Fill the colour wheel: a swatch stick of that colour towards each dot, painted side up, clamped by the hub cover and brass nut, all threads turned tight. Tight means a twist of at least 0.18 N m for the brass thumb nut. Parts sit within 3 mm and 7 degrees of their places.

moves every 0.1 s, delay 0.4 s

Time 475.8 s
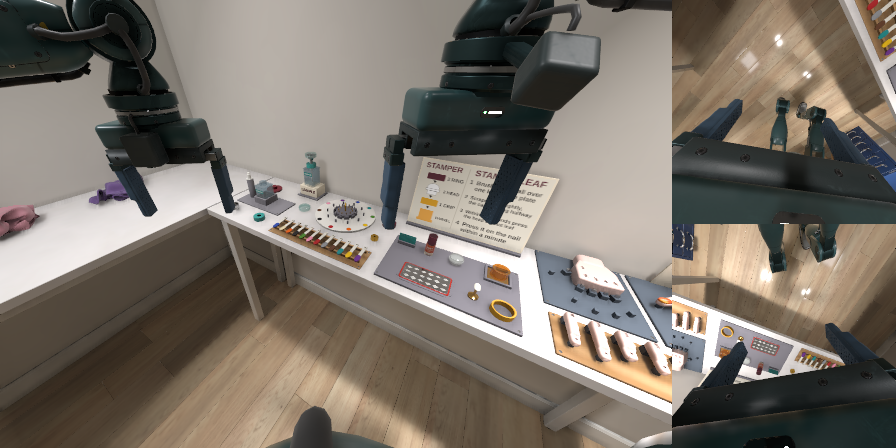C534 R531535303500600499400500491110e601493281 L444546326500600499600500508110e393503272

hold
B501501500
B502503498
B504505496
B505508494
B507510493
B510513491
B512516489
B514518487
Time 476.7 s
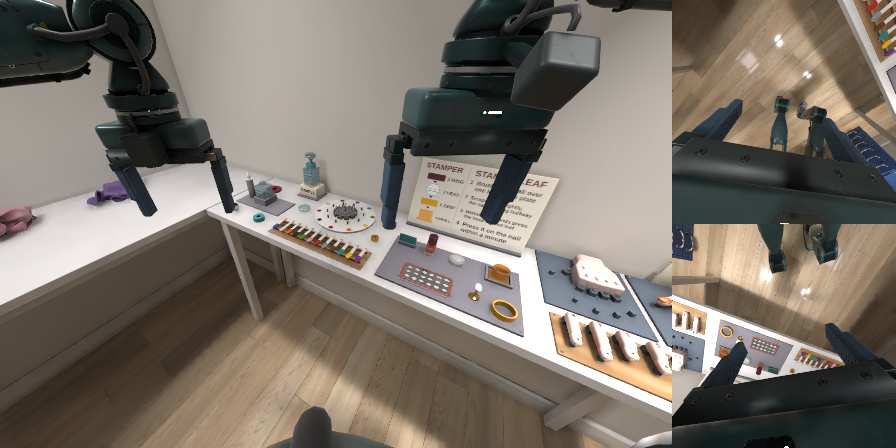C534 R531535303500600499400500491110e601493281 L444546326500600499600500508110e393503272

B515520486
B516522484
B518525483
B520527481
B522529480
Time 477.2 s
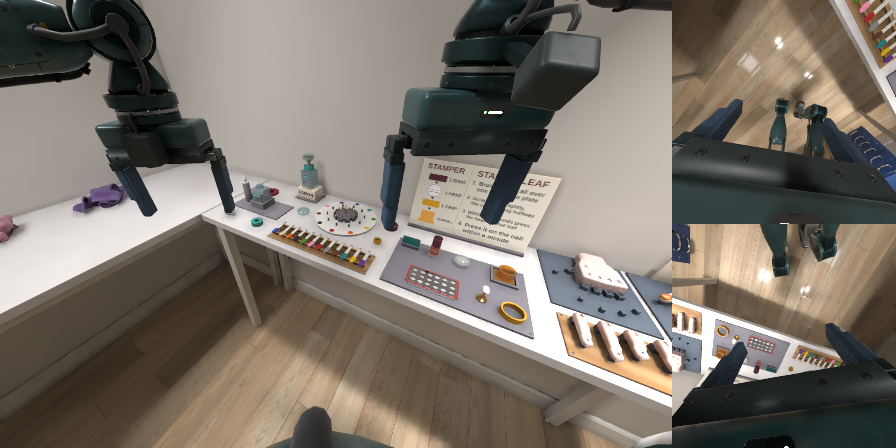C534 R531535303500600499400500491110e602493281 L444546326500600499600500508110e394503271

B523530479
B524531478
B525533476
B526535475
B527536475
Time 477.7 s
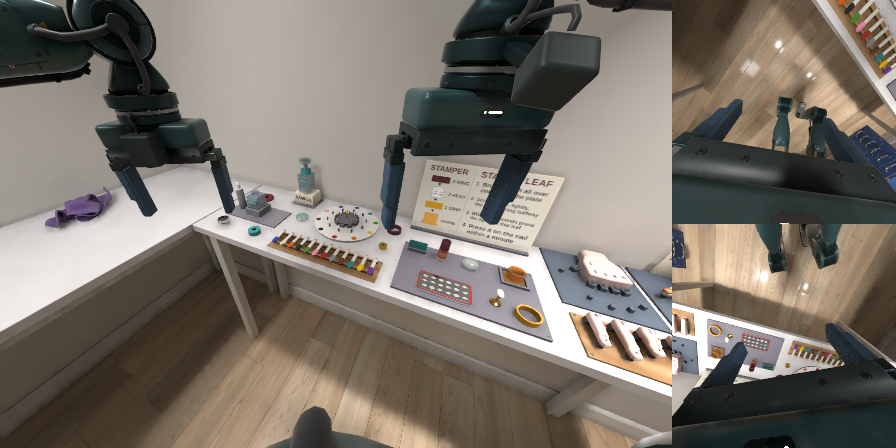C534 R531535303500600499400500491110e602493281 L444546326500600499600500508110e394503270

B528537474
B528537474
B529538473
B529538472
B530539472
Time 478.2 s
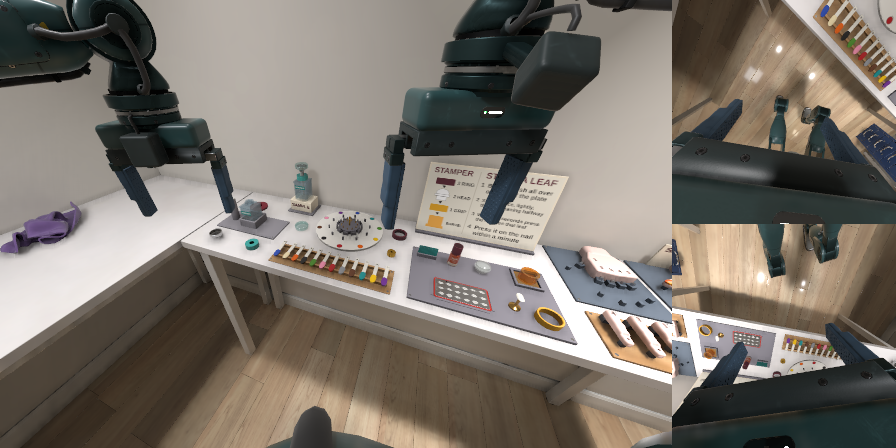C534 R531535303500600499400500491110e603493281 L444546326500600499600500508110e394503270

B530540472
B530540472
B530540472
B530539472
B529538472
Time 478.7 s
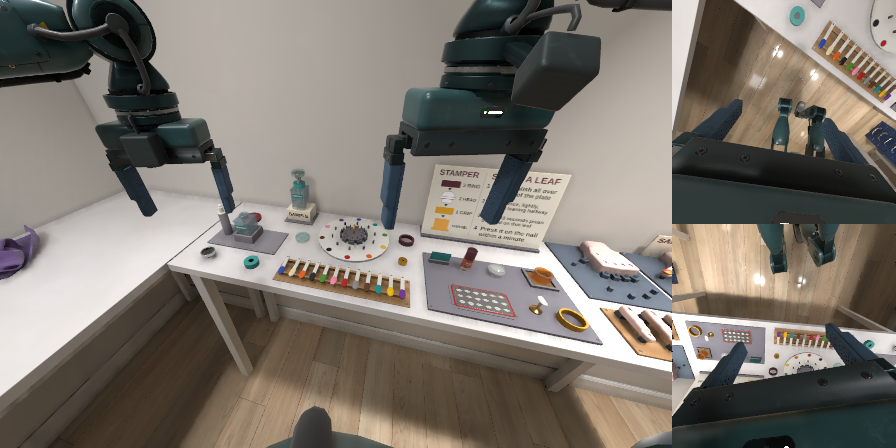C534 R531535303500600499400500491110e603493281 L444546326500600499600500508110e394503270

B529538473
B528537474
B528537474
B526535476
B526534476
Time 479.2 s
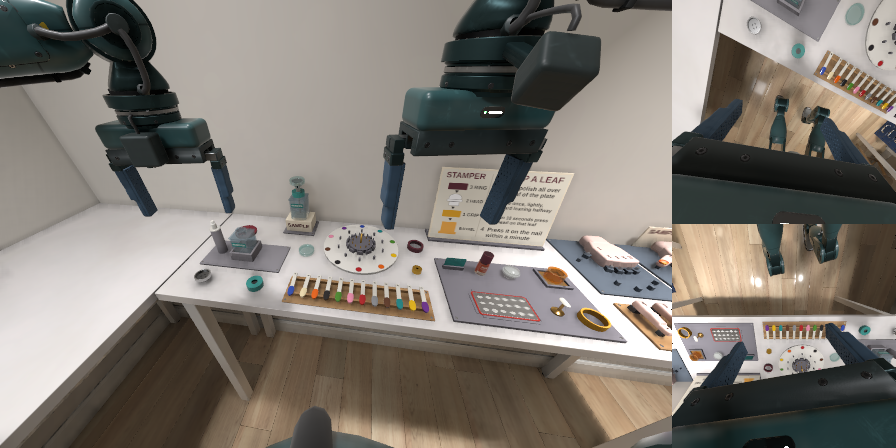C534 R531535303500600499400500491110e603493281 L444546326500600499600500508110e394503270

B524532477
B523530478
B521529480
B520527481
B519526482
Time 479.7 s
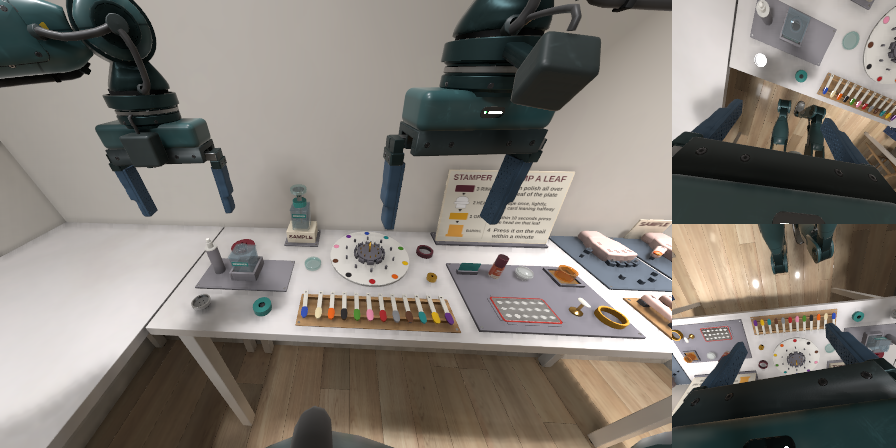C534 R531535303500600499400500491110e602493281 L444546326500600499600500508110e394503270

B518523484
B516521485
B514518487
B512516489
B510514491
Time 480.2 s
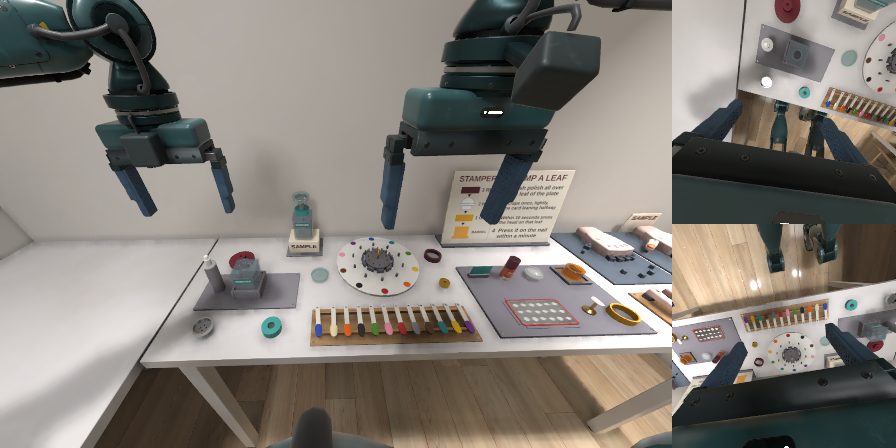C534 R531535303500600499400500491110e602493281 L444546326500600499600500508110e394503270

B508512492
B506509493
B504506495
B502503498
hold
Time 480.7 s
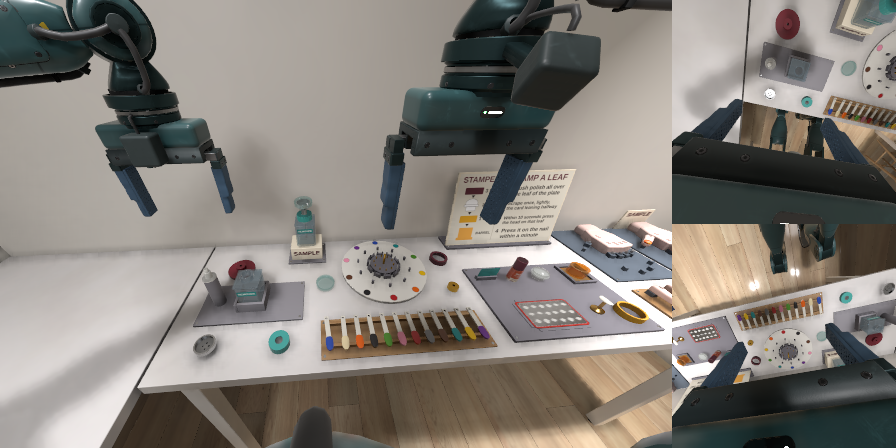C534 R531535303500600499400500491110e601493281 L444546326500600499600500508110e393503271

hold
hold
hold
R503504501500506500460
R507509503501513500460
R513516505501524500460
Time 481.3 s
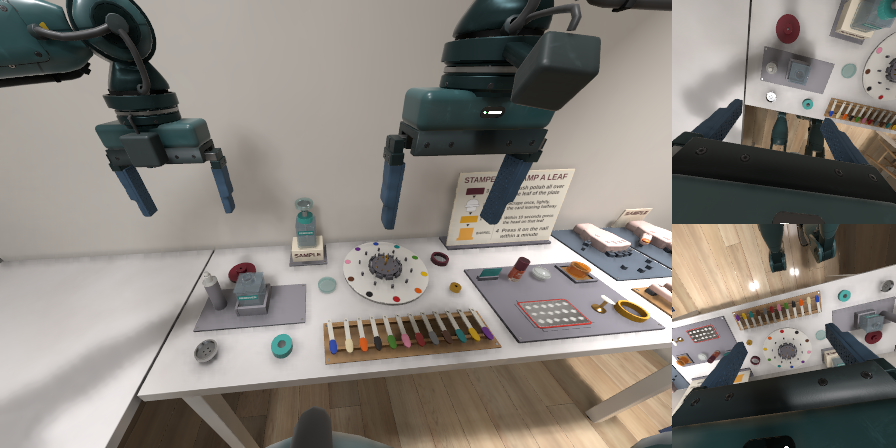C534 R531535303500600499400500491110e601493281 L444546326500600499600500508110e393503272

R519523507500534500460e515507491
R522527508500540501460e517508489
R523529508500542500460e517510490
R524530508500544500460e516511490
R524530508500544500460e516511490
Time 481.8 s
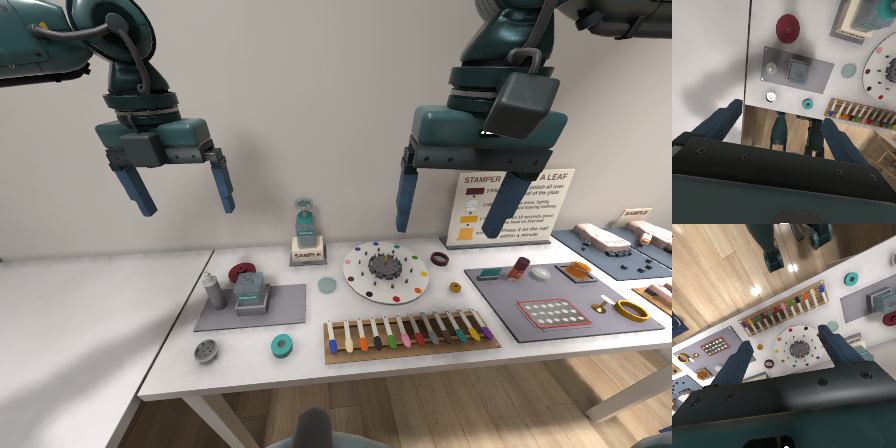C534 R535540305500600500402500518087e604495280 L444546326500600499600500508110e393503272

R524529508500544500463e516515493
R524530508500544500500e518522496
R524531509501545500500e517525497
R524530509501544500500e516526497
R524529508500544500500e516529497
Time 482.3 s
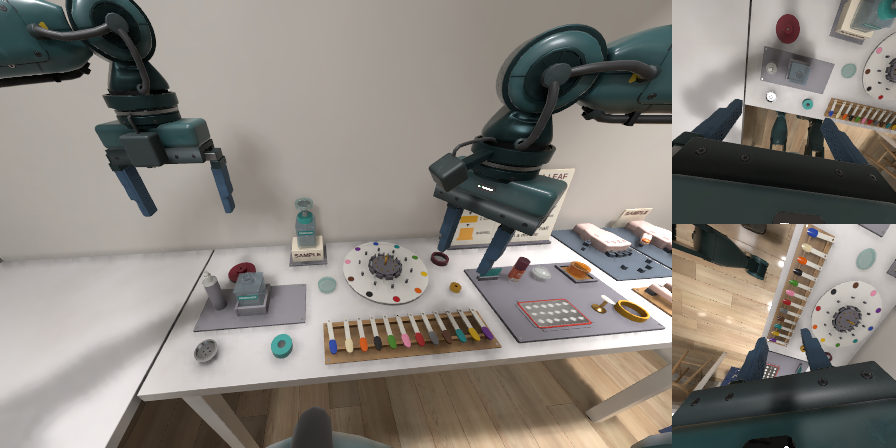C534 R548556309500600500444500583042e613500274 L444546326500600499600500508110e393503272

R524529508500544500500e515529496
R524530508500545500500e513529495
R523530508500544500500
R523530508500543500500e510523492
R524529509501544500500e509522491
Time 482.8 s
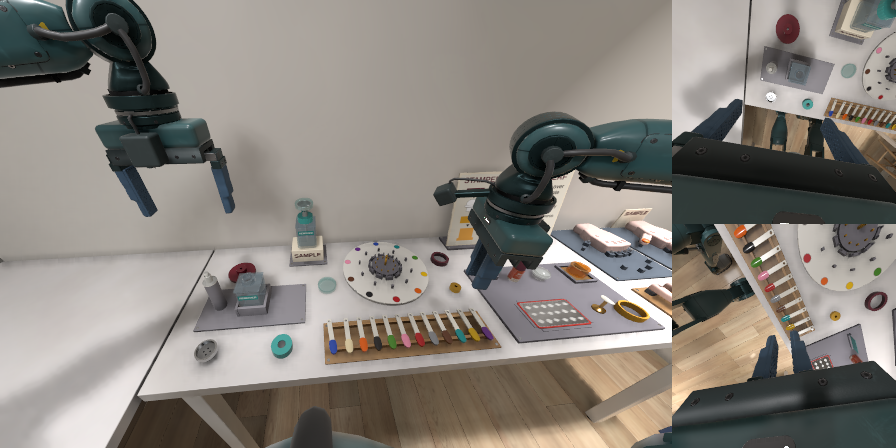C534 R560573314500600500523500597018e622514273 L444546326500600499600500508110e393503272

R524530508501544500500e508519490
R522531507500541500500e506518493
R517532506500531500500
R510531504500520500500
R505526502500510499500
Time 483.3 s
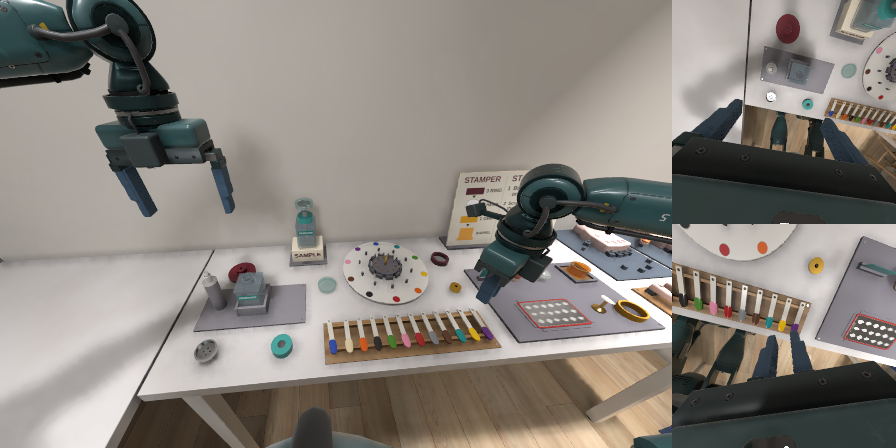C534 R573589318500600500587500549018e628527269 L443546326500600499600500508110e393503272

R502518500
R500509500501500500500
hold
R500500500500500500500
R500500500
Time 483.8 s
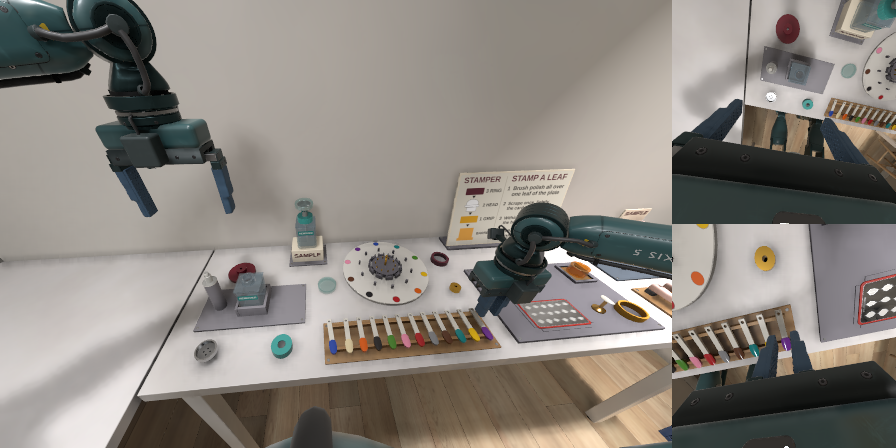C534 R579604321500600499600500509018e629534267 L444546326500600499600500508110e393503272

hold
hold
R499503499
R499507498
R499511498
R499514498
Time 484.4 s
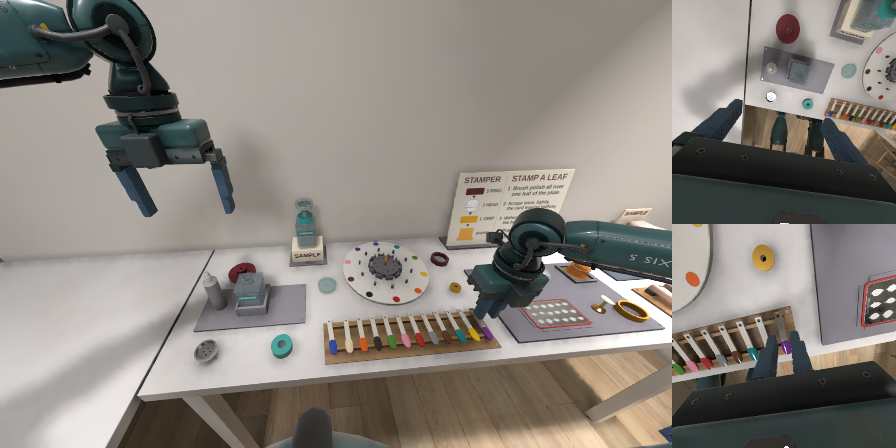C534 R579606321500600500600500509018e629535268 L444546326500600499600500508110e393503272

R499512499
R500508500
R500504500
hold
hold
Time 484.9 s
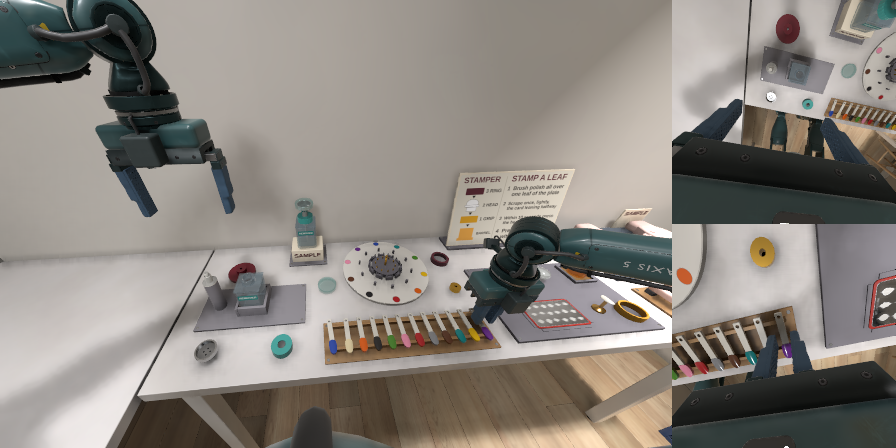C534 R579610320500600500600500509018e629535268 L444546326500600499600500508110e393503272

R500500500500500500488
hold
hold
hold
hold
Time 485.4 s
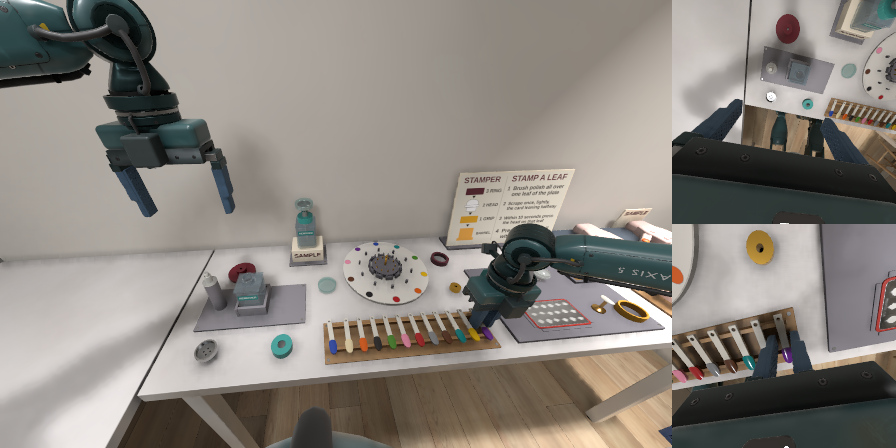C534 R579612320500600500600500509018e629536269 L444546326500600499600500508110e393503272

hold
R500492500
R500483501
R498472502500503500500
R495467505500507500500
R486475514500518500500
R478486523500530500500
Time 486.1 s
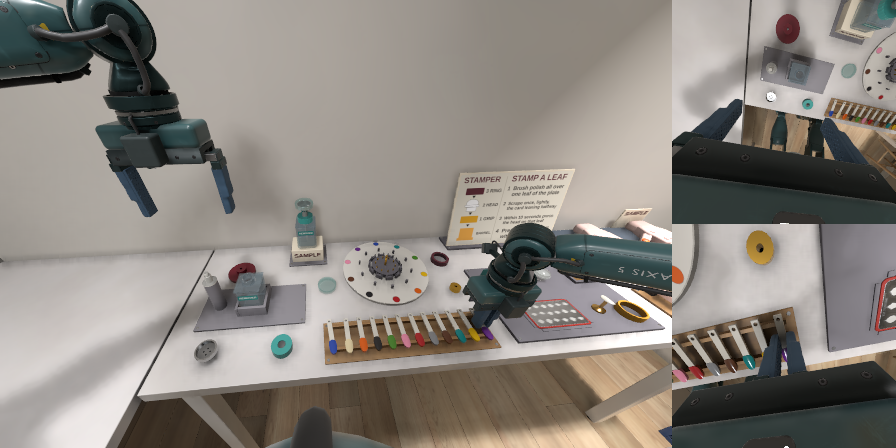C534 R579611320500600500600500509009e629536268 L444546326500600499600500508110e393503272

R473495527500536501500
R471499528500538501500e476487535
R471500529500539500500e473487535
R471500529501539500500e472489532
R471501528501538501500
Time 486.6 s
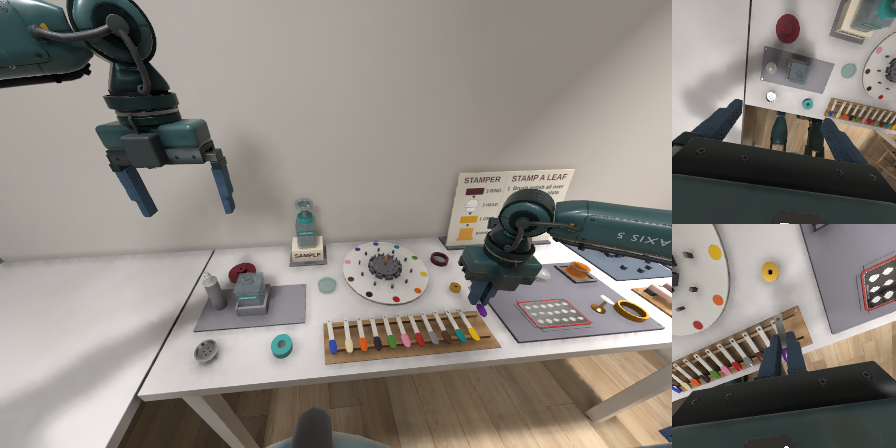C534 R573598326500600500598500483009e626531274 L444546326500600499600500508110e393503272

R471501528500539501500
R471500529500540500500
R471500529500539500500
R471500529501539500500
R472501528501539501500
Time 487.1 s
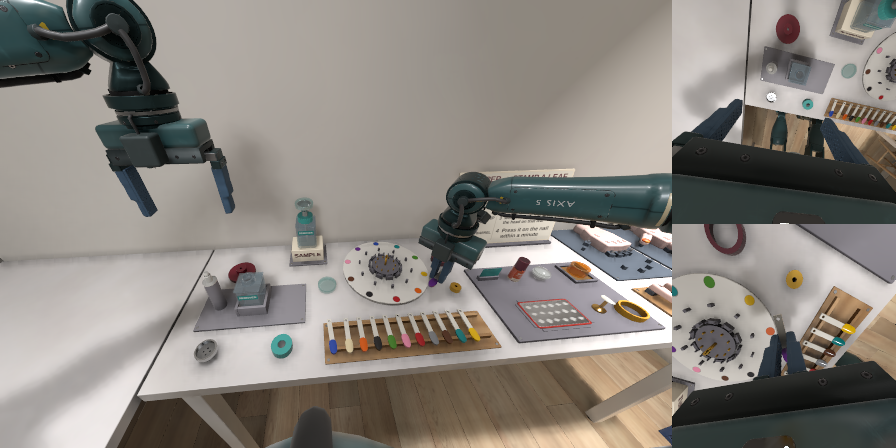C534 R558598341500600500563500423009e612526292 L444546326500600499600500508110e393503272

R472500529501539501500
R471500529500539500500e460501518
R471500528500539500500e458501516
R473501527501537500500e459502513
R478508521500529500500e459496508
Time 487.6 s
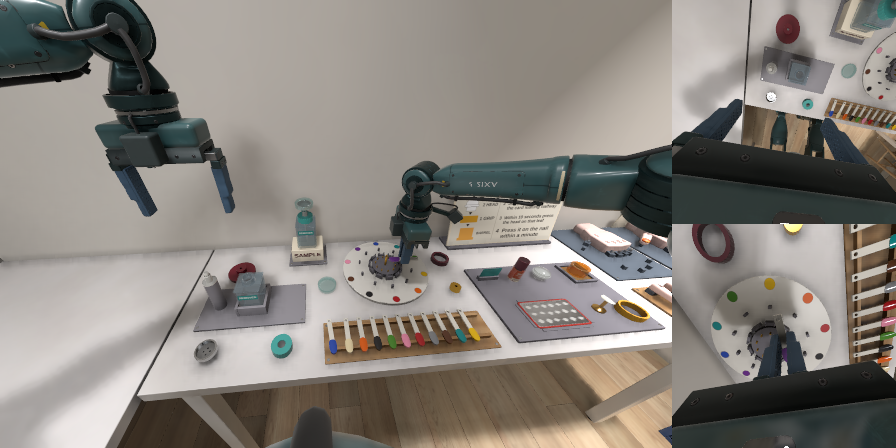C534 R543598356500600500495500400009e594525305 L444546326500600499600500508110e393503272

R484514515500521500500e455486504
R490514511501514500500e463487501
R496513507502507500500e481497501
R500511502e496503501
R501506500e499502501
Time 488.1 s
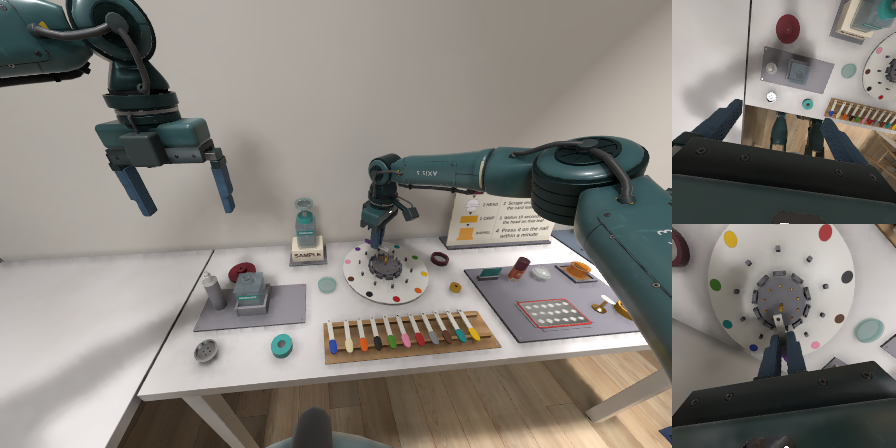C534 R528600370500600499434499424009e571526313 L444546326500600499600500508110e393503272

hold
hold
hold
hold
R500504500
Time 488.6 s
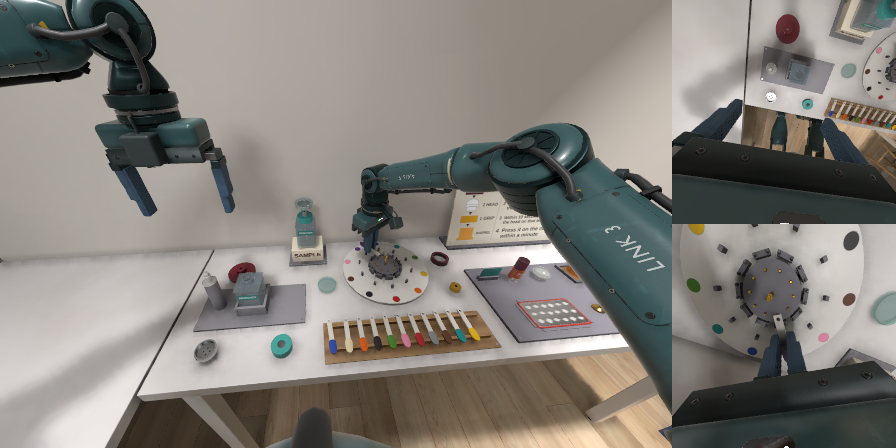C534 R526606374500600500425500434009e561524313 L444546326500600499600500508110e393503272

R501508501
R501510501
R501509500
R500508500500501500500
R500507500
hold
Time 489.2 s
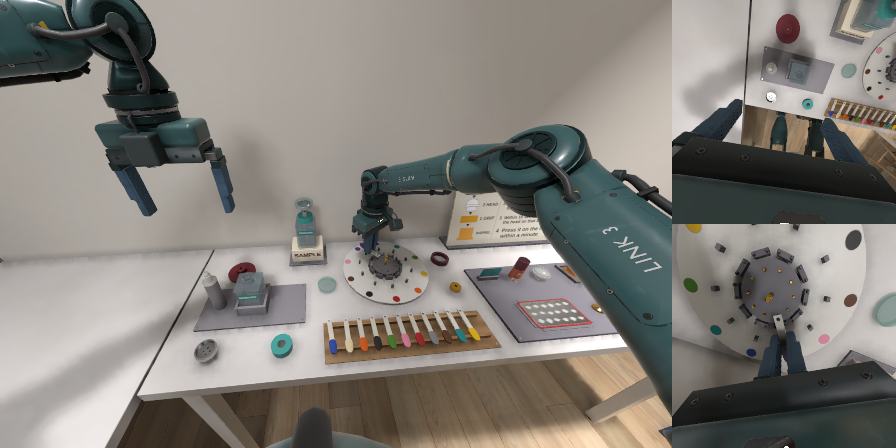C534 R526607374500600500425500434009e561524314 L444546326500600499600500508110e393503272

hold
R500500500
hold
hold
hold
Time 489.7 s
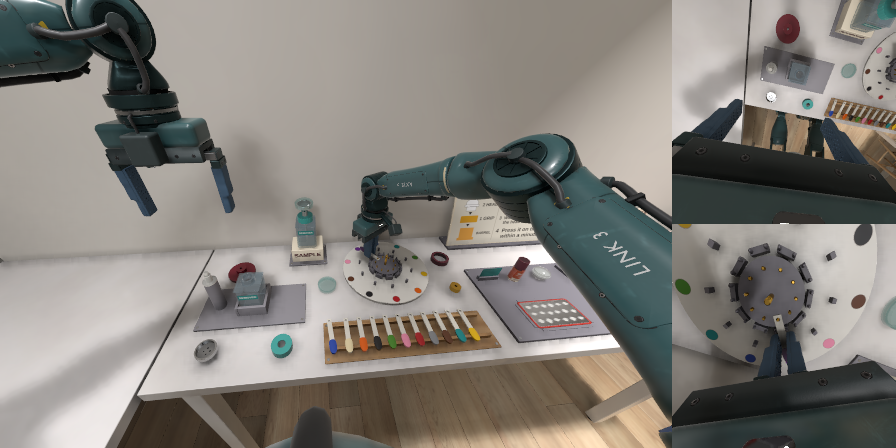C534 R526610374500600500424500435009e560526314 L444546326500600499600500508110e393503272

R500500500500500500509
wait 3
R500498500
R500492500
R501483498500498500500
R503473495500494500500e514486496
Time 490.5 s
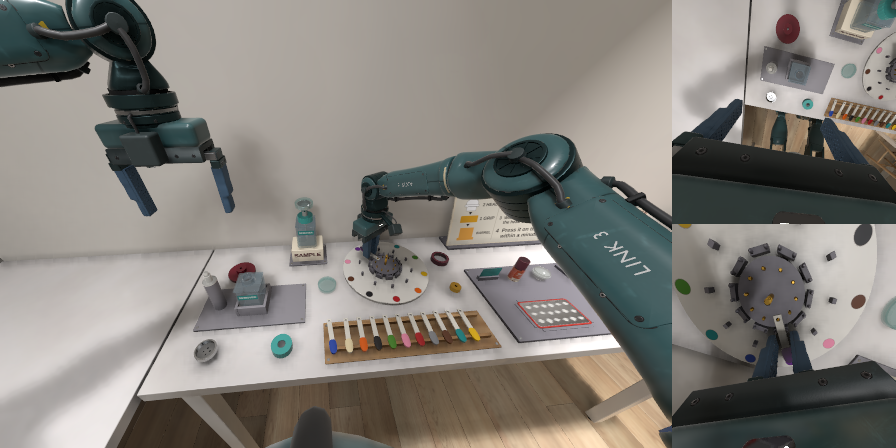C534 R526610374500600500424500435018e560526314 L444546326500600499600500508110e393503272

R509470490500487500500
R517480482500475500500
R522493474499465500500e540490489
R524498471499461500500e544497488
R525500471500461500500e545503487
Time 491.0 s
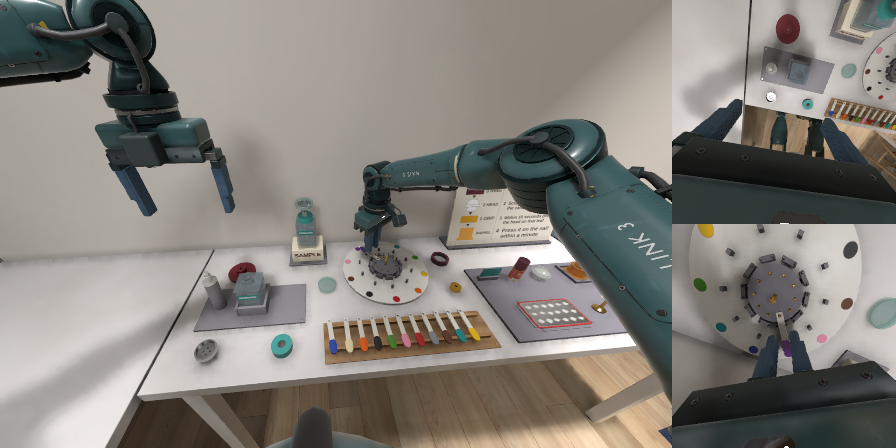C534 R527602372500600501429500430018e563523313 L444546326500600499600500508110e393503272

R525500471500461500500e543504485
R525500470500461499500
R525500470499461499500e538507481
R525500470499461499500e537511480
R525501471499461500500
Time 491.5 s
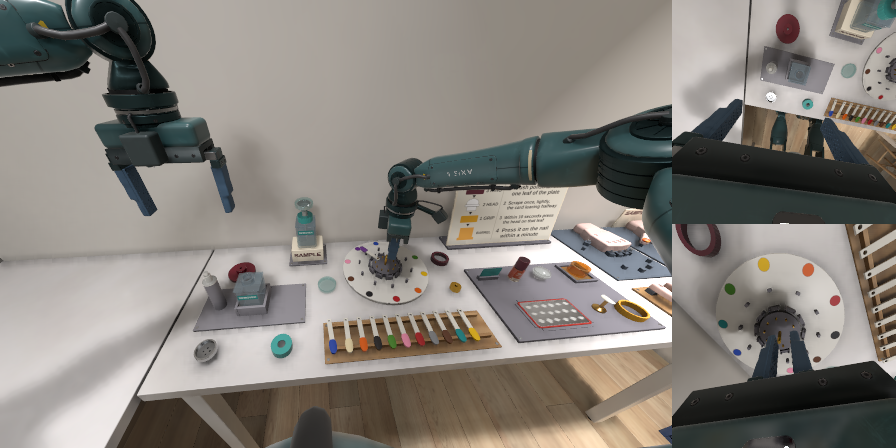C534 R539598358500600501487501401018e584518307 L444545326500600499600500508110e393503272

R525500471500461500500
R525500471500461499500
R525500470499460499500
R525500470499460499500
R525500470499461500500
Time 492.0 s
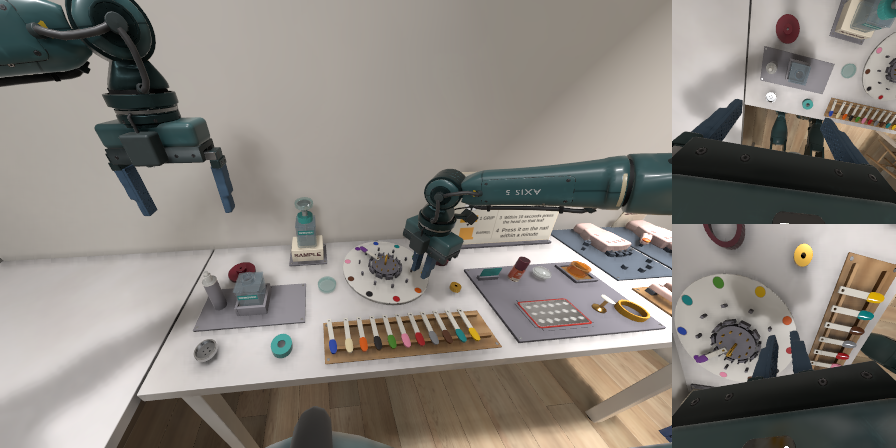C534 R552598342499600500556500417018e605521296 L444545326500600499600500508110e393503272

R525501471499461500500
R522505474500466499500
R516514482500475499500
R509520490499486500500
R504519495499494500500
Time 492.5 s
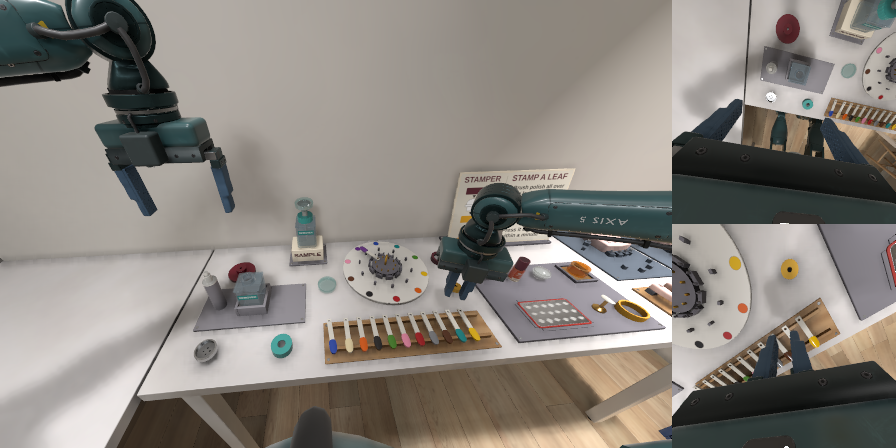C534 R566598326499600500597500477018e620526281 L444545326500600499600500508110e393503272

R501513499
R500506500
hold
hold
R500506500
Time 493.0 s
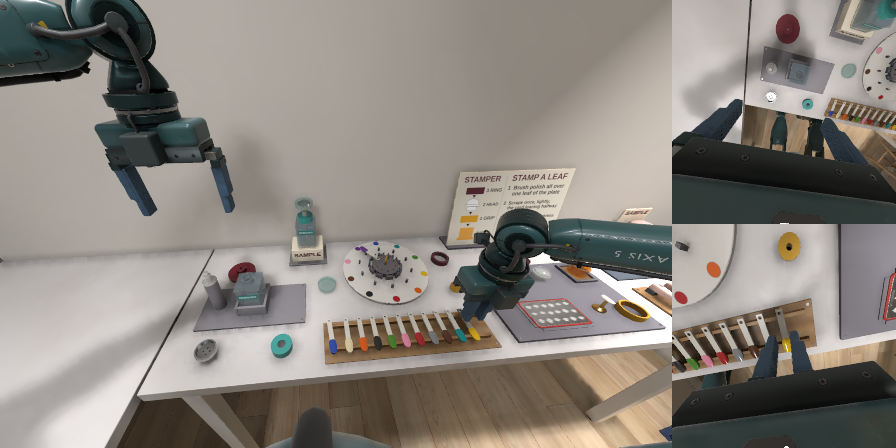C534 R572606319500600500600500509018e627532272 L444545326500600499600500508110e393503272

R500511501e500507502
R500513501e500510502
R500512500e500507502
R500507500e500504501
R500502500
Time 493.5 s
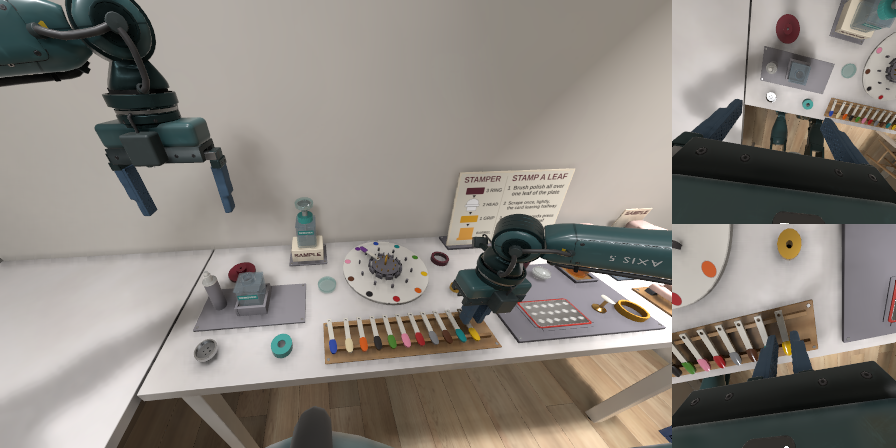C534 R572608319500600500600500509018e627532273 L444545326500600499600500508110e393503272

hold
R500499500500500500489
R500500500
hold
hold
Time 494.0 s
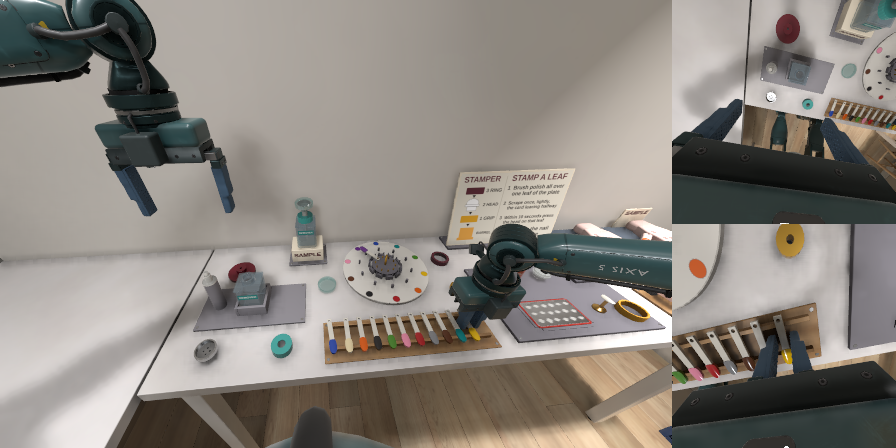C534 R572612319500600500600500509018e627536274 L444545326500600499600500508110e393503272

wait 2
R500492500
R499483502500498500500
R494477511500490500500
R488477521500481500500
R482485532500473500500
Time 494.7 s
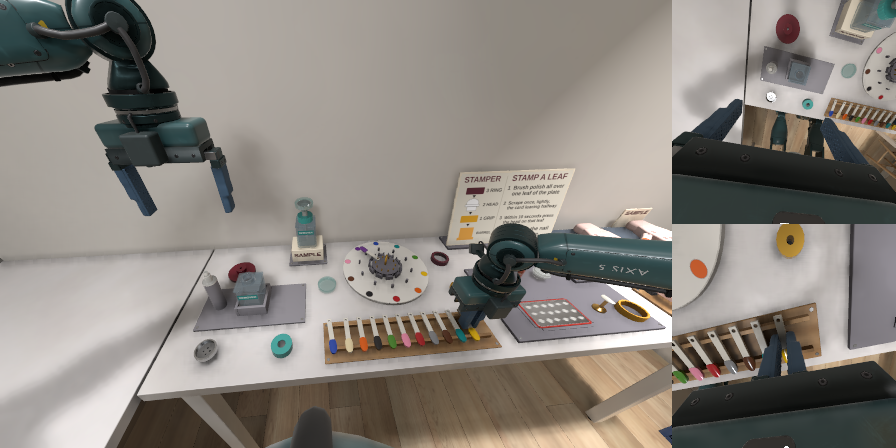C534 R572612319500600500600500509009e627536274 L444545326500600499600500508110e393503272

R479495538500467500500
R477500540500464500500e472494536
R477501540500464500500e470495534
R477500540501464500500e468496532
R478501540501464500500e469501528
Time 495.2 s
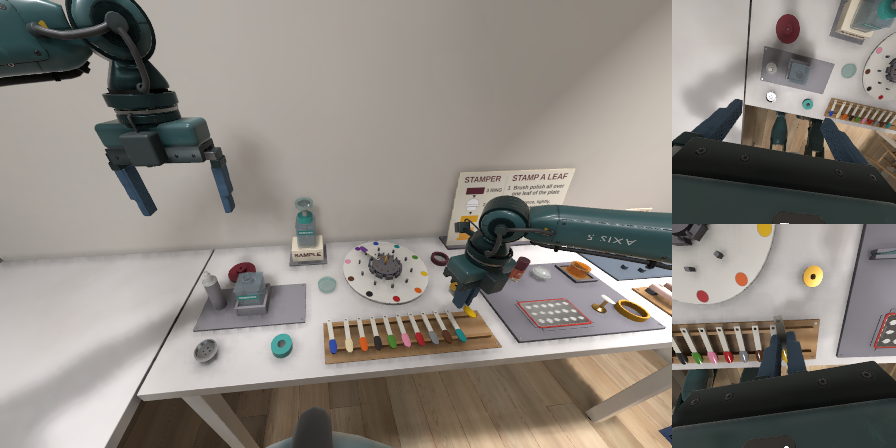C534 R567602328500600500594500534009e622532280 L444545326500600499600500508110e393503272

R479501538501465500500
R481504534500468500500
R488509523500479500500
R495514510501491500500
R499511503501497500500
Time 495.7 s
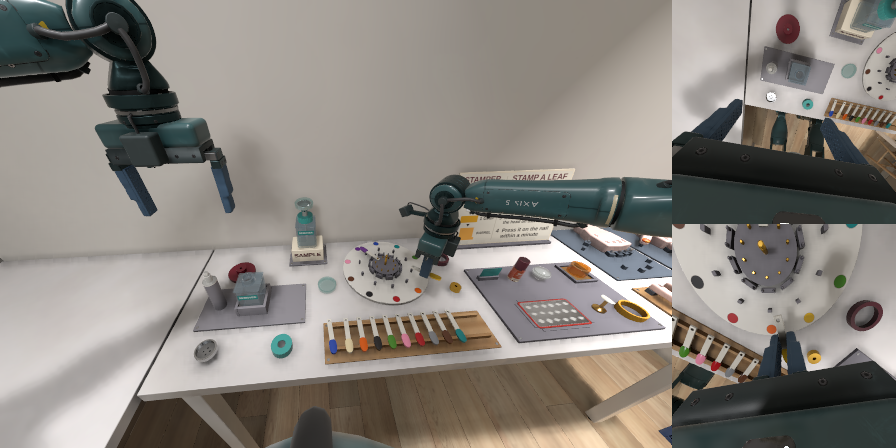C534 R555602349500600500553500585009e606530298 L444545326500600499600500508110e393503272

hold
hold
hold
R501502500
R501505500500499500500
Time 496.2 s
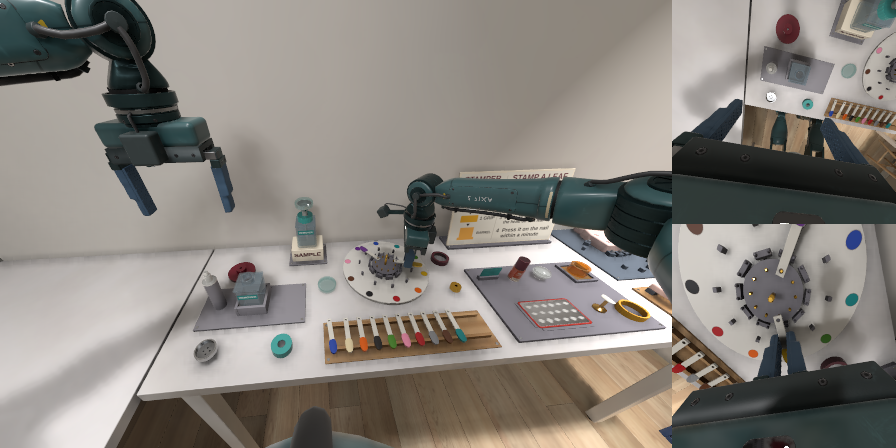C534 R549607360500600500523500597009e596534305 L444545326500600499600500508110e393503272

R500508500
R500508500
R500506500
R500505500
hold
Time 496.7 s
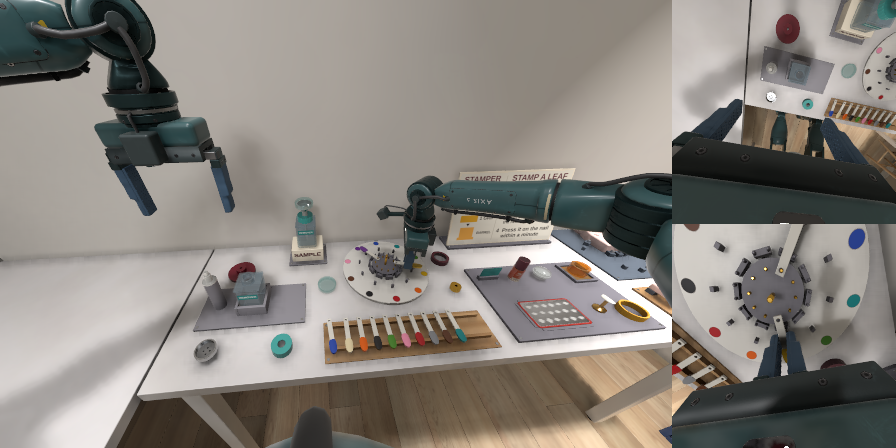C534 R550608360500600500522500598009e596534305 L444545326500600499600500508110e393503272

hold
hold
R500502500500500500509
hold
hold
hold
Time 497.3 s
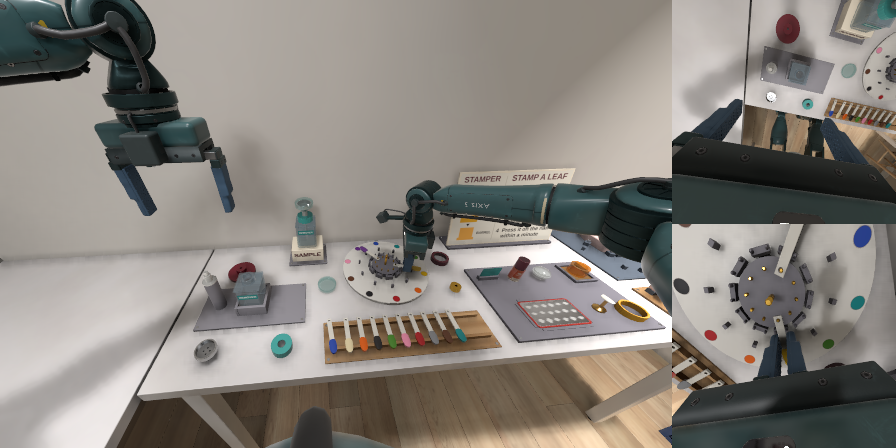C534 R549610360500600500522500598009e596536305 L444545326500600499600500508110e393503272

R500495500
R500488500
R502481493500505500500
R506479482500515500500
R511483472500525500500
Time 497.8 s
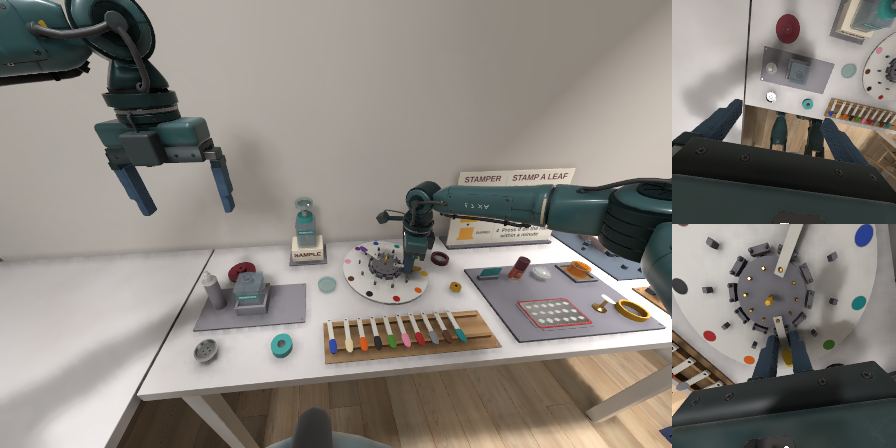C534 R549611360500600500522500598018e596536305 L444545326500600499600500508110e393503272

R514492464500532500500e526488479
R515498460500535500500e528493476
R515500459499537501500e527497475
R516500459499537501500
R515500460500537500500
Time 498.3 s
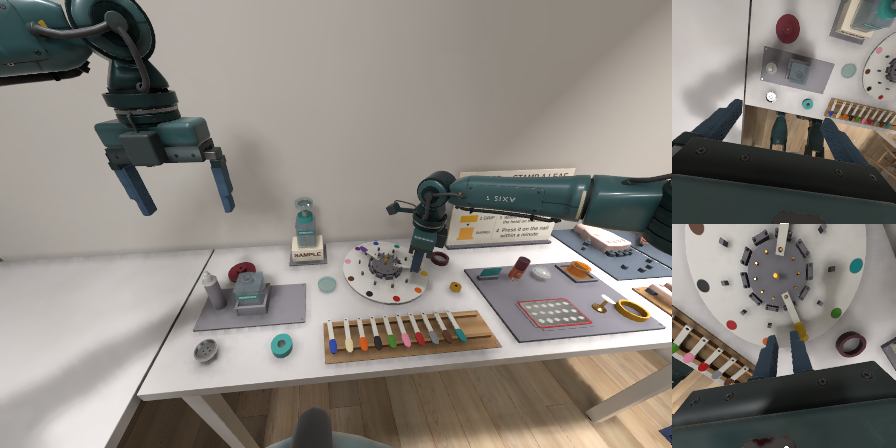C534 R553602351500600500546500589018e603531301 L444545326500600499600500508110e393503272

R515501461500536500500
R514502462499534500500
R511506471499526500500
R506512485499514500500
R502513495499505500500
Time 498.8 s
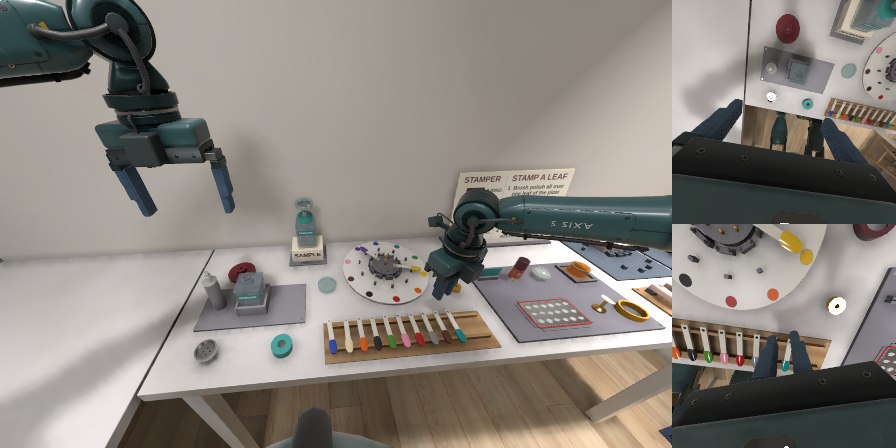C534 R561602329500600501592500540018e617530286 L444546326500600499600500508110e393503272

R500507499500501500500
hold
hold
hold
R500505499
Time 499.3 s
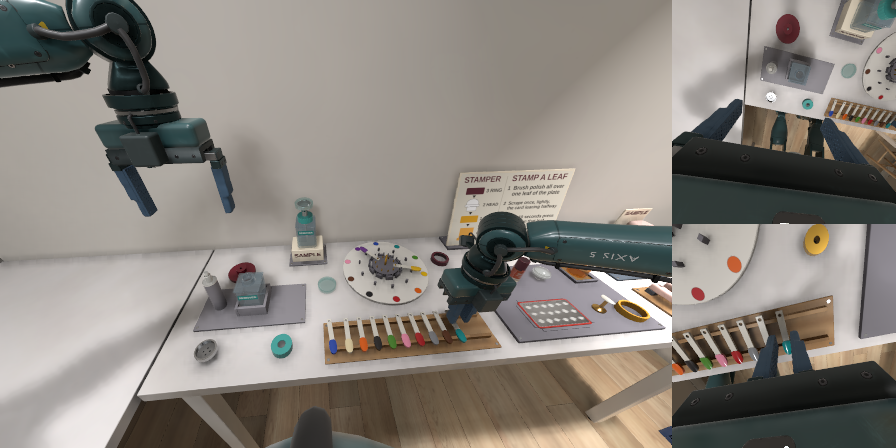C534 R565607319500600500600500509018e624533278 L444546326500600499600500508110e393503272

R500511499
R500513499
R500512500
hold
R500502500
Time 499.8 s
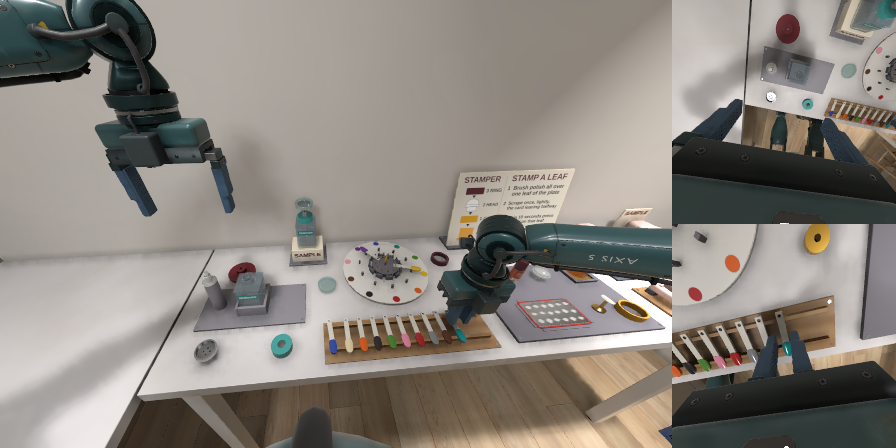C534 R565608318500600500600500509018e624534278 L444546326500600499600500508110e393503272

hold
R500500500500500500489
hold
hold
hold
hold
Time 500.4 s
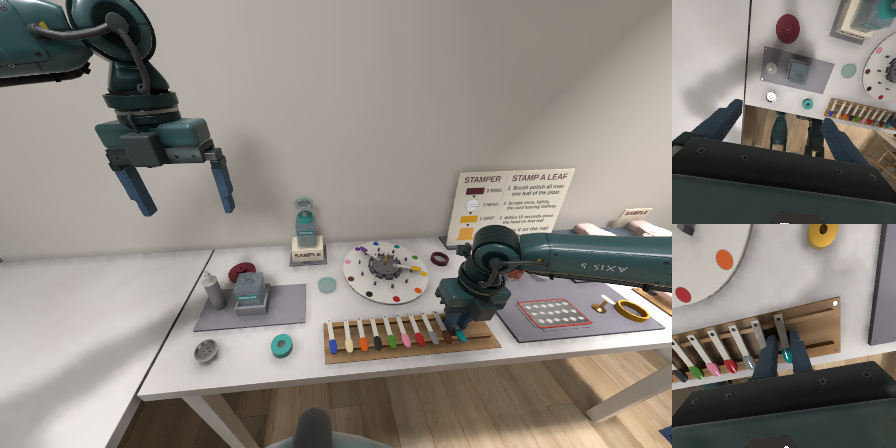C534 R565612318500600500600500509018e624535279 L444546326500600499600500508110e393503272

R500500500500500500497
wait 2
R500491500e501494498
R500481501
R499471503500497500500
R497467507500490500500
R493475518500477500500
R489488528499464499500
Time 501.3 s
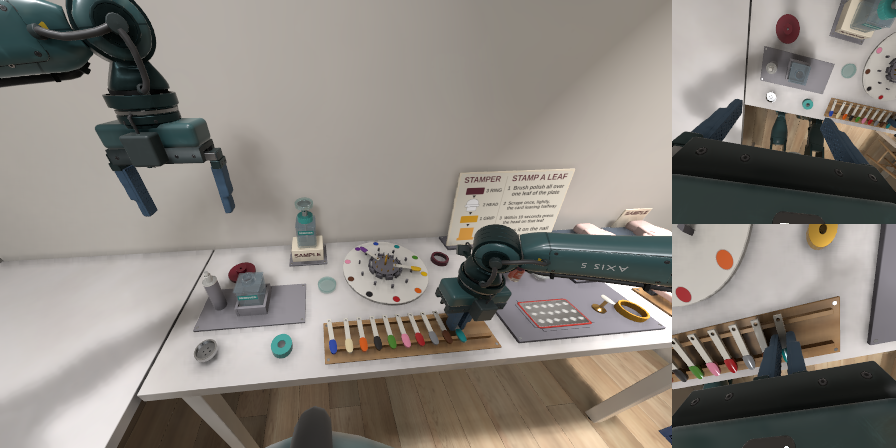C534 R565611318500600500600500509009e624534278 L444546326500600499600500508110e393503272

R487497534499457499500e480493527
R486500535500456500500e478493526
R487501534500456500500
R487500535501455500500
R486500535501455500500
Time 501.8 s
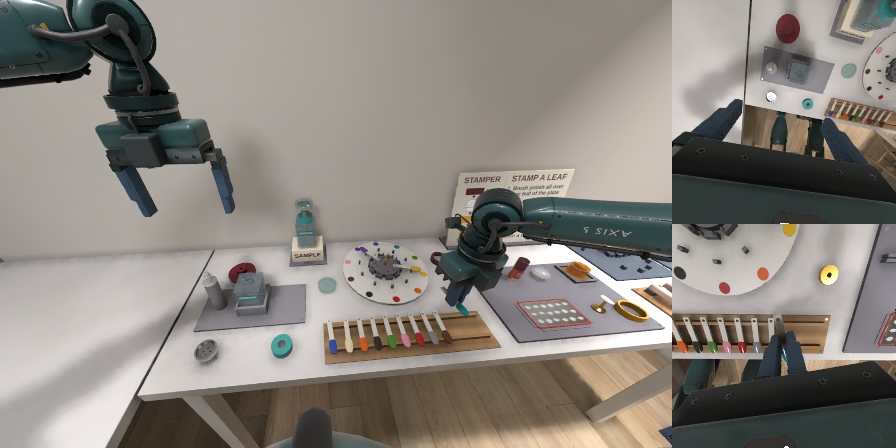C534 R562598326500600500592500540009e621530282 L444546326500600499600500508110e393503272

R486500535500454500500
R486501534500455500500
R487500535501455500500e474504520
R487500535501455500500e472503519
R487500535500454500500
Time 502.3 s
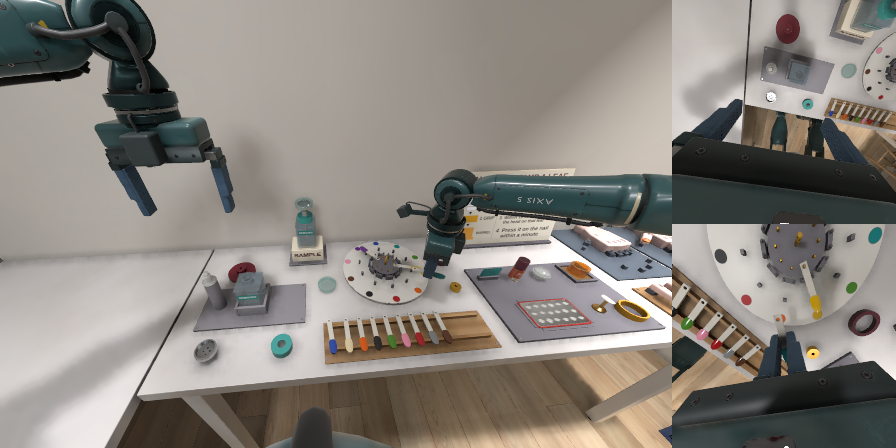C534 R555598345500600500532500595009e609529295 L444545326500600499600500508110e393503272

R486501534500455499500
R487503533501457500500
R491511525501466500500
R494519517501477500500
R497521509501488500500
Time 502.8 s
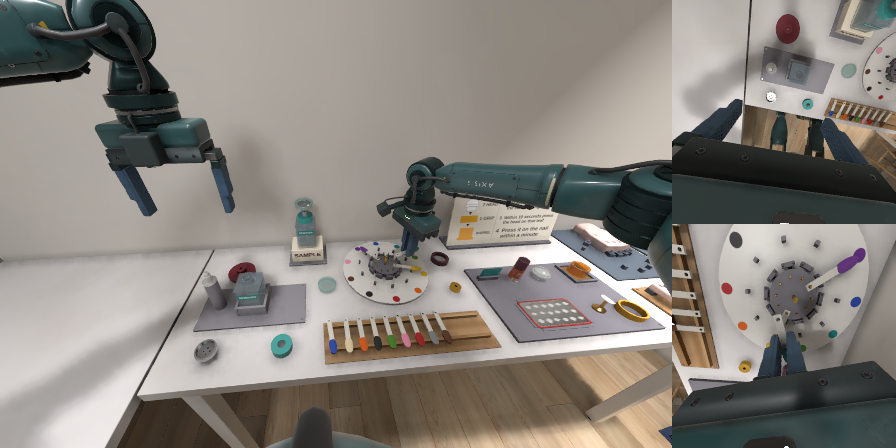C534 R547598363500600499452501587009e593531306 L444546326500600499600500508110e393503272

R499516503
R500508500
R500503500
hold
hold
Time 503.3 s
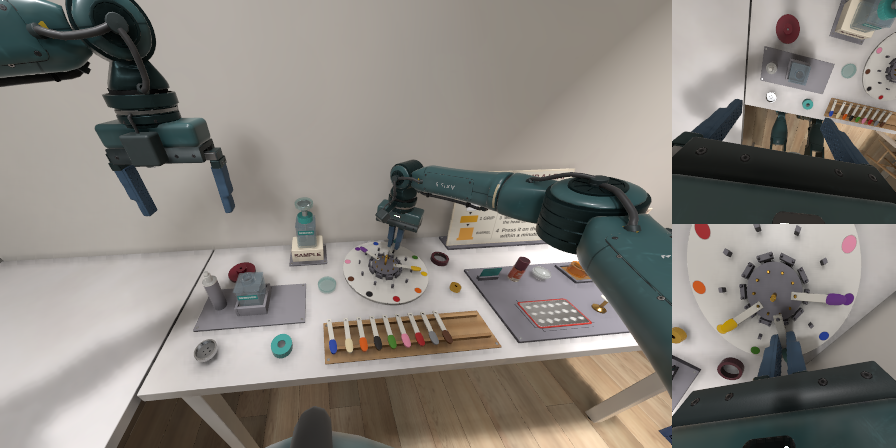C534 R543605375500600500414500551009e581538312 L444546326500600499600500508110e393503272

hold
R501502500
R501505501
R501508501
R500508501
R500507500
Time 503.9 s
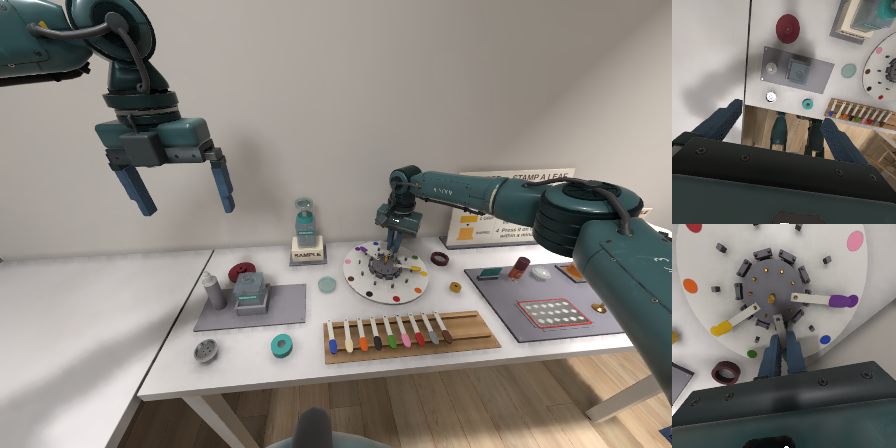C534 R543607375500600500414499550009e581539312 L444545326500600499600500508110e393503272

R501505500
R501503500
hold
hold
R500500500500500500500
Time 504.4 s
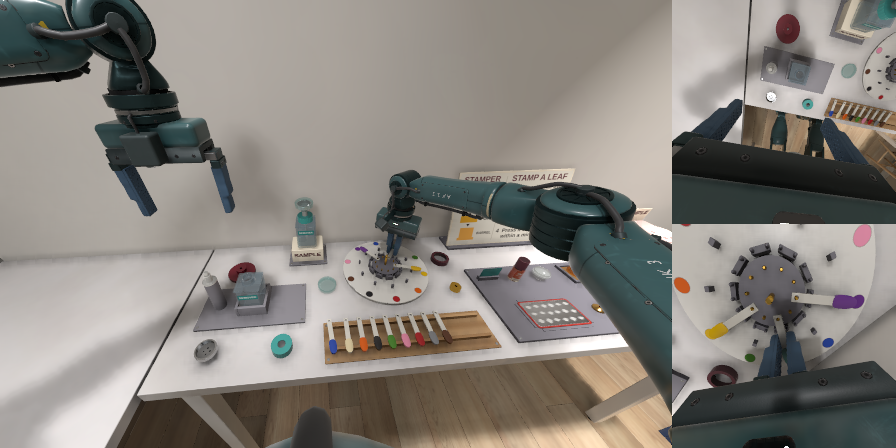C534 R543610376500600501414499551009e580541312 L444545326500600499600500508110e393503272

hold
hold
hold
R500500500500500500509
hold
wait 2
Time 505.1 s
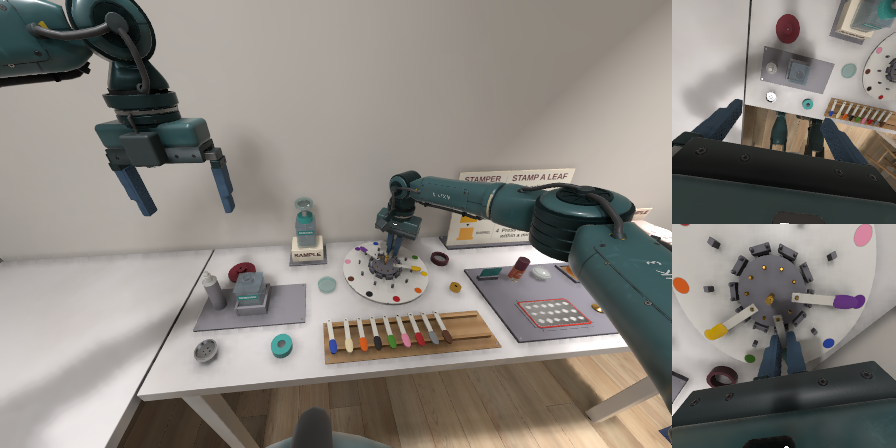C534 R543610376499600500414499551009e581541312 L444545326500600499600500508110e393503272

R500498500
R501491500500500499500
R501481499500502499500
R501471495500507500500
R503470487500516500500
R506482477500529500500
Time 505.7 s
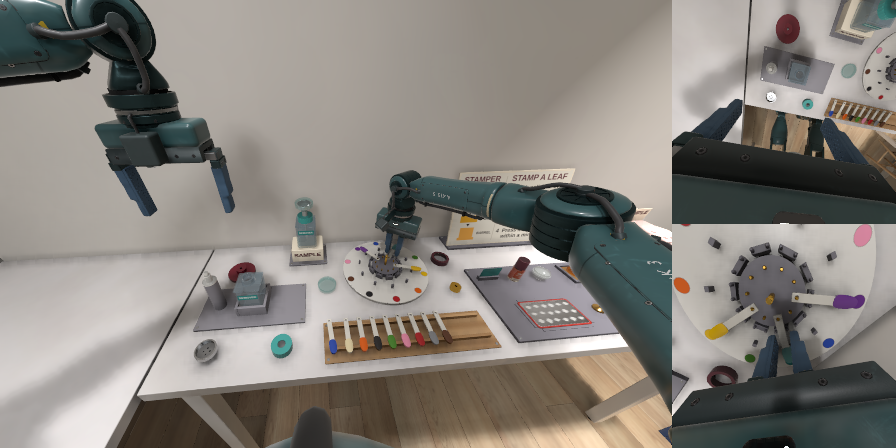C534 R543610376499600500414499551018e581541312 L444545326500600499600500508110e393503272

R508493469500540500500
R509499466500544501500
R509499465500545501500e529491483
R509500464499545501500e525492484
R508500465499544501500e523492483
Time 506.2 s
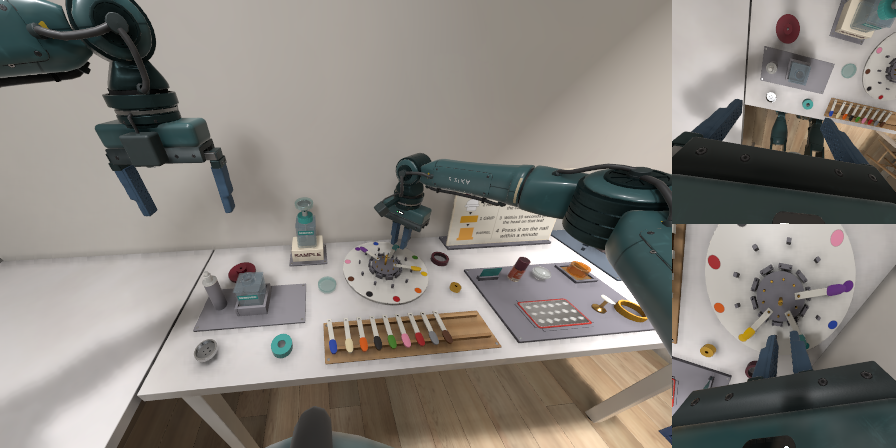C534 R545598368500600500434500575018e587534310 L444546326500600499600500508110e393503272

R509500465499545500500
R509500465500544500500
R509500465500544500500
R509500465499545501500
R508500466499545501500
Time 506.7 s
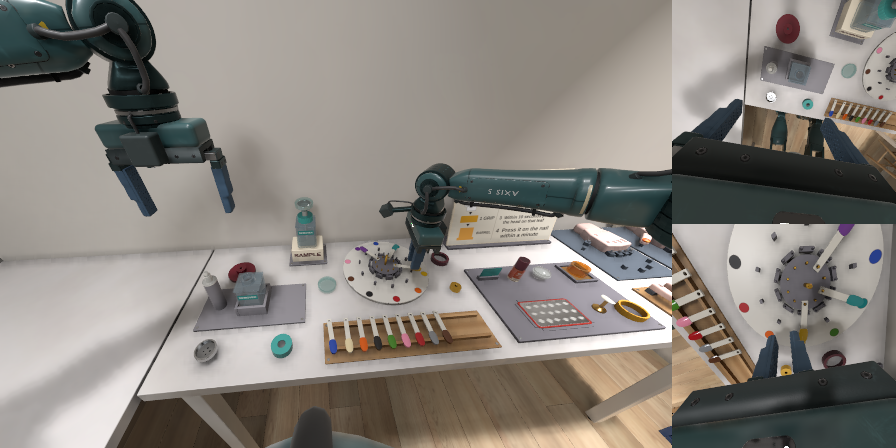C534 R550598349500600500511500599018e602529300 L443545326500600499600500508110e393503272

R508500465500545500500e518498480
R509500465500544500500e516498480
R508504469499540500500e515502482
R506514477499529500500e511506488
R503520487500518500500
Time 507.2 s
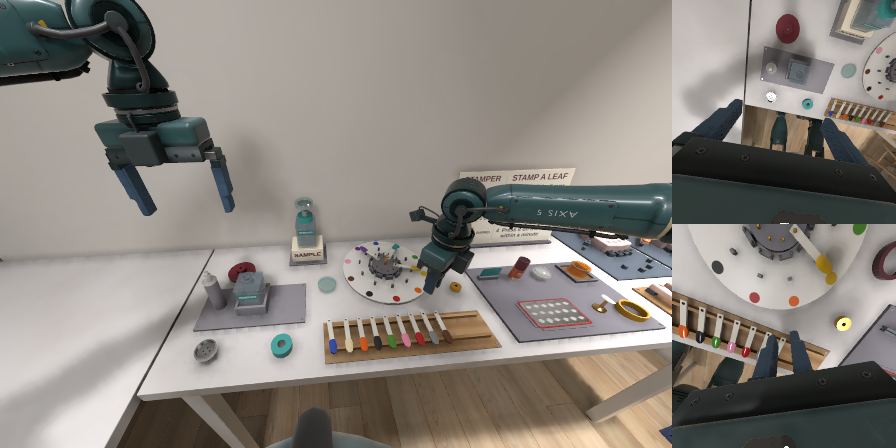C534 R554598330500600500580500560018e614529290 L444545326500600499600500508110e393503272

R501520494
R500514498500502500500
R500507500
hold
hold
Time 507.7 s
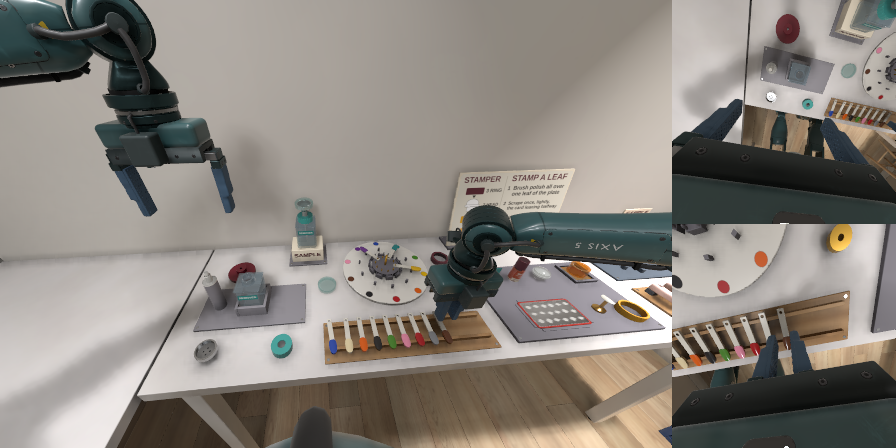C534 R557604318500600500600500510018e621531283 L444546326500600499600500508110e393503272

R501505501
R501511501
R501513500
R501512500
R500507500
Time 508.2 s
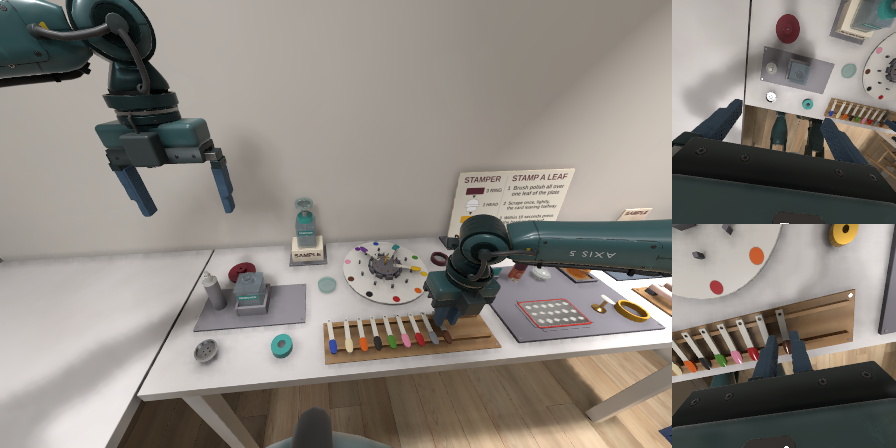C534 R557607318500600500600500509018e620532283 L444546326500600499600500508110e393503272

hold
hold
R500500500500500500489
hold
hold
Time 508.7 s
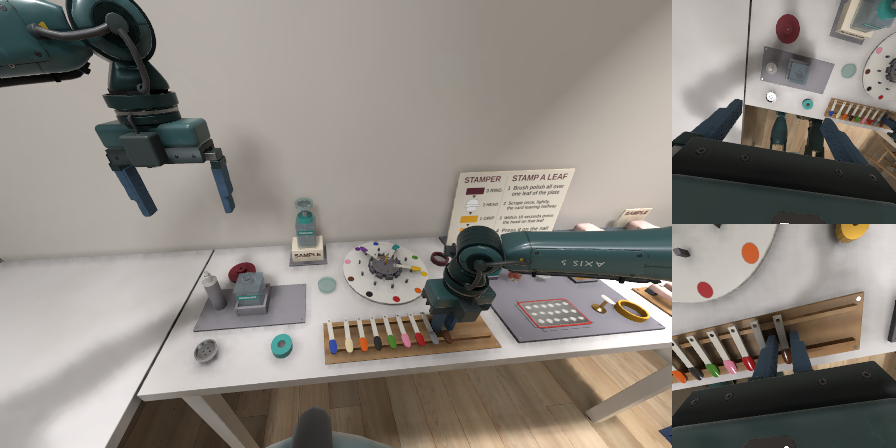C534 R558612318500600500600500509018e620534284 L444546326500600499600500508110e393503272

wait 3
R500492500
R499484501500501500500
R493478507500507500500
R486476516500514500500e488486513
R478484525499522501500e477486524
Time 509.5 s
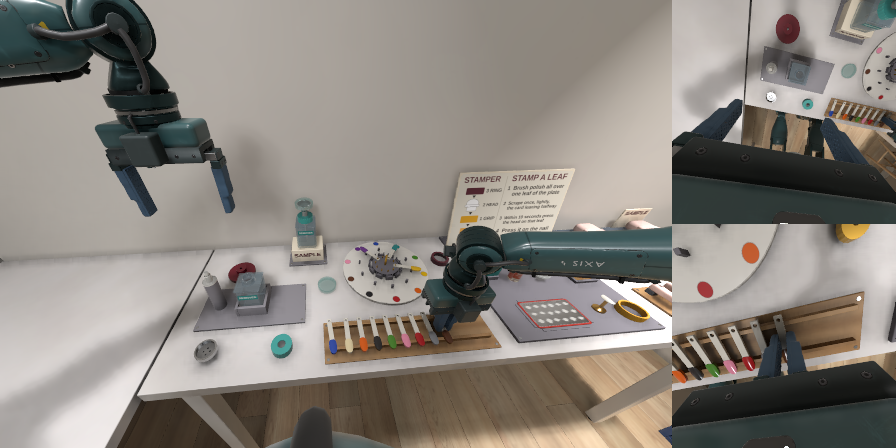C534 R558612318500600500600500509009e620534284 L444546326500600499600500508110e393503272

R473494530499527500500
R470500533500530500500
R469501534501531500500
R470500533501531501500
R470500533500530501500
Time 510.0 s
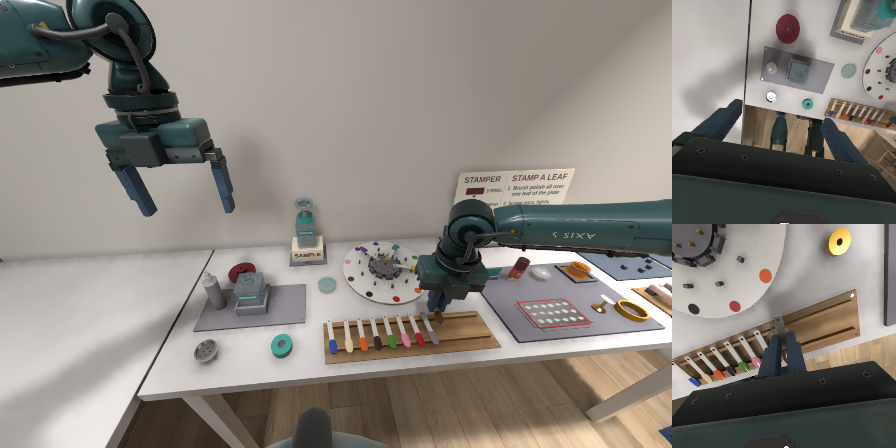C534 R552603324500600500599500489009e615529289 L444546326500600499600500508110e393503272

R470500534500531501500
R470501533500531500500
R472502531501529500500
R476505527501525500500
R485509518501516500500e477503508
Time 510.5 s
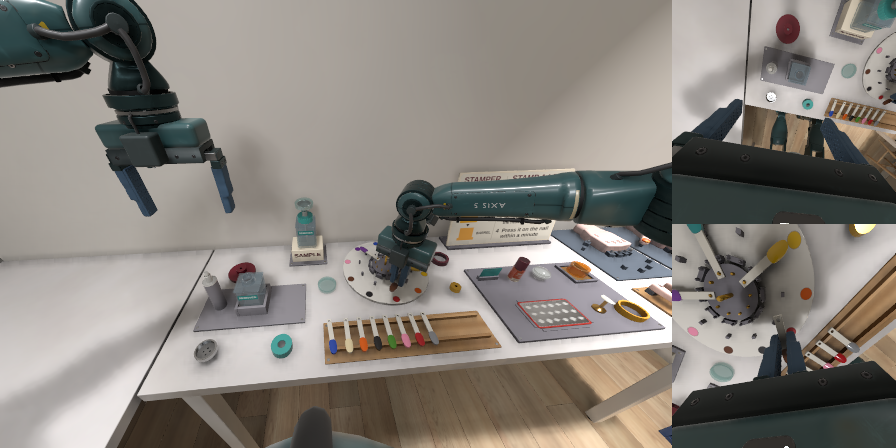C534 R536602342500600500578500437009e597528304 L444546326500600499600500508110e393503272

R493513507
R499508502500501500500
hold
R500500500
hold
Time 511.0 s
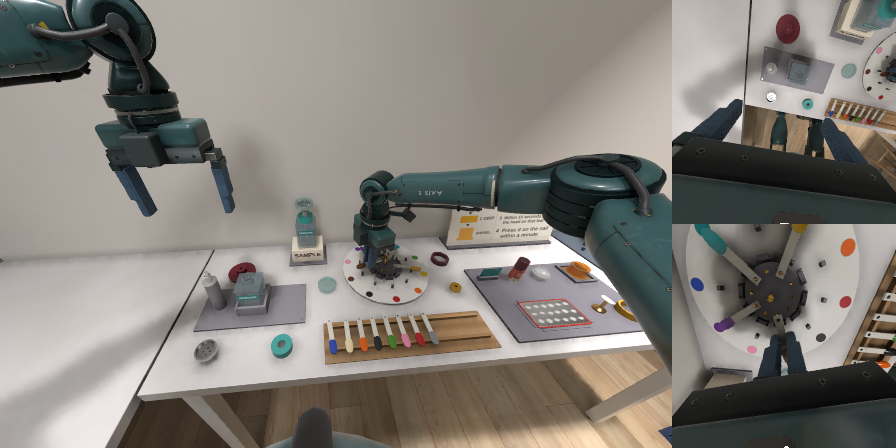C534 R523605357500600500541500409009e579531312 L444546326500600499600500508110e393503272

hold
R501503500
R501506499
R500508499
R500508499
R500507500
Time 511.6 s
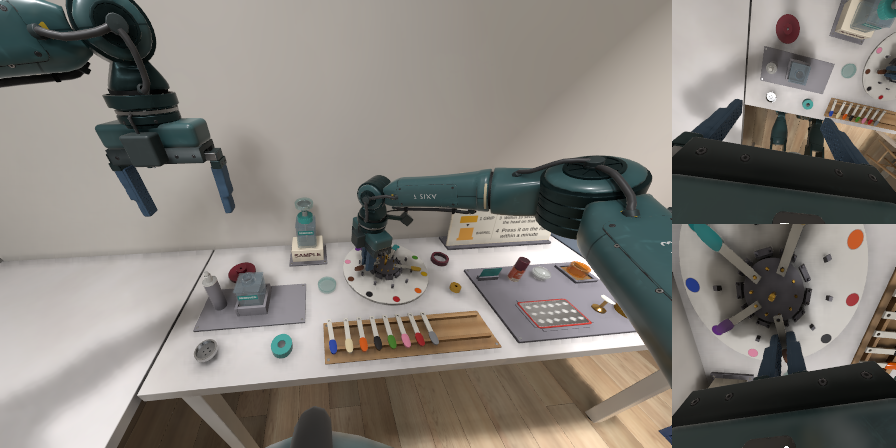C534 R522607358500600500540499408009e578531312 L444546326500600499600500508110e393503272

R500506500
hold
hold
hold
R500500500
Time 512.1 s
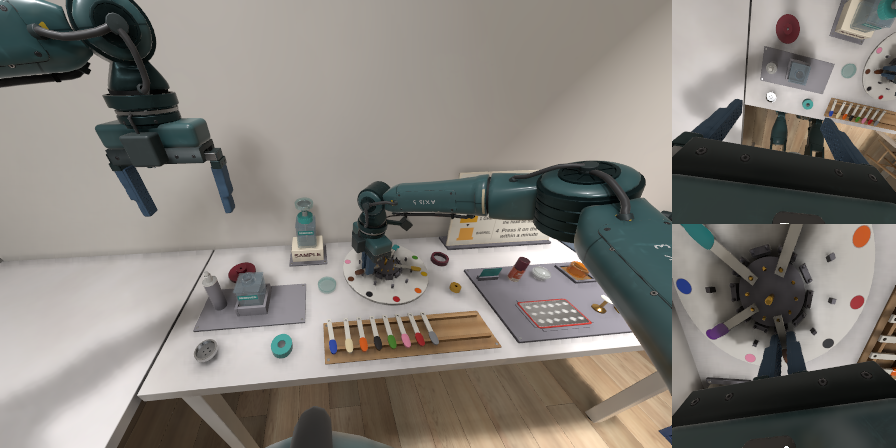C534 R523610357500600500540500408009e578533313 L444546326500600499600500508110e393503272

hold
hold
hold
R500500500500500500509
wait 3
R500497500
R500491500
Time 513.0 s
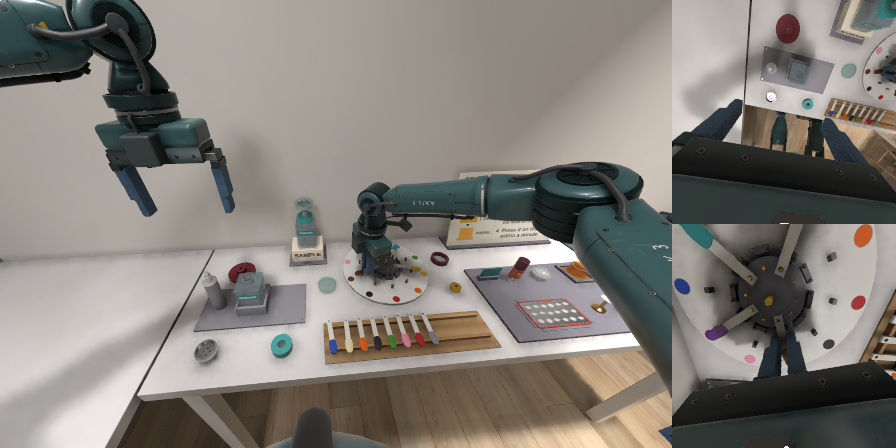C534 R523611357500600500540500408011e578533313 L444546326500600499600500508110e393503272

R502484496501496501500
R507480485500487500500
R513482474500477500500
R518489466500470500500
R521497461500466500500
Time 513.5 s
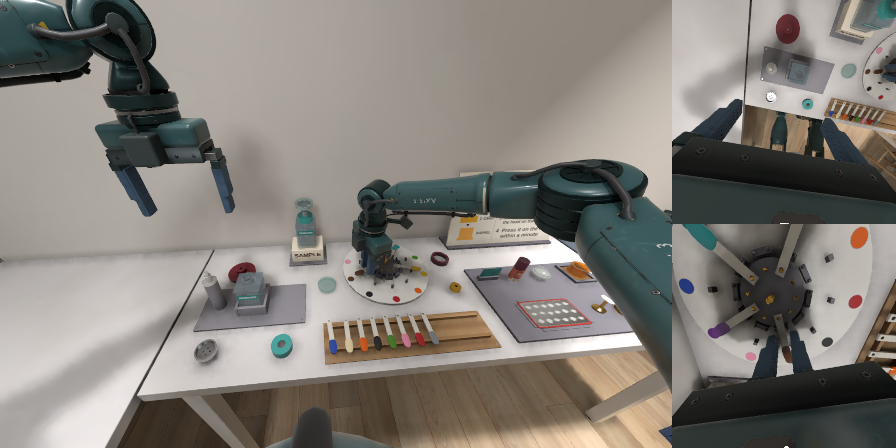C534 R523608357500600500540500408018e578533313 L444546326500600499600500508110e393503272

R521500460500464500500
R521500460500464499500
R520500460499464499500
R520501460499465499500e527498480
R520502462500467500500
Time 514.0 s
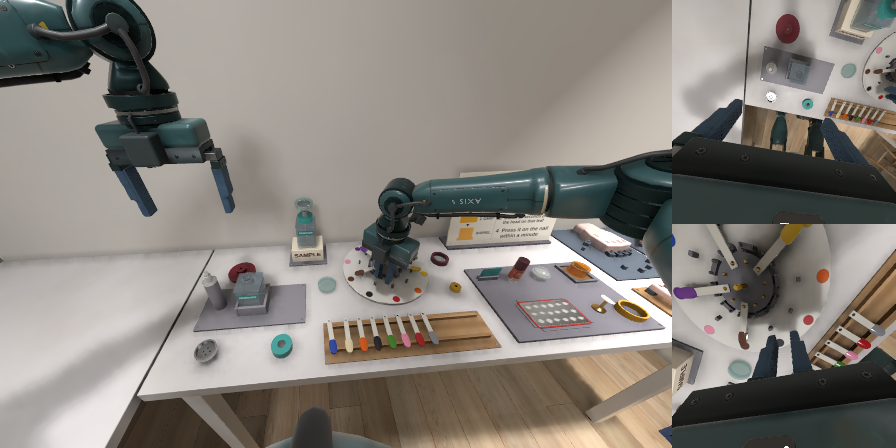C534 R531602341500600500579501439018e592528306 L444546326500600499600500508110e393503272

R517505468500472500500
R510511482499483500500
R503513493499493499500
R500508498
hold
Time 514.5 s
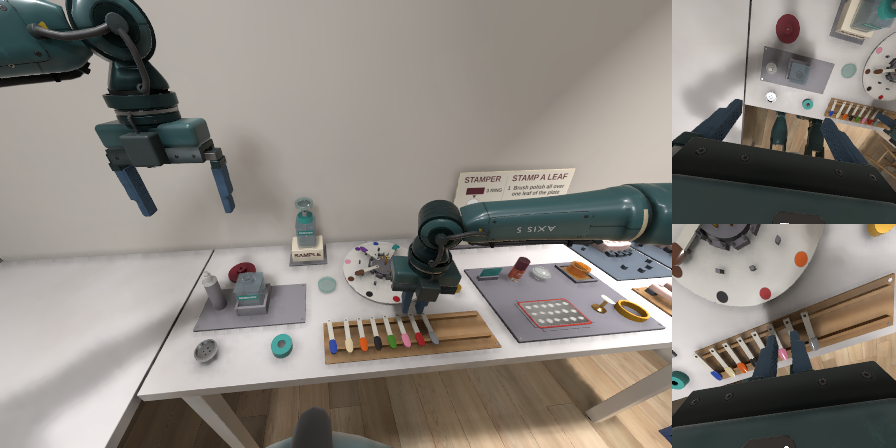C534 R542603320499600501600501499018e608527296 L444546326500600499600500508110e393503272

hold
R500506500
R500511500
R501513500
R501512500
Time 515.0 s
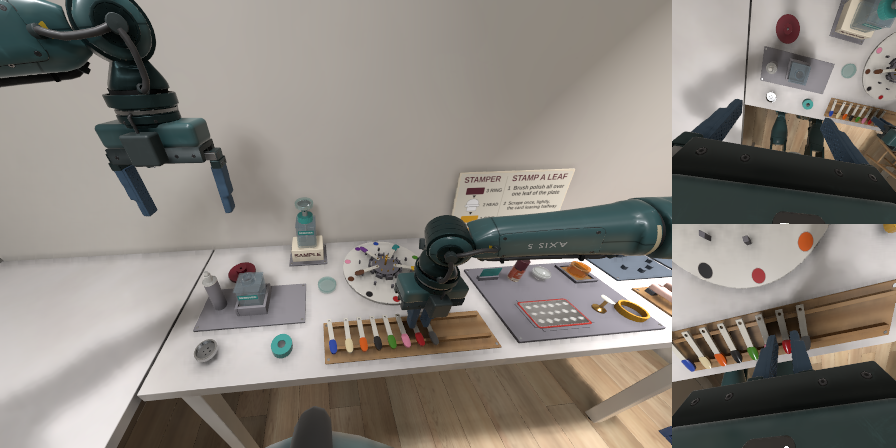C534 R543607316500600500600500509018e611530294 L444546326500600499600500508110e393503272

R500507500
hold
hold
R500500500500500500489
hold
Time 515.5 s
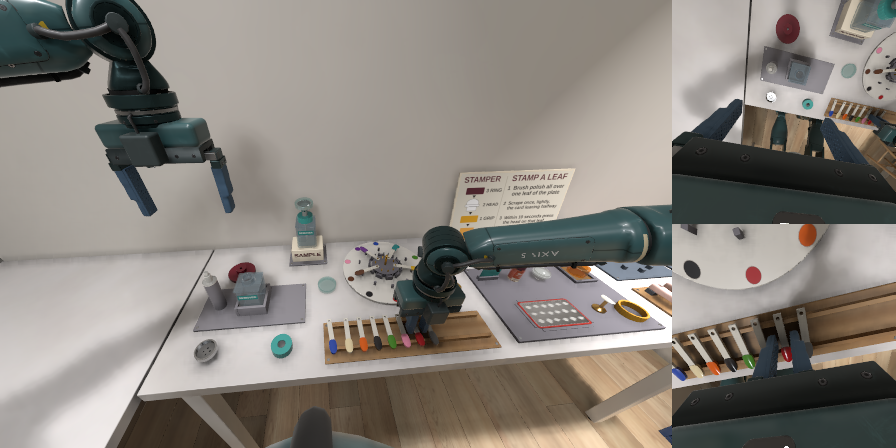C534 R544612316500600500600500509018e610532294 L444546326500600499600500508110e393503272

hold
hold
hold
R500500500500500500497
hold
hold
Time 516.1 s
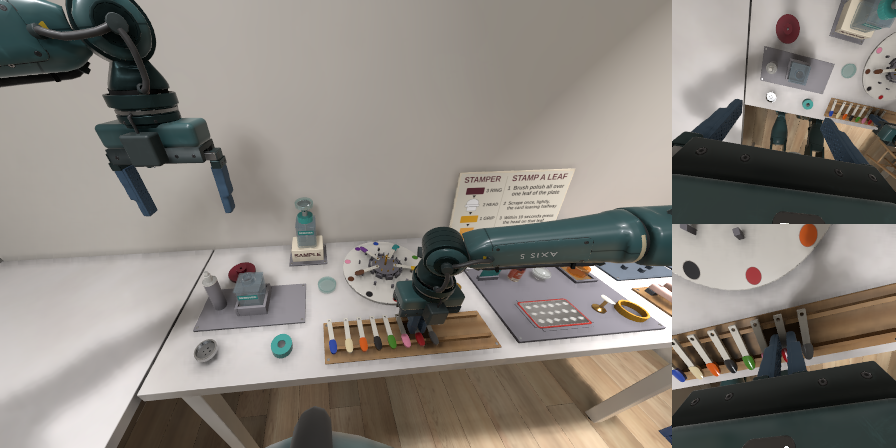C534 R544612317500600500600500509009e610532295 L444546326500600499600500508110e393503272

R500492500
R499483502
R497477515
R495477529e489486507
R491485544
R489495553
R489502554
R490504550
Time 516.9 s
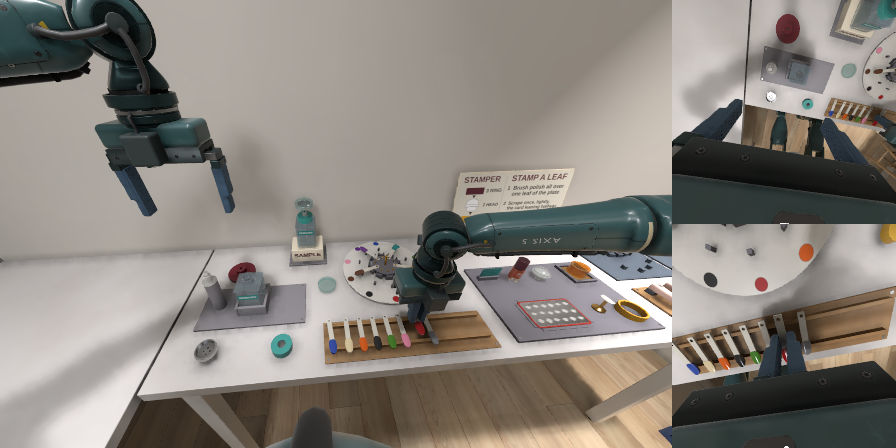C534 R543605321500600500600500509009e610530294 L444545326500600499600500508110e393503272

R494510532
R497514514
R500511504
R500504501
hold
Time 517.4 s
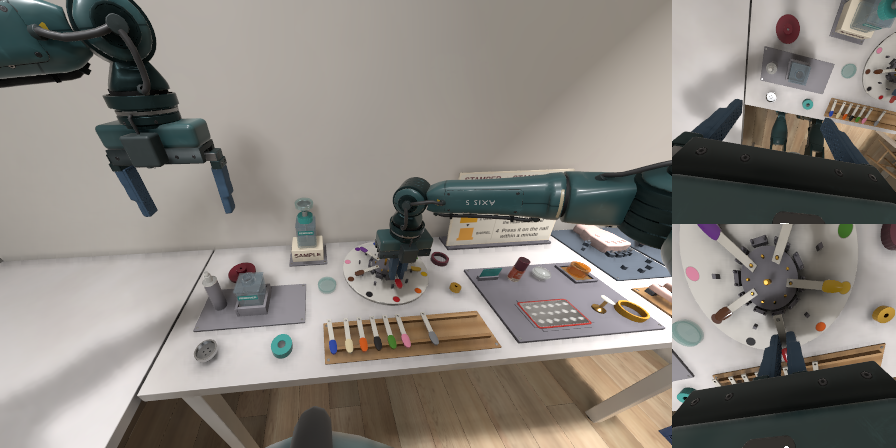C534 R537603347500600499600500509009e597529304 L444546326500600499600500508110e393503272

hold
R500503500
R500506500500499500500
R500507500
R500507500
R500507500
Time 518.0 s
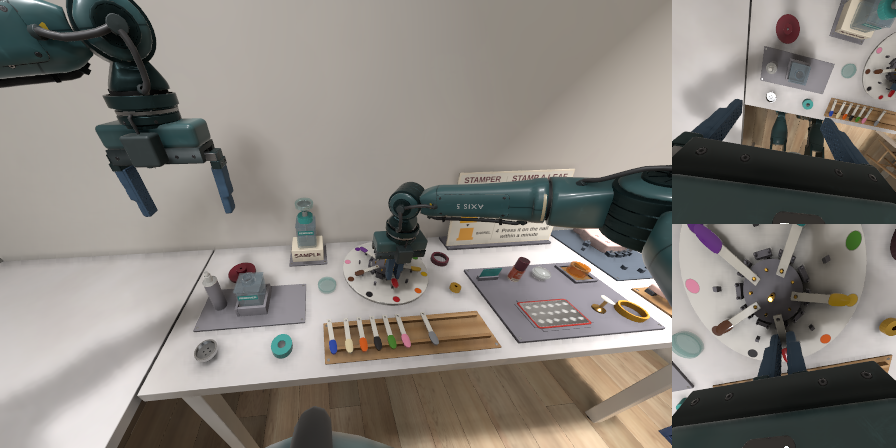C534 R537607349500600500600500509009e594532306 L444546326500600499600500508110e393503272

R500506500
hold
hold
R500500500
hold
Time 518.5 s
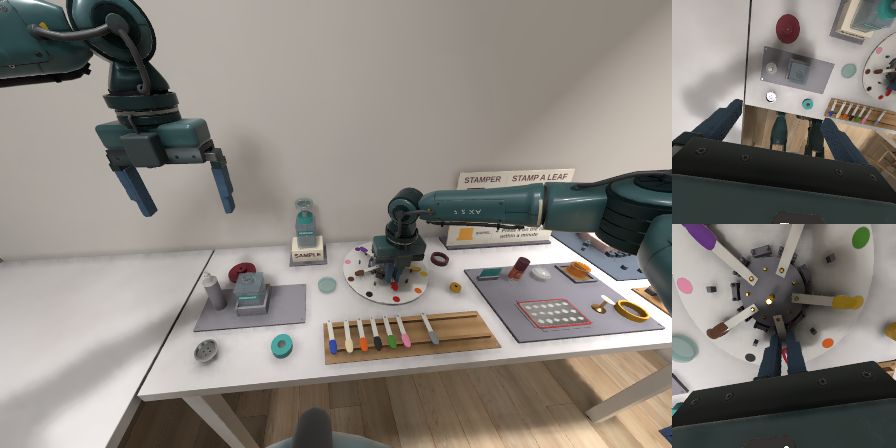C534 R537610349500600500600500510009e594534306 L444546326500600499600500508110e393503272

hold
hold
R500500500500500500509
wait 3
R500497500
R500491500
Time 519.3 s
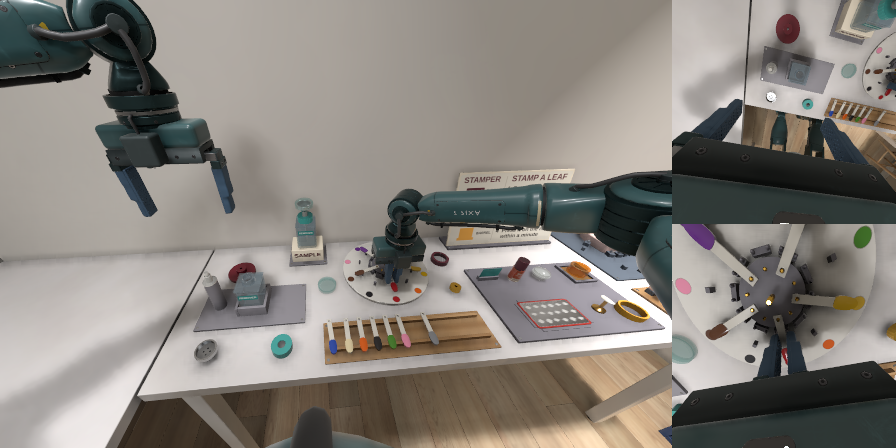C534 R537611349500600500600500510014e594534306 L444546326500600499600500508110e393503272

R500484494
R499480479
R499482463
R499490451
R499498445500501500500
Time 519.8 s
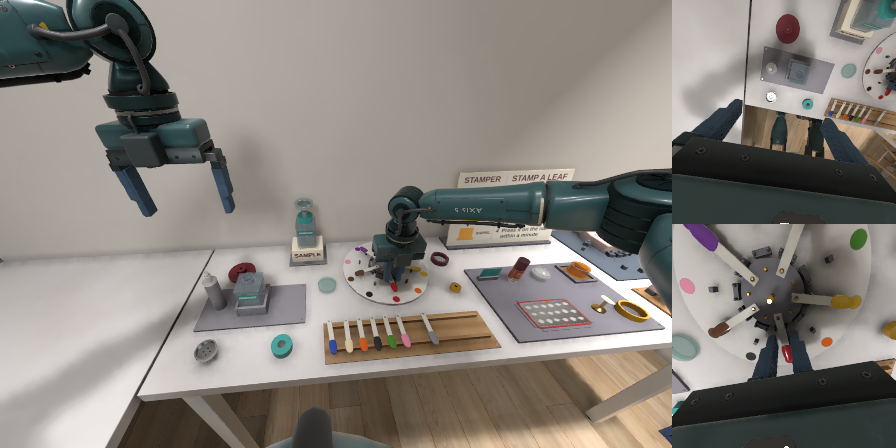C534 R537608349500600500600500510018e594533306 L444546326500600499600500508110e393503272

R498502446e516495488
R498506454e511498492
R499511475e504503498
R500514490499500500500e500505501
hold
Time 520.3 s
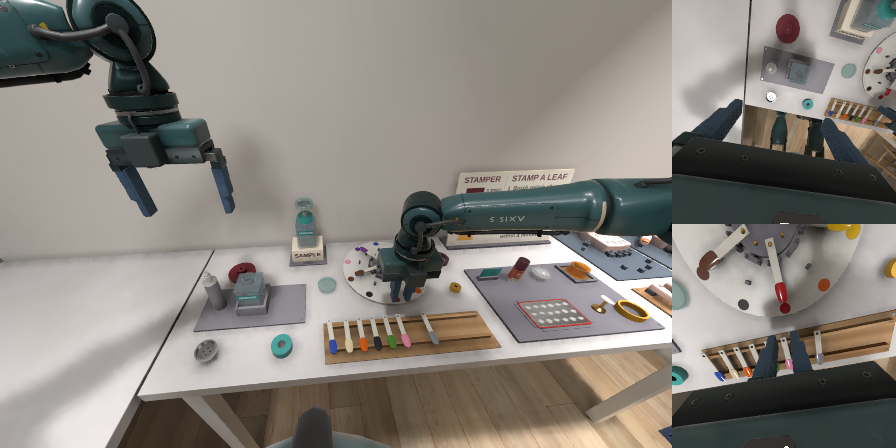C534 R536602325500600501600500509018e603529300 L444546326500600499600500508110e393503272

hold
R500500500
hold
hold
hold
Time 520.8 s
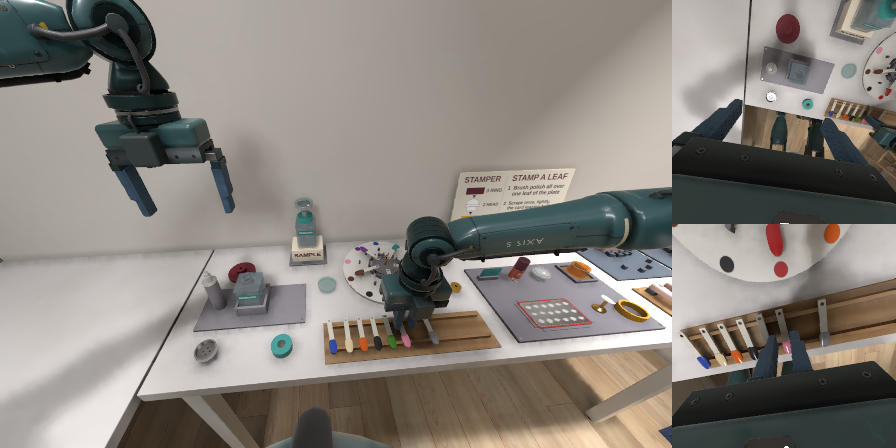C534 R536607316500600500600500509018e605529298 L444546326500600499600500508110e393503272

R501505501
R501511501
R501513501
R500512501
R499507500
hold
R500500500
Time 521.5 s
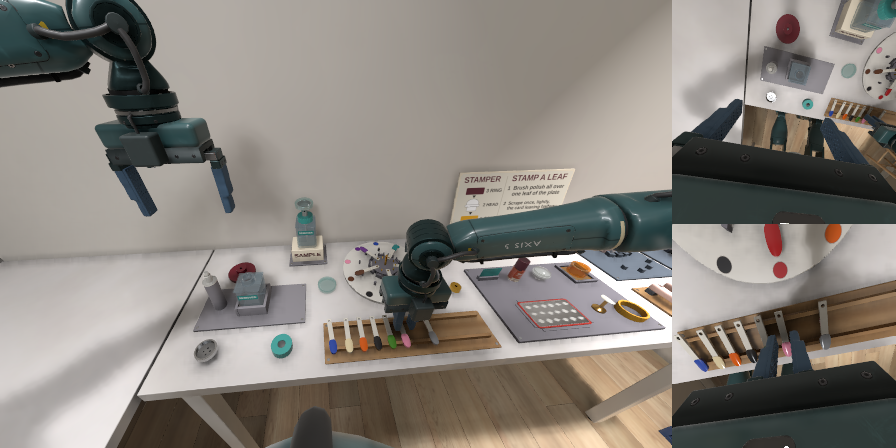C534 R536609316500600500600500509018e605530299 L444546326500600499600500508110e393503272

R500500500500500500489
hold
hold
hold
hold
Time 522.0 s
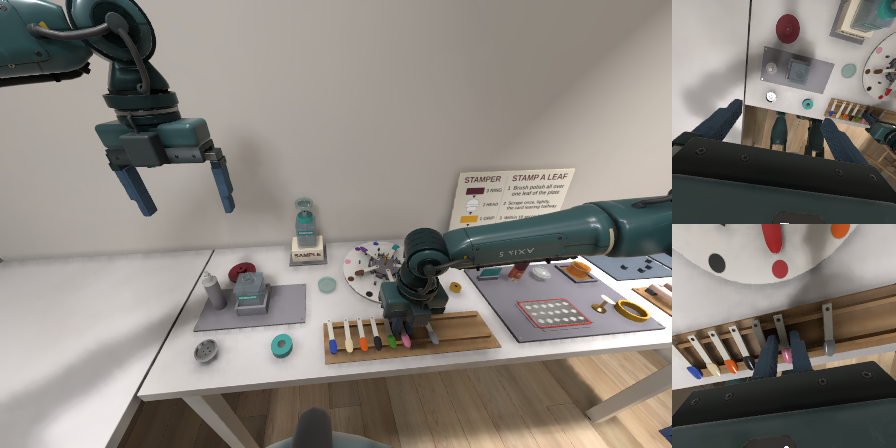C534 R536612316500600500600500509017e604532299 L444546326500600499600500508110e393503272

hold
R500492500
R500483501
R500473503500502500500
R499468506500507500500
R495474517500519500500e493486502
R492486528500530500500e487490508
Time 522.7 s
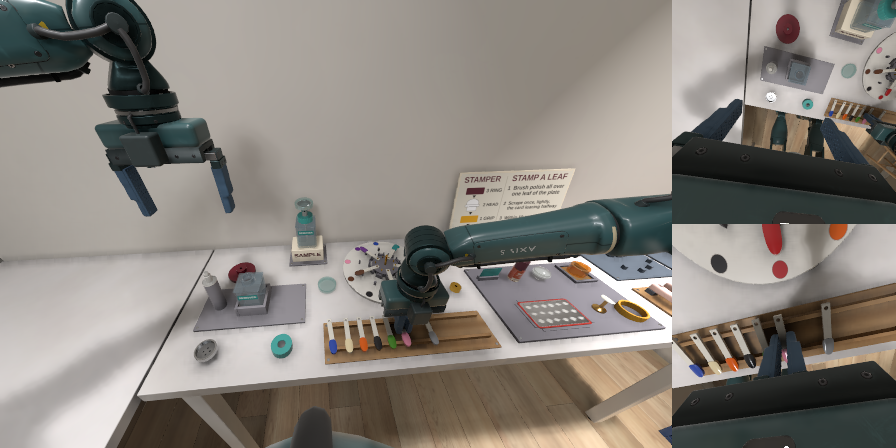C534 R536610316500600500600500509009e605531299 L444546326500600499600500508110e393503272

R490495534499536500500e482495512
R490499535500538501500
R489500536500539500500
R489500536500540500500
R489501537500540500500
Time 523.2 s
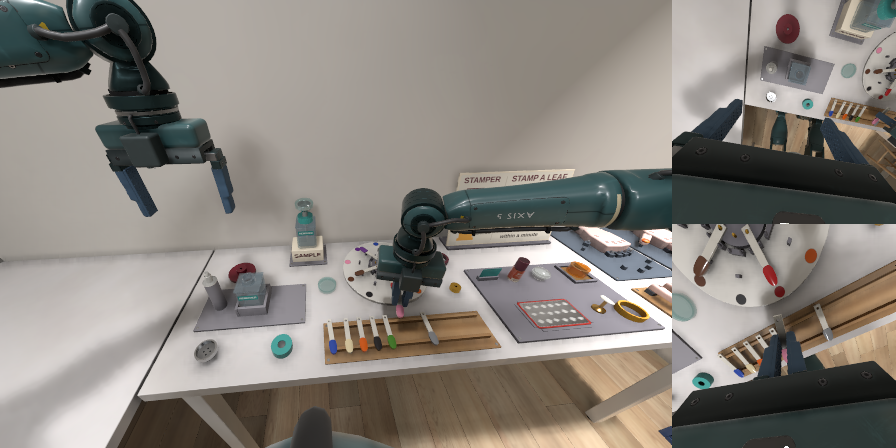C534 R534598325500600500597500476009e603526299 L444546326500600499600500508110e393503272

R490501536501539500500
R490500536501539500500
R490500536500539500500e472501511
R489501536500539501500
R490503534501537500500
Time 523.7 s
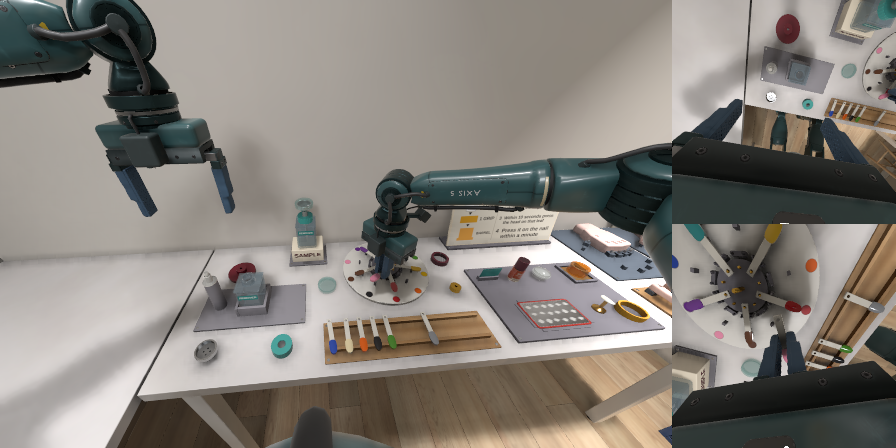C534 R528598345500600499556499417009e591526306 L444546326500600499600500508110e393503272

R493512525501528500500
R496520515501517500500
R499520508501508500500
R500515503
R500508500
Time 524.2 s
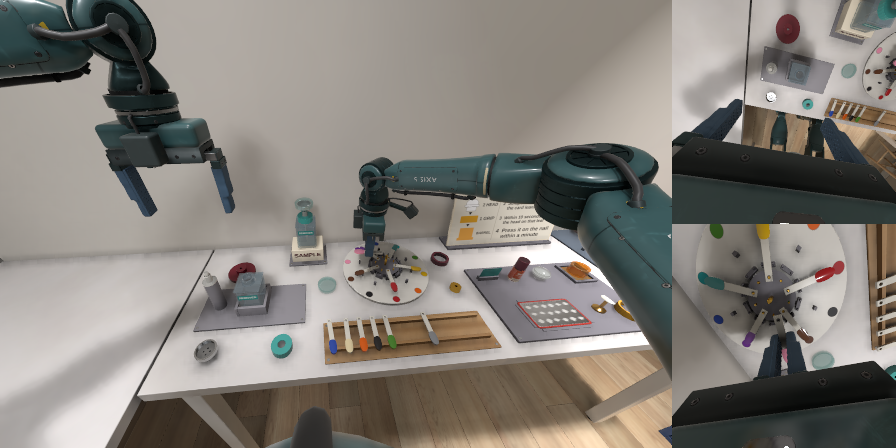C534 R522599363500600499489499401009e576528312 L444546326500600499600500508110e393503272

hold
hold
hold
R500502500
R499505500
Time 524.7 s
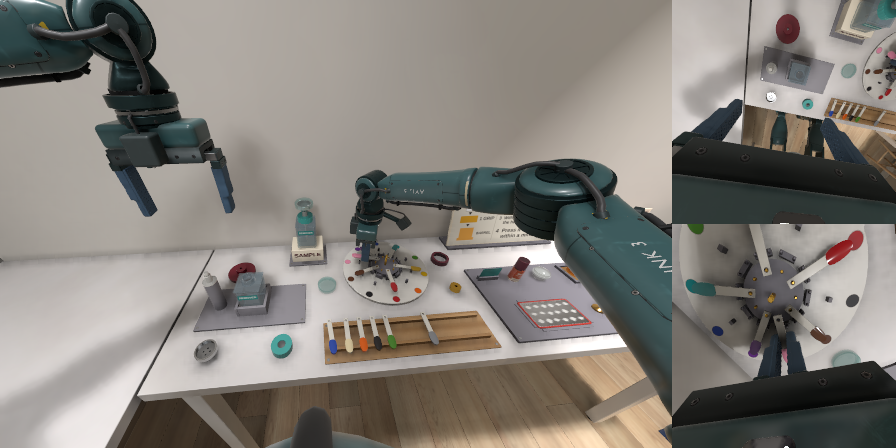C534 R522607366500600500478500402009e572533314 L444546326500600499600500508110e393503272

R499508500
R499508500
R500507500
R500505500
R500503500
hold
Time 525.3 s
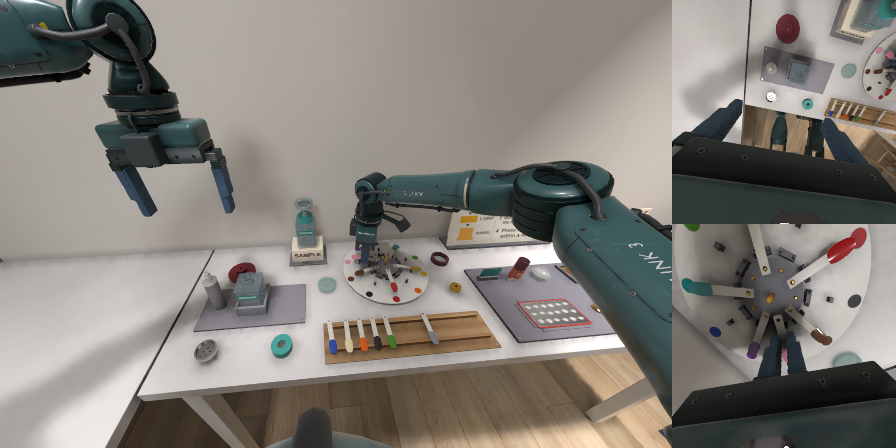C534 R522609366500600500478500402009e571534314 L444546326500600499600500508110e393503272

hold
R500502500500500500509
hold
hold
hold
R500495500
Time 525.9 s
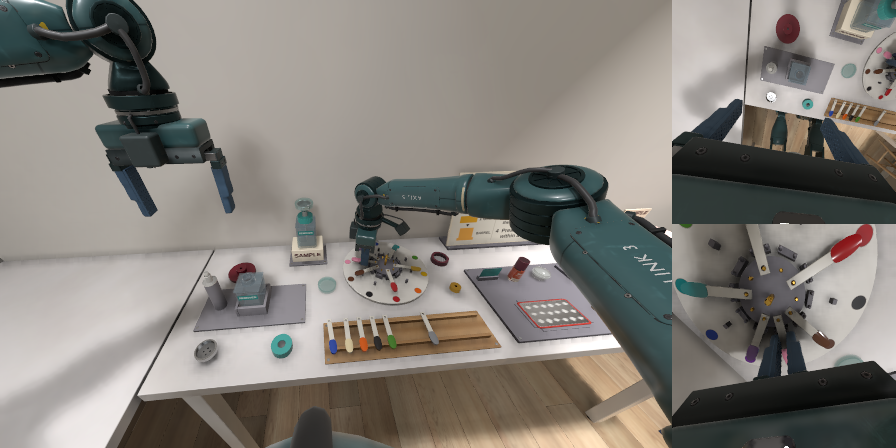C534 R522611366500600500478500402009e571535314 L444546326500600499600500508110e393503272

R500489500
R500482495500495500500
R502478487500486500500
R504481478500476500500
R505491469499467500500
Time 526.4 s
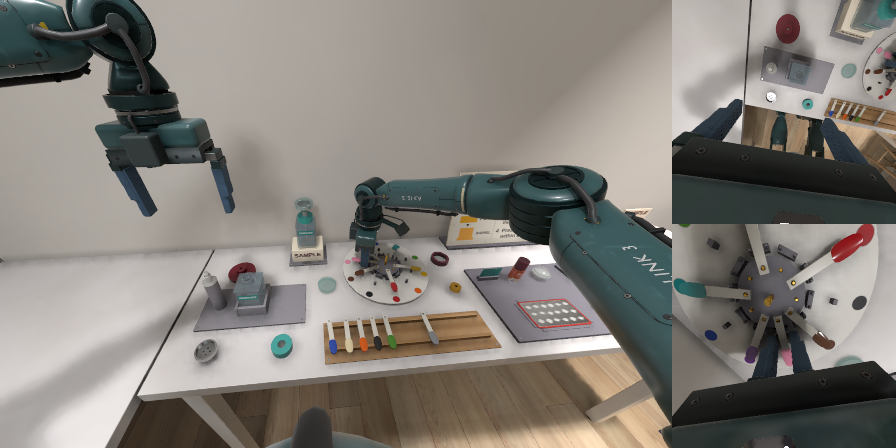C534 R522611366500600500478500402018e571535314 L444546326500600499600500508110e393503272

R505499465499463500500
R505500464500462500500
R505499464500461500500
R505500464500461500500e519494491
R505501464499462500500
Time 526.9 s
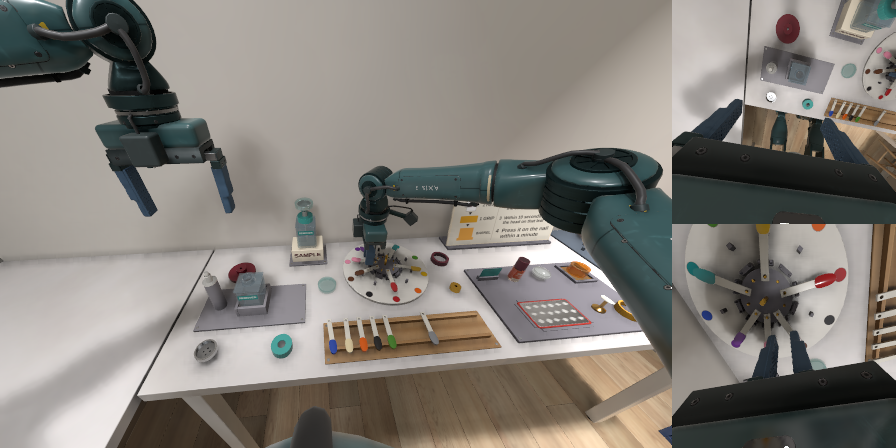C534 R523602357500600500511500401018e579529312 L444546326500600499600500508110e393503272

R505500464500462499500
R505500464500461499500
R505500464500461500500
R505501466499463500500
R505503468499466500500
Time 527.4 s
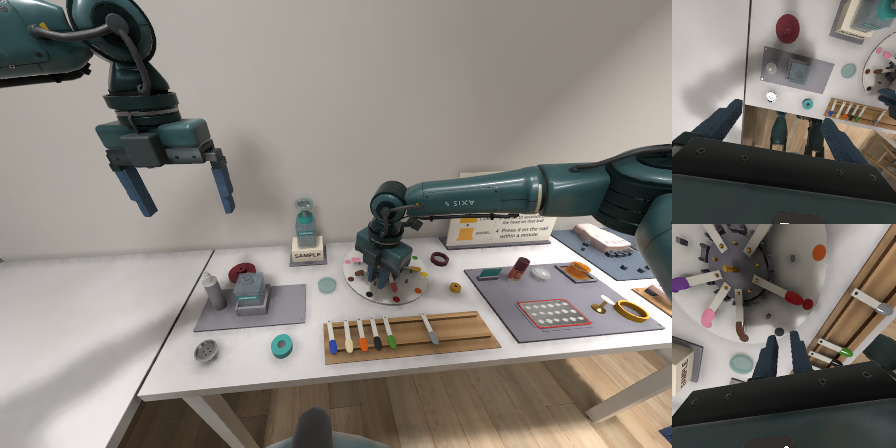C534 R526602338500600500574501433018e591527307 L444546326500600499600500508110e393503272

R504507475500474500500
R502512487500486500500
R500511496
R500506499499499500500e498499501
hold
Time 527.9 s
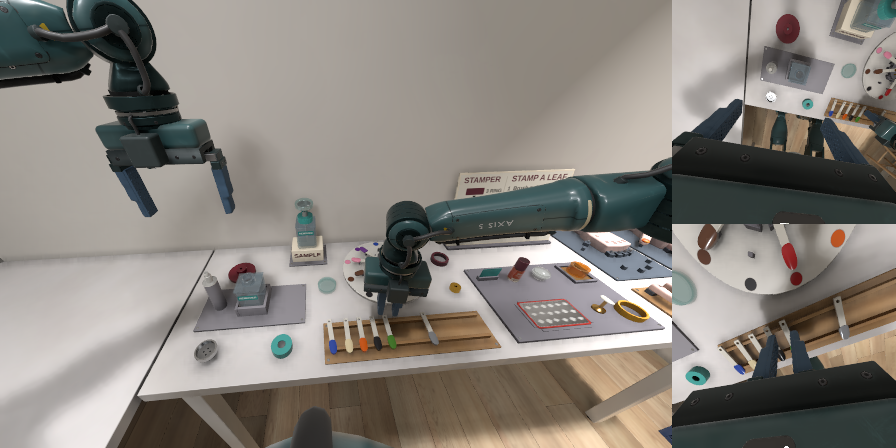C534 R529603319500600500600500496018e598527303 L444546326500600499600500508110e393503272

hold
hold
R500505501
R500511500
R501514500
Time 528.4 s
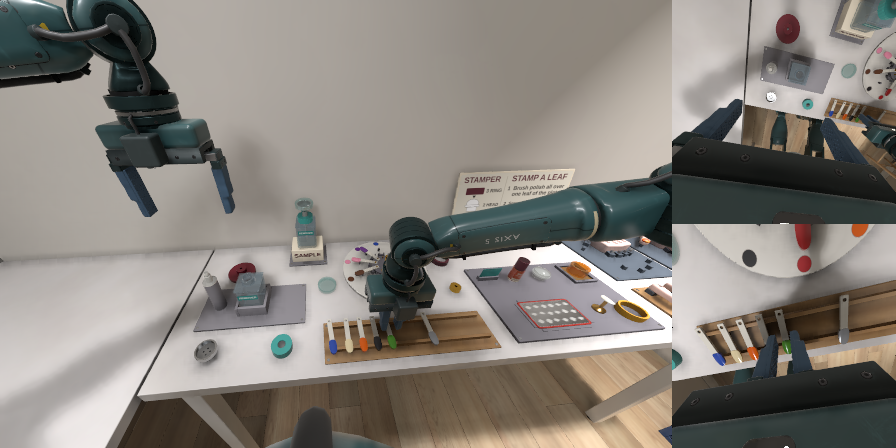C534 R529607315500600500600500509018e599528303 L444546326500600499600500508110e393503272

R501512500
R500507500
hold
hold
R500500500500500500489
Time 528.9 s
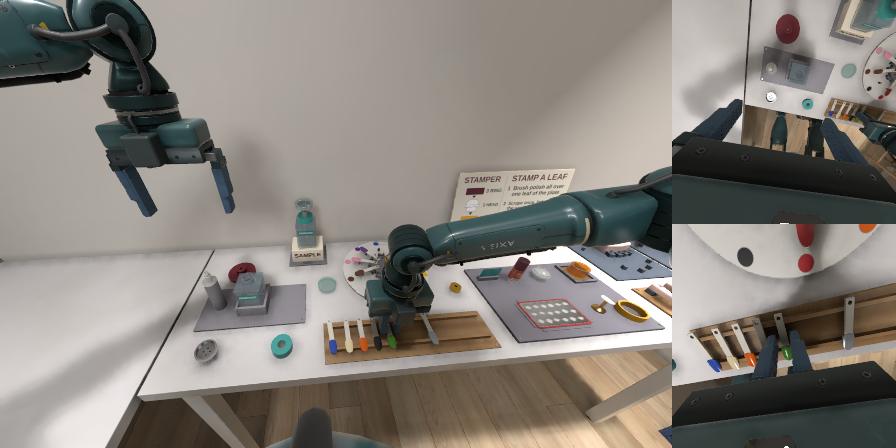C534 R529611316500600499600500509018e599530303 L444546326500600499600500508110e393503272

hold
hold
hold
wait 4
R500500500500500500497
hold
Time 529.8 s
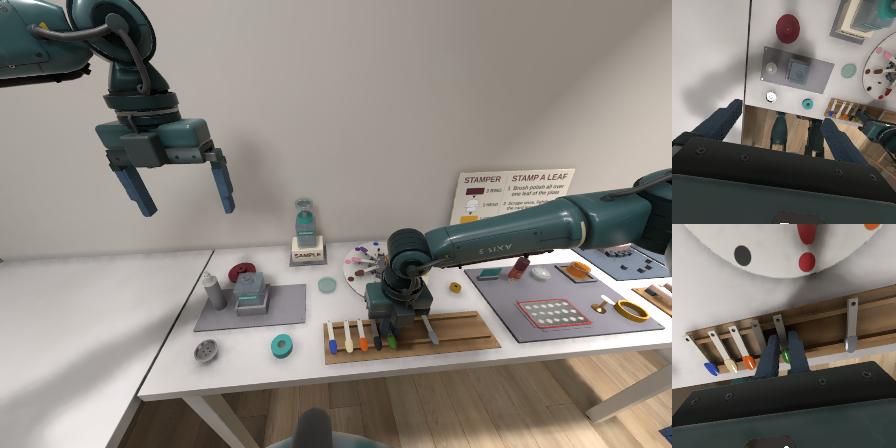C534 R529612316500600500600500509010e598531304 L444546326500600499600500508110e393503272

hold
R500491500
R500482500
R501472503501498500500
R503468507500493499500
R507475519500481499500
R511487530500470500500
R514495536500464500500
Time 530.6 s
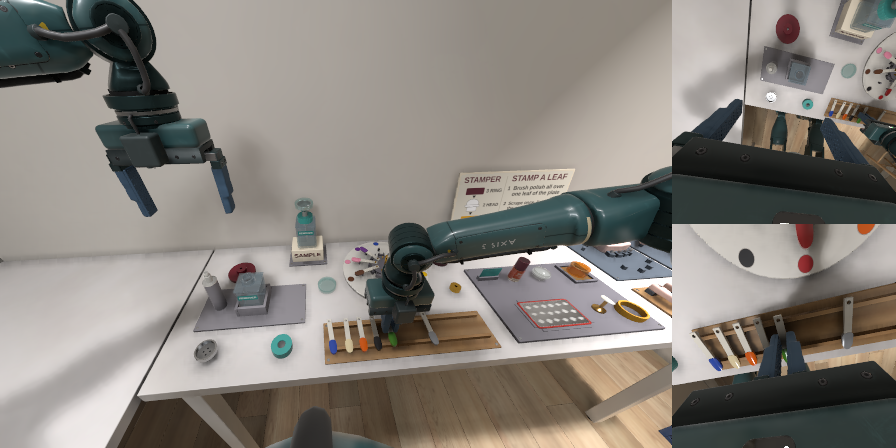C534 R529608316500600500600500509009e599529303 L444546326500600499600500508110e393503272

R515499538500461499500e500503501
R514501538500460499500e497503503
R514501538500460500500e496506504
R514500538501460500500e494505505
R514500538501460500500
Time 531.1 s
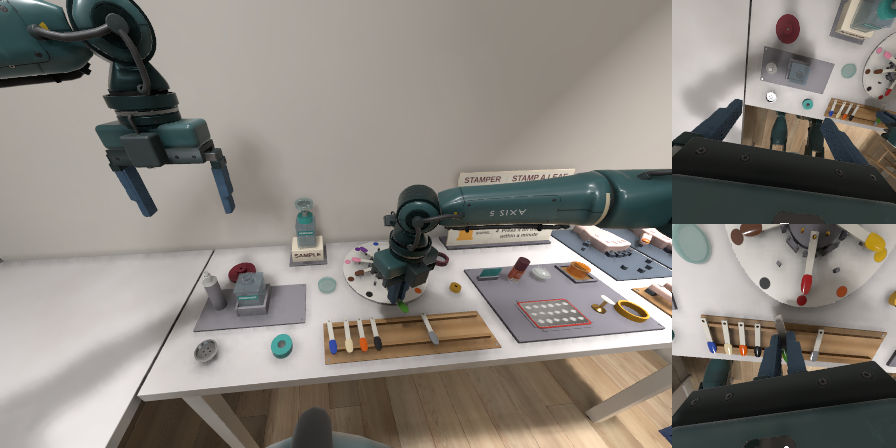C534 R534598327500600500588500547009e601527301 L444546326500600499600500508110e393503272

R514500538501460499500
R514501538500460499500
R514501538500460500500
R513503536500462500500
R510511527501471500500
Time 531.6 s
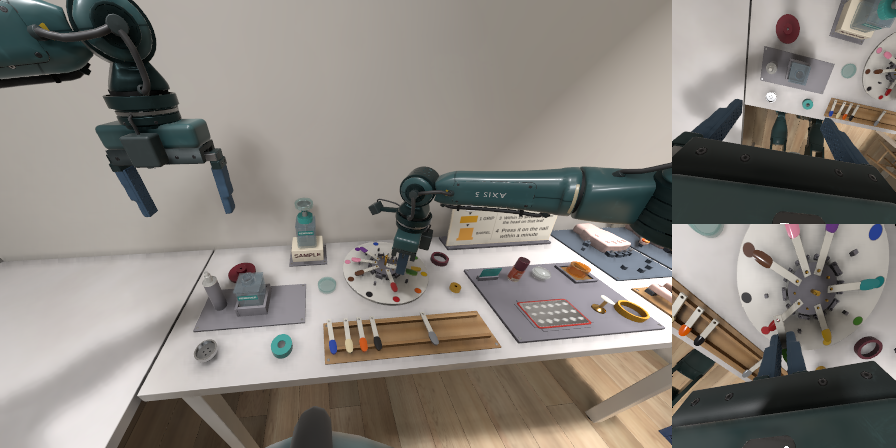C534 R541598348500600500534500594009e599529303 L444546326500600499600500508110e393503272

R506520517501482499500
R504520508501491499500
R501515503
R500508500
R500503500500500500500
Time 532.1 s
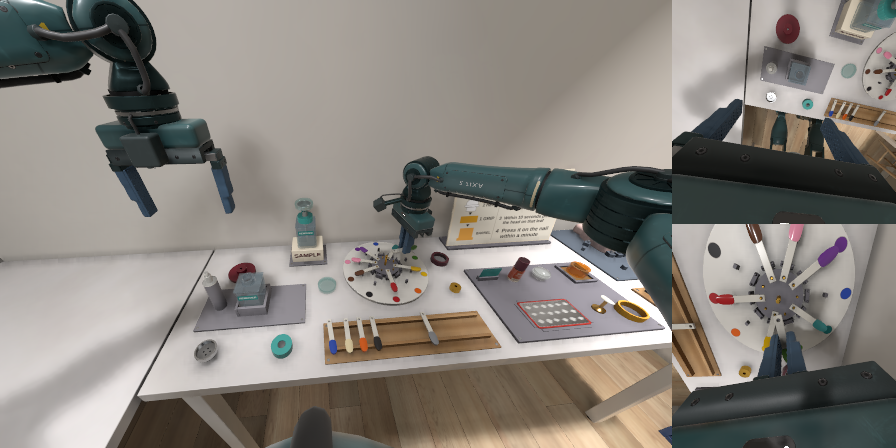C534 R548600366500600499468501595009e592534308 L444546326500600499600500508110e393503272

hold
hold
hold
R500502500
R500505500
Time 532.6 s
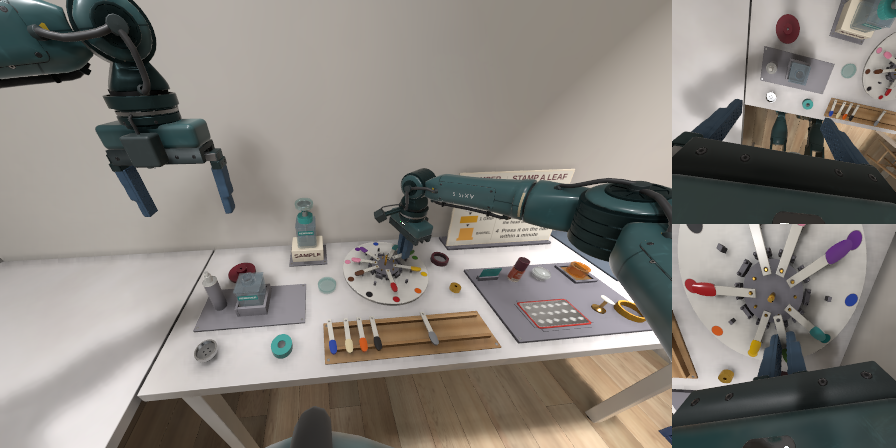C534 R549607369500600500460500592009e590538309 L444546326500600499600500508110e393503272

R500508500
R500508500
R500507499
R500506500
R500503500
hold
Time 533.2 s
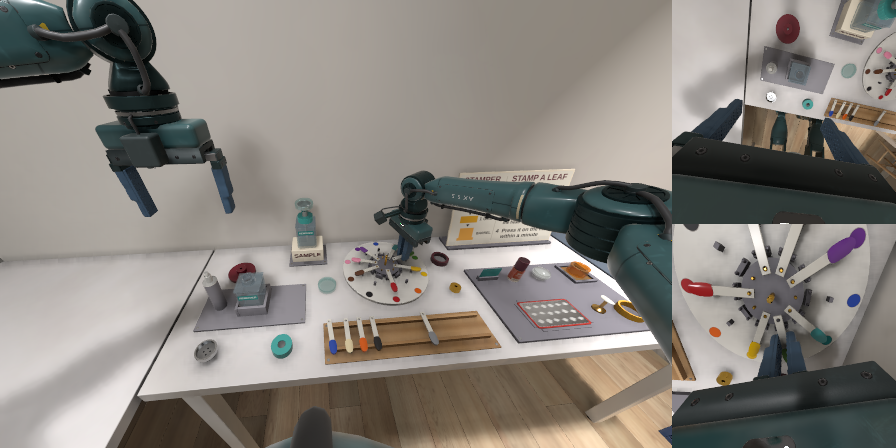C534 R549609369500600500460500592009e590539309 L444546326500600499600500508110e393503272

hold
R500500500
hold
hold
hold
R500500500500500500509
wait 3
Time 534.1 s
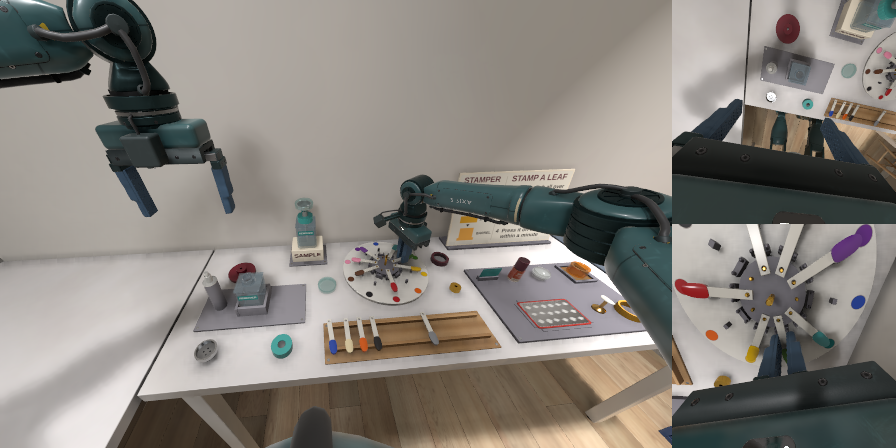C534 R549611369500600500460500592009e590540309 L444546326500600499600500508110e393503272

R500497500
R500491500
R499481499500501500500
R497472495500505500500
R493471487500513500500
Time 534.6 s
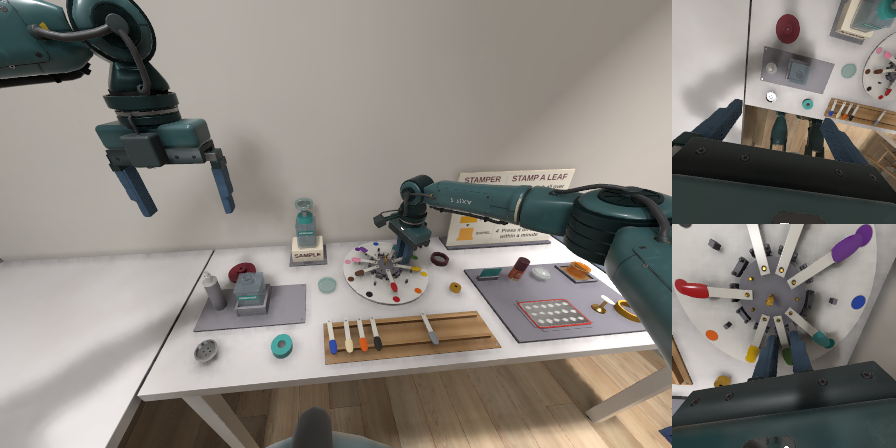C534 R549611369500600500460500592018e590540309 L444546326500600499600500508110e393503272

R488480476500525501500
R483492467500534501500
R482499463500537500500
R481500462500539500500e508491494
R481500463500539501500e506491495
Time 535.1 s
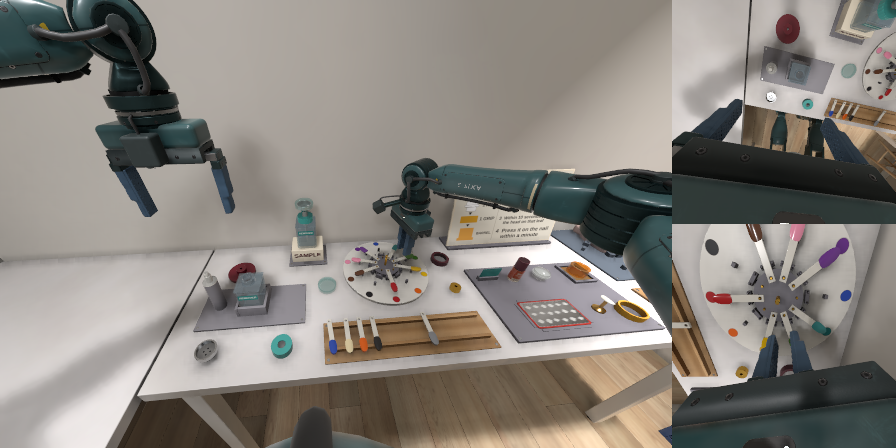C534 R546599365500600500474500597018e592535307 L444546326500600499600500508110e393503272

R481500462499539501500e504492496
R481500462499539501500
R481500462499539500500
R481499463500539500500
R481500463500539501500
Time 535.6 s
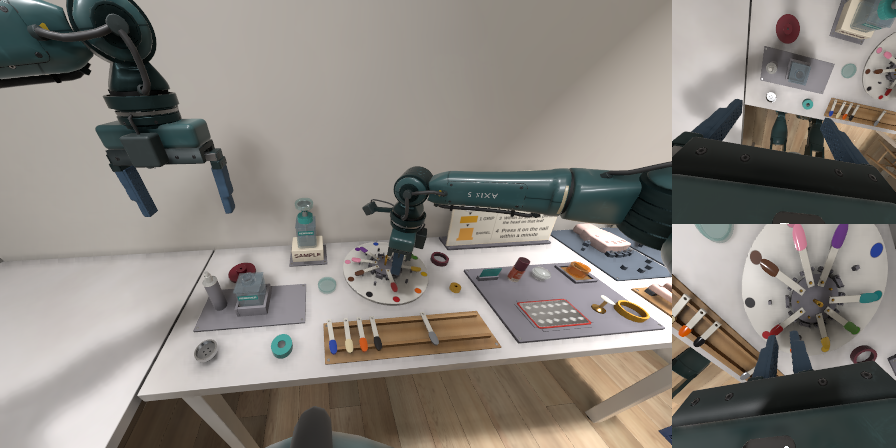C534 R537598345500600501542500591018e597530304 L444546326500600499600500508110e393503272

R481501462499539501500
R483505467499535501500e491494504
R487513476499525500500
R493520486499515500500
R497520493
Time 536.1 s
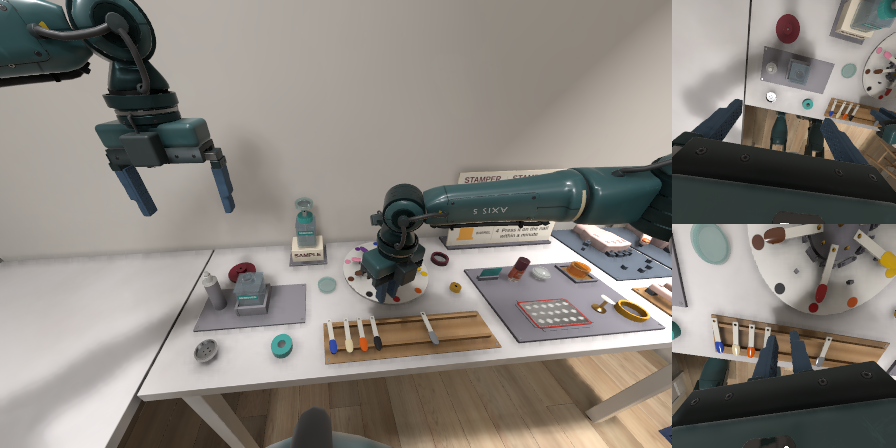C534 R527598324500600501591500541018e597527304 L444546326500600499600500508110e393503272

R499514498500502500500
hold
hold
hold
R501506500
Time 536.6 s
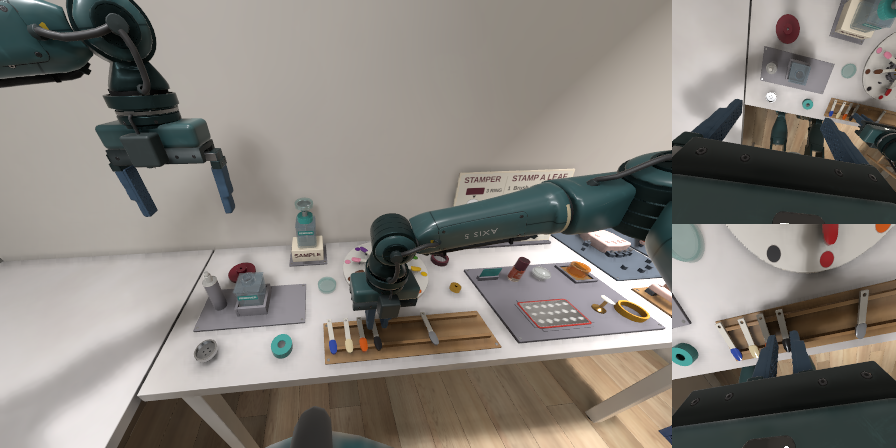C534 R522606315500600500600500509018e593528306 L444546326500600499600500508110e393503272

R501511500
R500513500
R500512500
hold
R500502500
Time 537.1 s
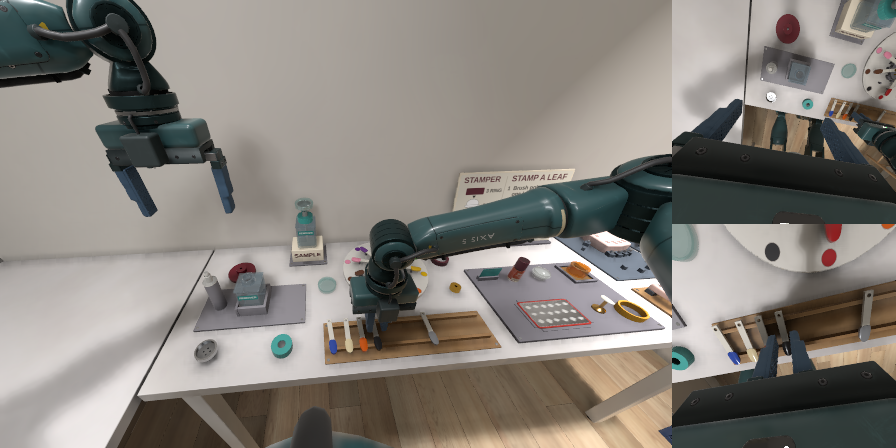C534 R522608315500600500600500509018e592529307 L444546326500600499600500508110e393503272

hold
R500500500500501500489
hold
hold
hold
hold
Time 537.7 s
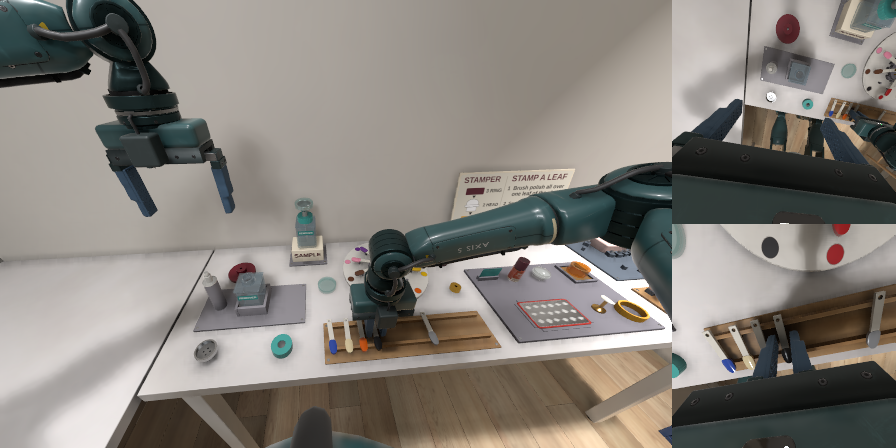C534 R522612315500600500600500509018e592532307 L444546326500600499600500508110e393503272

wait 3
R500493500
R500485502
R502478510500505500500
R504475521500511500500
R506483535500517500500e501491498
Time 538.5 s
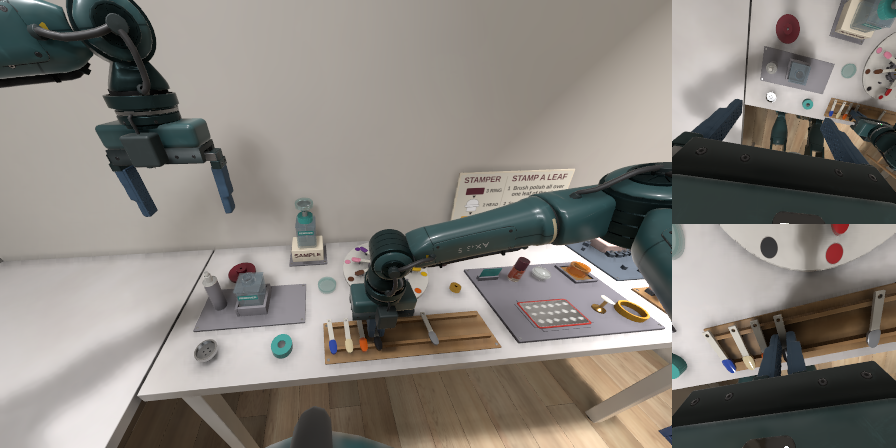C534 R522612315500600500600500508009e592532307 L444546326500600499600500508110e393503272

R507494544500521500500
R508500548500524500500
R509502548500524500500
R508503546500523500500
R507505539500520500500
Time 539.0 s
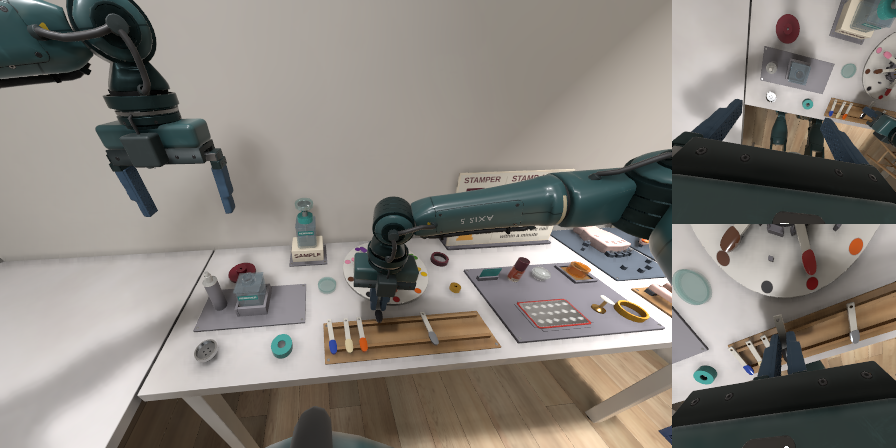C534 R524602326500600500599500489009e593527306 L444546326500600499600500508110e393503272

R504509525501512500500
R502512511501505500500
R500509502
hold
hold
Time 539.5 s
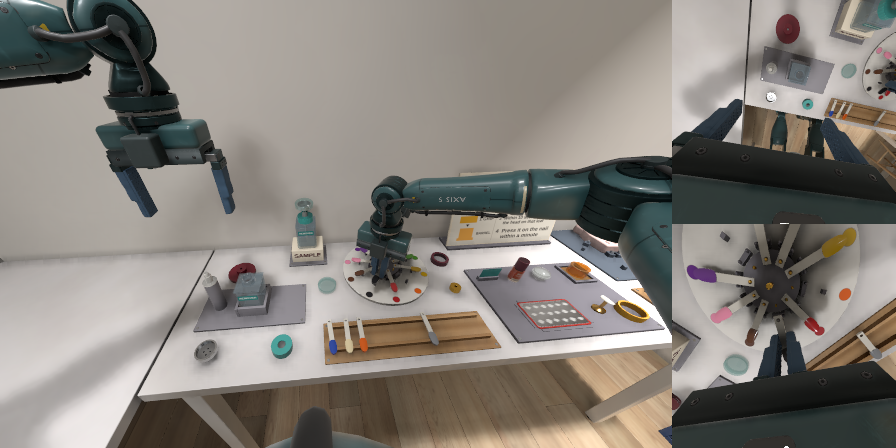C534 R528604349500600499587500451009e588530309 L444546326500600499600500508110e393503272

R500500500
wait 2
R500503500
R501506500
R501508500
R501507500
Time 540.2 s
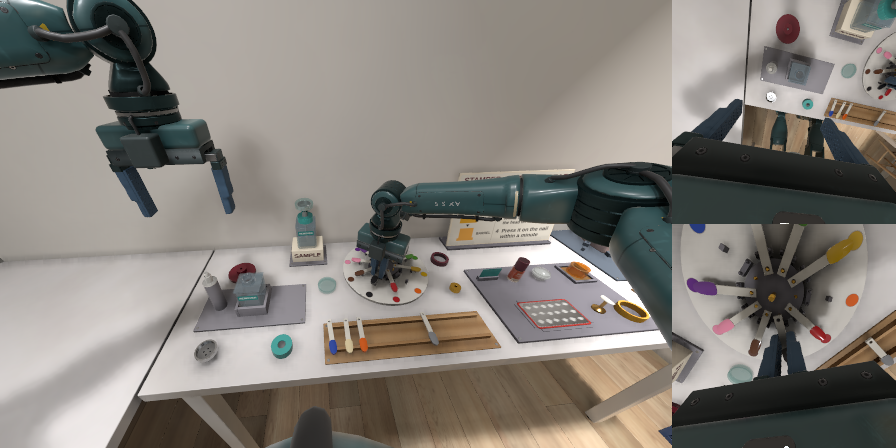C534 R528607351500600500586500449009e587532309 L444546326500600499600500508110e393503272

R500506500
R500505500
R500503500
hold
hold
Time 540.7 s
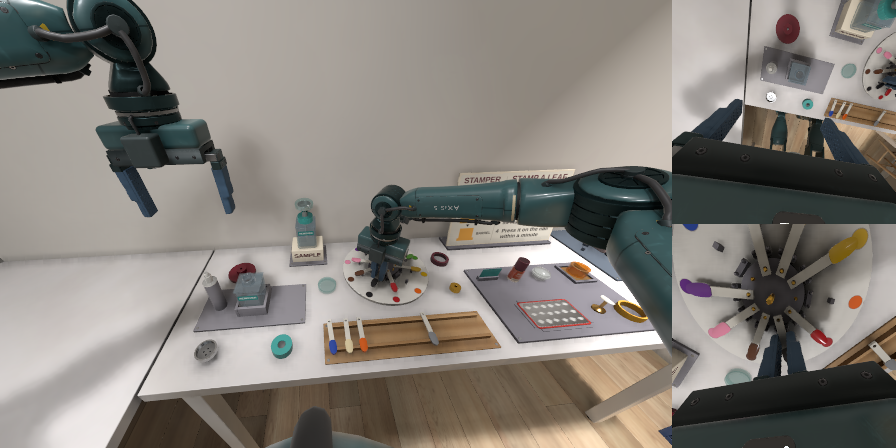C534 R529610351500600500586500449009e587534310 L444546326500600499600500508110e393503272

R500501500500501500509
hold
hold
hold
R500496500
R500489500
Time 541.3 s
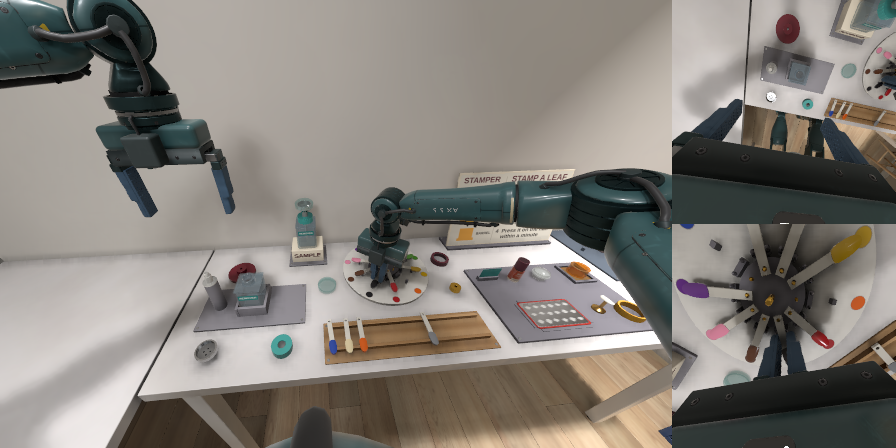C534 R528611351500600500586500449009e587534310 L444546326500600499600500508110e393503272

R497482493500496500500
R493479481500490500500e504484496
R488483469500485500500
R485491459500480500500
R483498454500477500500
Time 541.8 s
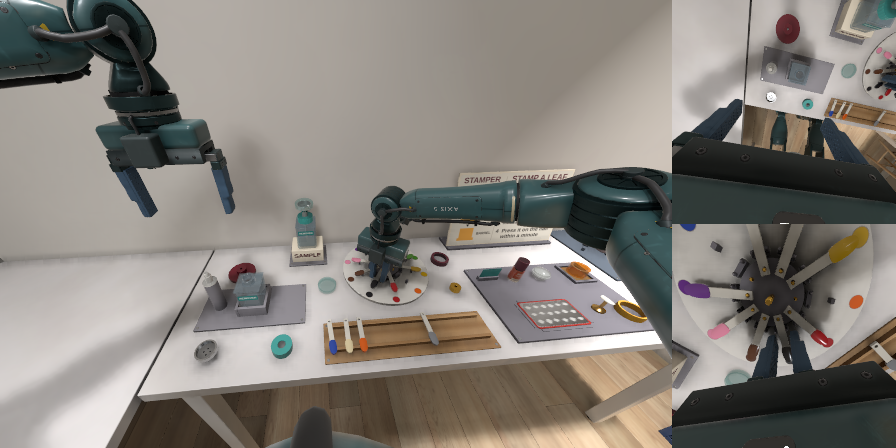C534 R529609351500600500586500449018e587534309 L444546326500600499600500508110e393503272

R482500453500477500500
R482501454500477500500
R484502457499479500500
R488506467499484500500
R493512482499491500500
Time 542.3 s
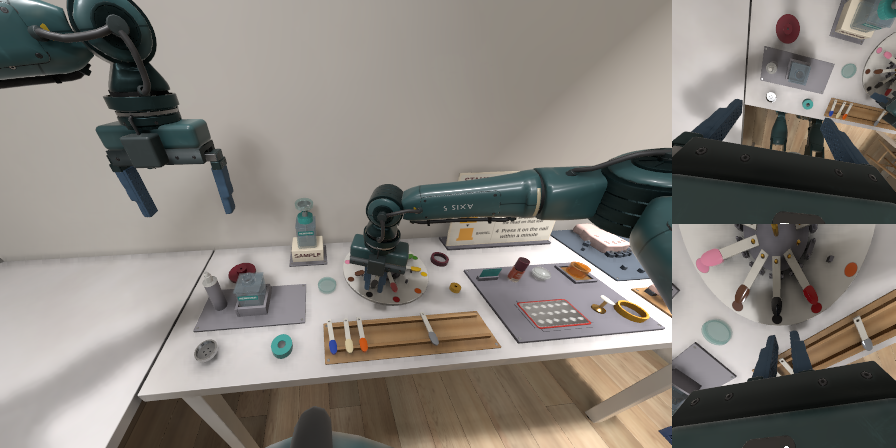C534 R522602333500600500597500476018e589528308 L444546326500600499600500508110e393503272

R497513494
R500507499
hold
hold
hold
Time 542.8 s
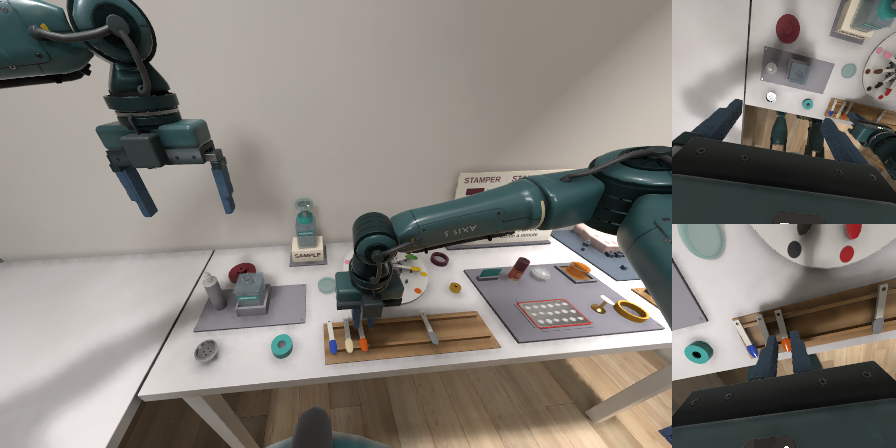C534 R515605314500600500600500509018e586528309 L444546326500600499600500508110e393503272

R500505500
R500511500e499501501
R500513500
R500512501
R500507500
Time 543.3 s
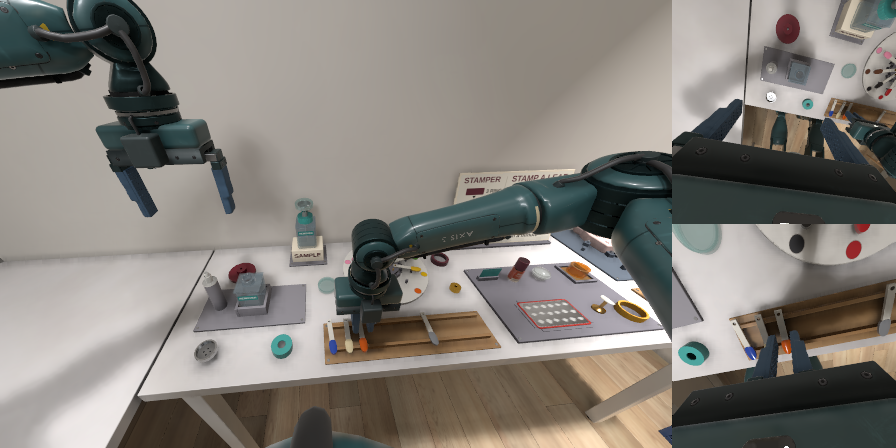C534 R515607314500600500600500509018e586529309 L444546326500600499600500508110e393503272

hold
hold
R500500500500500500489
hold
hold
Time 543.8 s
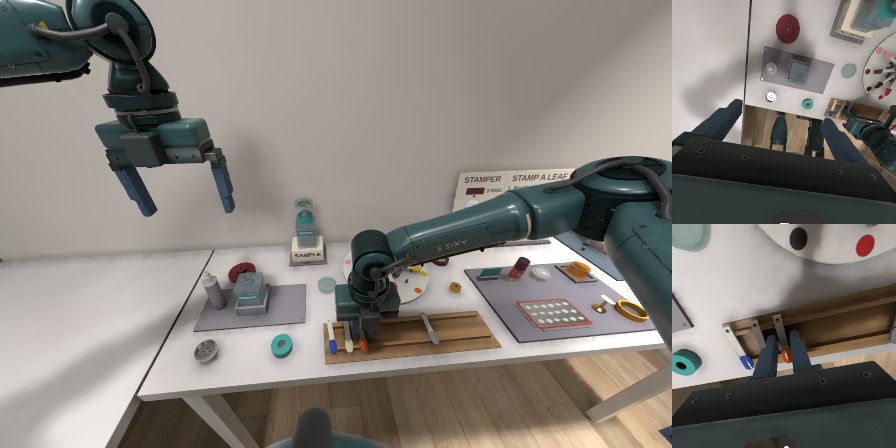C534 R515612314500600499600500509018e585531310 L444546326500600499600500508110e393503272

hold
hold
R500500500500500500497
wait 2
R500493500
R501485502
R507478509501496500500
R514475517500492500500
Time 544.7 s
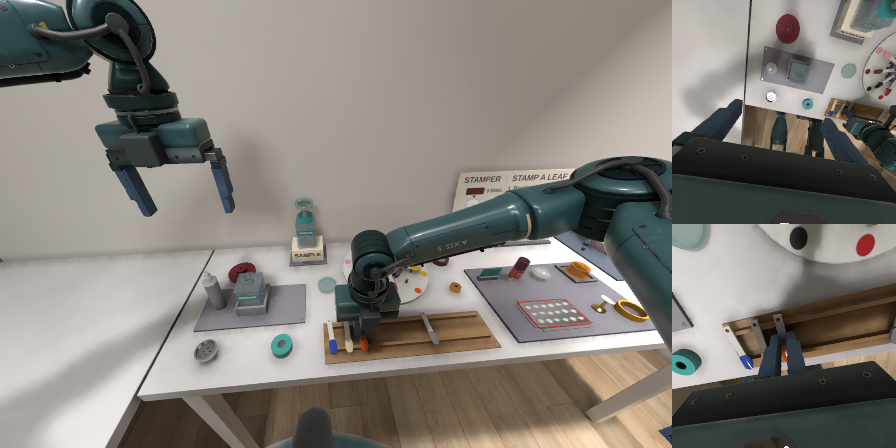C534 R515612314500600499600500509009e585531310 L444546326500600499600500508110e393503272

R522483528500487500500
R529494536500483500500
R533500541500481500500
R533501541500480499500
R532500540501480499500
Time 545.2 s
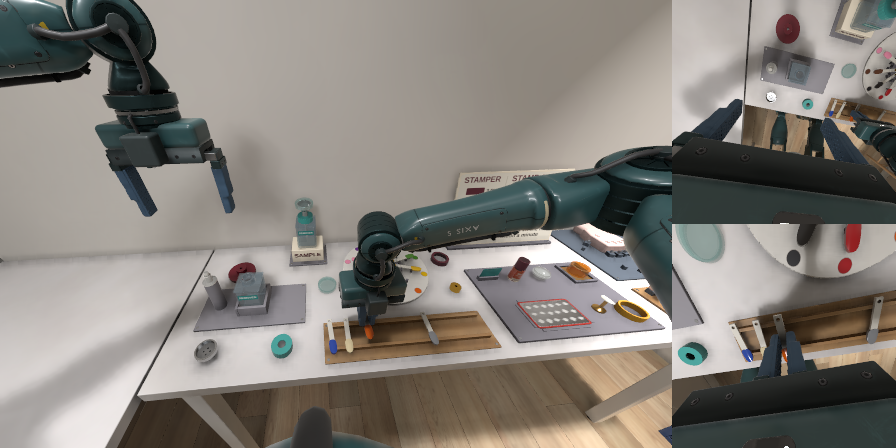C534 R518604318500600500599500515009e589527308 L444546326500600499600500508110e393503272

R531501539501481499500
R530503537500482500500
R526505532500484500500
R516509520501490500500
R507512509501495499500
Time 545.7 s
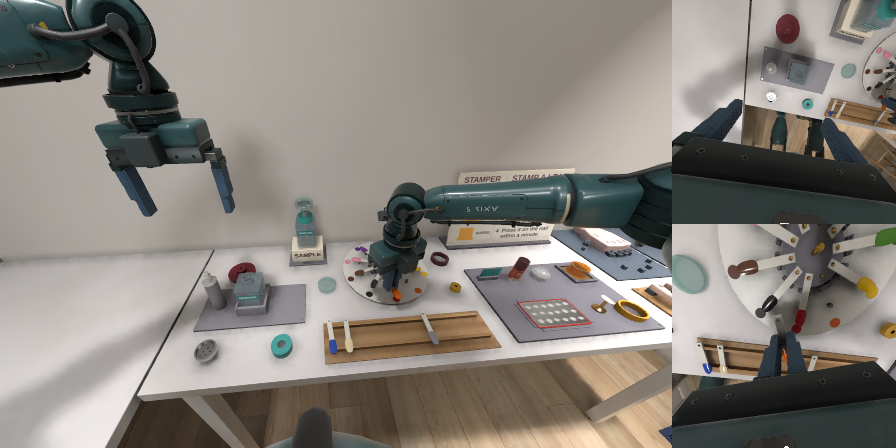C534 R534602339500600500588500547009e598530304 L444546326500600499600500508110e393503272

R502509502
hold
hold
hold
hold
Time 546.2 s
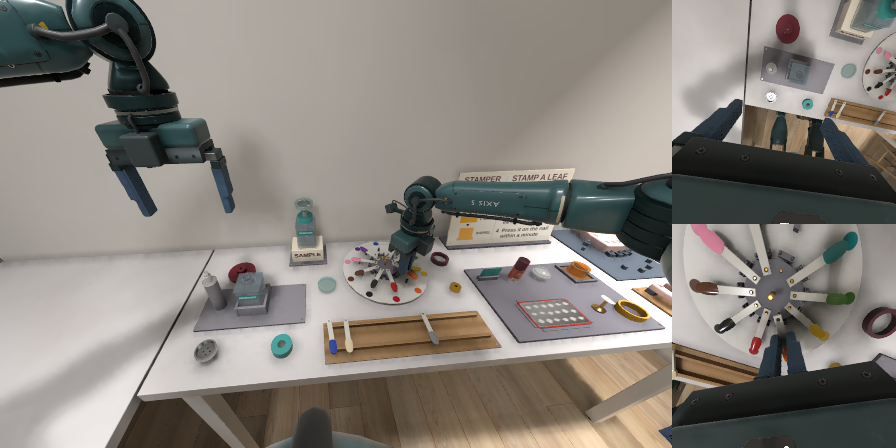C534 R545606352500600500575500566009e599534304 L444546326500600499600500508110e393503272

R499503500e498497501
R499506499
R499507499
R499508499
R499506500
R500505500
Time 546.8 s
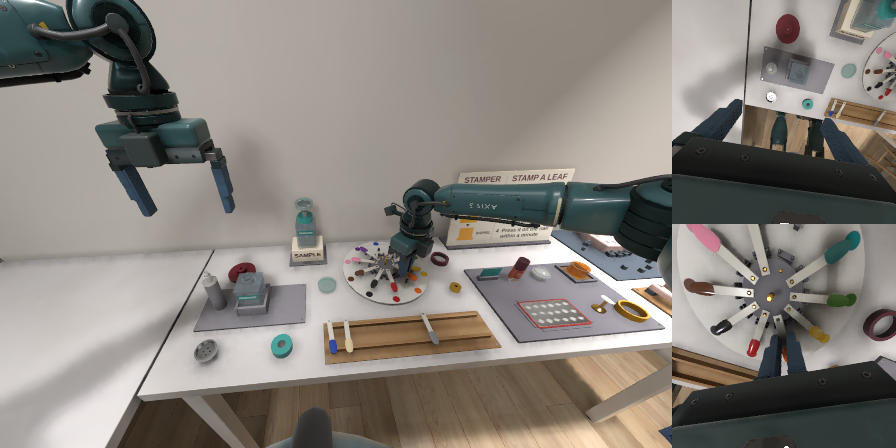C534 R545607352500600500575500566009e598534304 L444546326500600499600500508110e393503272

R500503500
hold
hold
R500501500500500500509
hold
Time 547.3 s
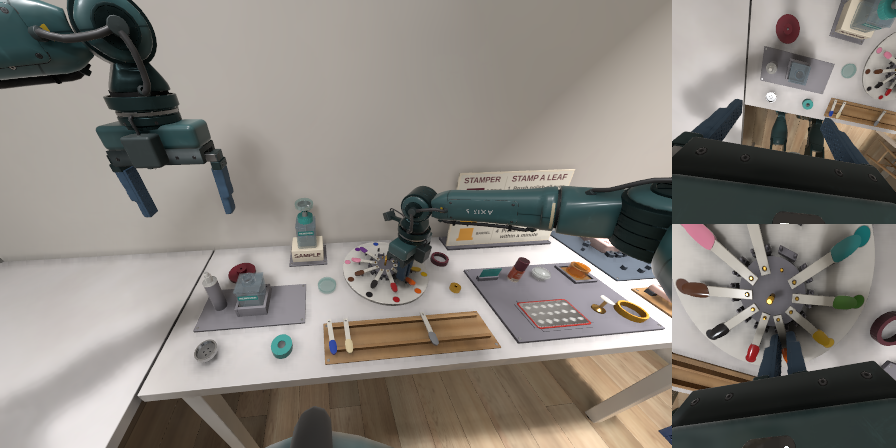C534 R545611352500600500575500566009e598535304 L444546326500600499600500508110e393503272

hold
hold
R500496500
R499488500
R492481494500503501500
R480479483500507501500
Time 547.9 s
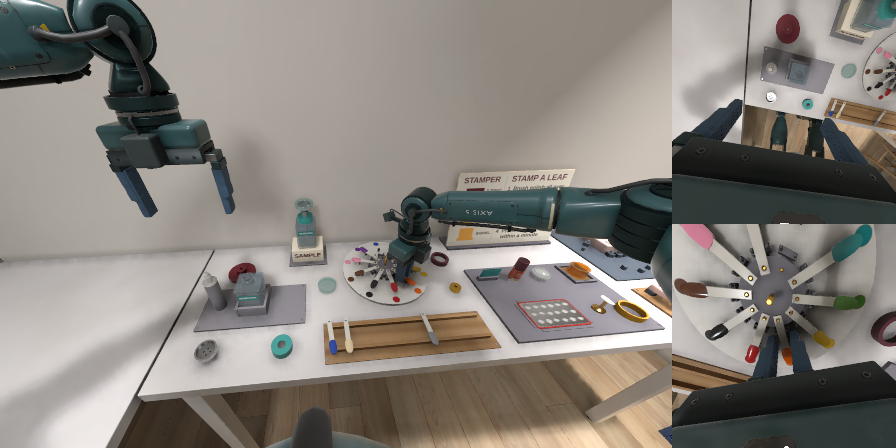C534 R545611352500600500575500566018e598535304 L444546326500600499600500508110e393503272

R468484473500511500500
R460492466500513500500
R456498463499515500500
R456500462499515500500e476493511
R455500462500515501500e473492511
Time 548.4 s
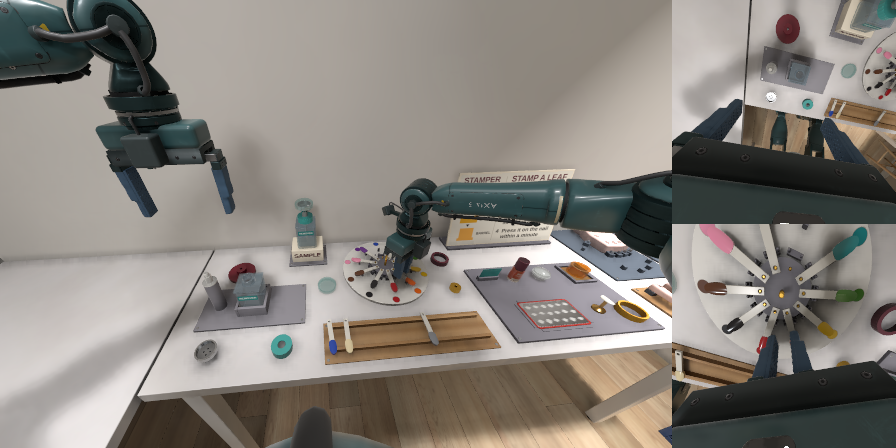C534 R541604349500600500578500562018e598532304 L444546326500600499600500508110e392503272

R455500461500516501500e469493511
R456501462499516501500e465495511
R458501464499515500500
R466504471500512500500
R481510484500507501500
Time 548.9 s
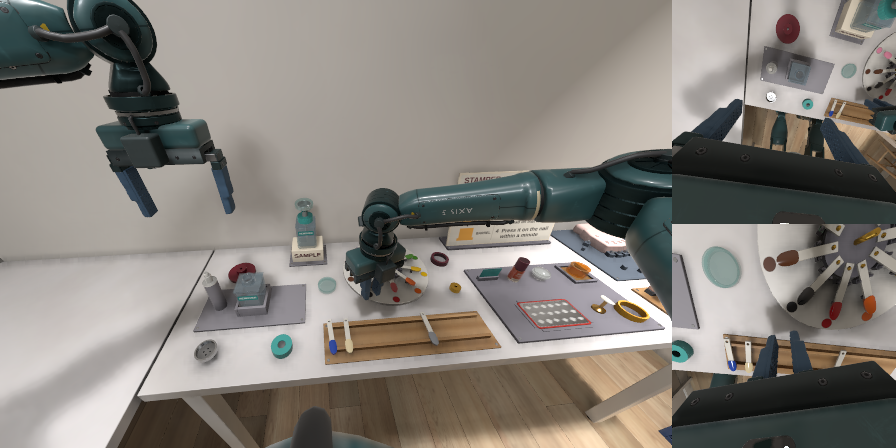C534 R518602329500600500592500540018e587528309 L444546326500600499600500508110e393503272

R493512494
R499507499
hold
R500500500
hold
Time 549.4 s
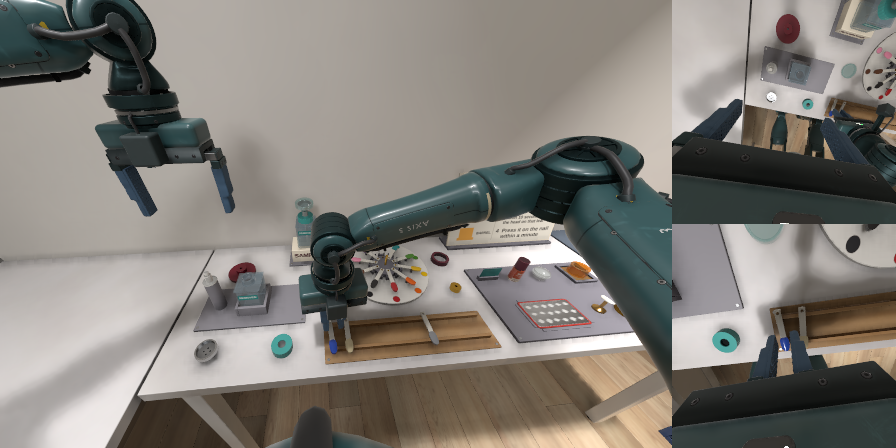C534 R500604313500600500598500518018e571527313 L444546326500600499600500508110e393503272

hold
R500503500500500500497
R500507500
R499510501
R500512501500501500500
R500511500
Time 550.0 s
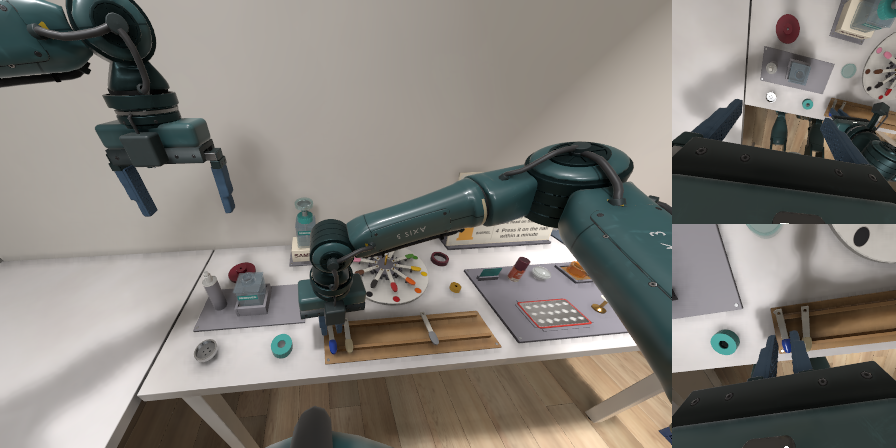C534 R500606313500600500598500518018e570528313 L444546326500600499600500508110e393503272

R500507500
R500503500
hold
R500501500
R500500500500500500492
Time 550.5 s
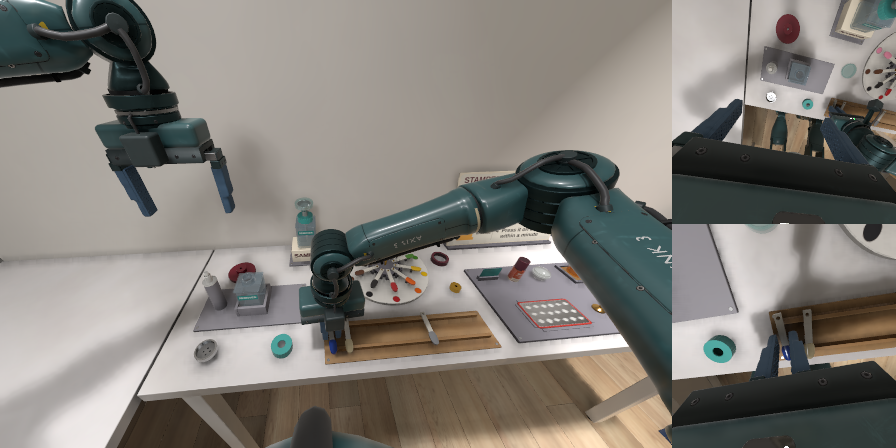C534 R499611313500600500599500517015e570531314 L444546326500600499600500508110e393503272

R500500500
hold
hold
hold
hold
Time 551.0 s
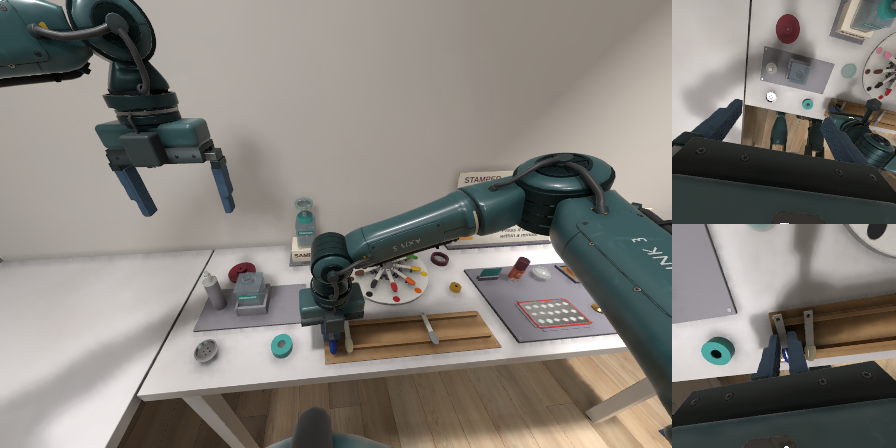C534 R499612313500600500599500517010e569531314 L444546326500600499600500508110e393503272

R500492500
R500482501500499500500
R501472503500497500500
R503468506500492499500
R508475515500479499500
R514486525500466500500
R517495530500460500500
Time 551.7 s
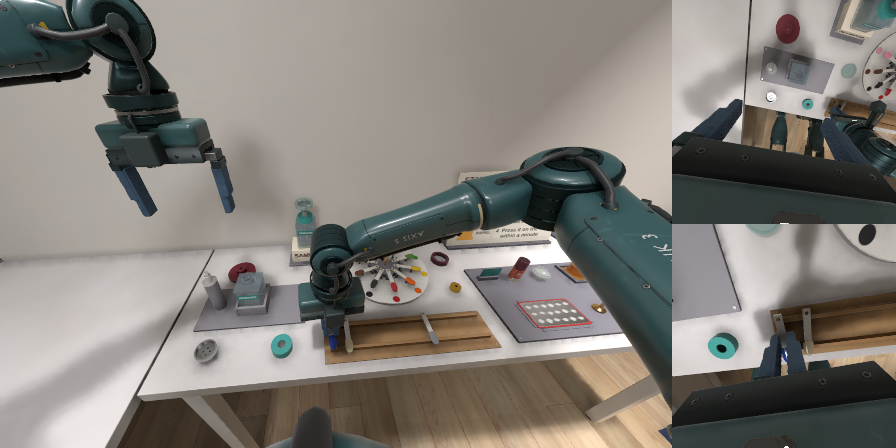C534 R499607313500600500598500518009e570529314 L444546326500600499600500508110e393503272

R518499531500458500500
R517501531500457500500
R517501532501456499500e510504498
R517500532501456499500e506504499
R517500531501455500500e506505499
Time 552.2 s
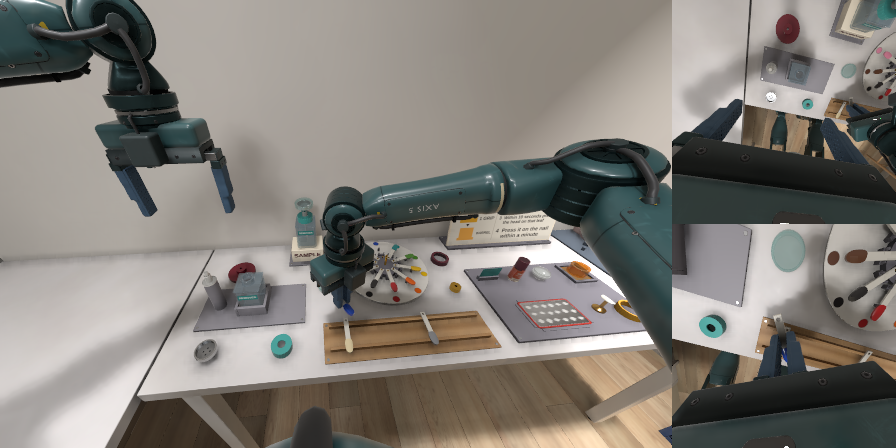C534 R505598324500600500577500564009e576527312 L444546326500600499600500508110e393503272

R518501531500455500500
R518500531500456499500
R517500531501456499500
R517500531501456500500
R518500532500456500500
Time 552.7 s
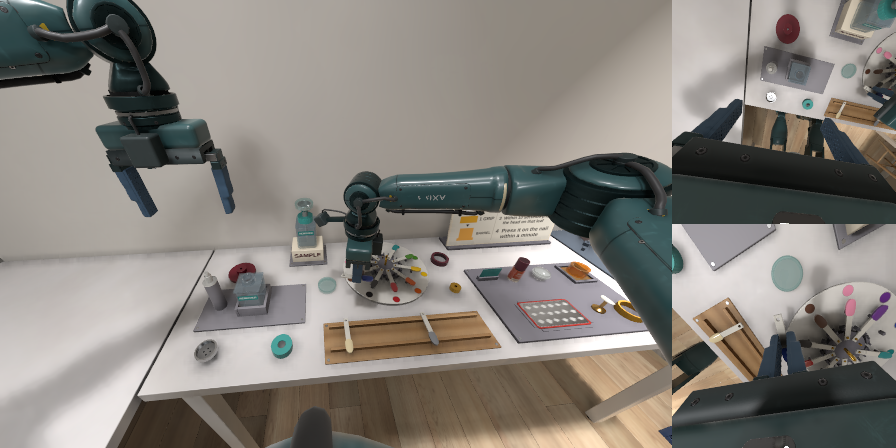C534 R515598341500600500506500600009e581530311 L444546326500600499600500508110e393503272

R517501531500456500500
R516501531501456500500
R517500531501456499500
R517501531500456499500
R516503529500458500500
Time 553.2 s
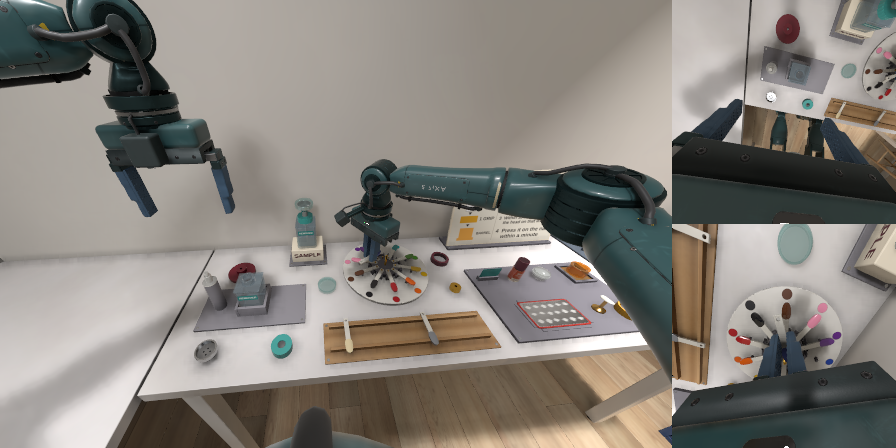C534 R524598358500600499432500573009e582534312 L444546326500600499600500508110e392503272

R513511522500468500500
R508519513501480499500
R503520507501490499500
R501516502500496500500
R500508500
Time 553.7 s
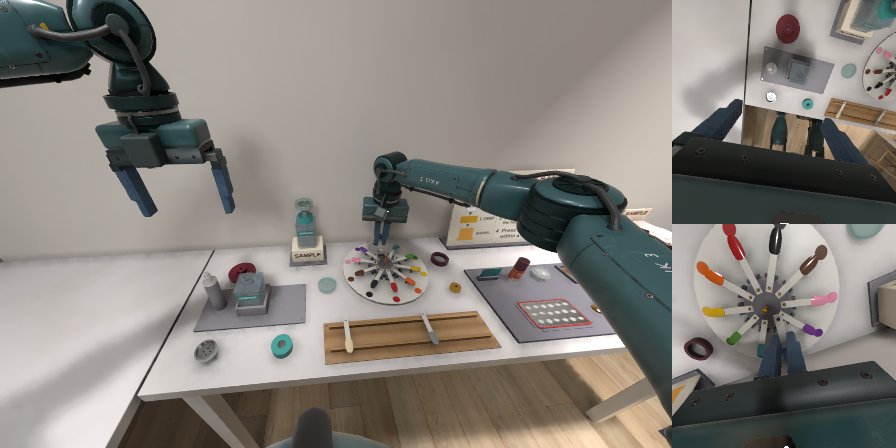C534 R533599374500600499400500504009e576538313 L444546326500600499600500508110e393503272

R500503500
hold
hold
hold
R500502501
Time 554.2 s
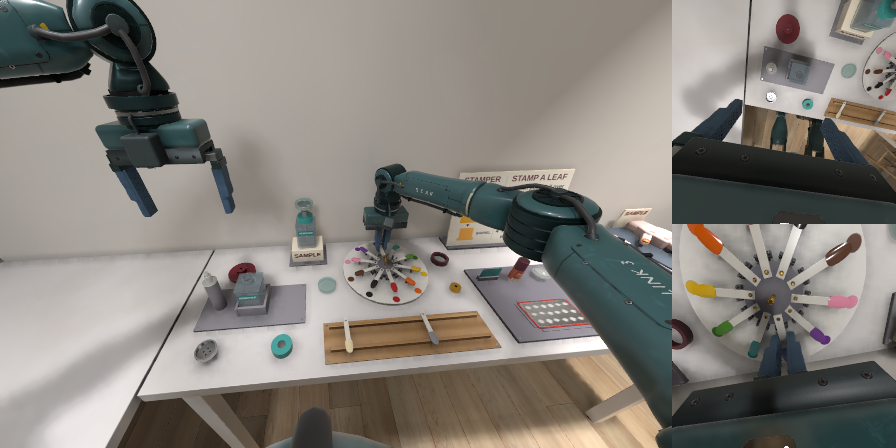C534 R534607377500600500400500491009e573543314 L444546326500600499600500508110e393503272

R500505502
R500507501
R500507500
R500506500
R500505500
R500503500
hold
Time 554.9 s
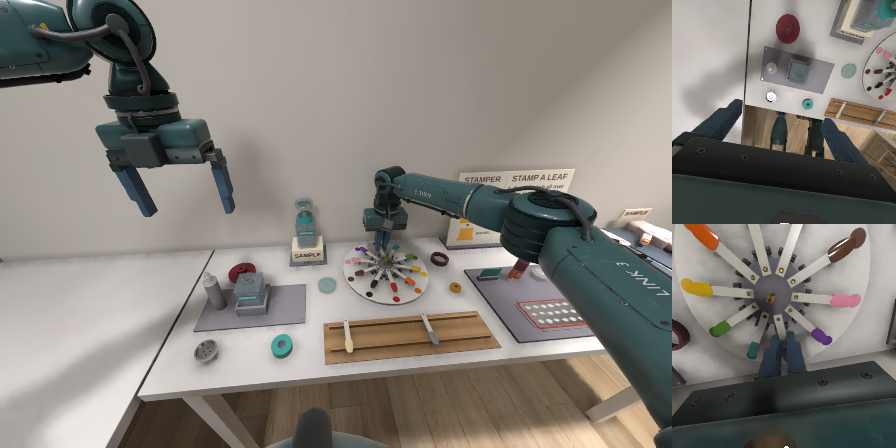C534 R534609378500600500400500491009e573544314 L444546326500600499600500508110e393503272

hold
R500501500500500500509
hold
hold
hold
R500496500
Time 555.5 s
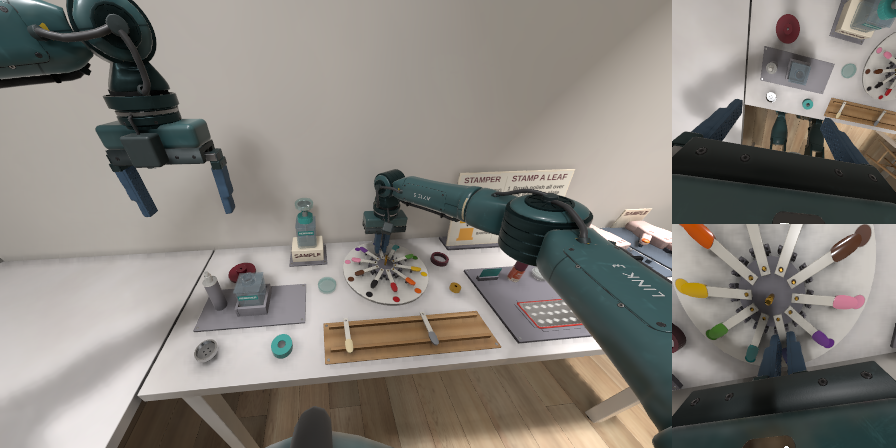C534 R534610378500600500400500491009e572545314 L444546326500600499600500508110e393503272

R500490500
R500480500
R500470498
R497464489
R494465476e522475492
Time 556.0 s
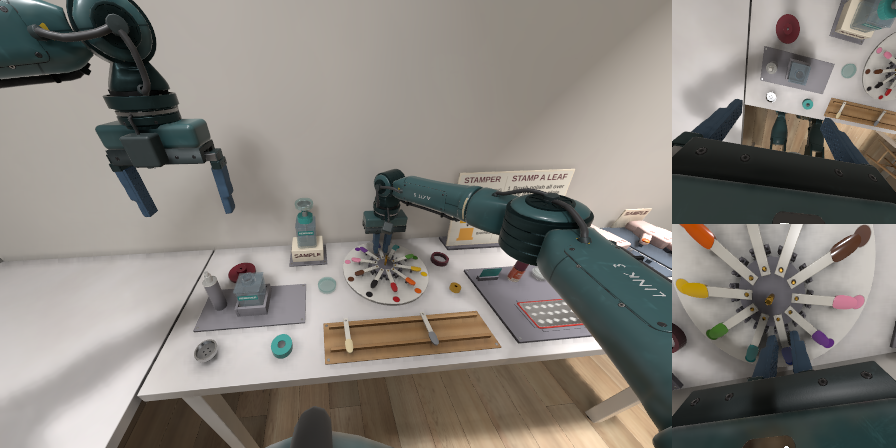C534 R534609378500600500400500491018e572545314 L444546326500600499600500508110e393503272

R493467465e527476490
R492469459500500500500
R491470458
R491472460
R492477466
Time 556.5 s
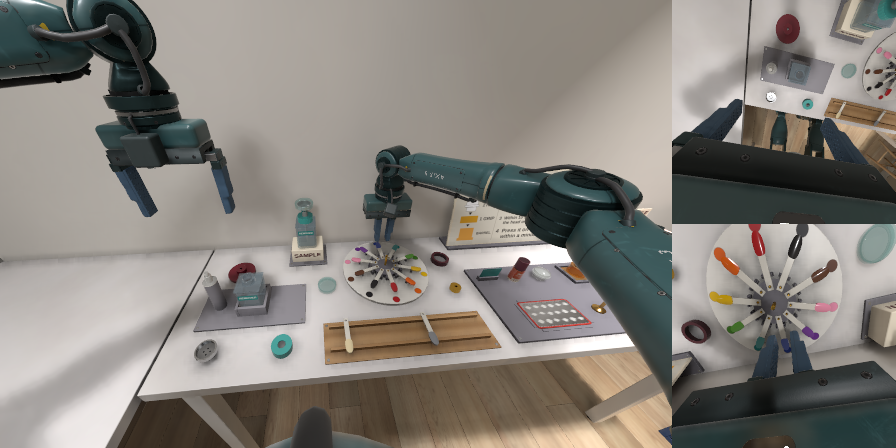C534 R533593370500600500400500491018e578536313 L444546326500600499600500508110e393503272

R494485477
R497492488
R499497496
hold
hold
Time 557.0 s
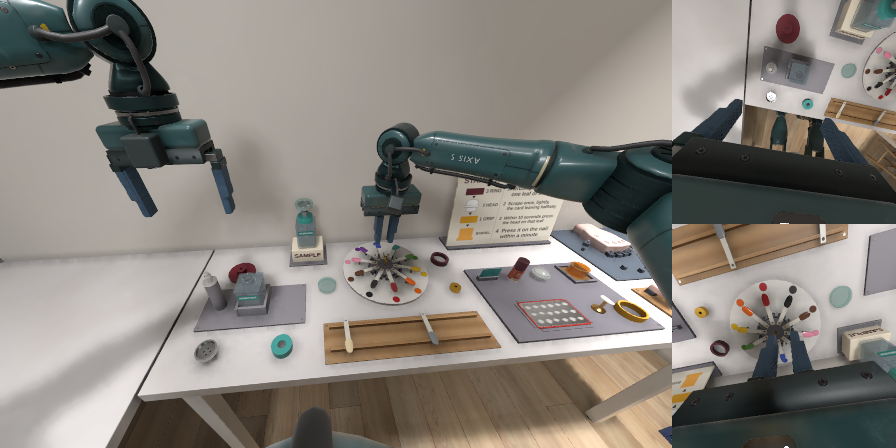C534 R528579350500600501400500490018e589527308 L444546326500600499600500508110e393503272

R500500500 B500500504
B502500515
B504501530
B507501545
B508502558
B509502566
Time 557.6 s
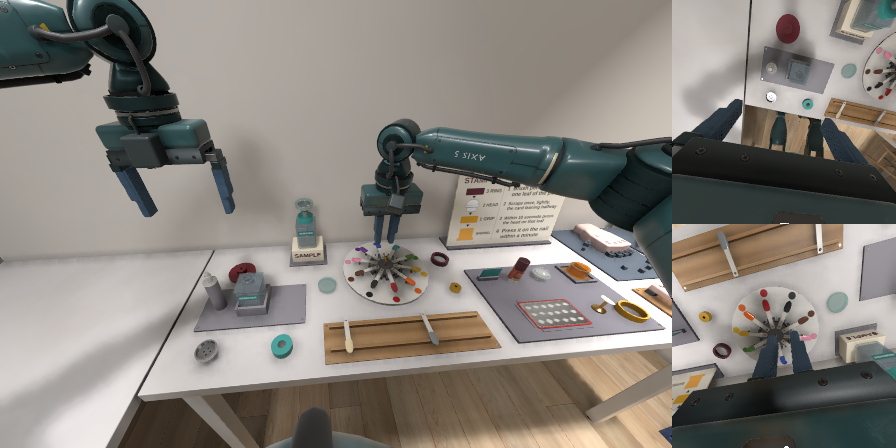C534 R528578348500600500400500490018e590526307 L444546326500600499600500508110e392503272

B509502570
B510502570
B509502567
B508501559
B506501548
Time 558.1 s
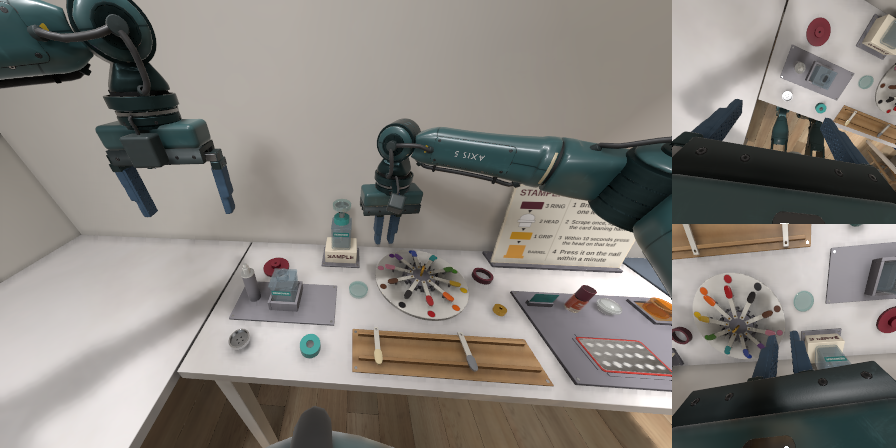C534 R528578348500600500400500490018e590526307 L443546326500600499600500508110e392503272

B505501535
B503501518
hold
hold
hold
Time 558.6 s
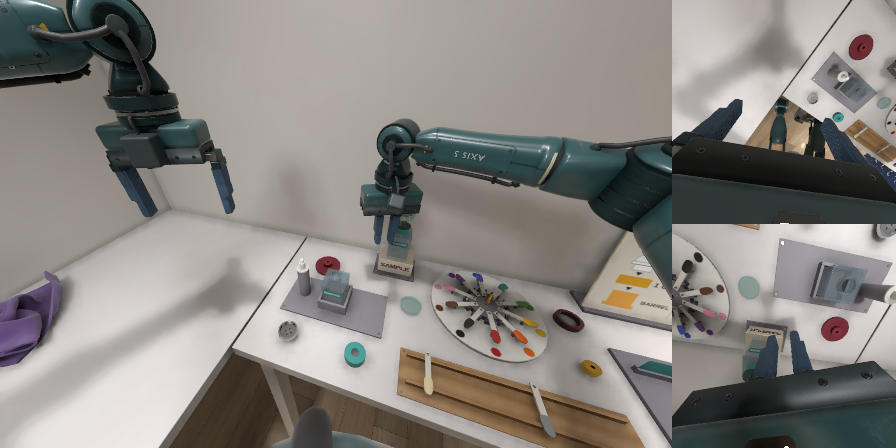C534 R528578348500600500400500490018e590526307 L444546326500600499600500508110e393503272

hold
hold
R494502504500498500526
R486504510500496500500
R473511518500493500500
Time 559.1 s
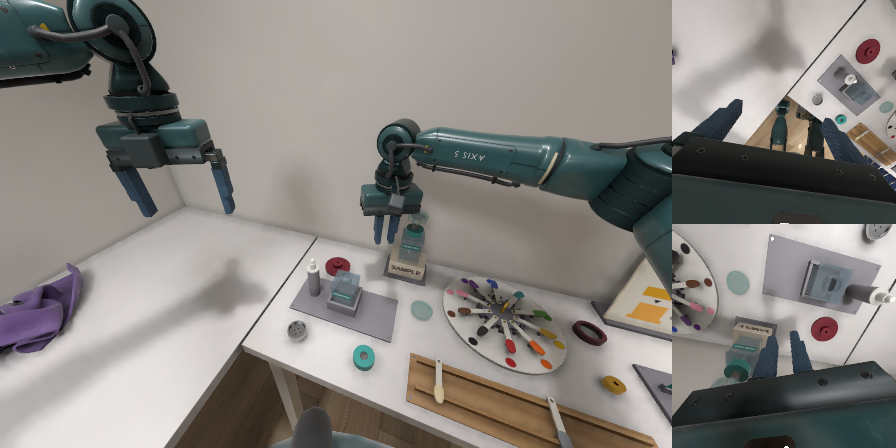C534 R528578348500600500400500490018e590526307 L444546326500600499600500508110e393503272

R465519523500491500500
R463530524500491500500
R466538523500491500500
R471544520501492500500
R476545516501493500500
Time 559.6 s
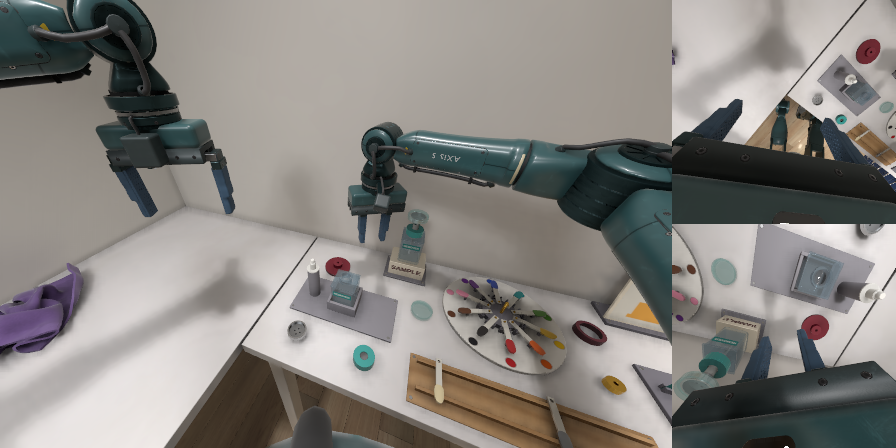C534 R520581354500600500401500483041e583527310 L444546326500600499600500508110e393503272

R485535510
R493523505
R499512502
R500504500500499500500
hold
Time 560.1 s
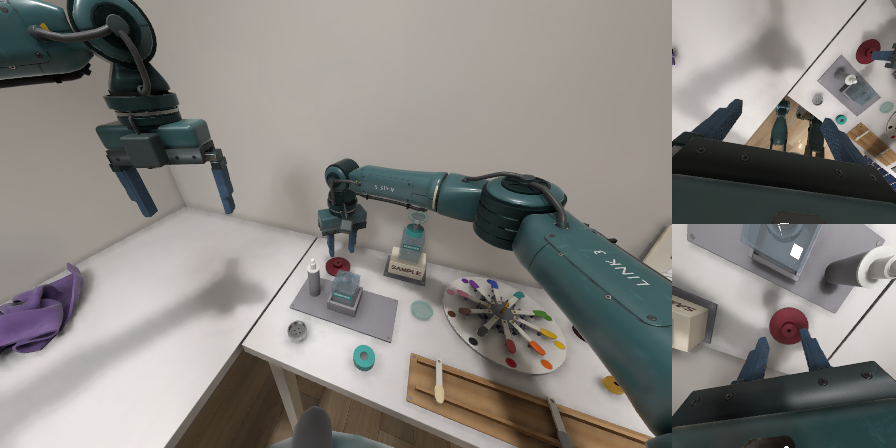C534 R504602364500600500405500469044e561539316 L444546326500600499600500508110e393503272

hold
hold
R500504500
R499508500
R498512500
R499513501
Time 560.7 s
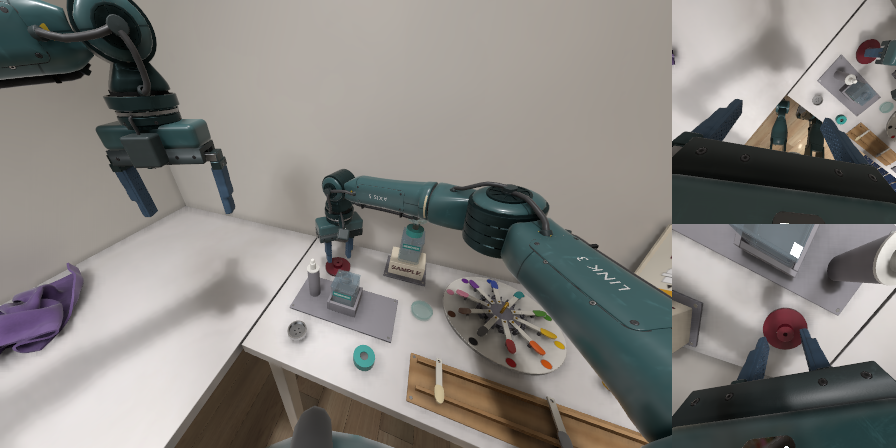C534 R503606365500600500405500468044e558542316 L444546326500600499600500508110e393503272

R500512501
R500509500
hold
R500501500
R500500500500500500473
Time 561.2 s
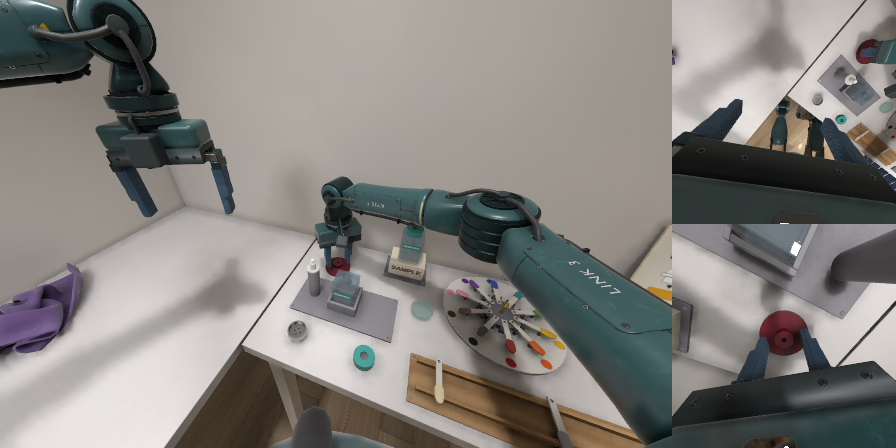C534 R503611365500600500405500468044e557545316 L444546326500600499600500508110e393503272

hold
hold
hold
hold
hold
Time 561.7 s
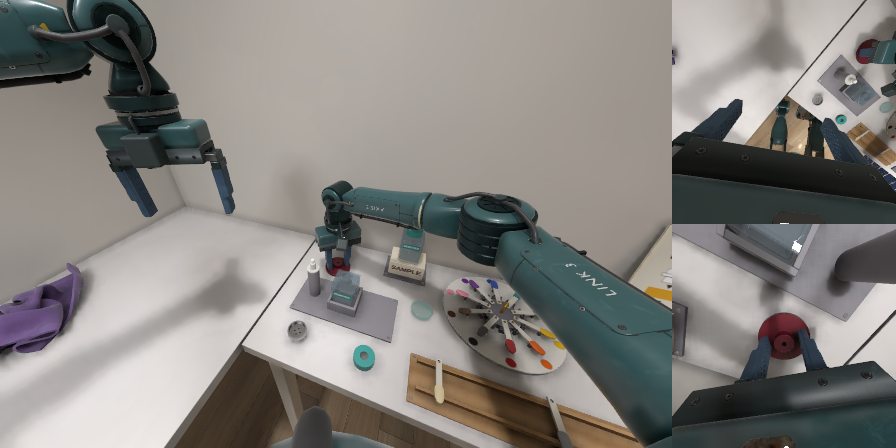C534 R503613365500600500405500468035e557546316 L444546326500600499600500508110e393503272

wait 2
R500493500
R500484500
R500472501
R501463500
R502456499
R505456496500501500500
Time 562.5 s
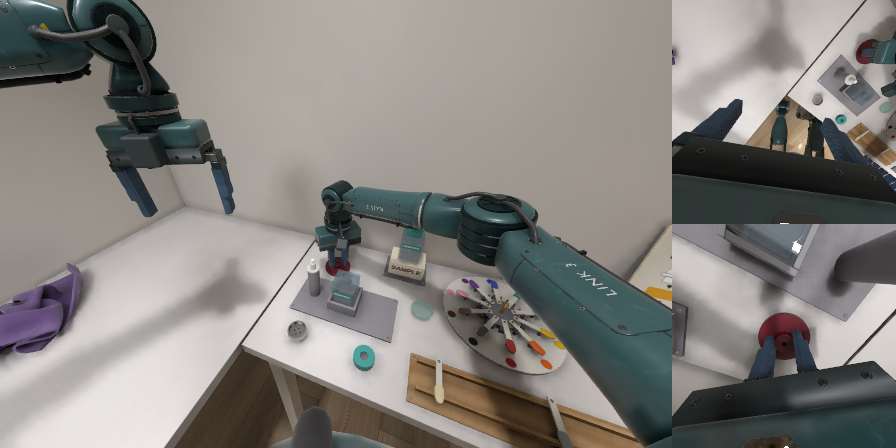C534 R503612365500600500405500468025e557545316 L444546326500600499600500508110e393503272

R516459489
R527465481500502500500
R539477474e551482489
R546491468499503500500
R549498465499503500500
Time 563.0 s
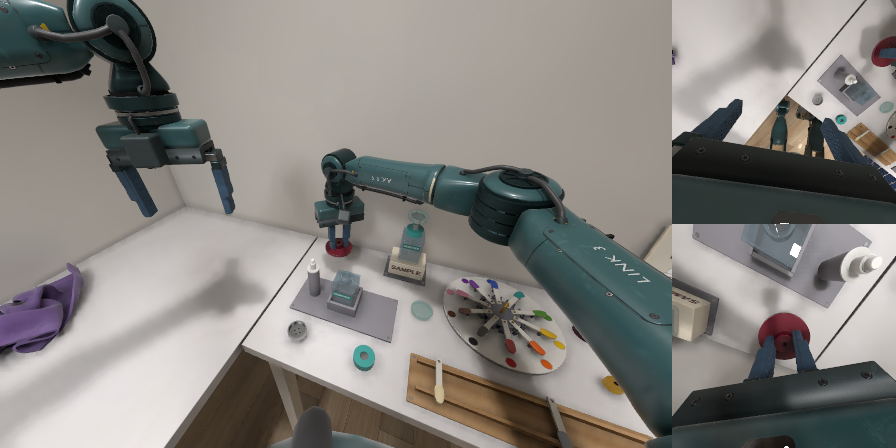C534 R504592365500600500405500469025e560535315 L444546326500600499600500508110e393503272

R550500464499503500500
R551501465499503500500
R553502466499504500500
R555504470499504500500
R556507475499503499500
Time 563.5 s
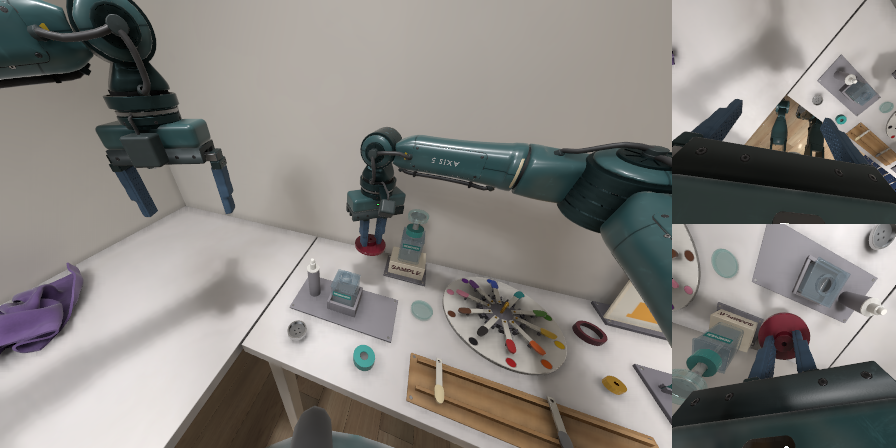C534 R524582350500600501404500473025e587528309 L444546326500600499600500508110e393503272

R559511482499503499500e540508458
R560515488500503499500
R560518496500503500500
R558520503500503500500
R552520509500503499500
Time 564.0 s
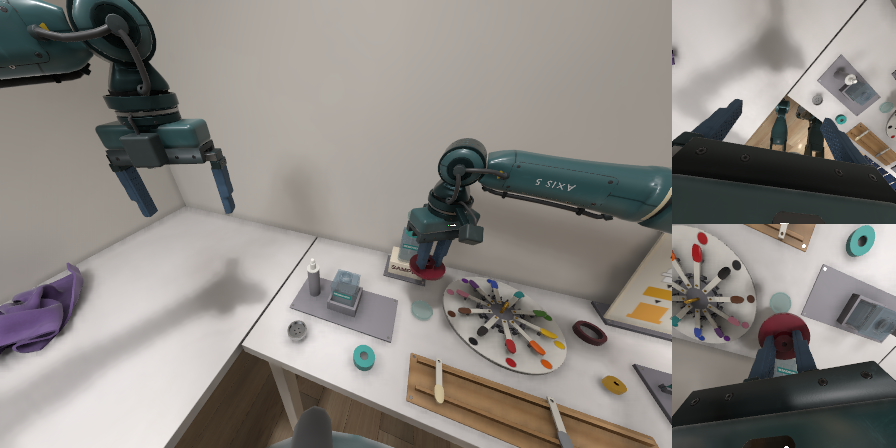C534 R552583334500600500402500479025e614531291 L444546326500600499600500508110e393503272

R544519511
R532514509500501499500
R520508506
R508504503
R502501501
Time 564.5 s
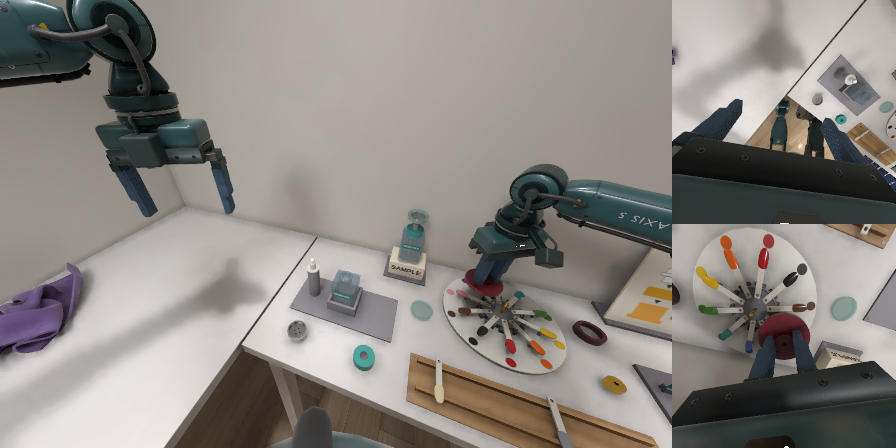C534 R583593332499600500401500484025e627537272 L444546326500600499600500508110e392503272

hold
hold
hold
R500500496
R500501490
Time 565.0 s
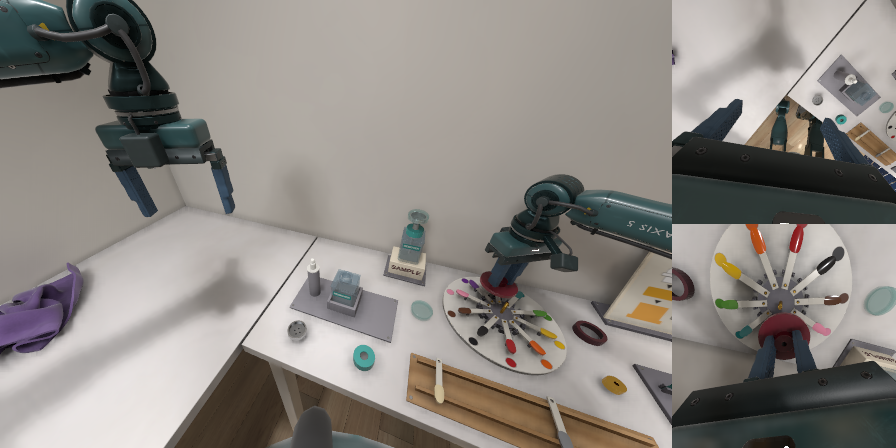C534 R593597335500600500401500485025e629539270 L444546326500600499600500508110e393503272

R501501483
R502502479
R502504481
R501506487
R500507494
R500506498
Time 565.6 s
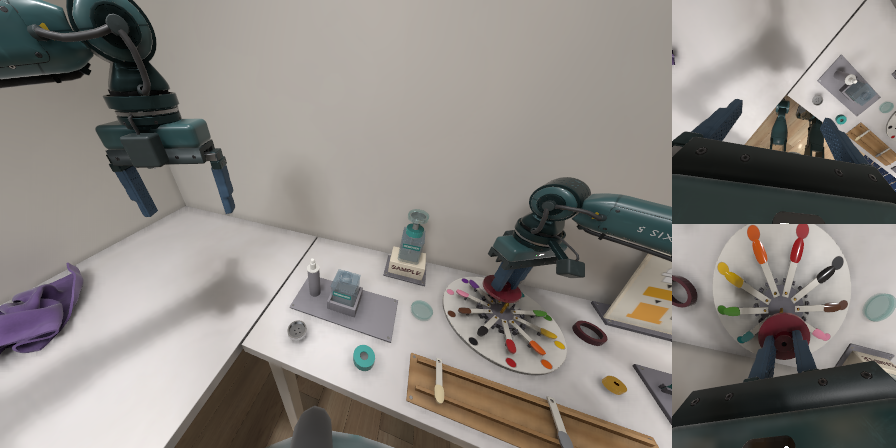C534 R593597331500600500401500485025e630539266 L444546326500600499600500508110e393503272

hold
R500501500
hold
hold
R500504500
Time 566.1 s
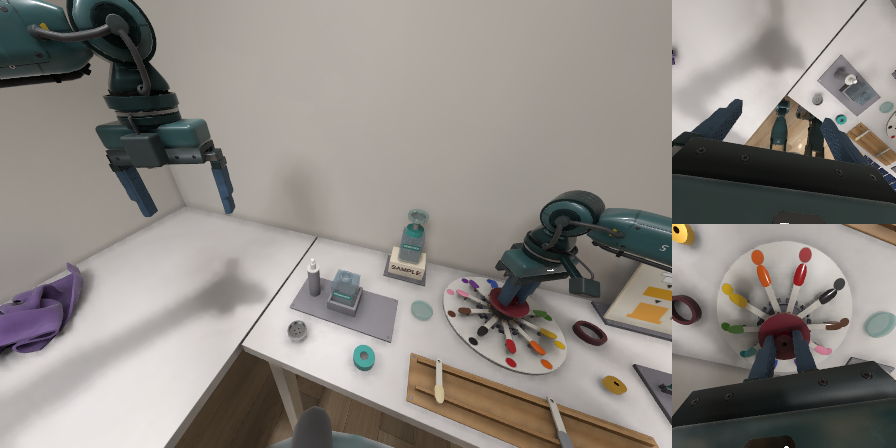C534 R593600325500600500401500485025e632541261 L444546326500600499600500508110e393503272

R500509500
R500513500
R500514500
R500511500
R500507500
R500503500
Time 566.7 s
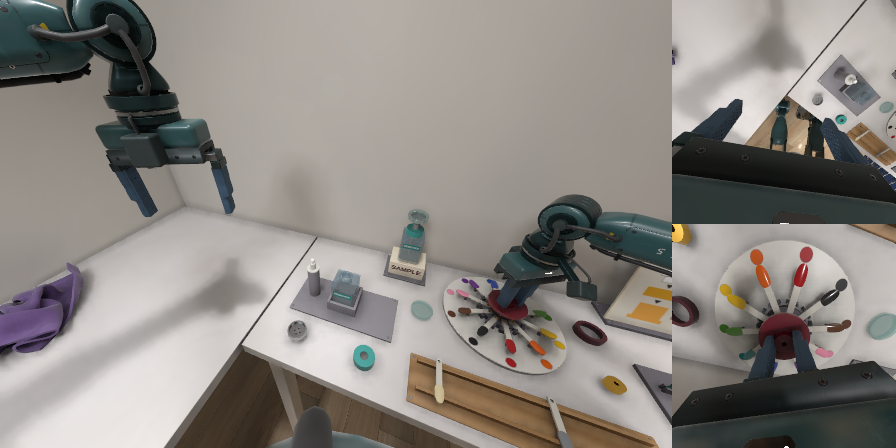C534 R593602325500600500401500485025e632541262 L444546326500600499600500508110e393503272

R500501500
hold
hold
R500500500500500500519
hold
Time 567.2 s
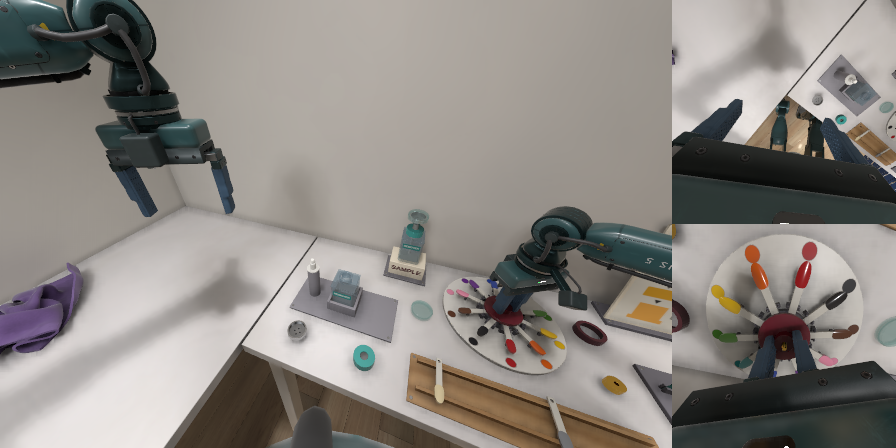C534 R593607325500600500401500485025e632542262 L444546326500600499600500508110e393503272

hold
hold
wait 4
R500496500
R500489500
R505482494500503500500
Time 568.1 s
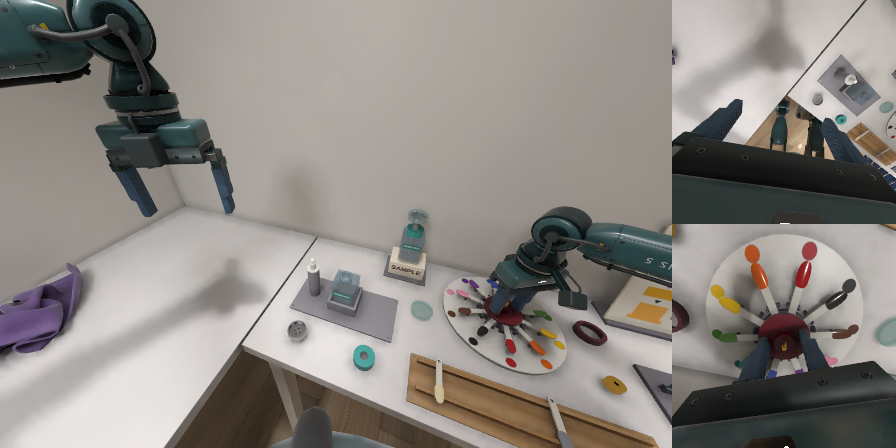C534 R593607325500600500401500485044e632542262 L444546326500600499600500508110e393503272

R514478484500508500500
R524481473500512500500
R532491465500516500500
R536498461500518500500
R537500459499519500500e501511447 Le500500500
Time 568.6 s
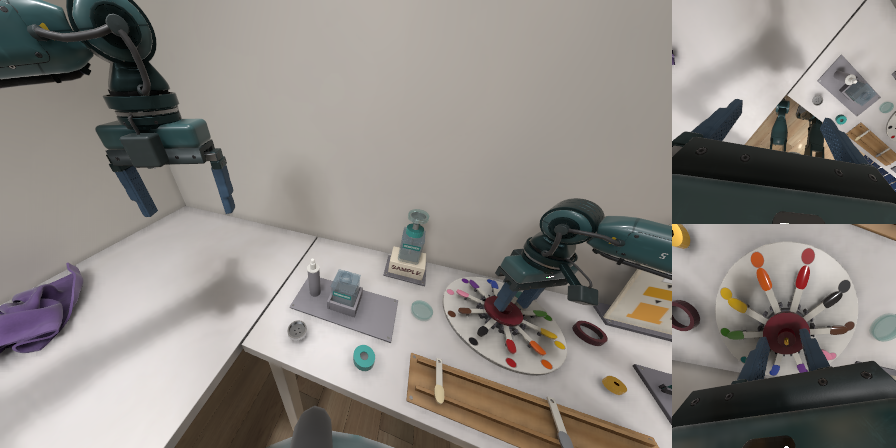C534 R595602323500600500401500488044e632541260 L444546326500600499600500508110e393503272

R536500459499518500500e497513449
R536502460500518500500e493512451
R531507466500515499500
R520516478500510500500
R511520488499505500500
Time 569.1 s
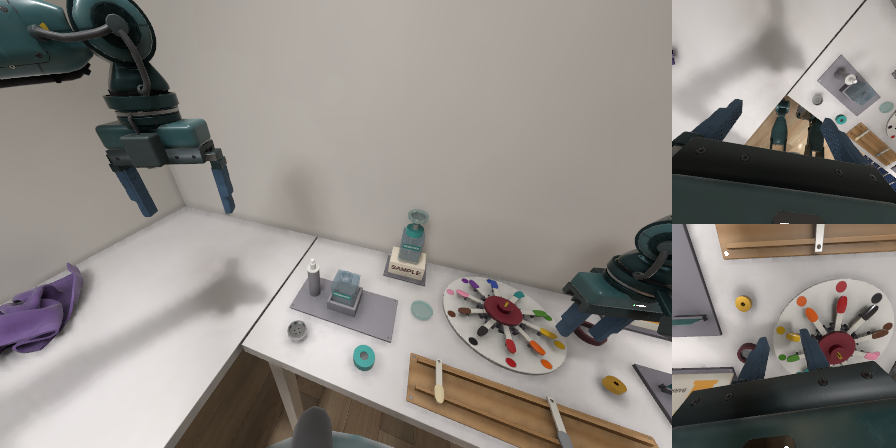C534 R612598304500600500402500519044e635544236 L444546326500600499600500508110e393503272

R505518495
R501512499
hold
hold
hold
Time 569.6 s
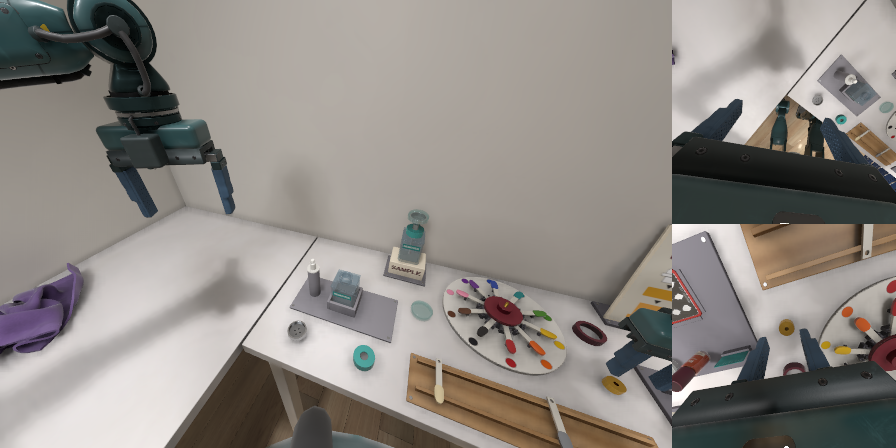C534 R624605291500600500408500538044e632548217 L444546326500600499600500508110e392503272

R497503501
R495507501
R496511501
R498514501e501501502
R499513501e500504502
R500510500e500503501
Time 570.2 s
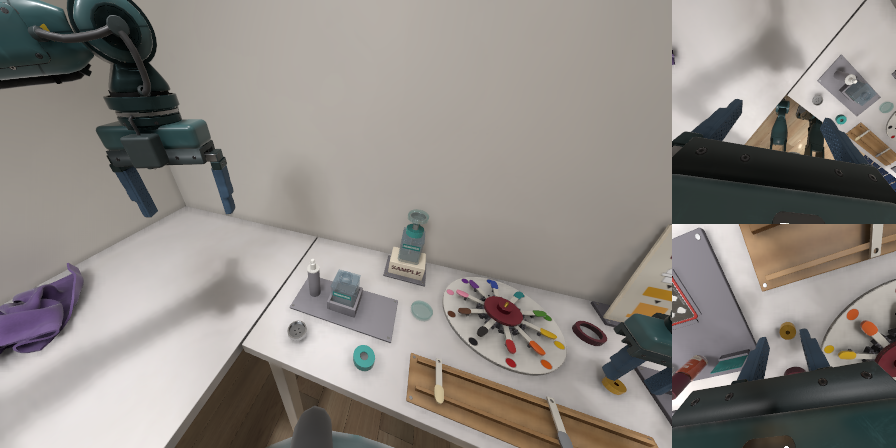C534 R624608291500600500408500538044e632547217 L444546326500600499600500508110e393503272

R500505500e500500500
Re500501499
hold
R500499500500500500473
hold
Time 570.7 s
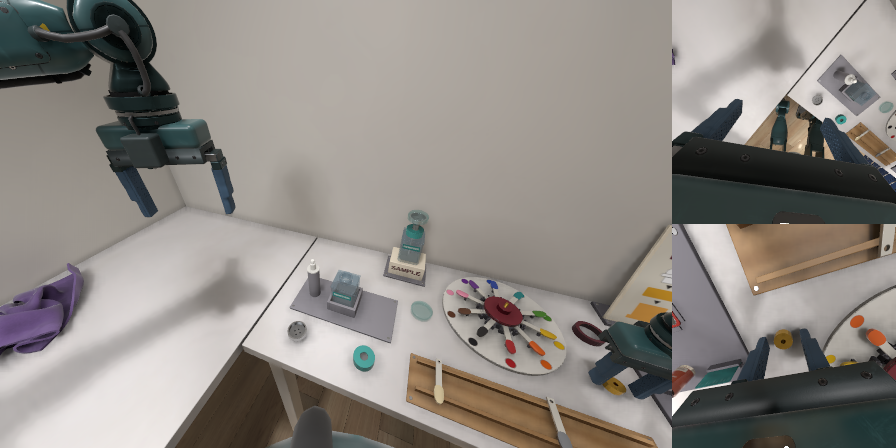C534 R622614292500600500408500538044e633548218 L444546326500600500600500508110e392503272

R500500500
hold
hold
hold
hold
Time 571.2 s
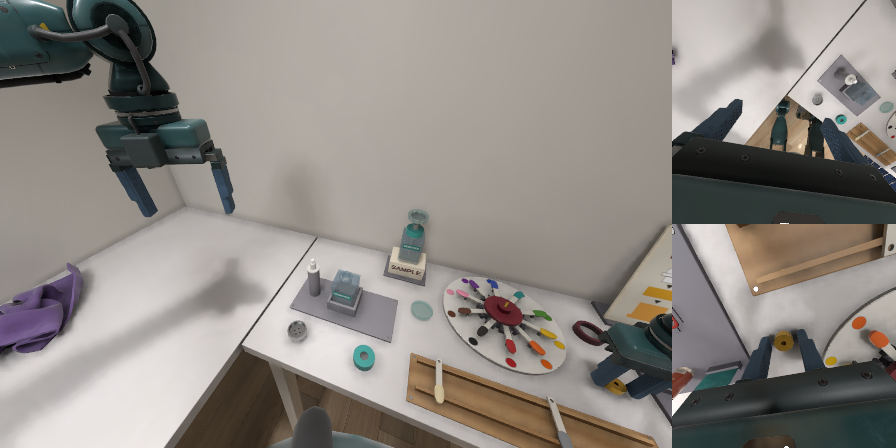C534 R622614291500600500408500538032e633548218 L444546326500600499600500508110e393503272

hold
R500494500
R500486500
R498474502
R495465506500498500500
R486468519500494500500
R476478532500489500500
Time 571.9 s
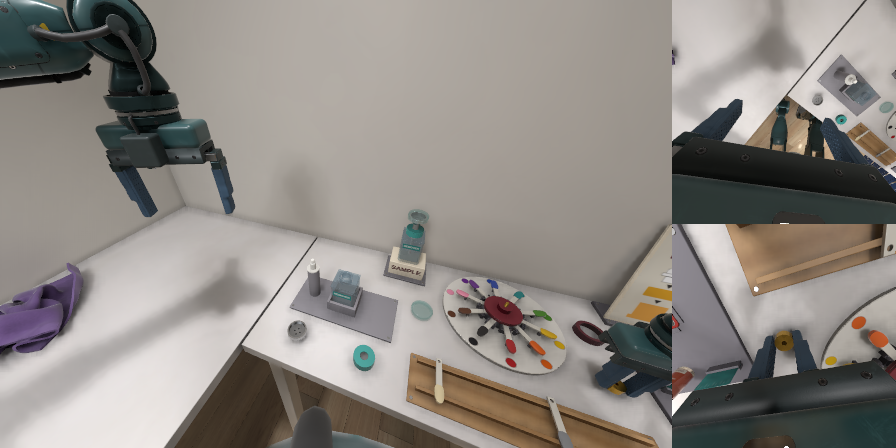C534 R622613291500600500408500538025e633548218 L444546326500600499600500508110e393503272

R469489541500486500500
R466498544500484500500
R464501546500483500500
R465501544500484501500
R468501540501486501500
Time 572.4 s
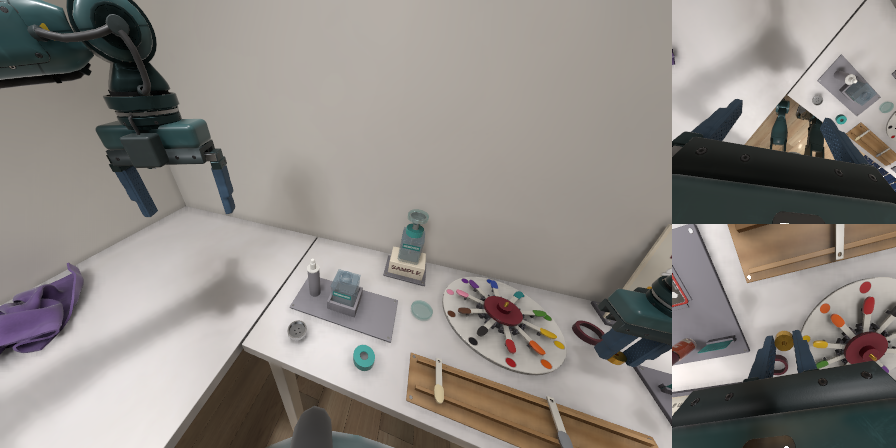C534 R617598299500600500405500530025e635546227 L444546326500600499600500508110e393503272

R473501535501487500500
R481500525501490500500e491493530 Le500500500
R488500515500494500500
R495499507
hold
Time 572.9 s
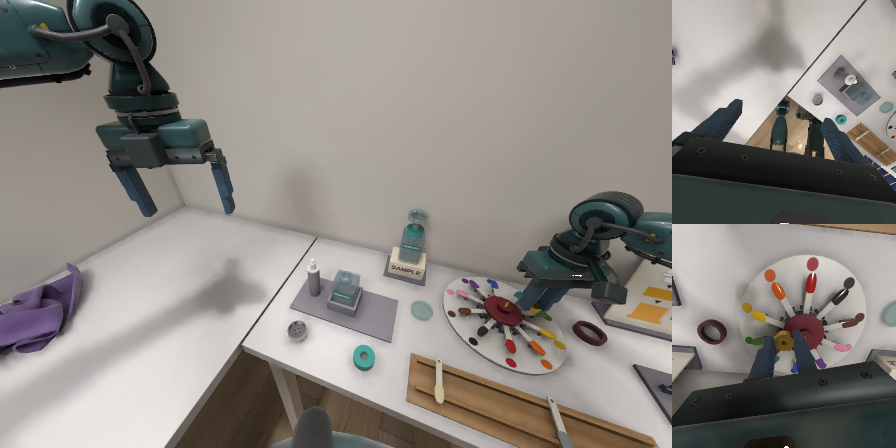C534 R599598322500600499400500501025e633541256 L444546326500600499600500508110e393503272

hold
hold
hold
R500501496
R501501493
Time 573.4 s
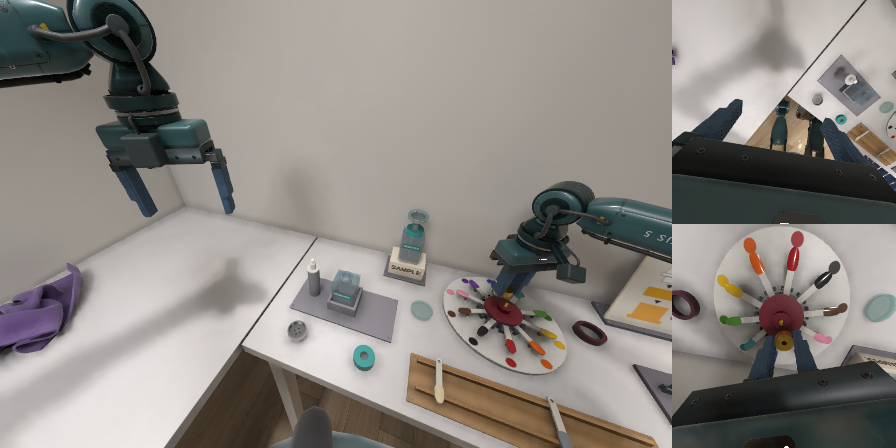C534 R593598330500600500400500491025e630539266 L444546326500600499600500508110e393503272

R502503490
R501504489
R501506493
R500507497
R500507500
R500505500
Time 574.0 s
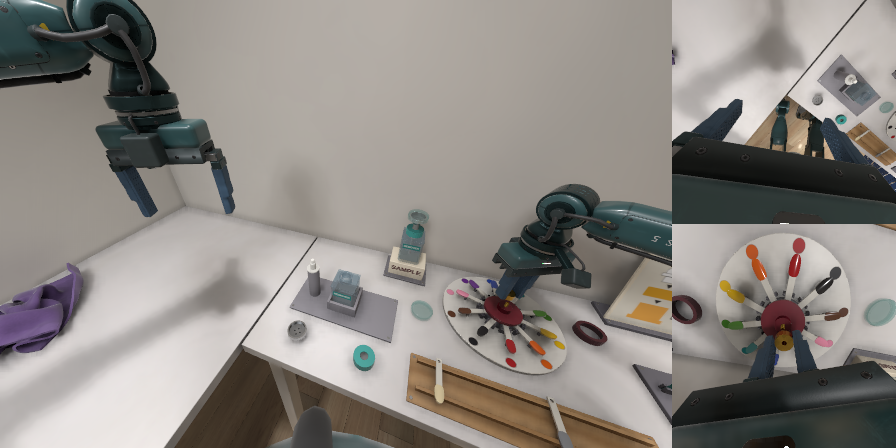C534 R593599327500600500400500491025e631540263 L444546326500600499600500508110e393503272

R500503500
hold
hold
R500502500501522500500
R500502500501544500500
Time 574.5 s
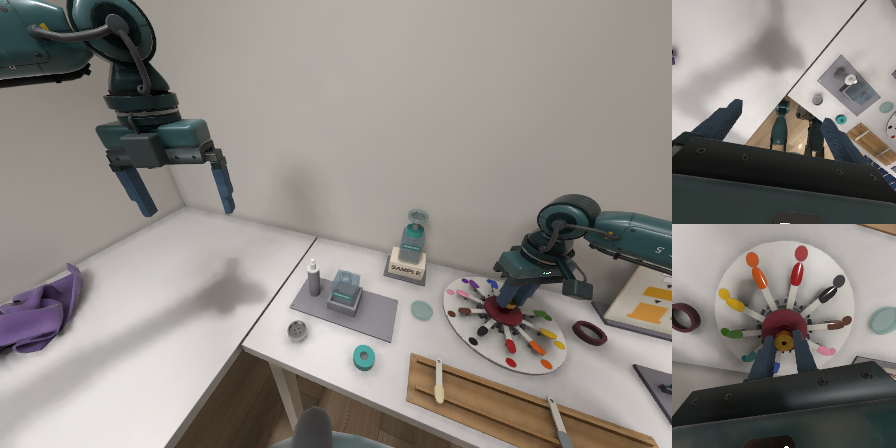C534 R593602325500600500400500491025e632540262 L444546326500600499600500508110e393503272

R501502500500554500500
R501502500500555501500
R501502500500555501500
R501502500500554500500
R501502500500554500500e499498500
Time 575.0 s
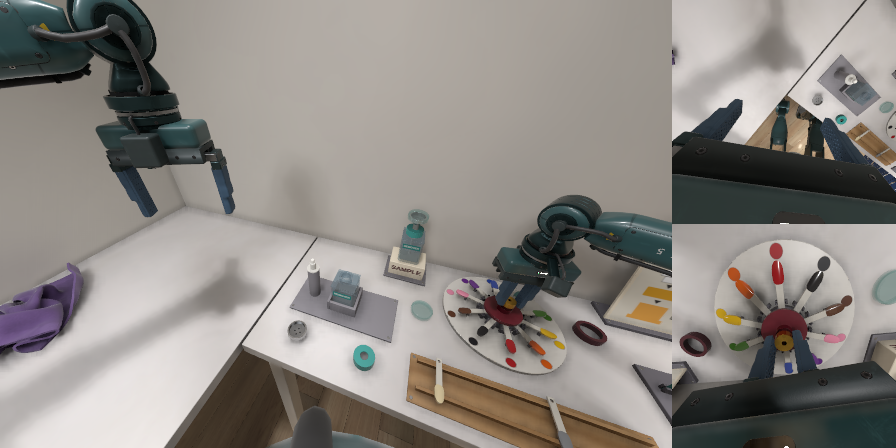C534 R593602325500600500405500532025e632541262 L444546326500600499600500508110e393503272

R502502500500555500500
R502502500500555500500
R502502499500555500500
R502502499500555500500
R502502499500555500500
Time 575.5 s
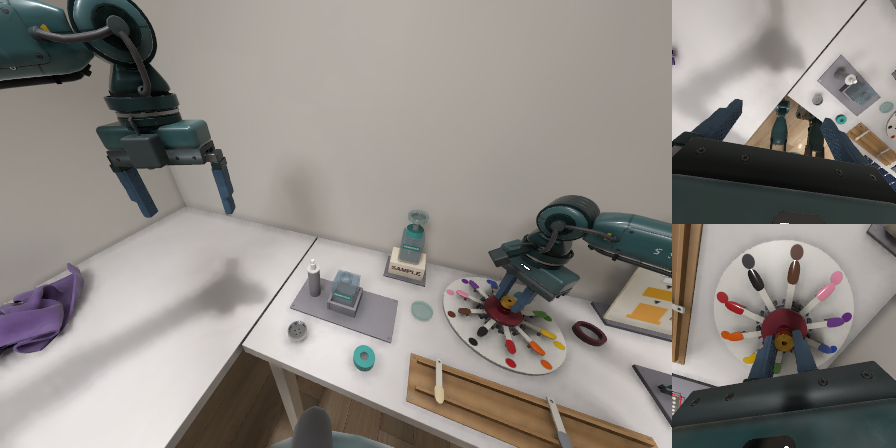C534 R593602325500600500475500597025e632541262 L444546326500600499600500508110e393503272

R502502498500555500500
R502502498500555500500e500497499 Le501500500
R501502498499555500500
R501502498499555500500
R501502498499555500500
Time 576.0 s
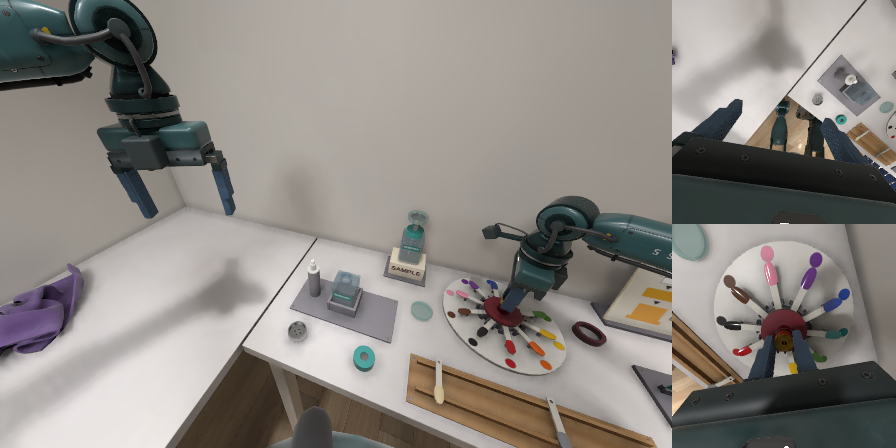C534 R593602326499600500568500573025e632542262 L444547326500600499600500508110e393503272

R501502498499554500500
R500502498500555500500
R500502498500555501500
R500502498500555501500
R500502498499554501500
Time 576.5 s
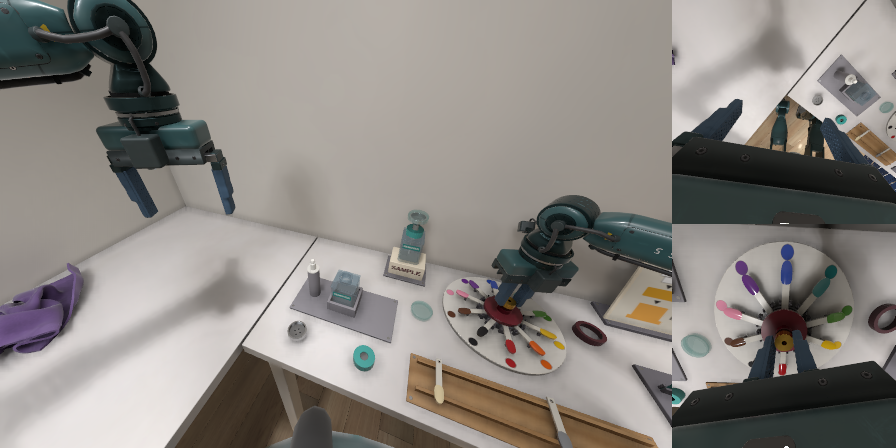C534 R593602326500600501598500482025e632541262 L444546326500600499600500508110e393503272

R499502498499554501500e500497500 Le500501500
R499502498500555501500
R499502499500555501500
R499502499500553501500
R499502499500543501500
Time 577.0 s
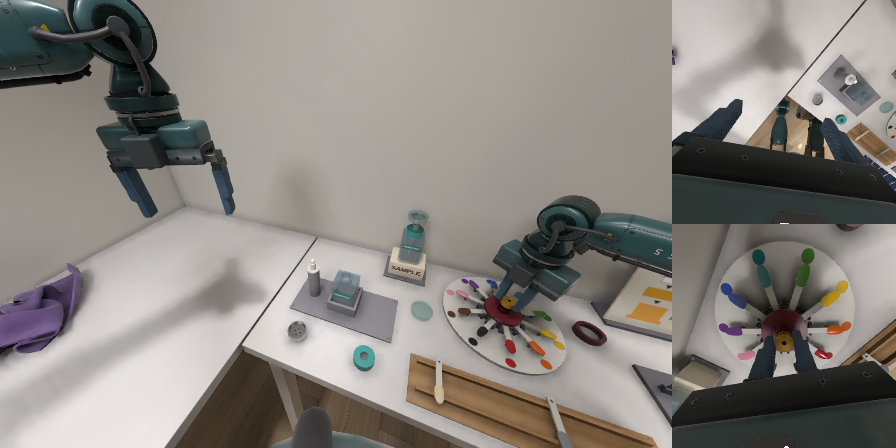C534 R594602326500600500538500408025e632541262 L444546326500600499600500508110e393503272

R499502499500532500500
R499502499500518500500
hold
hold
R500500500
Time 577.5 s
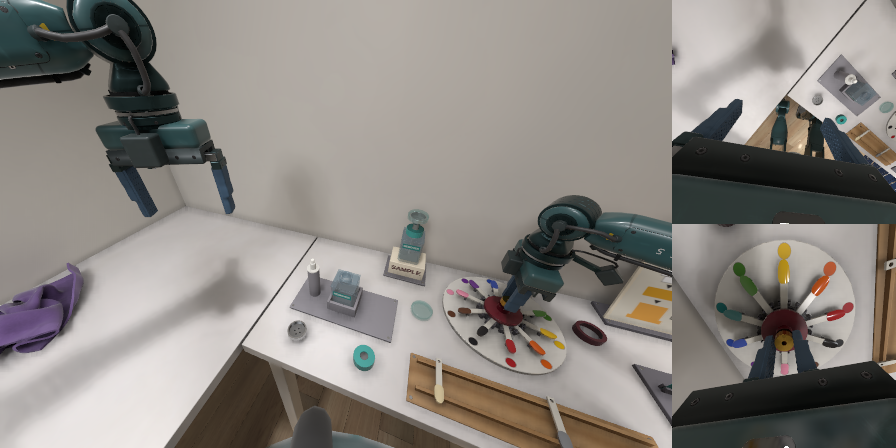C534 R594602325500600500452500412025e632541262 L444546326500600499600500508110e393503272

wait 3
R500500500500500500510
R500500500500500500509
hold
hold
R500500500500499500500
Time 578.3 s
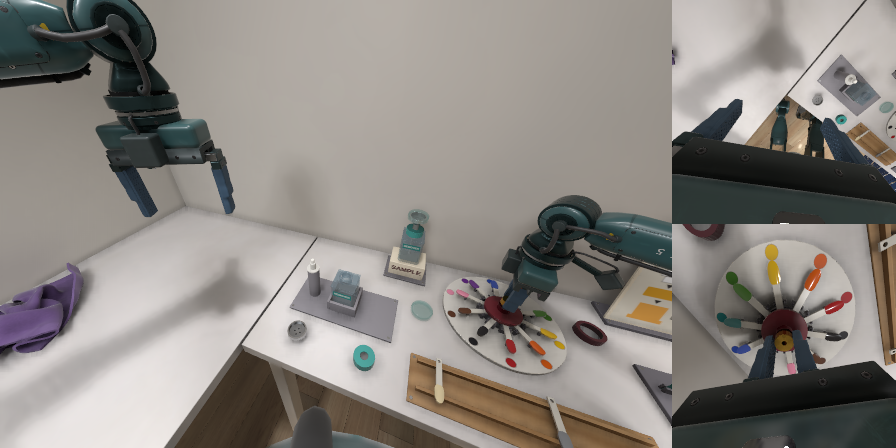C534 R594602325500600500444500417025e632541261 L444546326500600499600500508110e393503272

R500501500500482500500
R500501500499460500500
R500501500499448500500
R499501500500446500500
R500500500500445500500
R500499500500445499500
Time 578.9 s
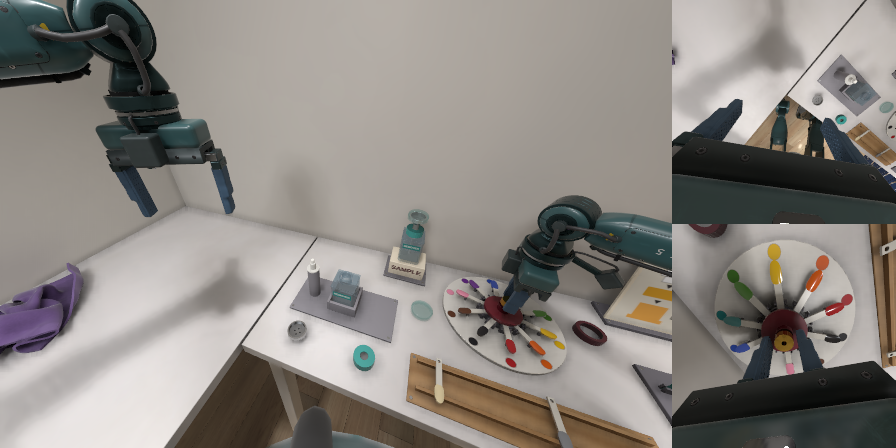C534 R594602325500600500452500412034e632541261 L444546326500600499600500508110e393503272

R500500500500445499500
R500500500500445500500
R500500500500446500500e500497500 Le500500500
R500500500500445500500
R500499500500445500500
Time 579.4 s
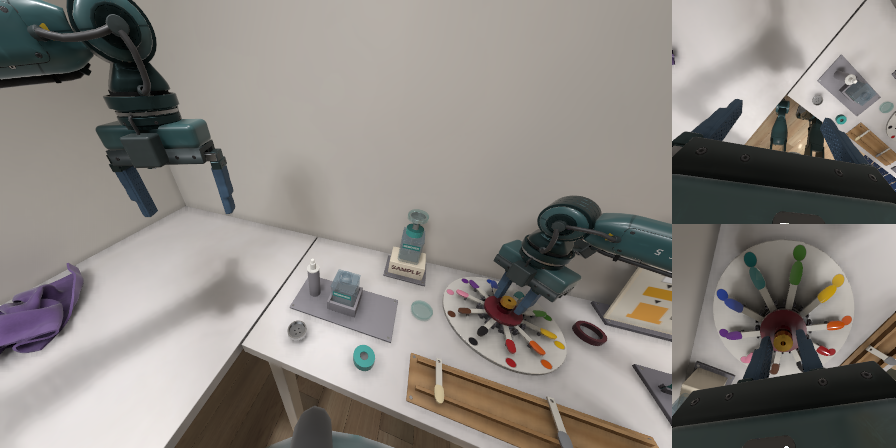C534 R594602325500600500548500412034e632541262 L444546326500600499600500508110e393503272

R500500499499445499500
R500500500500445499500
R500500500500445500500
R500500500500445500500
R500500500499445500500
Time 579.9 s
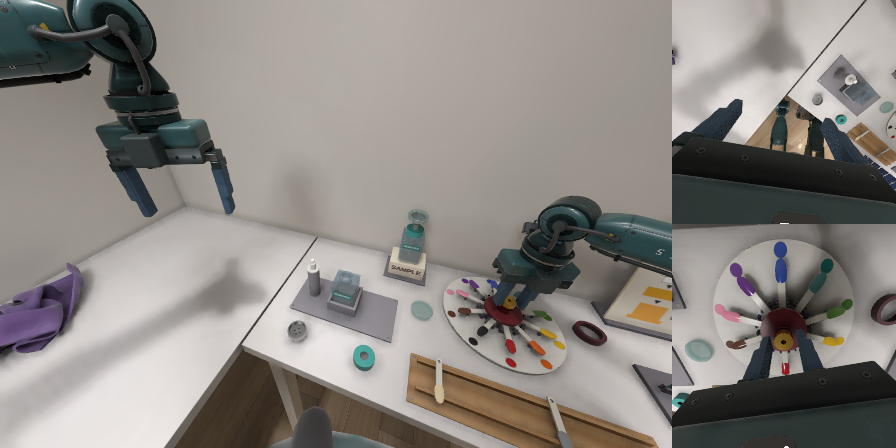C534 R593602325500600500600501494034e632541261 L444546326500600499600500508110e393503272

R500500500500446499500
R500500500500445499500e500497500
R500500500500445500500
R500500500499445500500
R500500500499445500500
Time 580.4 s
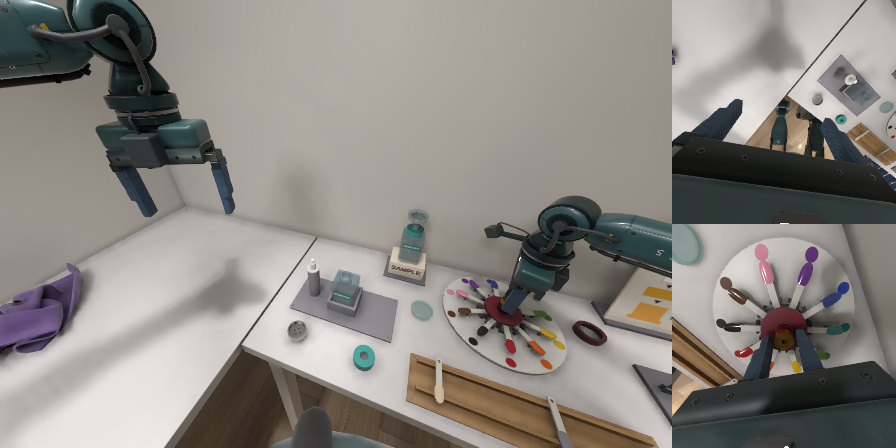C534 R593602325500600500557500582034e632542262 L444546326500600499600500508110e393503272

R500499500500445500500
R500500500500446500500
R500500500500445499500
R500500500500445499500
R500500500500445500500
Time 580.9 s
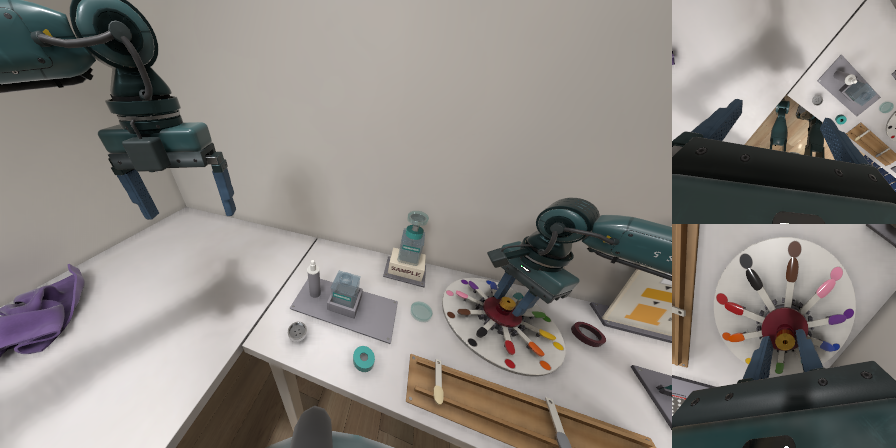C534 R594603325500600500460500592034e632542262 L444547326500600499600500508110e392503272

R500500500499454500500
R500500500500466499500e500496501 Le501500500
R500500500500481500500
R500499500500493500500
hold
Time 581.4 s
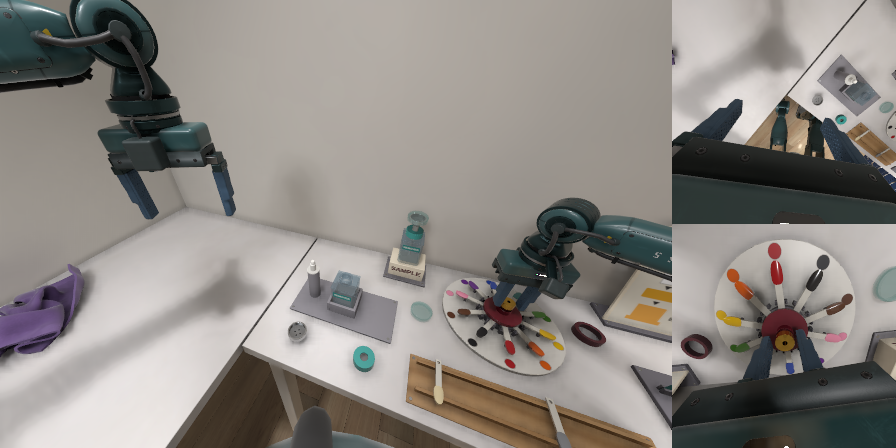C534 R594603325500600500401500515034e632543261 L444547326500600499600500508110e392503272

R500500500500500500466
hold
hold
hold
hold
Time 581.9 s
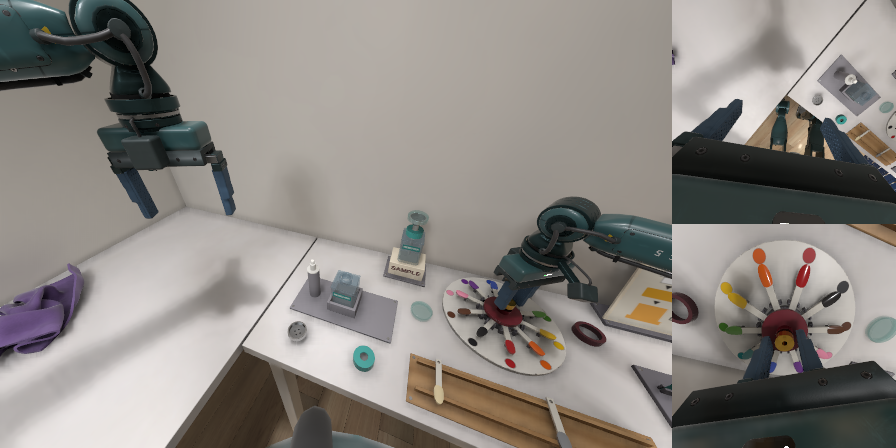C534 R594603325500600500402500482034e632541261 L444547326500600499600500508110e393503272

hold
R500500500500501500500
R500500500500518500500
R500500500500540500500
R500500500500552500500
R501500501500555500500
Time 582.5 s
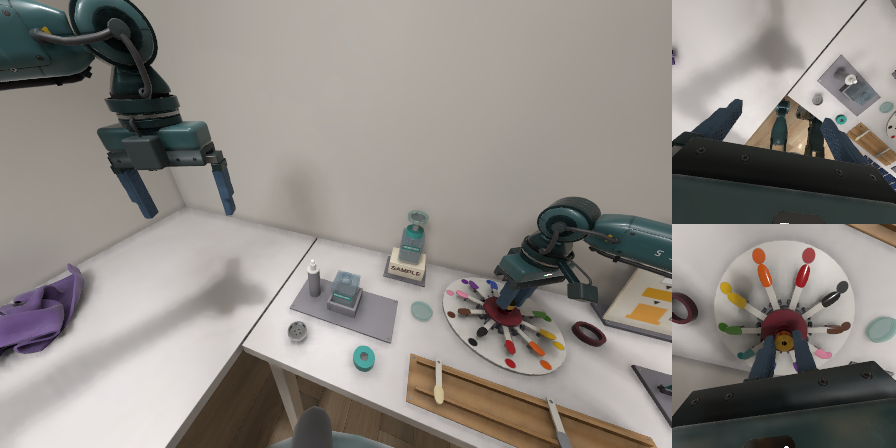C534 R593603325500600500402500482024e632541261 L444547326500600499600500508110e393503272

R501500500500556500500
R501500500501556500500
R502500500501555500500
R502500500500554500500
R502500500500555500500
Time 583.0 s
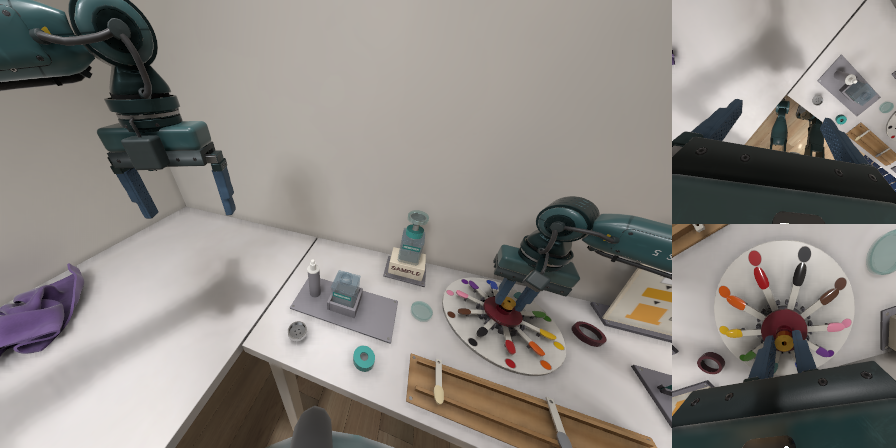C534 R593603325500600499418500557024e632542262 L444547326500600499600500508110e393503272

R502500499500555500500e500497499 Le501500500
R502500499500556500500
R502500499500555500500
R502500498500555500500
R502500498500555500500
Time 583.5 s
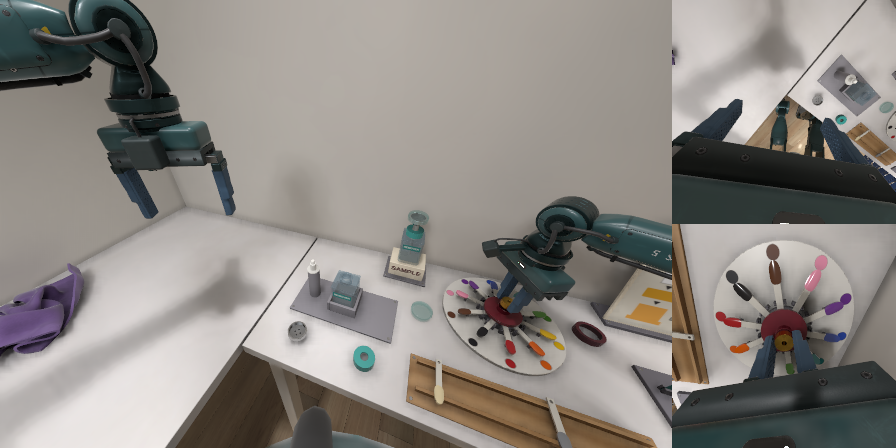C534 R593603325500600500505500600024e632542262 L444547326500600499600500508110e393503272

R502500498500555500500
R501500498499556500500
R501500497499556500500
R501500497499555500500
R501500497499555500500e500497500 Le501500500
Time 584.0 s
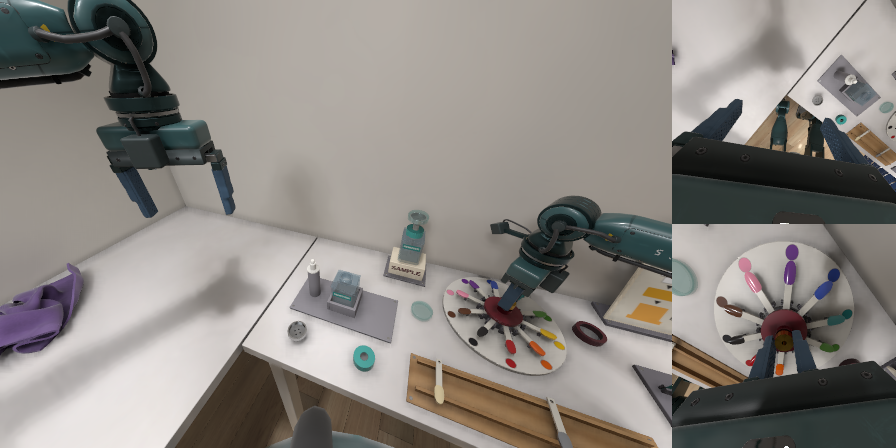C534 R593602326499600501588500548024e632541261 L444546326500600499600500508110e393503272

R500500497499555500500
R500500498500555501500
R500500498500555501500
R500500498500556501500
R500500498500555501500
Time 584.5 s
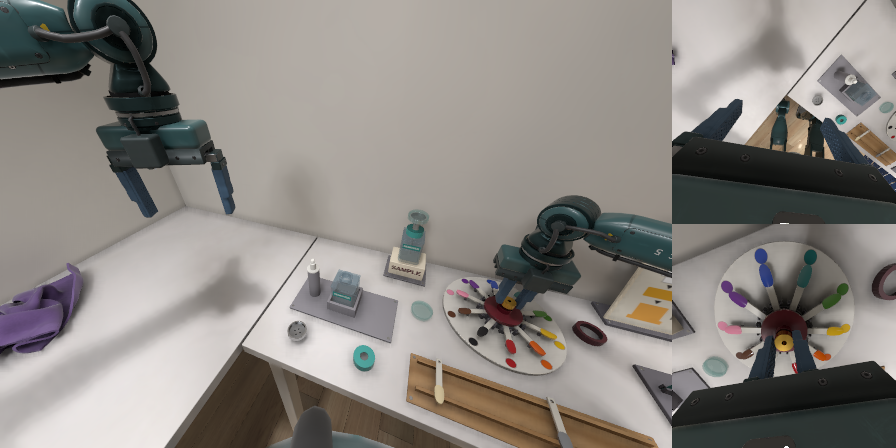C534 R594602326500600501587500450024e632541261 L444546326500600499600500508110e393502272

R500500498500555501500
R499500499500554501500
R499500499500546501500e500497500 Le500500500
R499500499500534500500
R500500499500520500500
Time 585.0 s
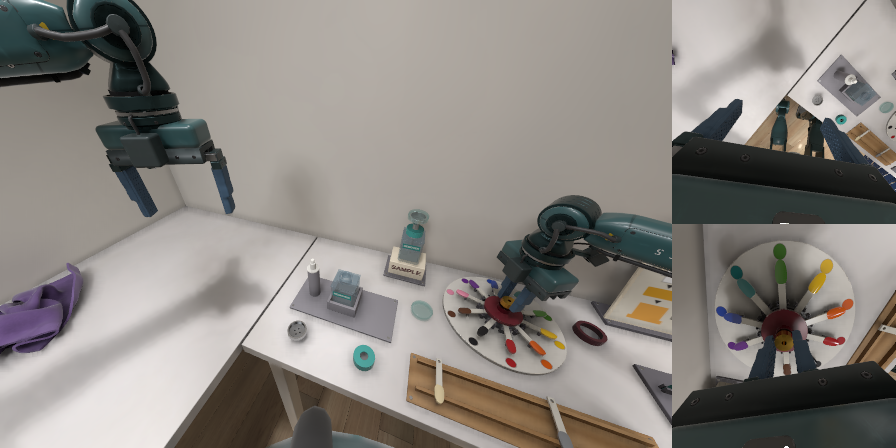C534 R594602325500600500503500400024e632541261 L444546326500600499600500508110e393502272

hold
hold
R500500499500500500510
hold
hold
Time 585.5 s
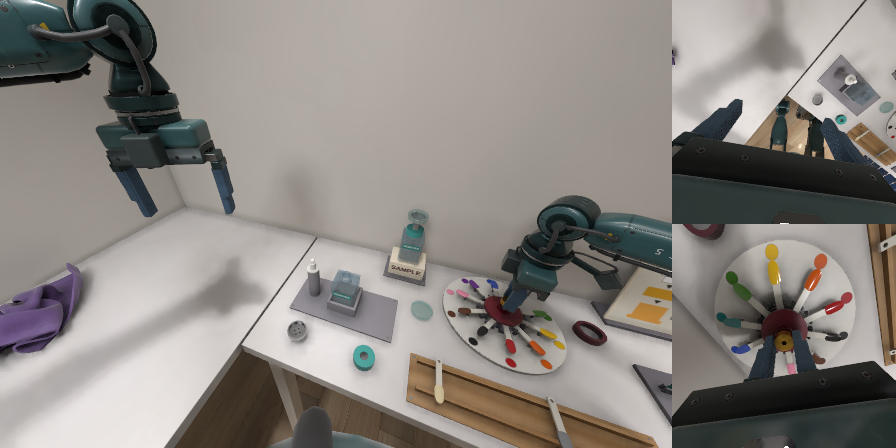C534 R594602325500600500443500418024e632541262 L444546326500600499600500508110e393502272

hold
R500500501500499500500
R500500501500482500500
R499500500500460500500
R500500500500448500500
R500500500500445500500
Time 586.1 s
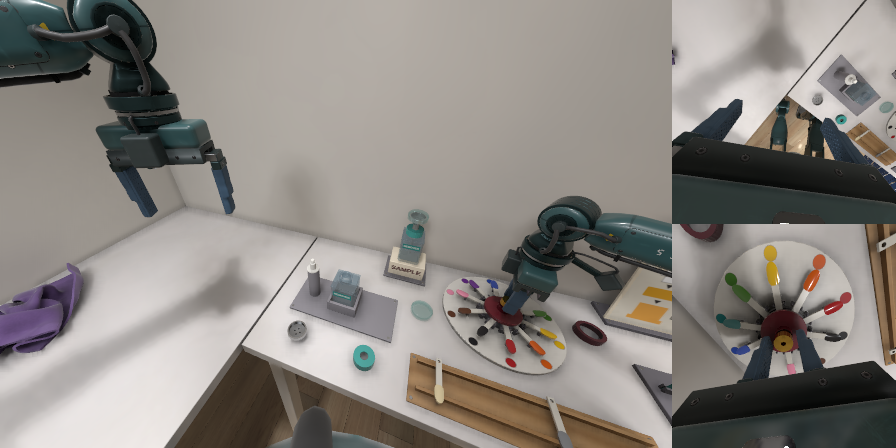C534 R594602325500600500443500418034e632541261 L444546326500600499600500508110e393502272

R500500500500445499500
R500500500500445499500
R500500500499445500500
R500500500499446500500
R500500500500445500500e500497500 Le500500500
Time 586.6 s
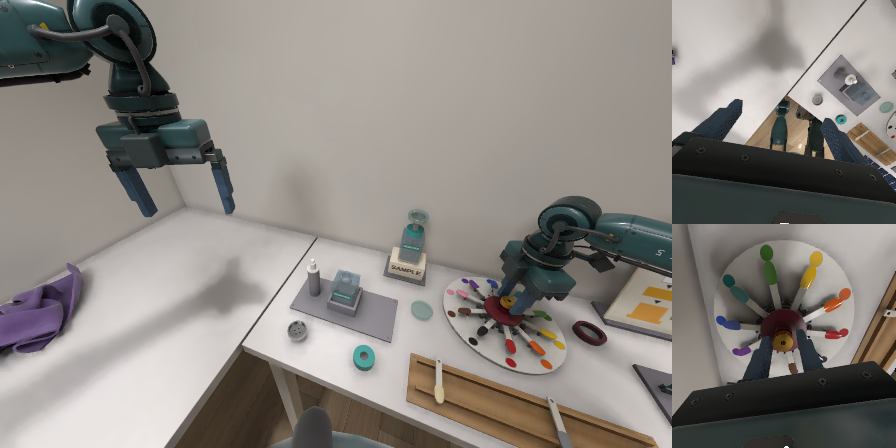C534 R593602325500600500508500400034e632541261 L444546326500600499600500508110e393502272

R500500500500445499500
R500499500500445499500
R500500500500445500500
R500500500500445500500
R500500500500446500500
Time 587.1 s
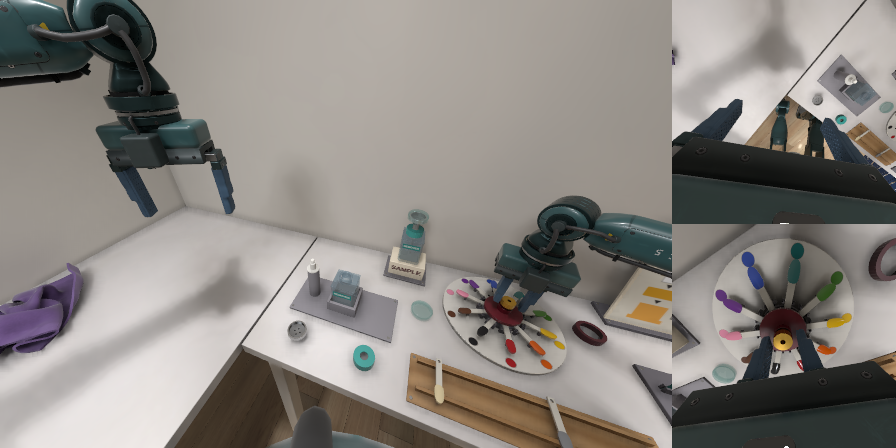C534 R593602325500600500589500455034e632541261 L444546326500600499600500508110e393502272

R500500500499445500500
R500500500499444500500
R500500500500445499500e500497500 Le500500500
R500500500500445499500
R500500500500445500500
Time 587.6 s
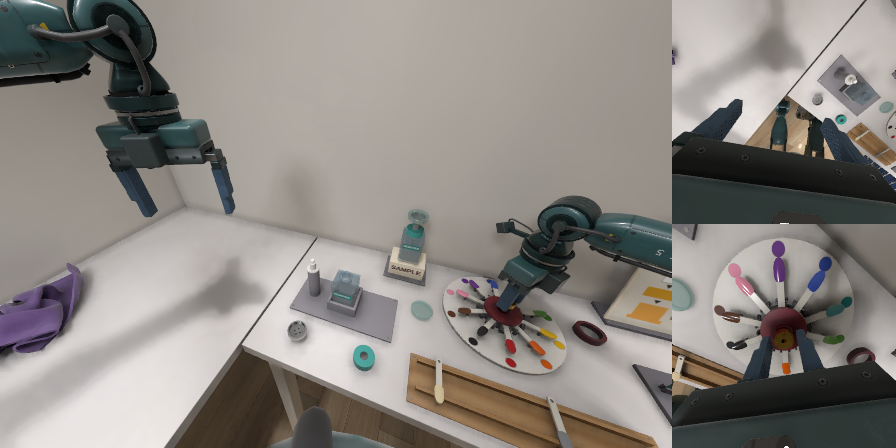C534 R593602325500600500585500552034e632541261 L444546326500600499600500508110e393502272

R500500500499445500500
R500500500500446500500
R500500500500445500500
R500500500500445500500
R500500500499445499500
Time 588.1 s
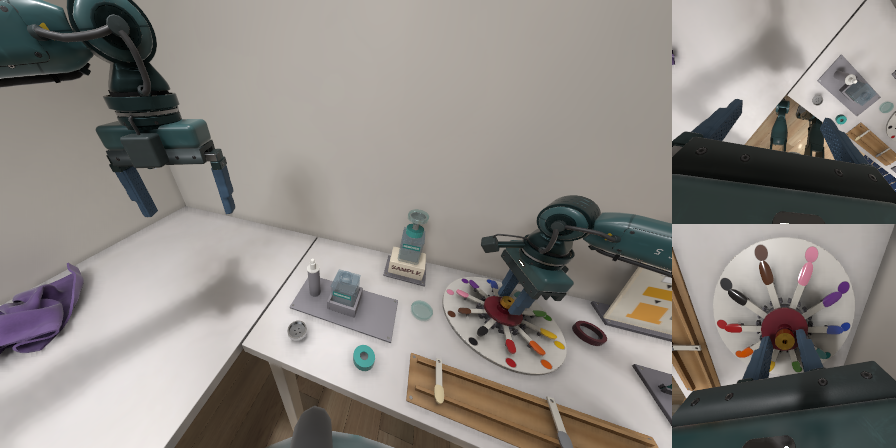C534 R593602325500600500499500600034e632541262 L444546326500600499600500508110e393502272

R500500500500444499500
R500500500500445500500e500497500 Le500500500
R500500500500454500500
R500500501500466500500
R500500500499480499500
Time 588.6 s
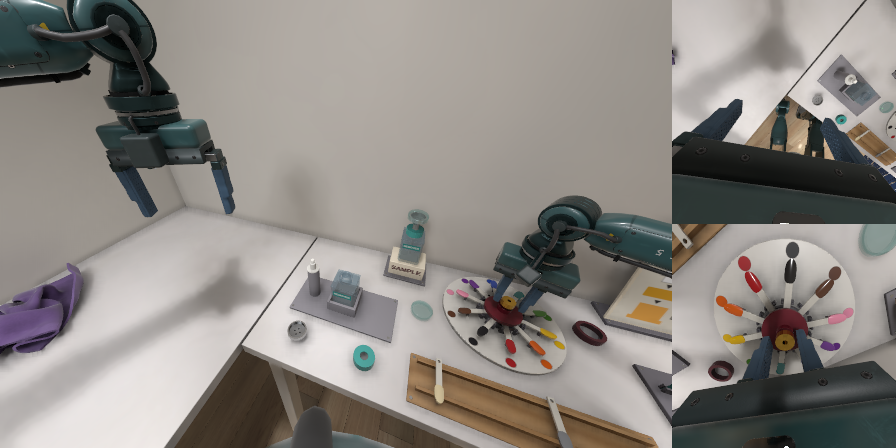C534 R593602325500600500415500553034e632542262 L444546326500600499600500508110e393502272

hold
R500500500500499500500
R500500500500500500466
hold
R500500500
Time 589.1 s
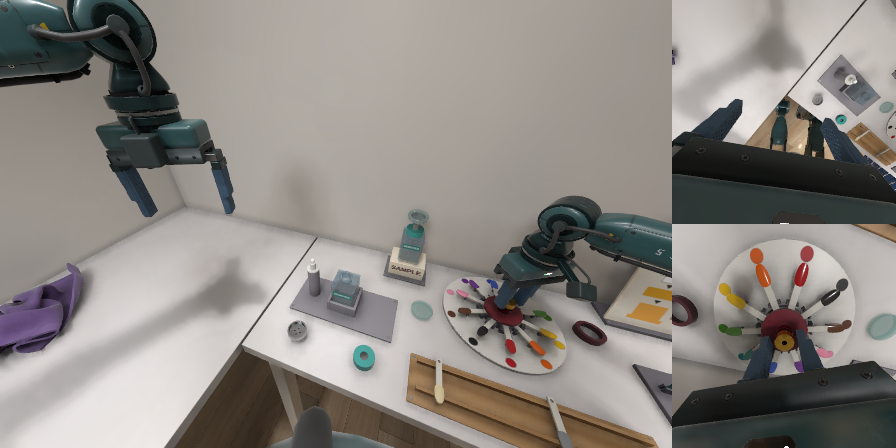C534 R593602325500600500402500482034e632541262 L444546326500600499600500508110e393502272

hold
R500500500500502500500
R500500500501519500500
R500500500501540501500
R501500500500552501500
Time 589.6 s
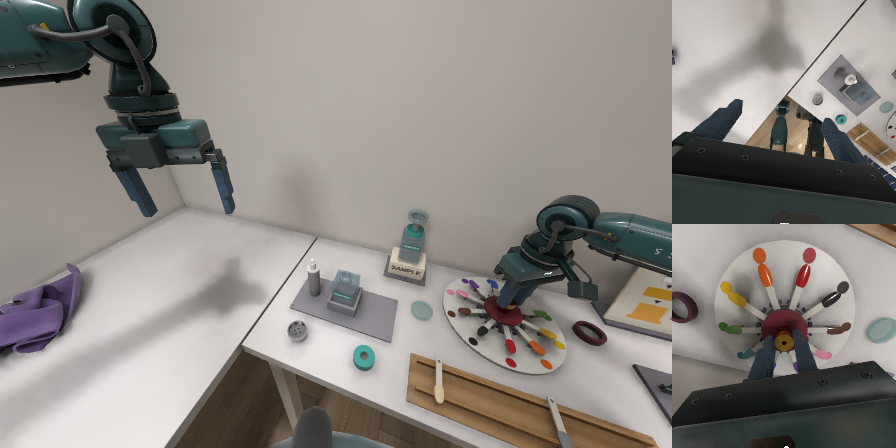C534 R593602325500600500402500481025e632541262 L444546326500600499600500508110e393502272

R501500500500555501500
R501500500500555500500
R501500500501556500500
R501500500501555500500e500497499 Le500500500
R502500500500554500500
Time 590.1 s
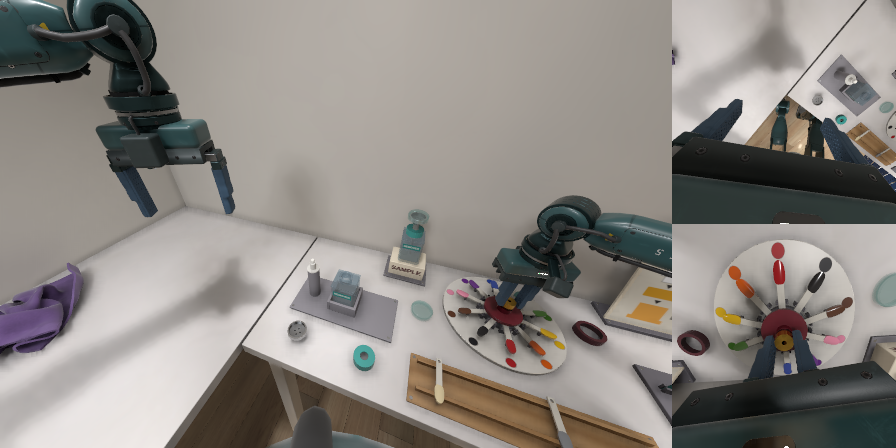C534 R593602325500600500404500530025e632541262 L444546326500600499600500508110e393502272

R502500499500555500500
R502500499500556500500
R502500499500555500500
R502500499500555500500
R502500498500555500500
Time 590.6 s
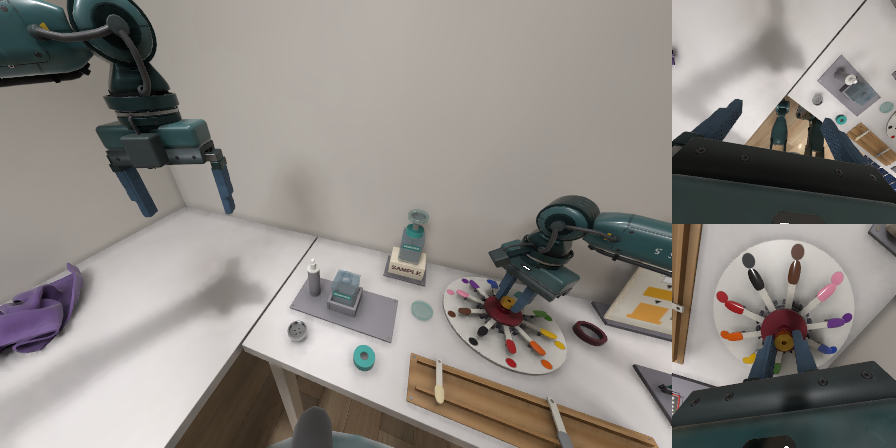C534 R593602325500600500474500597025e632541262 L444546326500600499600500508110e393502272

R502500498500555500500
R501500498500555500500
R501500498500555500500e500497500 Le500500500
R501500498499555500500
R501500497499555500500
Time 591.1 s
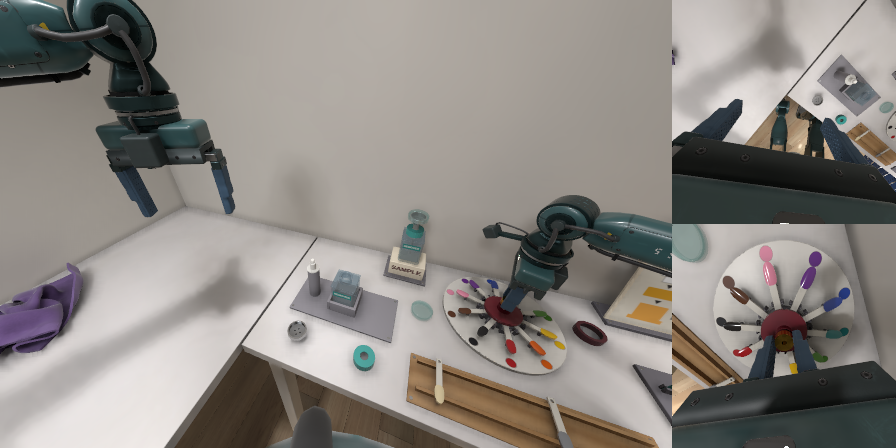C534 R593602326499600500569500572025e632541262 L444546326500600499600500508110e393502272

R501500497499555500500
R500500497499555501500
R500500498500555501500
R500500498500555501500
R500500498500555501500
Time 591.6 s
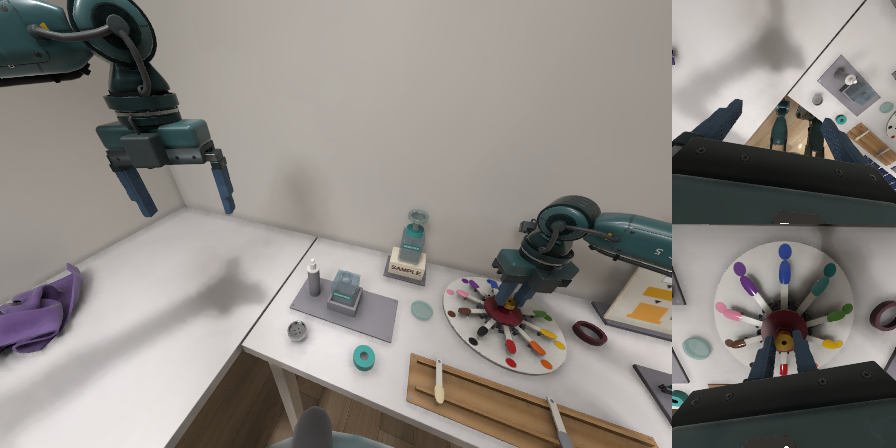C534 R593602326500600501598500479025e632541262 L444546326500600499600500508110e393502272

R500500498500555501500
R500500498500555501500e500497500 Le500500500
R500500499500554501500
R499500499500546500500
R500500499500535500500
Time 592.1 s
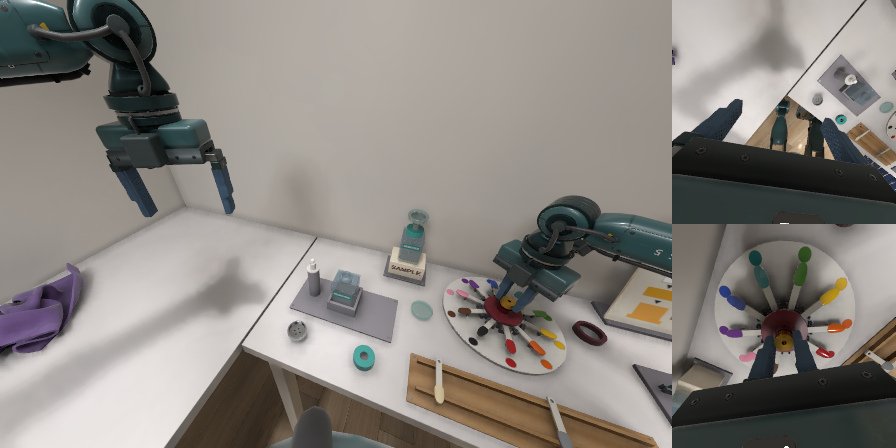C534 R594602326500600500534500406025e632542261 L444546326500600499600500508110e393502272

R500500499500520500500
hold
hold
R500500499500500500510
R500500499500500500509
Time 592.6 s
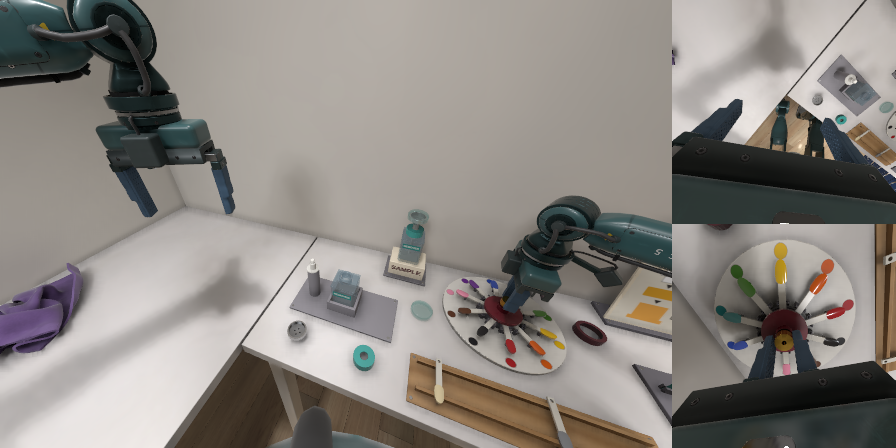C534 R594602325500600500449500414025e632541262 L444546326500600499600500508110e393502272

R500500500
hold
R500500501500498500500
R500500500500481500500
R499500500500460500500
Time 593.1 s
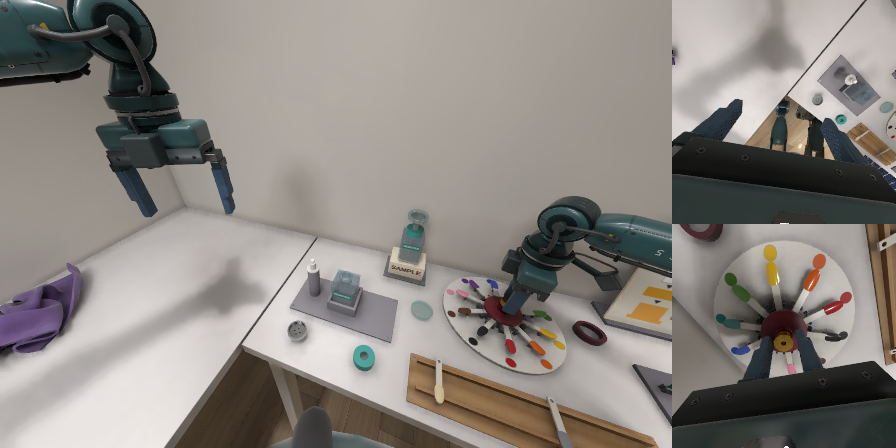C534 R594602325500600500443500418034e632541261 L444546326500600499600500508110e393502272

R500500500500448500500
R500500500500445500500
R500500500499445499500
R500500500500446499500
R500500500500445500500e500497500 Le500500500
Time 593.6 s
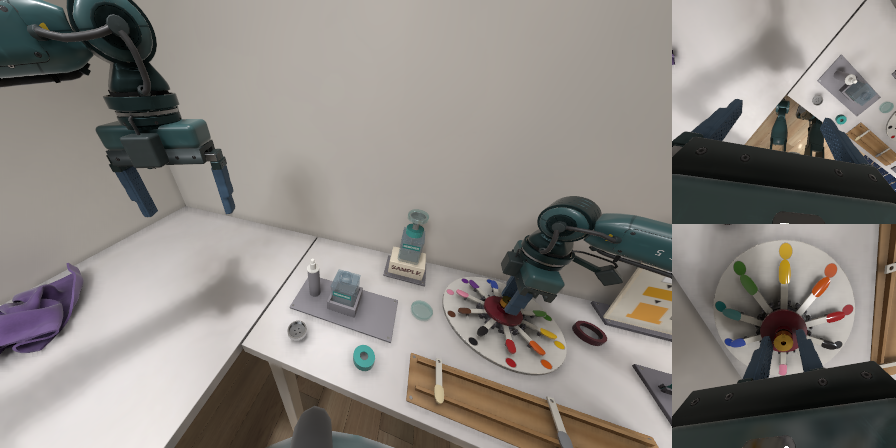C534 R593602325500600500469500405034e632541261 L444546326500600499600500508110e393502272

R500500500500445500500
R500499500500445500500
R500500500499445499500
R500500500500445499500
R500500500500445500500
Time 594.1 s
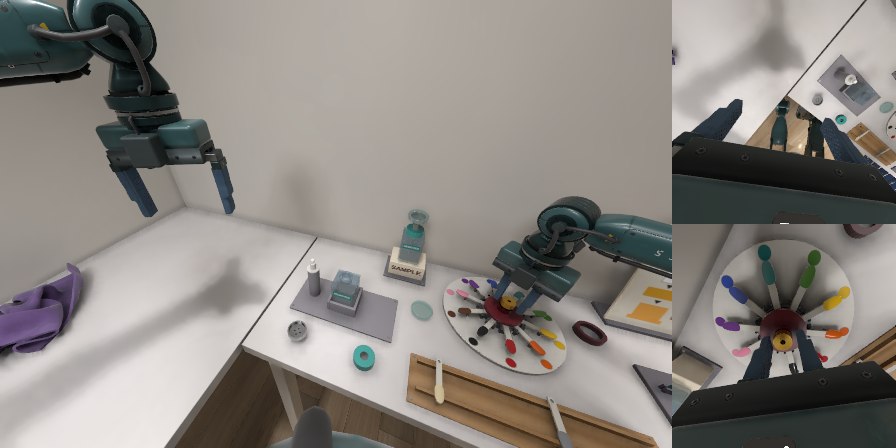C534 R593602325500600500564500423034e632541261 L444546326500600499600500508110e393502272

R500500500500445500500
R500500500500445500500
R500500500500445500500
R500500500499445499500e500497501
R500500500500445499500 Le499502501
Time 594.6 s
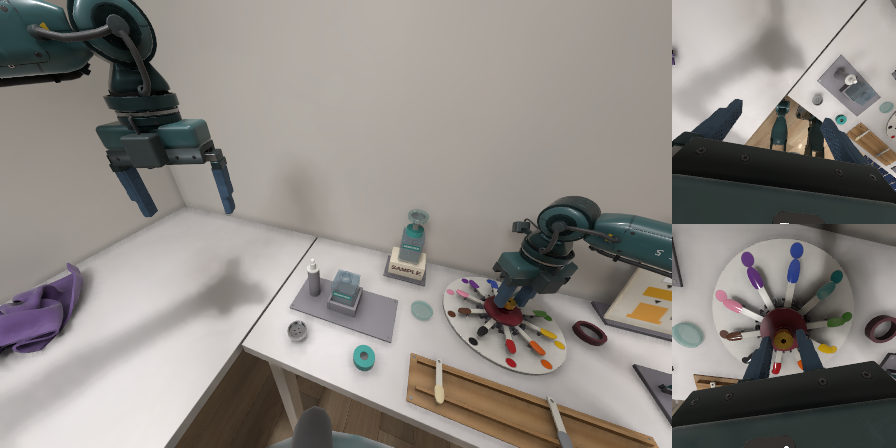C534 R593602325500600500599500514034e632541261 L444546326500600499600500508110e393502272

R500501500500445500500
R500501500499445500500e500498500 Le500503500
R500499500499445500500
R500499500500445500500
R501501500500446499500
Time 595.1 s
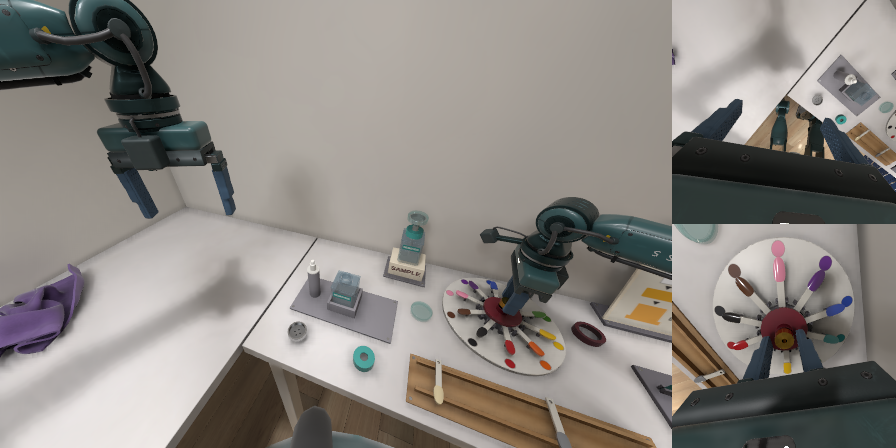C534 R593603325500600500540500592034e632542262 L444546326500600499600500508110e393503272

R500500500500446499500
R500500500500445500500
R500500500499445500500
R500500500499446500500
R500500500500455500500
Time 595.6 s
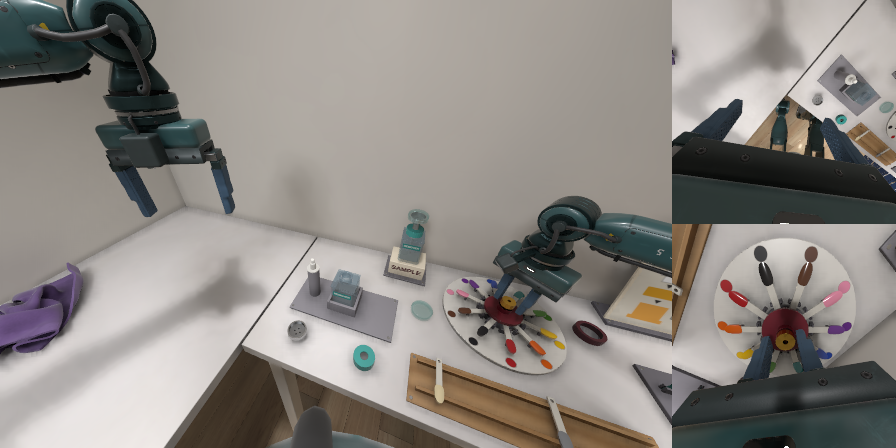C534 R594602325500600500442500582034e632541262 L444546326500600499600500508110e393503272

R500500500500466500500
R500500500500480499500
hold
R500500500500499500500
R500500500500500500466
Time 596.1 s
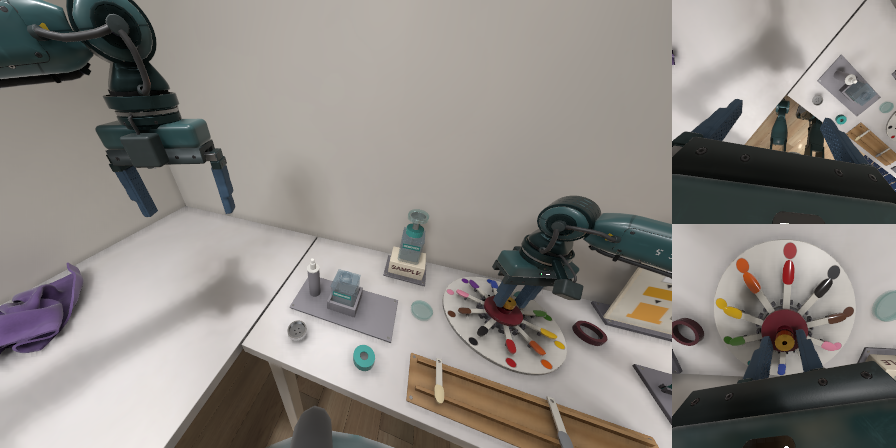C534 R594602325500600500400500499034e632541261 L444546326500600499600500508110e393503272

hold
hold
hold
R500500500500502500500
R500500500500519500500e500497500
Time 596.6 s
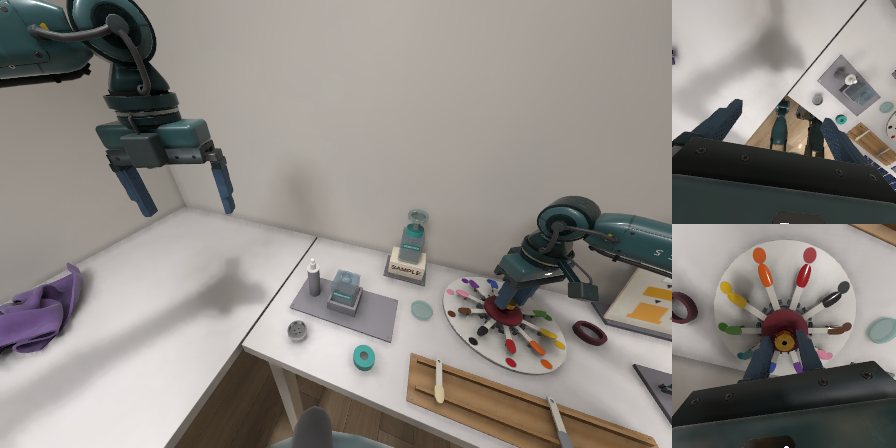C534 R594602325500600500402500481032e632542262 L444546326500600499600500508110e393503272

R500500500500540501500
R500500500501551501500
R501500500501554500500
R501500500500555500500
R501500500500555500500
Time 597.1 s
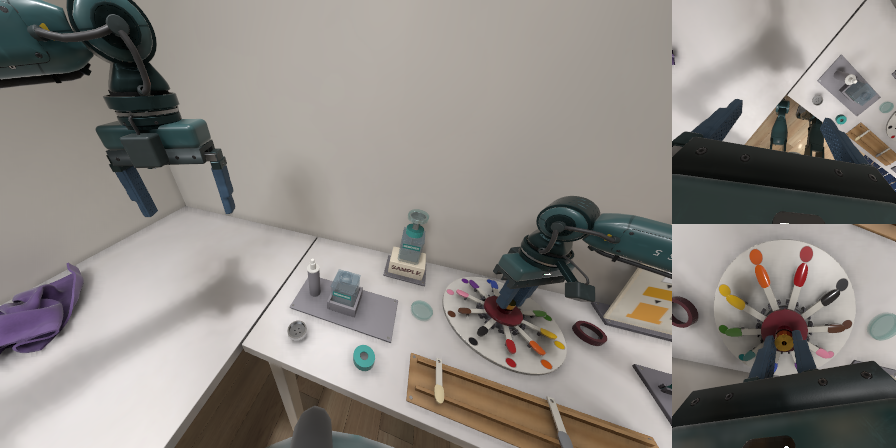C534 R593603325500600500400500492024e632542262 L444546326500600499600500508110e393503272

R501500500500555500500
R502500500501555500500
R502500499501555500500e501497498 Le501500500
R502500499501556500500
R502500499500555500500
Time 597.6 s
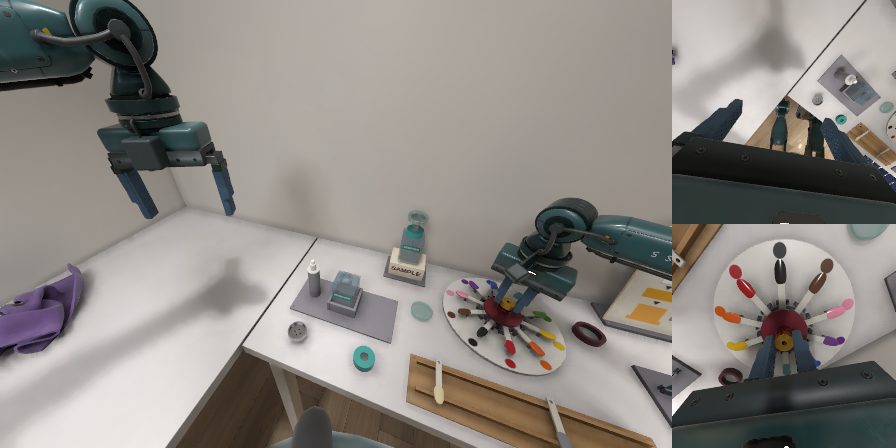C534 R593603325500600500438500579024e632542262 L444547326500600499600500508110e392503272

R502500499500555500500
R502500498500555500500
R502500498500555500500
R502500498500555500500
R501500498500555500500
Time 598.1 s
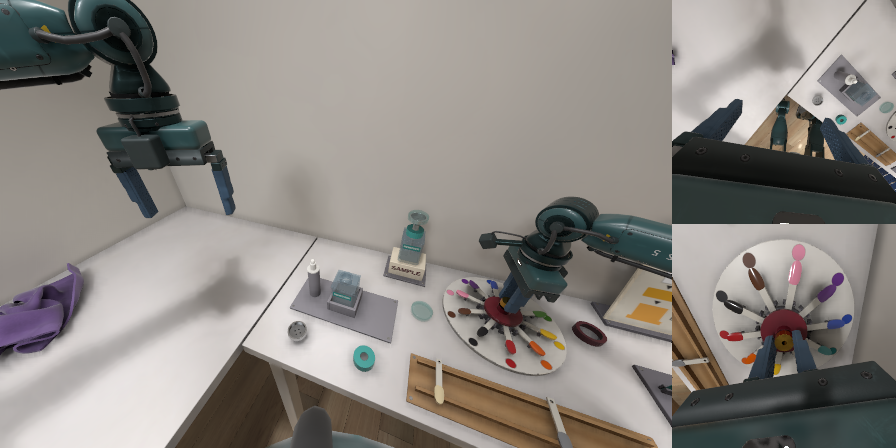C534 R593603326500600500535500594024e632541262 L444546326500600499600500508110e393503272

R501500498500555500500e500497499 Le501500500
R501500497499555500500
R501500497499555501500
R500500497500555501500
R500500498500556501500
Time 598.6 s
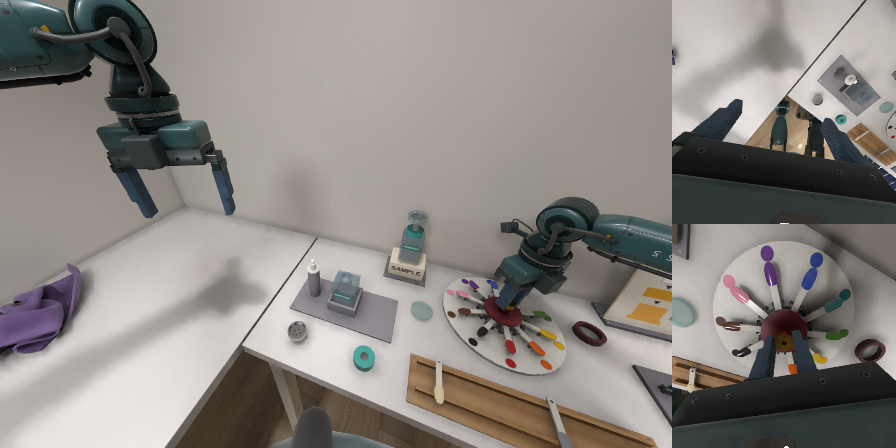C534 R593603326500600501598500519024e632542262 L444546326500600499600500508110e393503272

R500500498499555501500
R500500498499554501500
R500500498500555501500
R500500498500555501500
R500500499500554500500e500497500 Le500500500
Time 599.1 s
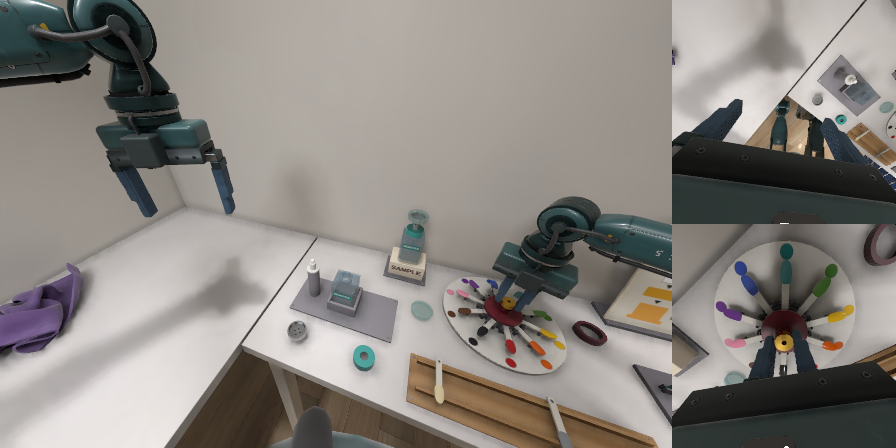C534 R593603326500600501568501426024e632541261 L444546326500600499600500508110e393503272

R500500499500546500500
R500500499500535500500
R500500499500520500500
hold
hold
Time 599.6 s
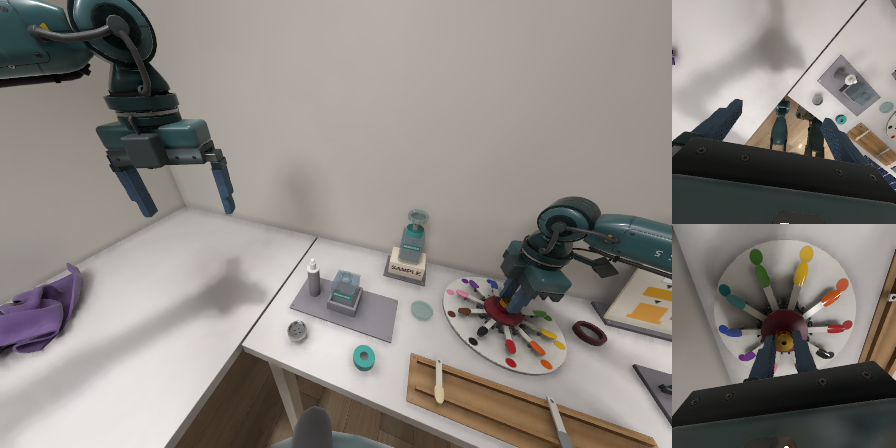C534 R594603325500600500474500403024e632541262 L444546326500600499600500508110e393503272

R500500499500500500510
hold
hold
hold
R500500501500498500500
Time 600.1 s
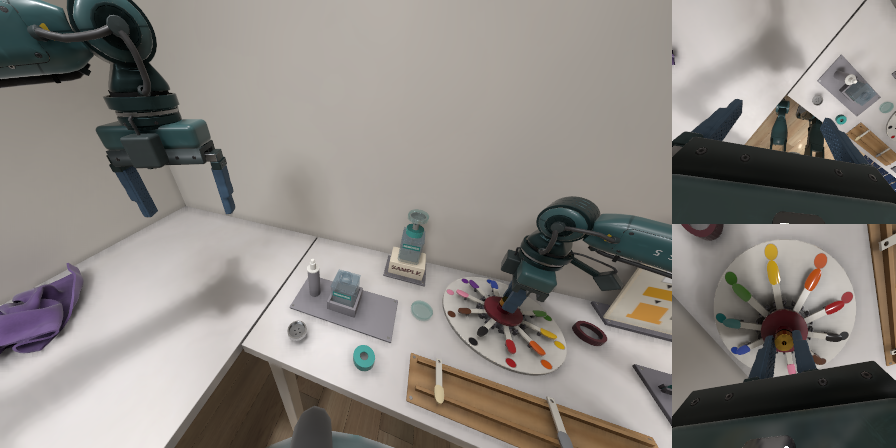C534 R594603325500600500444500417024e632541262 L444546326500600499600500508110e393503272

R500500501500482500500
R499500500500461500500
R500500500500449500500
R500500500499447500500
R500500500499446500500
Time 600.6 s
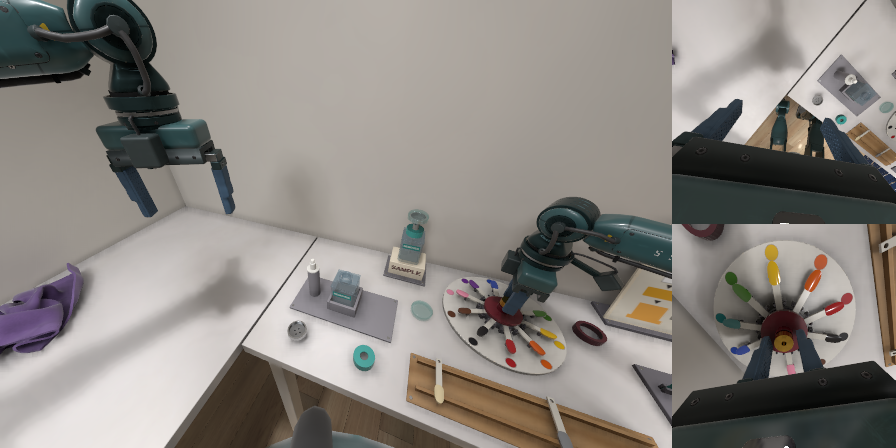C534 R594603325500600500447500415034e632541262 L444546326500600499600500508110e393503272

R500499500500446500500
R500500500500447500500e500497499 Le500500500
R500500500500446499500
R500500500500446499500
R500500499500446500500
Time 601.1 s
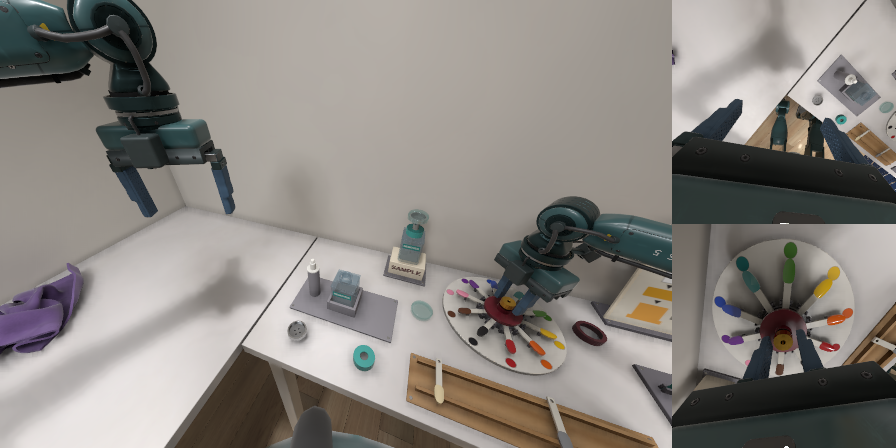C534 R593603325500600500537500407034e632542262 L444546326500600499600500508110e393503272

R500500500500447500500
R500500500500446500500
R500500500500445500500
R500500500500446500500
R500500500500447499500
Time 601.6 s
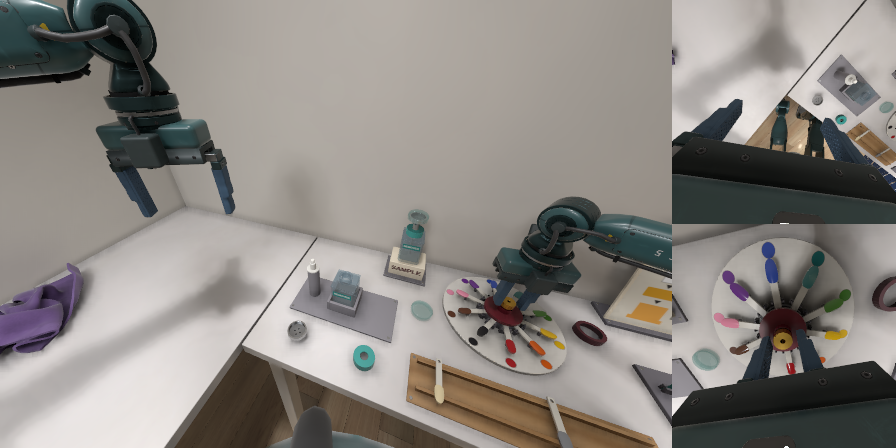C534 R593602325500600500598500480034e632541261 L444546326500600499600500508110e393503272

R500500500500446499500e500497501 Le500500500
R500500500499445500500
R500499501499446500500
R500500500500446499500
R500500500500447500500
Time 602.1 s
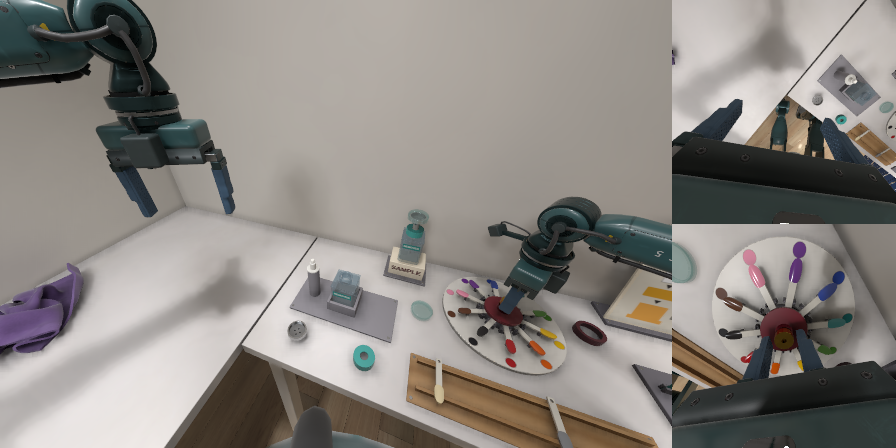C534 R594603325500600500570500572034e632542261 L444546326500600499600500508110e393503272

R500500500500455500500
R500500500500466500500
R500500500500481500500
hold
hold
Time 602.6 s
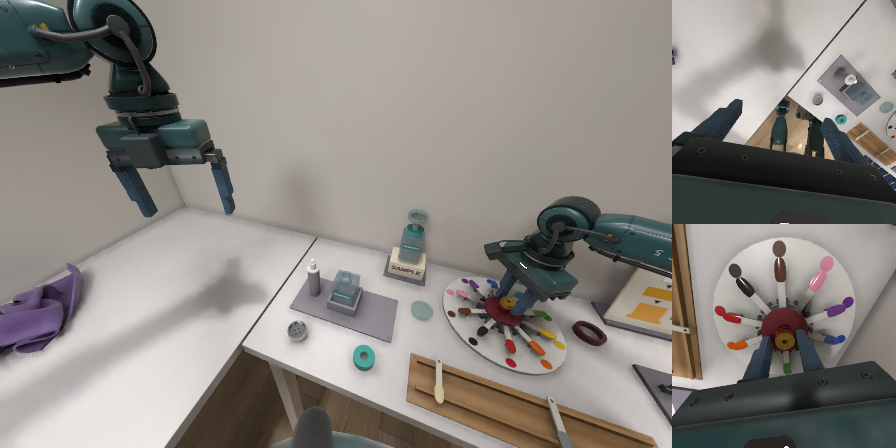C534 R593602325500600500478500598034e632541262 L444546326500600499600500508110e393503272

R500500500500500500466
hold
hold
hold
R501500499499502500500
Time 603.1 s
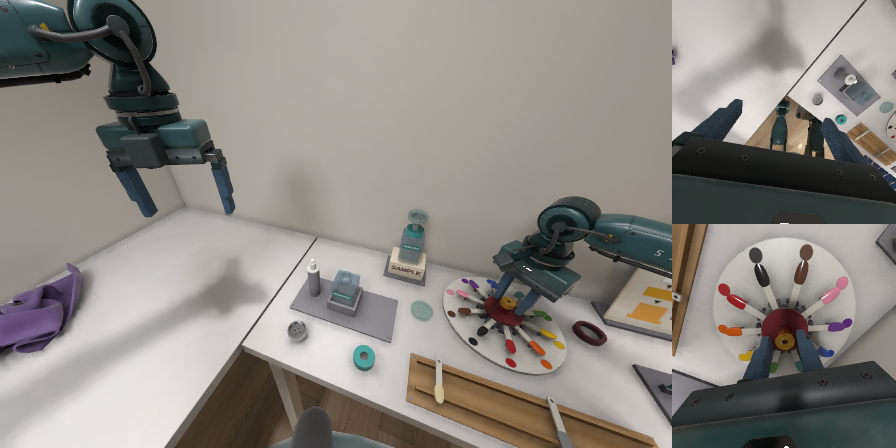C534 R593602325500600500456500590034e632542261 L444546326500600499600500508110e393503272

R500500499499518500500
R501500499500539500500
R501500499500551500500
R501500499500554500500e500497500 Le500500500
R501500499500555500500
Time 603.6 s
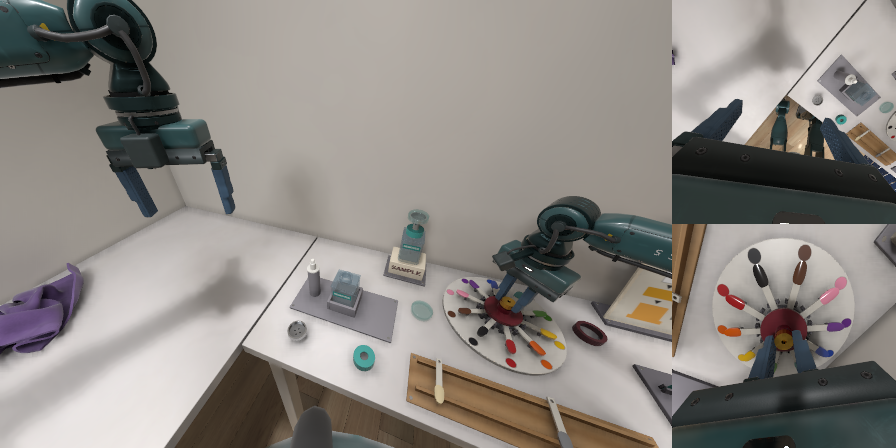C534 R593602325499600500459500591024e632541262 L444546326500600499600500508110e393503272

R500500499500555500500
R501500499500554500500
R501500499500554500500
R501500499500554500500
R501500499500554500500
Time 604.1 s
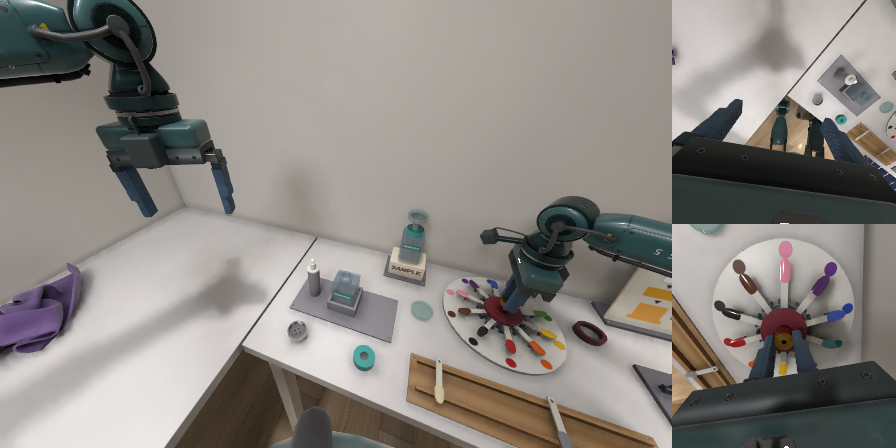C534 R593602325500600500550500587024e632541262 L444546326500600499600500508110e393503272

R501500499500554500500
R501500499500555500500e500497499 Le500500500
R501500499500556500500
R501500499500555500500
R501500499500555500500
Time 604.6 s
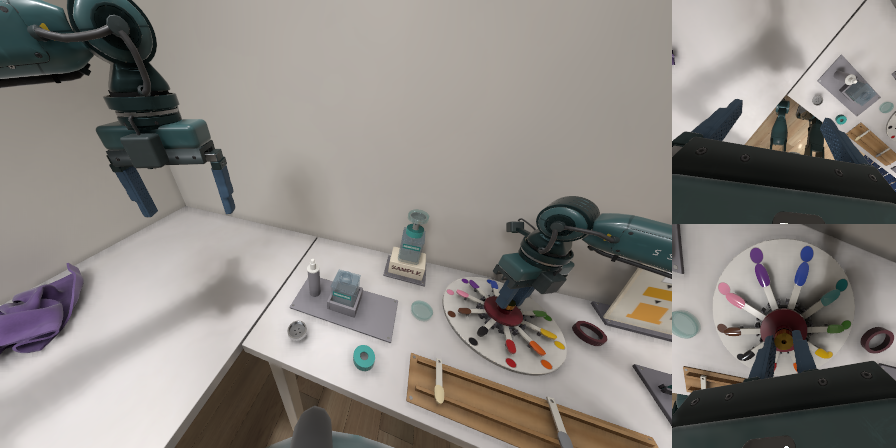C534 R593603325500600500600500507024e632542262 L444546326500600499600500508110e393503272

R501500499500554500500
R500500500500486500500
hold
hold
hold
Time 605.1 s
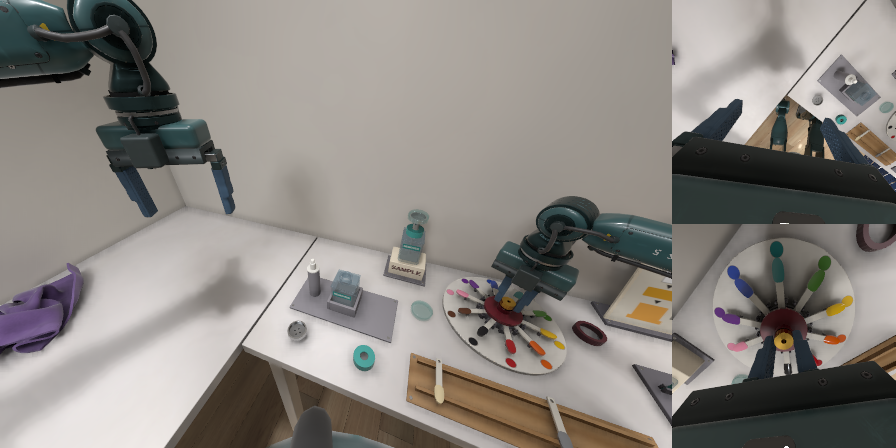C534 R593603325500600500560500420026e632541262 L444546326500600499600500508110e393503272

hold
R500500500500514500500
R500500500500528500500
R500500500500533500500
R501500500500531500500
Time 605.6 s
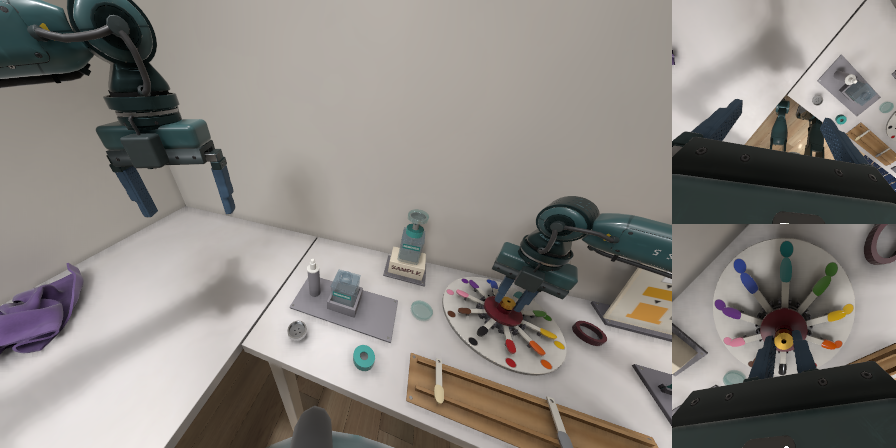C534 R593603325500600500575500434024e632541262 L444546326500600499600500508110e393503272

R501500500500527500500
R500500500500520500500
R500500500500512500500
hold
hold
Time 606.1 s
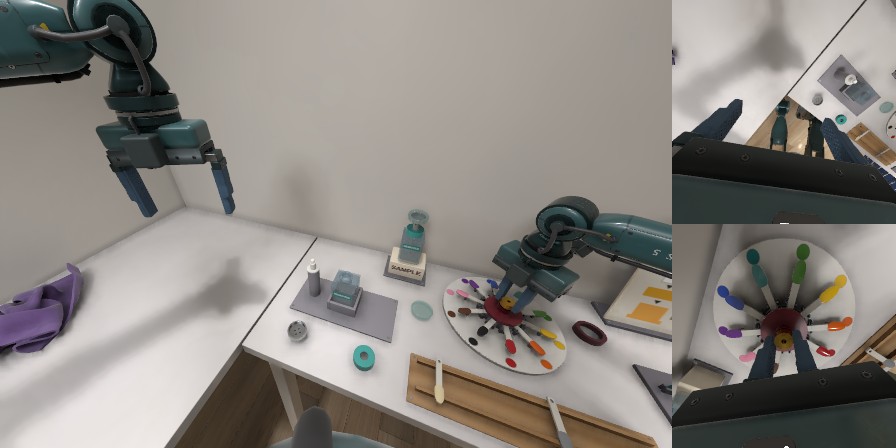C534 R593602326500600500537500407025e632542262 L444546326500600499600500508110e393503272

R500500500500501500515
hold
hold
hold
R500499500
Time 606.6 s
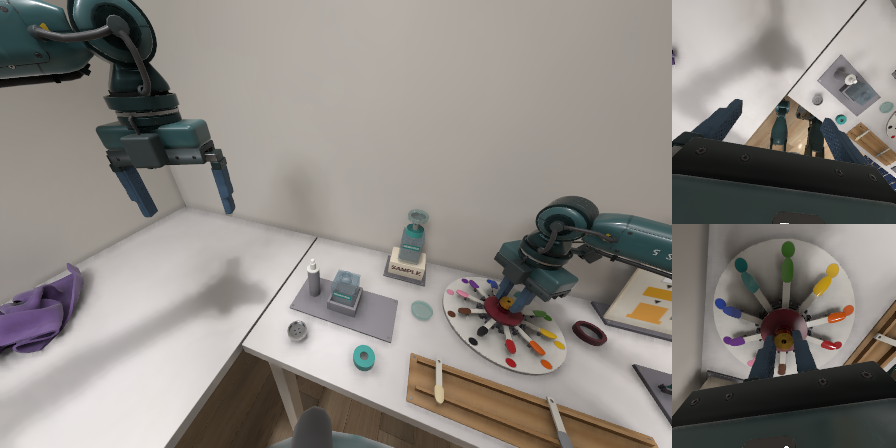C534 R593602326500600500524500403025e632542262 L444546326500600499600500508110e393503272

R500493500
R500485499500500500540
R502474498500500500540
R506465496500500500540
R513462491500500500540
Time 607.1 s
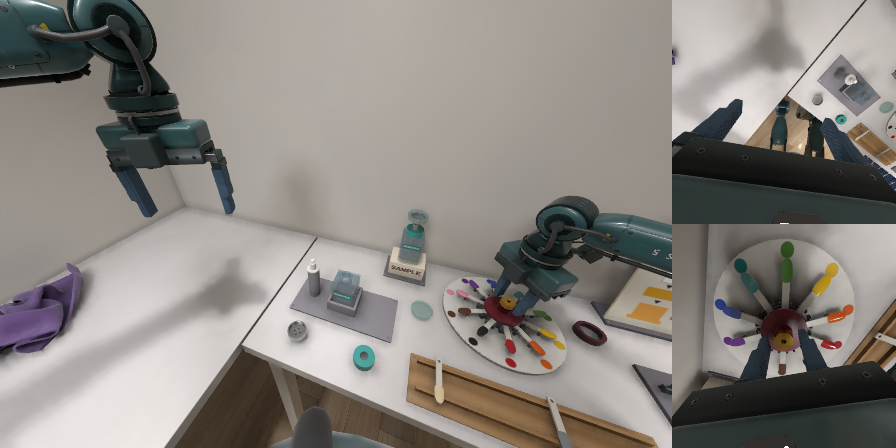C534 R593602325500600500523500403040e632542262 L444546326500600499600500508110e393503272

R521464485500500500540
R529468479500500500540
R533472475500500500533
R533475475
R531477477
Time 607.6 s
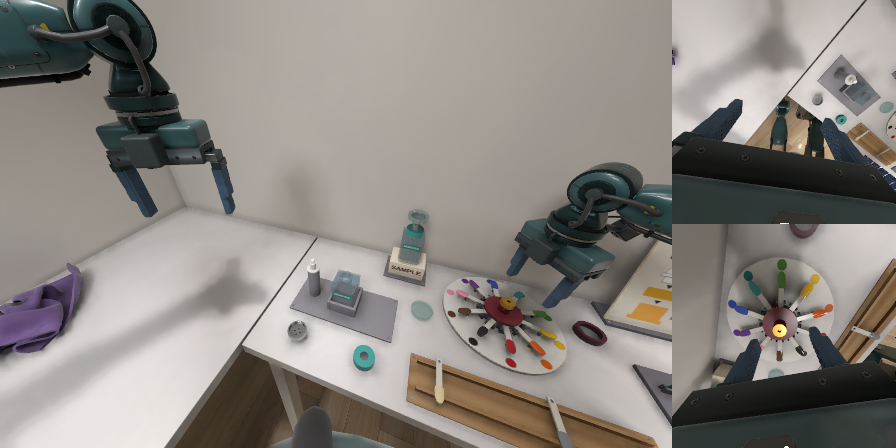C534 R597586323500600500523500403072e633540259 L444546326500600499600500508110e393503272

R523483484
R515489490
R507495496
hold
hold
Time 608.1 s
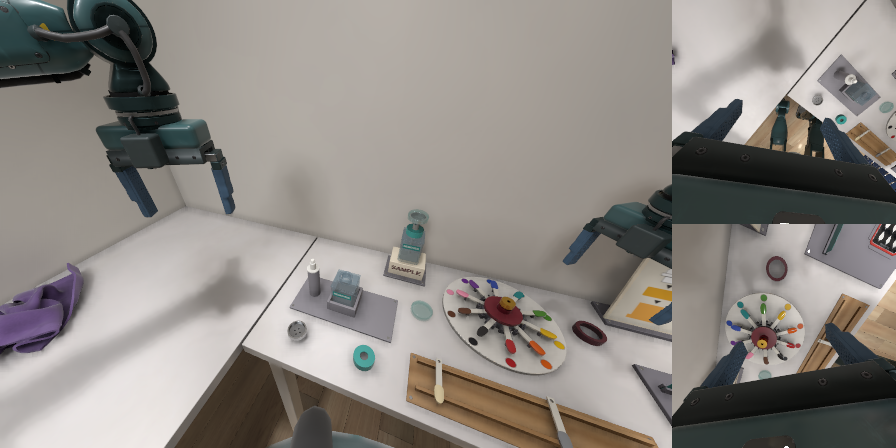C534 R614572310500600501523501403110e635541244 L444546326500600499600500508110e393503272

hold
hold
hold
hold
hold
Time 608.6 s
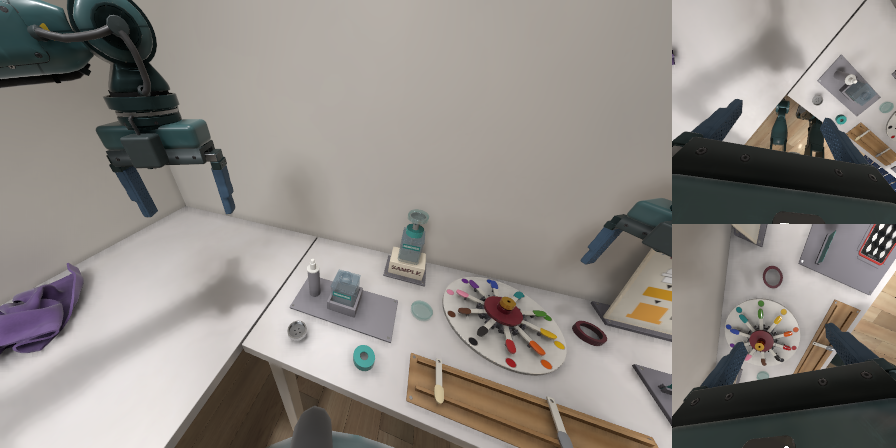C534 R617570309500600500523501403110e635542241 L444546326500600499600500508110e393503272

hold
hold
hold
hold
hold
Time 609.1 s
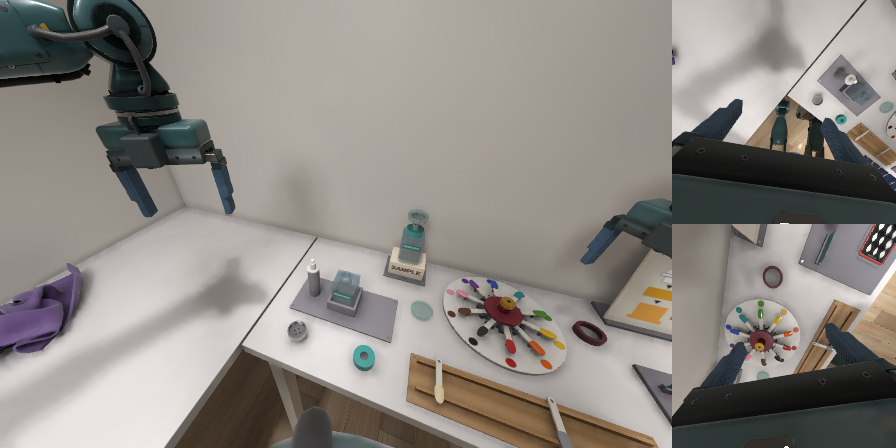C534 R616570309500600500523500403110e635542241 L444546326500600499600500508110e393503272

done
